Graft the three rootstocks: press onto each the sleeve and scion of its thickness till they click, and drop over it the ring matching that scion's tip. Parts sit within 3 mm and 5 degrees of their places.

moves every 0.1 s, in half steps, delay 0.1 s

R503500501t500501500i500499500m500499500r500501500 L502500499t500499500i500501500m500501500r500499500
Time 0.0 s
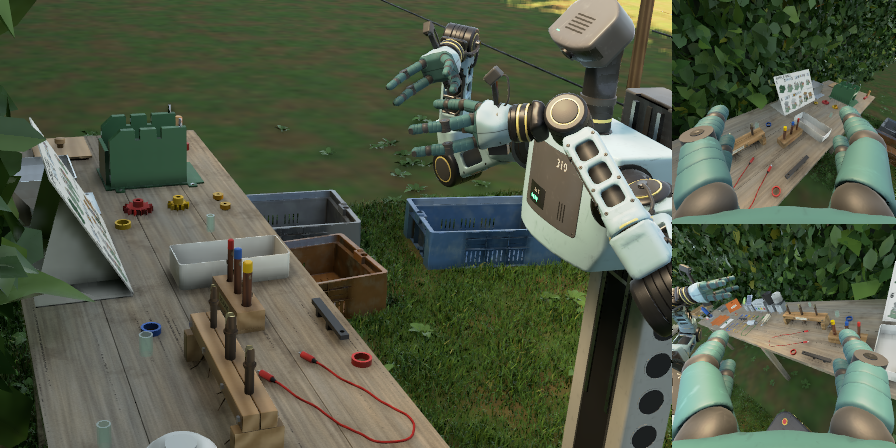C523 R550622727457527414422537550112t519434631i519566631m481566631r481434631e582682787 L545614625410521538537493592112t519566631i519434631m481434631r481566631e626649553

R490498512502502499500t500512500i500488500m500488500r500512500 L492496488499500498500t500488500i500512500m500512500r500488500
R470494529504506500500 L475494468498498496500
R443488552508510498500t500511500i500489500m500489500r500511500 L450488442496498493500t500489500i500511500m500511500r500489500
R418486573513514498500t500510499i500490499m500490499r500510499 L429486419495496489500t500489500i500511500m500511500r500489500
R402484589517518498500t500511500i500490500m500490500r500510500 L414484402493496486500t500489500i500511500m500511500r500489500
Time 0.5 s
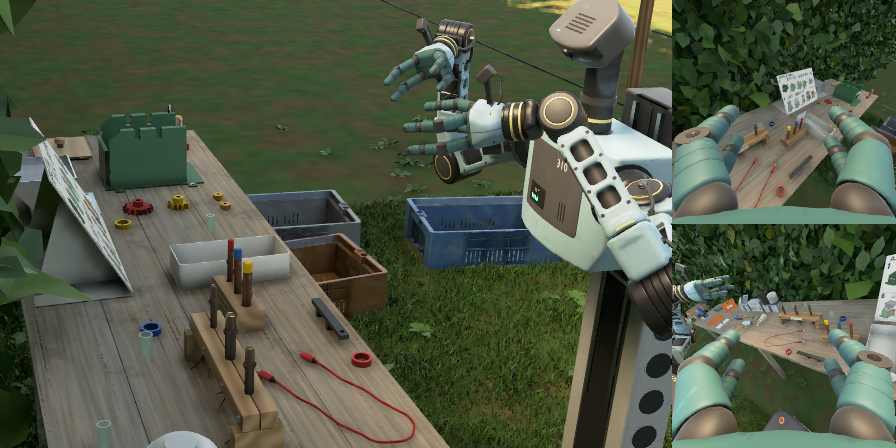C523 R545622732455529415423536553090t519447631i519554632m481554632r481446632e582681788 L540613620410523537537493593091t519553631i519446631m481446631r481554631e626649553

R393486598519520497500t500511500i500489500m500489500r500511500 L407486393493496486500t500489500i500511500m500511500r500489500
R390488601519522497500t500512500i500489500m500489500r500511500 L402488388492496484500t500489500i500511500m500511500r500489500
R388490602519524497500t500512500i500489500m500489500r500511500 L401492386492494484500t500489500i500511500m500511500r500489500
R388500602519524497500t500512500i500489500m500489500r500511500 L401502386492494484500t500489500i500511500m500511500r500489500
R388514602520524499500t500512500i500489500m500489500r500511500 L402514388490494485500t500489500i500511500m500511500r500489500
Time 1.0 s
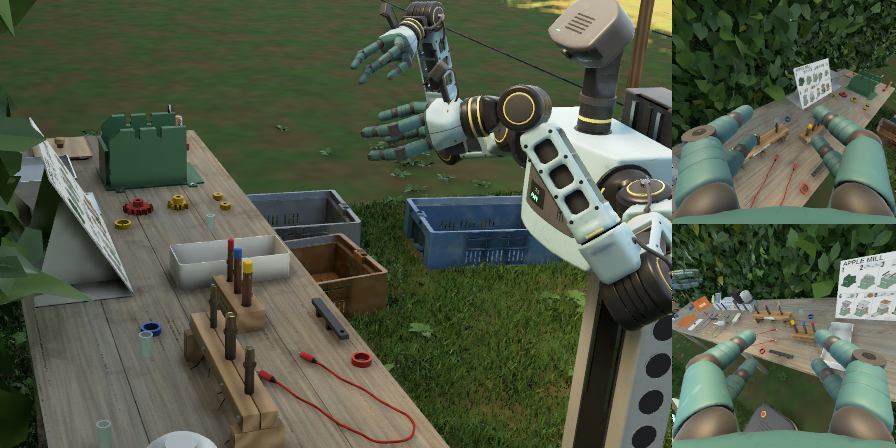C523 R524620750447539425431531565057t519465631i519538631m481538631r481462631e581670794 L522611600412534534534493594058t519536631i519462632m481462632r481538632e616649556

R395538597520526499500t500505500i500488500m500488500r500512500 L408538394490494485500t500495500i500510500m500510500r500490500
R403564588521526498500t500505500i500495500m500495500r500505500 L414564402490494485500t500496500i500505500m500505500r500495500
R416592577521526498500t500502500i500495500m500495500r500505500e515520499 L424588413489494483500t500497499i500503499m500503499r500497499
R428612566523528497500t500509498i500490497m500490497r500510497 L434606424491492482500t500492498i500510497m500510497r500490497
R441628555523526497500t500502499i500497499m500497499r500503499 L443620433491492482500t500499500i500502500m500502500r500498500
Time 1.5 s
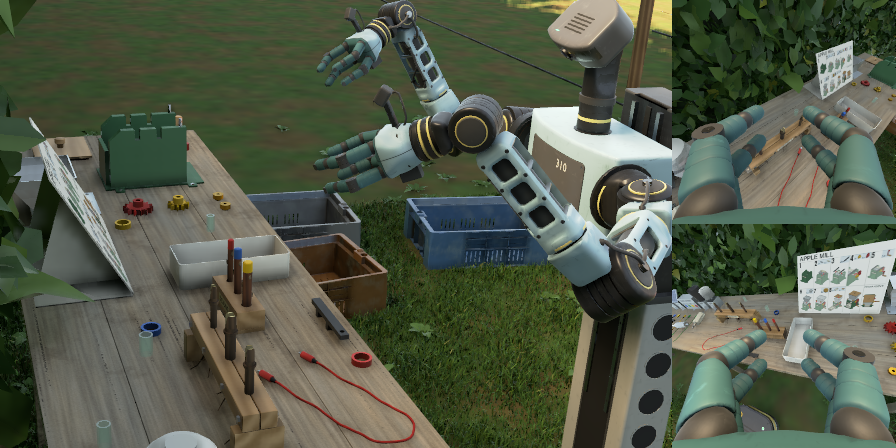C523 R505630767437549439442523578036t519475631i519527632m481527632r481473632e582665796 L505620581416545530531495595039t519527631i519472631m481472631r481528631e607648559

R449636546522526495500t500499500 L452630441491492482500
R457642540521524496500 L457636446489494483500
R462646535521524496500i500502501m500502501r500498501 L459638451489494483500
R464646534519522497500 L460638453490496485500
R465646533519522497500 L463636454492494484500
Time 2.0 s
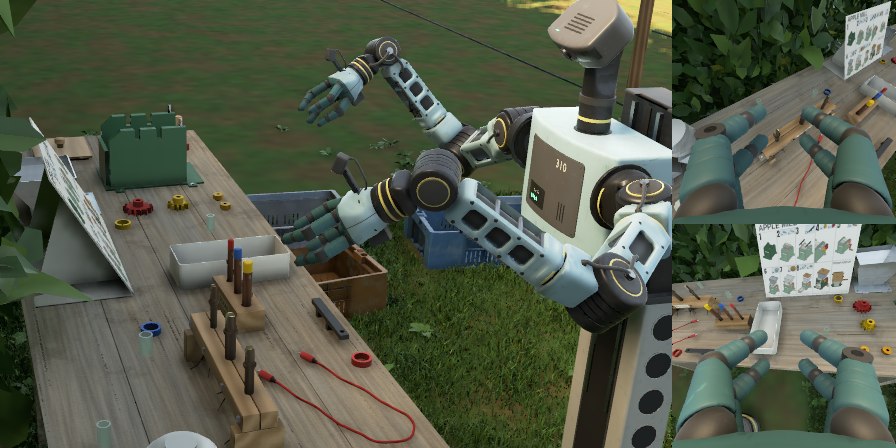C523 R495656776430557457456513589033t519475631i519525631m481525631r481475631e587676793 L495645570421556524527498596036t519526631i519474631m481474631r481526631e605653561

R465644533519522497500 L467624461493496486500
R465642532519522497500 L472604467494496488500
R468630530519520497500 L481576476
R474610524514516497500 L490544485497498495500
R482578518511512499500 L498520492
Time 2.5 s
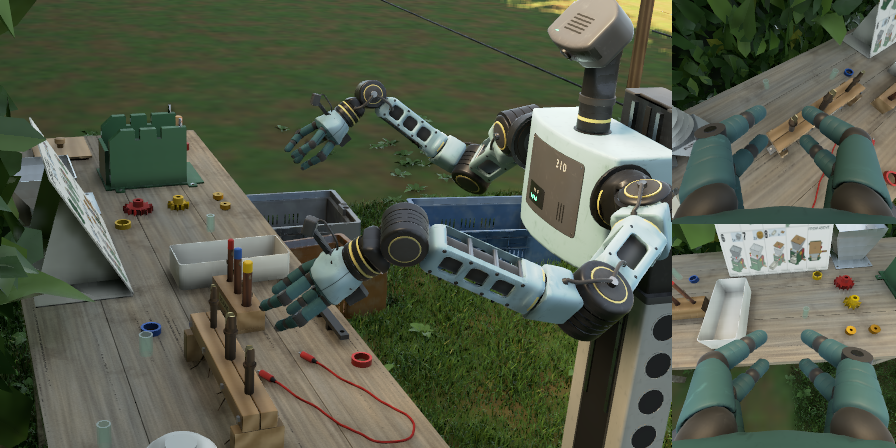C523 R487683783427563474469503595034t519475631i519525631m481525631r481475631e593686789 L489667563425564520525499597036t519526631i519474631m481474631r481526631e602658564

R491544509
R497520504504504500500
hold
hold
hold
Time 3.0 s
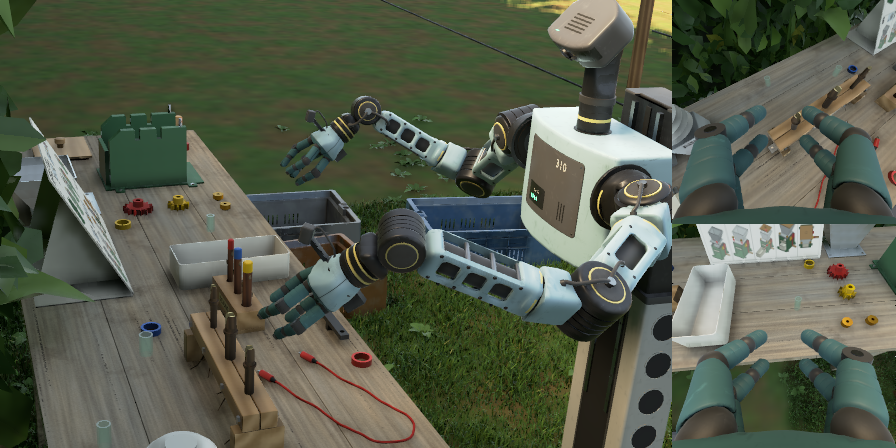C523 R486691784426564479473500596034t519475631i519525631m481525631r481475631e595688787 L489668563426564519525500597036t519526631i519474631m481474631r481526631e601658564

hold
hold
hold
R504496500 L504496500
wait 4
R502498499 B501500500
B507502497
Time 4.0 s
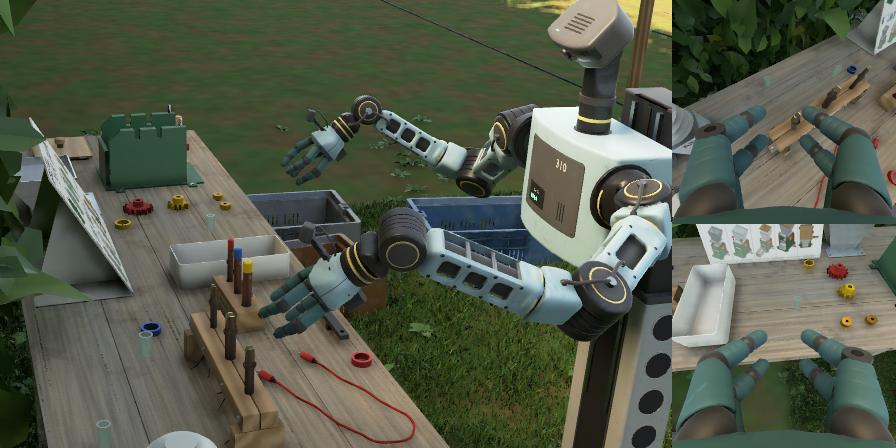C523 R486691784426564479473500596034t519475631i519525631m481525631r481475631e595688788 L489668563426564519525500597036t519526631i519474631m481474631r481526631e601658564

B517505492
B529509486
B539511482
L495506496500500500500 B547514479
B553515476
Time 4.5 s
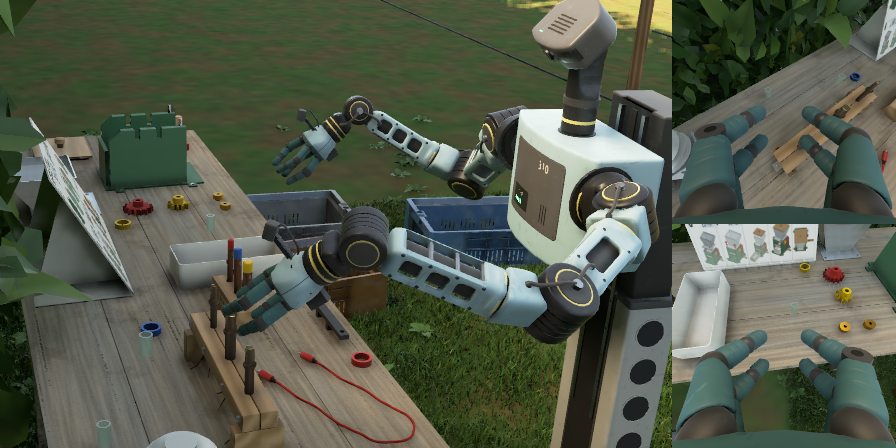C523 R479690784425564482477500597034t519475631i519525631m481525631r481475631e589687783 L473668562427564522529500596036t519526631i519474631m481474631r481526631e588658560

B556516474
B557516474
B554515476
B549514478
B541512481
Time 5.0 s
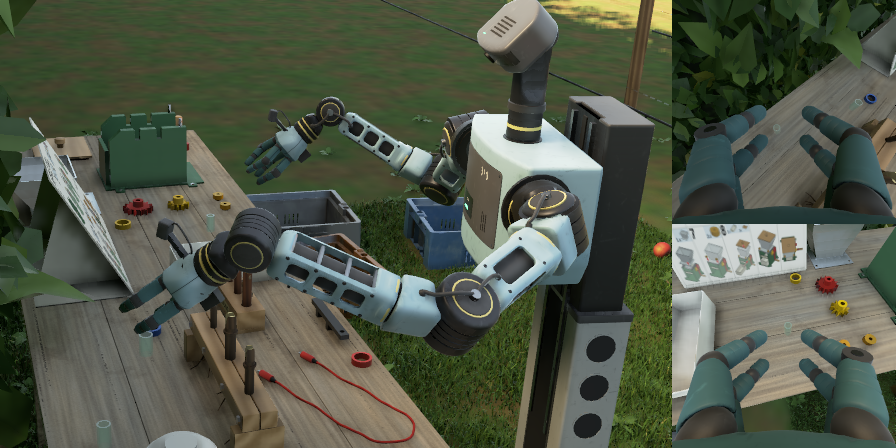C523 R462691782424565489485500599034t519475631i519525631m481525631r481475631e573688772 L437668562429564528537500593036t519526631i519474631m481474631r481526631e552658550

L507494501 B532509485
B522506490
hold
hold
hold
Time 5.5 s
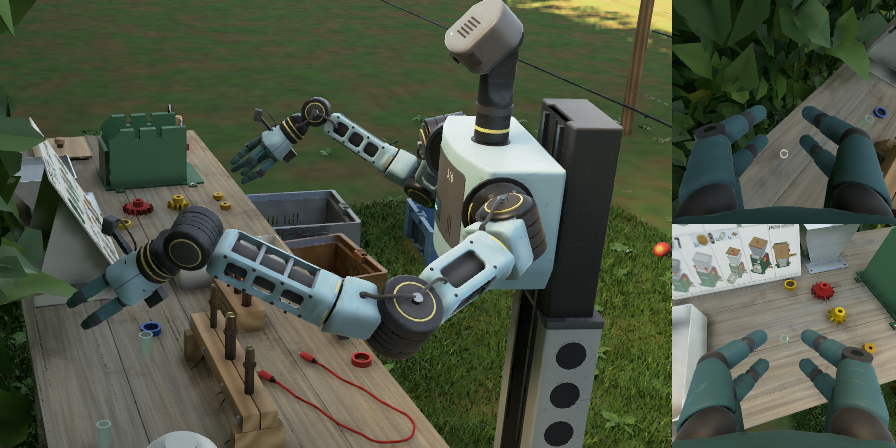C523 R456691783424565492489500599034t519475631i519525631m481525631r481475631e565688767 L421668564430564531541500591036t519526631i519474631m481474631r481526631e533658545

hold
hold
hold
hold
hold
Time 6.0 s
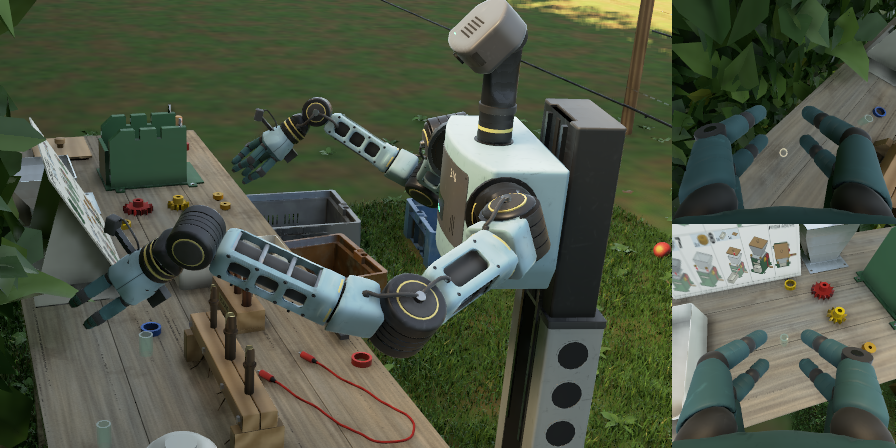C523 R456691783424564492489500599034t519475631i519525631m481525631r481475631e565687768 L422668564430564531541500591036t519526631i519474631m481474631r481526631e533658546

hold
hold
hold
R479516498
R455534496
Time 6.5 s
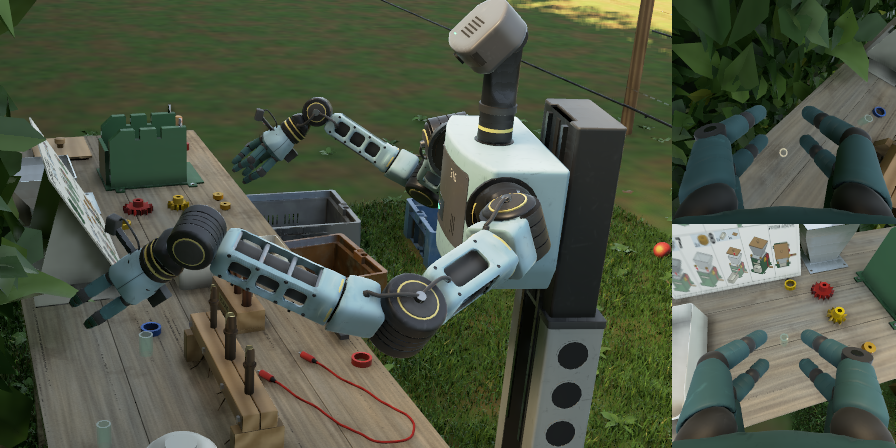C523 R456691783424564492489500599034t519475631i519525631m481525631r481475631e565688767 L422668564430564531541500591036t519526631i519474631m481474631r481526631e533658546

R427556493
R408570491
R406574492e429494494
R416566494e431498488
R444544495
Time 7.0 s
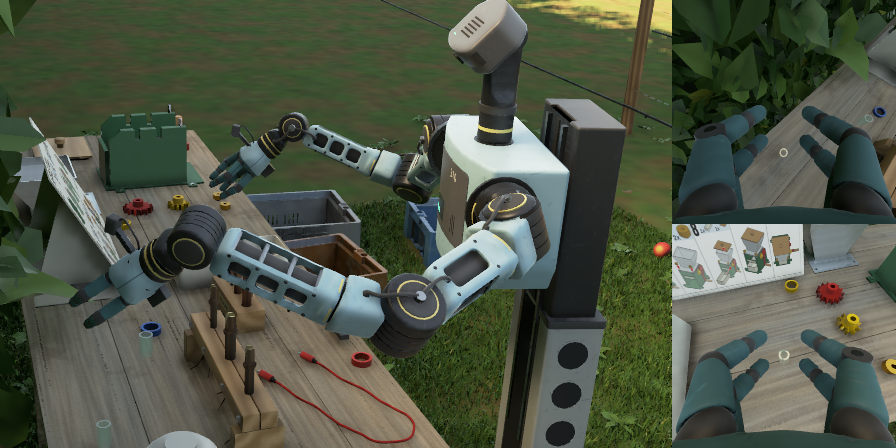C523 R441702782424565492489500599034t519475631i519525631m481525631r481475631e556686768 L422668564430564531541500591036t519526631i519474631m481474631r481526631e533658546

R470524498
hold
R497502499
hold
hold
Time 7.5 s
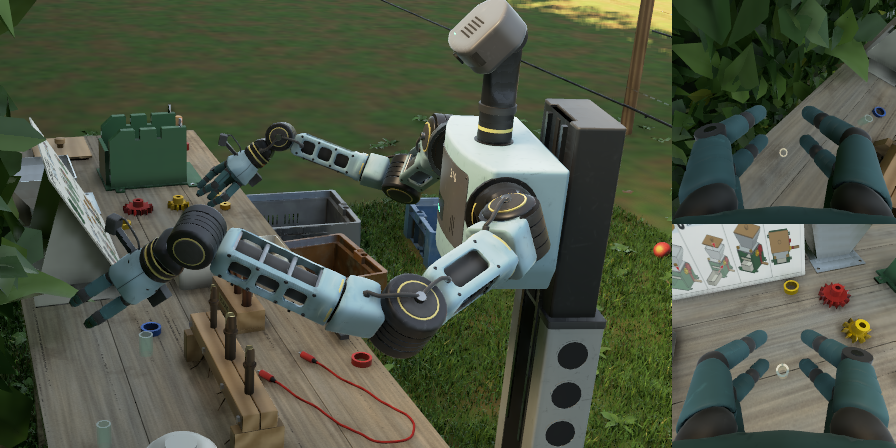C523 R436706781424564492489500599034t519475631i519525631m481525631r481475631e551686767 L422668564430564531541500591036t519526631i519474631m481474631r481526631e533658546

R503516496
R504532495
R504546495
R505552497
R504552498
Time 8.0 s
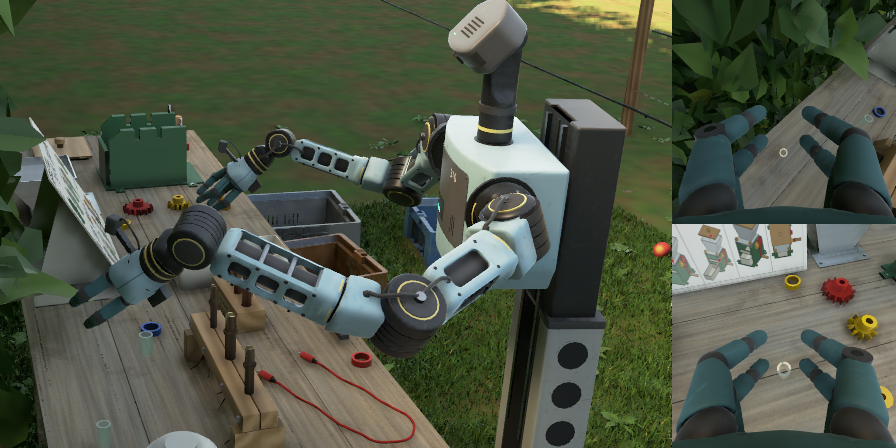C523 R436711781424564492489500599034t519475631i519525631m481525631r481475631e551687766 L422668564430564531541500591036t519526631i519474631m481474631r481526631e533658546

R504548498
R502534499
R502520499
hold
hold
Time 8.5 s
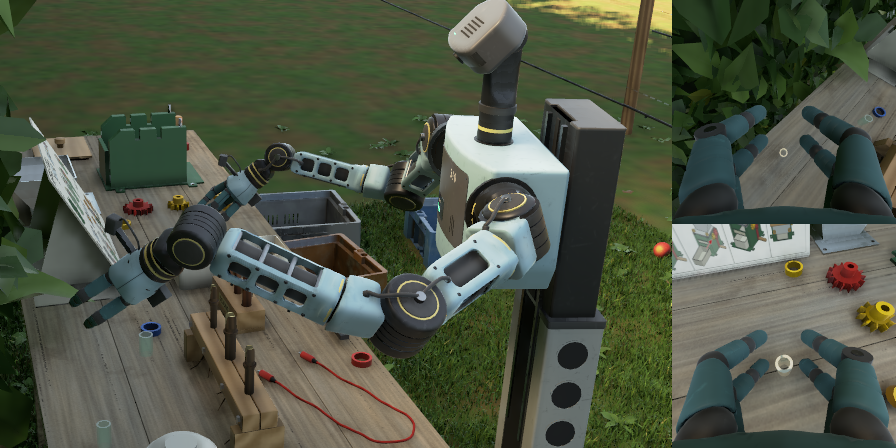C523 R436718781424564492489500599034t519475631i519525631m481525631r481475631e552689764 L422668564430564531541500591036t519526631i519474631m481474631r481526631e533658546

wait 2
Rt500505500i500495500m500495500r500505500
hold
Rt500505500i500495500m500495500r500505500
Rt500505500i500495500m500495500r500505500
Rt500505500i500495500m500495500r500505500
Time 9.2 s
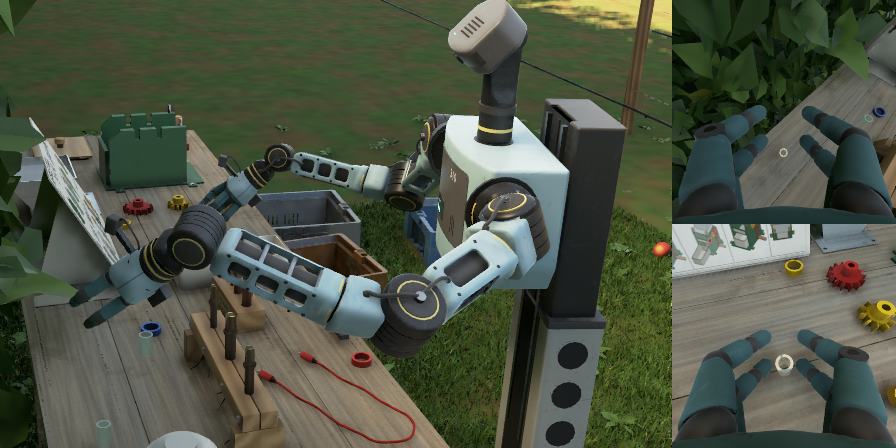C523 R436719781424564492489500599025t519480631i519521631m481521631r481479631e552689764 L422668564430564531541500591036t519526631i519474631m481474631r481526631e533658546

Rt500505500i500495500m500495500r500505500
Rt500505500i500495500m500495500r500505500
Rt500505500i500495500m500495500r500505500
Rt500505500i500495500m500499500r500501500
Rt500505500i500495500m500500499r500500499
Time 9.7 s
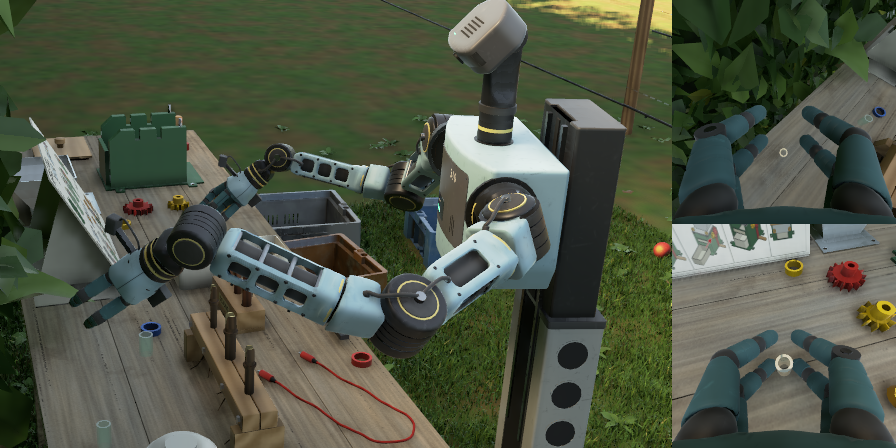C523 R436719781424564492489500599011t519487631i519514631m481516632r481484632e552689764 L422668564430564531541500591036t519526631i519474631m481474631r481526631e533658546

Rt500505500i500495500m500500499r500500499
Rt500505500i500495500
Rt500504500i500495500
Rt500501499i500497499m500496499r500504499
Rt500507496i500488494m500486495r500514495
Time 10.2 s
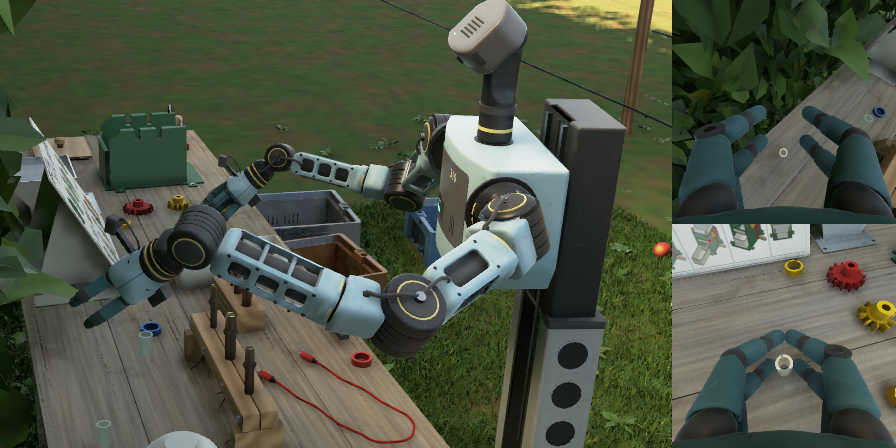C523 R436719781424564492489500599000t519494631i519508632m481517631r481483631e552689764 L422668564430564531541500591036t519526631i519474631m481474631r481526631e533658546

Rt500509495i500485492m500484494r500516494
R502488499t500502499i500496498m500495498r500505498
R502470499i500498499e496496502
R504452494t500500499e496492505
R504440487t500501499e499492507
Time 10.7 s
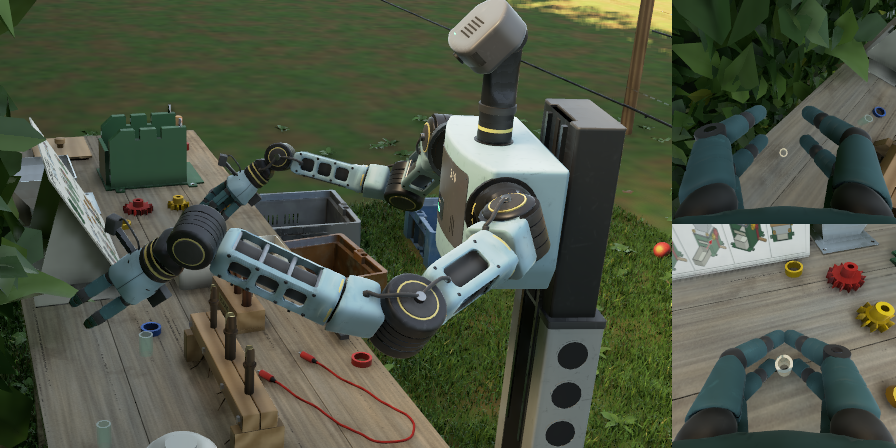C523 R436717781424564492489500599000t519494630i519507631m481515631r481484631e552689764 L422668564430564531541500591036t519526631i519474631m481474631r481526631e533658546

R507430465500498500500
R510420441500490500500
R513412415500482500500
R517406397500474500500
R519404387498470501500e489482510
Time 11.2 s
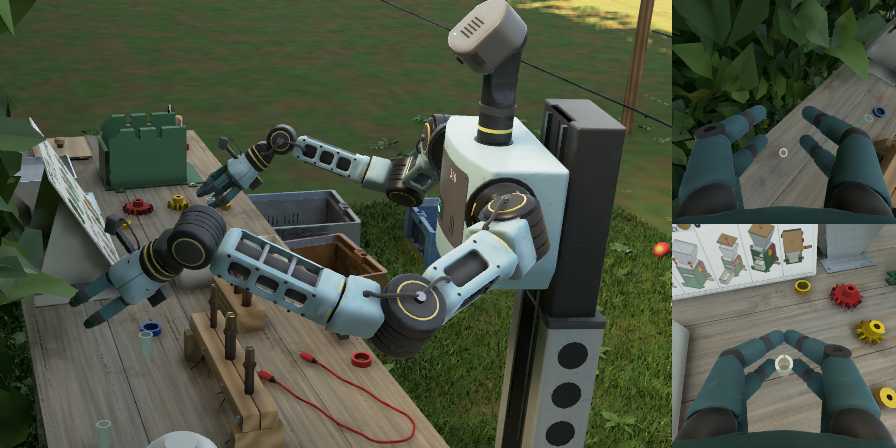C523 R437704773424564490486500599000t519494630i519507631m481515631r481484631e552687766 L422668564430564531541500591036t519526631i519474631m481474631r481526631e533658546

R518404381498470501500t500502500e481482507
R518406378498470501500e474480507
R518410374500470500500e467478506
R519416371500470500500t500502499
R521424366500470500500
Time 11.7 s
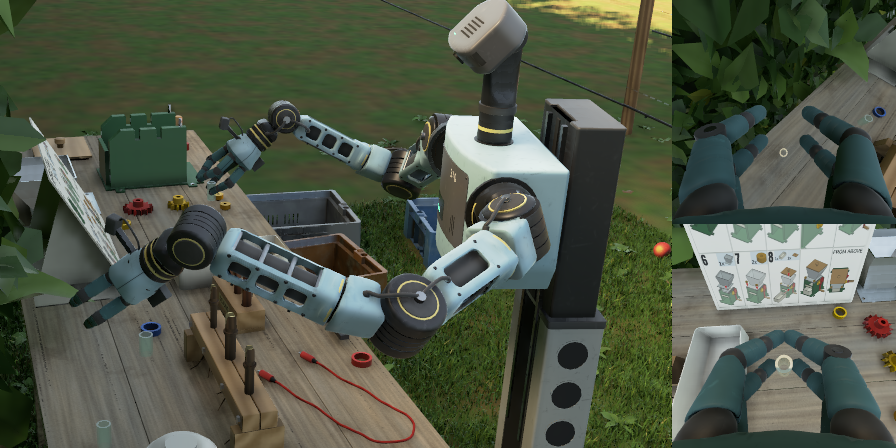C523 R440687751427564476468500595000t519494631i519507631m481515631r481484631e550683768 L422668564430564531541500591036t519526631i519474631m481474631r481526631e533658546

R521432361497470499500
R522444358497470499500e449486488
R522454354497470499500e444492479
R523464351498470501500e440500470
R521474348500470500500e439504464
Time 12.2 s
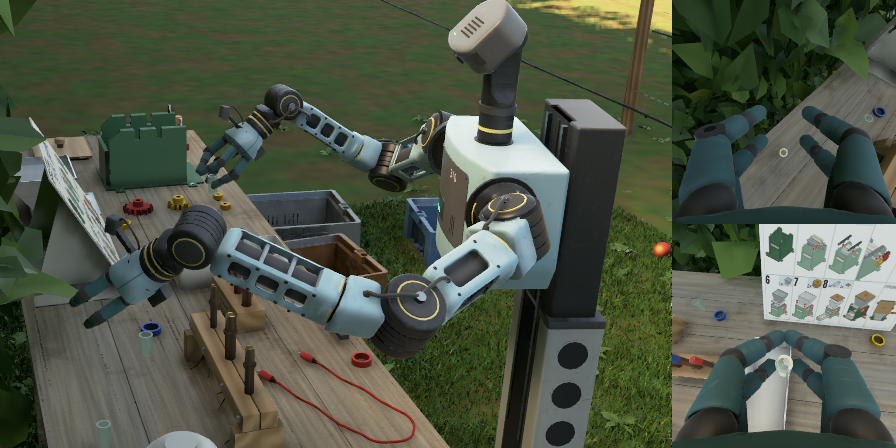C523 R443675725433565463452500588000t519494630i519507631m481515631r481484631e541680768 L422668564430564531541500591036t519526631i519474631m481474631r481526631e533658546

R523484347498470501500e437508456
R522490345498470501500e435510448
R522494345498470501500e436514441
R522496345498470501500e434514433
R522498345500470500500e435514426
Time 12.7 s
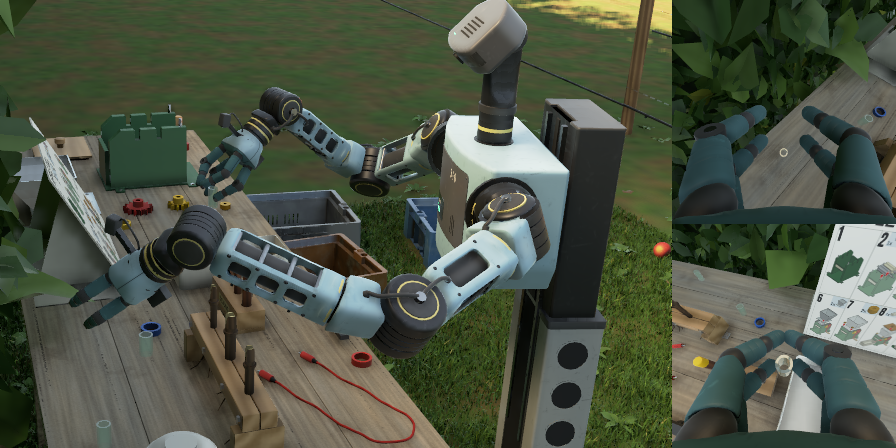C523 R447671697441564451436500577000t519494630i519507631m481515631r481484631e530681760 L422668564430564531540500591036t519526631i519474631m481474631r481526631e533658546

R522500345500470500500
R522502345500472500500
R522502345498472501500
R522504345498472501500
R522504345498472501500e451502404
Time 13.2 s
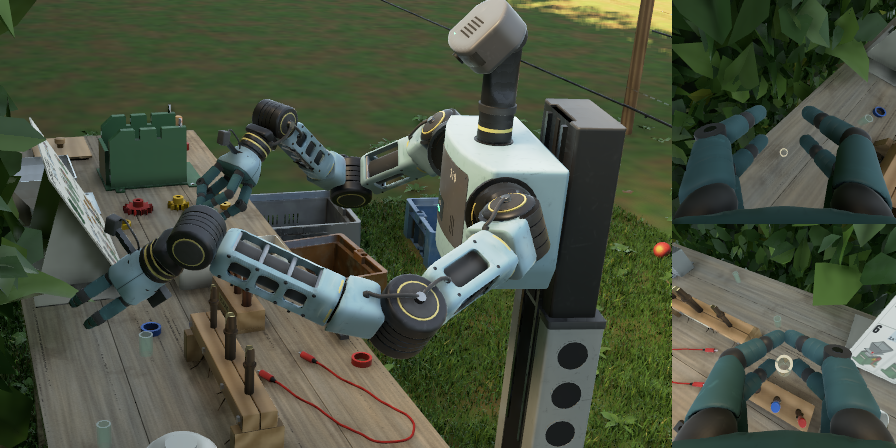C523 R451672668451565442424500565000t519494630i519507631m481515631r481484631e518682745 L422668564430564531540500591036t519526631i519474631m481474631r481526631e533658546

R522506345498472501500e455500399
R522506345498472501500e461496397
R523506347498474501500e465490397
R522506358499476503500e473488404
R520506377501478502500
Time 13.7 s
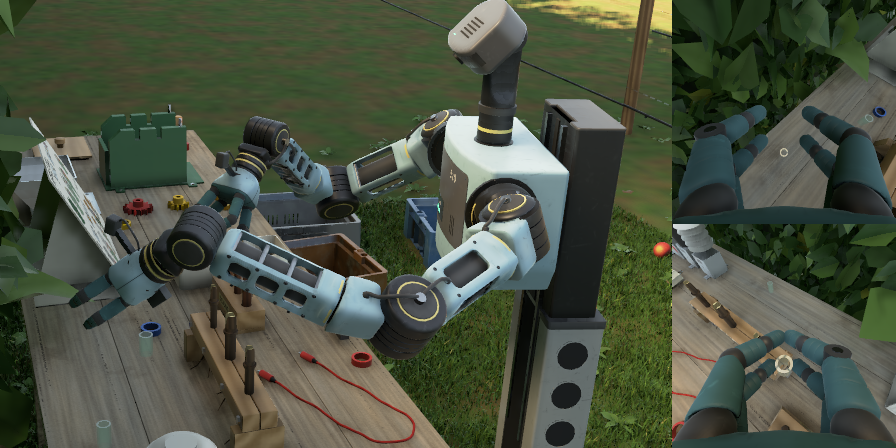C523 R454673638462564434414500550000t519494630i519507631m481515631r481484631e510682727 L422668563430564531540500591036t519526631i519474631m481474631r481526631e533658546

R516504409501482502500
R510502445
hold
R504500494498498501500
hold
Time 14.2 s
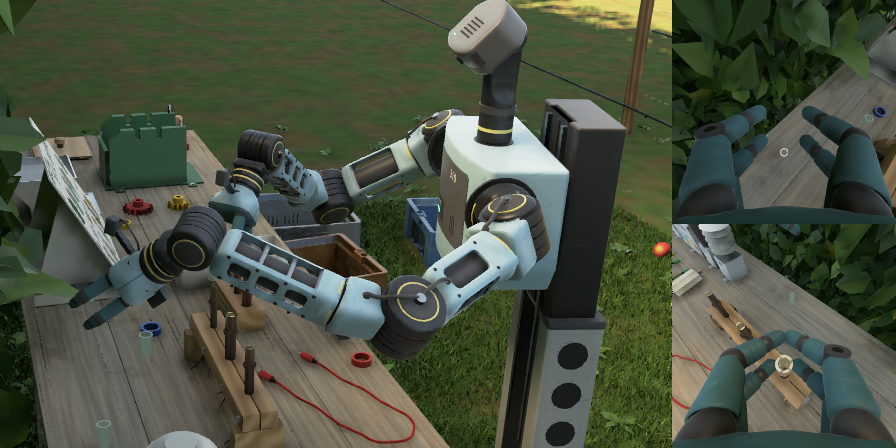C523 R457674621469565431409500541000t519494630i519507631m481515631r481484631e507680716 L422668563430564531541500591036t519526631i519474631m481474631r481526631e533658546

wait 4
R502500504
hold
hold
R502498504
R502502504
R500506504
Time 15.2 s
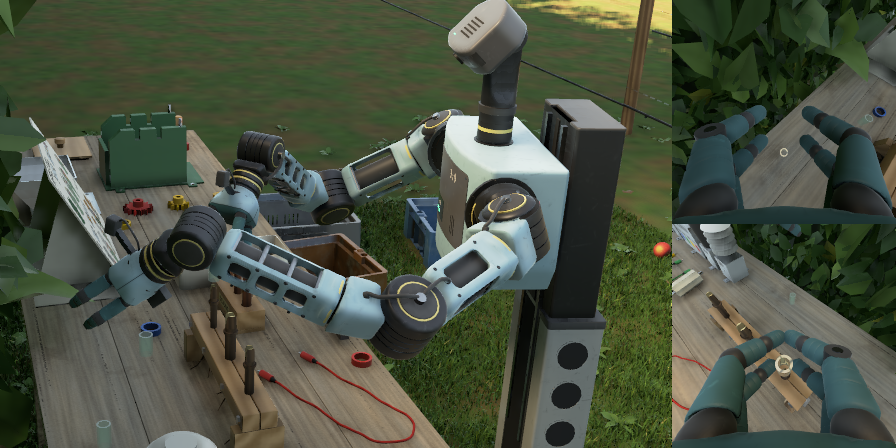C523 R457674621469564430409500541000t519494630i519507631m481515631r481484631e507680716 L422668563430564531541500591036t519526631i519474631m481474631r481526631e533658546

R500512504
R498516505
R500518504
R500518504
R502514504
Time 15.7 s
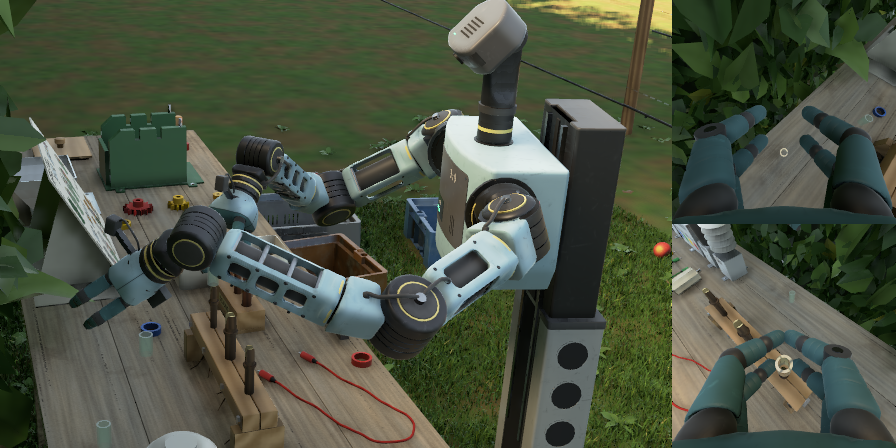C523 R457677622469564430409500541000t519494630i519507631m481515631r481484631e507681717 L422668563430564531541500591036t519526631i519474631m481474631r481526631e533658546

hold
hold
hold
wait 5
R502510504
R504520503
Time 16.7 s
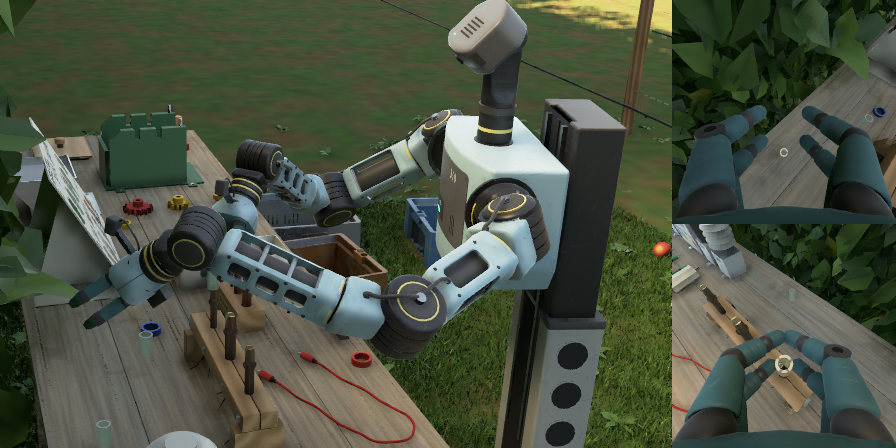C523 R457678622469564430409500541000t519494630i519507631m481515631r481484631e508682717 L422668563430564531541500591036t519526631i519474631m481474631r481526631e533658546

R504528503
R504530503501500502500
R501522502
hold
hold
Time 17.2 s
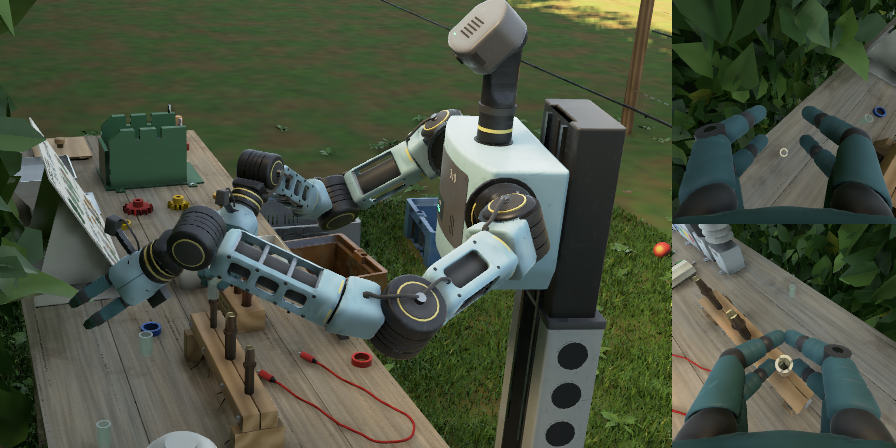C523 R457683622468564430409499541000t519494630i519507631m481515631r481484631e509684718 L422668563430564531541500591036t519526631i519474631m481474631r481526631e533658546

hold
hold
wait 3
Rt500501499m500509500r500491500
Rm500515499r500485499
Rt500501500r500485499
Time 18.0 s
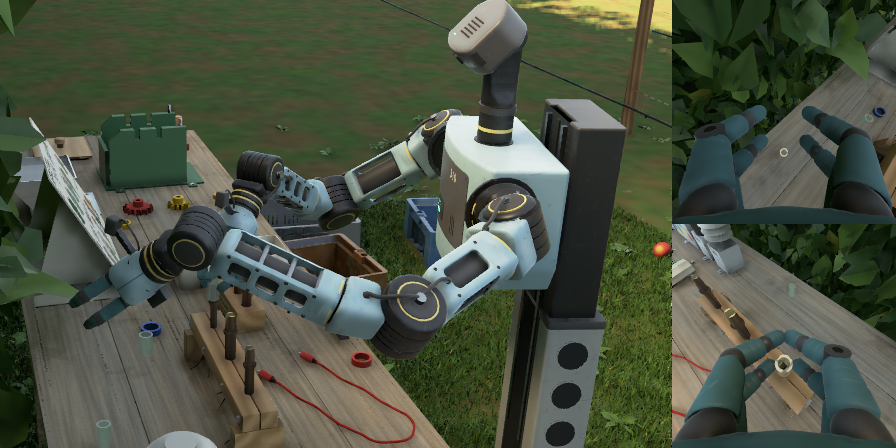C523 R457684622468564430409499541000t519494630i519507631m481518631r481481631e509684718 L422668563430564531541500591036t519526631i519474631m481474631r481526631e533658546

Rt500501500m500512500r500489500
R504498503m500504501r500497501
Rm500500501r500501501
hold
Rm500498500r500502500
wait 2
R510502520
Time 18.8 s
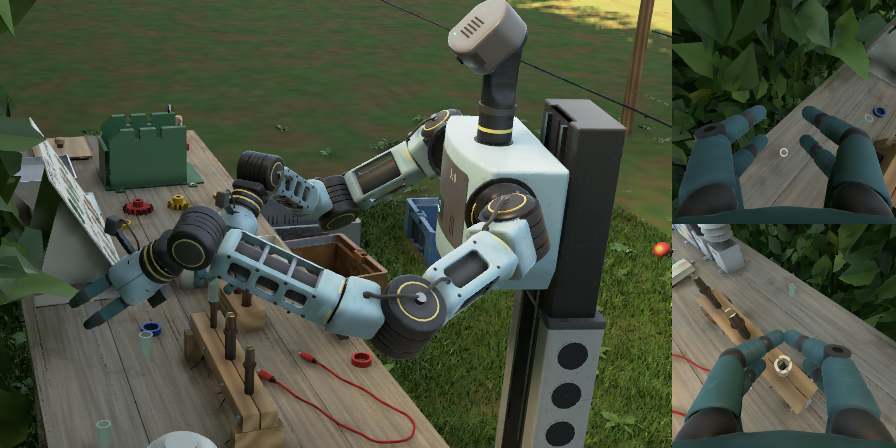C523 R457684622468564430409499541000t519493631i519507631m481529631r481471631e509684718 L422668563430564531541500591036t519526631i519474631m481474631r481526631e533658546

R517504534
R518508540e518518531
R517510534
R511512521
R505512511
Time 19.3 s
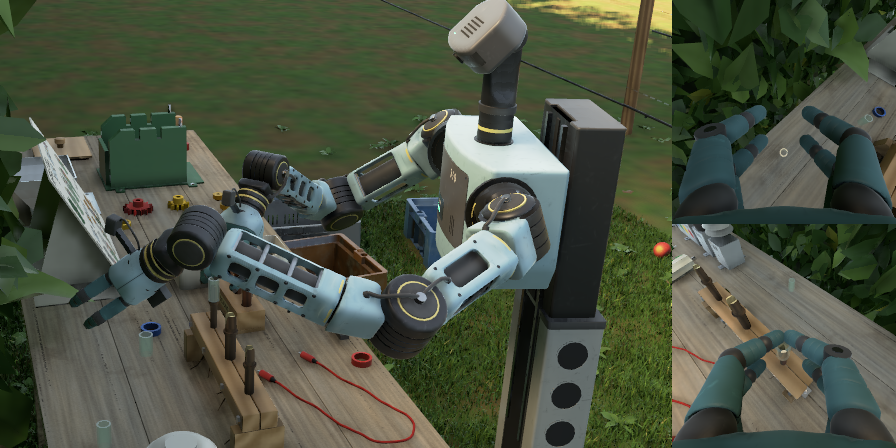C523 R459685627468564430409499541000t519493631i519507631m481529631r481471631e512686722 L422668564430564531541500591036t519526631i519474631m481474631r481526631e533658546

R502514504
R500518500t500502499i500496497
R500522500t499503498i500494496
R499526498t499504498i500492494
R499528498t499504498i500489494
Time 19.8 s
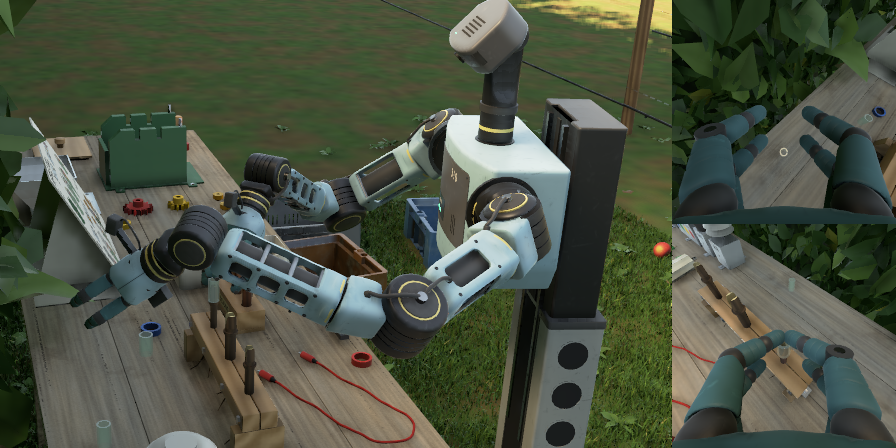C523 R459686627467563430409498541000t519494630i519508630m481529631r481471631e513687724 L423668563430564531541500591036t519526631i519474631m481474631r481526631e533658546

R499532498t498505499i500486493
R497532499i500483493
hold
Rt499500501i500496500
Rt499500501i500493500
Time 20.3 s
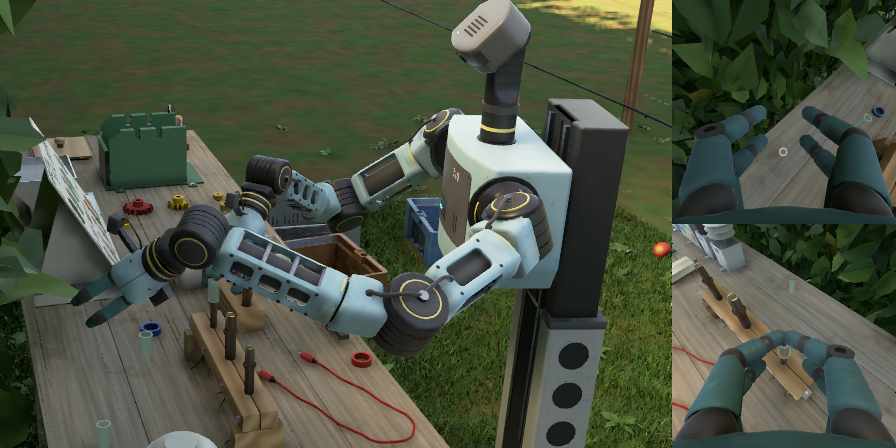C523 R459686627467561428409498541000t519495630i519507629m481529631r481471631e513688724 L423668564430564531541500591036t519526631i519474631m481474631r481526631e533658546

Rt498500501i500491499
Ri500488498
Rt497501500i500487497
R499526498t496502499i500486495
R501522497
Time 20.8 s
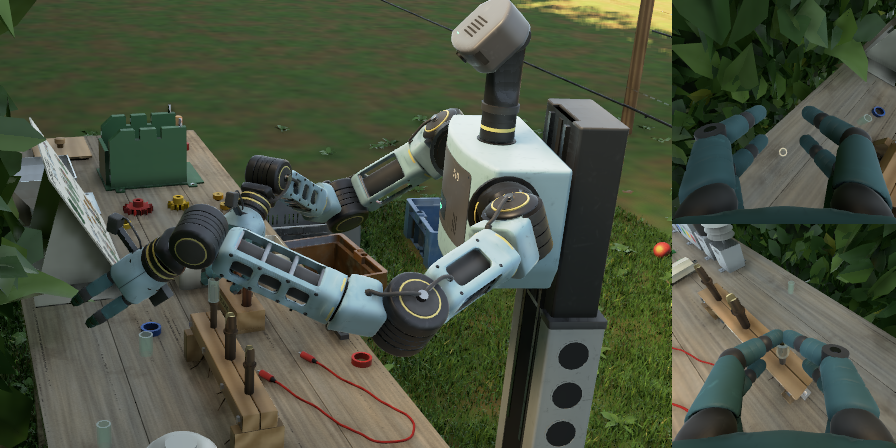C523 R459686628466561428409498541000t519493631i519505631m481529631r481471631e513688724 L423668564430564531541500591036t519526631i519474631m481474631r481526631e533658546

R502516499
R503510501
R504504503t500503499i500500498
R504498503t500505498i500501497
R504490503t500507497i500500498
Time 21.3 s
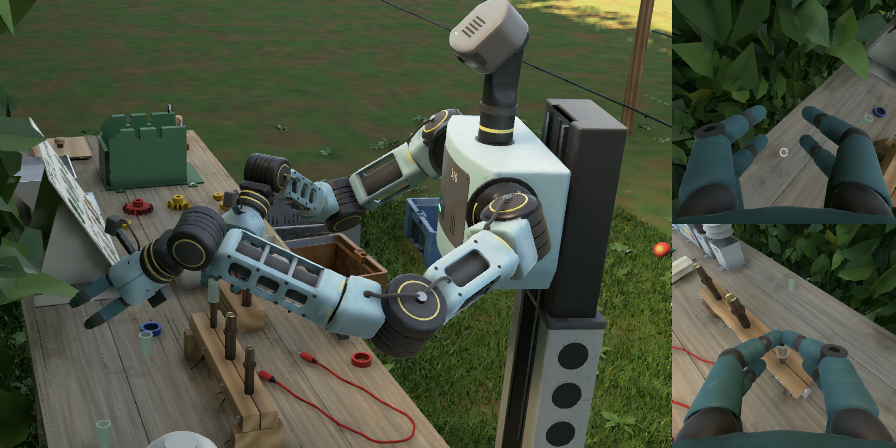C523 R459686627468563429409499541000t519493630i519505630m481529631r481471631e513687724 L422668563430564531541500591036t519526631i519474631m481474631r481526631e533658546

R504478503t499508497i500499498
R502462499t499504498i500497499
R500452496t500501500
R499460494t500499500i500496499
Rt500499500
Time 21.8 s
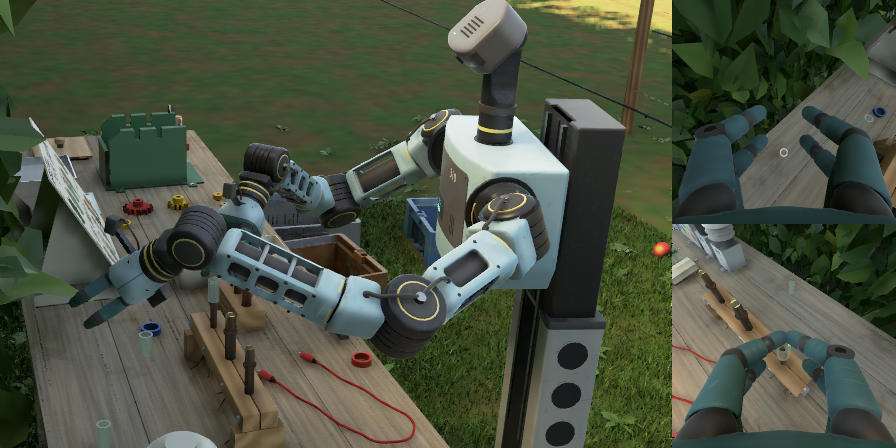C523 R459681627468564430409499541000t518495630i519508630m481529631r481471631e511684723 L422668563430564531541500591036t519526631i519474631m481474631r481526631e533658546

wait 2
Rt500501500
R504498503
R500498504t500489501i500514501m500493500r500507500 L504502503
R488500513t500478501i500521501m500499500r500501500 L502518504
R473504527 L502540504
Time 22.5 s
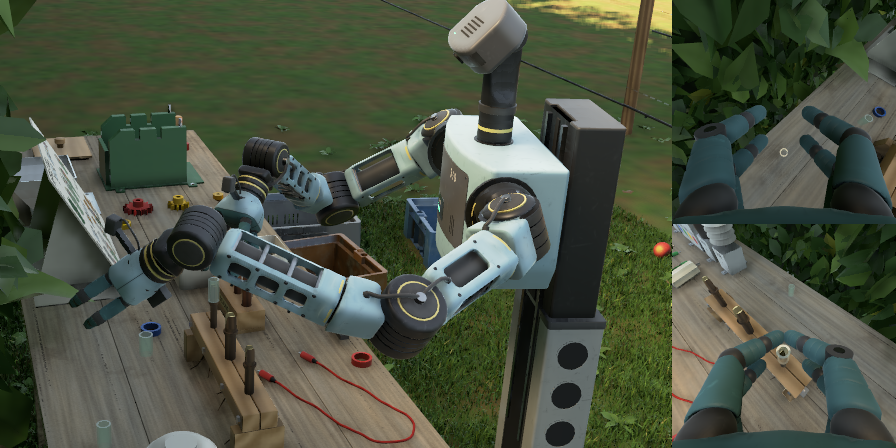C523 R459679627468564430409499541001t518492630i519509630m481528631r481472631e509683722 L422668563430564531541500591036t519526631i519474631m481474631r481526631e534658546

R449514546t500488500e504502516 L500570504
R426524567 L500592504
R408534583497500499500 L500610504
R397540593 L500618504
R393542598 L500620504
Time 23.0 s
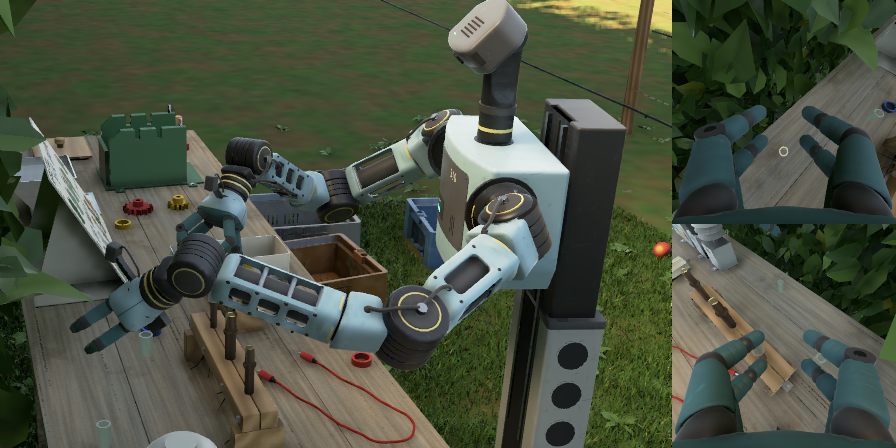C523 R449682635469564430409499540039t518472631i519528631m481528631r481472631e510682725 L422681564430564531541500591036t519526631i519474631m481474631r481526631e535663546

R394540595 L500618504
R406536584 L500604504
R422528571 L502586504
R450520548 L502556504
R473510527
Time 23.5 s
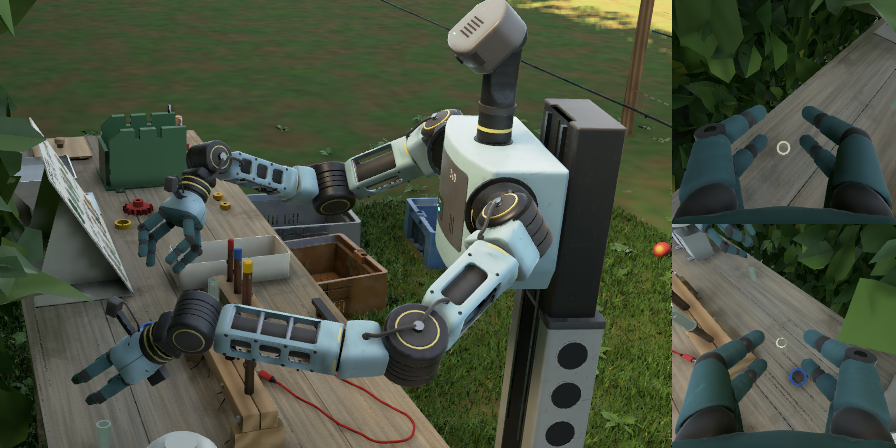C523 R430689651469564429408500540040t518472631i519528631m481528631r481472631e508679728 L421702564430564531541500591036t519526631i519474631m481474631r481526631e537670548

hold
R498500505
hold
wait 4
L502498504
hold
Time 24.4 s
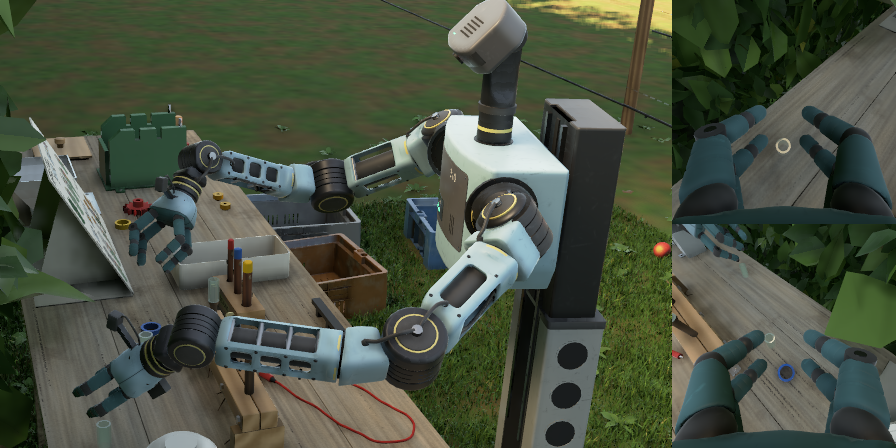C523 R426690655469564430409500541040t518472631i519528631m481528631r481472631e508678728 L421706564430564531541500591036t519526631i519474631m481474631r481526631e537672548

hold
L502516504
L503532501
L503548501
L503552501
L503552501
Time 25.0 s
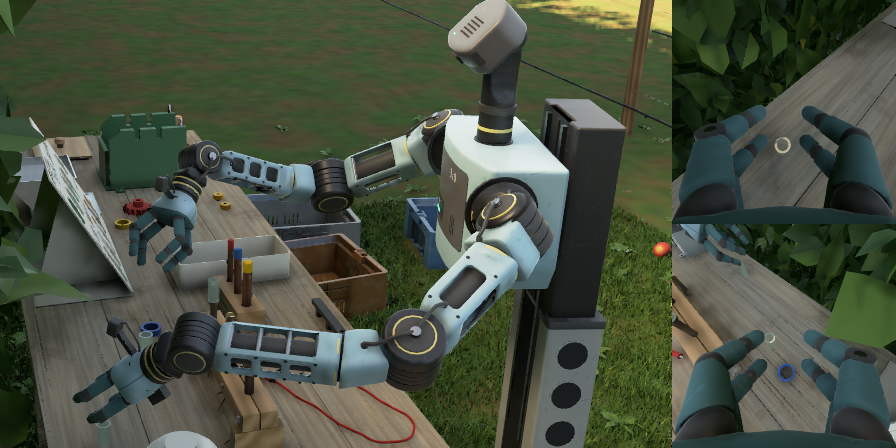C523 R426690655469564430409500541040t518472631i519528631m481528631r481472631e508678728 L421710565430564531541500591036t519526631i519474631m481474631r481526631e537673549

L503548501
L503534501
hold
L503508501
hold
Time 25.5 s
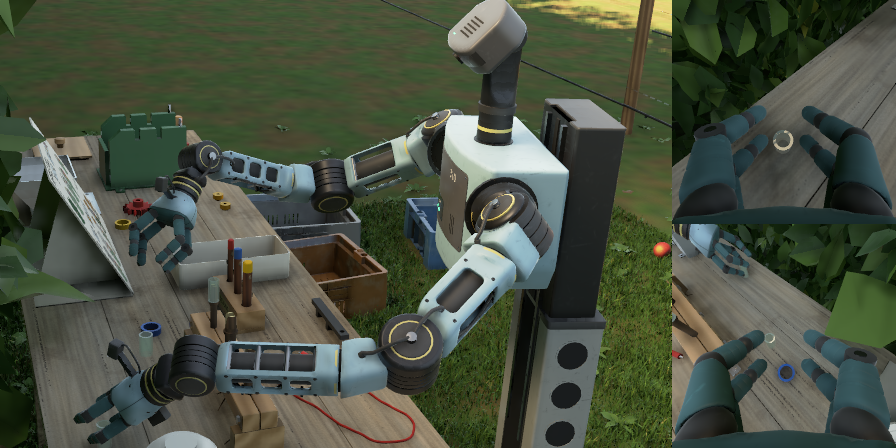C523 R426691655469564430409500541040t518472631i519528631m481528631r481472631e508678728 L421718564430564531541500591036t519526631i519474631m481474631r481526631e536676551

hold
hold
Lt500495500i500506500m500506500r500494500
hold
Lt500495500
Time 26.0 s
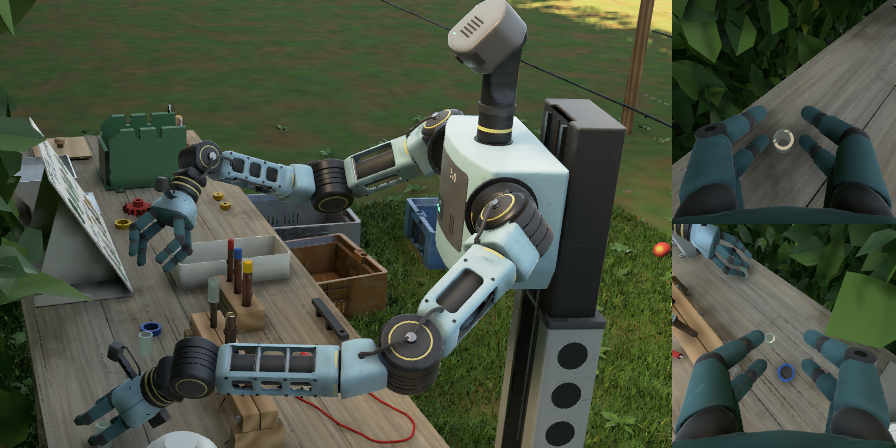C523 R426691655469564430409500541040t518472631i519528631m481528631r481472631e508678728 L421718564430564531541500591032t519524631i519476631m481476631r481524631e536676551

Lt500494500i500506500m500506500r500494500
Lt500495500i500506500m500506500r500494500
Lt500494500i500506500m500506500r500494500
Lt500494500i500506500m500503500r500497500
Lt500494500i500506500m500501500r500499500
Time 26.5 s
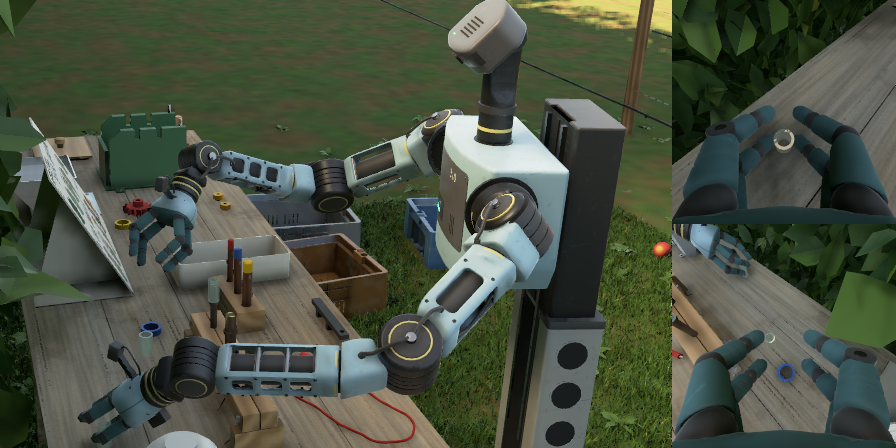C523 R426690655469564430409500541040t518472631i519528631m481528631r481472631e508678728 L421718564430564531541500591015t519516631i519484631m481482632r481518632e536676551

Lt500494500i500506500m500500499
Lt500494500i500506500r500499499
Lt500494500i500506500m500501499
Lt500495500i500506500
Lt500496497i500507496m500510497r500489496
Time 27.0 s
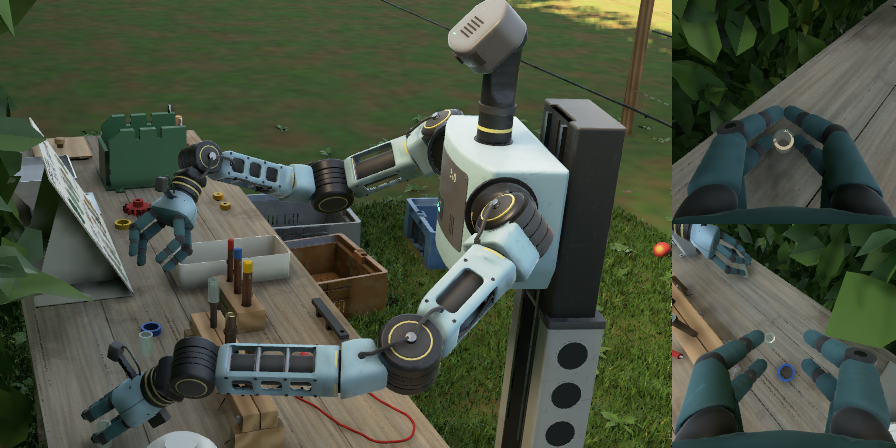C523 R426691655469564430409500541040t518472631i519528631m481528631r481472631e508678728 L421718564430564531541500591000t519507632i519492632m481482631r481518632e536676551

Lt500490494i500517490m500520492r500479492
L504494503t500495497i500509495m500512496r500487496
L504478503t500499499i500502498m500505498r500494498
L502458504t500500499i500501499
L500438509t500500499r500494498
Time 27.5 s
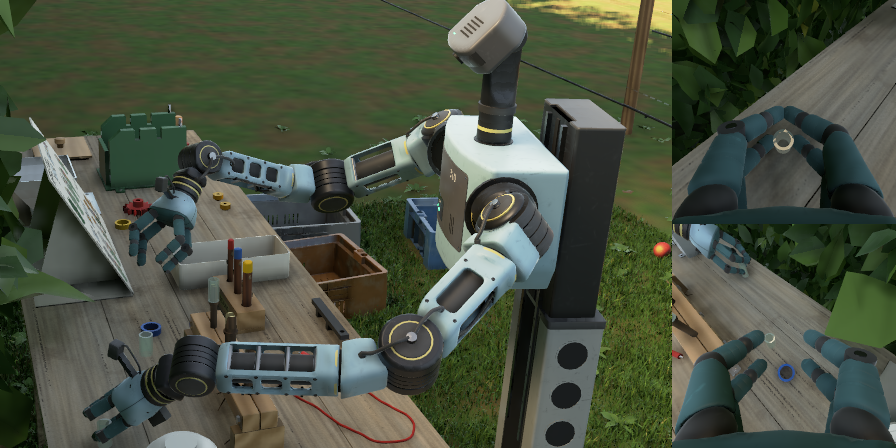C523 R426691655469564430409500541040t518472631i519528631m481528631r481472631e508678728 L421717565430564531541500591000t519506630i519493630m481482631r481516631e537676551

L499422521
L499404541t500499500
L497390560
L495378574
L494372584t500498499i500503499
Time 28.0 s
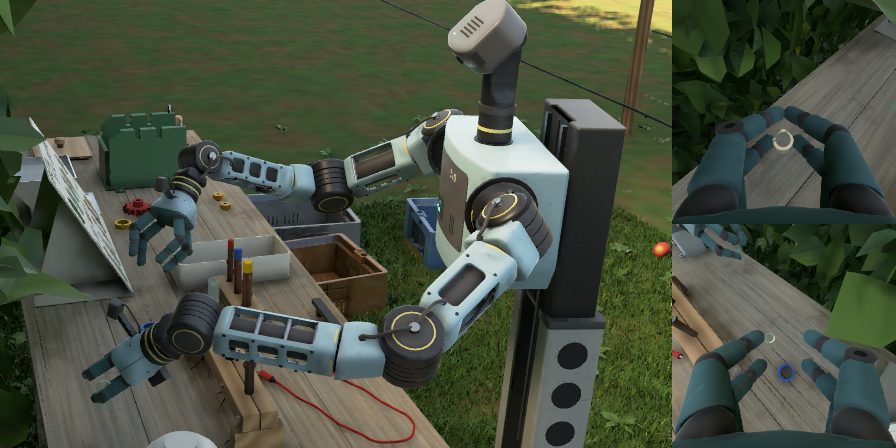C523 R426691654469564430409500541040t518472631i519528631m481528631r481472631e508678728 L420701570430564531540500591000t519507630i519493630m481482631r481516631e536671549

L495370586
L494372584
L495386574t500498500
L496404563
L500436543
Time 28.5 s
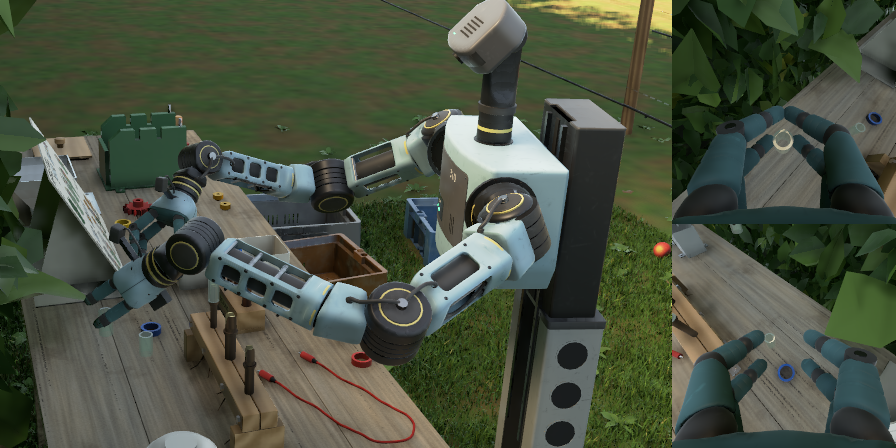C523 R426691655469564430409500541040t518472631i519528631m481528631r481472631e508678728 L419678586430564531540500591000t519507630i519493630m481482631r481516631e530663551

L499464525
L501484511
hold
hold
hold
B500499501
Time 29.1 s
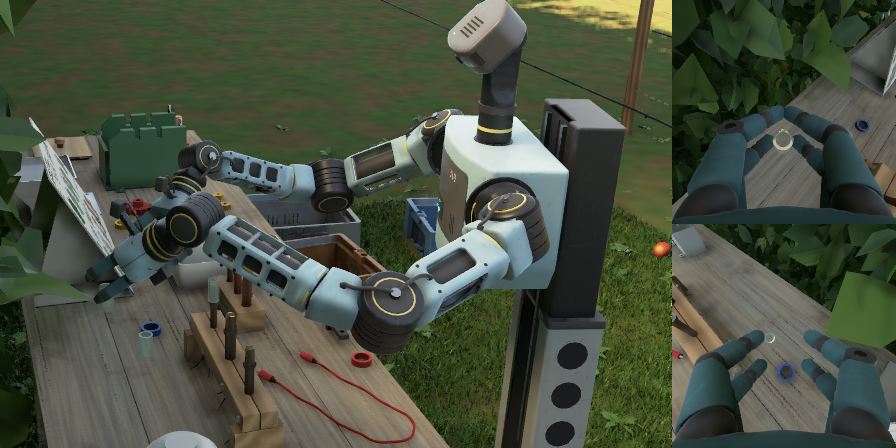C523 R426691655469564430409500541040t518472631i519528631m481528631r481472631e508678728 L418672590430564531540500591000t519507631i519493630m481482631r481516631e527660553

B500493508
B500483520
B501469536
R502498508499500498500 B502457550
B503447561
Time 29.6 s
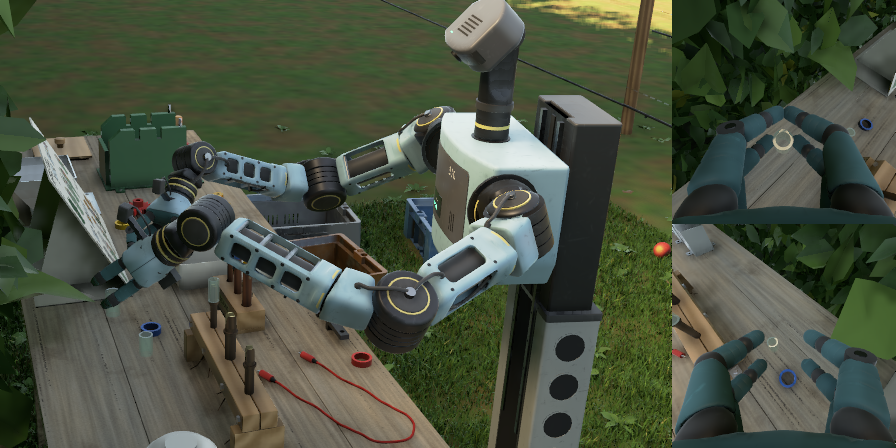C523 R425690651474564428406500534040t518472631i519528631m481528631r481472631e503678730 L423672585428564526534500594000t519507631i519493630m481482631r481516631e532660556

B503440569
R503500501 B504436575
B504435577
B504437575
B504441569
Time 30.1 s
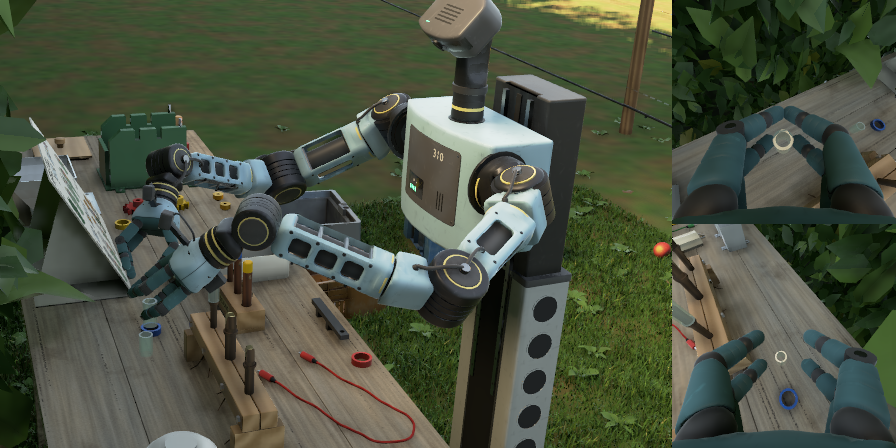C523 R425690641493564423400500509040t518472631i519528631m481528631r481472631e481678736 L439672577424564507509500600000t519507631i519493630m481482631r481516631e552660574

B503447561
B502457551
B501469538
B501482522
hold
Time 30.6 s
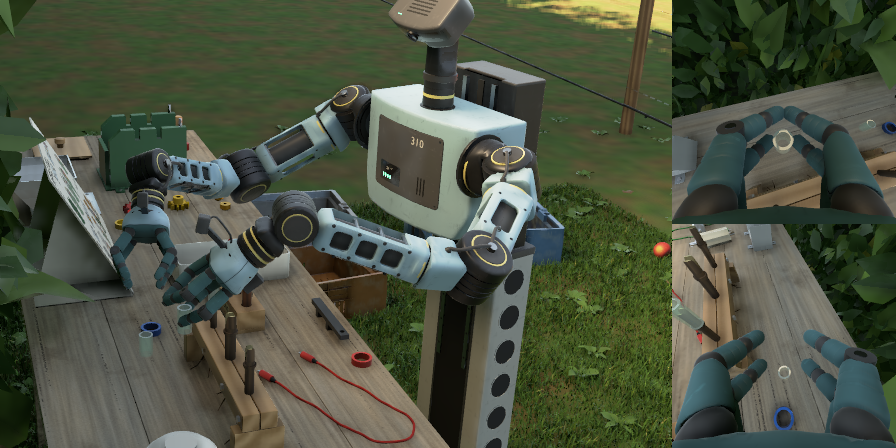C523 R426691633508564423400501490040t518472631i519528631m481528631r481472631e462678737 L451672573424564492490500600000t519507631i519493630m481482631r481516631e565660593

hold
hold
hold
hold
hold
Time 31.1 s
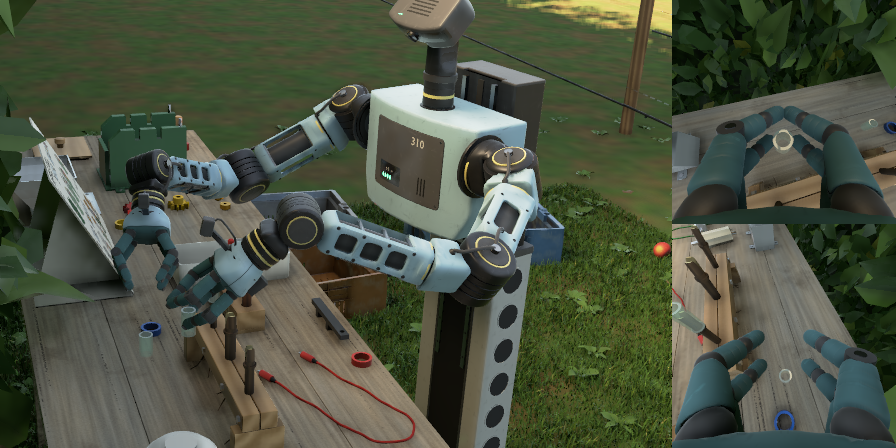C523 R427691632508564424401500490040t518472631i519528631m481528631r481472631e461678737 L452672572424564492490500599000t519507631i519493630m481482631r481516631e565660594

hold
hold
L528488502
L555480503
L593482502
L616494503
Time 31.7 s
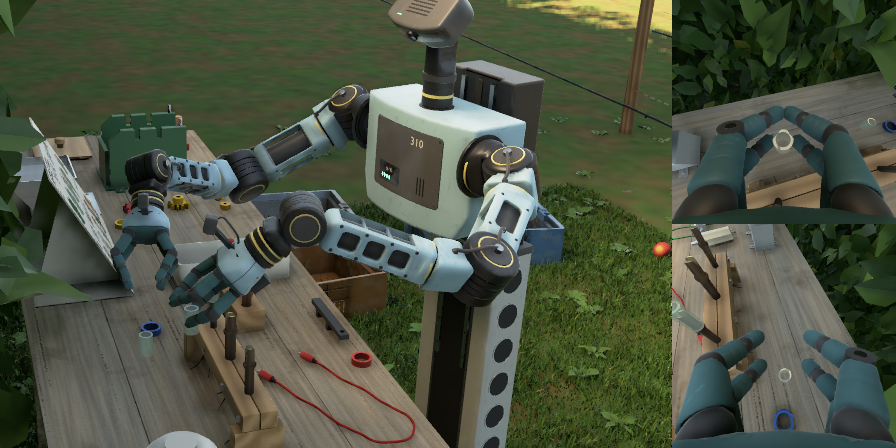C523 R426691633508564424401501490040t518472631i519528631m481528631r481472631e461678737 L455671572424564492490500599000t519507631i519493630m481482631r481516631e568660593

L618514502
L602528502
L569528503
hold
hold
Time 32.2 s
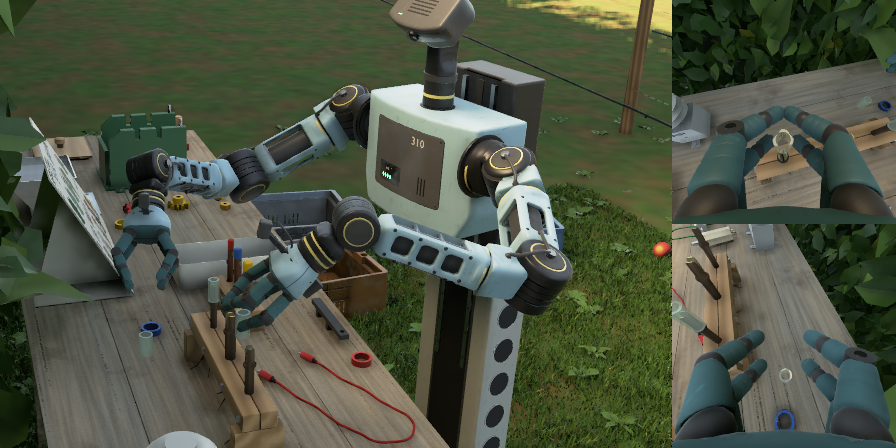C523 R427690633508564424401500490040t518472631i519528631m481528631r481472631e461678737 L474673572423564492489500599000t519506631i519493630m481482631r481516631e588661591

hold
hold
hold
hold
L502504504
L502510504
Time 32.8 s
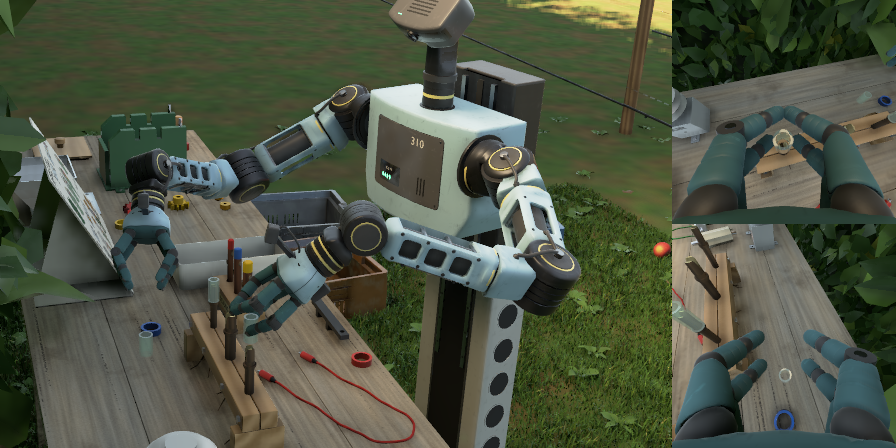C523 R427691633508564424401500490040t518472631i519528631m481528631r481472631e461678737 L476674572424564492490500599000t519506631i519493630m481482631r481516631e590661591

L502516504502500499500
L501516502
L501516502
L501516502
hold
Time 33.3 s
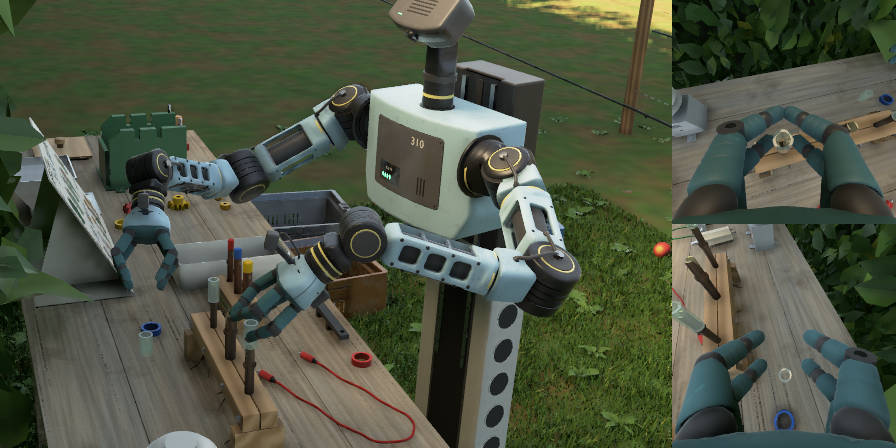C523 R427691633508564424401500490040t518472631i519528631m481528631r481472631e461678737 L476677572424564493490499599000t519506631i519493630m481482631r481516631e590662591

hold
hold
hold
L502508504
L501518502
L501528502499500498500
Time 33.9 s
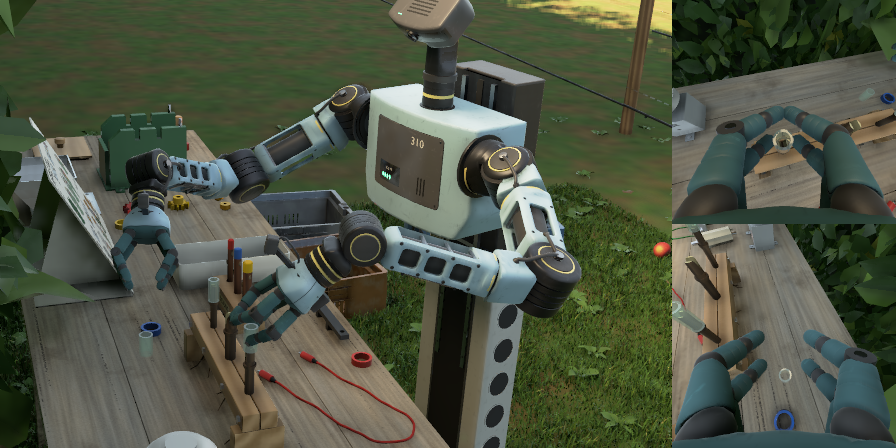C523 R427691633508564424401500490040t518472631i519528631m481528631r481472631e461678737 L476678572424565493490499599000t519506631i519493630m481482631r481516631e590663591

L501530502
L502522504
L502512504
hold
hold
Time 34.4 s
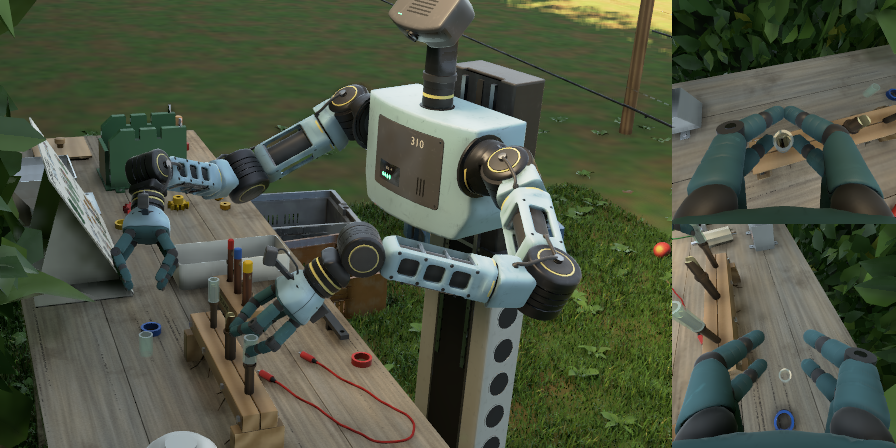C523 R426691633508564424401500490040t518472631i519528631m481528631r481472631e461678737 L476683572424565493490499599000t519506631i519493630m481482631r481516631e591664591

hold
hold
Lt500499499i500502498m500491500r500509500
Lm500484499r500516499
Li500502499
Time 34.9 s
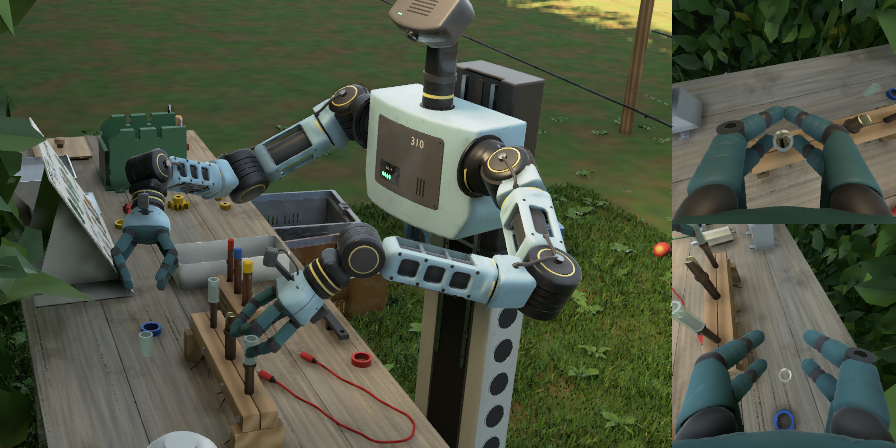C523 R426691633508564424401500490040t518472631i519528631m481528631r481472631e461678737 L476684572424565493490499599000t519507631i519493630m481481631r481517631e591664591

Lr500512499
Lm500499500r500502500
Lm500503501r500498501
Lm500504501
hold
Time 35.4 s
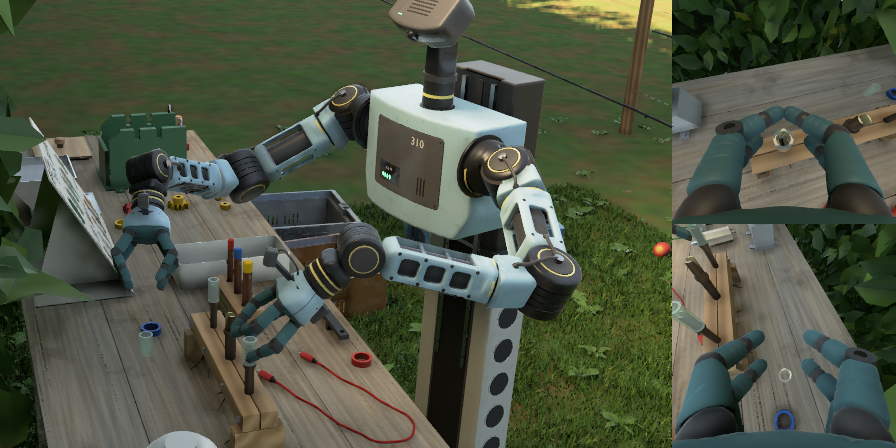C523 R427691633508564424401500490040t518472631i519528631m481528631r481472631e461678737 L476684572424565493490499599000t519507630i519493630m481469630r481531631e591664591

hold
hold
L518502504
L534504505
L541508506
L536512504
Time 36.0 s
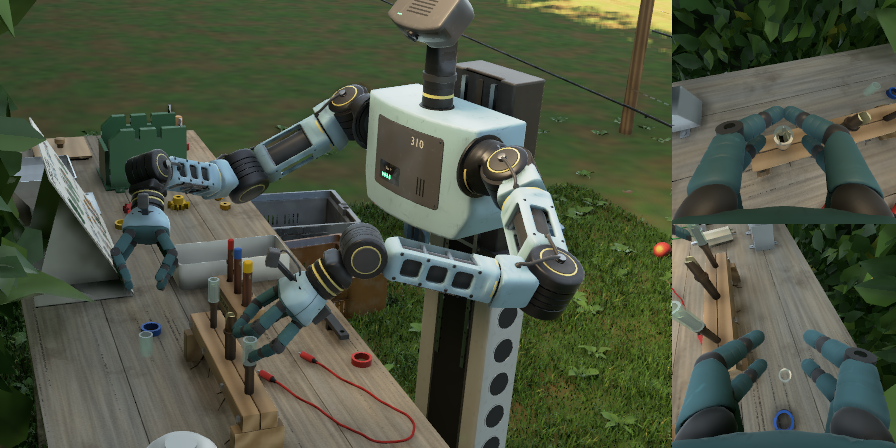C523 R426691633508564424401501490040t518472631i519528631m481528631r481472631e461678737 L477684573424565492490500599000t519507630i519493630m481471631r481529631e593663591

L522512504
L511512503
L504514503
L499518503i500505498
L498522501i500507497
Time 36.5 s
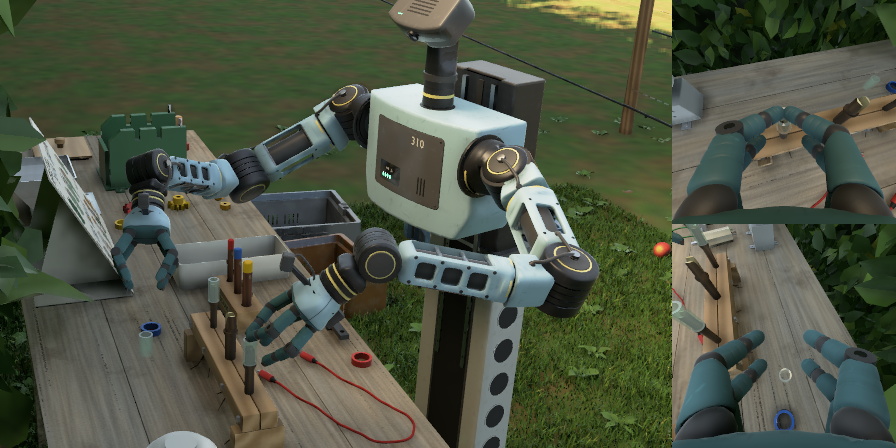C523 R427690633508564424401500490040t518472631i519528631m481528631r481472631e461678737 L482685573424565492490500599000t519507630i519493630m481471631r481529631e598663592

L496528502i500509496
L496530500t499498500i500509496
L496532502t499499500i500509496
hold
L496532500t498498501i500510496
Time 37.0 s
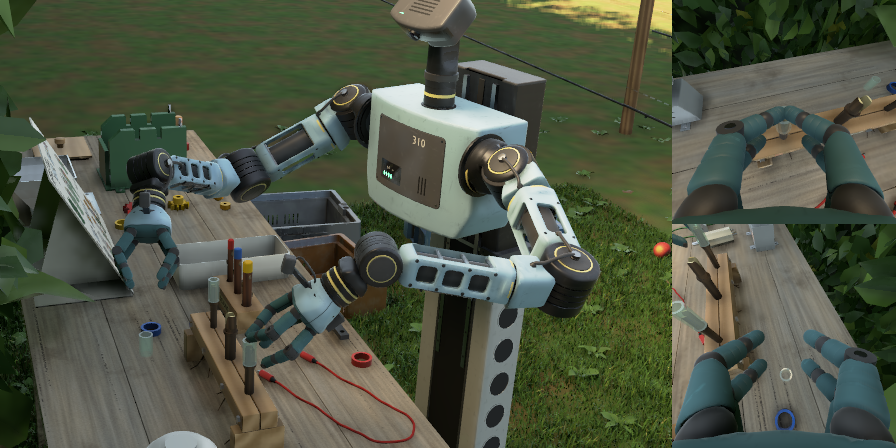C523 R427690633508564424401500490040t518472631i519528631m481528631r481472631e461678737 L482686573423563492490500599000t519506630i519495629m481471631r481529631e598663592

hold
Lt496497501i500511496
hold
Lt495498501i500510496
Lt494498500i500504498
L496526497i500502499
L497520499t494500499i500502499
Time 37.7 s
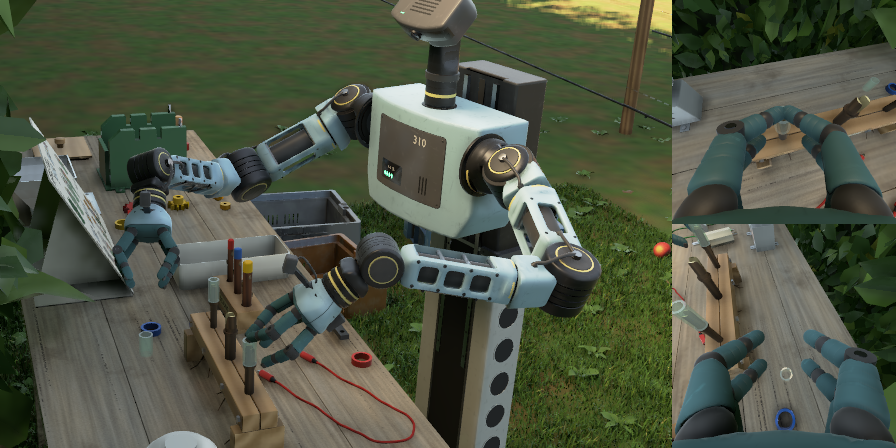C523 R427690633508564423401500490040t518472631i519528631m481528631r481472631e461678737 L482686573422562492490500599000t519504631i519494630m481471631r481529631e598664592

L501514497t494501498
L503508496t495503498
L506502499t496503499
L507496501t498503501
L508488503t500502503
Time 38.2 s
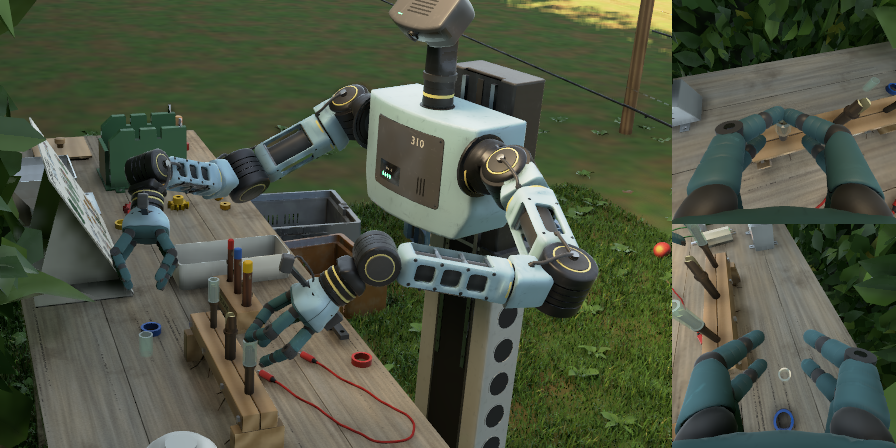C523 R426691633508564424401501490040t518472631i519528631m481528631r481472631e461678737 L481686573423564492490499599000t517506628i519494629m481471631r481529631e598663592

L506478504t502500503
L502462504
L495452503
L492460502
hold
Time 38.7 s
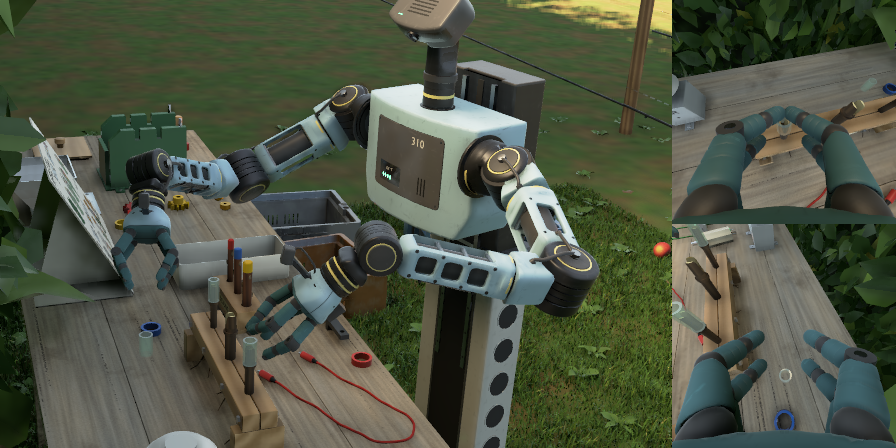C523 R427690633508564424401500490040t518472631i519528631m481528631r481472631e461678737 L482681573424565493490499599000t518508632i519494630m481471631r481529631e597662591

Li500502499
hold
hold
hold
R502516504 L499496503t500509500i500487501m500509500r500491500
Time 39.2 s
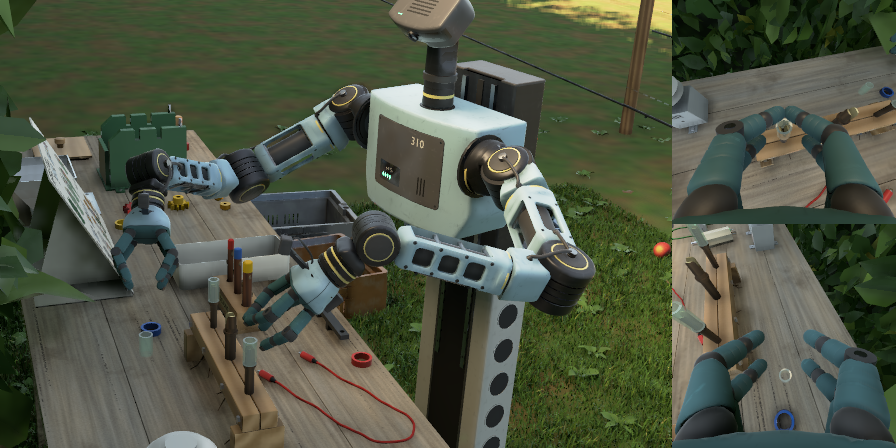C523 R427690633508564424401500490040t518472631i519528631m481528631r481472631e461678737 L481679573424565493490499599000t518508632i519494630m481471631r481529631e596661591

R502534504 L499492503t500514499i500485501m500507500r500493500
R502558504
R500570504
R500572504
R500564504
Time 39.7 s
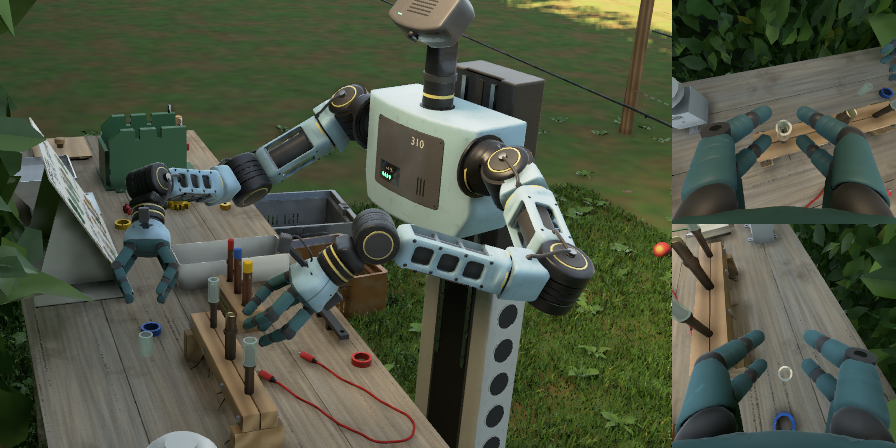C523 R427699633508564424401501490040t518472631i519528631m481528631r481472631e462680738 L481678573425565493490499599026t518521631i519479631m481478631r481522631e595661591

R501544502
R502526504501500502500
hold
hold
hold
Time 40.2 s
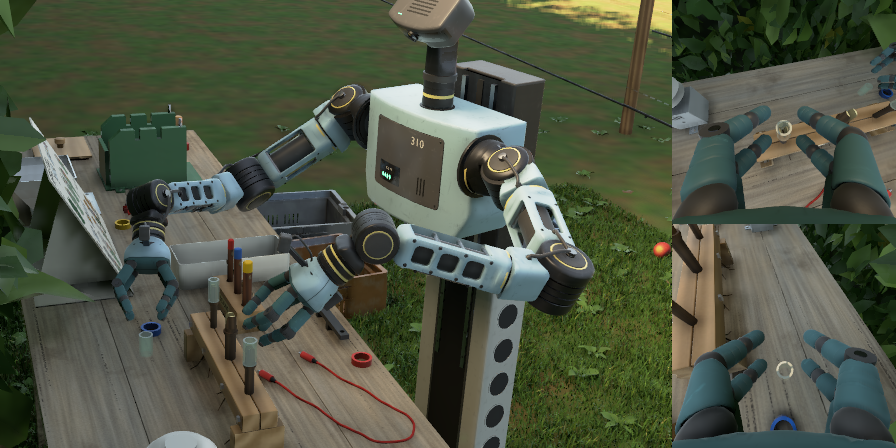C523 R427706633508564424401500490040t518472631i519528631m481528631r481472631e463683738 L481678573424565493490499599027t518522631i519479631m481478631r481522631e595661591

hold
R501516502
R501534502
R501548502
R499554503
R499554503
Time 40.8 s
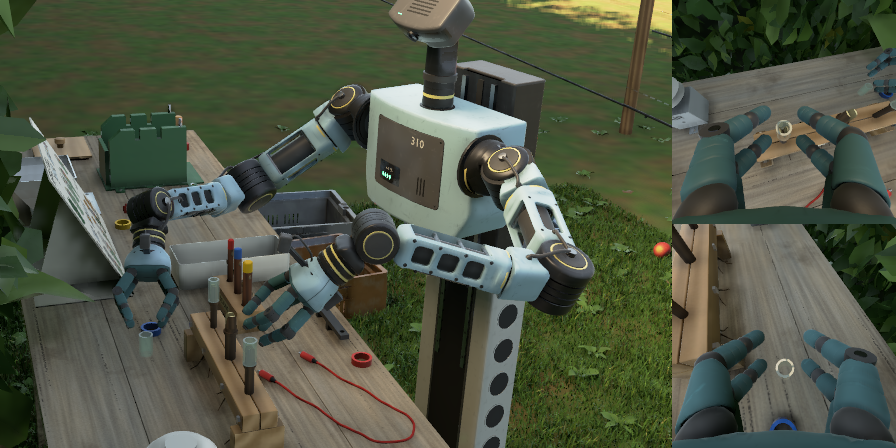C523 R426711633508564424401500490040t518472631i519528631m481528631r481472631e464684738 L481678573424565493490499599027t518522631i519479631m481478631r481522631e595661591

R501550502
R501536502
hold
hold
hold
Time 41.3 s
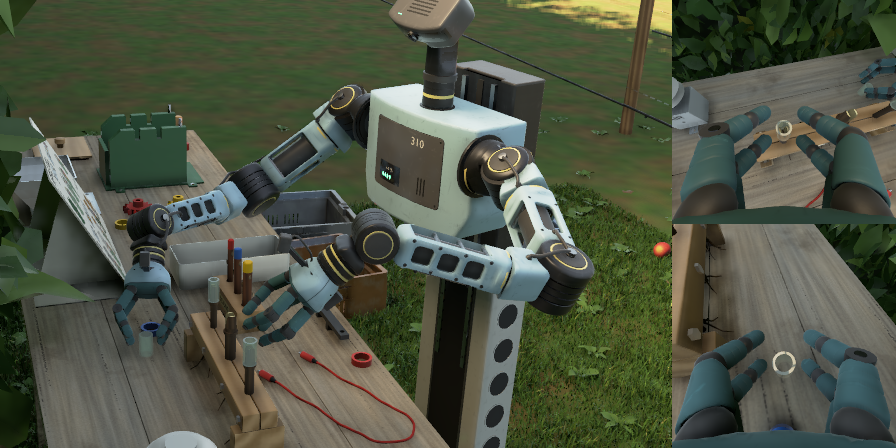C523 R426718633508564424401500490040t518472631i519528631m481528631r481472631e466686738 L481678573424565493490499599027t518522631i519479631m481478631r481522631e595661591

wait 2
Rt500505500i500495500m500495500r500505500
hold
Rt500505500r500505500
Rt500505500i500495500m500496500r500505500
Rt500505500i500496500m500496500r500505500
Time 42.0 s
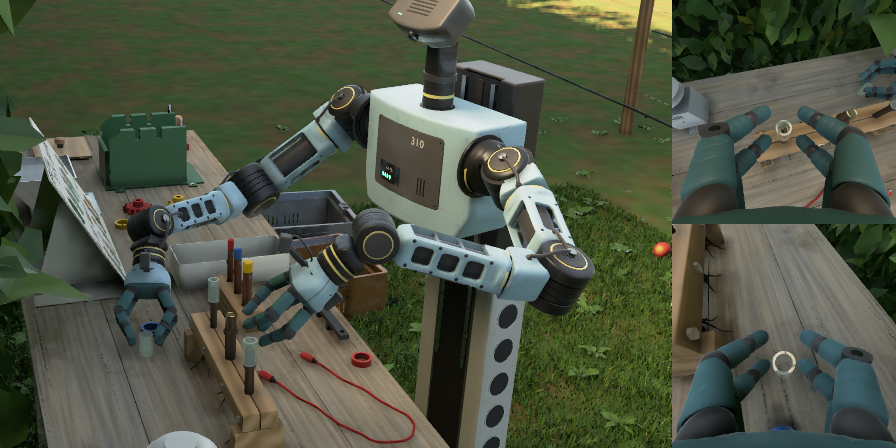C523 R426719633508564424401500490031t518477631i519524631m481524631r481477631e466686738 L481678573424565493490499599027t518522631i519479631m481478631r481522631e595661591

Rt500505500i500496500m500496500r500505500
Rt500505500i500496500m500496500r500505500
Rt500505500i500496500m500496500r500505500
Rt500505500i500496500m500501500r500500499
Rt500505500i500496500m500501500r500499500
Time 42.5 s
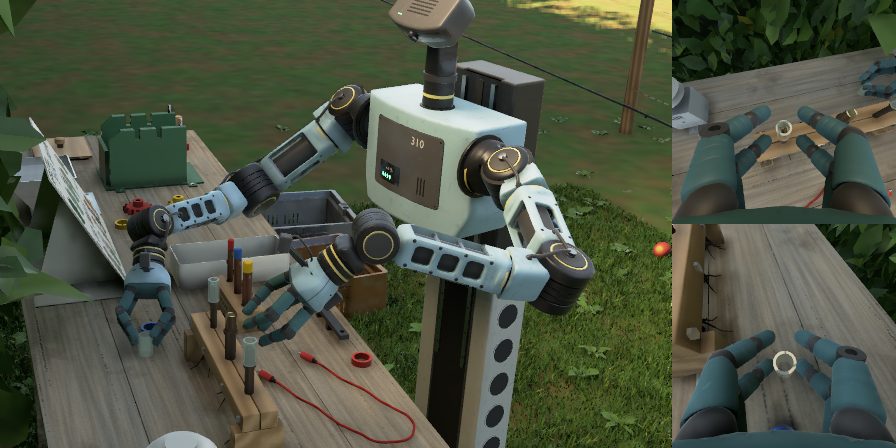C523 R426719633508564424401500490018t518484631i519518631m481520631r481482631e466686738 L481678573424565493490499599027t518522631i519479631m481478631r481522631e595661591

Rt500505500i500496500
Rt500505500i500496500
Rt500505500i500496500
Rt500505500i500496500
Rt500504500i500496500
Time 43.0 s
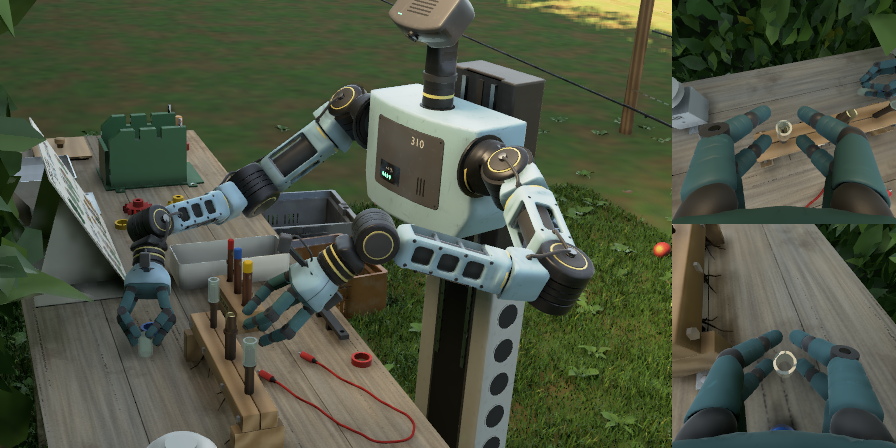C523 R426719633508564424401500490005t518492631i519513631m481521631r481481631e466686738 L481678573424565493490499599027t518522631i519479631m481478631r481522631e595661591

Rt500502499i500497499m500496499r500505499
Rt500508496i500488495m500485495r500516495
Rt500501500i500496500m500495500r500506500
Rm500501500r500499500
Ri500497501r500499500
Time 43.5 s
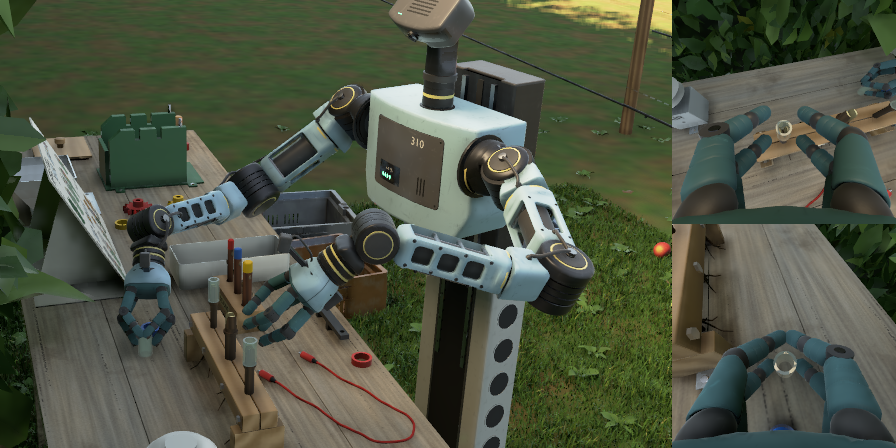C523 R426719633508564424401500490000t518495631i519509631m481520631r481483632e466686738 L481678573424565493490499599027t518522631i519479631m481478631r481522631e595661591

Rt500503499i500497499m500495499r500506498
Rt500504498i500495498m500493498r500508498
R502488504i500495497r500508498 L502486504
R502470504 L502464504
R500448504 L499448521
R496428509e488484499 L493444548
R488408515500502500500 L487454581500510500500
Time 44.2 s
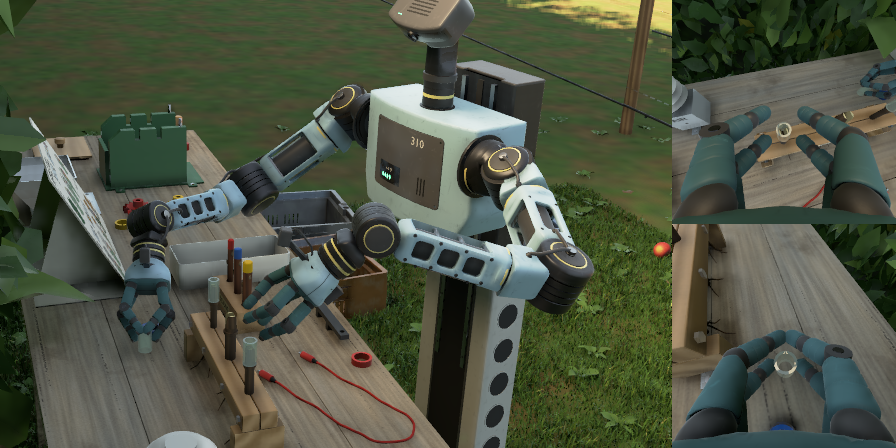C523 R426715633508564424401500490000t518496631i519508631m481520631r481483631e465685738 L481674573424565493490499599027t518522631i519479631m481478631r481522631e595660591

R477388525500506500500 L483468603497524499500
R470372533500512500500i500496498 L481480620499536498500
R465362538500514500500 L478488633499542498500
R463356542499516498500 L477492640499542498500
R463354542500516500500t500502499 L475496643500542500500
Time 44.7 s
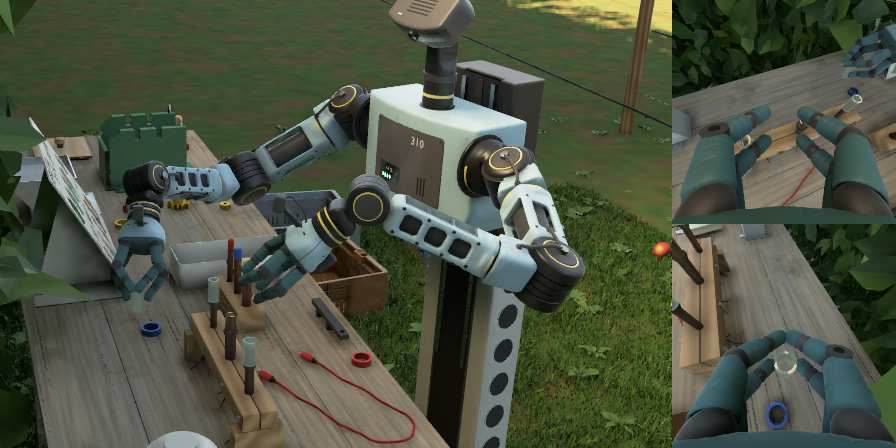C523 R422695637504565424400500495000t518496631i519509631m481520631r481483631e461680741 L477668591425566503504500600027t518522631i519479631m481478631r481522631e590660590

R461356542500516500500 L476498645500540500500
R461354542500516500500e474438498 L476498645500540500500
R461356542498514501500 L476500645499538498500
R461356542500514500500 L477500644499540498500
R461356542500514500500i500496498 L477504644499540498500
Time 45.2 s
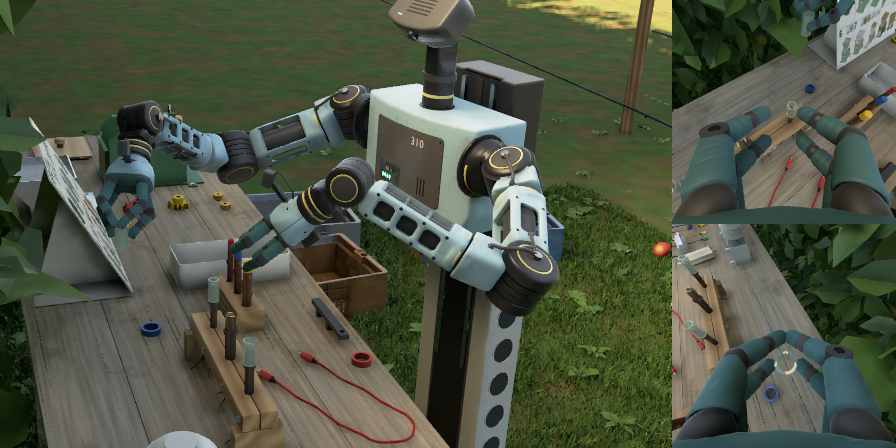C523 R414668644496565424400500505000t518496631i519508631m481520631r481483631e455668742 L472668618428566522530501596027t518522631i519479631m481478631r481522631e580663591

R463358542500514500500 L477506644500542500500
R467370537500514500500 L477514644500542500500
R473388532498512501500 L477518644498538501500
R481418523 L476524642498536501500
R489450514500506500500i500497499 L478532642500534500500
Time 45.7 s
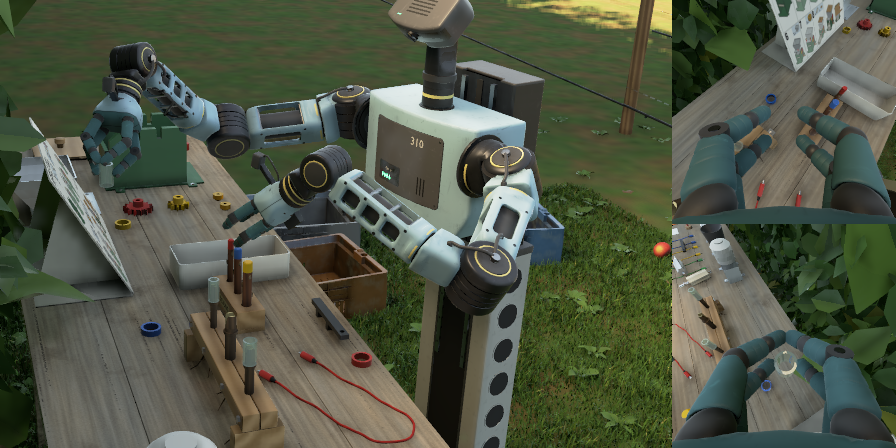C523 R407643652490564424401500513000t518496631i519508630m481520631r481483631e452653740 L467670646437567539553501585027t518522631i519479631m481478631r481522631e565665596

L476540638499534498500
L479546634499536498500
L480544623500534500500
L483540608500530500500
L488530578500522500500
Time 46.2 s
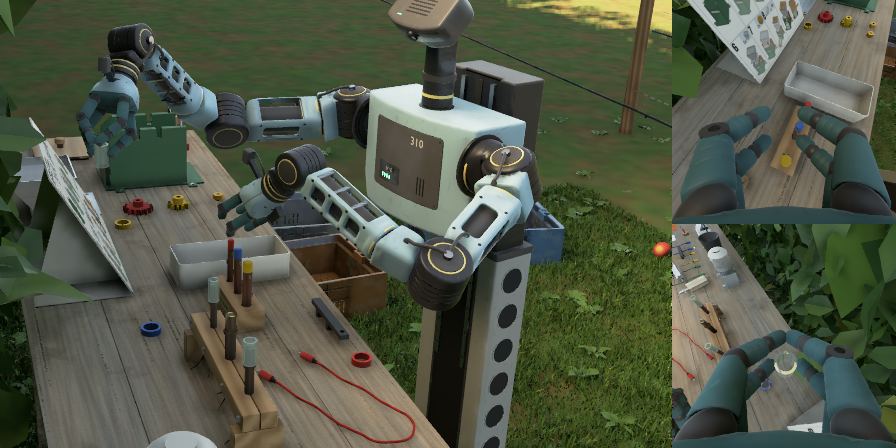C523 R405637653488565425401500516000t518496631i519509631m481520631r481483631e451649740 L463677672448568552571501570027t518522631i519479631m481478631r481522631e551668604

L495518547
hold
L502502508
hold
hold
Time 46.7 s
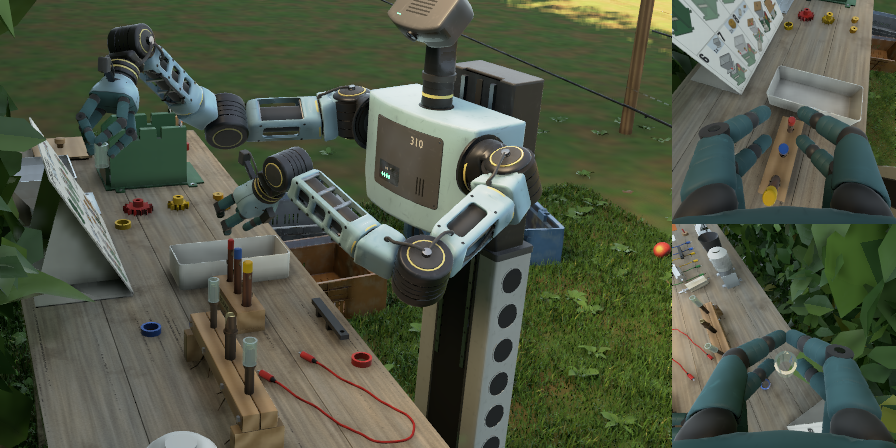C523 R405637653488565425401500516000t518496631i519509631m481520631r481483631e451649740 L461681682453568556578501563027t518522631i519479631m481478631r481522631e545670609

hold
hold
R504498500 L504500498
R506498499 L504500495
hold
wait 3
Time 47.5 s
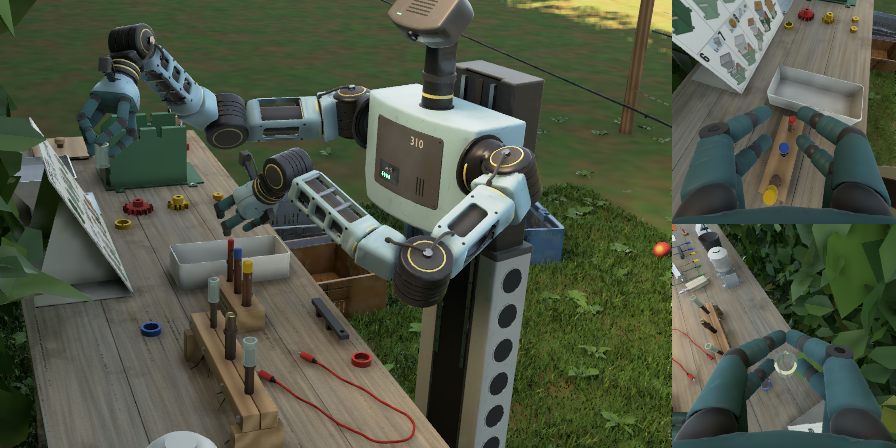C523 R405637653488565425401500516000t518496631i519509631m481520631r481483631e451649740 L461681682453568556578501563027t518522631i519479631m481478631r481522631e546670609

L504518500
L504538498
L505554497
L505558497
L505558497
L504554498
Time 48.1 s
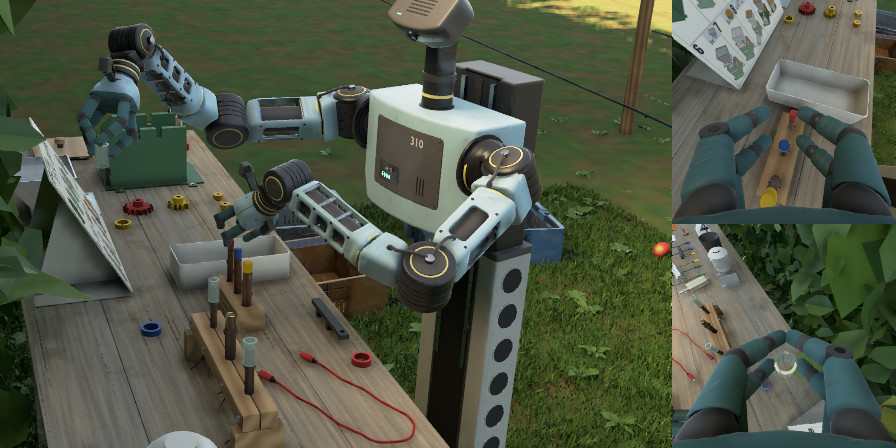C523 R405637653488565425401500516000t518496631i519509631m481520631r481483631e451649740 L461688682453568556578501563027t518522631i519479631m481478631r481522631e548673609

L504540498
hold
hold
hold
hold
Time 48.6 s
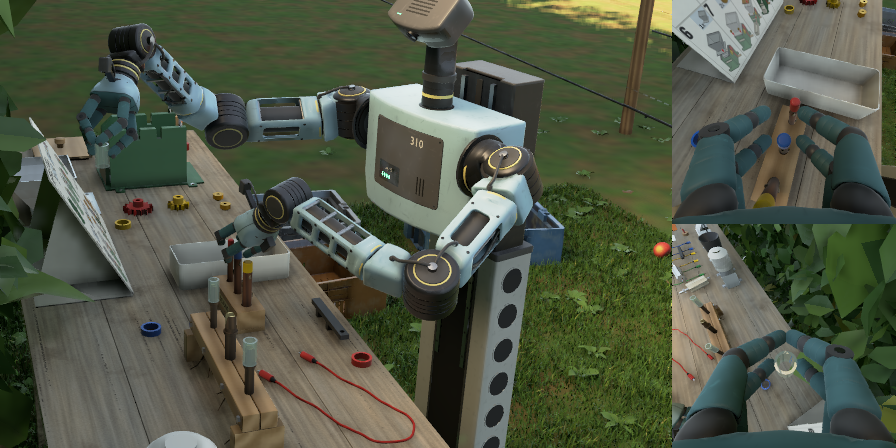C523 R405637653488565425401500516000t518496631i519509631m481520631r481483631e451649740 L462695681453568556578501563027t518522631i519479631m481478631r481522631e550676609

hold
Lm500506500r500494500
Lm500506500
Rt500501499 Lm500506500r500494500
Lm500506500r500493500
Lm500506500
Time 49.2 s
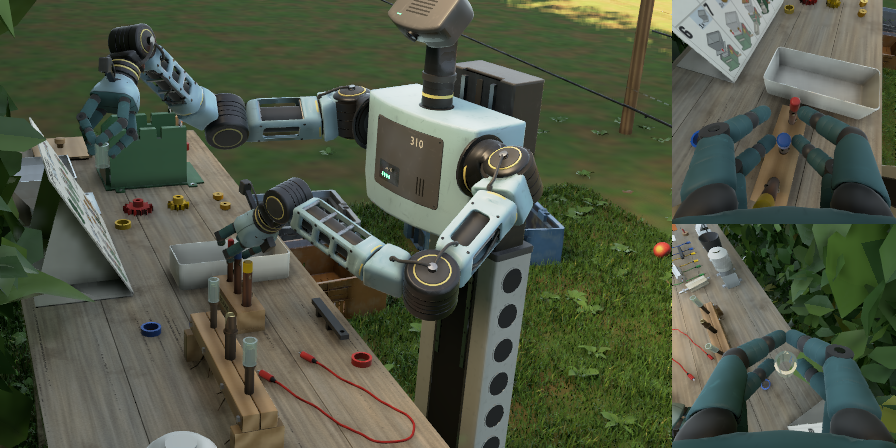C523 R405637653488565425401500516000t518495631i519509631m481520631r481483631e451649740 L462695681453568556578501563027t518522631i519479631m481484631r481516631e550676609

Rt500502499
Lm500507499r500493499
Lm500508498r500491497
Lm500509498r500489497
Lm500510497r500488495
Lm500511496
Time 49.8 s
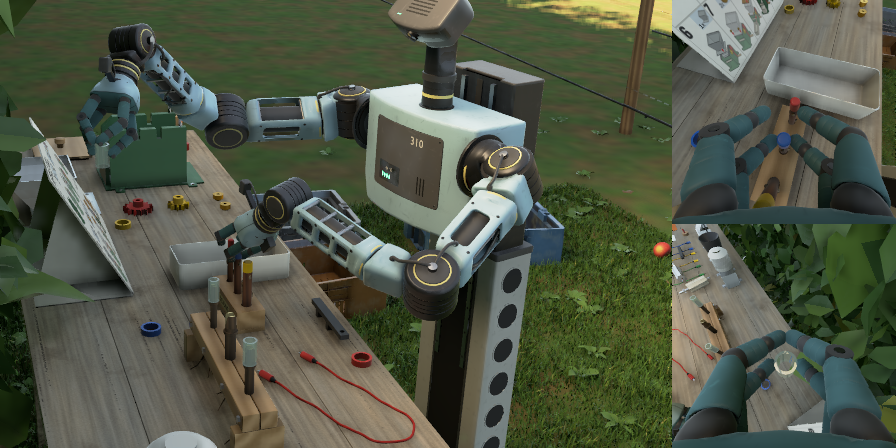C523 R405637653488565425401500516000t518495631i519509631m481520631r481483631e451649740 L462695681453568556578501563027t518522631i519479631m481486632r481513632e550676609

hold
hold
L503482501
Ri500496498 L501464502
L501446502
L502438504
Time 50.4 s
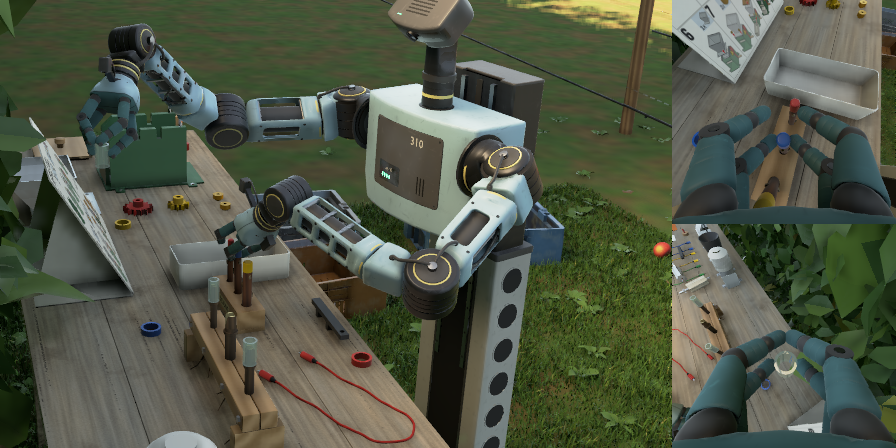C523 R405637653488565425401500516000t518495631i519508631m481520631r481483631e451649740 L462693681453568556578501563027t518522631i519479631m481486632r481513632e549675609

L502432504
Ri500497499 L501426502
L501410493501498502500
L500392482501494502500
L501376470501486502500
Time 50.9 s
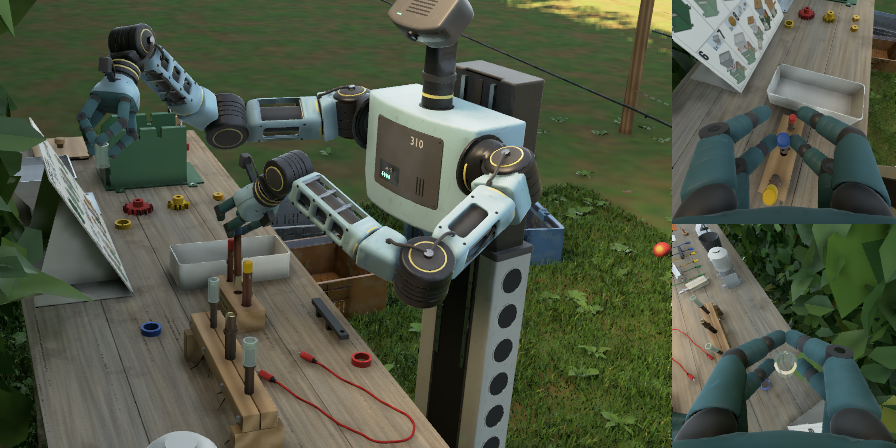C523 R405637653488565425401500516000t518495631i519508630m481520631r481483631e451649740 L461681681453568556577501563027t518522631i519479631m481486632r481513632e546669609

L501366462501478502500
L500360457503474501500
L500358455504472503500
L499360449504470503500
L497364441502468504500e495428494
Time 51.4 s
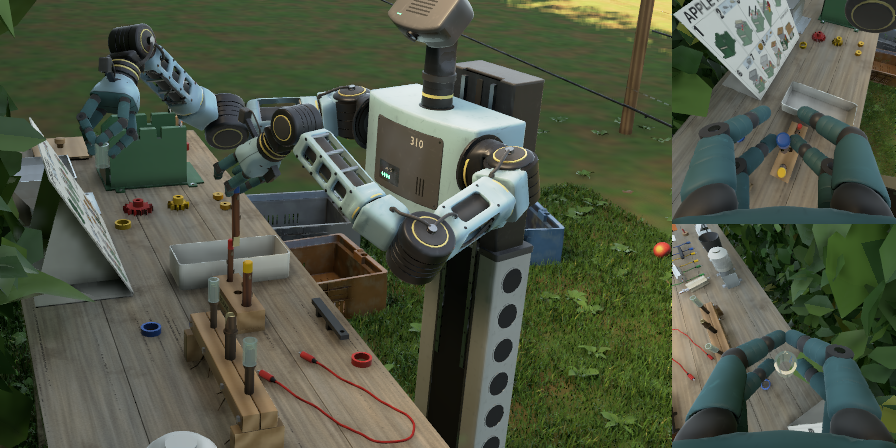C523 R405637653488564425401500516000t518495631i519508630m481520631r481483631e451649740 L461656675446567550569501573027t518522631i519479631m481486632r481513632e543657606

L496376426502470504500e501434493
L496392408502472504500e506448490
L493424389502472504500e520466483
L491458372501472502500
L488486362501474502500
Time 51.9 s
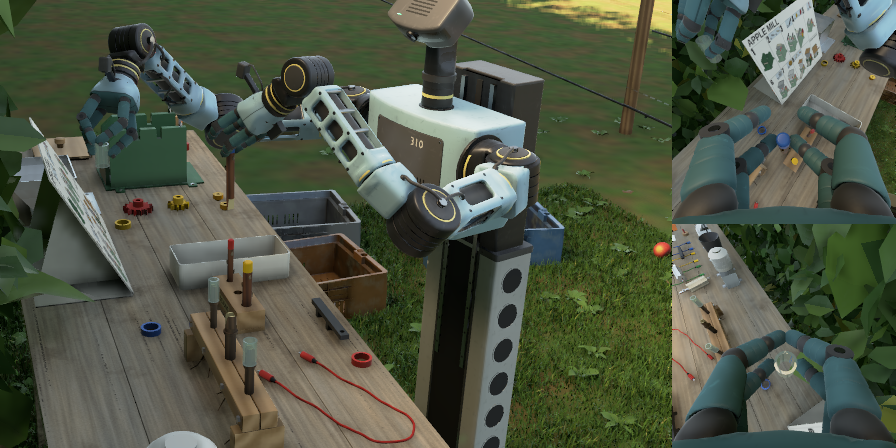C523 R405636653488564425401500516000t518495631i519508630m481520631r481483631e451649740 L459634660436565540554501584027t518522631i519479631m481486632r481513632e544645604

L489504360501474502500
L489512373501478502500
L493514394501480502500
L496512430
hold
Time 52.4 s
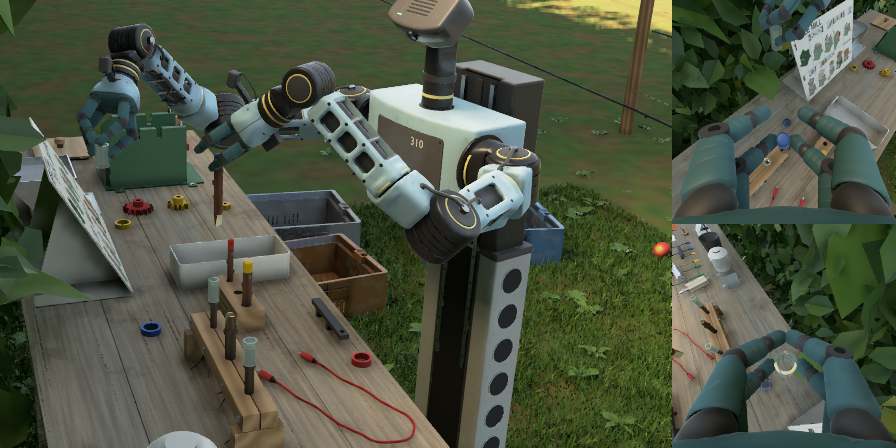C523 R405637653488565425401500516000t518495631i519508630m481520631r481483631e451649740 L456633635430564530540500592027t518522631i519479631m481486632r481513632e551646599

L502502486
hold
Rt500503499
hold
hold
Rt500502499 B499504498
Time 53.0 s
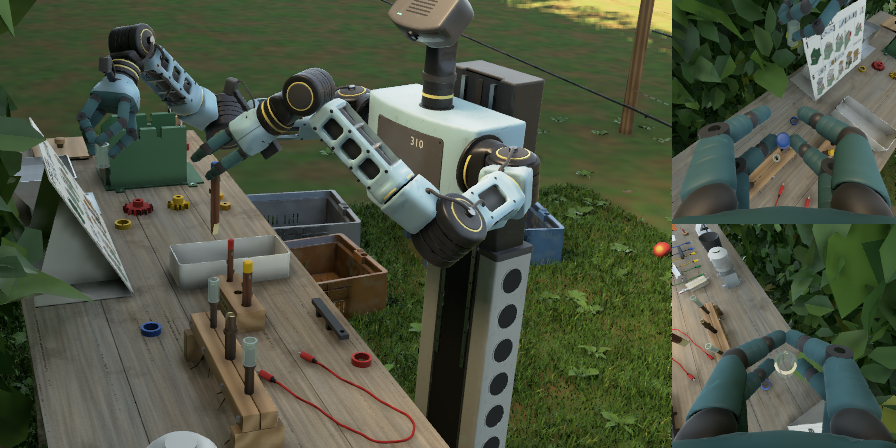C523 R405637653488565425401500516000t518496631i519509630m481520631r481483631e451649740 L456634630429564528537501593027t518522631i519479631m481486632r481513632e553646598

B498511494
B497520489
B497528485
B496535481
B495542477
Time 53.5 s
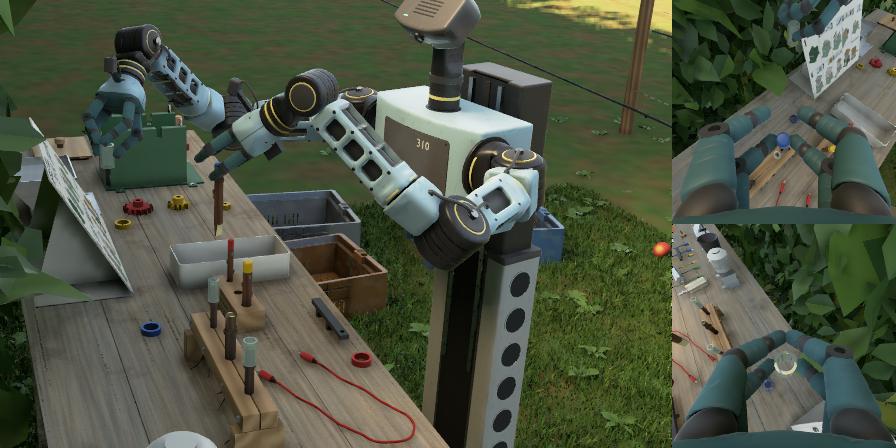C523 R408637653486564425402501519000t518496630i519509630m481520631r481483631e457649738 L458634628430564530539501592027t518522631i519479631m481486632r481513632e555647593

L502500499 B493549474
B493555470
B493560467
B493565465
B492569463
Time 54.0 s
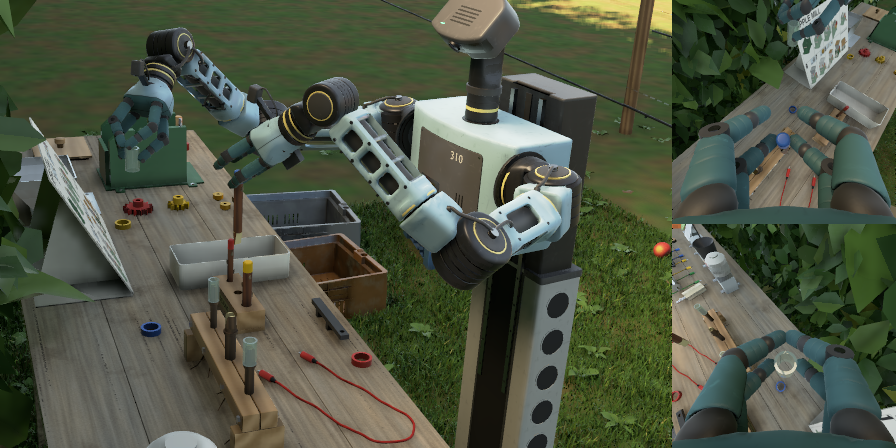C523 R420636649479564427404500528000t518496630i519509630m481520631r481483631e477649729 L468634620433564537548501588027t518522631i519479631m481486632r481513632e560646576

B491571461
R504498498 B491573460
B492575459
B492575459
B492574460
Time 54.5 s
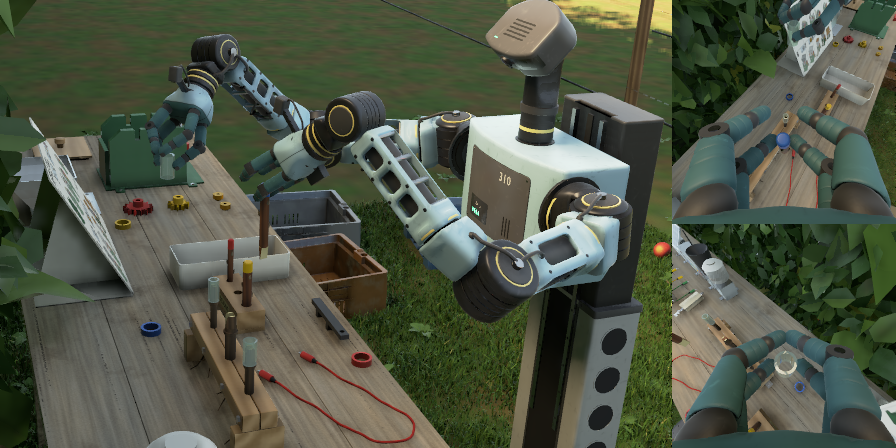C523 R437636642469564430409500541000t518496630i519509630m481520631r481483631e504649713 L479634606438564546560501580027t518522631i519479631m481486632r481513632e564646550

B491573461
B492570462
B492566463
B493562466
B493558469
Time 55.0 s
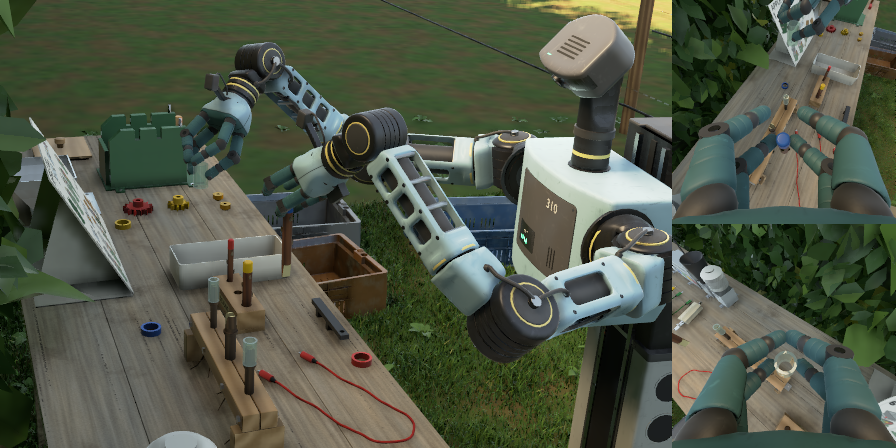C523 R452636632459565435416500554000t518496630i519509630m481520631r481483631e528649694 L489634591445564554571501571027t518522631i519479631m481486632r481513632e565646524

B494552472
B494545476
B495538479
B496530483
B497522487
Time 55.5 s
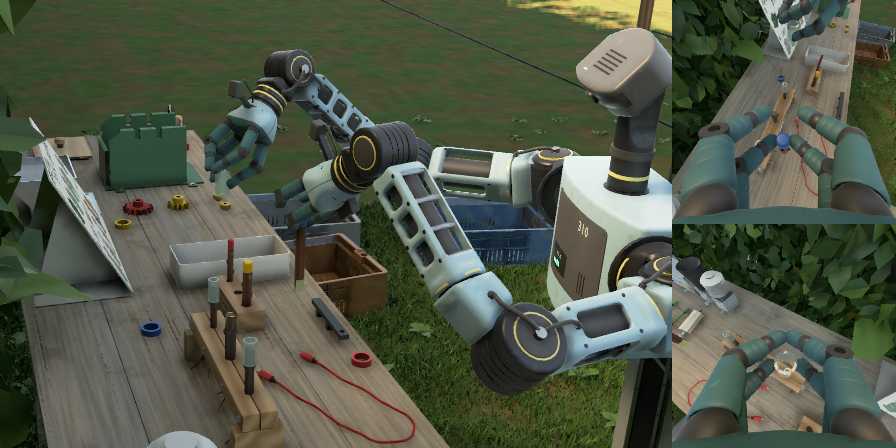C523 R461636624453565440421500562000t518496630i519509630m481520631r481483631e543649678 L494634579451564559577500564027t518522631i519479631m481486632r481513632e564646505

B498514492
B499507497
hold
hold
hold
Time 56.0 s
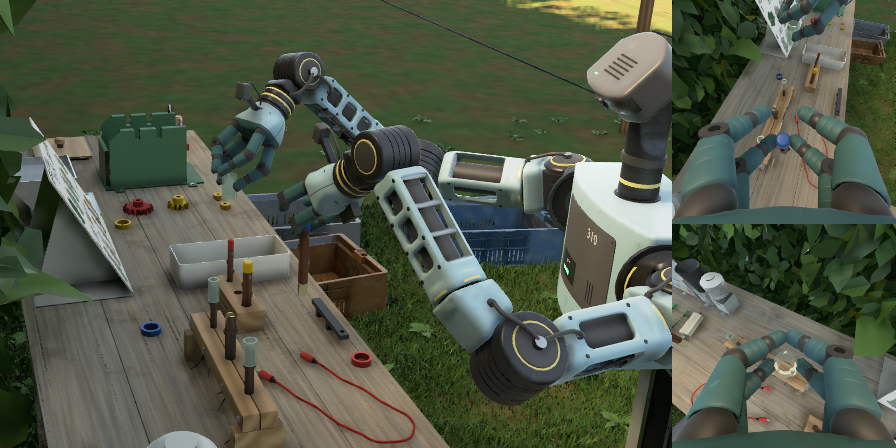C523 R463637622452565441423500564000t518496630i519509630m481520631r481483631e547649674 L495634576452564560579501562027t518522631i519479631m481486632r481513632e563646500

hold
hold
hold
hold
L483516497
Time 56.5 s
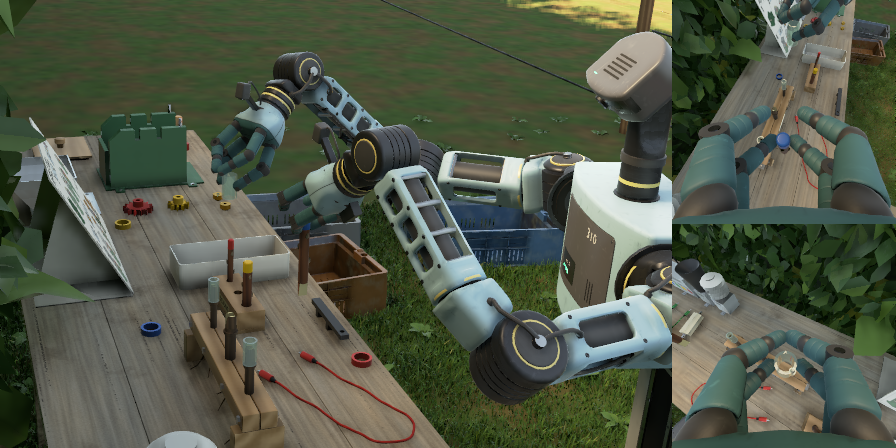C523 R463637622452565441423500564000t518496630i519509630m481520631r481483631e547649674 L495634577452564560579501562027t518522631i519479631m481486632r481513632e563646501

L460534496498498501500
L433558492
L413572488496498502500
L413574488496498502500
L422566488496496502500
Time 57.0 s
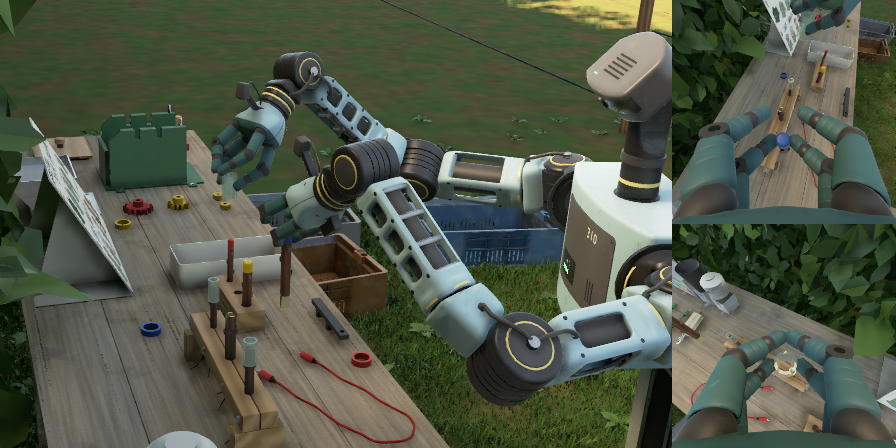C523 R463637622452565441423500564000t518496630i519509630m481520631r481483631e547649674 L487641576452565559578501562027t518522631i519479631m481486632r481513632e562649503

L449544492
hold
L490510498
L499502498500500500500
hold
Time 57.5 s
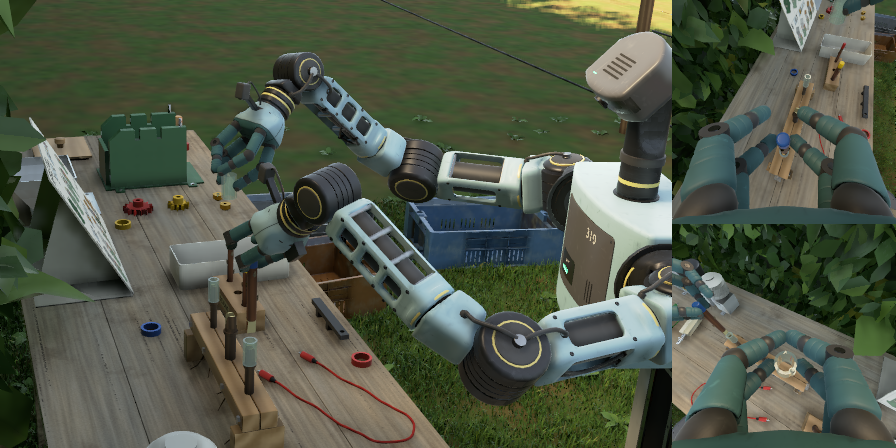C523 R463637622452565441423500564000t518496630i519509630m481520631r481483631e547649674 L477650574451565558577502563027t518522631i519479631m481486632r481513632e560650506

L502500499500500500500
hold
Rt500501499 L502504499
L504510498
L504514498
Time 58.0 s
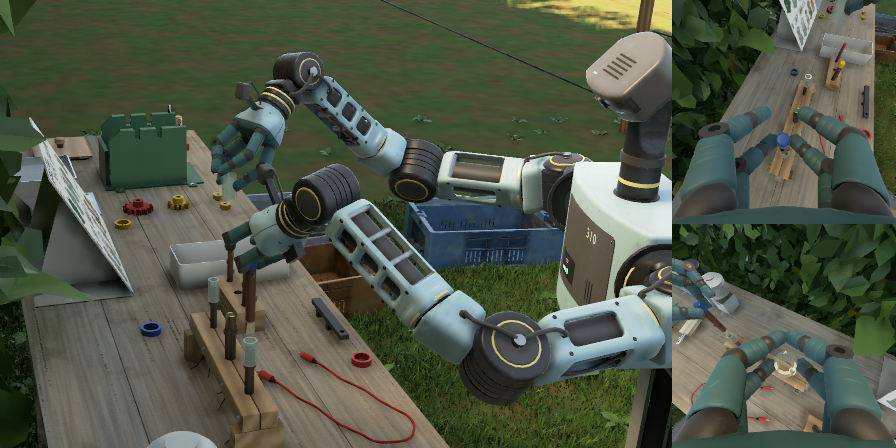C523 R463637622452565441423500564000t518495630i519509630m481520631r481483631e547649674 L476650574451566558577502563027t518522631i519479631m481486632r481513632e560650506

Rt500502499 L504516498
L504516500
L504516500
hold
L502506499
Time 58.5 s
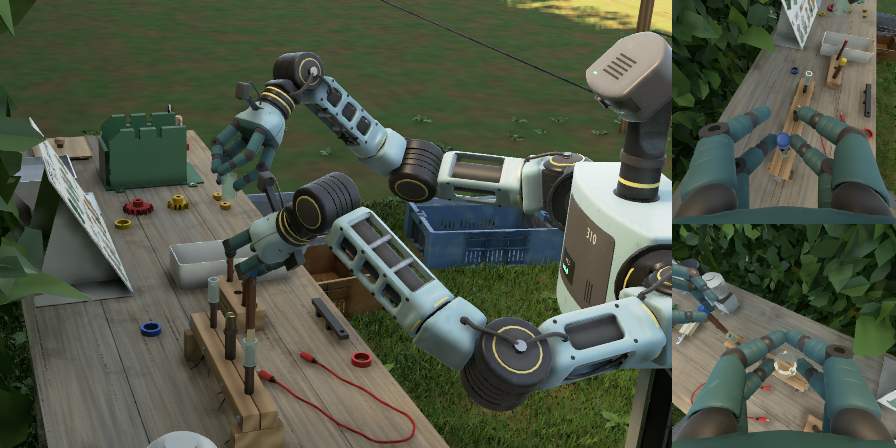C523 R463637622452565441423500564000t518495630i519508630m481520631r481483631e547649674 L476653574451565558577502563027t518522631i519479631m481486632r481513632e561652506

hold
hold
hold
L504506498
L504514498
L504522498
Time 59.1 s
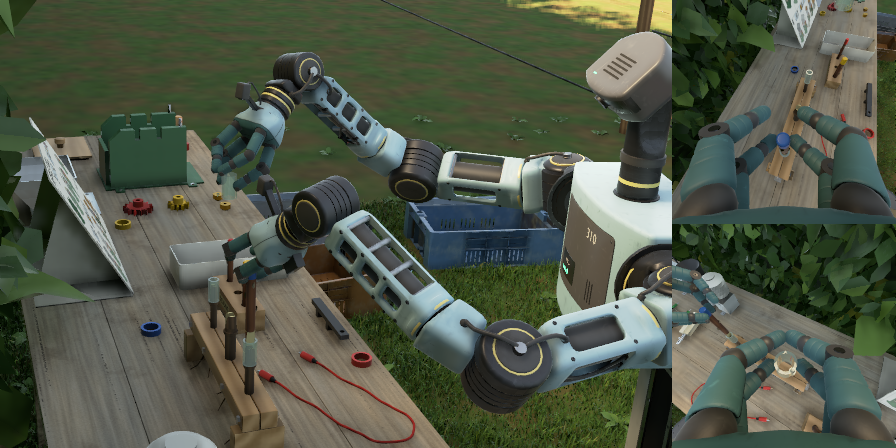C523 R463637622452565441423500564000t518495630i519508630m481520631r481483631e547649674 L476654574451565558577502563027t518522631i519479631m481486632r481513632e561653505

L502524499
L503524501
L503524501
Rt500503499 L504518500
hold
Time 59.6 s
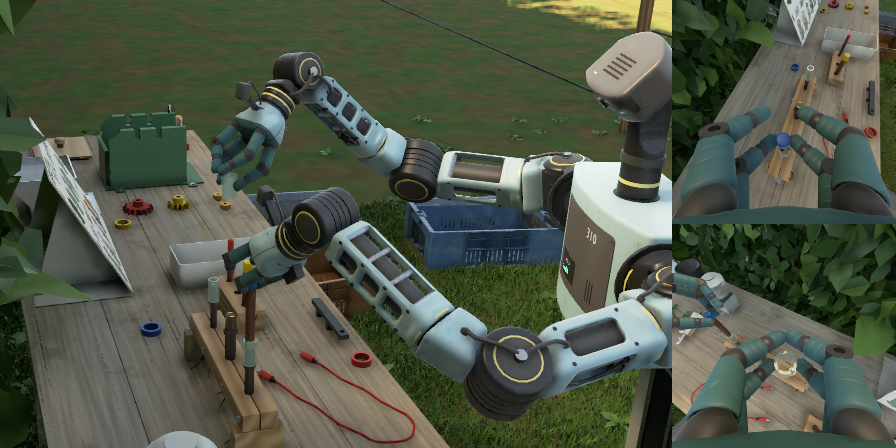C523 R463637622452565441423500564000t518495630i519508630m481520631r481483631e547649674 L476658574451565558577502563027t518522631i519479631m481486632r481513632e562655505

L502506499
hold
hold
Lt500489500i500507500m500493500r500506500
Lm500495499r500505499
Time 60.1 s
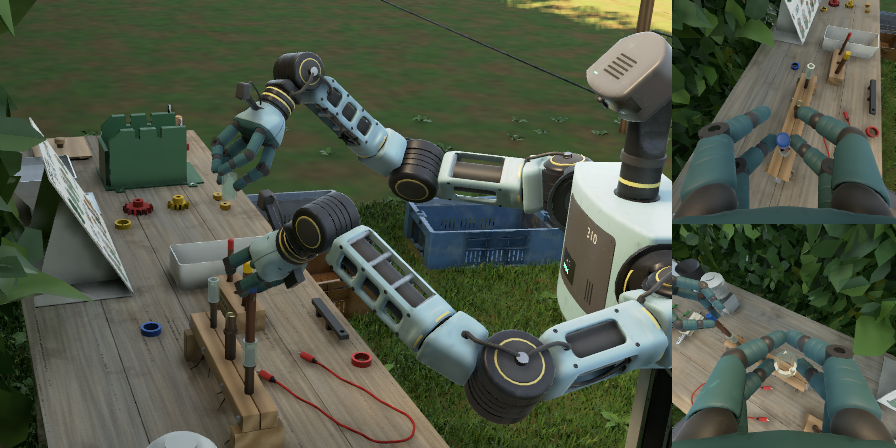C523 R463637622452565441423500564000t518495630i519508630m481520631r481483631e547649674 L476659574451565557577503563026t518521631i519479631m481486632r481513632e562656504

Lt500489500i500507500m500495499r500505499
Lt500491499i500508499m500494499r500506499
Li500508499m500493500r500508500
Rt500502499 Li500508498m500492500r500508500
Li500506499m500493500r500508501
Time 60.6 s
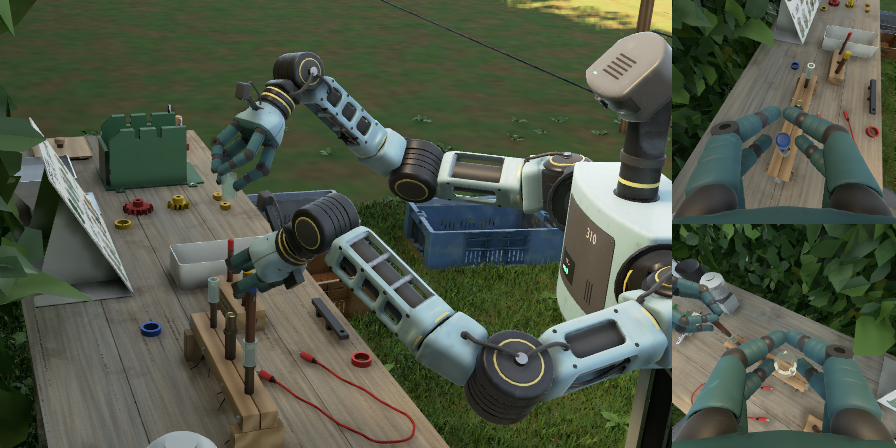C523 R463637622452565441423500564000t518495630i519508630m481520631r481483631e547649674 L476660574451565558577502563000t518506630i519490630m481477631r481522631e562656504

Lr500505500
hold
Li500503499
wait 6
L510494493
L516490483
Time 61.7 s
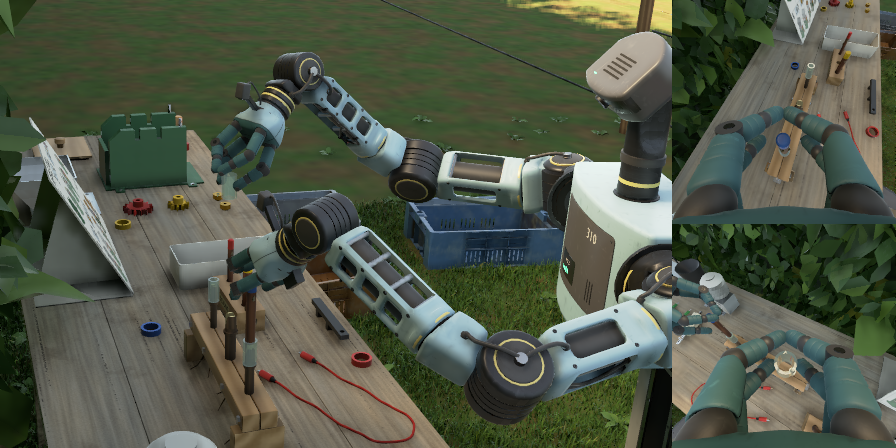C523 R463637622452565441423500564000t518495630i519508630m481520631r481483631e547649674 L476660574451565558577502563000t518506630i519492630m481471631r481528631e562656504

L524488472
L527492466
L524498472
L516504483
L508506494
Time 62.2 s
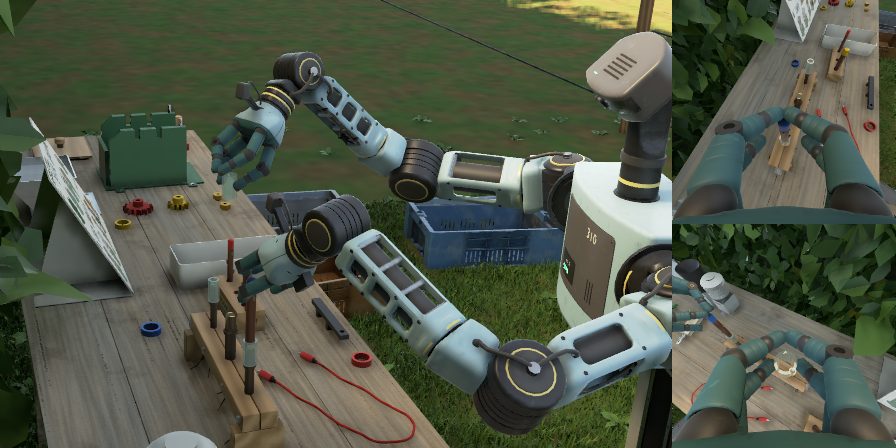C523 R463636622452565441423500564000t518495630i519508630m481520631r481483631e547649674 L480659569451565557577503563000t518506630i519492630m481471631r481528631e564656500

L504510498
L502516499
L503524501
L501524502
L501526502i500506498
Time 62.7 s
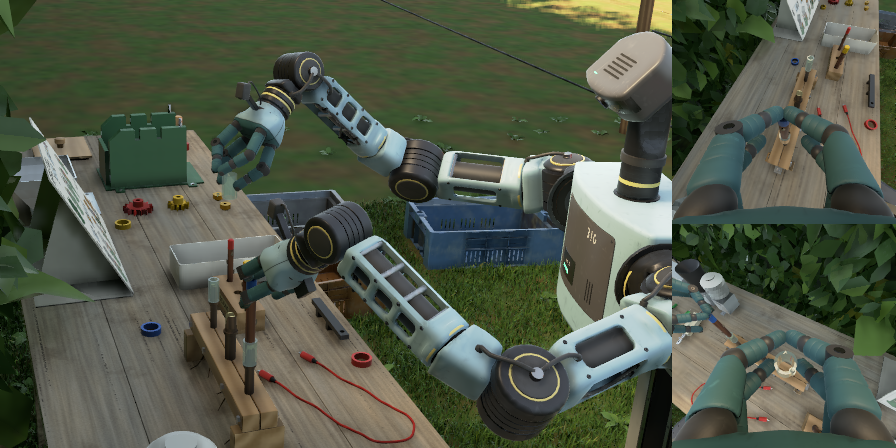C523 R463636622452564441423500564000t518495630i519508630m481520631r481483631e547649674 L481661569451565558577503563000t519506630i519492630m481471631r481528631e565658499

L498526501t500498498i500508496
L496526502t500497498i500511495
Lt500496498i500513494
Lt499494498i500514493
Lt499492498i500516492
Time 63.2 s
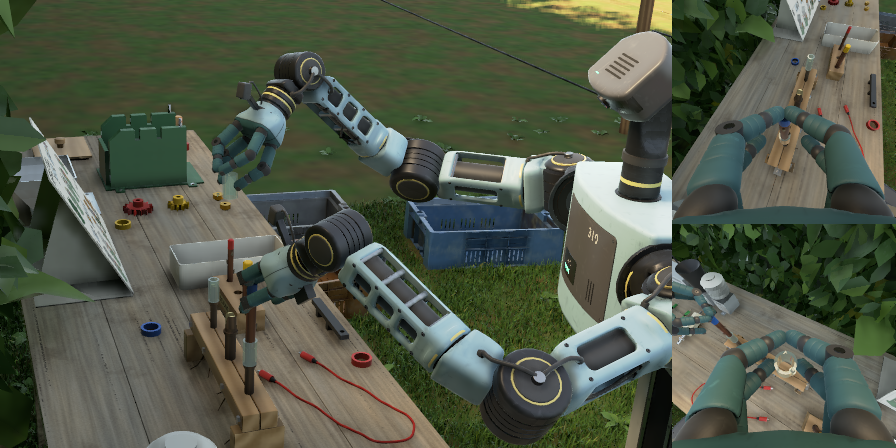C523 R464636622452564441423500564000t518495630i519508630m481520631r481483631e547649674 L480663569450564558577503563000t519507630i519493630m481471631r481528631e566659499

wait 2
Lt499498500i500503499
Lt499498499i500505498
L500514500t498497498i500507497
L500510500t498496498i500510496
L502506499t498495498i500512495
L502502499t497494498i500514494
L504498498
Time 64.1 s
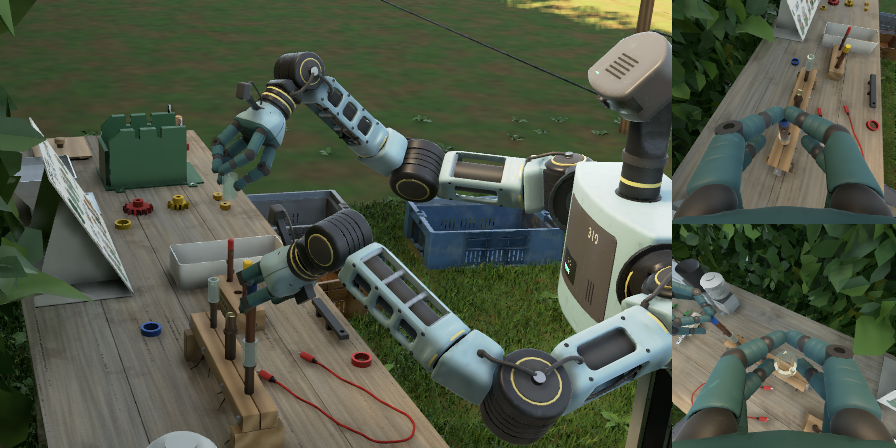C523 R463637622452564441423500564000t518495630i519508630m481520631r481483631e547649674 L480663569450564558577503563000t519507630i519493630m481471631r481528631e566659499

L504494498
L504486498
L504476498t502498499i500502498
L499462503i500501499
Rt500501499 L496454506
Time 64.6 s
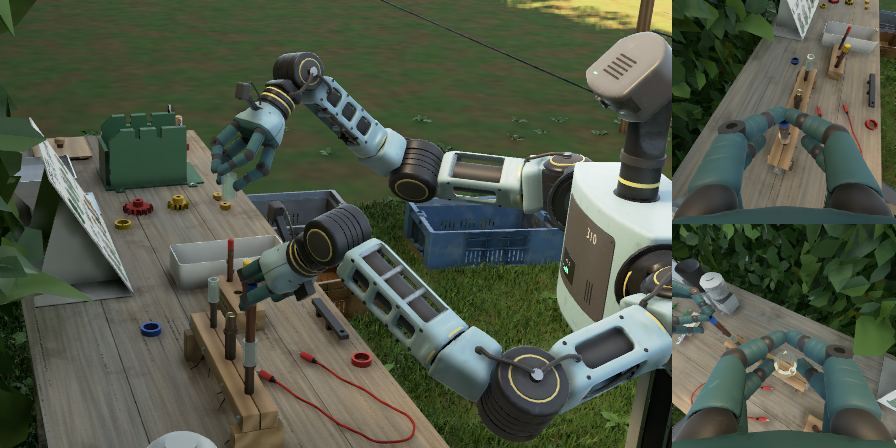C523 R463637622452565441423500564000t518495630i519508630m481520631r481483631e547649674 L480661569451565558577502563000t517507630i519495630m481471631r481528631e565658499

L497462508i500502499
Lt500499500
hold
Rt500502500
hold
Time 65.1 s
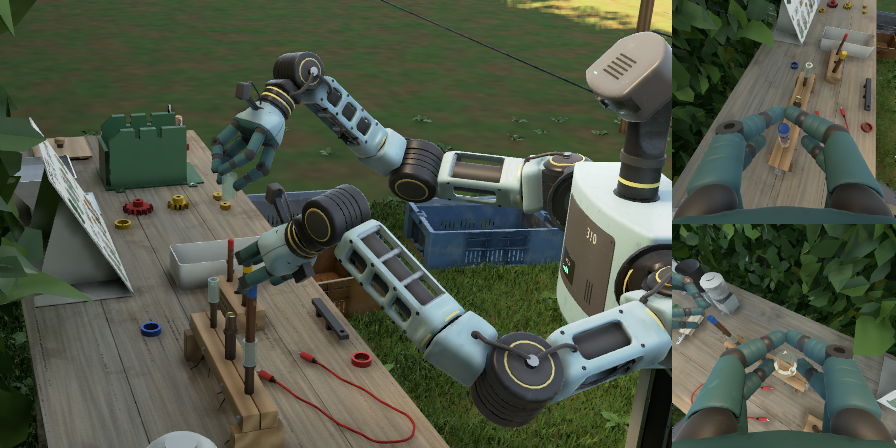C523 R463637622452565441423500564000t518495630i519508630m481520631r481483631e547649674 L480655570451566558577502563000t519507630i519493630m481471631r481528631e564654501

hold
R506518486 L514506509t500511500i500486501m500508499r500493500
R508542471 L525516519500502500500t500526500i500474501m500496499r500505500
R510572450t500502499 L546536537503506501500t500526501i500474501m500493500r500507500
R512594435 L562556551506512504500r500509500
R513610424 L578576565509516504500t500507500
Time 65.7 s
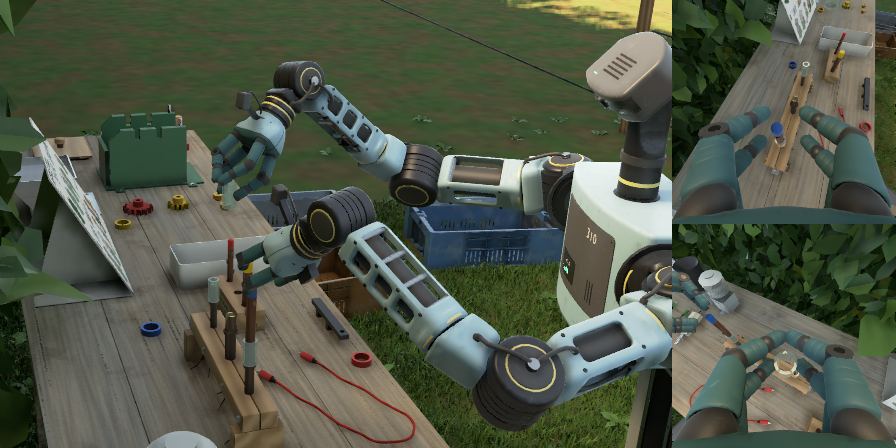C523 R464641619451565441423500564000t518495631i519508630m481520631r481483631e547652674 L482657572451565558578503563037t519528631i519474631m481471631r481529631e564656500

R514618418 L587586572511520503500
R515620416501498502500 L593592576513522503500
R516616418e512568476 L594594578513522503500i500499500e534574496
R514602427 L594594578511520503500
R512586440 L595594580511520503500
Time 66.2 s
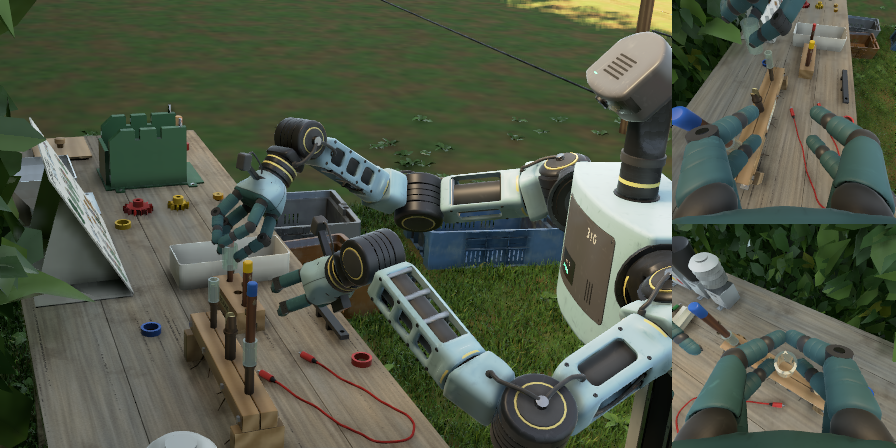C523 R466663604451565441423500563000t518495630i519508630m481520631r481483631e549665672 L497673586457560567584501554052t519535631i519466631m481466631r481534631e570668497

R511556461 L595594580511518503500
L595592580511520503500
L594592578511518503500
L590588575511518503500
R502500499 L578576565509516504500
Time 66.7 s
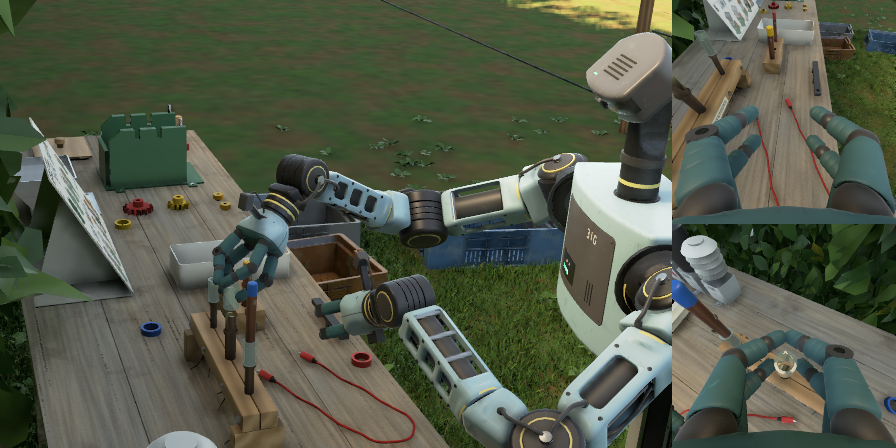C523 R467674596451565441422499563000t518495630i519508630m481520631r481483631e550671669 L515691601464554576590500543053t519535631i519466631m481466631r481534631e576680498

L565562552508514503500
L544540534
L525522519
hold
hold
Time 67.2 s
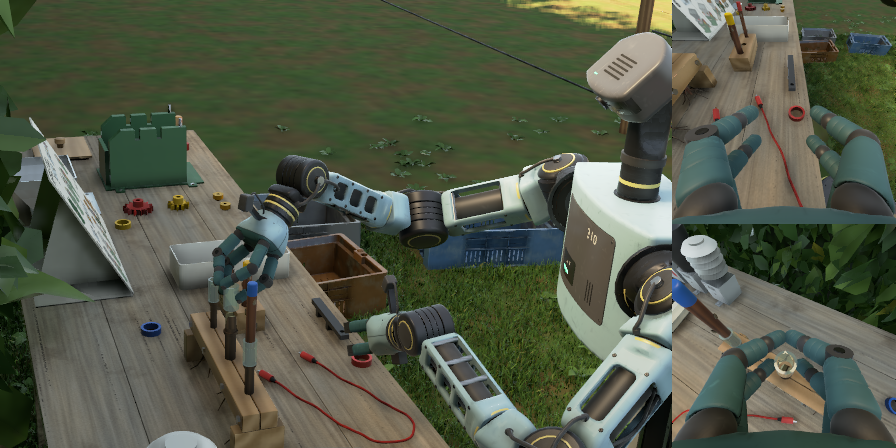C523 R467674596451565441422499563000t518495630i519508630m481520631r481483631e550671669 L526702611469550581593500536053t519535631i519466631m481466631r481534631e581687501

Rt500502499
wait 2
R503504501
R503510501
R503516501
R503516501
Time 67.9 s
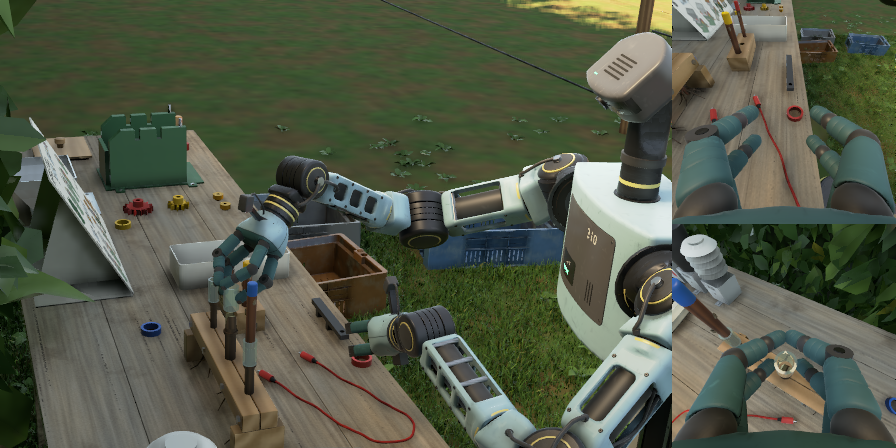C523 R467675596452565441422499563000t518495630i519508630m481520631r481483631e551671669 L526702611470550581594500535053t519535631i519466631m481466631r481534631e581688501

R503516501
R503514501
R502512499
hold
hold
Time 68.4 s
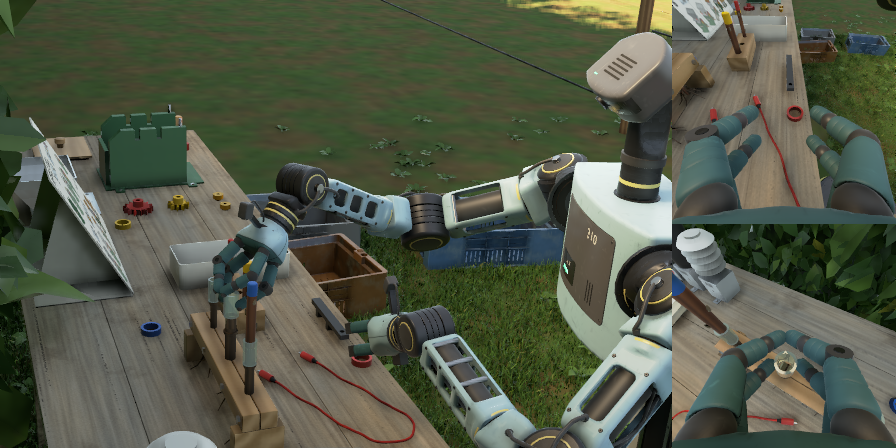C523 R467678596451564441422499563000t518495630i519508630m481520631r481483631e551673670 L526702611470550581594500535053t519535631i519466631m481466631r481534631e581687501

hold
hold
R503508501
R503518501
R503526501
R503528501
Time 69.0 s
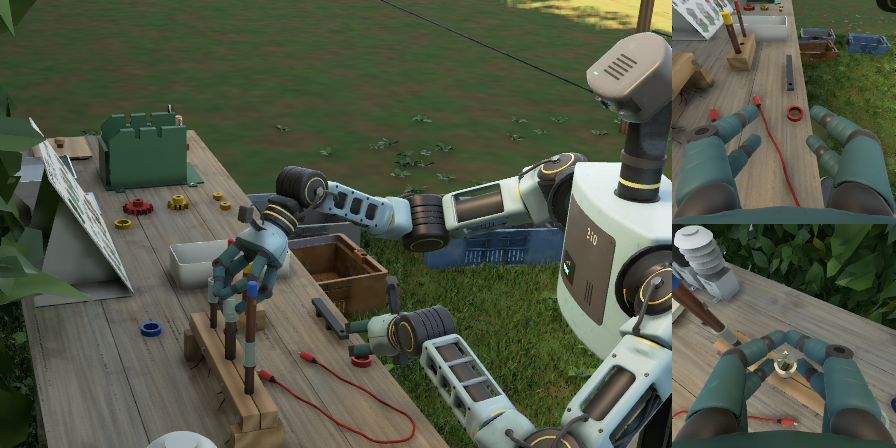C523 R467680596452565441422499563000t518495630i519508630m481520631r481483631e552673670 L526702611470550581594500535053t519535631i519466631m481466631r481534631e581687501

R503522501
hold
hold
hold
hold
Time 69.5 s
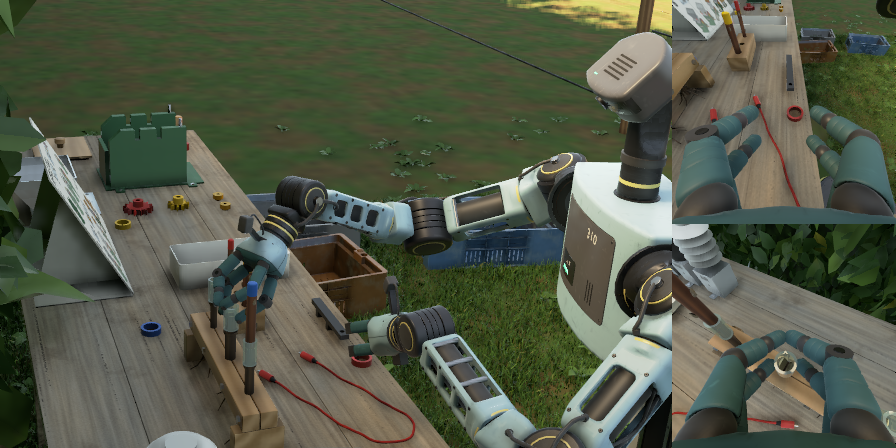C523 R467684597452565441422499563000t518495630i519508630m481520631r481483631e553675670 L526702611470550581594500535053t519535631i519466631m481466631r481534631e581687501

Rt500498499i500498498m500508500r500491500
R502498499m500514500r500484500
Rt500499500i500497499m500517499r500485499
Rm500508499r500489499
Rt500501500m500499500r500498500
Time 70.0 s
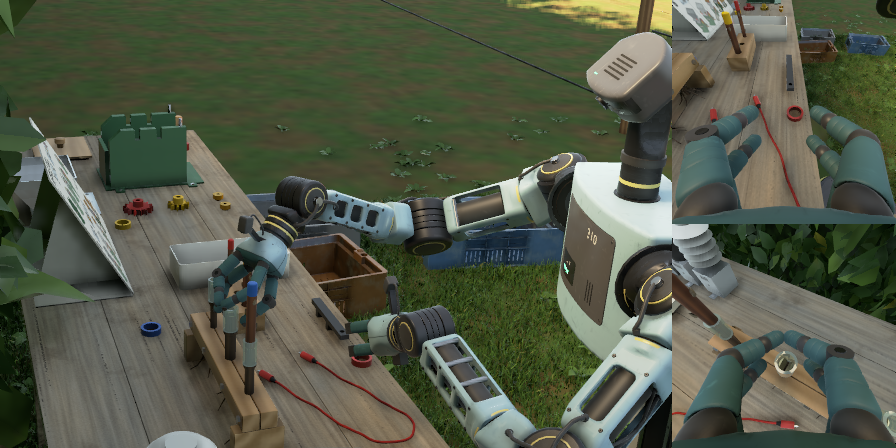C523 R467684596451565441422499563000t518493630i519507629m481533631r481470631e553675670 L526702611470550581594500535053t519535631i519466631m481466631r481534631e581687501

Rm500495500r500502500
Rt500502499
Rt500502500m500497500
Rr500502500
Rr500501500
Ri500497499
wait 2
R512502514
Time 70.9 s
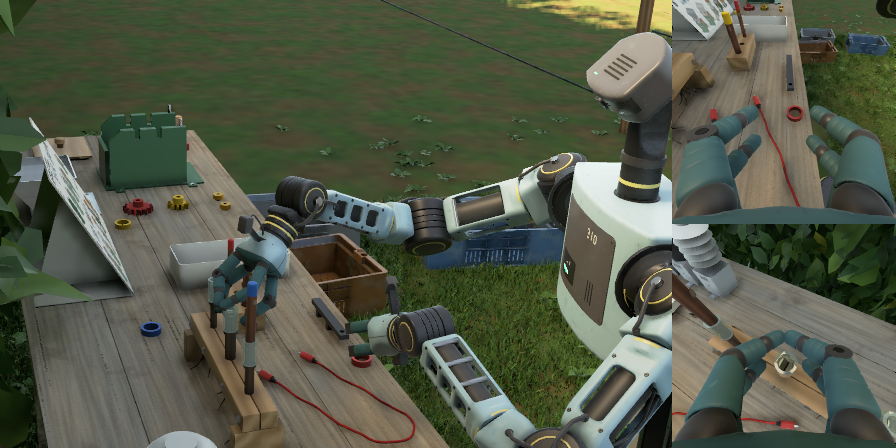C523 R467684596451565441422499563000t518494631i519507630m481529631r481471631e553675670 L526702611470550581594500535053t519535631i519466631m481466631r481534631e581687501

R521504528
R525508532
R521512528
R514514515
R508512507
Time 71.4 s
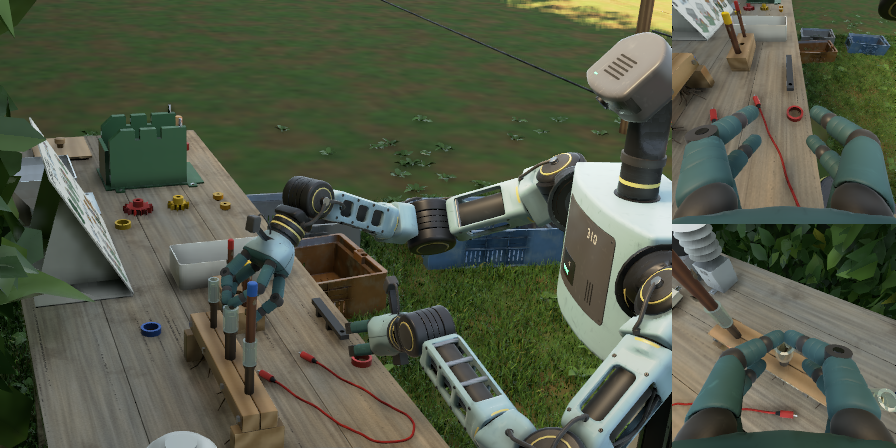C523 R470685601451564441423499563000t518494631i519507630m481529631r481471631e555677674 L526702611470550581594500535053t519535631i519466631m481466631r481534631e581687501

R503514501
R501516497t500501499
R501520497t500502498i500495498
R498524496i500494497
R498530496t499502498i500492496
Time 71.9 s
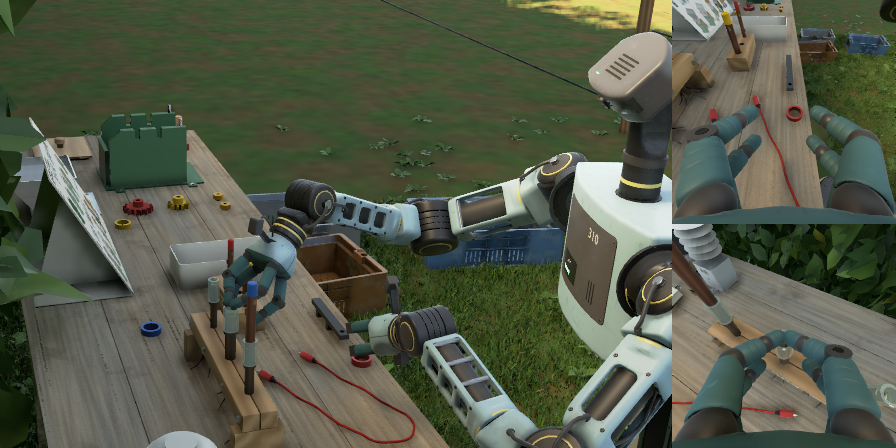C523 R470686601451563440422499563000t519494630i519506629m481529631r481471631e556678675 L527702611469550581594500535053t519535631i519466631m481466631r481534631e581687501

R497532495t499503499i500491496
Rt498503500i500490497
Rt497504501i500490497
hold
hold
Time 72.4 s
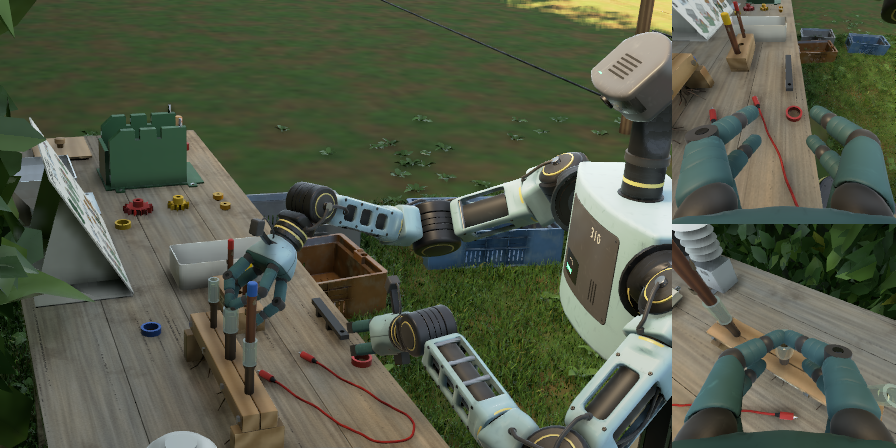C523 R470686601450562440423499563000t519495630i519506630m481529631r481471631e556678675 L527702611469550581594500535053t519535631i519466631m481466631r481534631e580687501

Rt499499500i500498499
Rt498498500i500498499
Rt497497500
R496524497t497497501i500496499
R499518498t496496502i500495499
R500512500t495497503i500494499
R502506499504498495500t494497503i500496499e498500492
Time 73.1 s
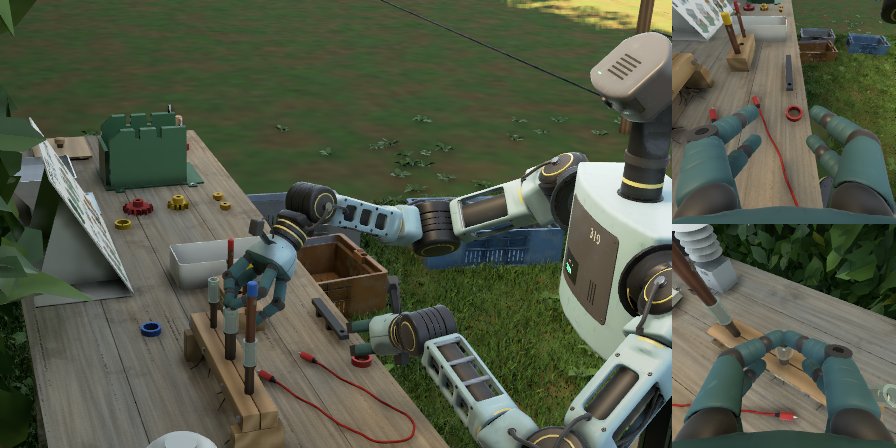C523 R470686601450562440423499563000t519494629i519506629m481529631r481471631e556678675 L527702611469550581594500535053t519535631i519466631m481466631r481534631e580687501

R503500501t494497504i500498499
R504496500t495498503i500498499
R505490502t497499502
R504480500t500499500
R503466496502500499500t503499497
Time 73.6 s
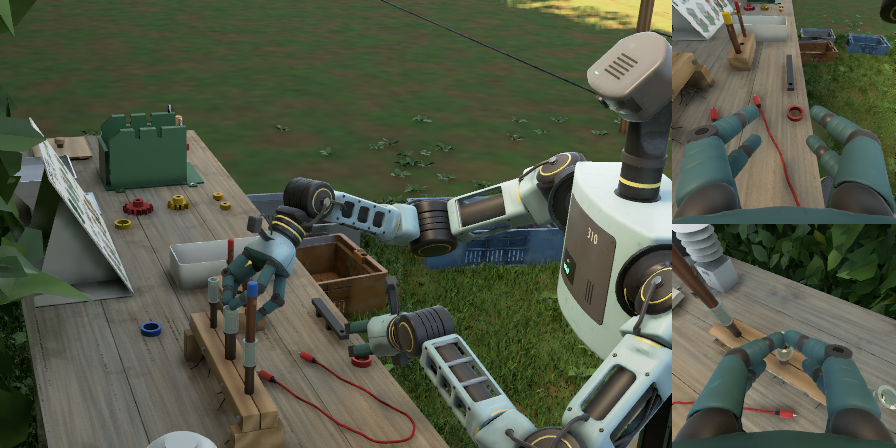C523 R470685601452564440422500563000t516494632i519507630m481529631r481471631e556678675 L526702611470550581594499535053t519535631i519466631m481466631r481534631e581687501

R499452494t505500495
R498460492t503502497
Rt501502499
Rt499502501
R502496499
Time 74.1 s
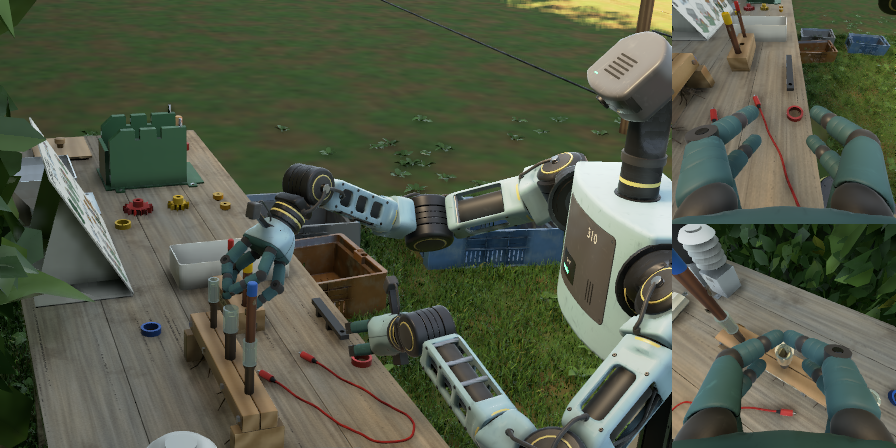C523 R470679600452564440422500563000t519493630i519506630m481529631r481471631e554675674 L526702611470550581594500535053t519535631i519466631m481466631r481534631e581687501

hold
hold
R503486514500502500500t500489500i500514501m500493500r500508500
R502474535500504500500t500484500i500517501m500495500r500506500
R500458565501510502500i500515501
R499448595503514501500r500501500
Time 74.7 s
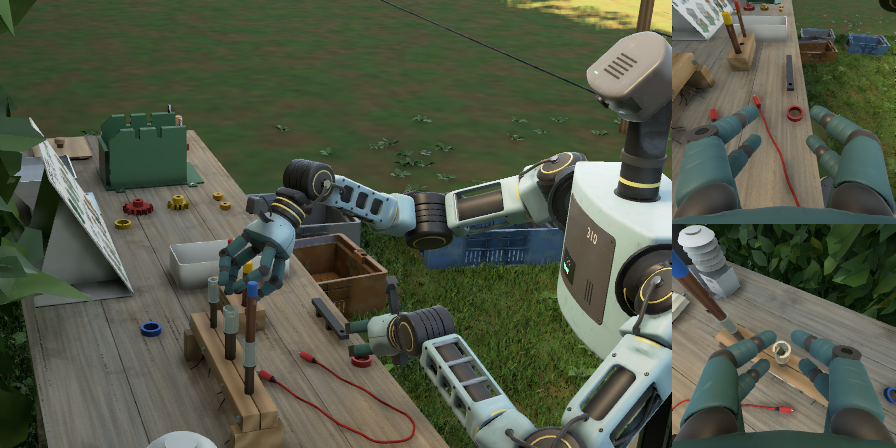C523 R470677603451564441423500564020t518482631i519518631m481524631r481476631e554674674 L526702611470550581594500535053t519535631i519466631m481466631r481534631e581687501

R499448617503518501500m500499500
R500454632503518501500e524484560
R501468641503520501500e532490562
R499484647503520501500
R497502648503520501500
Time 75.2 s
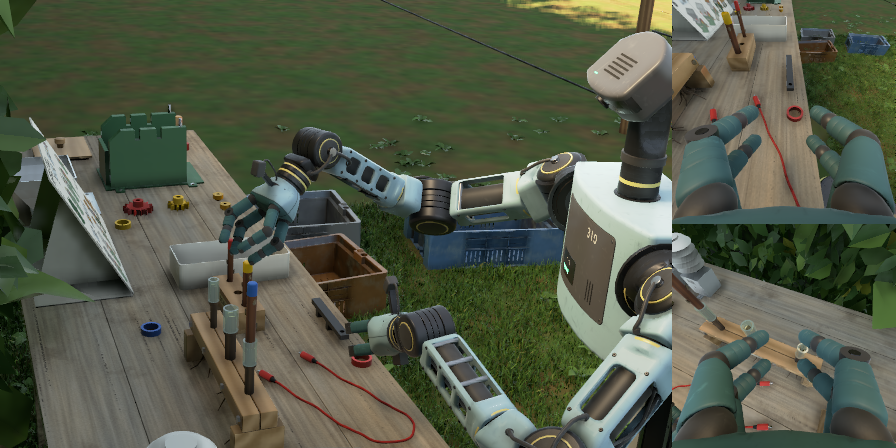C523 R469669626444564448431498572030t518477631i519523631m481523631r481477631e558671685 L526702611470550581594500535053t519535631i519466631m481466631r481534631e581687501

R498522645503520501500
R500542640503520501500
R500556631505520502500
R499560613505518502500
R500554592503516501500
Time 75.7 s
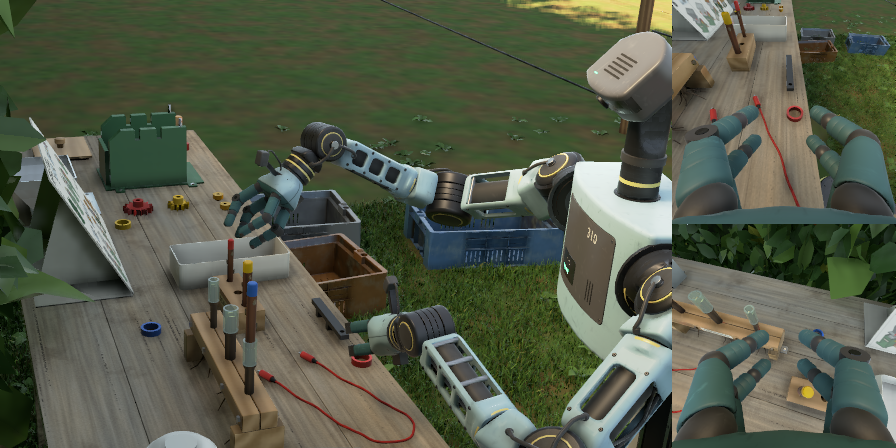C523 R468675653438565456440496580030t518477631i519523631m481523631r481477631e567671697 L526702611470550581594500535053t519535631i519466631m481466631r481534631e581687501

R501540560
hold
hold
hold
hold
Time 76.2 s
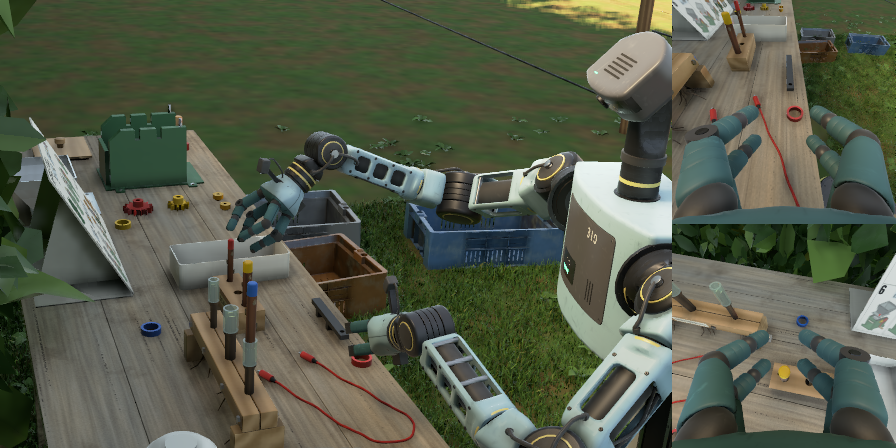C523 R467681663435565461445496583030t518477631i519523631m481523631r481477631e573672702 L526702611470550581594500535053t519535631i519466631m481466631r481534631e581687501

hold
R502518499e502512495
R503538501e506518495
R503554501
R504558503
R503556501500502500500
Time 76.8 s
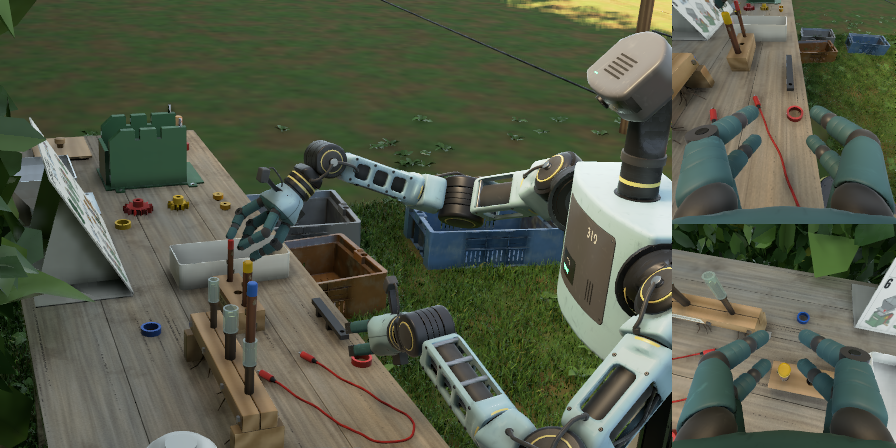C523 R467686663435565460445496583030t518477631i519523631m481523631r481477631e574674702 L526702611470550581594500535053t519535631i519466631m481466631r481534631e581687501

R503552501
R503538501
R502522499
hold
hold
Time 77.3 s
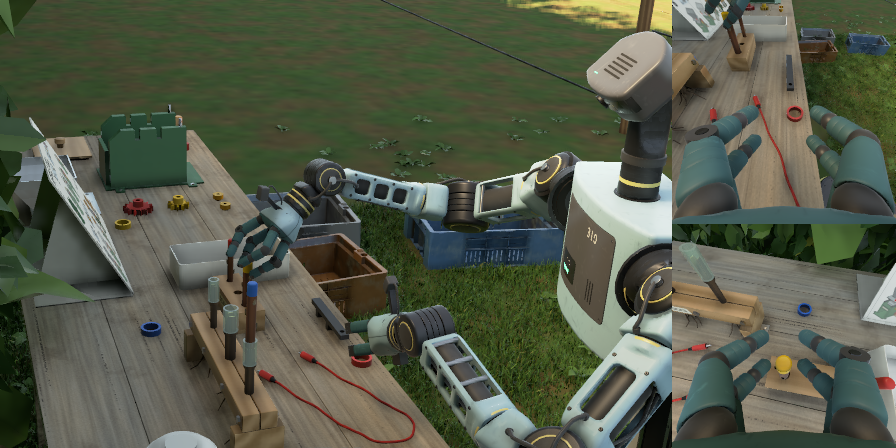C523 R467695664435565461446496584030t518477631i519523631m481523631r481477631e576676701 L526702611470550581594500535053t519535631i519466631m481466631r481534631e581687501

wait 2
Rm500489500r500511500
hold
Rm500491500
hold
Rm500493499r500507499
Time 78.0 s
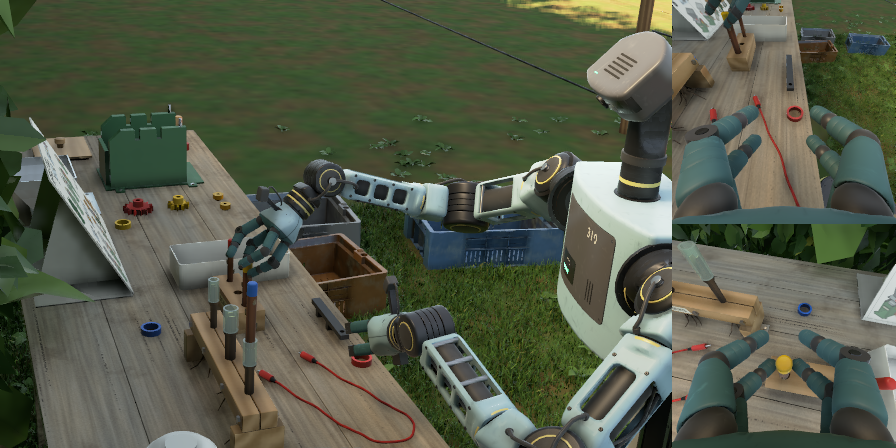C523 R467695664435565461446496584030t518477631i519523631m481516632r481484632e576676701 L526702611470550581594500535053t519535631i519466631m481466631r481534631e581687501

Rm500490498r500510498
Rm500487497r500512497
Rm500485496r500515495
Rm500483494r500517493
R502500499m500482492r500518492
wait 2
R504480498
R503462496
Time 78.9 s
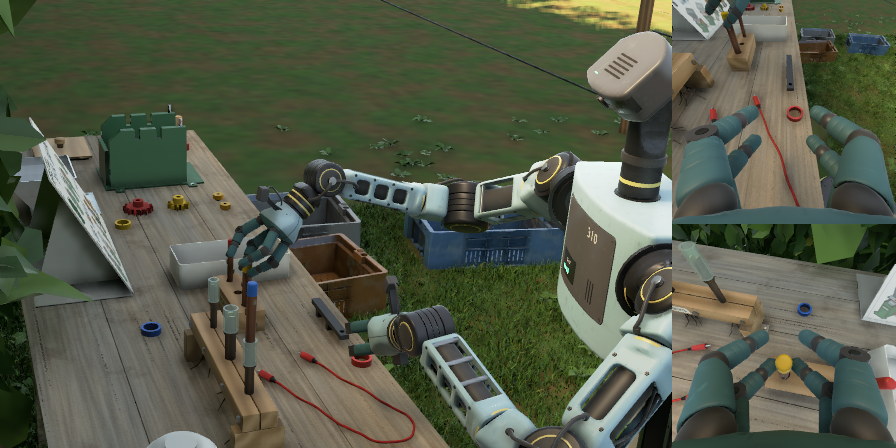C523 R467695664435565461446496584030t518477631i519523631m481514632r481485632e576676701 L526702611470550581594500535053t519535631i519466631m481466631r481534631e581687501

R503442496
R504434495
R504426494
R504420491
R502404477
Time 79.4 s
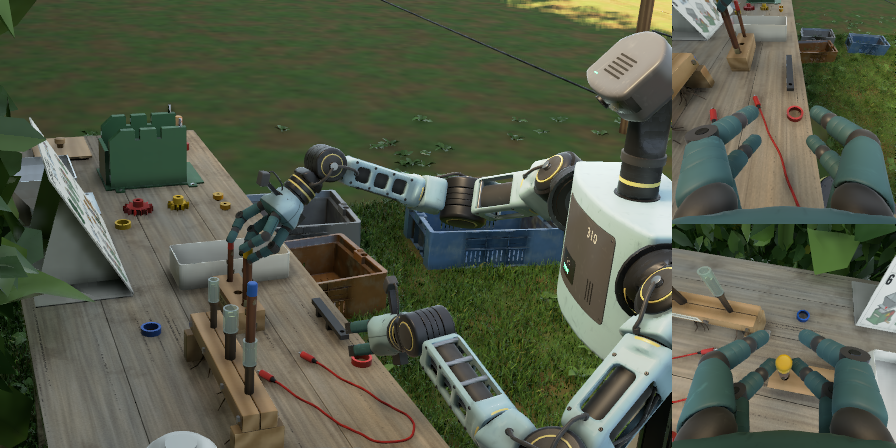C523 R468686663435565461446496584030t518477631i519523631m481514632r481485632e574674702 L526702611470550581594500535053t519535631i519466631m481466631r481534631e581687501

R502388461
R501374445498500501500
R502366434e437460460
R502362425498502501500e432456451
R501364419498502501500e431450443
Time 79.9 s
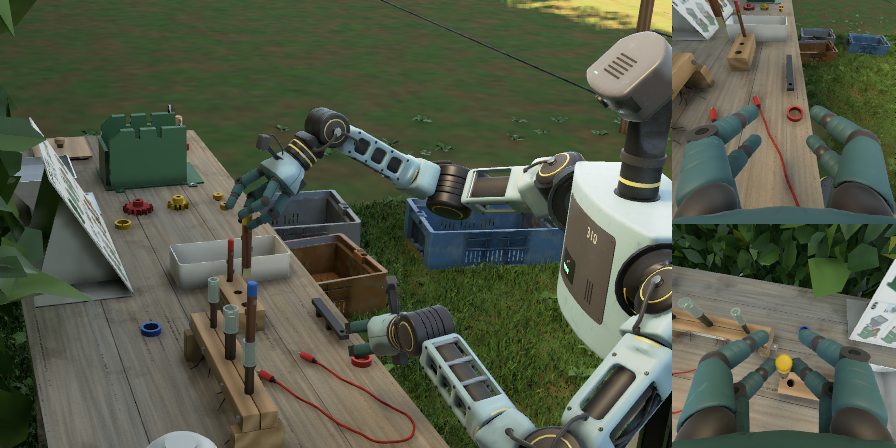C523 R467666657435565461446496584030t518477631i519523631m481514632r481485632e567667699 L526702611470550581594500535053t519535631i519466631m481466631r481534631e581687501

R501374405497502499500e431446436
R502390391496502500500e433444431
R502418373e439454425
R502446360e448470421
R500478352498502501500
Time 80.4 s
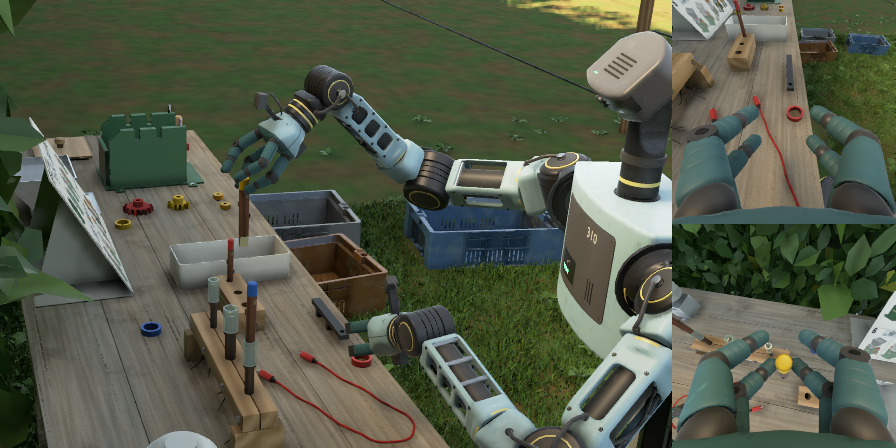C523 R467643639435565461447498585030t518477631i519523631m481514632r481485632e554658687 L526702611470550581594500535053t519535631i519466631m481466631r481534631e581687501

R500502347
R501526349496502502500
R502542355
R502548373
R501544396
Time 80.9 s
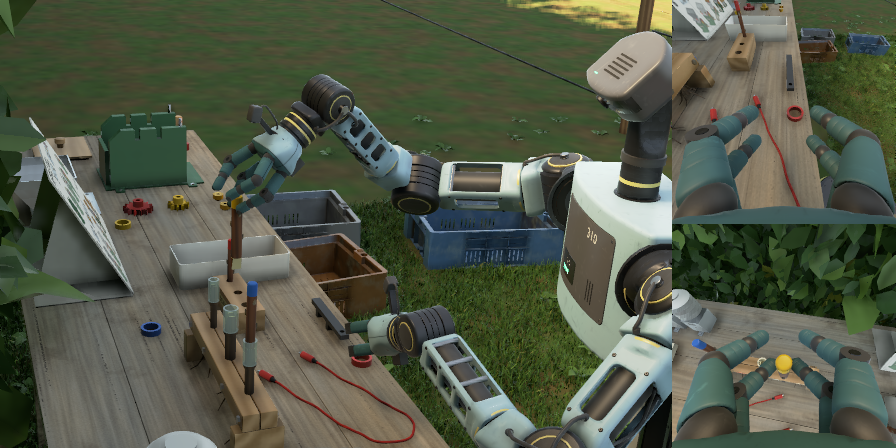C523 R467643611434564461448499586030t518477631i519523631m481514632r481485632e547656673 L526702611470550581594500535053t519535631i519466631m481466631r481534631e581687501

R502530429498500501500
hold
R503506485
hold
hold
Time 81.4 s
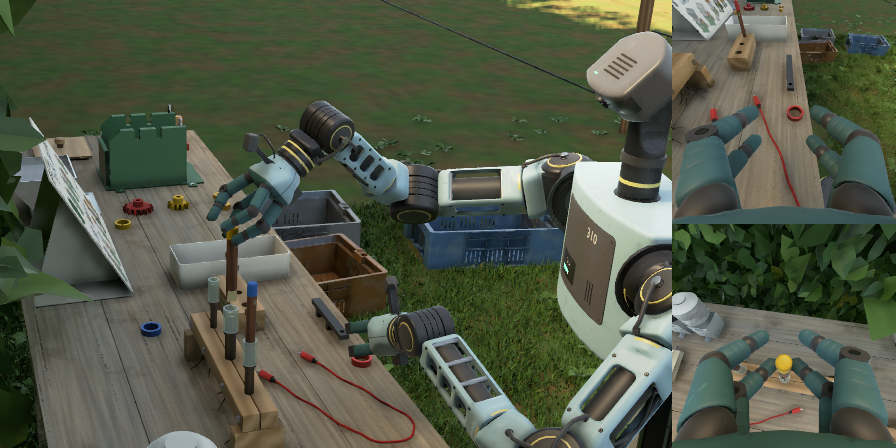C523 R466649597434564460448500586030t518477631i519523631m481514632r481485632e545657666 L526702611470550581594500535053t519535631i519466631m481466631r481534631e581687501

hold
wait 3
R502500504
hold
hold
R503498501
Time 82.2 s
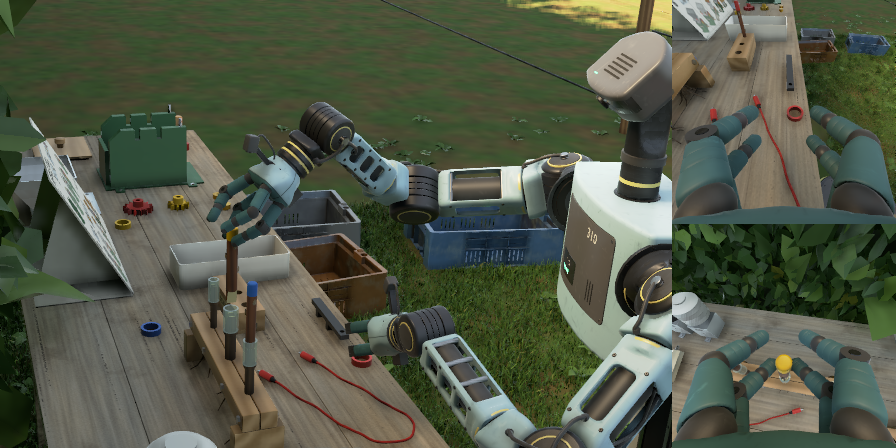C523 R466650597434563460448500586030t518477631i519523631m481514632r481485632e546658666 L526702611470550581594500535053t519535631i519466631m481466631r481534631e581687501

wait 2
R502504499502502499500
R501510497
R501514497504502498500
R502516499
R502516499
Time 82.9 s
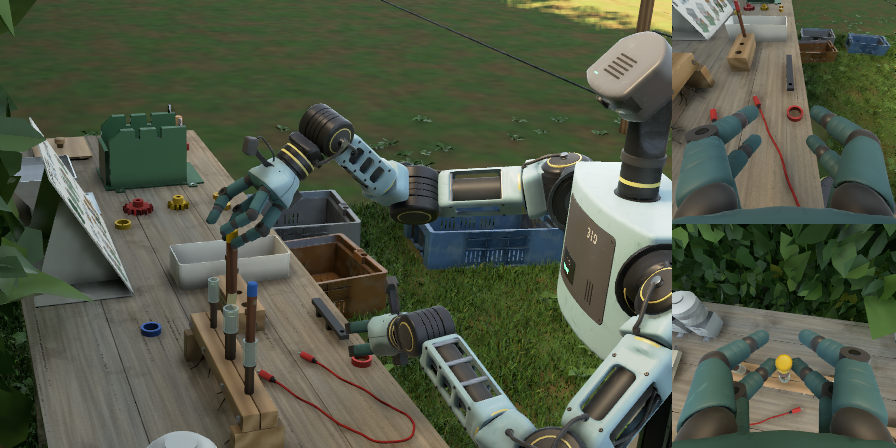C523 R466651597434564461449499586030t518477631i519523631m481514632r481485632e546658665 L526702611470550581594500535053t519535631i519466631m481466631r481534631e581687501

R503514501
R503510501e502512495
hold
hold
hold
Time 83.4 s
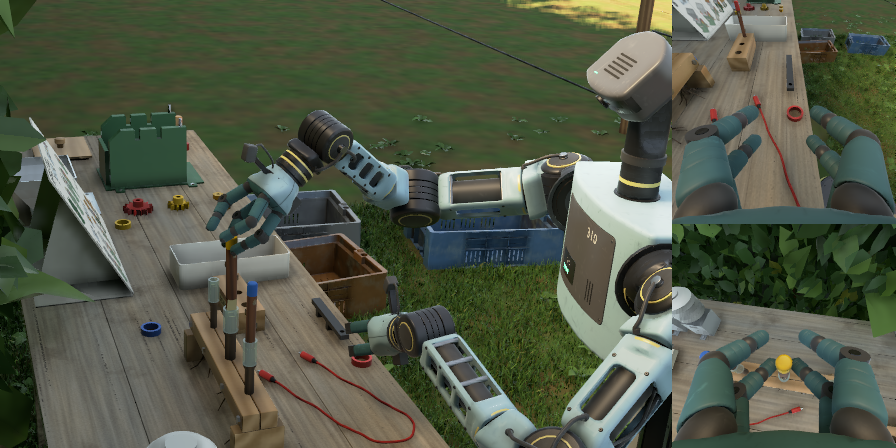C523 R466653597434565462449499586030t518477631i519523631m481514632r481485632e546660665 L526702611470550581594500535053t519535631i519466631m481466631r481534631e581687501

hold
hold
R503506501
R502514499
R502520499
R503522501
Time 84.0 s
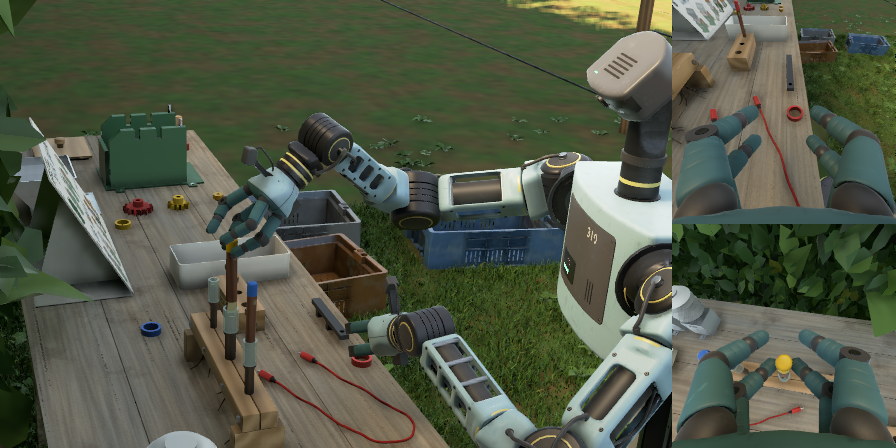C523 R466655597434565462449499586030t518477631i519523631m481514632r481485632e546660665 L526702611470550581594500535053t519535631i519466631m481466631r481534631e581687501

R503524501
R503524501
hold
Rm500498498r500503498
R500508500m500496497r500505497
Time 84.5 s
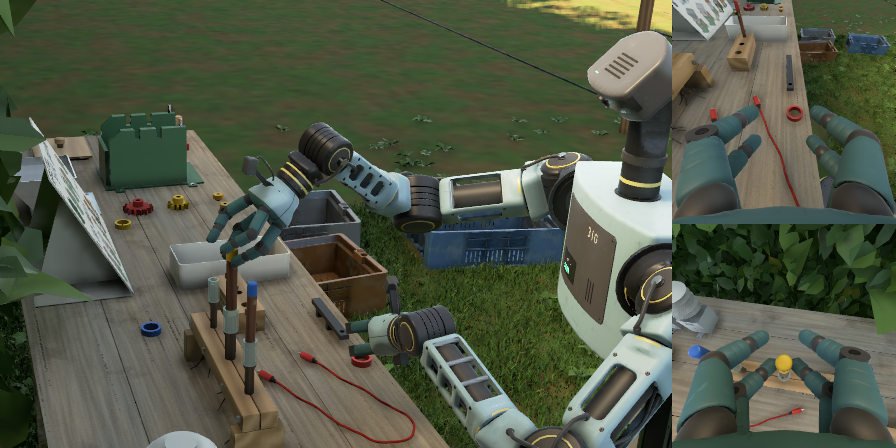C523 R466659597434565462449499586030t518477631i519523631m481514632r481485632e547663666 L526702611470550581594500535053t519535631i519466631m481466631r481534631e581687501

Rm500494496r500507496
Rm500491495r500510495
Rm500488495r500512495
Rt500507500i500492500m500502498r500498498
Rt500518499i500484498m500514499r500486499
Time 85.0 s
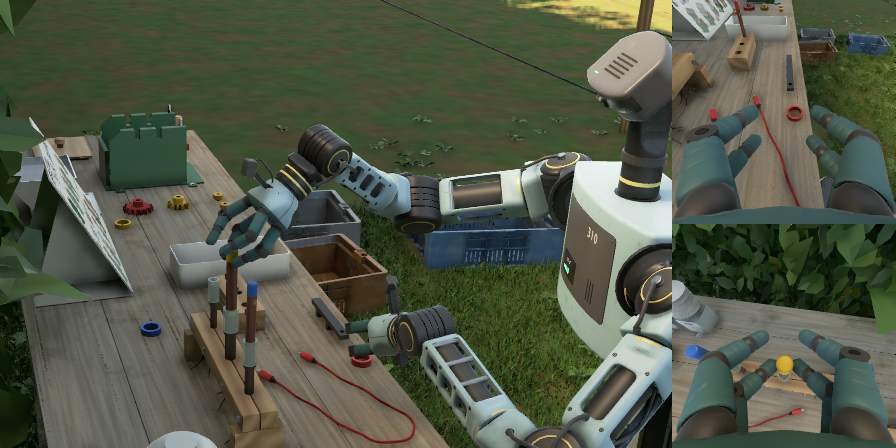C523 R466659597434565462449499586030t518477631i519523631m481515631r481486631e547663666 L526702611470550581594500535053t519535631i519466631m481466631r481534631e581687501

Ri500484498m500514499
Rt500511499i500487498m500518500r500483500
Ri500493499m500507501r500492501
Rm500501501r500498501
Rm500497501r500502501
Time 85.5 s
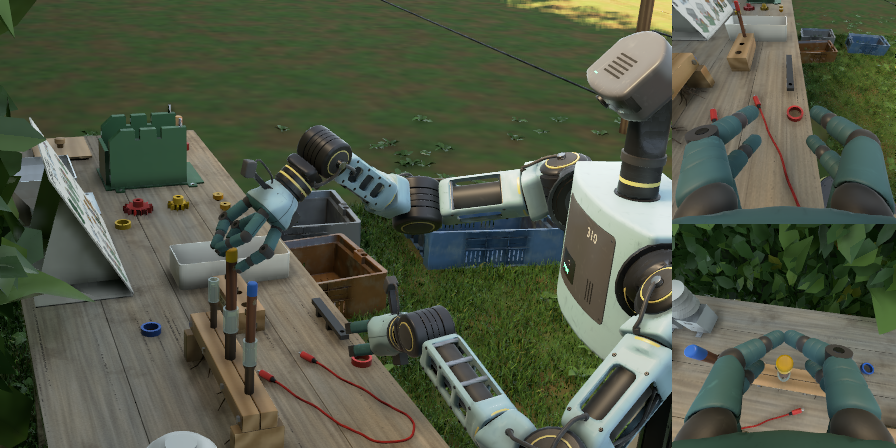C523 R466660597434565462449499586000t518493630i519507630m481532630r481469630e547663666 L526702611470550581594500535053t519535631i519466631m481466631r481534631e581687501

Rm500497501
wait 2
R512492505m500499500
R522488511
R531488518
R536494522
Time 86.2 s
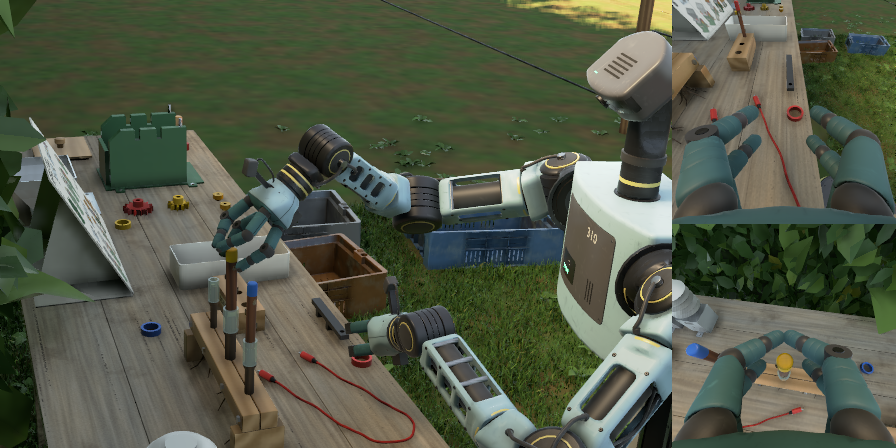C523 R467659598434565462449499586000t518493630i519507630m481529631r481471631e547663667 L526702611470550581594500535053t519535631i519466631m481466631r481534631e581687501

R529500517
R519504511
R509506504
R503508501
R502510499
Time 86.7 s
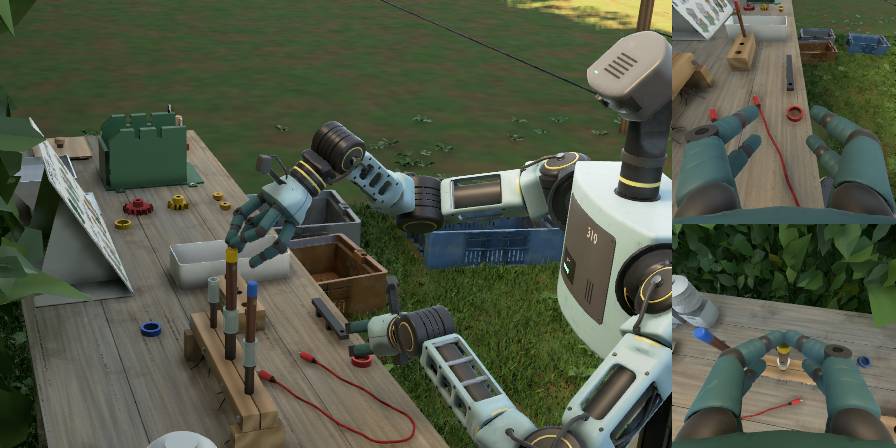C523 R471659600434565462449499586000t518493630i519507630m481529631r481471631e549665671 L526702611470550581594500535053t519535631i519466631m481466631r481534631e581687501

R502514499
R502516499
R502520499i500496498
R499524498t500503499i500494497
R499526498t500505499i500492496
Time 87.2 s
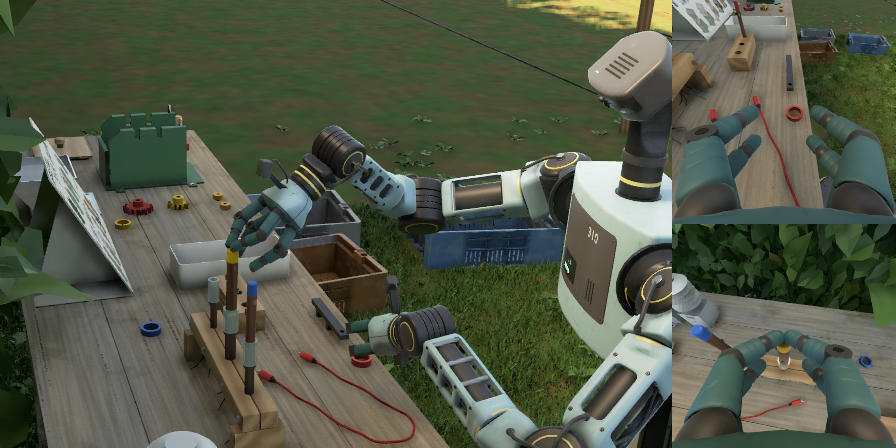C523 R472660600433564462449499586000t519493630i519507630m481529631r481471631e549666672 L527702611469550581594500535053t519535631i519466631m481466631r481534631e581687501

R496528497t499507498i500489495
R496526497t498509497i500487494
Rt498509496i500485493
hold
hold
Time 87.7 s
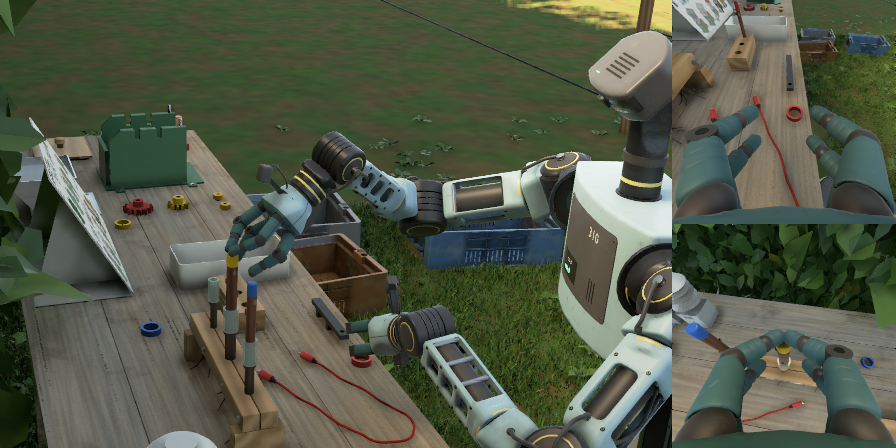C523 R471662600433563461449499586000t519494631i519507630m481529631r481471631e550667672 L527702611469550581594500535053t519535631i519466631m481466631r481534631e581687501

hold
R500516500503500496500
R500512500
R500508500
R500504500
R503500501
R503496501
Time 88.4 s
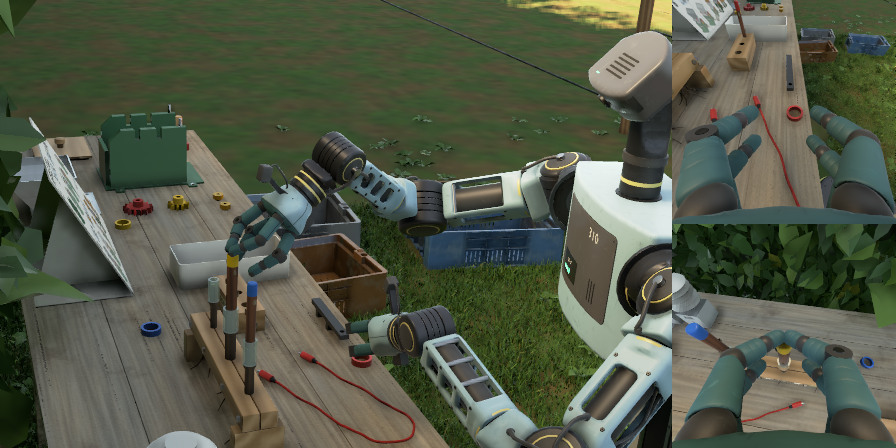C523 R471662600433563461449499586000t519494631i519507630m481529631r481471631e550667672 L526702611470550581594500535053t519535631i519466631m481466631r481534631e581687501

R504488503
R503476501
R500462500t501501500i500499500
R497452495
R497462495t501501499
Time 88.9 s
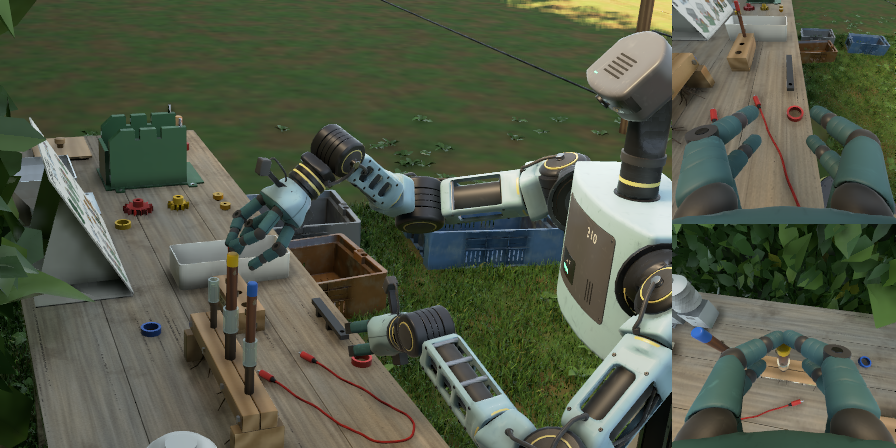C523 R471659600434564462449499586000t518493631i519506630m481529631r481471631e549665671 L526702611470550581594500535053t519535631i519466631m481466631r481534631e581687501

Ri500498499
R501488497
hold
hold
hold
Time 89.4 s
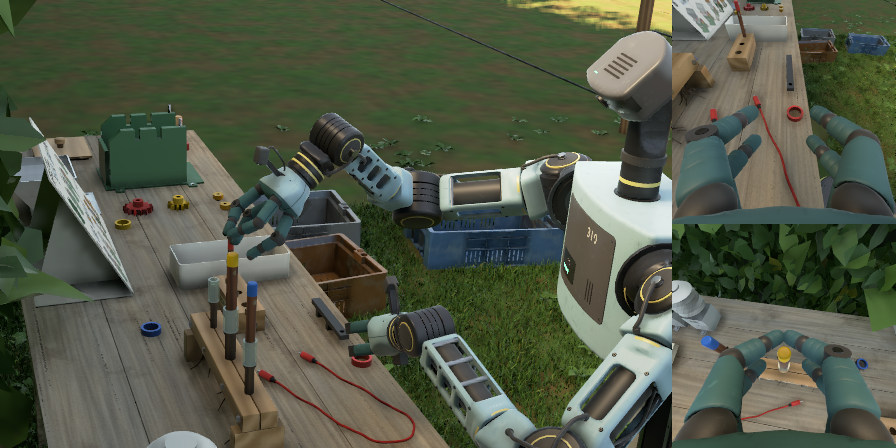C523 R470655600434564462449499586000t519493630i519506630m481529631r481471631e548662670 L526702611470550581594500535053t519535631i519466631m481466631r481534631e581687501

R500486509t500489501i500514501m500491500r500509500
R498476521t500487501
R493474553i500512501m500493500e505498518
R491480583500502500500e512502537
R487488615500504500500
R482492635501508502500
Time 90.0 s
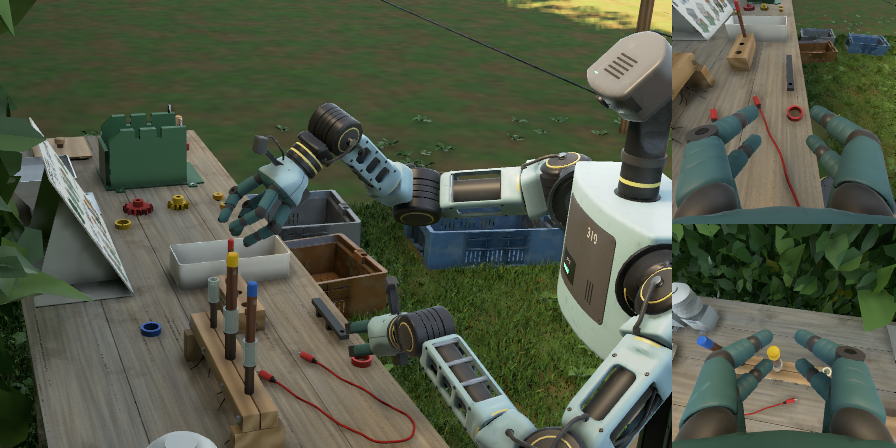C523 R469652605434564462449499586022t519481631i519519631m481521631r481480631e548661672 L526702611470550581594500535053t519535631i519466631m481466631r481534631e581687501

R481494647501508502500
R481498651503508501500
R482502653503508501500
R480506654503510501500
R479514652503510501500e538506552
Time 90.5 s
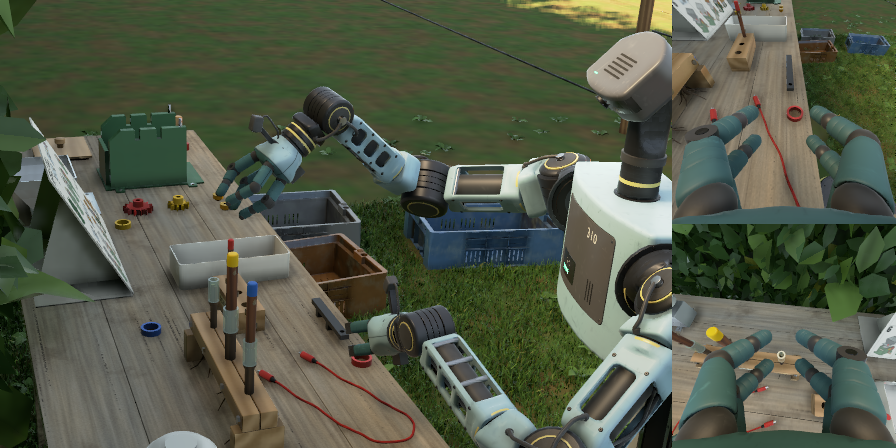C523 R465651632432564465453498588024t519480631i519520631m481520631r481480631e554661686 L526702611470550581594500535053t519535631i519466631m481466631r481534631e581687501

R480524650503510501500
R481538647503508501500
R483552642503508501500
R484570632501508502500
R485584624501508502500
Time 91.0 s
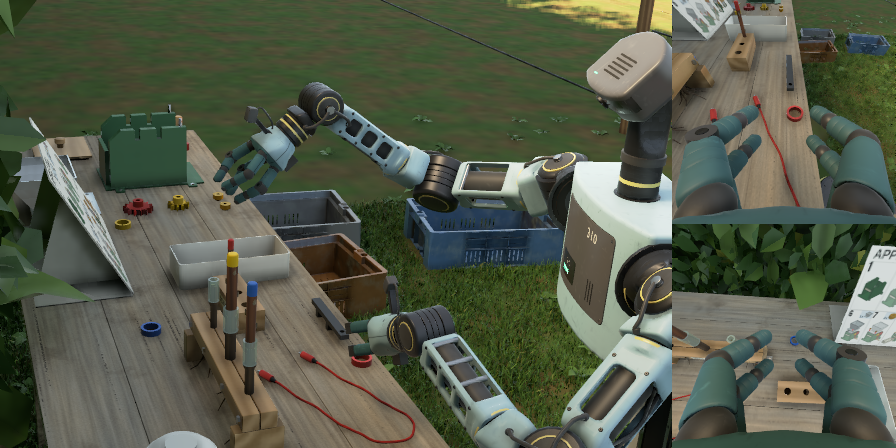C523 R461656661430564470458497591024t519480631i519520631m481520631r481480631e562662696 L526702611470550581594500535053t519535631i519466631m481466631r481534631e581687501

R487596615501508502500
R489602605503508501500
R489594589503508501500
R493580573
R495554547
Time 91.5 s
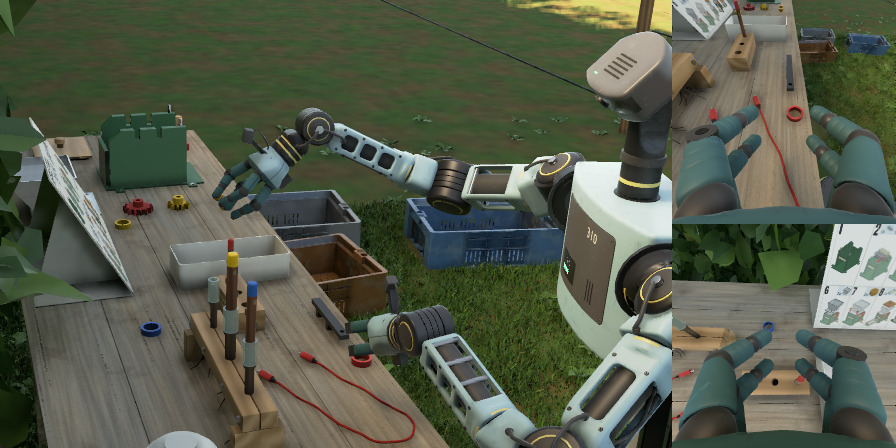C523 R458674683428564473462496593024t519480631i519520631m481520631r481480631e569666701 L526702611470550581594500535053t519535631i519466631m481466631r481534631e581687501

hold
hold
hold
R504498498
R504498498
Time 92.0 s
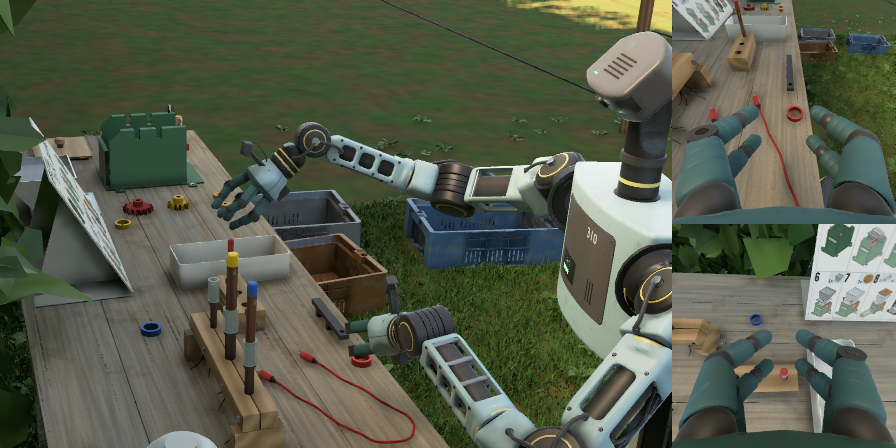C523 R457681689427564475464496593024t519480631i519520631m481520631r481480631e570668702 L526702611470550581594500535053t519535631i519466631m481466631r481534631e581687501

R504500498
R504518498
R503538501
R503552501
R503556501
R503558501
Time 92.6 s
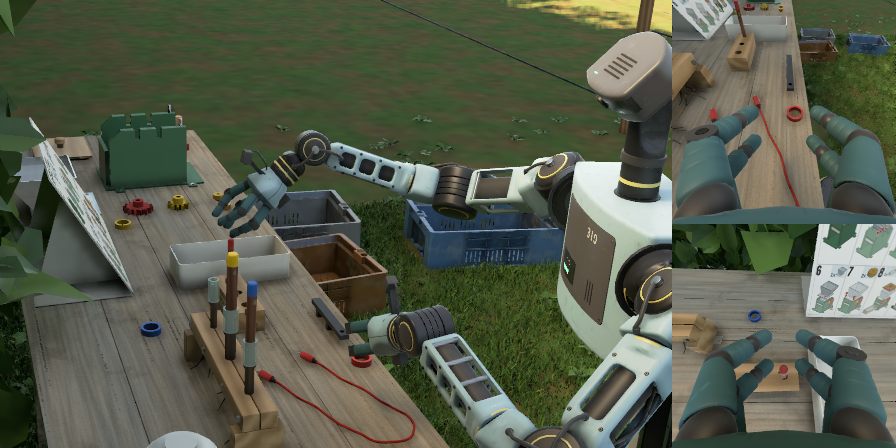C523 R457686689427564475464496593024t519480631i519520631m481520631r481480631e571669702 L526702611470550581594500535053t519535631i519466631m481466631r481534631e581687501

R502554499e503524489
R502540499
R502522499500502500500
hold
hold
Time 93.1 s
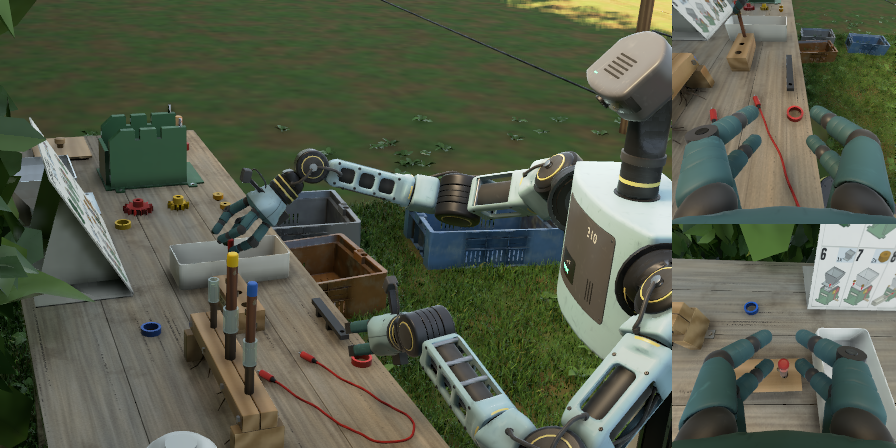C523 R457695690427564475464496593024t519480631i519520631m481520631r481480631e572673701 L526702611470550581594500535053t519535631i519466631m481466631r481534631e581687501

hold
hold
hold
R503496496
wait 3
Rm500492500r500507501
Rm500489500r500510501
Rr500509500
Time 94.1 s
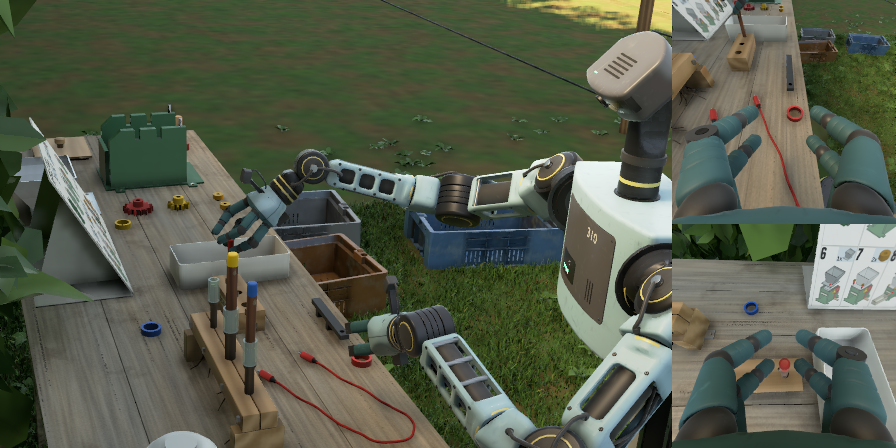C523 R457695689427564475465496593024t519480631i519520631m481517631r481483631e572673701 L526702611470550581594500535053t519535631i519466631m481466631r481534631e581687501

hold
Rm500495499r500506499
Rm500492498r500509498
Rm500490497r500512497
Rm500487496r500514495
Rm500485494r500515493
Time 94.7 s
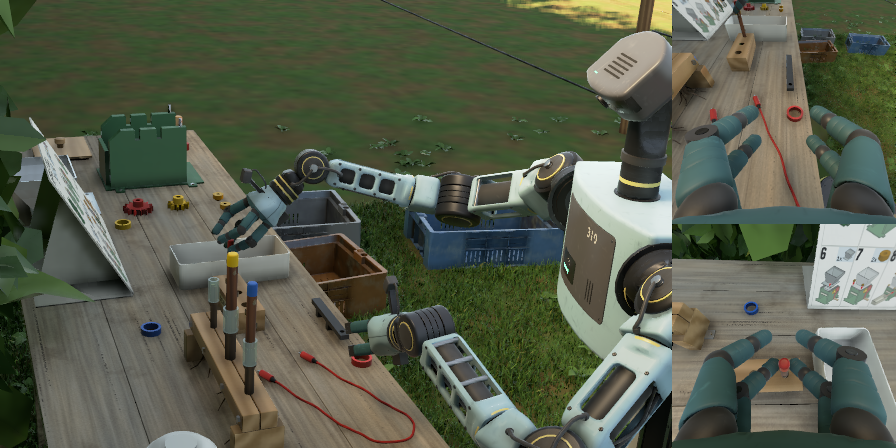C523 R457695689427564475465496593024t519480631i519520631m481512632r481488633e572673701 L526702611470550581594500535053t519535631i519466631m481466631r481534631e581687501

Rm500483493r500516492
hold
hold
R503480496
R503460496
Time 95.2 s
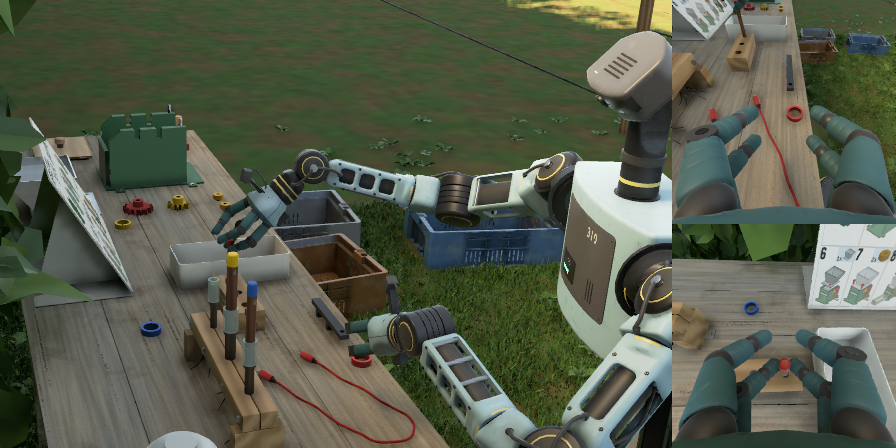C523 R457695689427564475465496593024t519480631i519520631m481512632r481489632e572673701 L526702611470550581594500535053t519535631i519466631m481466631r481534631e581687501

R503442496
R504434495
R504428495
R504418491
R504404478
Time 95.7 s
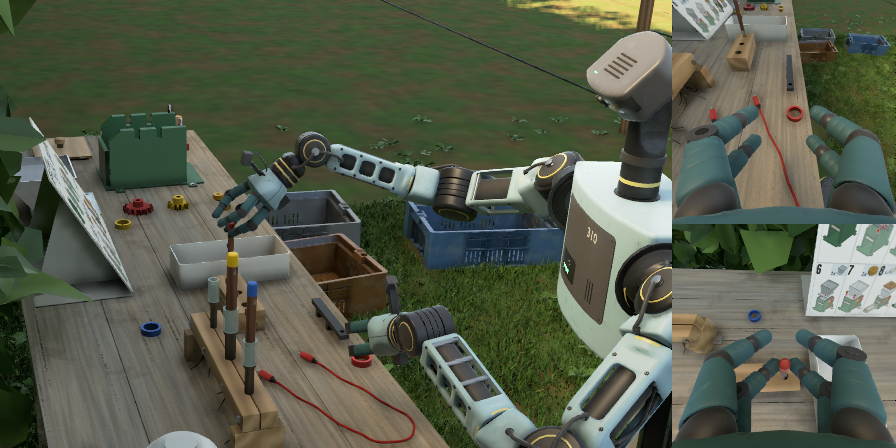C523 R457684689427564475465496593024t519480631i519520631m481512632r481489632e571670702 L526702611470550581594500535053t519535631i519466631m481466631r481534631e581687501

R502388461498500501500
R501372445497500499500
R502364434
R503362427497502499500
R503364418
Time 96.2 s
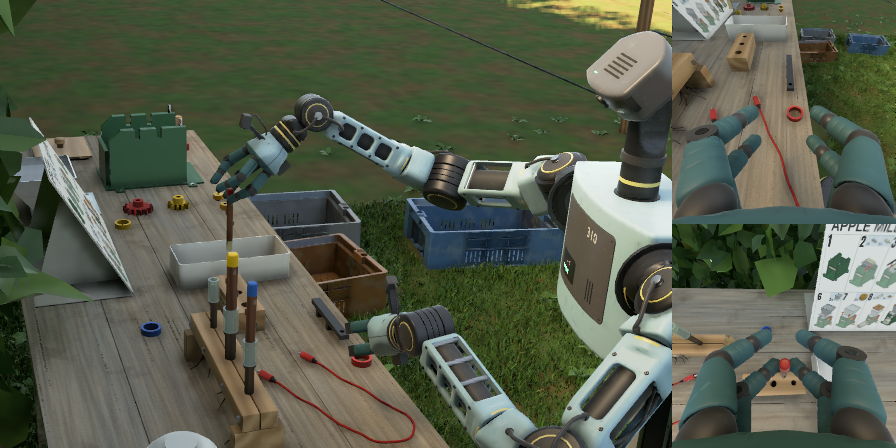C523 R457663681428564475465497594024t519480631i519520631m481512632r481489632e566663700 L526702611470550581594500535053t519535631i519466631m481466631r481534631e581687501

R503374404e445454450
R502390391498502501500
R502416373
R502446360497502499500
R501478349
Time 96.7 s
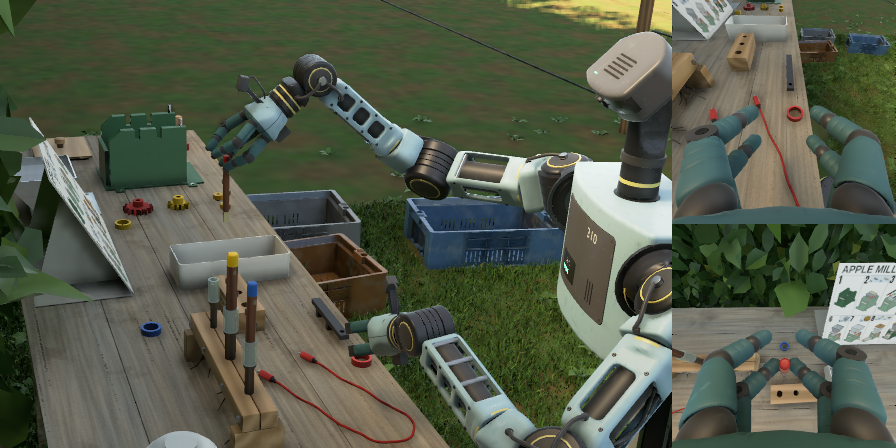C523 R457642662427564475466498594024t519480631i519520631m481512632r481489632e556654691 L526702611470550581594500535053t519535631i519466631m481466631r481534631e581687501

R500502347
R501526349498500501500
R502540355496500502500e473522438
R501546371e479528441
R502544394
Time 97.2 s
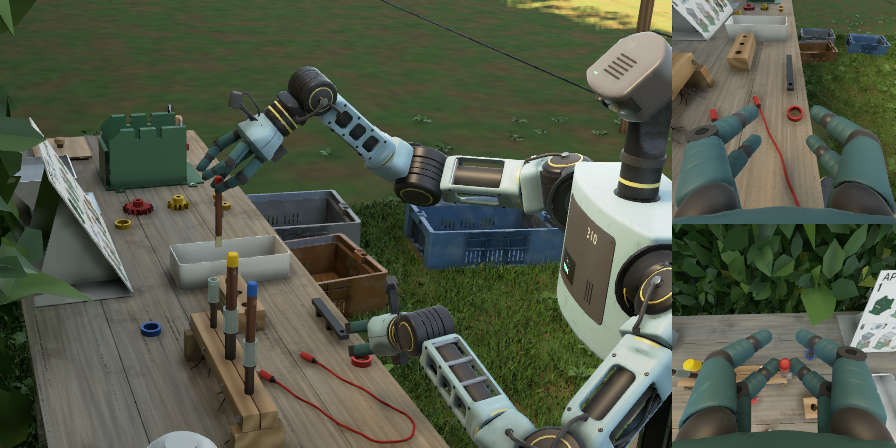C523 R456644634427564475467499594024t519480631i519520631m481512632r481489632e550654680 L526702611470550581594500535053t519535631i519466631m481466631r481534631e581687501

R504532428498500501500
hold
hold
hold
R502498499
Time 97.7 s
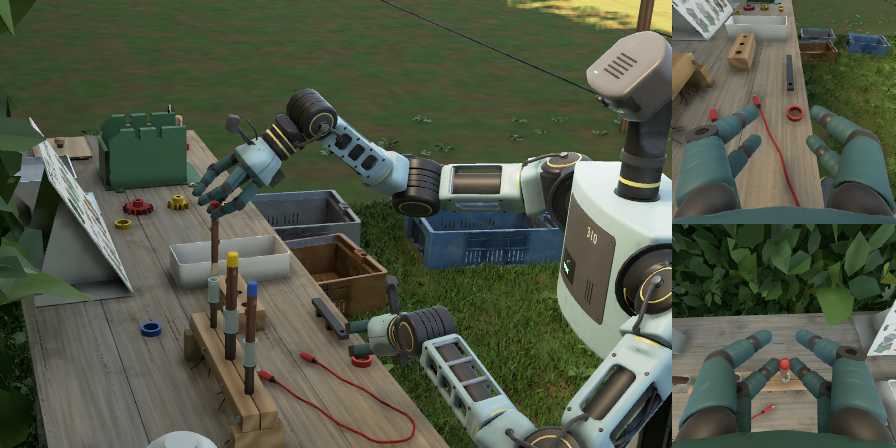C523 R456649623427564474467500594024t519480631i519520631m481512632r481489632e548657674 L526702611470550581594500535053t519535631i519466631m481466631r481534631e581687501

R502498499
hold
R502504499502502499500
R500510500504502500500
R500514500504504500500
R500516500504502500500
R502516499
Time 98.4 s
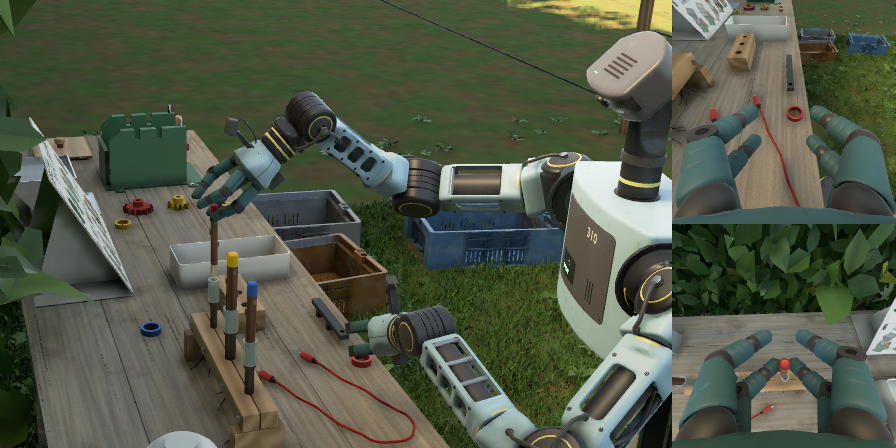C523 R456651622427564476468499595024t519480631i519520631m481512632r481489632e548657674 L526702611470550581594500535053t519535631i519466631m481466631r481534631e581687501

R503516501
hold
R503506501
hold
hold
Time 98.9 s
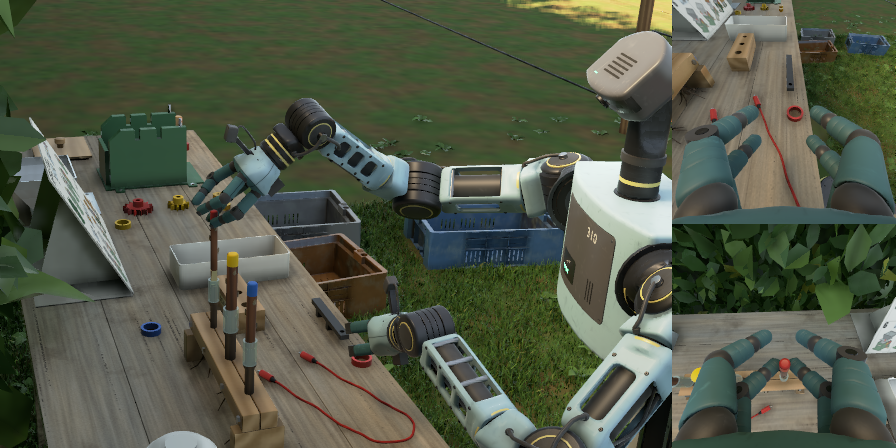C523 R456653623427564477468498595024t519480631i519520631m481512632r481489632e548658674 L526702611470550581594500535053t519535631i519466631m481466631r481534631e581687501

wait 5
R503506501
R503514501501500502500
R503522501
R503524501
R502524499
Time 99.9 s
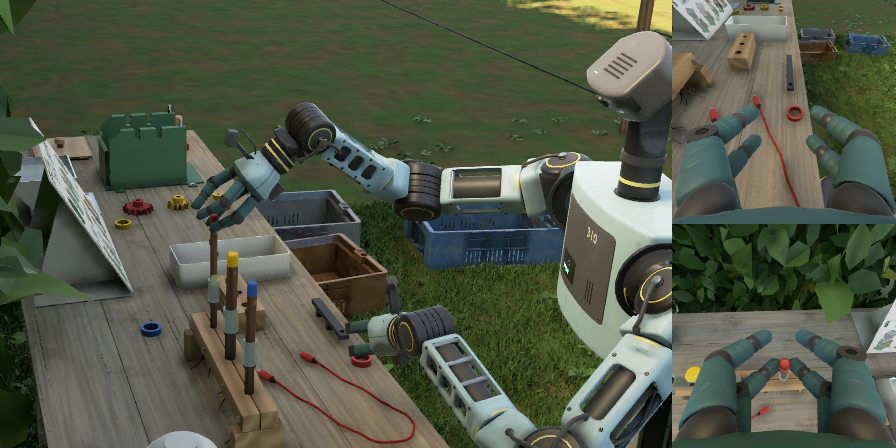C523 R456656623427564477468497595024t519480631i519520631m481512632r481489632e549660675 L526702611470550581594500535053t519535631i519466631m481466631r481534631e581687501

R504522498
R504516498
hold
R500510500
hold
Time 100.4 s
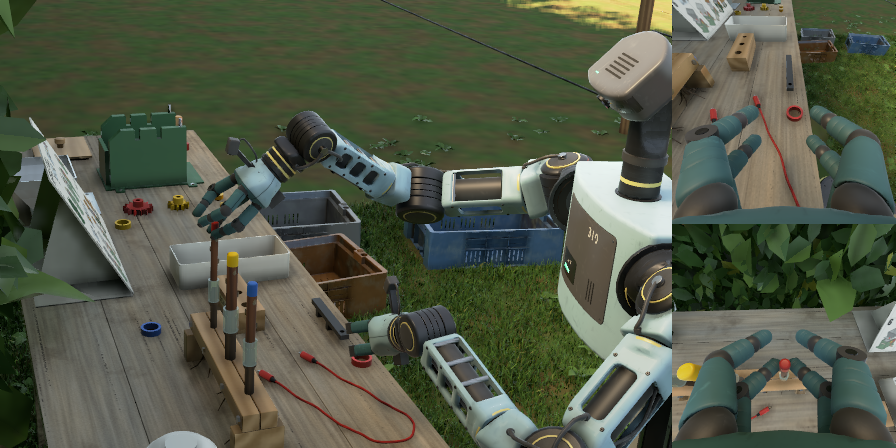C523 R456659623426564477468497595024t519480631i519520631m481512632r481489632e549661675 L526702611470550581594500535053t519535631i519466631m481466631r481534631e581687501

hold
hold
Rt500508500i500492500m500509500r500491500
Rt500515499i500485498m500515500r500486500
Rm500513499r500488498
Rt500508498m500515499r500486499
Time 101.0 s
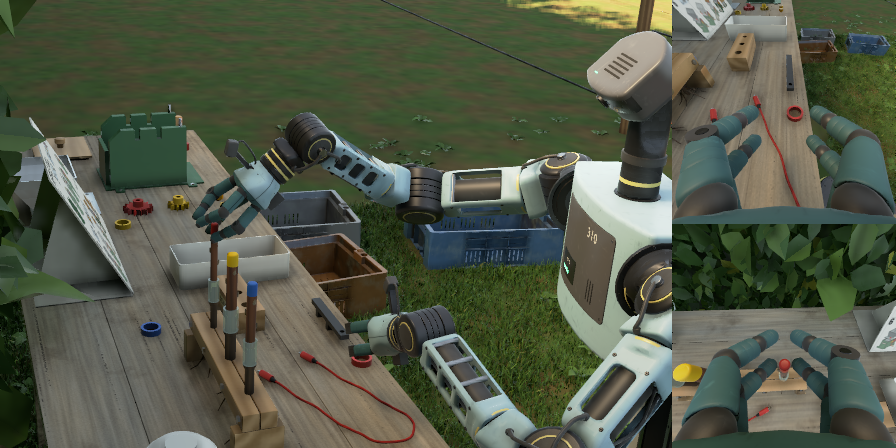C523 R456659623427564477468497595005t519490631i519511631m481520633r481481632e549662676 L526702611470550581594500535053t519535631i519466631m481466631r481534631e581687501

Rm500508499
Rt500501499i500497499m500504499r500495500
Rm500500499
Rm500499500
Rm500499500
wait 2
R513496504
R526496507
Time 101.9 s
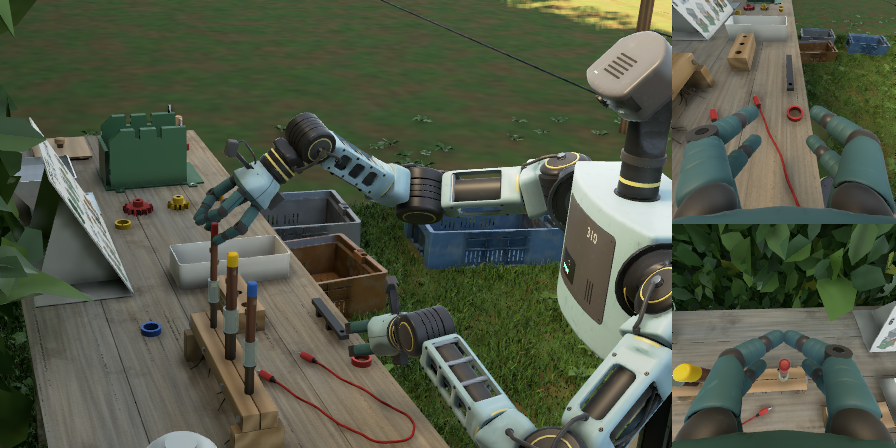C523 R456659623427564477468497595000t519493630i519507630m481529631r481471631e549662676 L526702611470550581594500535053t519535631i519466631m481466631r481534631e581687501

R538496512
R540498513
R533500512
R521502505
R510506502
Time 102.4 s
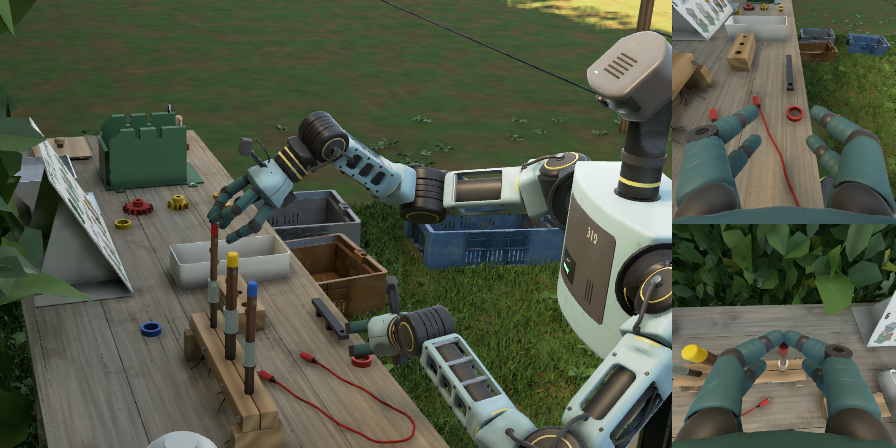C523 R462659625426564477468497595000t519493630i519507630m481529631r481471631e552663680 L526702611470550581594500535053t519535631i519466631m481466631r481534631e581687501

R504510500
R502516499
R500522500
R500524500
R497526499t499503500i500496499
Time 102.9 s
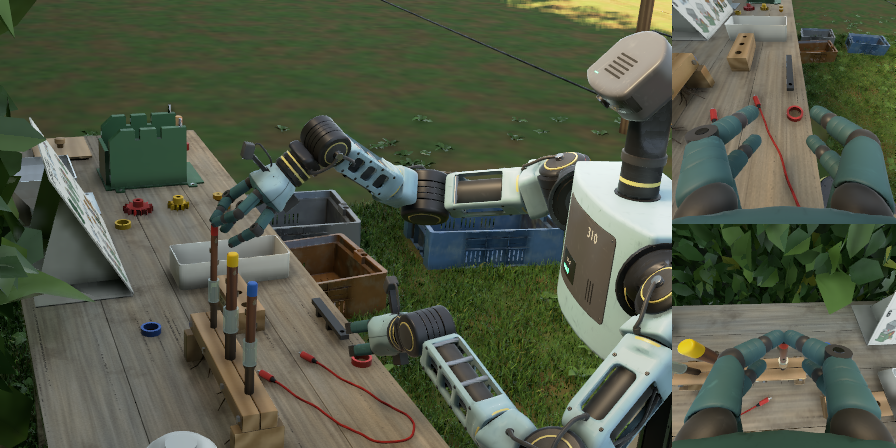C523 R462661625426563477468497595000t519493630i519507630m481529631r481471631e553664681 L526702611470550581594500535053t519535631i519466631m481466631r481534631e581687501

R497528499t499504499i500494498
R495530498t498505499i500493497
Rt498506498i500490496
Ri500489495
Rt498507497i500487494
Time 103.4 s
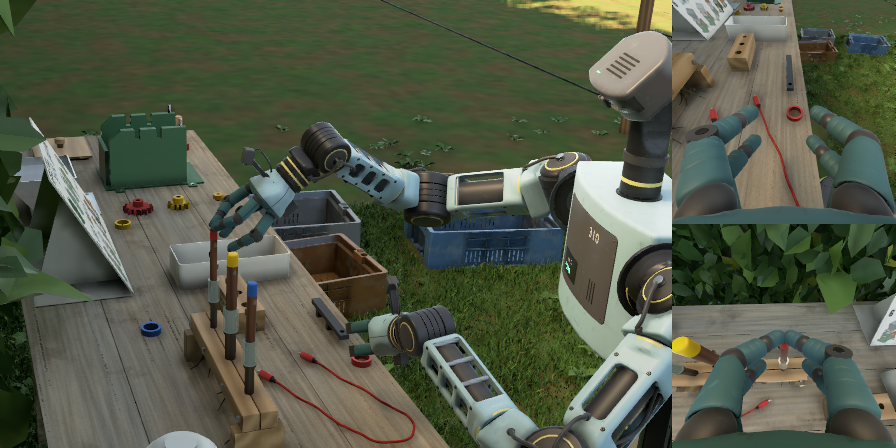C523 R462663625425562477468497595000t519494630i519507630m481529631r481471631e553666681 L527702611469550581594500535053t519535631i519466631m481466631r481534631e581687501

R498518501
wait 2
R498514501
R498510501
R499506503
R501502502
R501498502
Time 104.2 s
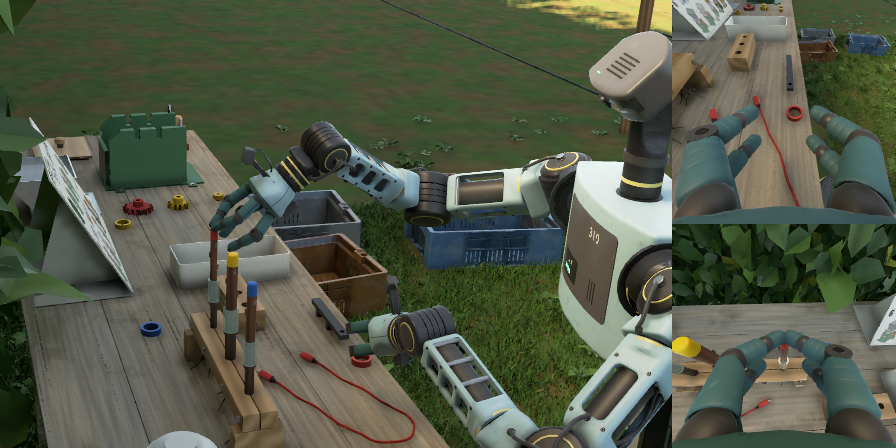C523 R462663625426563477468497595000t518494630i519506630m481529631r481471631e553666681 L526702611470550581594500535053t519535631i519466631m481466631r481534631e581687501

R503494501
R503486501t501500499i500498499
R503476501
R499462498
R496452497e485482480
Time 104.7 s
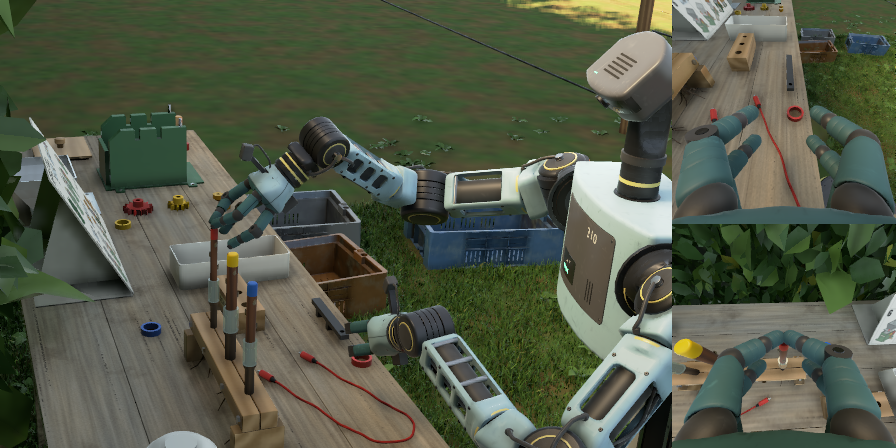C523 R462661625427564477468497595000t519493630i519506630m481529631r481471631e553664681 L526702611470550581594500535053t519535631i519466631m481466631r481534631e581687501

R495460496t500502500
hold
hold
R502494499
hold
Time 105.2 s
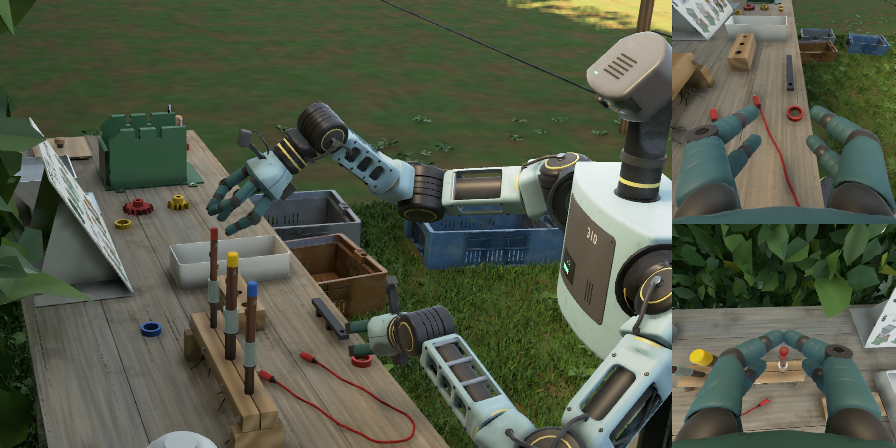C523 R461655625427564477468497595000t519493631i519507630m481529631r481471631e551662679 L526702611470550581594500535053t519535631i519466631m481466631r481534631e581687501

hold
R502480499t500489501i500514502m500493500r500507501 L500506518
R502462499t500474501i500526502m500504500r500495501 L497512538
R503438501i500525501 L495518565
R503426501m500507500r500493500 L494524584
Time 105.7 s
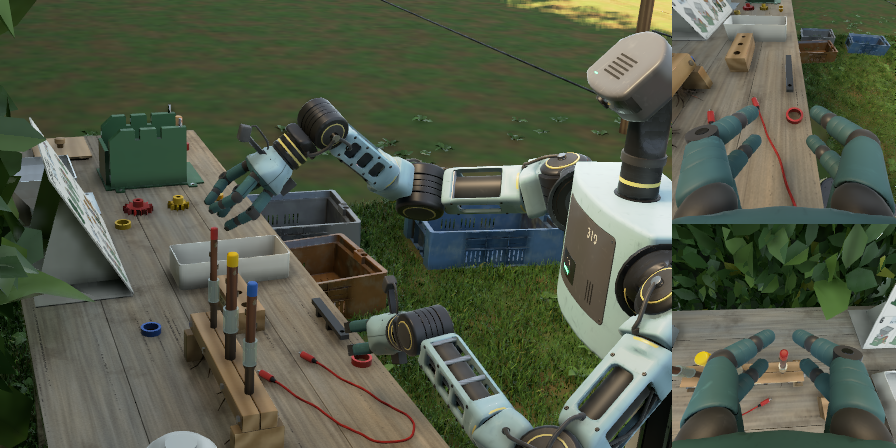C523 R461652625427564477468497595028t519477632i519522632m481527631r481472632e550661678 L526703614470550581594499535053t519535631i519466631m481466631r481534631e580688502

R503424501t500494499 L493526596
R504432498 L495528599
R504452498i500501500 L495526590499498503500
R504472498 L496522576
L499514550
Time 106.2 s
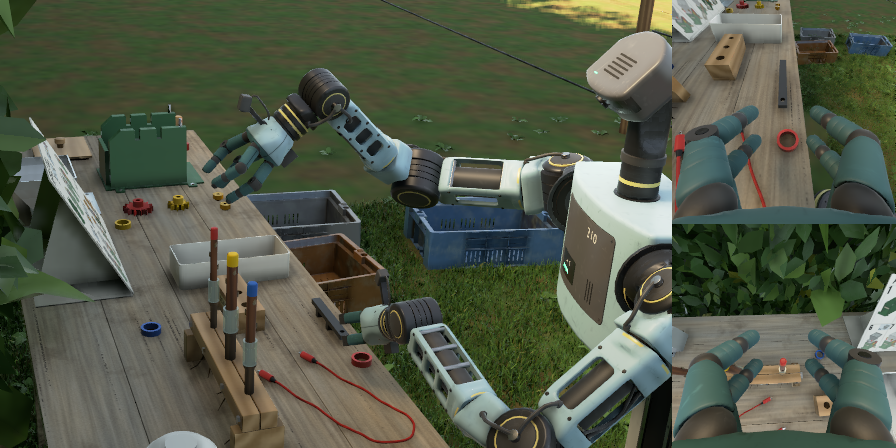C523 R461640625427564477468497595050t519467631i519533631m481533631r481467631e548653675 L524708631470550581594500535053t519535631i519466631m481466631r481534631e575691518

R504494498
hold
hold
hold
hold
L502516499
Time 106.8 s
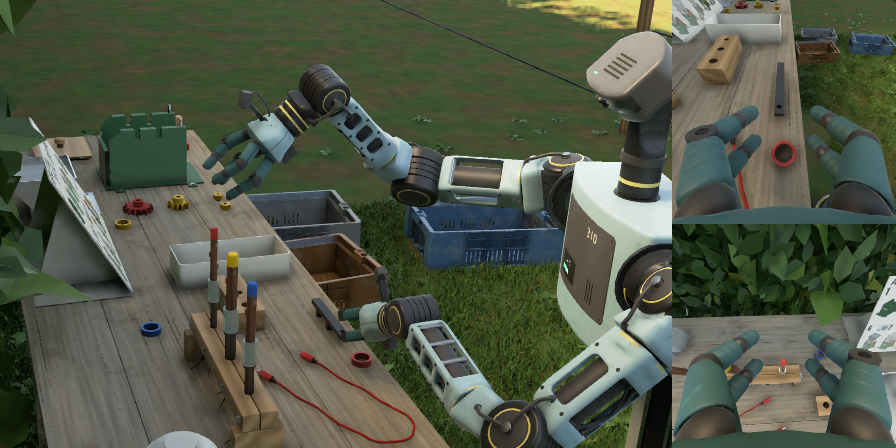C523 R461639625427564477468497595050t519467631i519533631m481533631r481467631e547652675 L524710636469550581593500536053t519535631i519466631m481466631r481534631e574692523

L502534499
L502548499
L504552498
L504552498
L503548496
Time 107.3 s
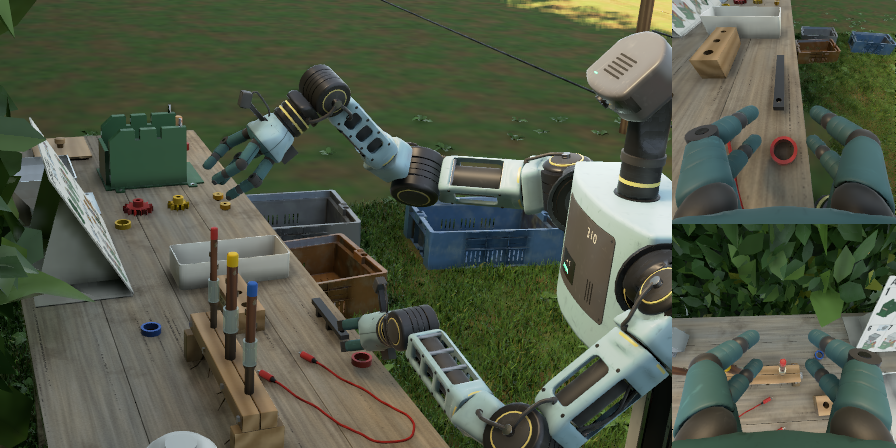C523 R461639625427564477468497595050t519467631i519533631m481533631r481467631e547652675 L524716636469550581593500536053t519535631i519466631m481466631r481534631e576694524

L502536499
hold
hold
hold
hold
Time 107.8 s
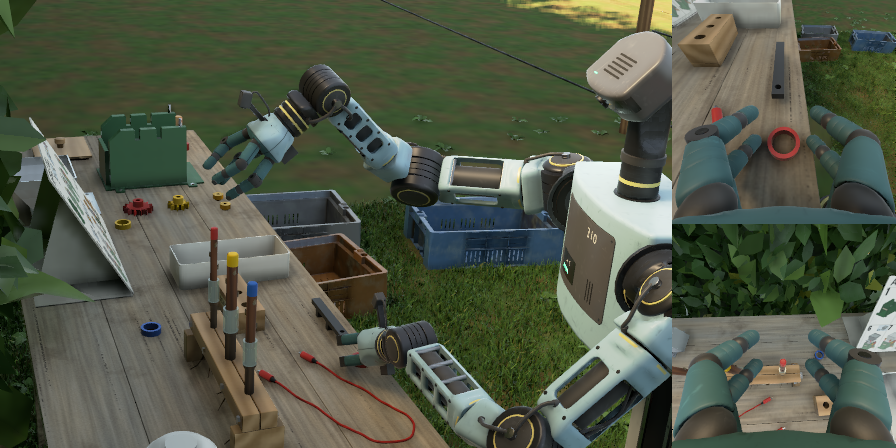C523 R461639625427564477468497595050t519467631i519533631m481533631r481467631e547652675 L524722636469550581593500536053t519535631i519466631m481466631r481534631e577695524

hold
Lm500516500r500484500
Lr500484501
Lm500516500r500484500
Lm500516499r500484499
Lm500517498r500482498
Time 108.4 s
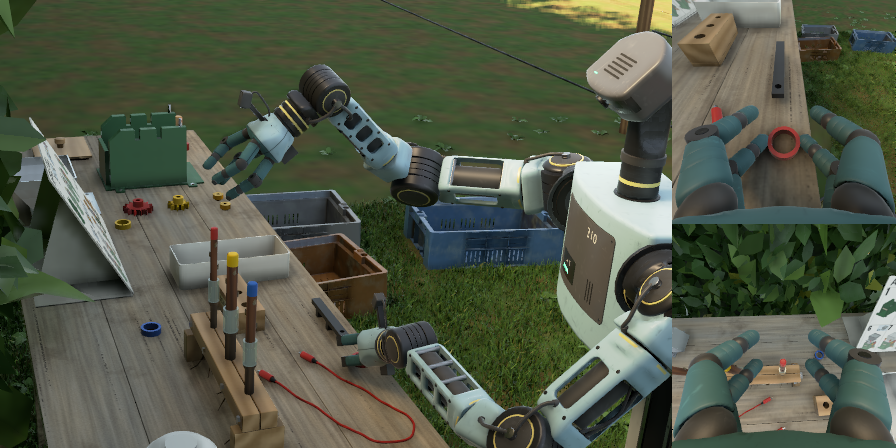C523 R461639625427564477468497595050t519467631i519533631m481533631r481467631e547652675 L524722636469550581593500536053t519535631i519466631m481475632r481525633e577695524

Lm500518497
hold
hold
hold
L502480499
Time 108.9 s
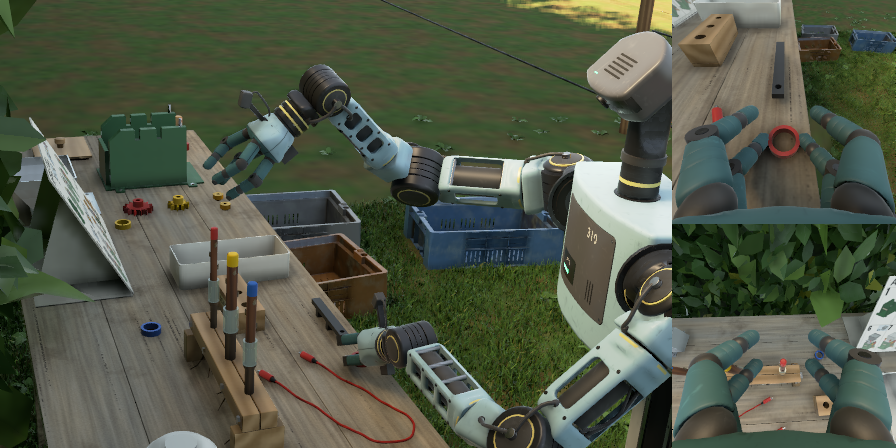C523 R461639625427564477468497595050t519467631i519533631m481533631r481467631e547652675 L524722636469550581593500536053t519535631i519466631m481476634r481524635e577695524

L503460496
L503434487
L504418473500498500500e492486475
L505398453502490499500e498488465
L504384437500478500500
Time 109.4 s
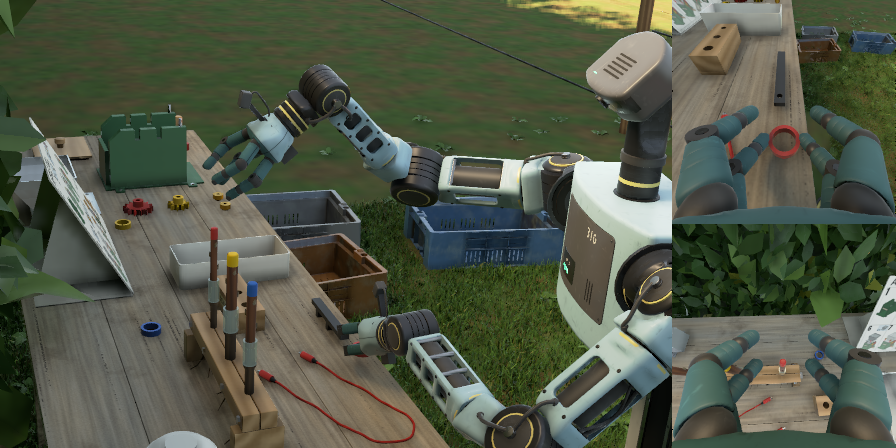C523 R461639625427564477468497595050t519467631i519533631m481533631r481467631e547652675 L524715635469550581593500536053t519535631i519466631m481476634r481525635e576693522

L506372427500470500500
L506366420500466500500
L505364419500468500500
L505364417500468500500
L505364417500470500500
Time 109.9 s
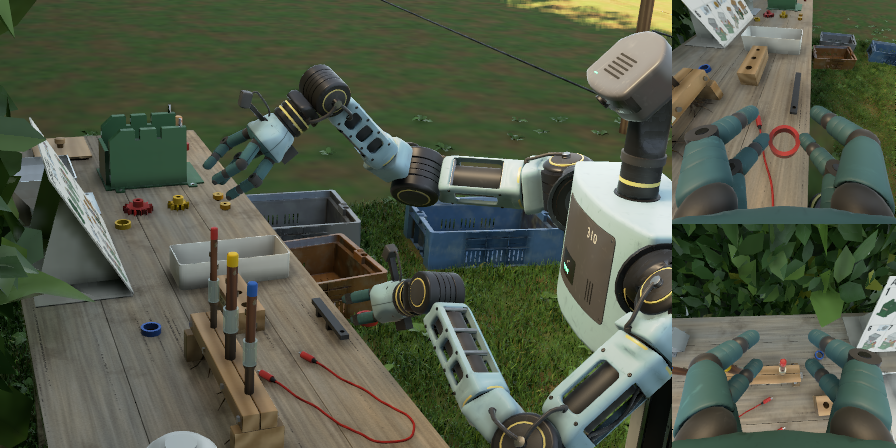C523 R461639625427564477468497595050t519467631i519533631m481533631r481467631e547652675 L524692622456550574586500551053t519535631i519466631m481476634r481525635e576691515

L506364416501470502500
L506364416501470502500e471456483
L506364416500470500500
L506364416500470500500
L506364416500470500500
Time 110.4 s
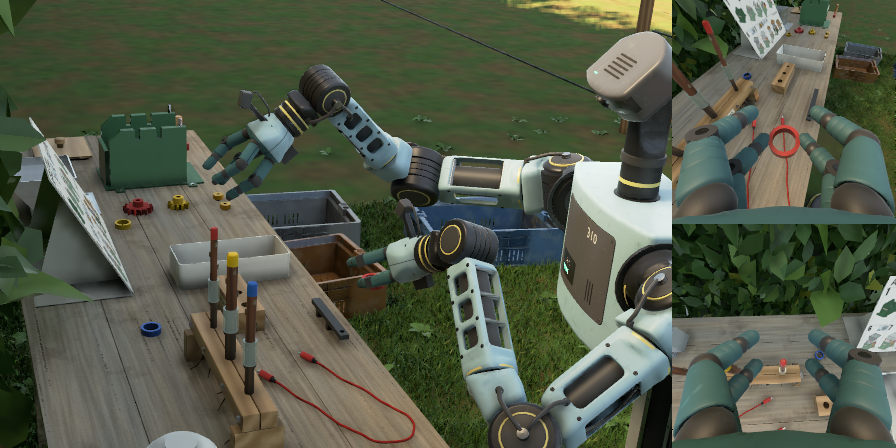C523 R461639625427564477468497595050t519467631i519533631m481533631r481467631e547652675 L524666606442550565575500567053t519535631i519466631m481476634r481525635e571683510

L507366413500470500500
L506372407500470500500e467426492
L506380398500468500500e475430486
L508392388498468501500e487424466
L506406376498466501500e509410426
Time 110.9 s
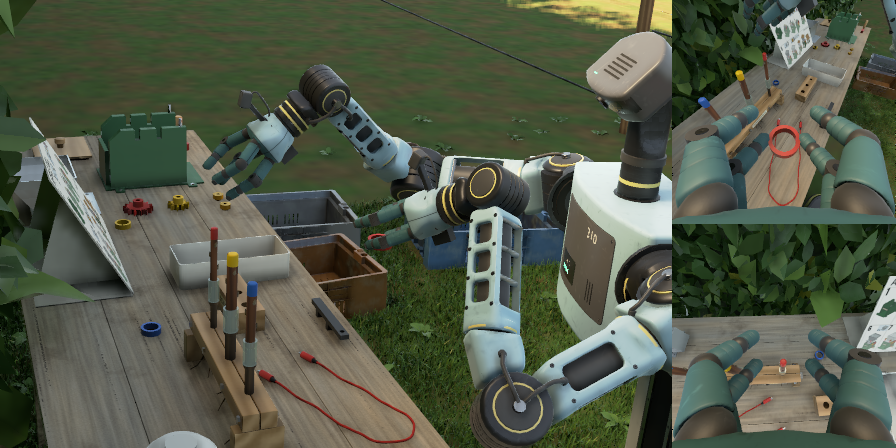C523 R461639625427564477468497595050t519467631i519533631m481533631r481467631e547652675 L525642589431550552560500580053t519535631i519466631m481476634r481525635e565670508

L508420366498466501500e530410401
L508436357500466500500e555422384
L508452350500468500500e570446392
L509468347500468500500e581474400
L508482345500470500500e589498411
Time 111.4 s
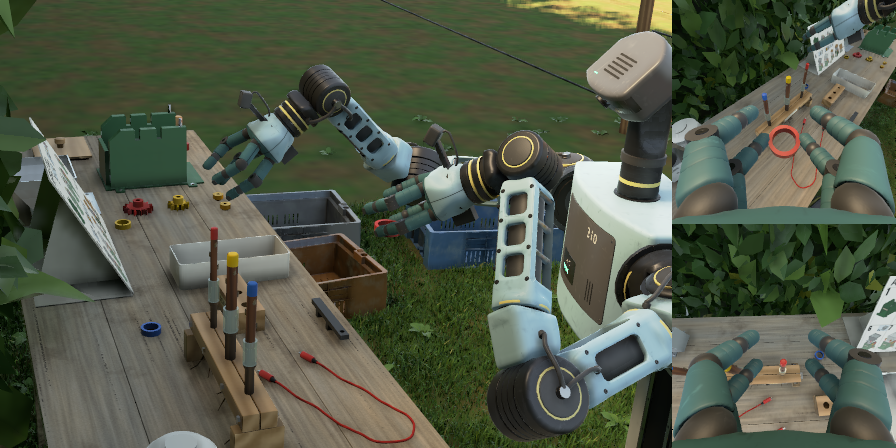C523 R461639625427564477468497595050t519467631i519533631m481533631r481467631e547652675 L525627563421550536542500591053t519535631i519466631m481476634r481525635e570655491

L508492345500470500500e593512423
L507498346500470500500
L507500346498470501500
L507500346498470501500
L507500343497470499500e602514454
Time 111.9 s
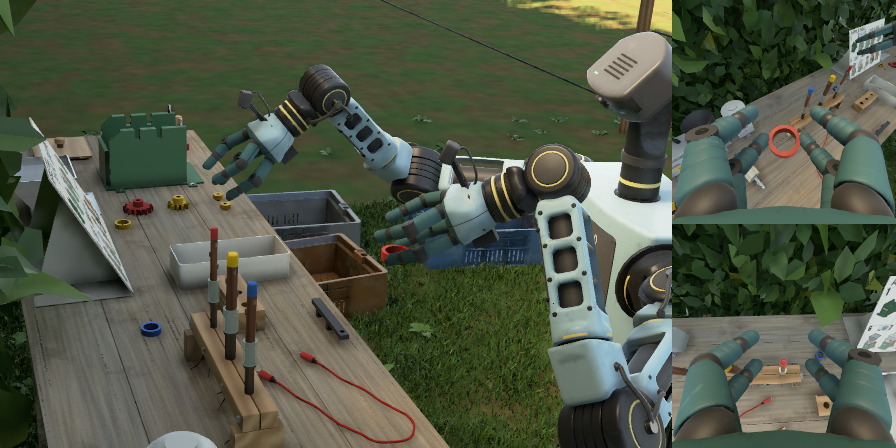C523 R461639625427564477468497595050t519467631i519533631m481533631r481467631e547652675 L526625534416550521524500597053t519535631i519466631m481476634r481525635e588656476

L507500343497470499500e591518467
L507500343497470499500e575522480
L506500344498470501500e558528490
L506500344498468501500e541530497
L506502344500468500500e530530501
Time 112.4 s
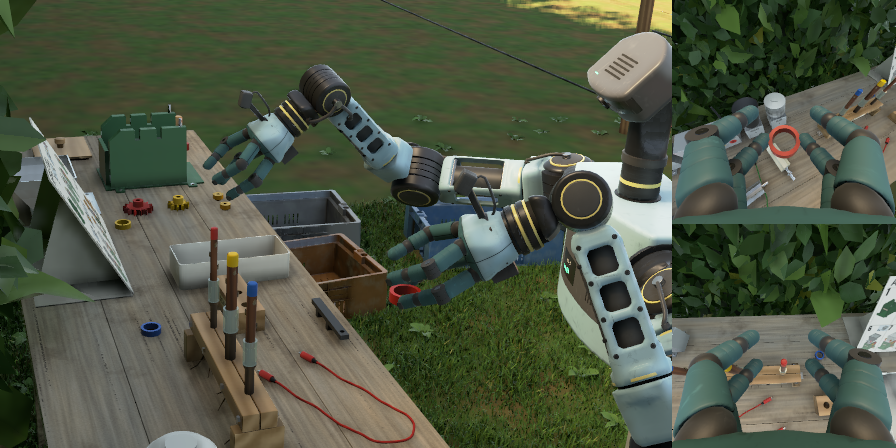C523 R461639624427564477468497595050t519467631i519533631m481533631r481467631e547652675 L527625504413550505506500600053t519535631i519466631m481476634r481525635e605660470

L506502344499468498500e519526502
L506504344499468498500e519520502
L505506343497464499500e516512501
L506512344497462499500
L506520353498464501500
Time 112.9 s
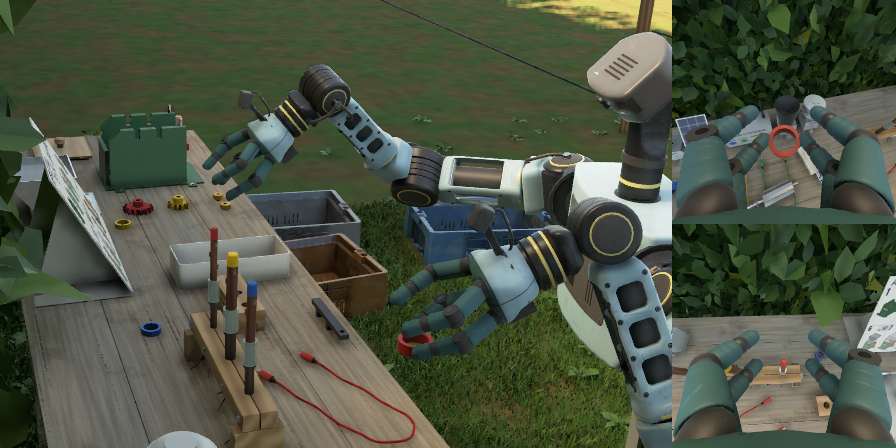C523 R461639624427564477468497595050t519467631i519533631m481533631r481467631e547652675 L528625474414550488486500599053t519535631i519466631m481476634r481525635e610665470

L505532369500470500500
L504548406500476500500
L503562445499480498500
L503552476
L503534492
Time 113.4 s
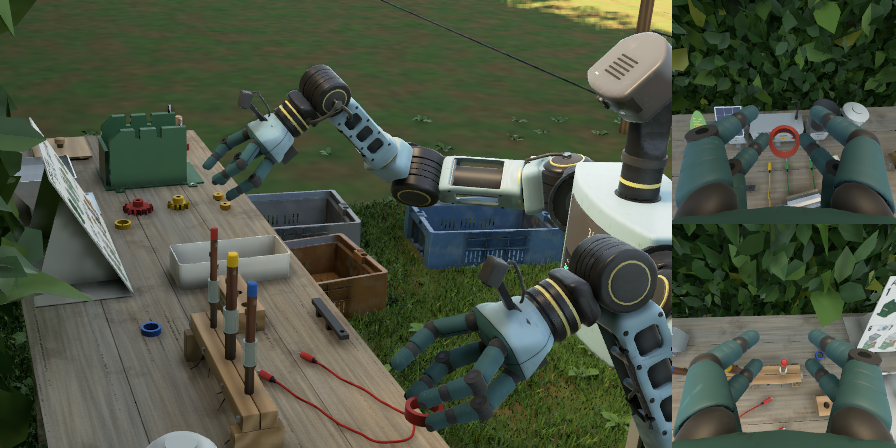C523 R461639624427564477468497595050t519467631i519533631m481533631r481467631e547652675 L529631451417549473469500595053t519535631i519466631m481476634r481525635e612670471

hold
L501506502500498500500
hold
hold
hold
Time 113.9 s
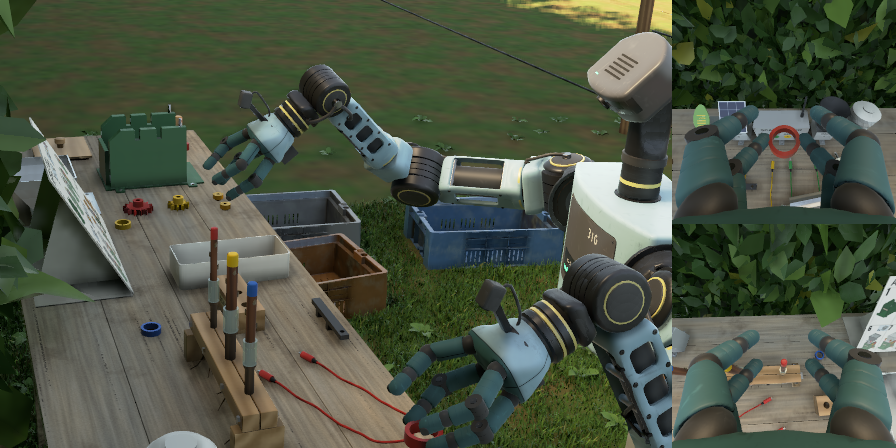C523 R461639624427564477468497595050t519467631i519533631m481533631r481467631e547652675 L529635450419550469465501594053t519535631i519466631m481476634r481525635e613673473

B501497500
B502492500
L502498504 B504486500
B505481500
B506475500
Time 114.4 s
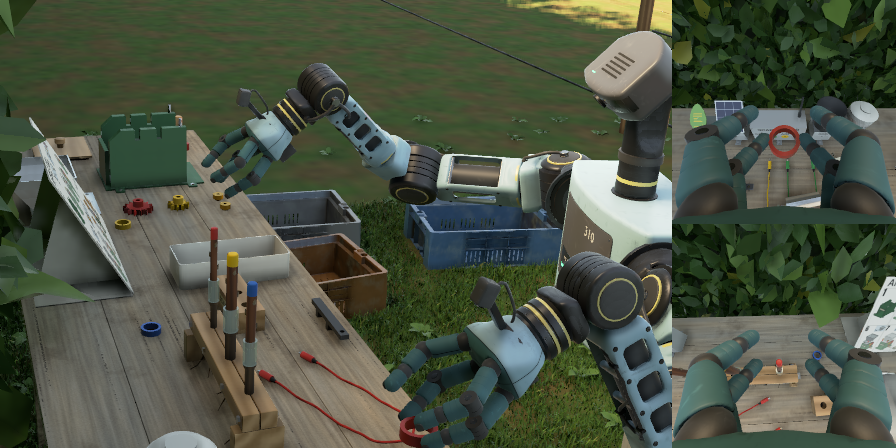C523 R460639628427564477468497595050t519467631i519533631m481533631r481467631e546652678 L527636453419550469465500594053t519535631i519466631m481476634r481525635e612673475

B508470500
B510465500
B511460500
B512455500
B513450500
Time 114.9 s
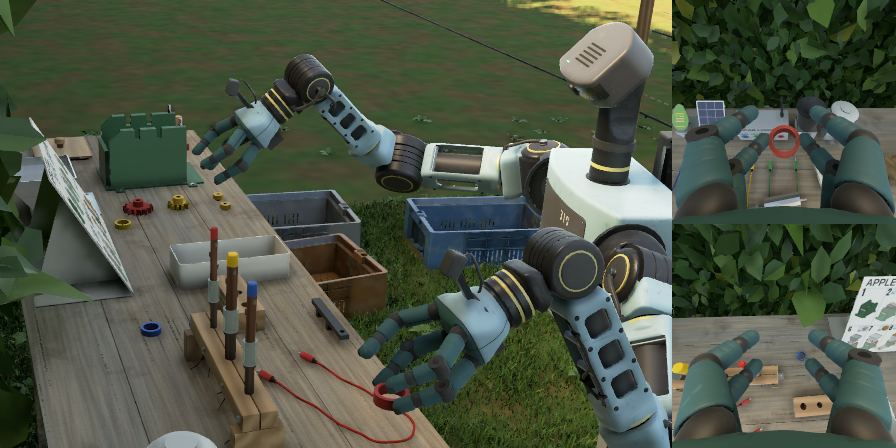C523 R453639645427564477468497595050t519467631i519533631m481533631r481467631e540652693 L521636470419550469465500594053t519535631i519466631m481476634r481525635e606673491

B514446500
B515442500
B517439500
B518435500
B518432500
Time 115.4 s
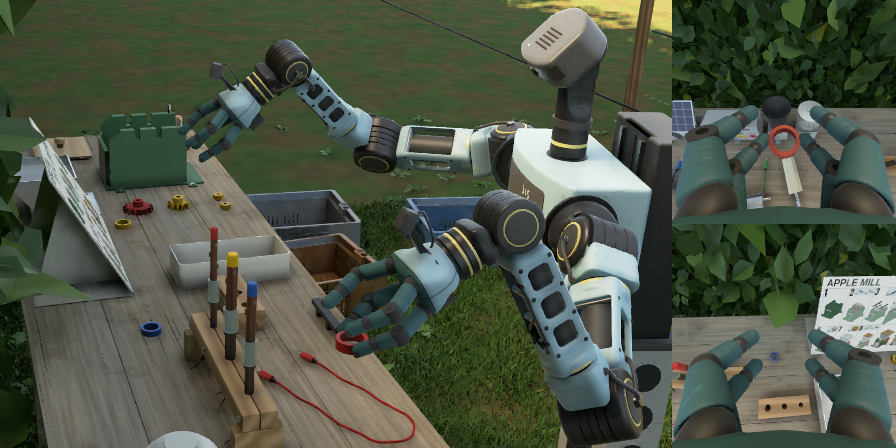C523 R443639673427564477468497595050t519467631i519533631m481533631r481467631e530652721 L511635499419550469465500594053t519535631i519466631m481476634r481525635e596673518

B518430501
B519428501
B520427500
B520425500
B520425500
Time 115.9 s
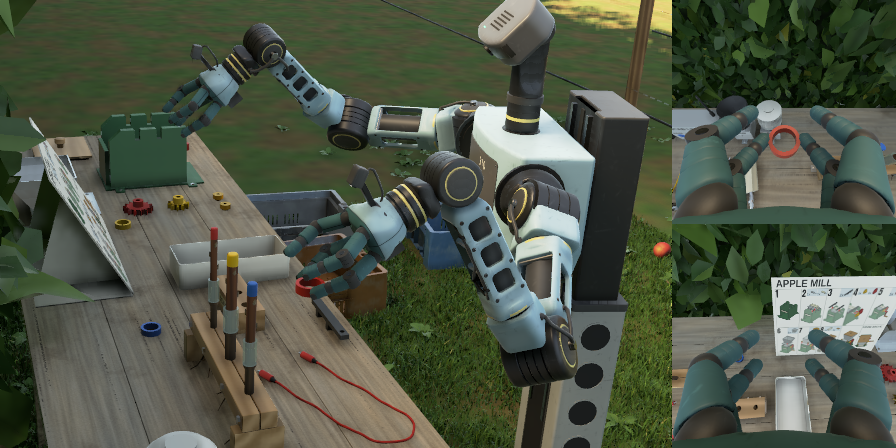C523 R429639709427564477468497595050t519467631i519533631m481533631r481467631e517652756 L497635534419550469465501594053t519535631i519466631m481476634r481525635e583673553

B520424500
B520425500
B520425500
B520426500
B519427500
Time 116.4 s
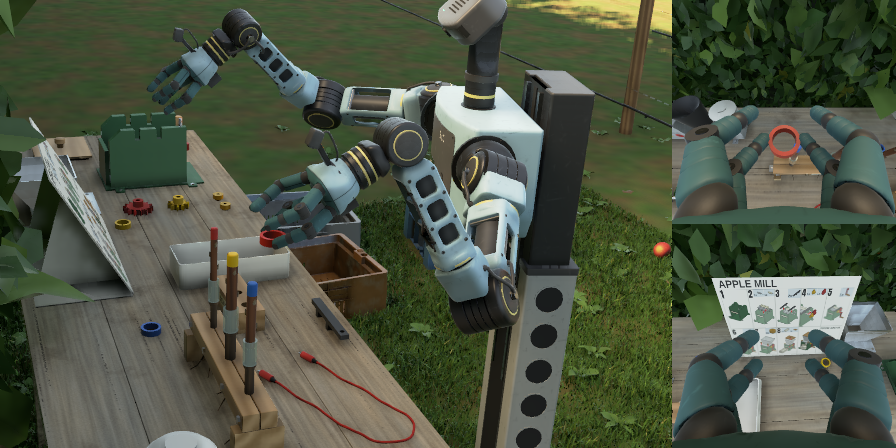C523 R415639747427564477468497595050t519467631i519533631m481533631r481467631e503652793 L483635572419550469465501594053t519535631i519466631m481476634r481525635e569673591

B519429500
B518432500
B517435500
B516438500
B516441500
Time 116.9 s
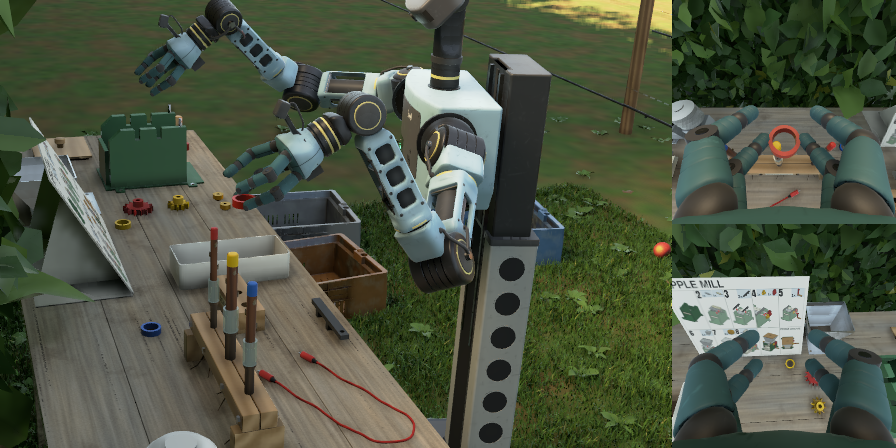C523 R402639781427564477468497595050t519467631i519533631m481533631r481467631e490652828 L470635607419550469465501594053t519535631i519466631m481476634r481525635e556673626

B515445501
B514449501
B512453500
B511458500
B510463500
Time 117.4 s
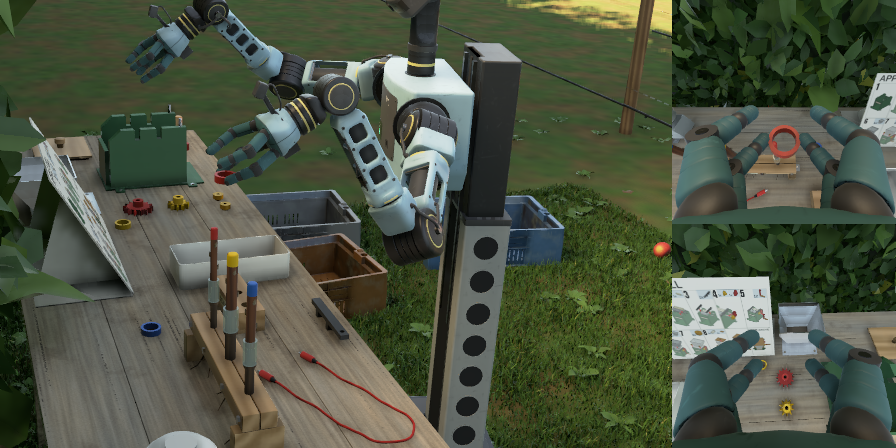C523 R392639807427564477468497595050t519467631i519533631m481533631r481467631e480652855 L461635633419550469465501594053t519535631i519466631m481476634r481525635e545673653

B509468500
B507473500
B505479500
B504485500
B503491500
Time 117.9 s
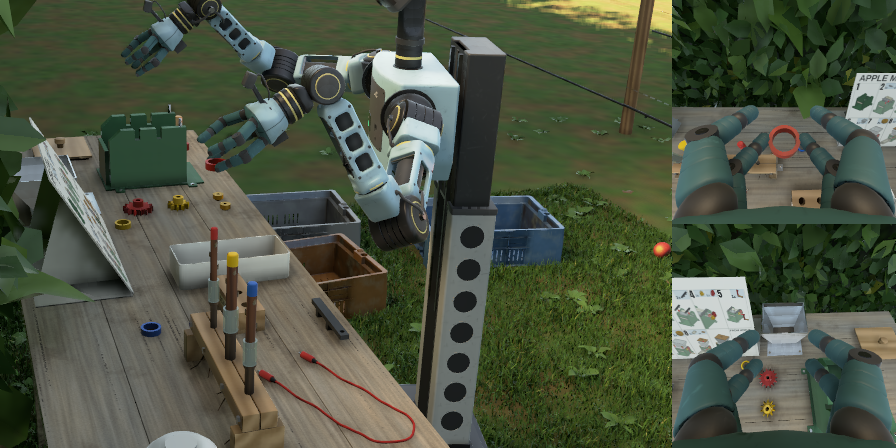C523 R387639821427564477468498595050t519467631i519533631m481533631r481467631e474652871 L455635647419550469465501594053t519535631i519466631m481476634r481525635e540673668

hold
hold
hold
hold
hold
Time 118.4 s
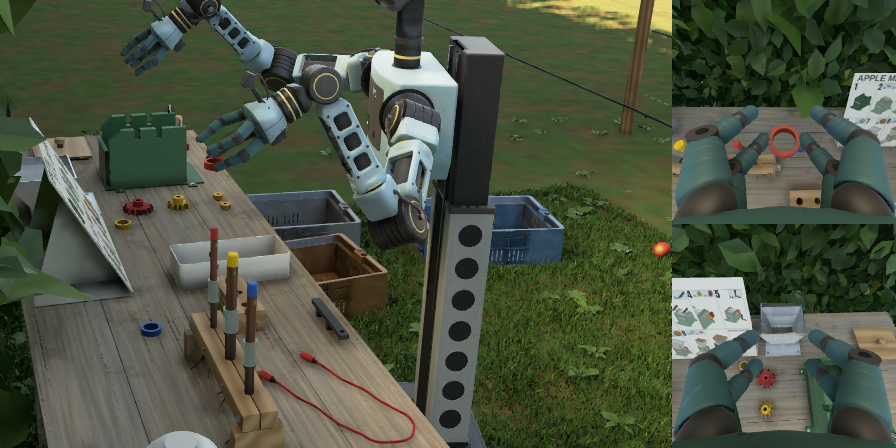C523 R387639822427564477468497595050t519467631i519533631m481533631r481467631e473652873 L455636647419550469465500594053t519535631i519466631m481476634r481525635e539673671

hold
hold
hold
L505488475
L508482449
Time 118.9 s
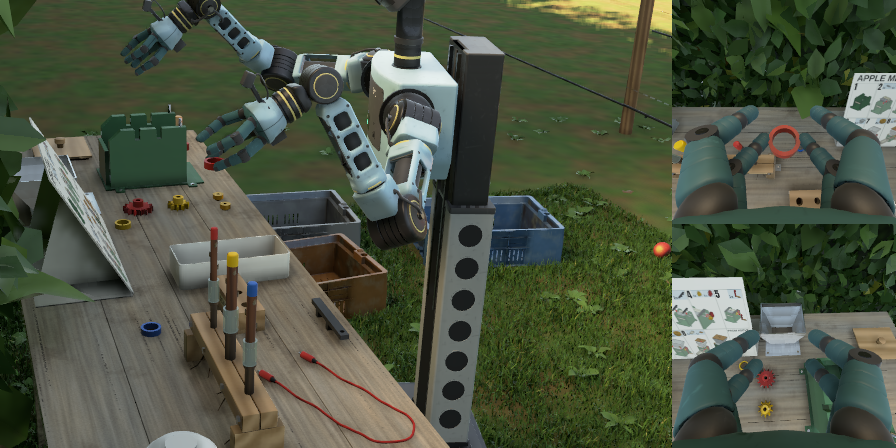C523 R387639822427564477468497595050t519467631i519533631m481533631r481467631e473652873 L455635648419550469465501594053t519535631i519466631m481476634r481525635e539673671

L510484419
L512500401
L514538401
L513574410501498502500
L509594430e503560528
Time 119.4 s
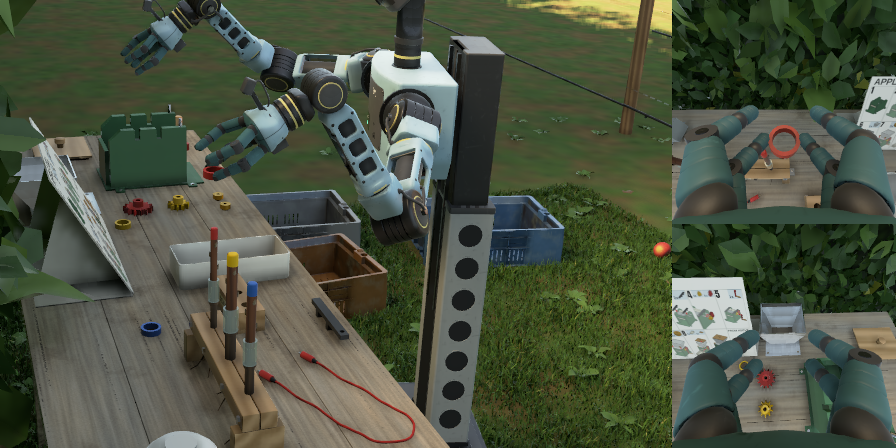C523 R387639822427564477468497595050t519467631i519533631m481533631r481467631e473652873 L456636632419550470465500594053t519535631i519466631m481476634r481525635e540671669

L508592449e502558530
L505566470
hold
hold
hold
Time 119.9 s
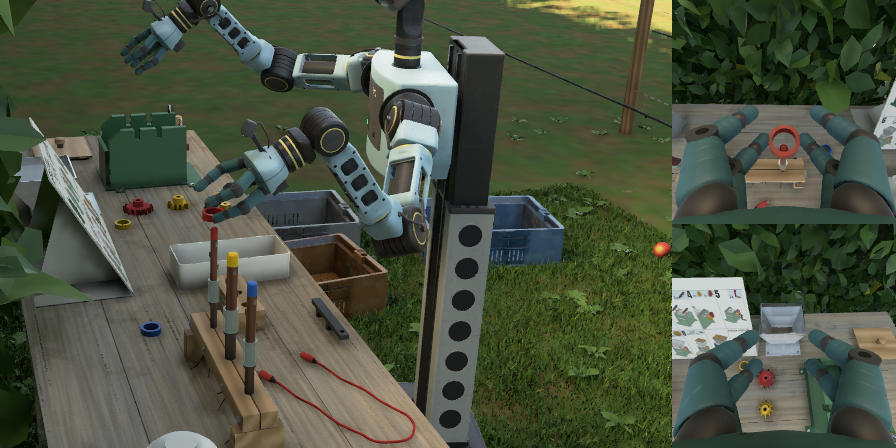C523 R387639822427564477468497595050t519467631i519533631m481533631r481467631e473652873 L457650623419549469465499593053t519535631i519466631m481476634r481525635e540680674

L503500501
hold
L504500503
L504508503
L502518504
L502530504
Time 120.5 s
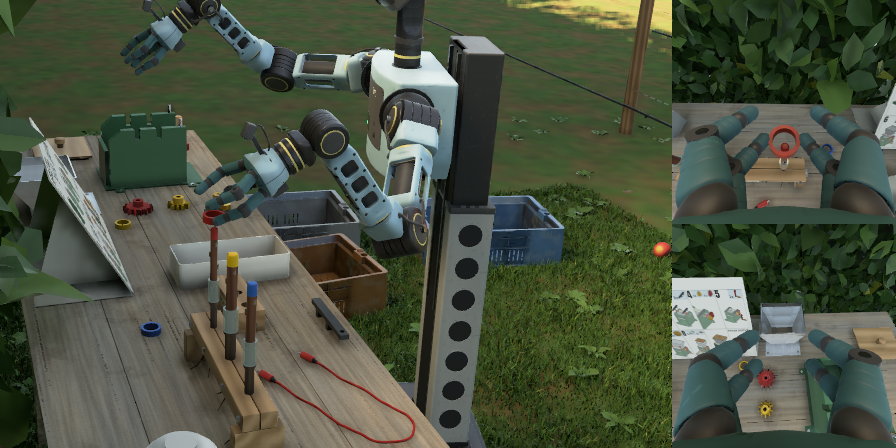C523 R387639822427564477468497595050t519467631i519533631m481533631r481467631e473652873 L457651623419550469464500593053t519535631i519466631m481476634r481525635e541680674

L502540504
L504552503
L504562503
L501578502
L501588502e511550539
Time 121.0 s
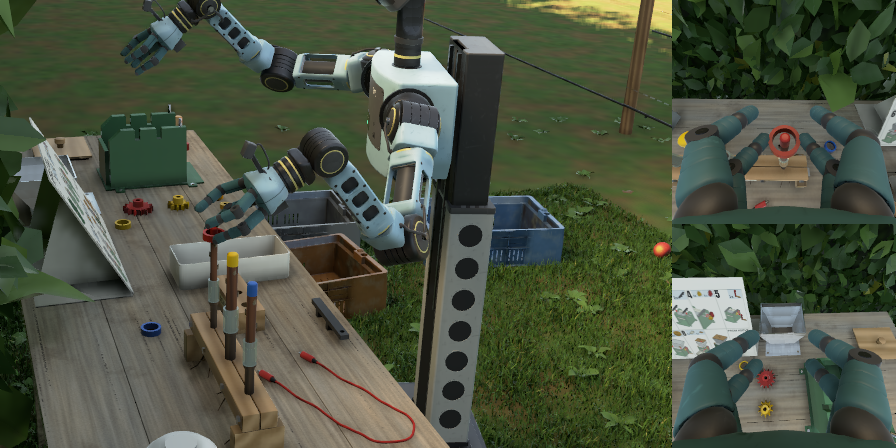C523 R387639822427564477468497595050t519467631i519533631m481533631r481467631e473652873 L457660623419549469464500593053t519535631i519466631m481476634r481525635e542685677

L501588502e509548540
L504578503
L504566503
L504558503500500500500
L502554504
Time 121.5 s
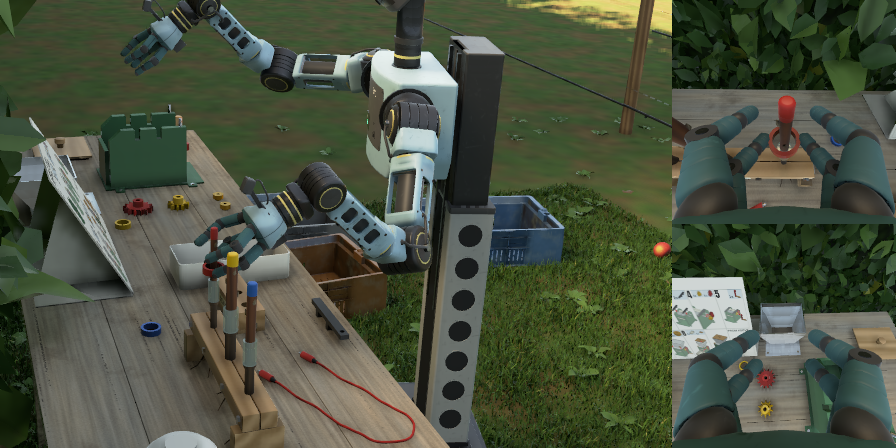C523 R387639822427564477468497595050t519467631i519533631m481533631r481467631e473652873 L457676623419549469464500593053t519535631i519466631m481476634r481525635e544694684

L501552502
L501556502
L503560501e507522526
L504568503e507524530
L504572503e507524530
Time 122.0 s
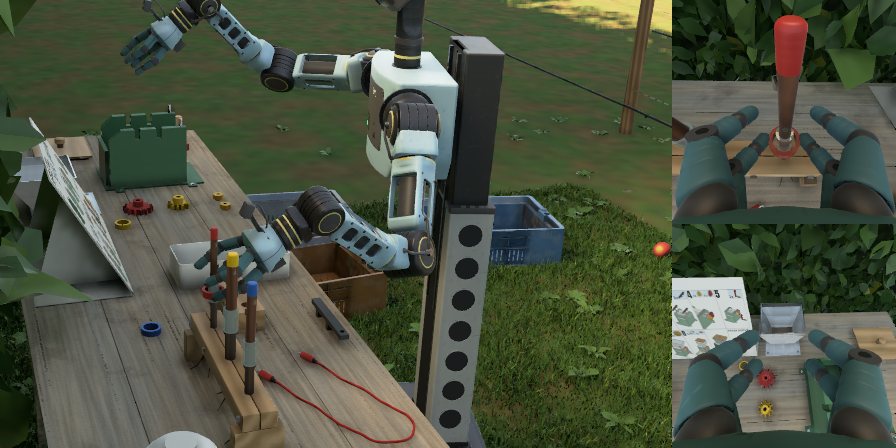C523 R387639822427564477468497595050t519467631i519533631m481533631r481467631e473652873 L457686623419549469464499593053t519535631i519466631m481476634r481525635e547698688

L502568504e507520526
L501558502e505516522
L501546502
L504538503
L504524503
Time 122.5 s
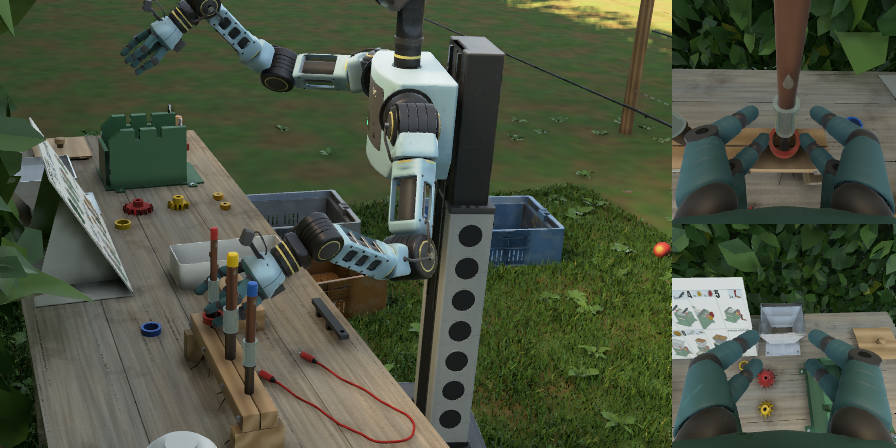C523 R387639822427564477468497595050t519467631i519533631m481533631r481467631e473652873 L457698623419549469464499593053t519535631i519466631m481476634r481525635e548701693

hold
L501504502
hold
hold
Lm500494500r500505500
Lm500481499r500517499
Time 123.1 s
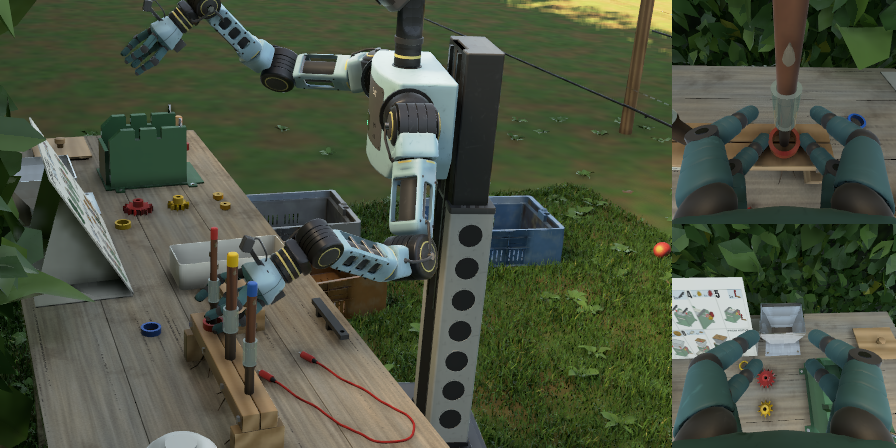C523 R387639822427564477468497595050t519467631i519533631m481533631r481467631e473652873 L457701623419549469464499593053t519535631i519466631m481476634r481525635e548702694

Lm500479499r500521499
Lm500478498r500517499
Lm500487499r500501500
Lm500502499r500494499
Lm500510499r500492498
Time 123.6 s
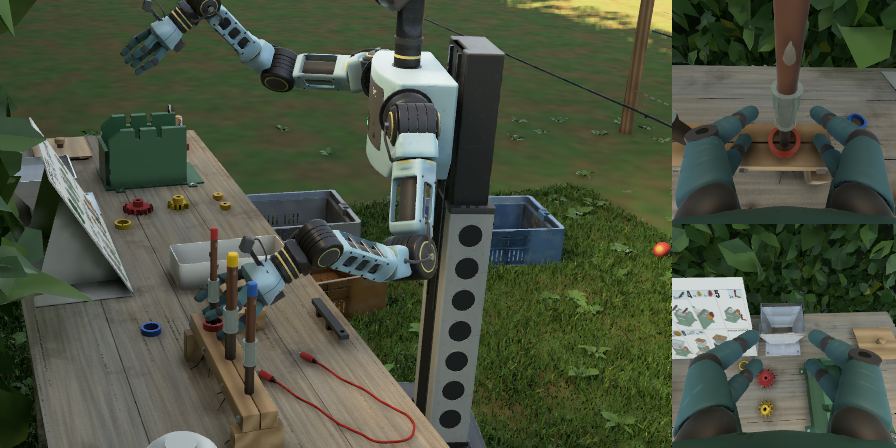C523 R387639822427564477468497595050t519467631i519533631m481533631r481467631e473652873 L457701623419549469464499593053t519535631i519466631m481453633r481542634e548702694

Lm500511499
Lm500507499r500498498
Lm500503499
Lr500500499
Lm500501499
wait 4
L502496504
hold
hold
hold
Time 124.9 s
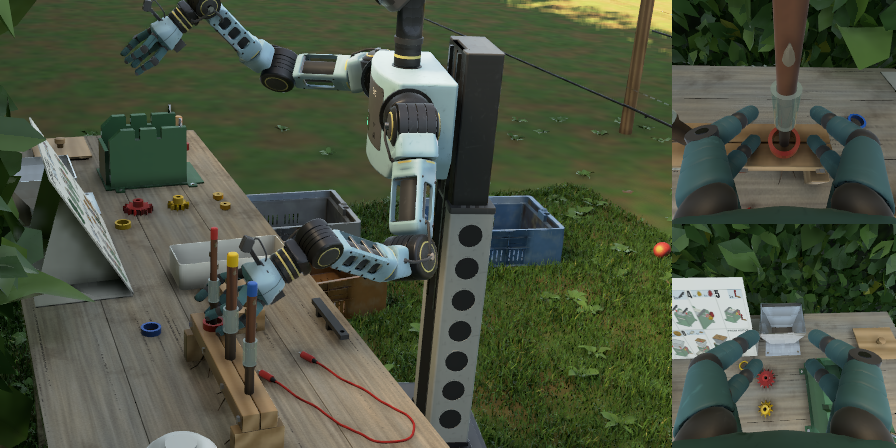C523 R387639822427564477468497595050t519467631i519533631m481533631r481467631e473652873 L457701624419549469464499593053t519535631i519466631m481465631r481535632e548702695

L509490504m500501500r500499500
L518482509
L530472514
L540464517
L548440518
L548414518e515490486
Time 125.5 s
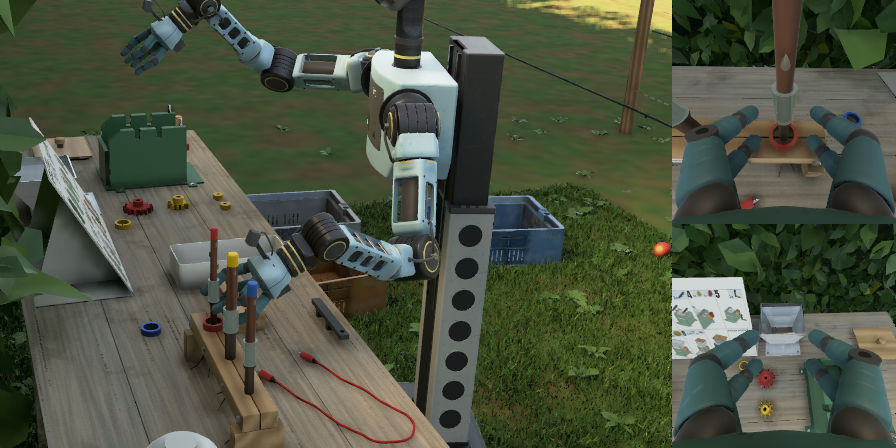C523 R387639822427564477468497595050t519467631i519533631m481533631r481467631e473652873 L461698625419549469464499593053t519535631i519466631m481465631r481535632e551702695

L540384516e501478468
L529364512e488464450
L515352508e478450435
L506346508e473436426
L496344509e470426423
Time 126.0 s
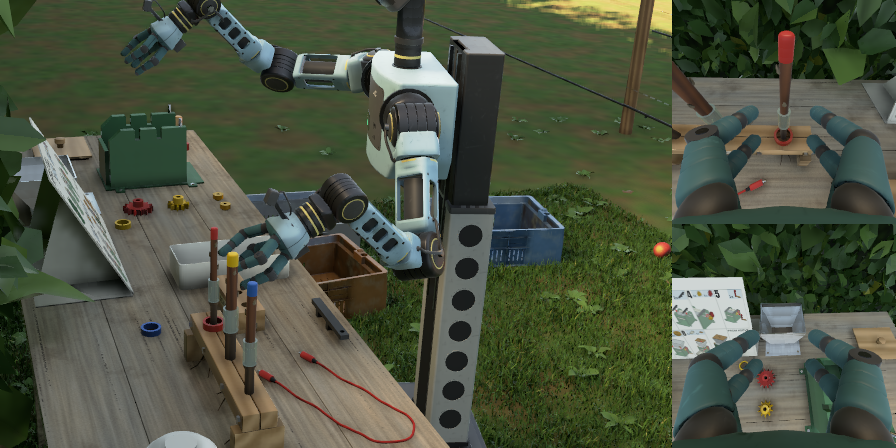C523 R387639822427564477468497595050t519467631i519533631m481533631r481467631e473652873 L467678627419549469464499593053t519535631i519466631m481465631r481535632e552698689

L483348515e468416424
L461360529500504500500e465408428
L437378544500506500500e465406437
L411412559499508498500e467414449
L394448570501510497500
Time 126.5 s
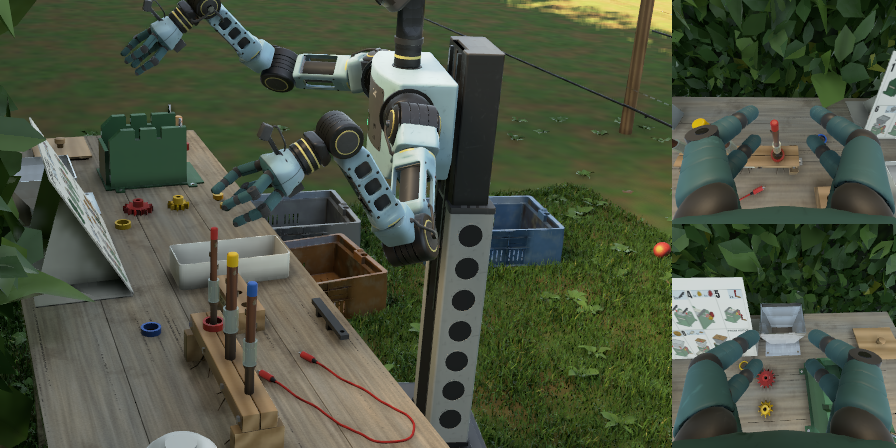C523 R387639822427564477468497595050t519467631i519533631m481533631r481467631e473652873 L462650631419550470465499594053t519535631i519466631m481465631r481535632e546683675

L387494574501512497500
L389536573501512497500
L401574566501514497500
L415602557501516497500
L430624547501516497500e489548526
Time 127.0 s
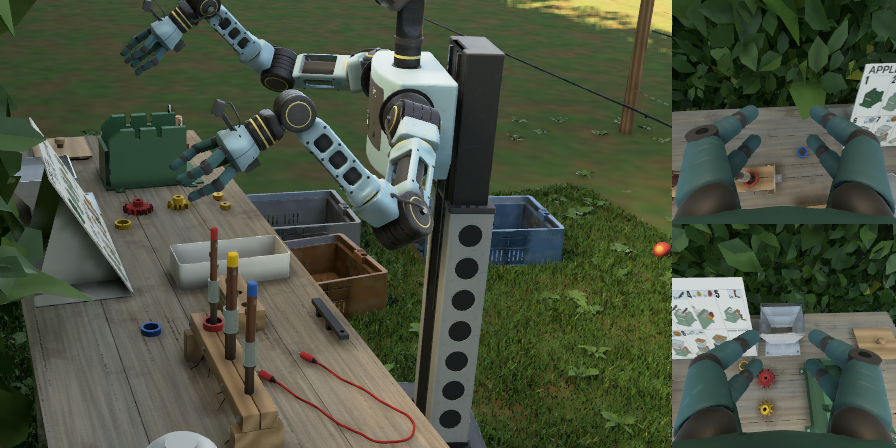C523 R387639822427564477468497595050t519467631i519533631m481533631r481467631e473652873 L442649643419553476471500596053t519535631i519466631m481465631r481535632e541673670

L444638540501516497500e496558531
L456646532501514497500e502562535
L464648527501512497500e507558535
L470650524501512497500e508552534
L472648524500512496500e507548535
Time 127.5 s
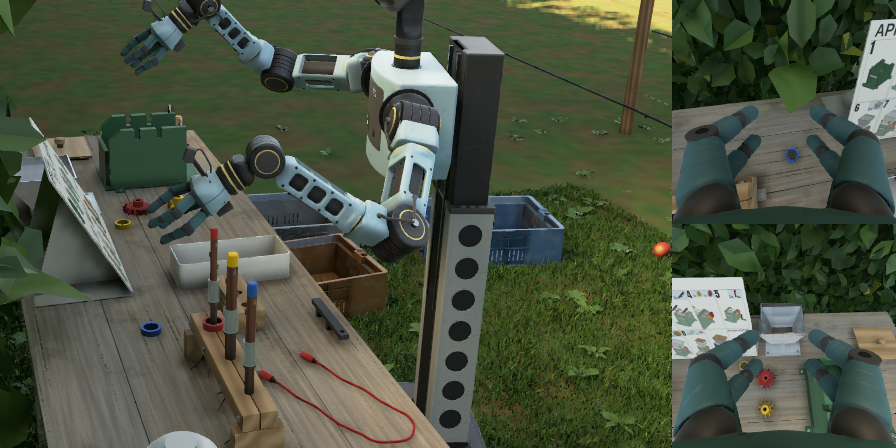C523 R387639822427564477468497595050t519467631i519533631m481533631r481467631e473652873 L430674650418555484480500598053t519535631i519466631m481465631r481535632e540682675

L474648520500512496500e501542533
L474642520500510496500e496538531
L478624518501508497500e492530529
L483600515501506497500e491524522
L489566510
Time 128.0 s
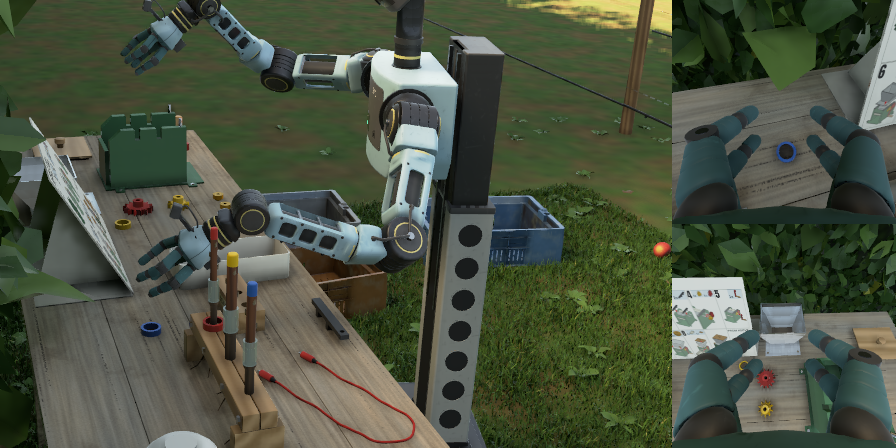C523 R387639822427564477468497595050t519467631i519533631m481533631r481467631e473652873 L425701654418557490488500599053t519535631i519466631m481465631r481535632e541690681

hold
L500512504500502500500
hold
hold
hold
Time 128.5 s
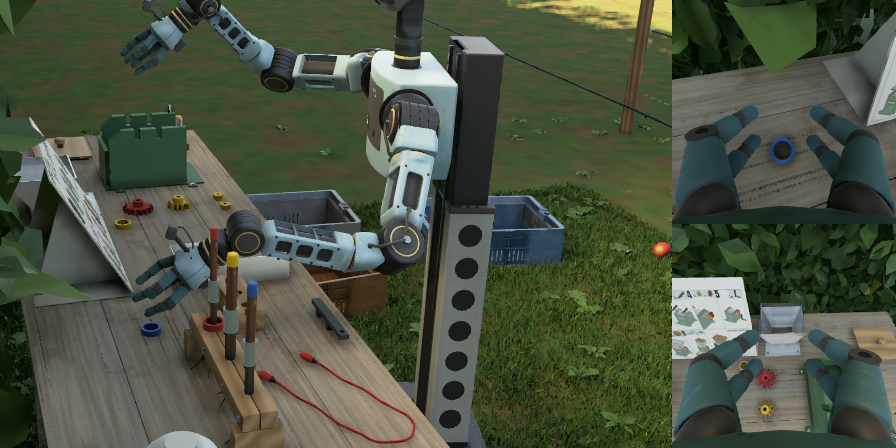C523 R387639822427564477468497595050t519467631i519533631m481533631r481467631e473652873 L423710655419557492490500599053t519535631i519466631m481465631r481535632e540692683

L502516499
L502532499498500501500
L502546499
L503550501
L503552501
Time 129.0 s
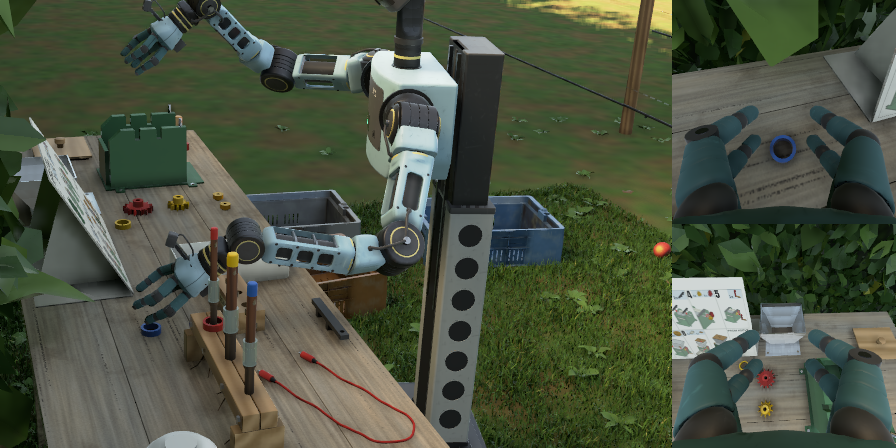C523 R387639822427564477468497595050t519467631i519533631m481533631r481467631e473652873 L423715655418557492490500599053t519535631i519466631m481465631r481535632e540693684

L503548501
L503534501
hold
hold
hold
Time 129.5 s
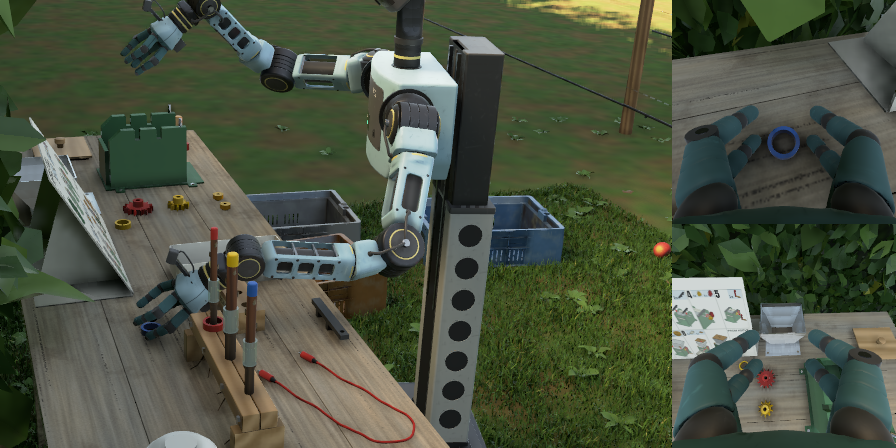C523 R387639822427564477468497595050t519467631i519533631m481533631r481467631e473652873 L423722655418557492490500599053t519535631i519466631m481465631r481535632e541694685

hold
Lm500508500r500492500
Lm500516501r500483500
Lm500516501r500483500
Lm500516500r500484499
Lm500518498r500483498
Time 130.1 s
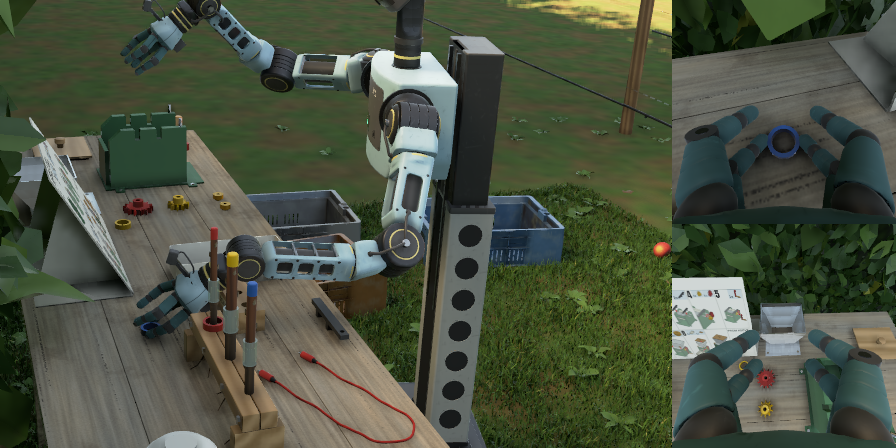C523 R387639822427564477468497595050t519467631i519533631m481533631r481467631e473652873 L423722655418557492490500599053t519535631i519466631m481475633r481524633e541694685

Lm500520496r500481497
hold
Lm500519495
hold
hold
L501482502
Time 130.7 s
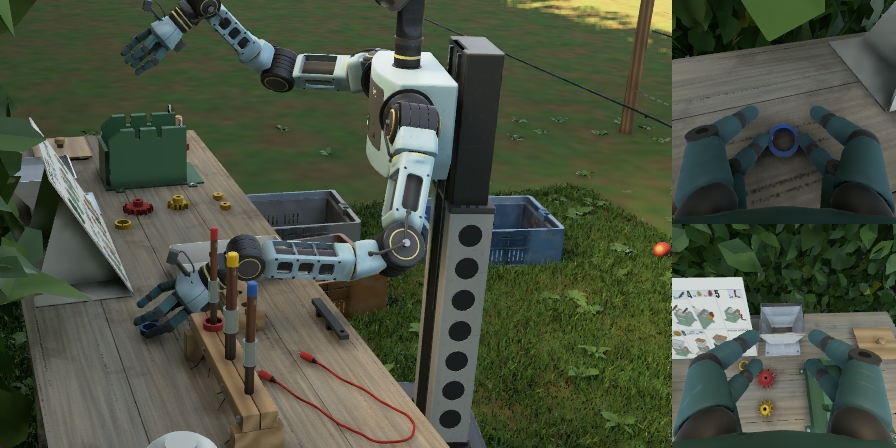C523 R387639822427564477468497595050t519467631i519533631m481533631r481467631e473652873 L423722655418557492490500599053t519535631i519466631m481476634r481524635e541694685

L501460502e494494496
L500428500e495488489
L503402501500498500500e492480484
L503378501500492500500e487476480
L502362504500484500500e480472479
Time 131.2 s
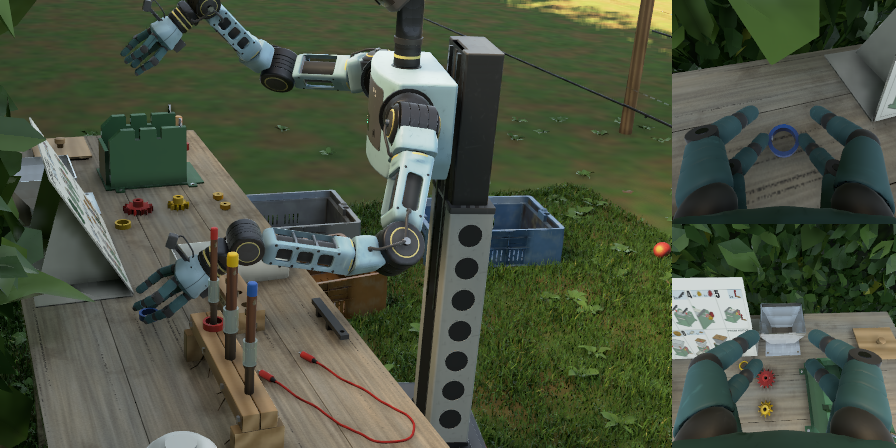C523 R387639822427564477468497595050t519467631i519533631m481533631r481467631e473652873 L423712655418557491489500599053t519535631i519466631m481476634r481524635e540693684

L502352504500480500500e471470479
L502346504498476501500e464464478
L502344504498478501500e457458477
L502344504498478501500e450450476
L503344501500480500500e443444477
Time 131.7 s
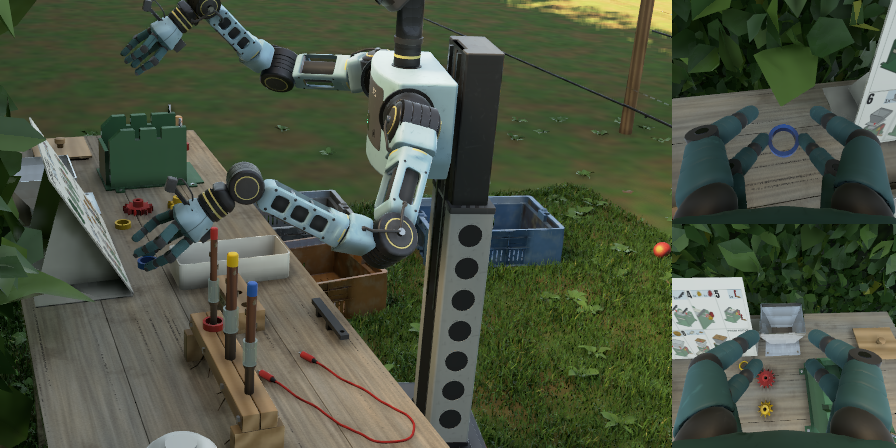C523 R387639822427564477468497595050t519467631i519533631m481533631r481467631e473652873 L423684655420557480477501597053t519535631i519466631m481476634r481524635e536687680

L507346496500478500500e442438478
L513348486501478502500e444434479
L524352472501476502500e450430481
L537366450499476503500e465432480
L549382430498474501500e480436479
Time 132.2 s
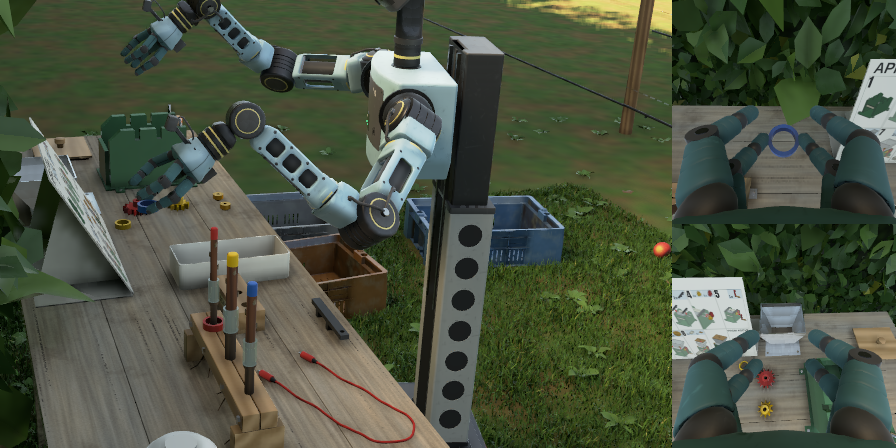C523 R387639822427564477468497595050t519467631i519533631m481533631r481467631e473652873 L425656652424557469463500593053t519535631i519466631m481476634r481524635e526676675

L563408409498474501500e500446478
L572432396500474500500e516460478
L578456386500476500500e531470477
L582474379500478500500e538476478
L583488377498478501500e542484481
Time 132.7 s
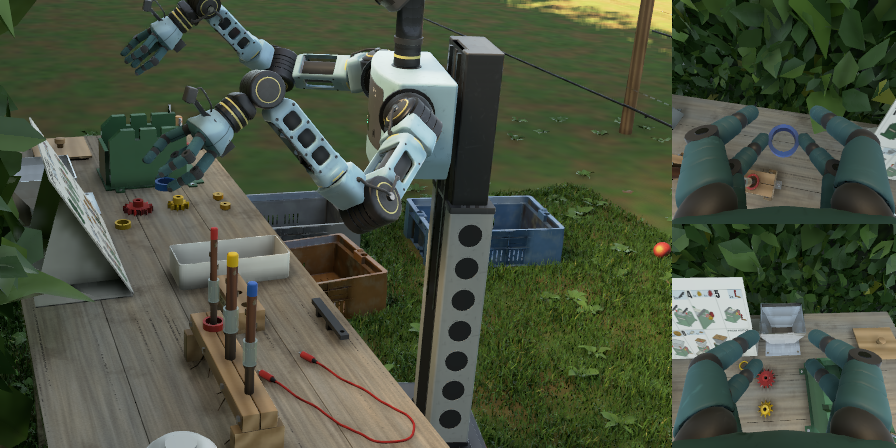C523 R387639822427564477468497595050t519467631i519533631m481533631r481467631e473652873 L437641634430557458448500586053t519535631i519466631m481476634r481524635e526666671

L585494376498478501500e539488484
L585500376498478501500e536488486
L585502376498478501500e532488488
L585508376497478499500e526486489
L585512376497478499500e522486491
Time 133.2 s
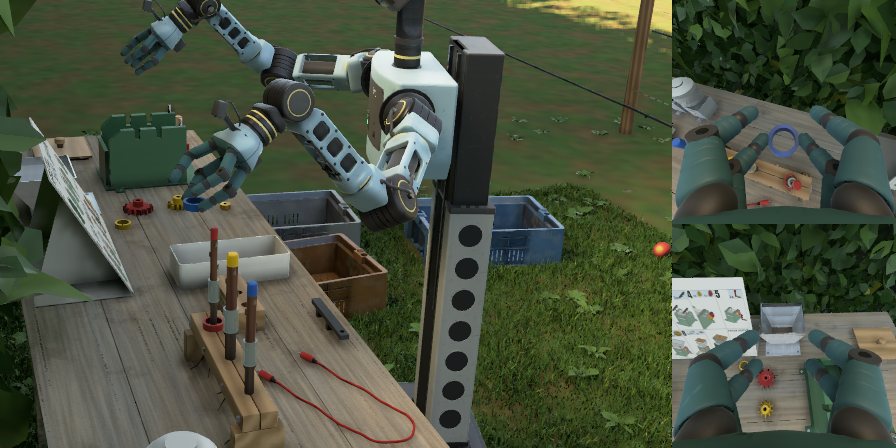C523 R387639822427564477468497595050t519467631i519533631m481533631r481467631e473652873 L452641609436557448437500578053t519535631i519466631m481476634r481524635e533663668

L585518376499478498500
L583524377500480500500
L582532379500480500500
L580538385497480499500
L571538398497482499500e508480494
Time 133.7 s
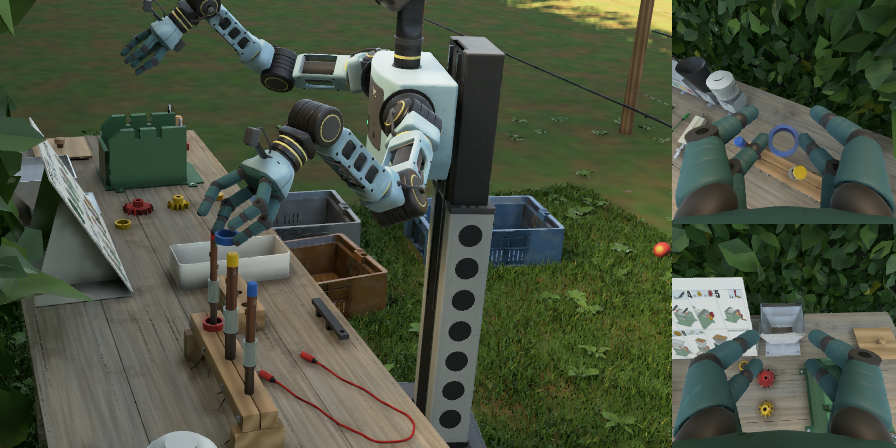C523 R387639822427564477468497595050t519467631i519533631m481533631r481467631e473652873 L468645585443557441428500569053t519535631i519466631m481476634r481524635e538659666

L560532415497484499500e501482497
L540522446e501486497
L523512470e499490498
L511506490e498498501
hold
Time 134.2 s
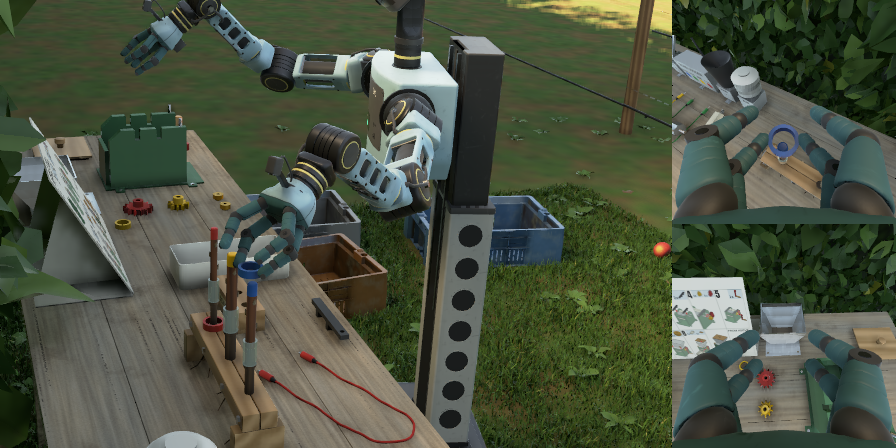C523 R387639822427564477468497595050t519467631i519533631m481533631r481467631e473652873 L477650572448556436423500564053t519535631i519466631m481476634r481524635e539656665

hold
hold
L502508504500498500500
L501518506503498501500
L501532506
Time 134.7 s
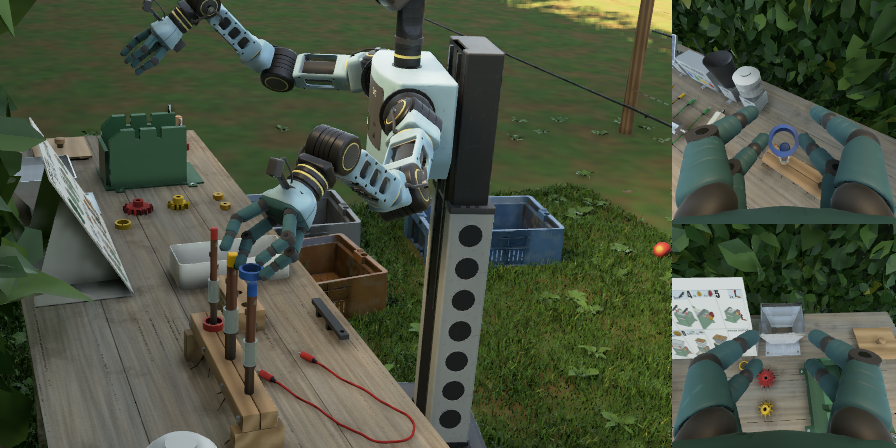C523 R387639822427564477468497595050t519467631i519533631m481533631r481467631e473652873 L477651572448556436422501563053t519535631i519466631m481476634r481524635e539656665

L502542504
L502554504
L504562503
L502578504e516544510
L504588503e516550514
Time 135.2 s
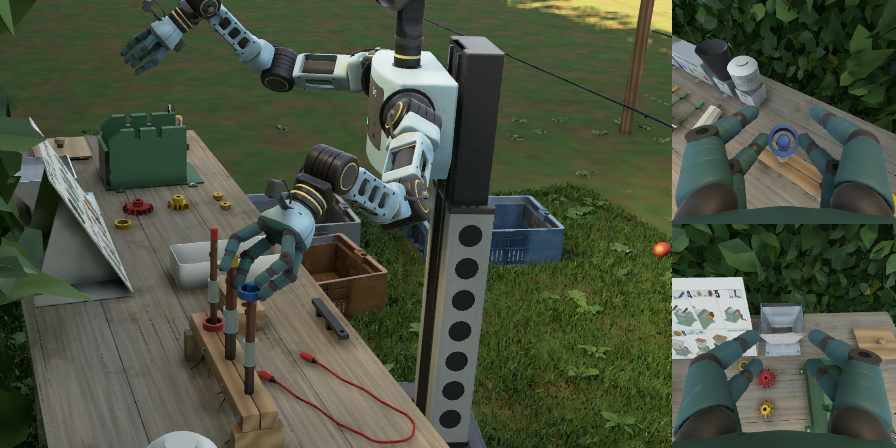C523 R387639822427564477468497595050t519467631i519533631m481533631r481467631e473652873 L477660572448557436422500563053t519535631i519466631m481476634r481524635e539662666

L504588503
L504578503
L504566503
L502556504
L502552504
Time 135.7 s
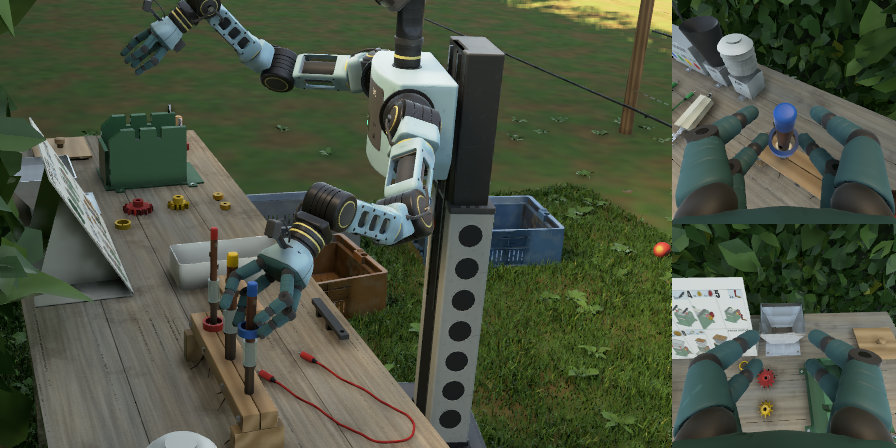C523 R387639822427564477468497595050t519467631i519533631m481533631r481467631e473652873 L477676572448557436422500563053t519535631i519466631m481476634r481524635e542670669

L502552504
L504556503
L504562503
L502568504e497528515
L502570504e495528516
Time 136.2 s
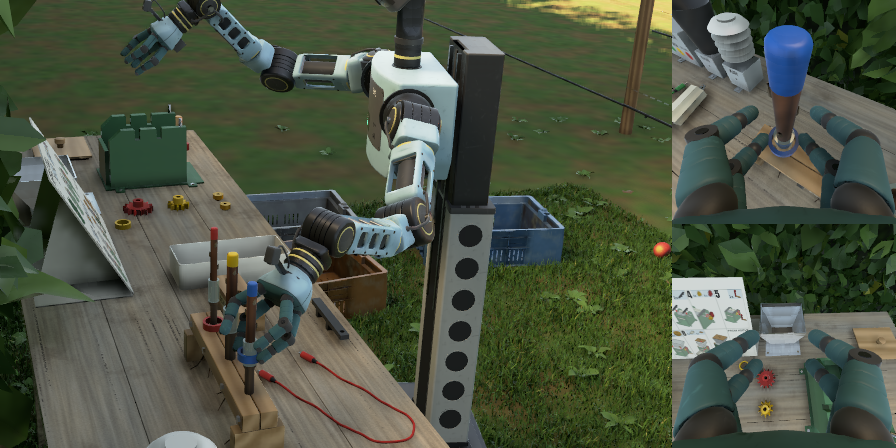C523 R387639822427564477468497595050t519467631i519533631m481533631r481467631e473652873 L477686572448557436422500563053t519535631i519466631m481476634r481524635e542675671

L502566504e494524514
L502558504e495520512
L504546503
L504536503
L504524503
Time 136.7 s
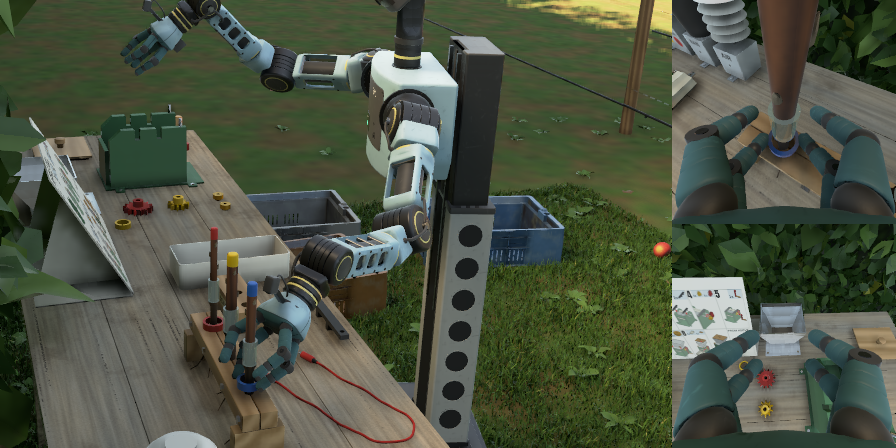C523 R387639822427564477468497595050t519467631i519533631m481533631r481467631e473652873 L477698572448557436422500563053t519535631i519466631m481476634r481524635e542679673

hold
hold
hold
Lm500496500r500504500
Lm500483499r500519499
Lm500479499r500521499
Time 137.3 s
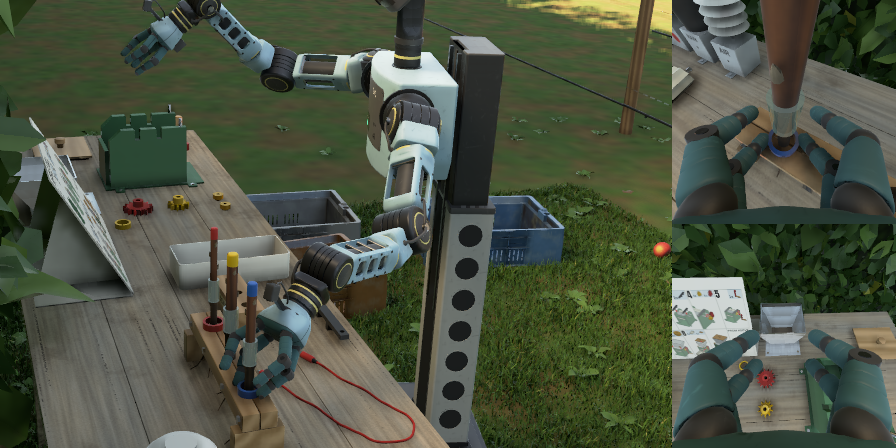C523 R387639822427564477468497595050t519467631i519533631m481533631r481467631e473652873 L477701572448557436422500563053t519535631i519466631m481475634r481524635e542680674

Lm500480498r500519498
Lm500489499r500503500
Lm500503499r500495499
Lm500509499r500492499
Lm500509499r500494498
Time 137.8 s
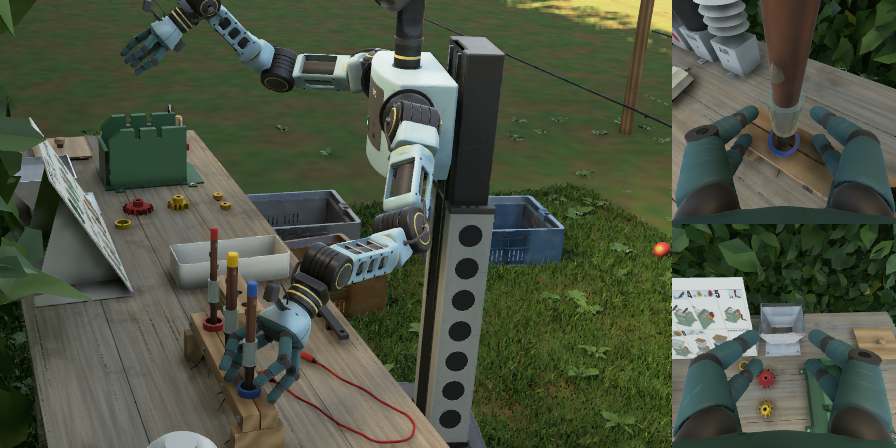C523 R387639822427564477468497595050t519467631i519533631m481533631r481467631e473652873 L477701572448557436422500563053t519535631i519466631m481455633r481541634e542680674

Lm500506499r500497498
Lm500503499
hold
hold
L506490508m500501499r500499499
L512480514r500499500
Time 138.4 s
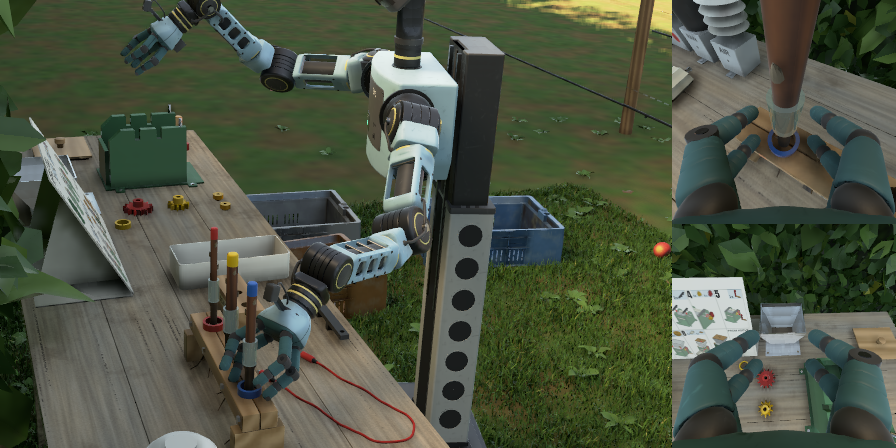C523 R387639822427564477468497595050t519467631i519533631m481533631r481467631e473652873 L477701572448557436422500563053t519535631i519466631m481465631r481535631e542680674

L520472526
L527464536
L533442542
L534416541e528510506
L528386533e517490494
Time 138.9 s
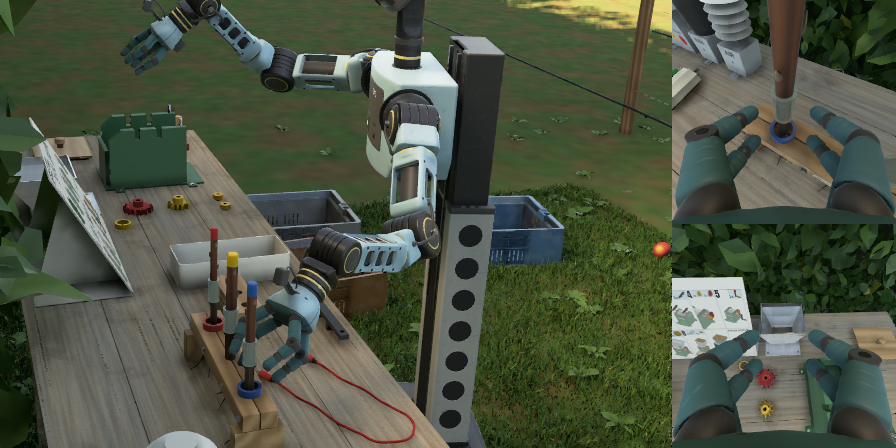C523 R387639822427564477468497595050t519467631i519533631m481533631r481467631e473652873 L481694577448557436422500563053t519535631i519466631m481465631r481535631e547684675

L522366525e505468479
L513352516e497446468
L506346512
L498346519
L490350532500502500500
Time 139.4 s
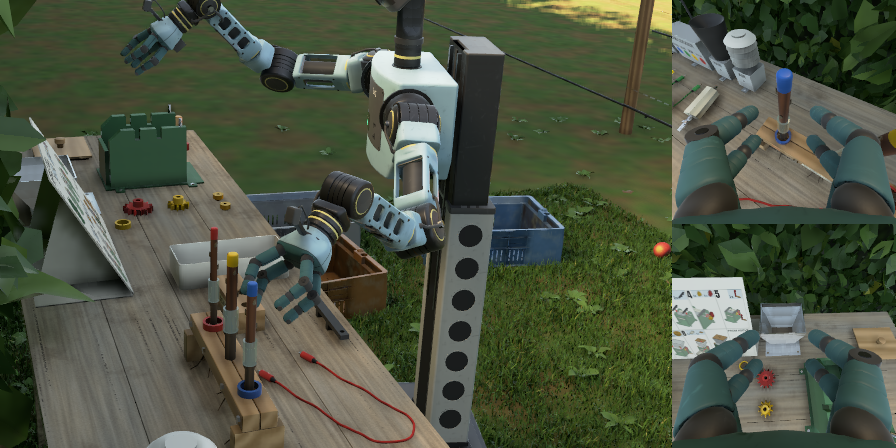C523 R387639822427564477468497595050t519467631i519533631m481533631r481467631e473652873 L484669581448557436422500563053t519535631i519466631m481465631r481534631e548678672

L478364554502510499500
L467382575504518500500
L458410598508530498500
L449436616511538499500
L442462628513542498500
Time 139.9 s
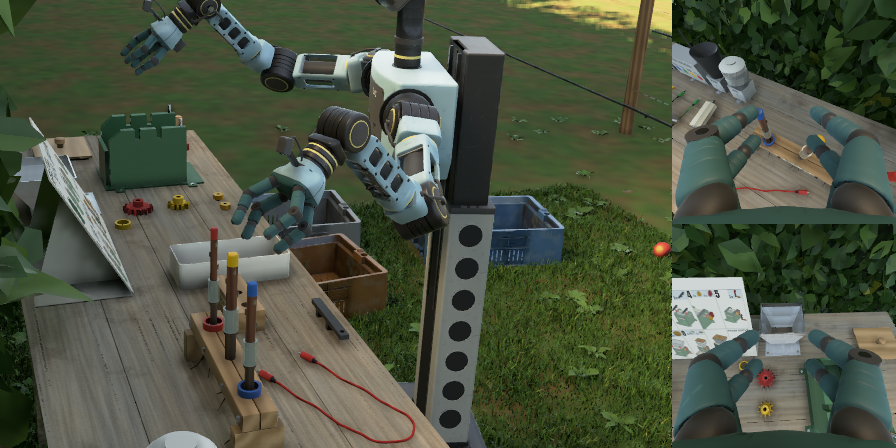C523 R387639822427564477468497595050t519467631i519533631m481533631r481467631e473652873 L478647592443559442428499569053t519535631i519466631m481465631r481534631e548666667

L439480635513544498500e487500500
L435492637513542498500
L436498638511542499500
L436498638509542500500
L437500640509544500500
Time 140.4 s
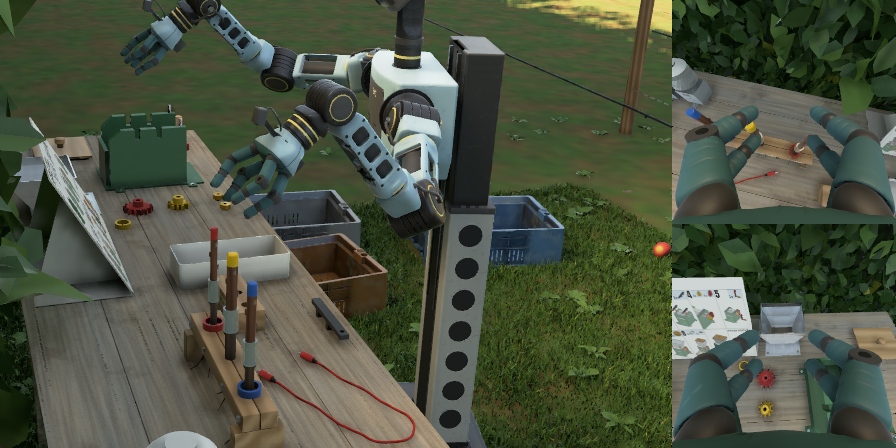C523 R387639822427564477468497595050t519467631i519533631m481533631r481467631e473652873 L466643617432563463448494585053t519535631i519466631m481465631r481534631e546665667

L435500641508546503500
L434500639506546504500
L434500639505546506500e481506503
L434500639504548507500
L435500641504548507500
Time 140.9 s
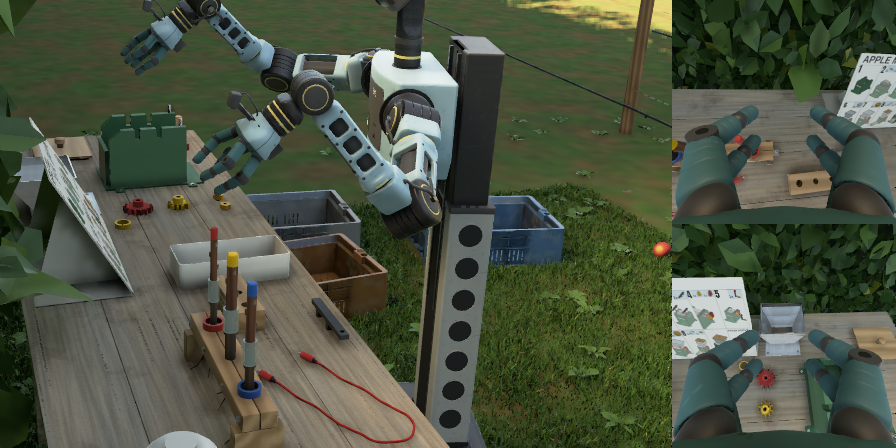C523 R387639822427564477468497595050t519467631i519533631m481533631r481467631e473652873 L453643643424563486474491596053t519535631i519466631m481465631r481534631e544665667

L435500641504548507500
L434500639506548508500e471490501
L434500639505548509500e463490503
L434500639503548510500e454498508
L434500639499548512500e441500512
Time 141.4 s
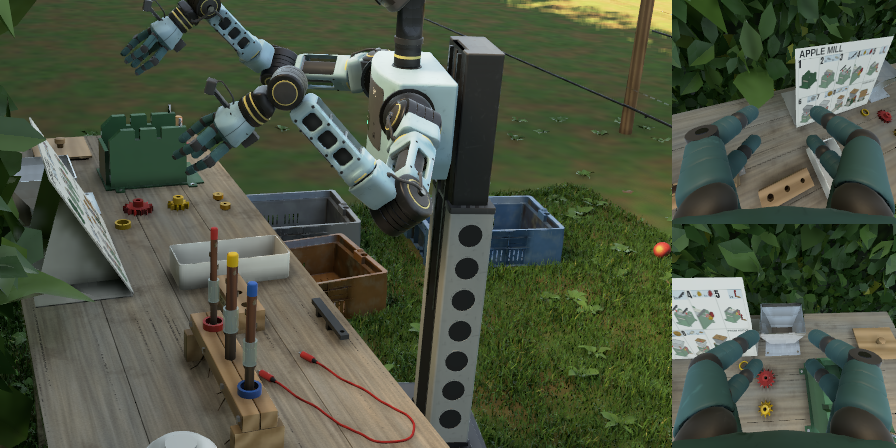C523 R387639822427564477468497595050t519467631i519533631m481533631r481467631e473652873 L440643669421560510504488599053t519535631i519466631m481465631r481534631e540664667

L434498639497550513500e431510519
L435498641497550515500e420516528
L433500642495550516500e413520536
L433504642495550516500e408522545
L433512642495550516500
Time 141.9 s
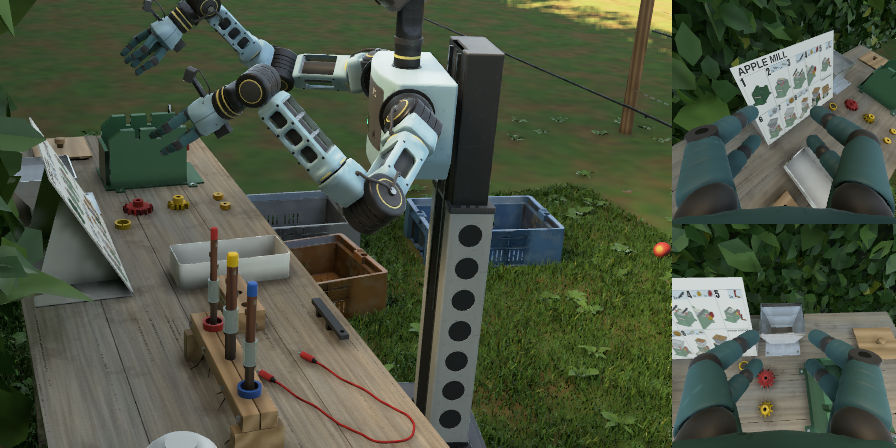C523 R387639822427564477468497595050t519467631i519533631m481533631r481467631e473652873 L428644695424555533535492593053t519535631i519466631m481465631r481534631e527665670

L433522640495550516500
L435536637496544513500
L436548634497536511500
L440562629
L443572626
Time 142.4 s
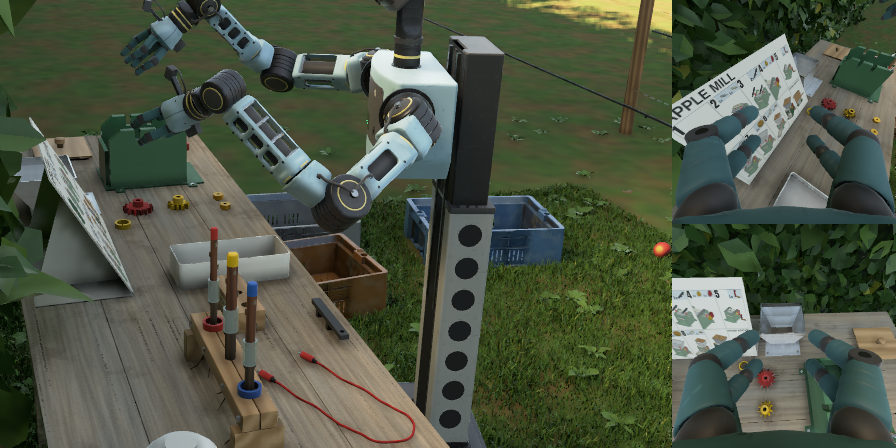C523 R387639822427564477468497595050t519467631i519533631m481533631r481467631e473652873 L415650720432551552560499580053t519535631i519466631m481465631r481534631e512669679

L447584619
L449592616e466546560
L453600610e471548562
L454604607e473546566
L455608604e476542566
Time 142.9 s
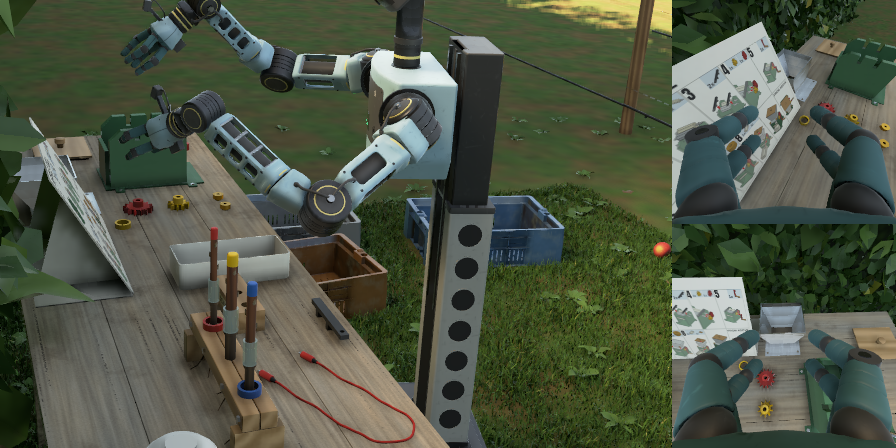C523 R387639822427564477468497595050t519467631i519533631m481533631r481467631e473652873 L405666742433551554563499578053t519535631i519466631m481465631r481534631e505676690

L455608604e475538569
L455610604e475536574
L456610603e475532578
L456608603
L455608602499500503500
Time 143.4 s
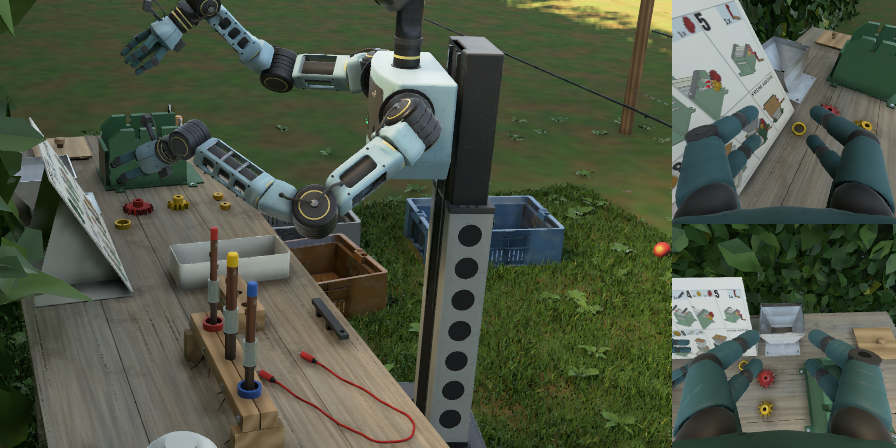C523 R387639822427564477468497595050t519467631i519533631m481533631r481467631e473652873 L395687761433551554563499578053t519535631i519466631m481465631r481534631e500683702

L457606601
L459600595
L465586585
L472570568
L485546546
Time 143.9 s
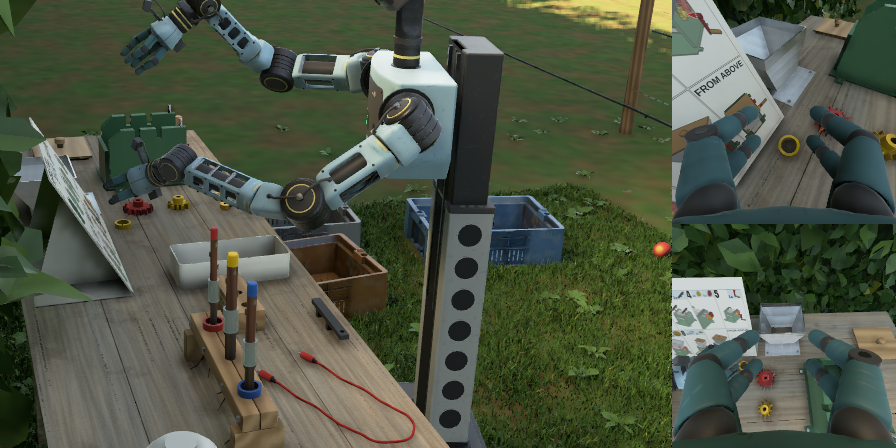C523 R386639822427564477468497595050t519467631i519533631m481533631r481467631e473652873 L387706778433550554563500578053t519535631i519466631m481465631r481534631e495685717

hold
hold
L502502504
hold
hold
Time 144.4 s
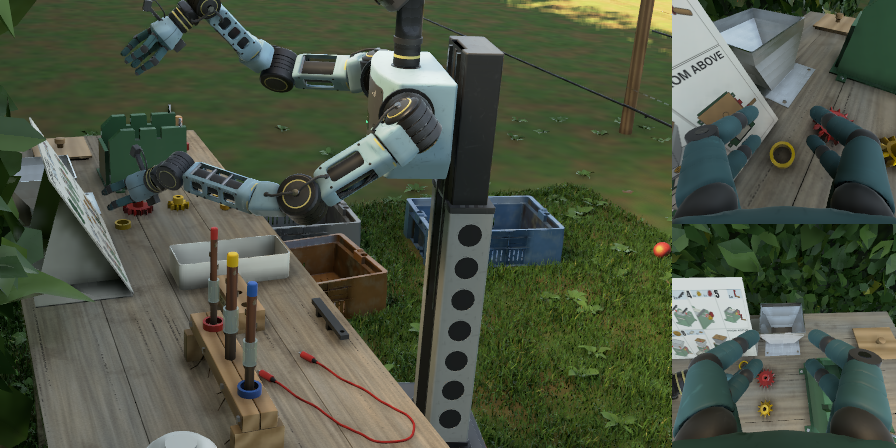C523 R387639822427564477468497595050t519467631i519533631m481533631r481467631e473652873 L385710782433550554563500578053t519535631i519466631m481465631r481534631e494685723

L501516497
L502532495
L502546495
L503550496
L503550496
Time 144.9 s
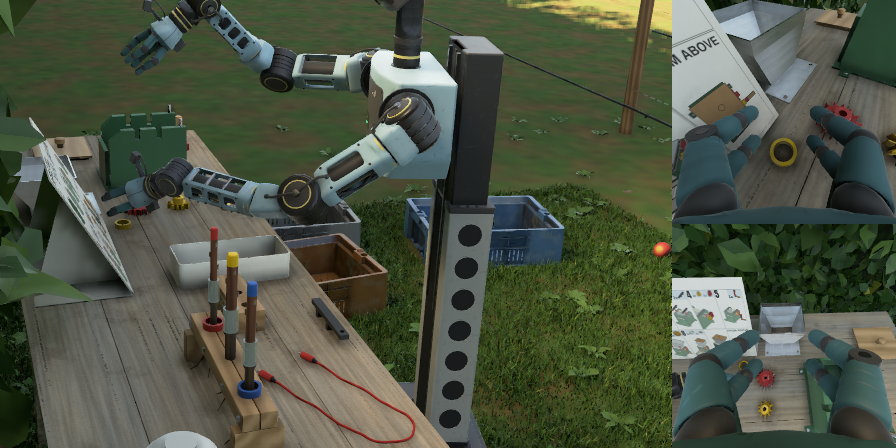C523 R387639822427564477468497595050t519467631i519533631m481533631r481467631e473652873 L385715782433550554563500578053t519535631i519466631m481465631r481534631e494685724

L504548498
L504534498
hold
hold
hold
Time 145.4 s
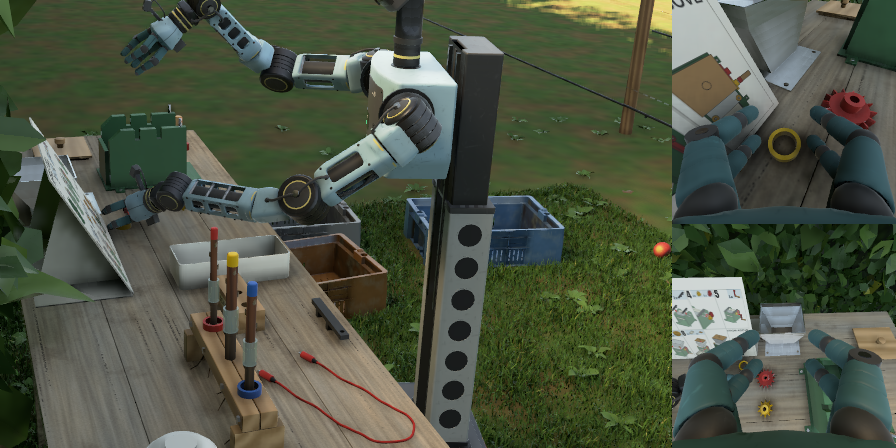C523 R387639822427564477468497595050t519467631i519533631m481533631r481467631e473652873 L385722782433550554563500578053t519535631i519466631m481465631r481534631e494686726

hold
hold
hold
hold
L505498497
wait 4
Lm500516500r500484500
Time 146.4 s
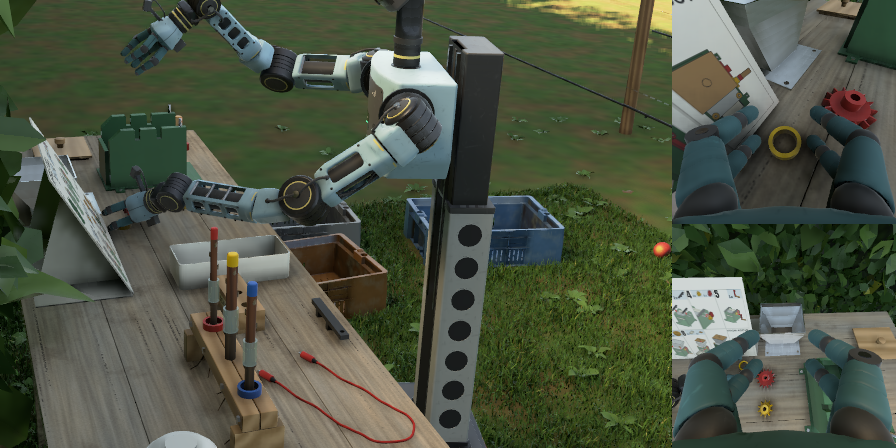C523 R387639822427564477468497595050t519467631i519533631m481533631r481467631e473652873 L385722781433550554563500578053t519535631i519466631m481465631r481534631e494686726

Lm500515501
Lm500515501r500484500
Lm500515500r500485500
Lm500516499r500484499
Lm500518497r500483498
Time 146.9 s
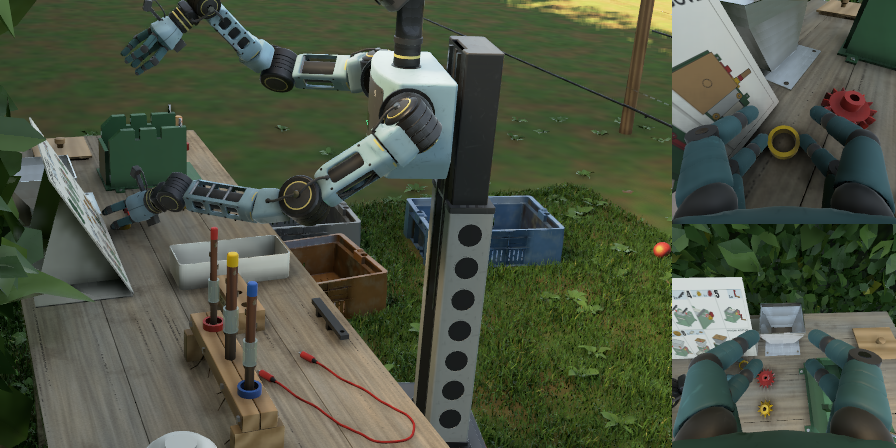C523 R387639822427564477468497595050t519467631i519533631m481533631r481467631e473652873 L385722781433550554563500578053t519535631i519466631m481475634r481524634e495686726

hold
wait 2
L503482501m500517496
L504462498
L507438487e502498479
L515424472
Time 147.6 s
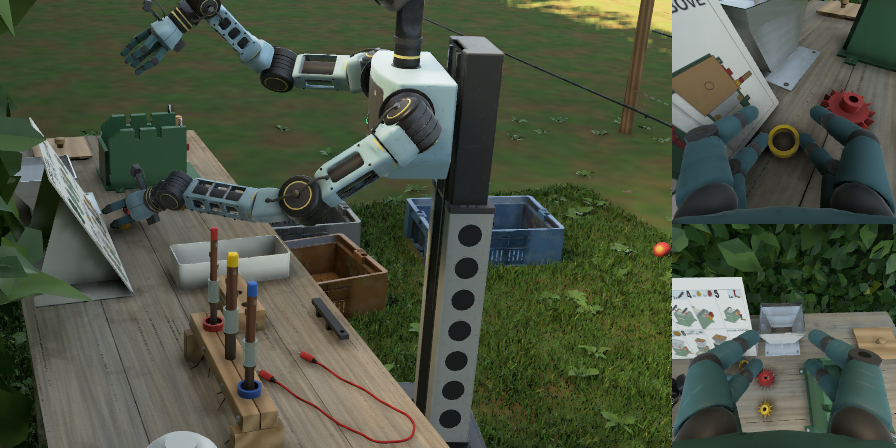C523 R386639822427564477468497595050t519467631i519533631m481533631r481467631e473652873 L385721781433550554563500578053t519535631i519466631m481476635r481524635e494686725

L525408451500492500500
L532394436500484500500
L537384423501476502500
L540380416501472502500e527504434
L543378413501472502500e524498441
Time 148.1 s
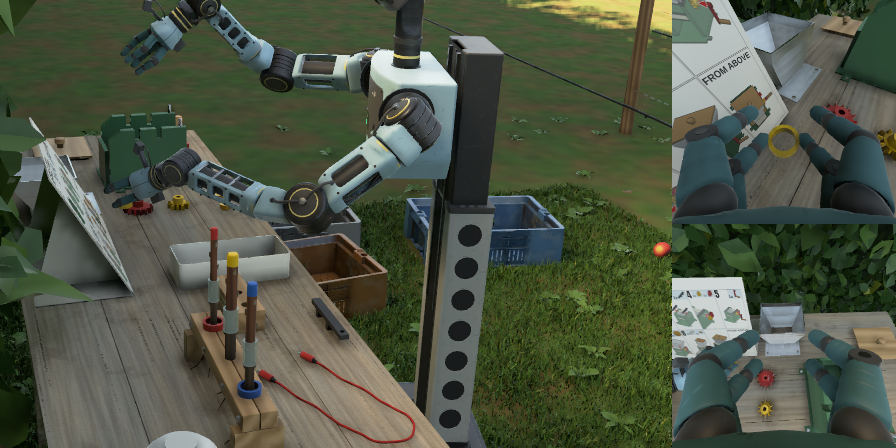C523 R387639822427564477468497595050t519467631i519533631m481533631r481467631e473652873 L389704773430550550558500582053t519535631i519466631m481476635r481524635e498687715

L543376413500474500500e517492446
L542376411500474500500
L542378411500476500500
L542378411500476500500
L542378411500476500500
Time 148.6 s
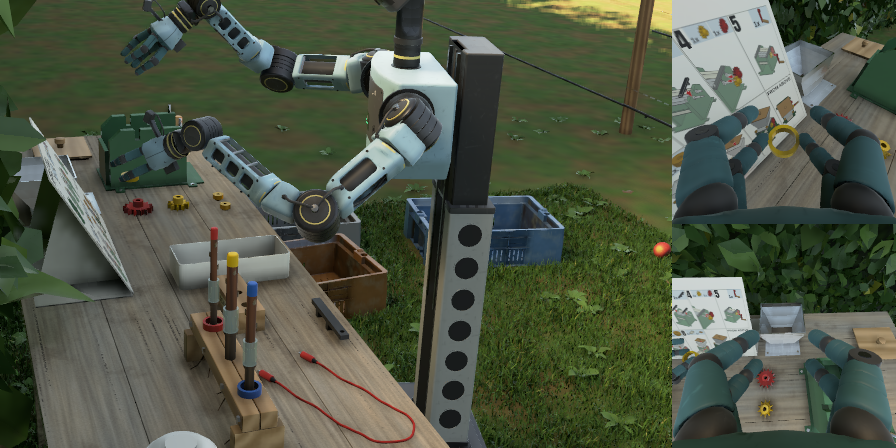C523 R387639822427564477468497595050t519467631i519533631m481533631r481467631e473652873 L396681756422550537543500590053t519535631i519466631m481476635r481524635e501686703

L544378410500474500500
L545380407500474500500e499460462
L546386402500474500500e501460463
L548396397500474500500e507462461
L551406389500474500500e514464457
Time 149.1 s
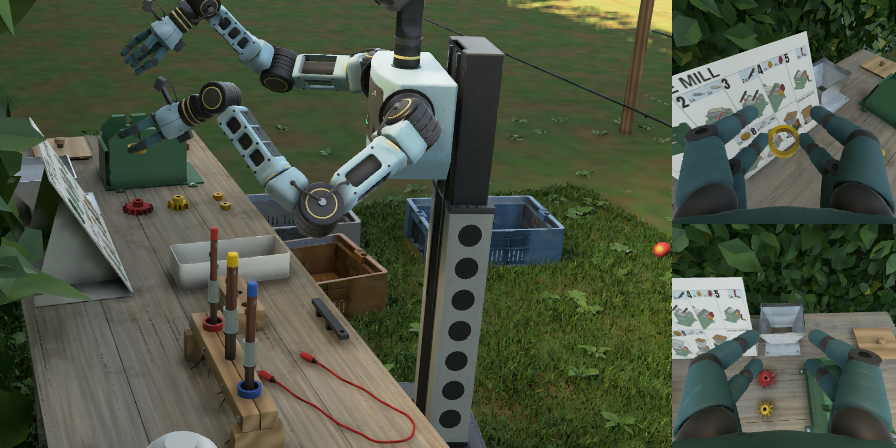C523 R387639822427564477468497595050t519467631i519533631m481533631r481467631e473652873 L404659738417550524528500596053t519535631i519466631m481476635r481524635e502679695

L554418382500474500500
L559432373500472500500
L561444370500472500500
L563460364500472500500e551484447
L564472362500474500500e559492449
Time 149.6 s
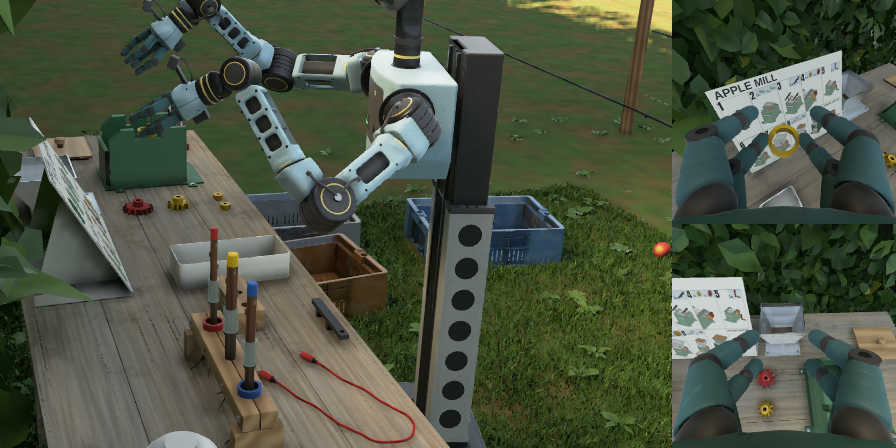C523 R387639822427564477468497595050t519467631i519533631m481533631r481467631e473652873 L414644716414550509511500599053t519535631i519466631m481476635r481524635e507673685

L563484360500474500500e567496452
L563492360499474498500e573498454
L565496359499474498500e576500459
L565498359499474498500e574500464
L566500361500476500500e571506472
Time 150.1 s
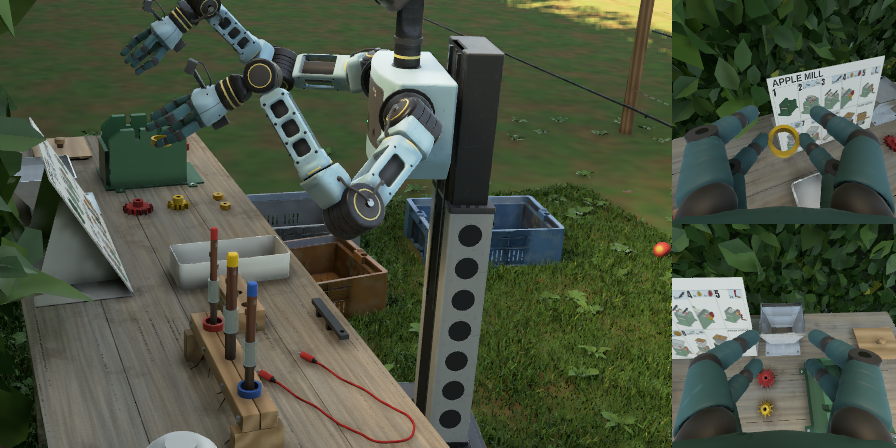C523 R387639822427564477468497595050t519467631i519533631m481533631r481467631e473652873 L426640689413549495494500600053t519535631i519466631m481476635r481524635e520672676

L565502359500474500500e565506478
L563504360500474500500e557510484
L565506359499474498500e549510491
L565508359499474498500e540512495
L565510359499474498500e535514498
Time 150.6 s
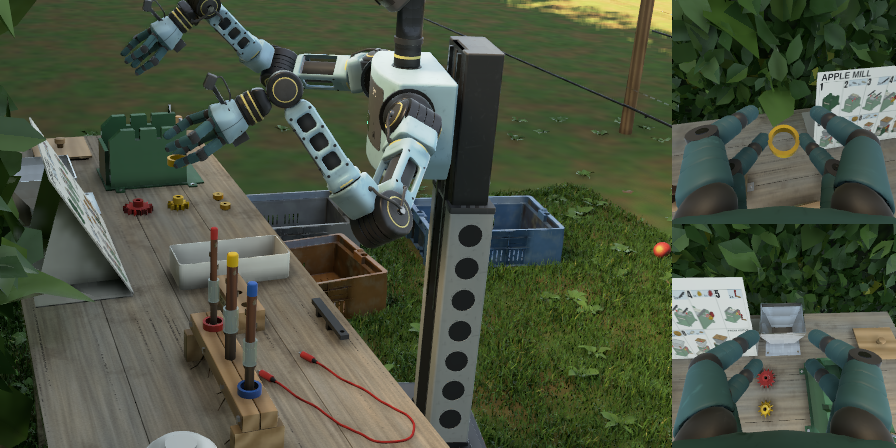C523 R387639822427564477468497595050t519467631i519533631m481533631r481467631e473652873 L437641662415550481478499598053t519535631i519466631m481476635r481524635e532673672

L565514359500474500500
L563518360500474500500
L563520360498474501500
L564522362497474499500
L566524361499474498500e515502499
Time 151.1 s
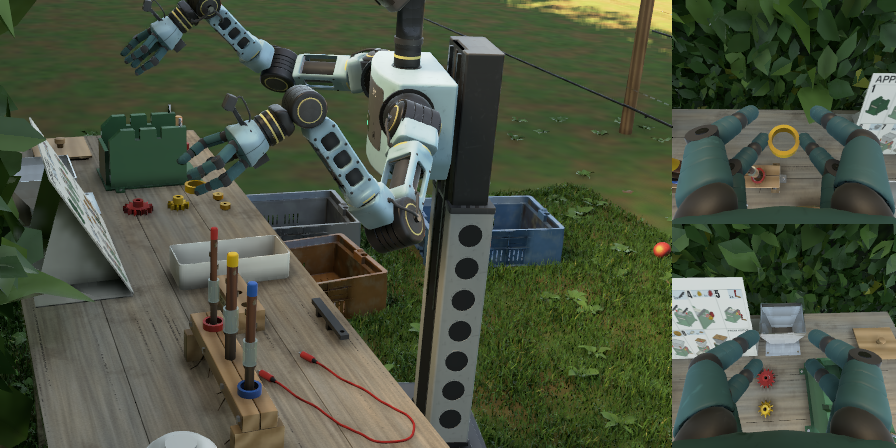C523 R387639822427564477468497595050t519467631i519533631m481533631r481467631e473652873 L449644636419549468463499593053t519535631i519466631m481476635r481524635e538676672

L566524361499474498500e510496497
L564526362500474500500
L560526368500474500500
L554522382500476500500
L546518405497480499500
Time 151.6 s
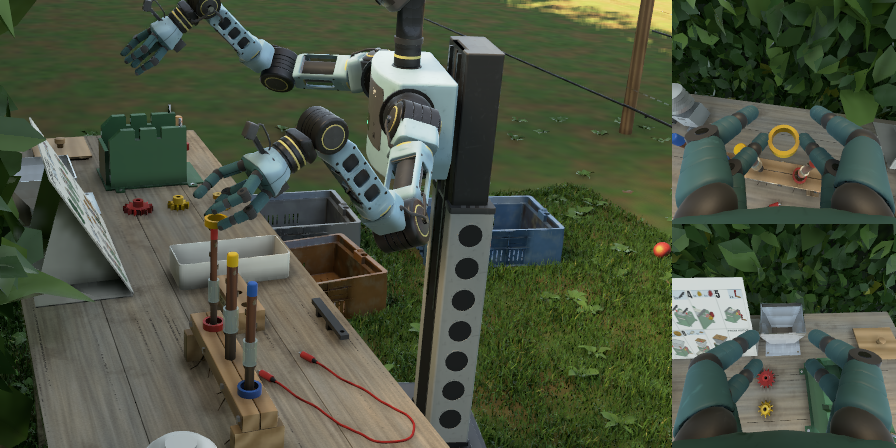C523 R387639822427564477468497595050t519467631i519533631m481533631r481467631e473652873 L461648609425550456449499586053t519535631i519466631m481475635r481524635e541675671

L532512436
hold
L509502486500496500500
hold
L503500501
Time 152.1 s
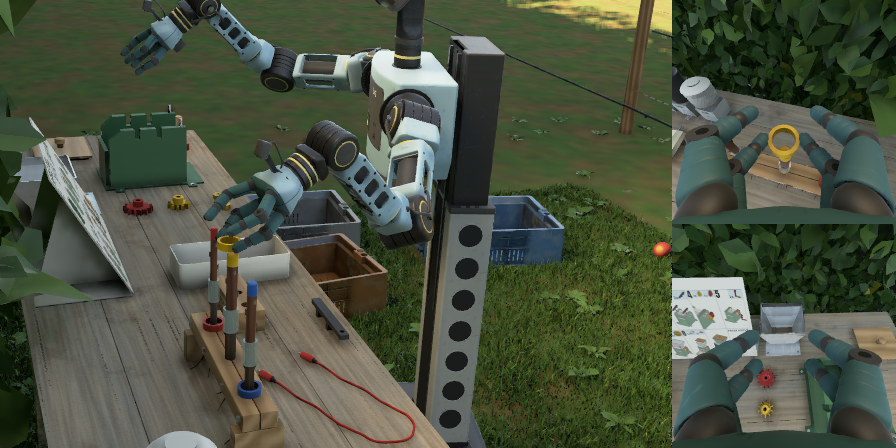C523 R387639822427564477468497595050t519467631i519533631m481533631r481467631e473652873 L467651597429550449442500581053t519535631i519466631m481476635r481524635e542673670

hold
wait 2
L502498504
L501498506
hold
hold
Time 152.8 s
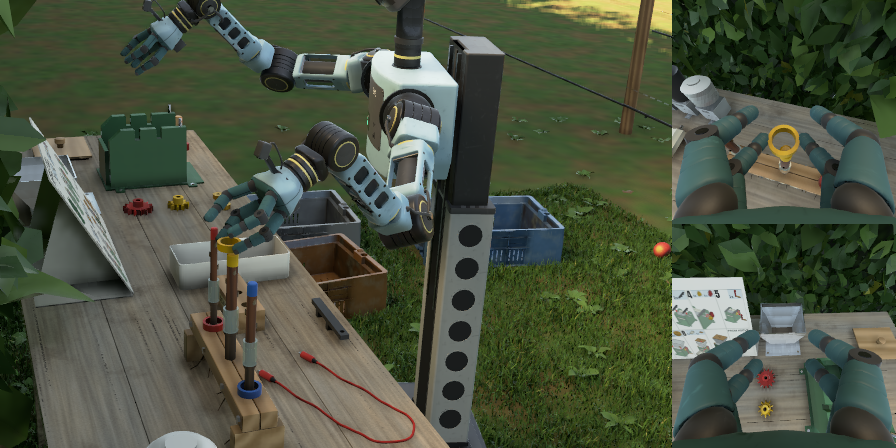C523 R387639822427564477468497595050t519467631i519533631m481533631r481467631e473652873 L467651596430550449441500581053t519535631i519466631m481476635r481524635e542673670

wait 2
L505506506
L507514510
L507530510
L506540508
L504552507e498540521
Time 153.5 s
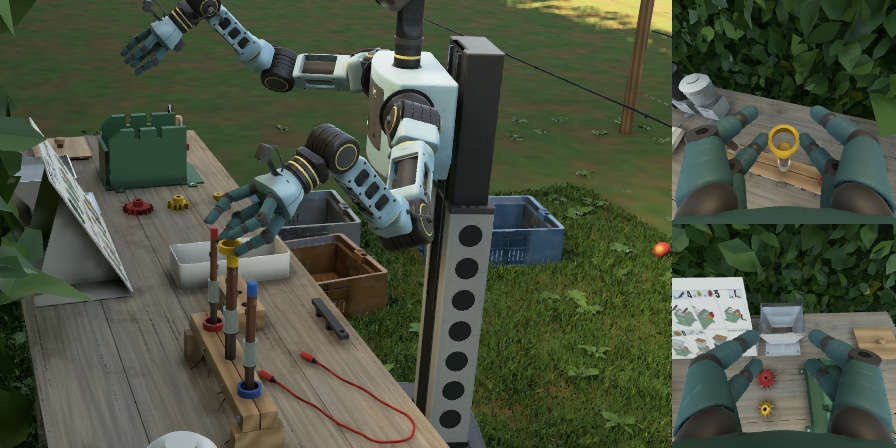C523 R387639822427564477468497595050t519467631i519533631m481533631r481467631e473652873 L467653597430550449441500581053t519535631i519466631m481475635r481524635e543675671

L505562504
L502578504
L501588502
L501588502
L503578501
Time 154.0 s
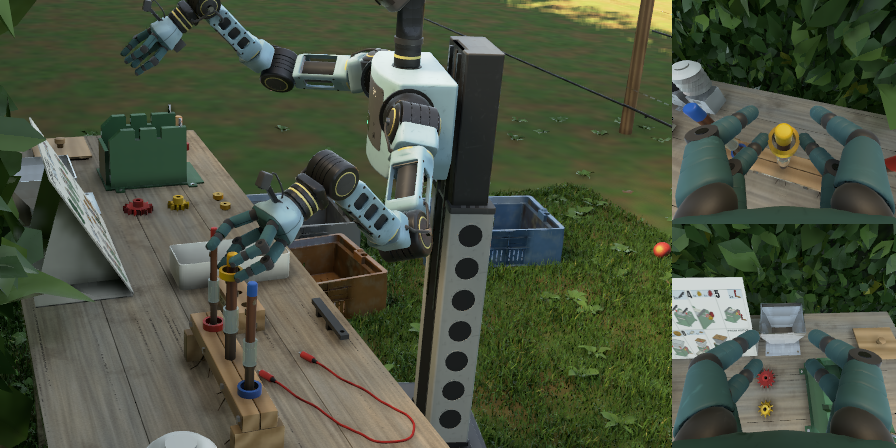C523 R387639822427564477468497595050t519467631i519533631m481533631r481467631e473652873 L467665598430550449442500581053t519535631i519466631m481475635r481524635e543683675

L504566503
L504556503e501528524
L502552504
L501550502
L501556502
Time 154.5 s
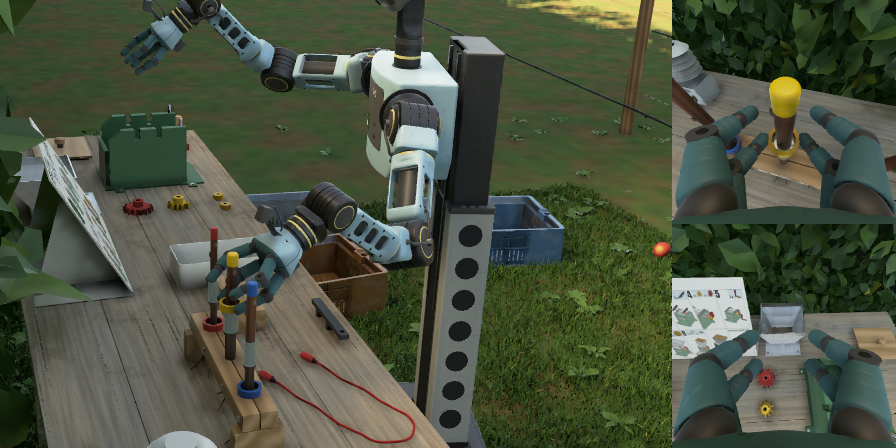C523 R387639822427564477468497595050t519467631i519533631m481533631r481467631e473652873 L467679598429550449442500581053t519535631i519466631m481476635r481524635e545689680

L504562503
L504568503
L504572503
L501566502e500522522
L501558502
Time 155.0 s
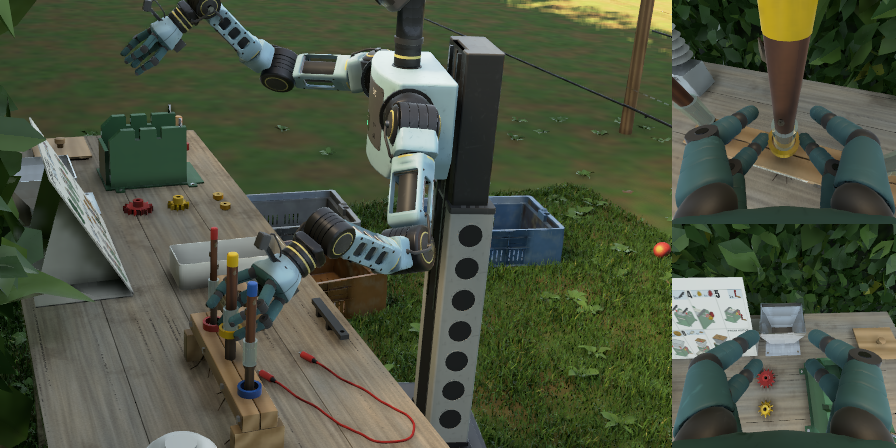C523 R387639822427564477468497595050t519467631i519533631m481533631r481467631e473652873 L467691598430550449442500581053t519535631i519466631m481475635r481524635e546693684

L501544502
L502536504
L504524503
hold
hold
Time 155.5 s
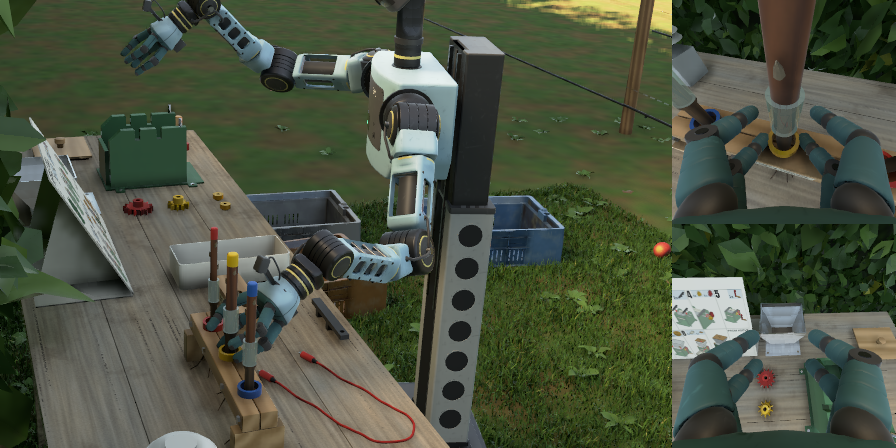C523 R387639822427564477468497595050t519467631i519533631m481533631r481467631e473652873 L467700598430550449442500581053t519535631i519466631m481476635r481524635e546696687

hold
hold
Lm500487500r500513500
Lm500479499r500521499
Lm500478499r500522499
Lm500490499r500522497
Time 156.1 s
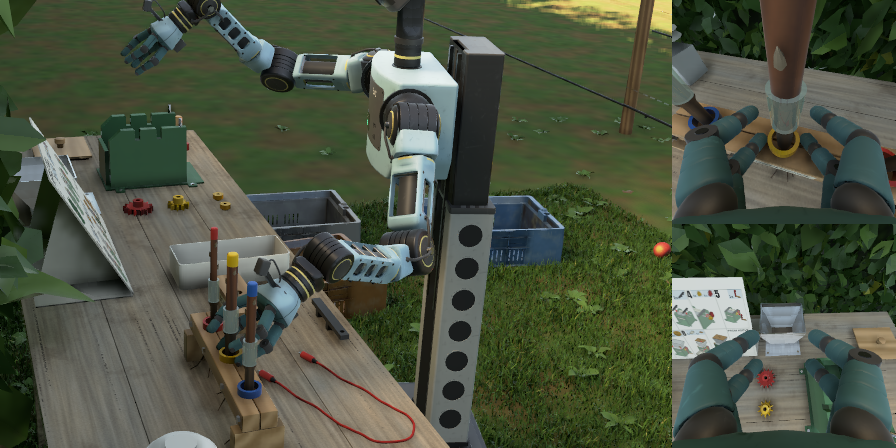C523 R387639822427564477468497595050t519467631i519533631m481533631r481467631e473652873 L467701598430550449441500581053t519535631i519466631m481468635r481531635e546696687

Lm500503500r500514498
Lm500509501r500499500
Lm500517501r500488502
Lm500520500r500485502
L501498502m500520499r500488501
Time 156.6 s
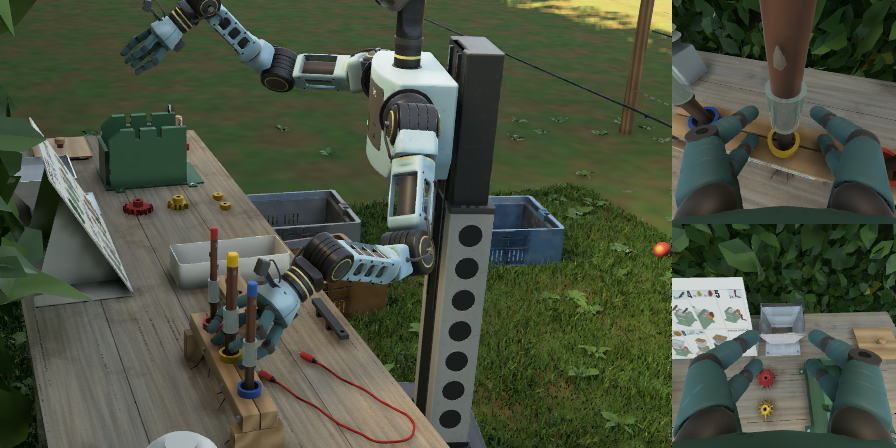C523 R387639822427564477468497595050t519467631i519533631m481533631r481467631e473652873 L467701598430550449442500581053t519535631i519466631m481464635r481546634e546696687

Lm500514498
Lm500502499
Lm500487499r500495500
Lm500481500r500494500
Lm500482500r500492500
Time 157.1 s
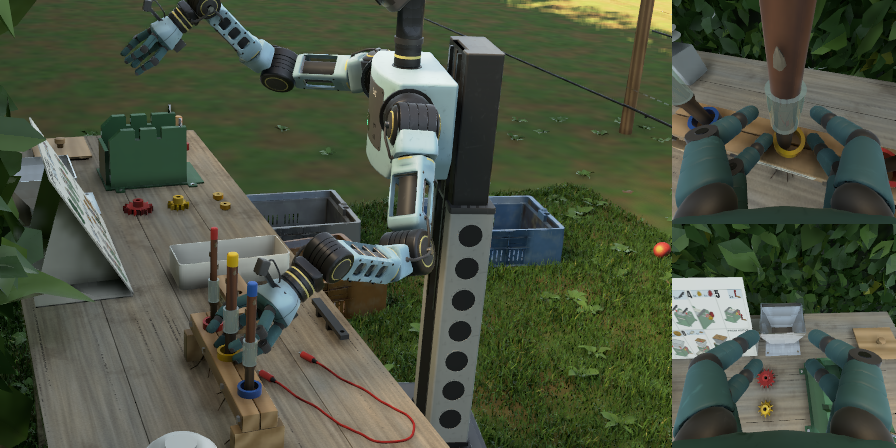C523 R387639822427564477468497595050t519467631i519533631m481533631r481467631e473652873 L467701598430550449442500581053t519535631i519466631m481477634r481535635e546696687

L501498502m500493500r500493500
L496500505m500500501r500495500
L493500508m500504500r500499500
L493500508r500504500
Lm500502500r500510500
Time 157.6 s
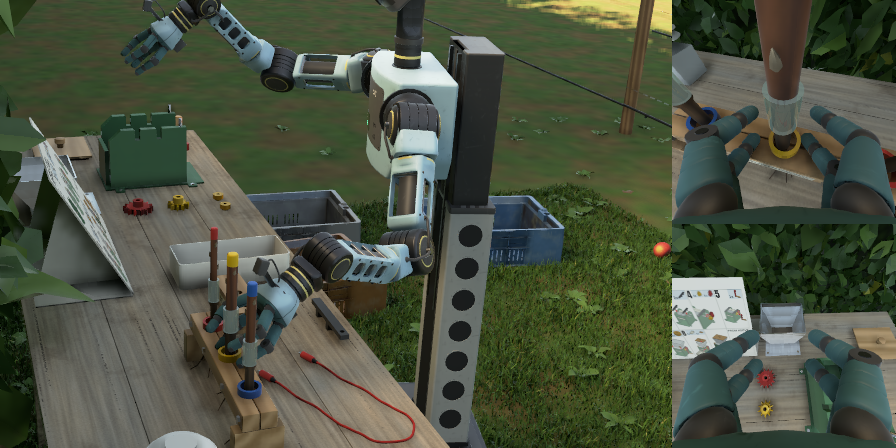C523 R387639822427564477468497595050t519467631i519533631m481533631r481467631e473652873 L467701598430550449442500581053t519535631i519466631m481464635r481527635e546696687

L497500504r500516500
Lr500518499
Lr500516499
Lr500509499
Lm500499497r500499497
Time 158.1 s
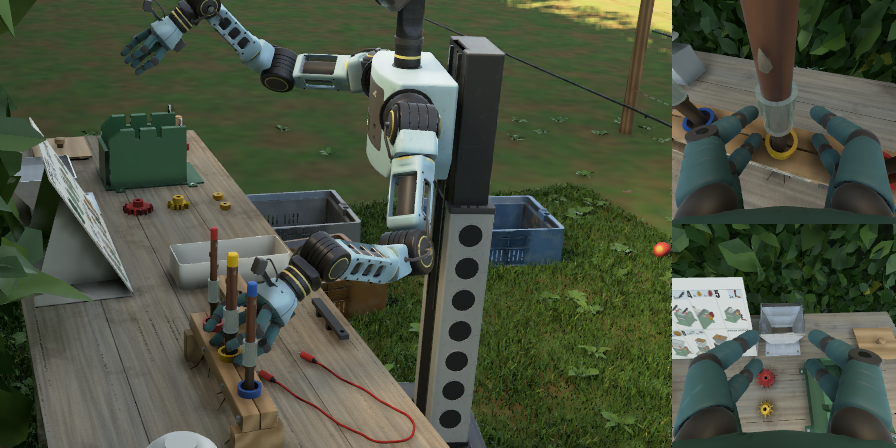C523 R387639822427564477468497595050t519467631i519533631m481533631r481467631e473652873 L466701599430550449441500581053t519535631i519466631m481466634r481544635e546697687

Lr500476499
Lm500512497r500473499
Lm500520499r500474497
Lr500475494
Lm500517499r500475492
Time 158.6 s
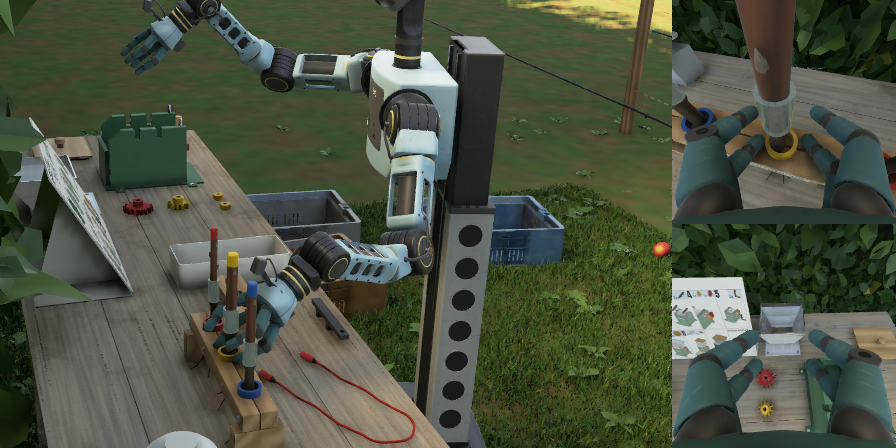C523 R387639822427564477468497595050t519467631i519533631m481533631r481467631e473652873 L466701599430550449442500581053t519535631i519466631m481474632r481525633e546697687

Lm500519497r500476492
Lm500521496r500476491
Lr500476491
hold
hold
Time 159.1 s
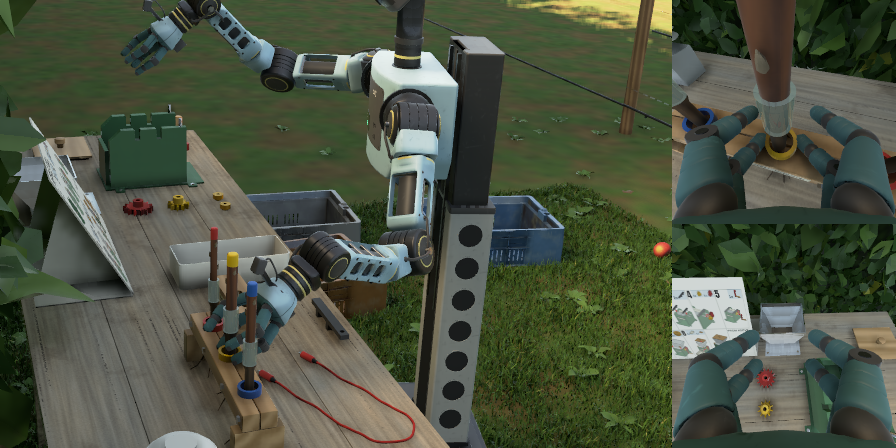C523 R387639822427564477468497595050t519467631i519533631m481533631r481467631e473652873 L466701599430550449441500581053t519535631i519466631m481473635r481521632e546697687

L502500499496500500500
L504500498493500499500
L504500498493500499500
hold
hold
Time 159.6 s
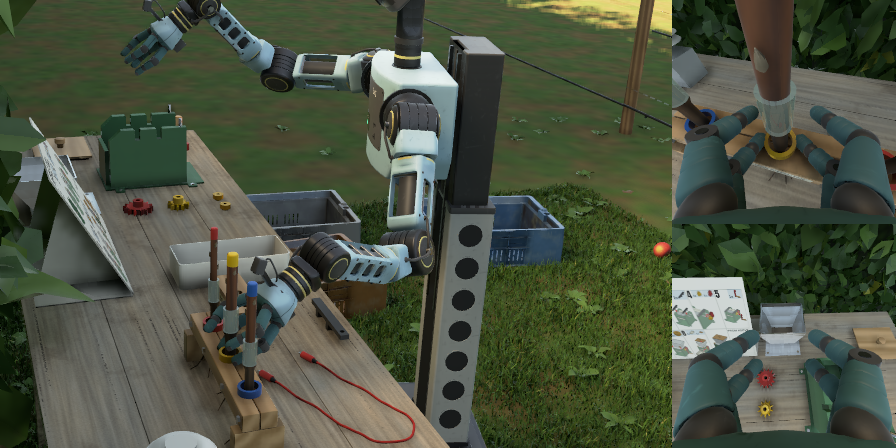C523 R387639822427564477468497595050t519467631i519533631m481533631r481467631e473652873 L466701598430549448441502581053t519535631i519466631m481472635r481520632e546697687

L501500502498500501500
hold
hold
hold
Lm500499500r500499499
Lm500487500r500519500
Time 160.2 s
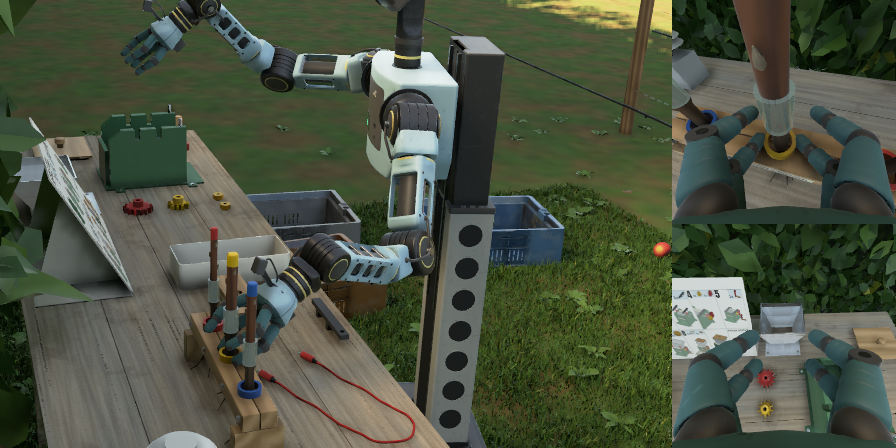C523 R387639822427564477468497595050t519467631i519533631m481533631r481467631e473652873 L466701598430548447441503581053t519535631i519466631m481472635r481519632e546697688

Lm500483499
Lm500484498r500521500
Lm500498500r500523499
Lm500506500r500523498
Lm500509501r500518498
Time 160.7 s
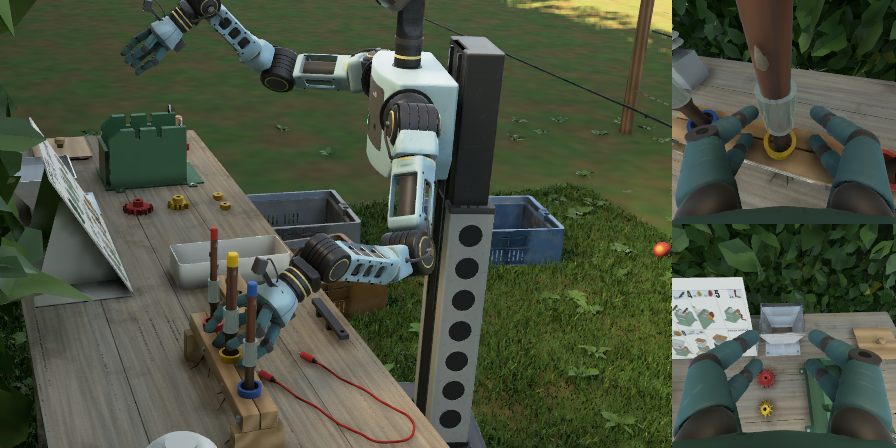C523 R387639822427564477468497595050t519467631i519533631m481533631r481467631e473652873 L466701598430548447441503581053t519535631i519466631m481457635r481540632e546697688

Lm500507500r500505500
Lr500496501
hold
Lm500501500
hold
hold
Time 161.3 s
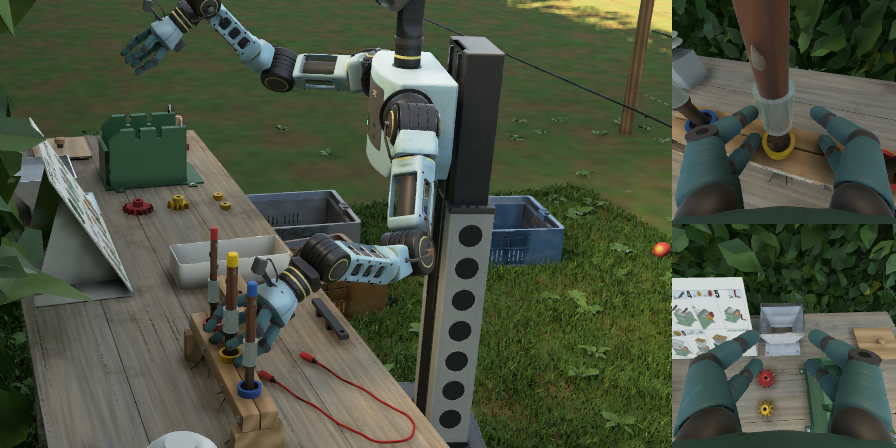C523 R387639822427564477468497595050t519467631i519533631m481533631r481467631e473652873 L466701599430548448442503581053t519535631i519466631m481465635r481548632e546697688

L508492503
L514484509
L523476515
L532470524m500500499
L547460534m500499497e525514519
L560450548e535518525
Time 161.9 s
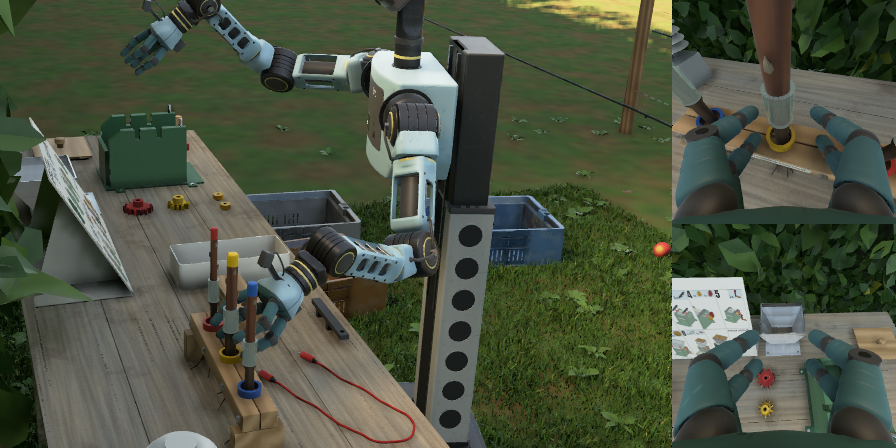C523 R387639822427564477468497595050t519467631i519533631m481533631r481467631e473652873 L469698600430548447441503581053t519535631i519466631m481465635r481546632e549698688

L574436557e541518526
L584426563e547514525
L587418565m500500499e545510522
L587418565m500500499e541506519
L578426559e534504514
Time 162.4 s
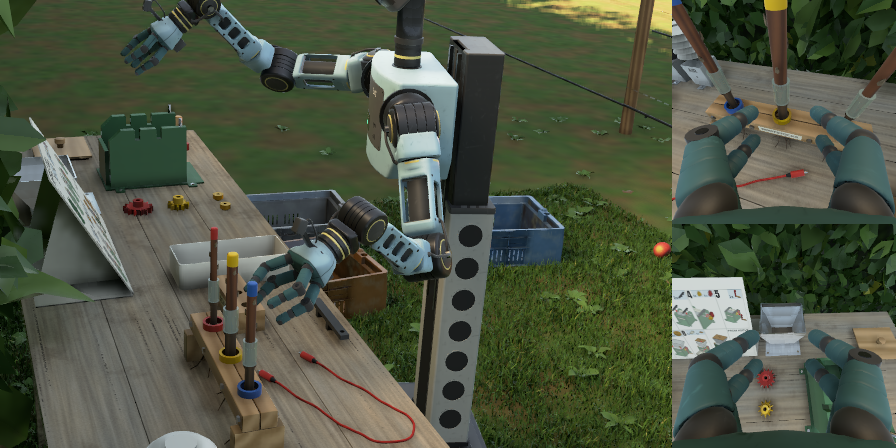C523 R387639822427564477468497595050t519467631i519533631m481533631r481467631e473652873 L483686611430548447441503581053t519535631i519466631m481465632r481545632e556701694

L566438549e527502509
L544458534e515500503
hold
hold
hold
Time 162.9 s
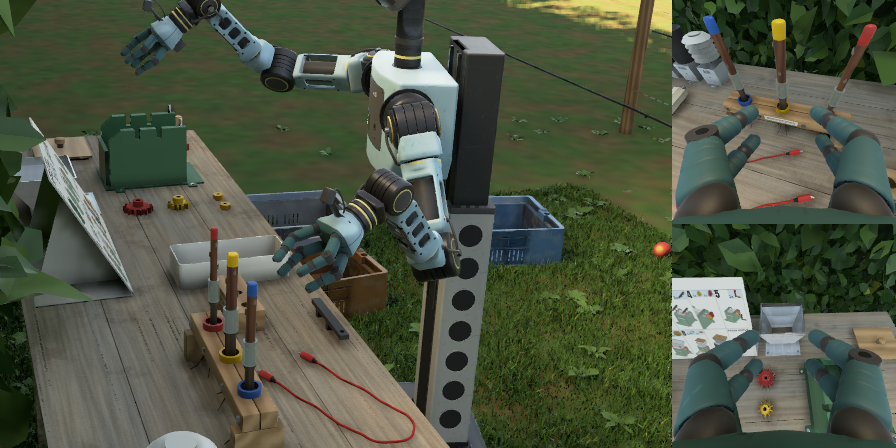C523 R387639822427564477468497595050t519467631i519533631m481533631r481467631e473652873 L493677618430548447441503581053t519535631i519466631m481465631r481545632e561702696

hold
hold
hold
hold
hold
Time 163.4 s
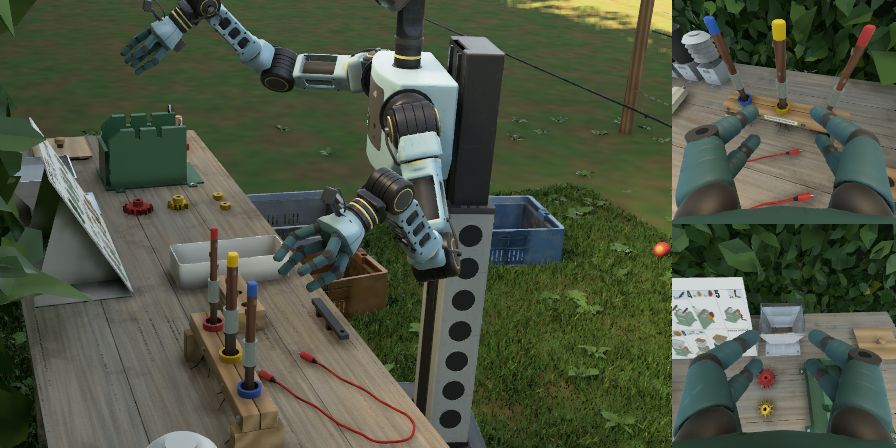C523 R387639822427564477468497595050t519467631i519533631m481533631r481467631e473652873 L493676619430548447441503581053t519535631i519466631m481465631r481545632e561702696

hold
hold
hold
hold
hold
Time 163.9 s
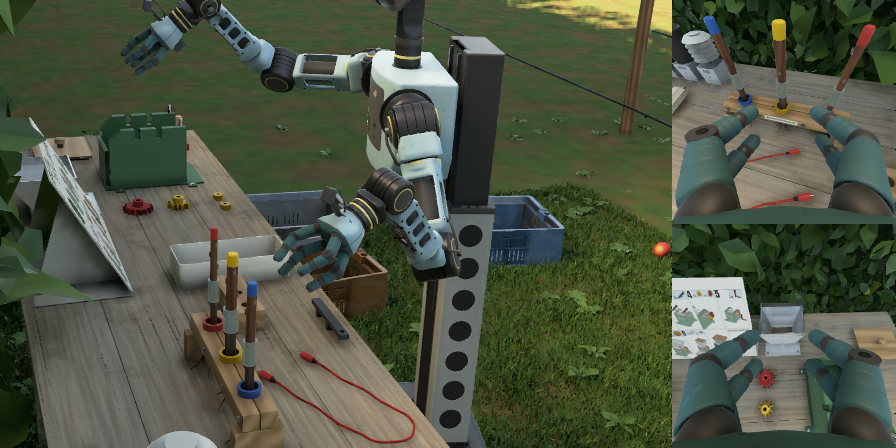C523 R387639822427564477468497595050t519467631i519533631m481533631r481467631e473652873 L493676618430548447441503581053t519535631i519466631m481465631r481545632e561702696

done
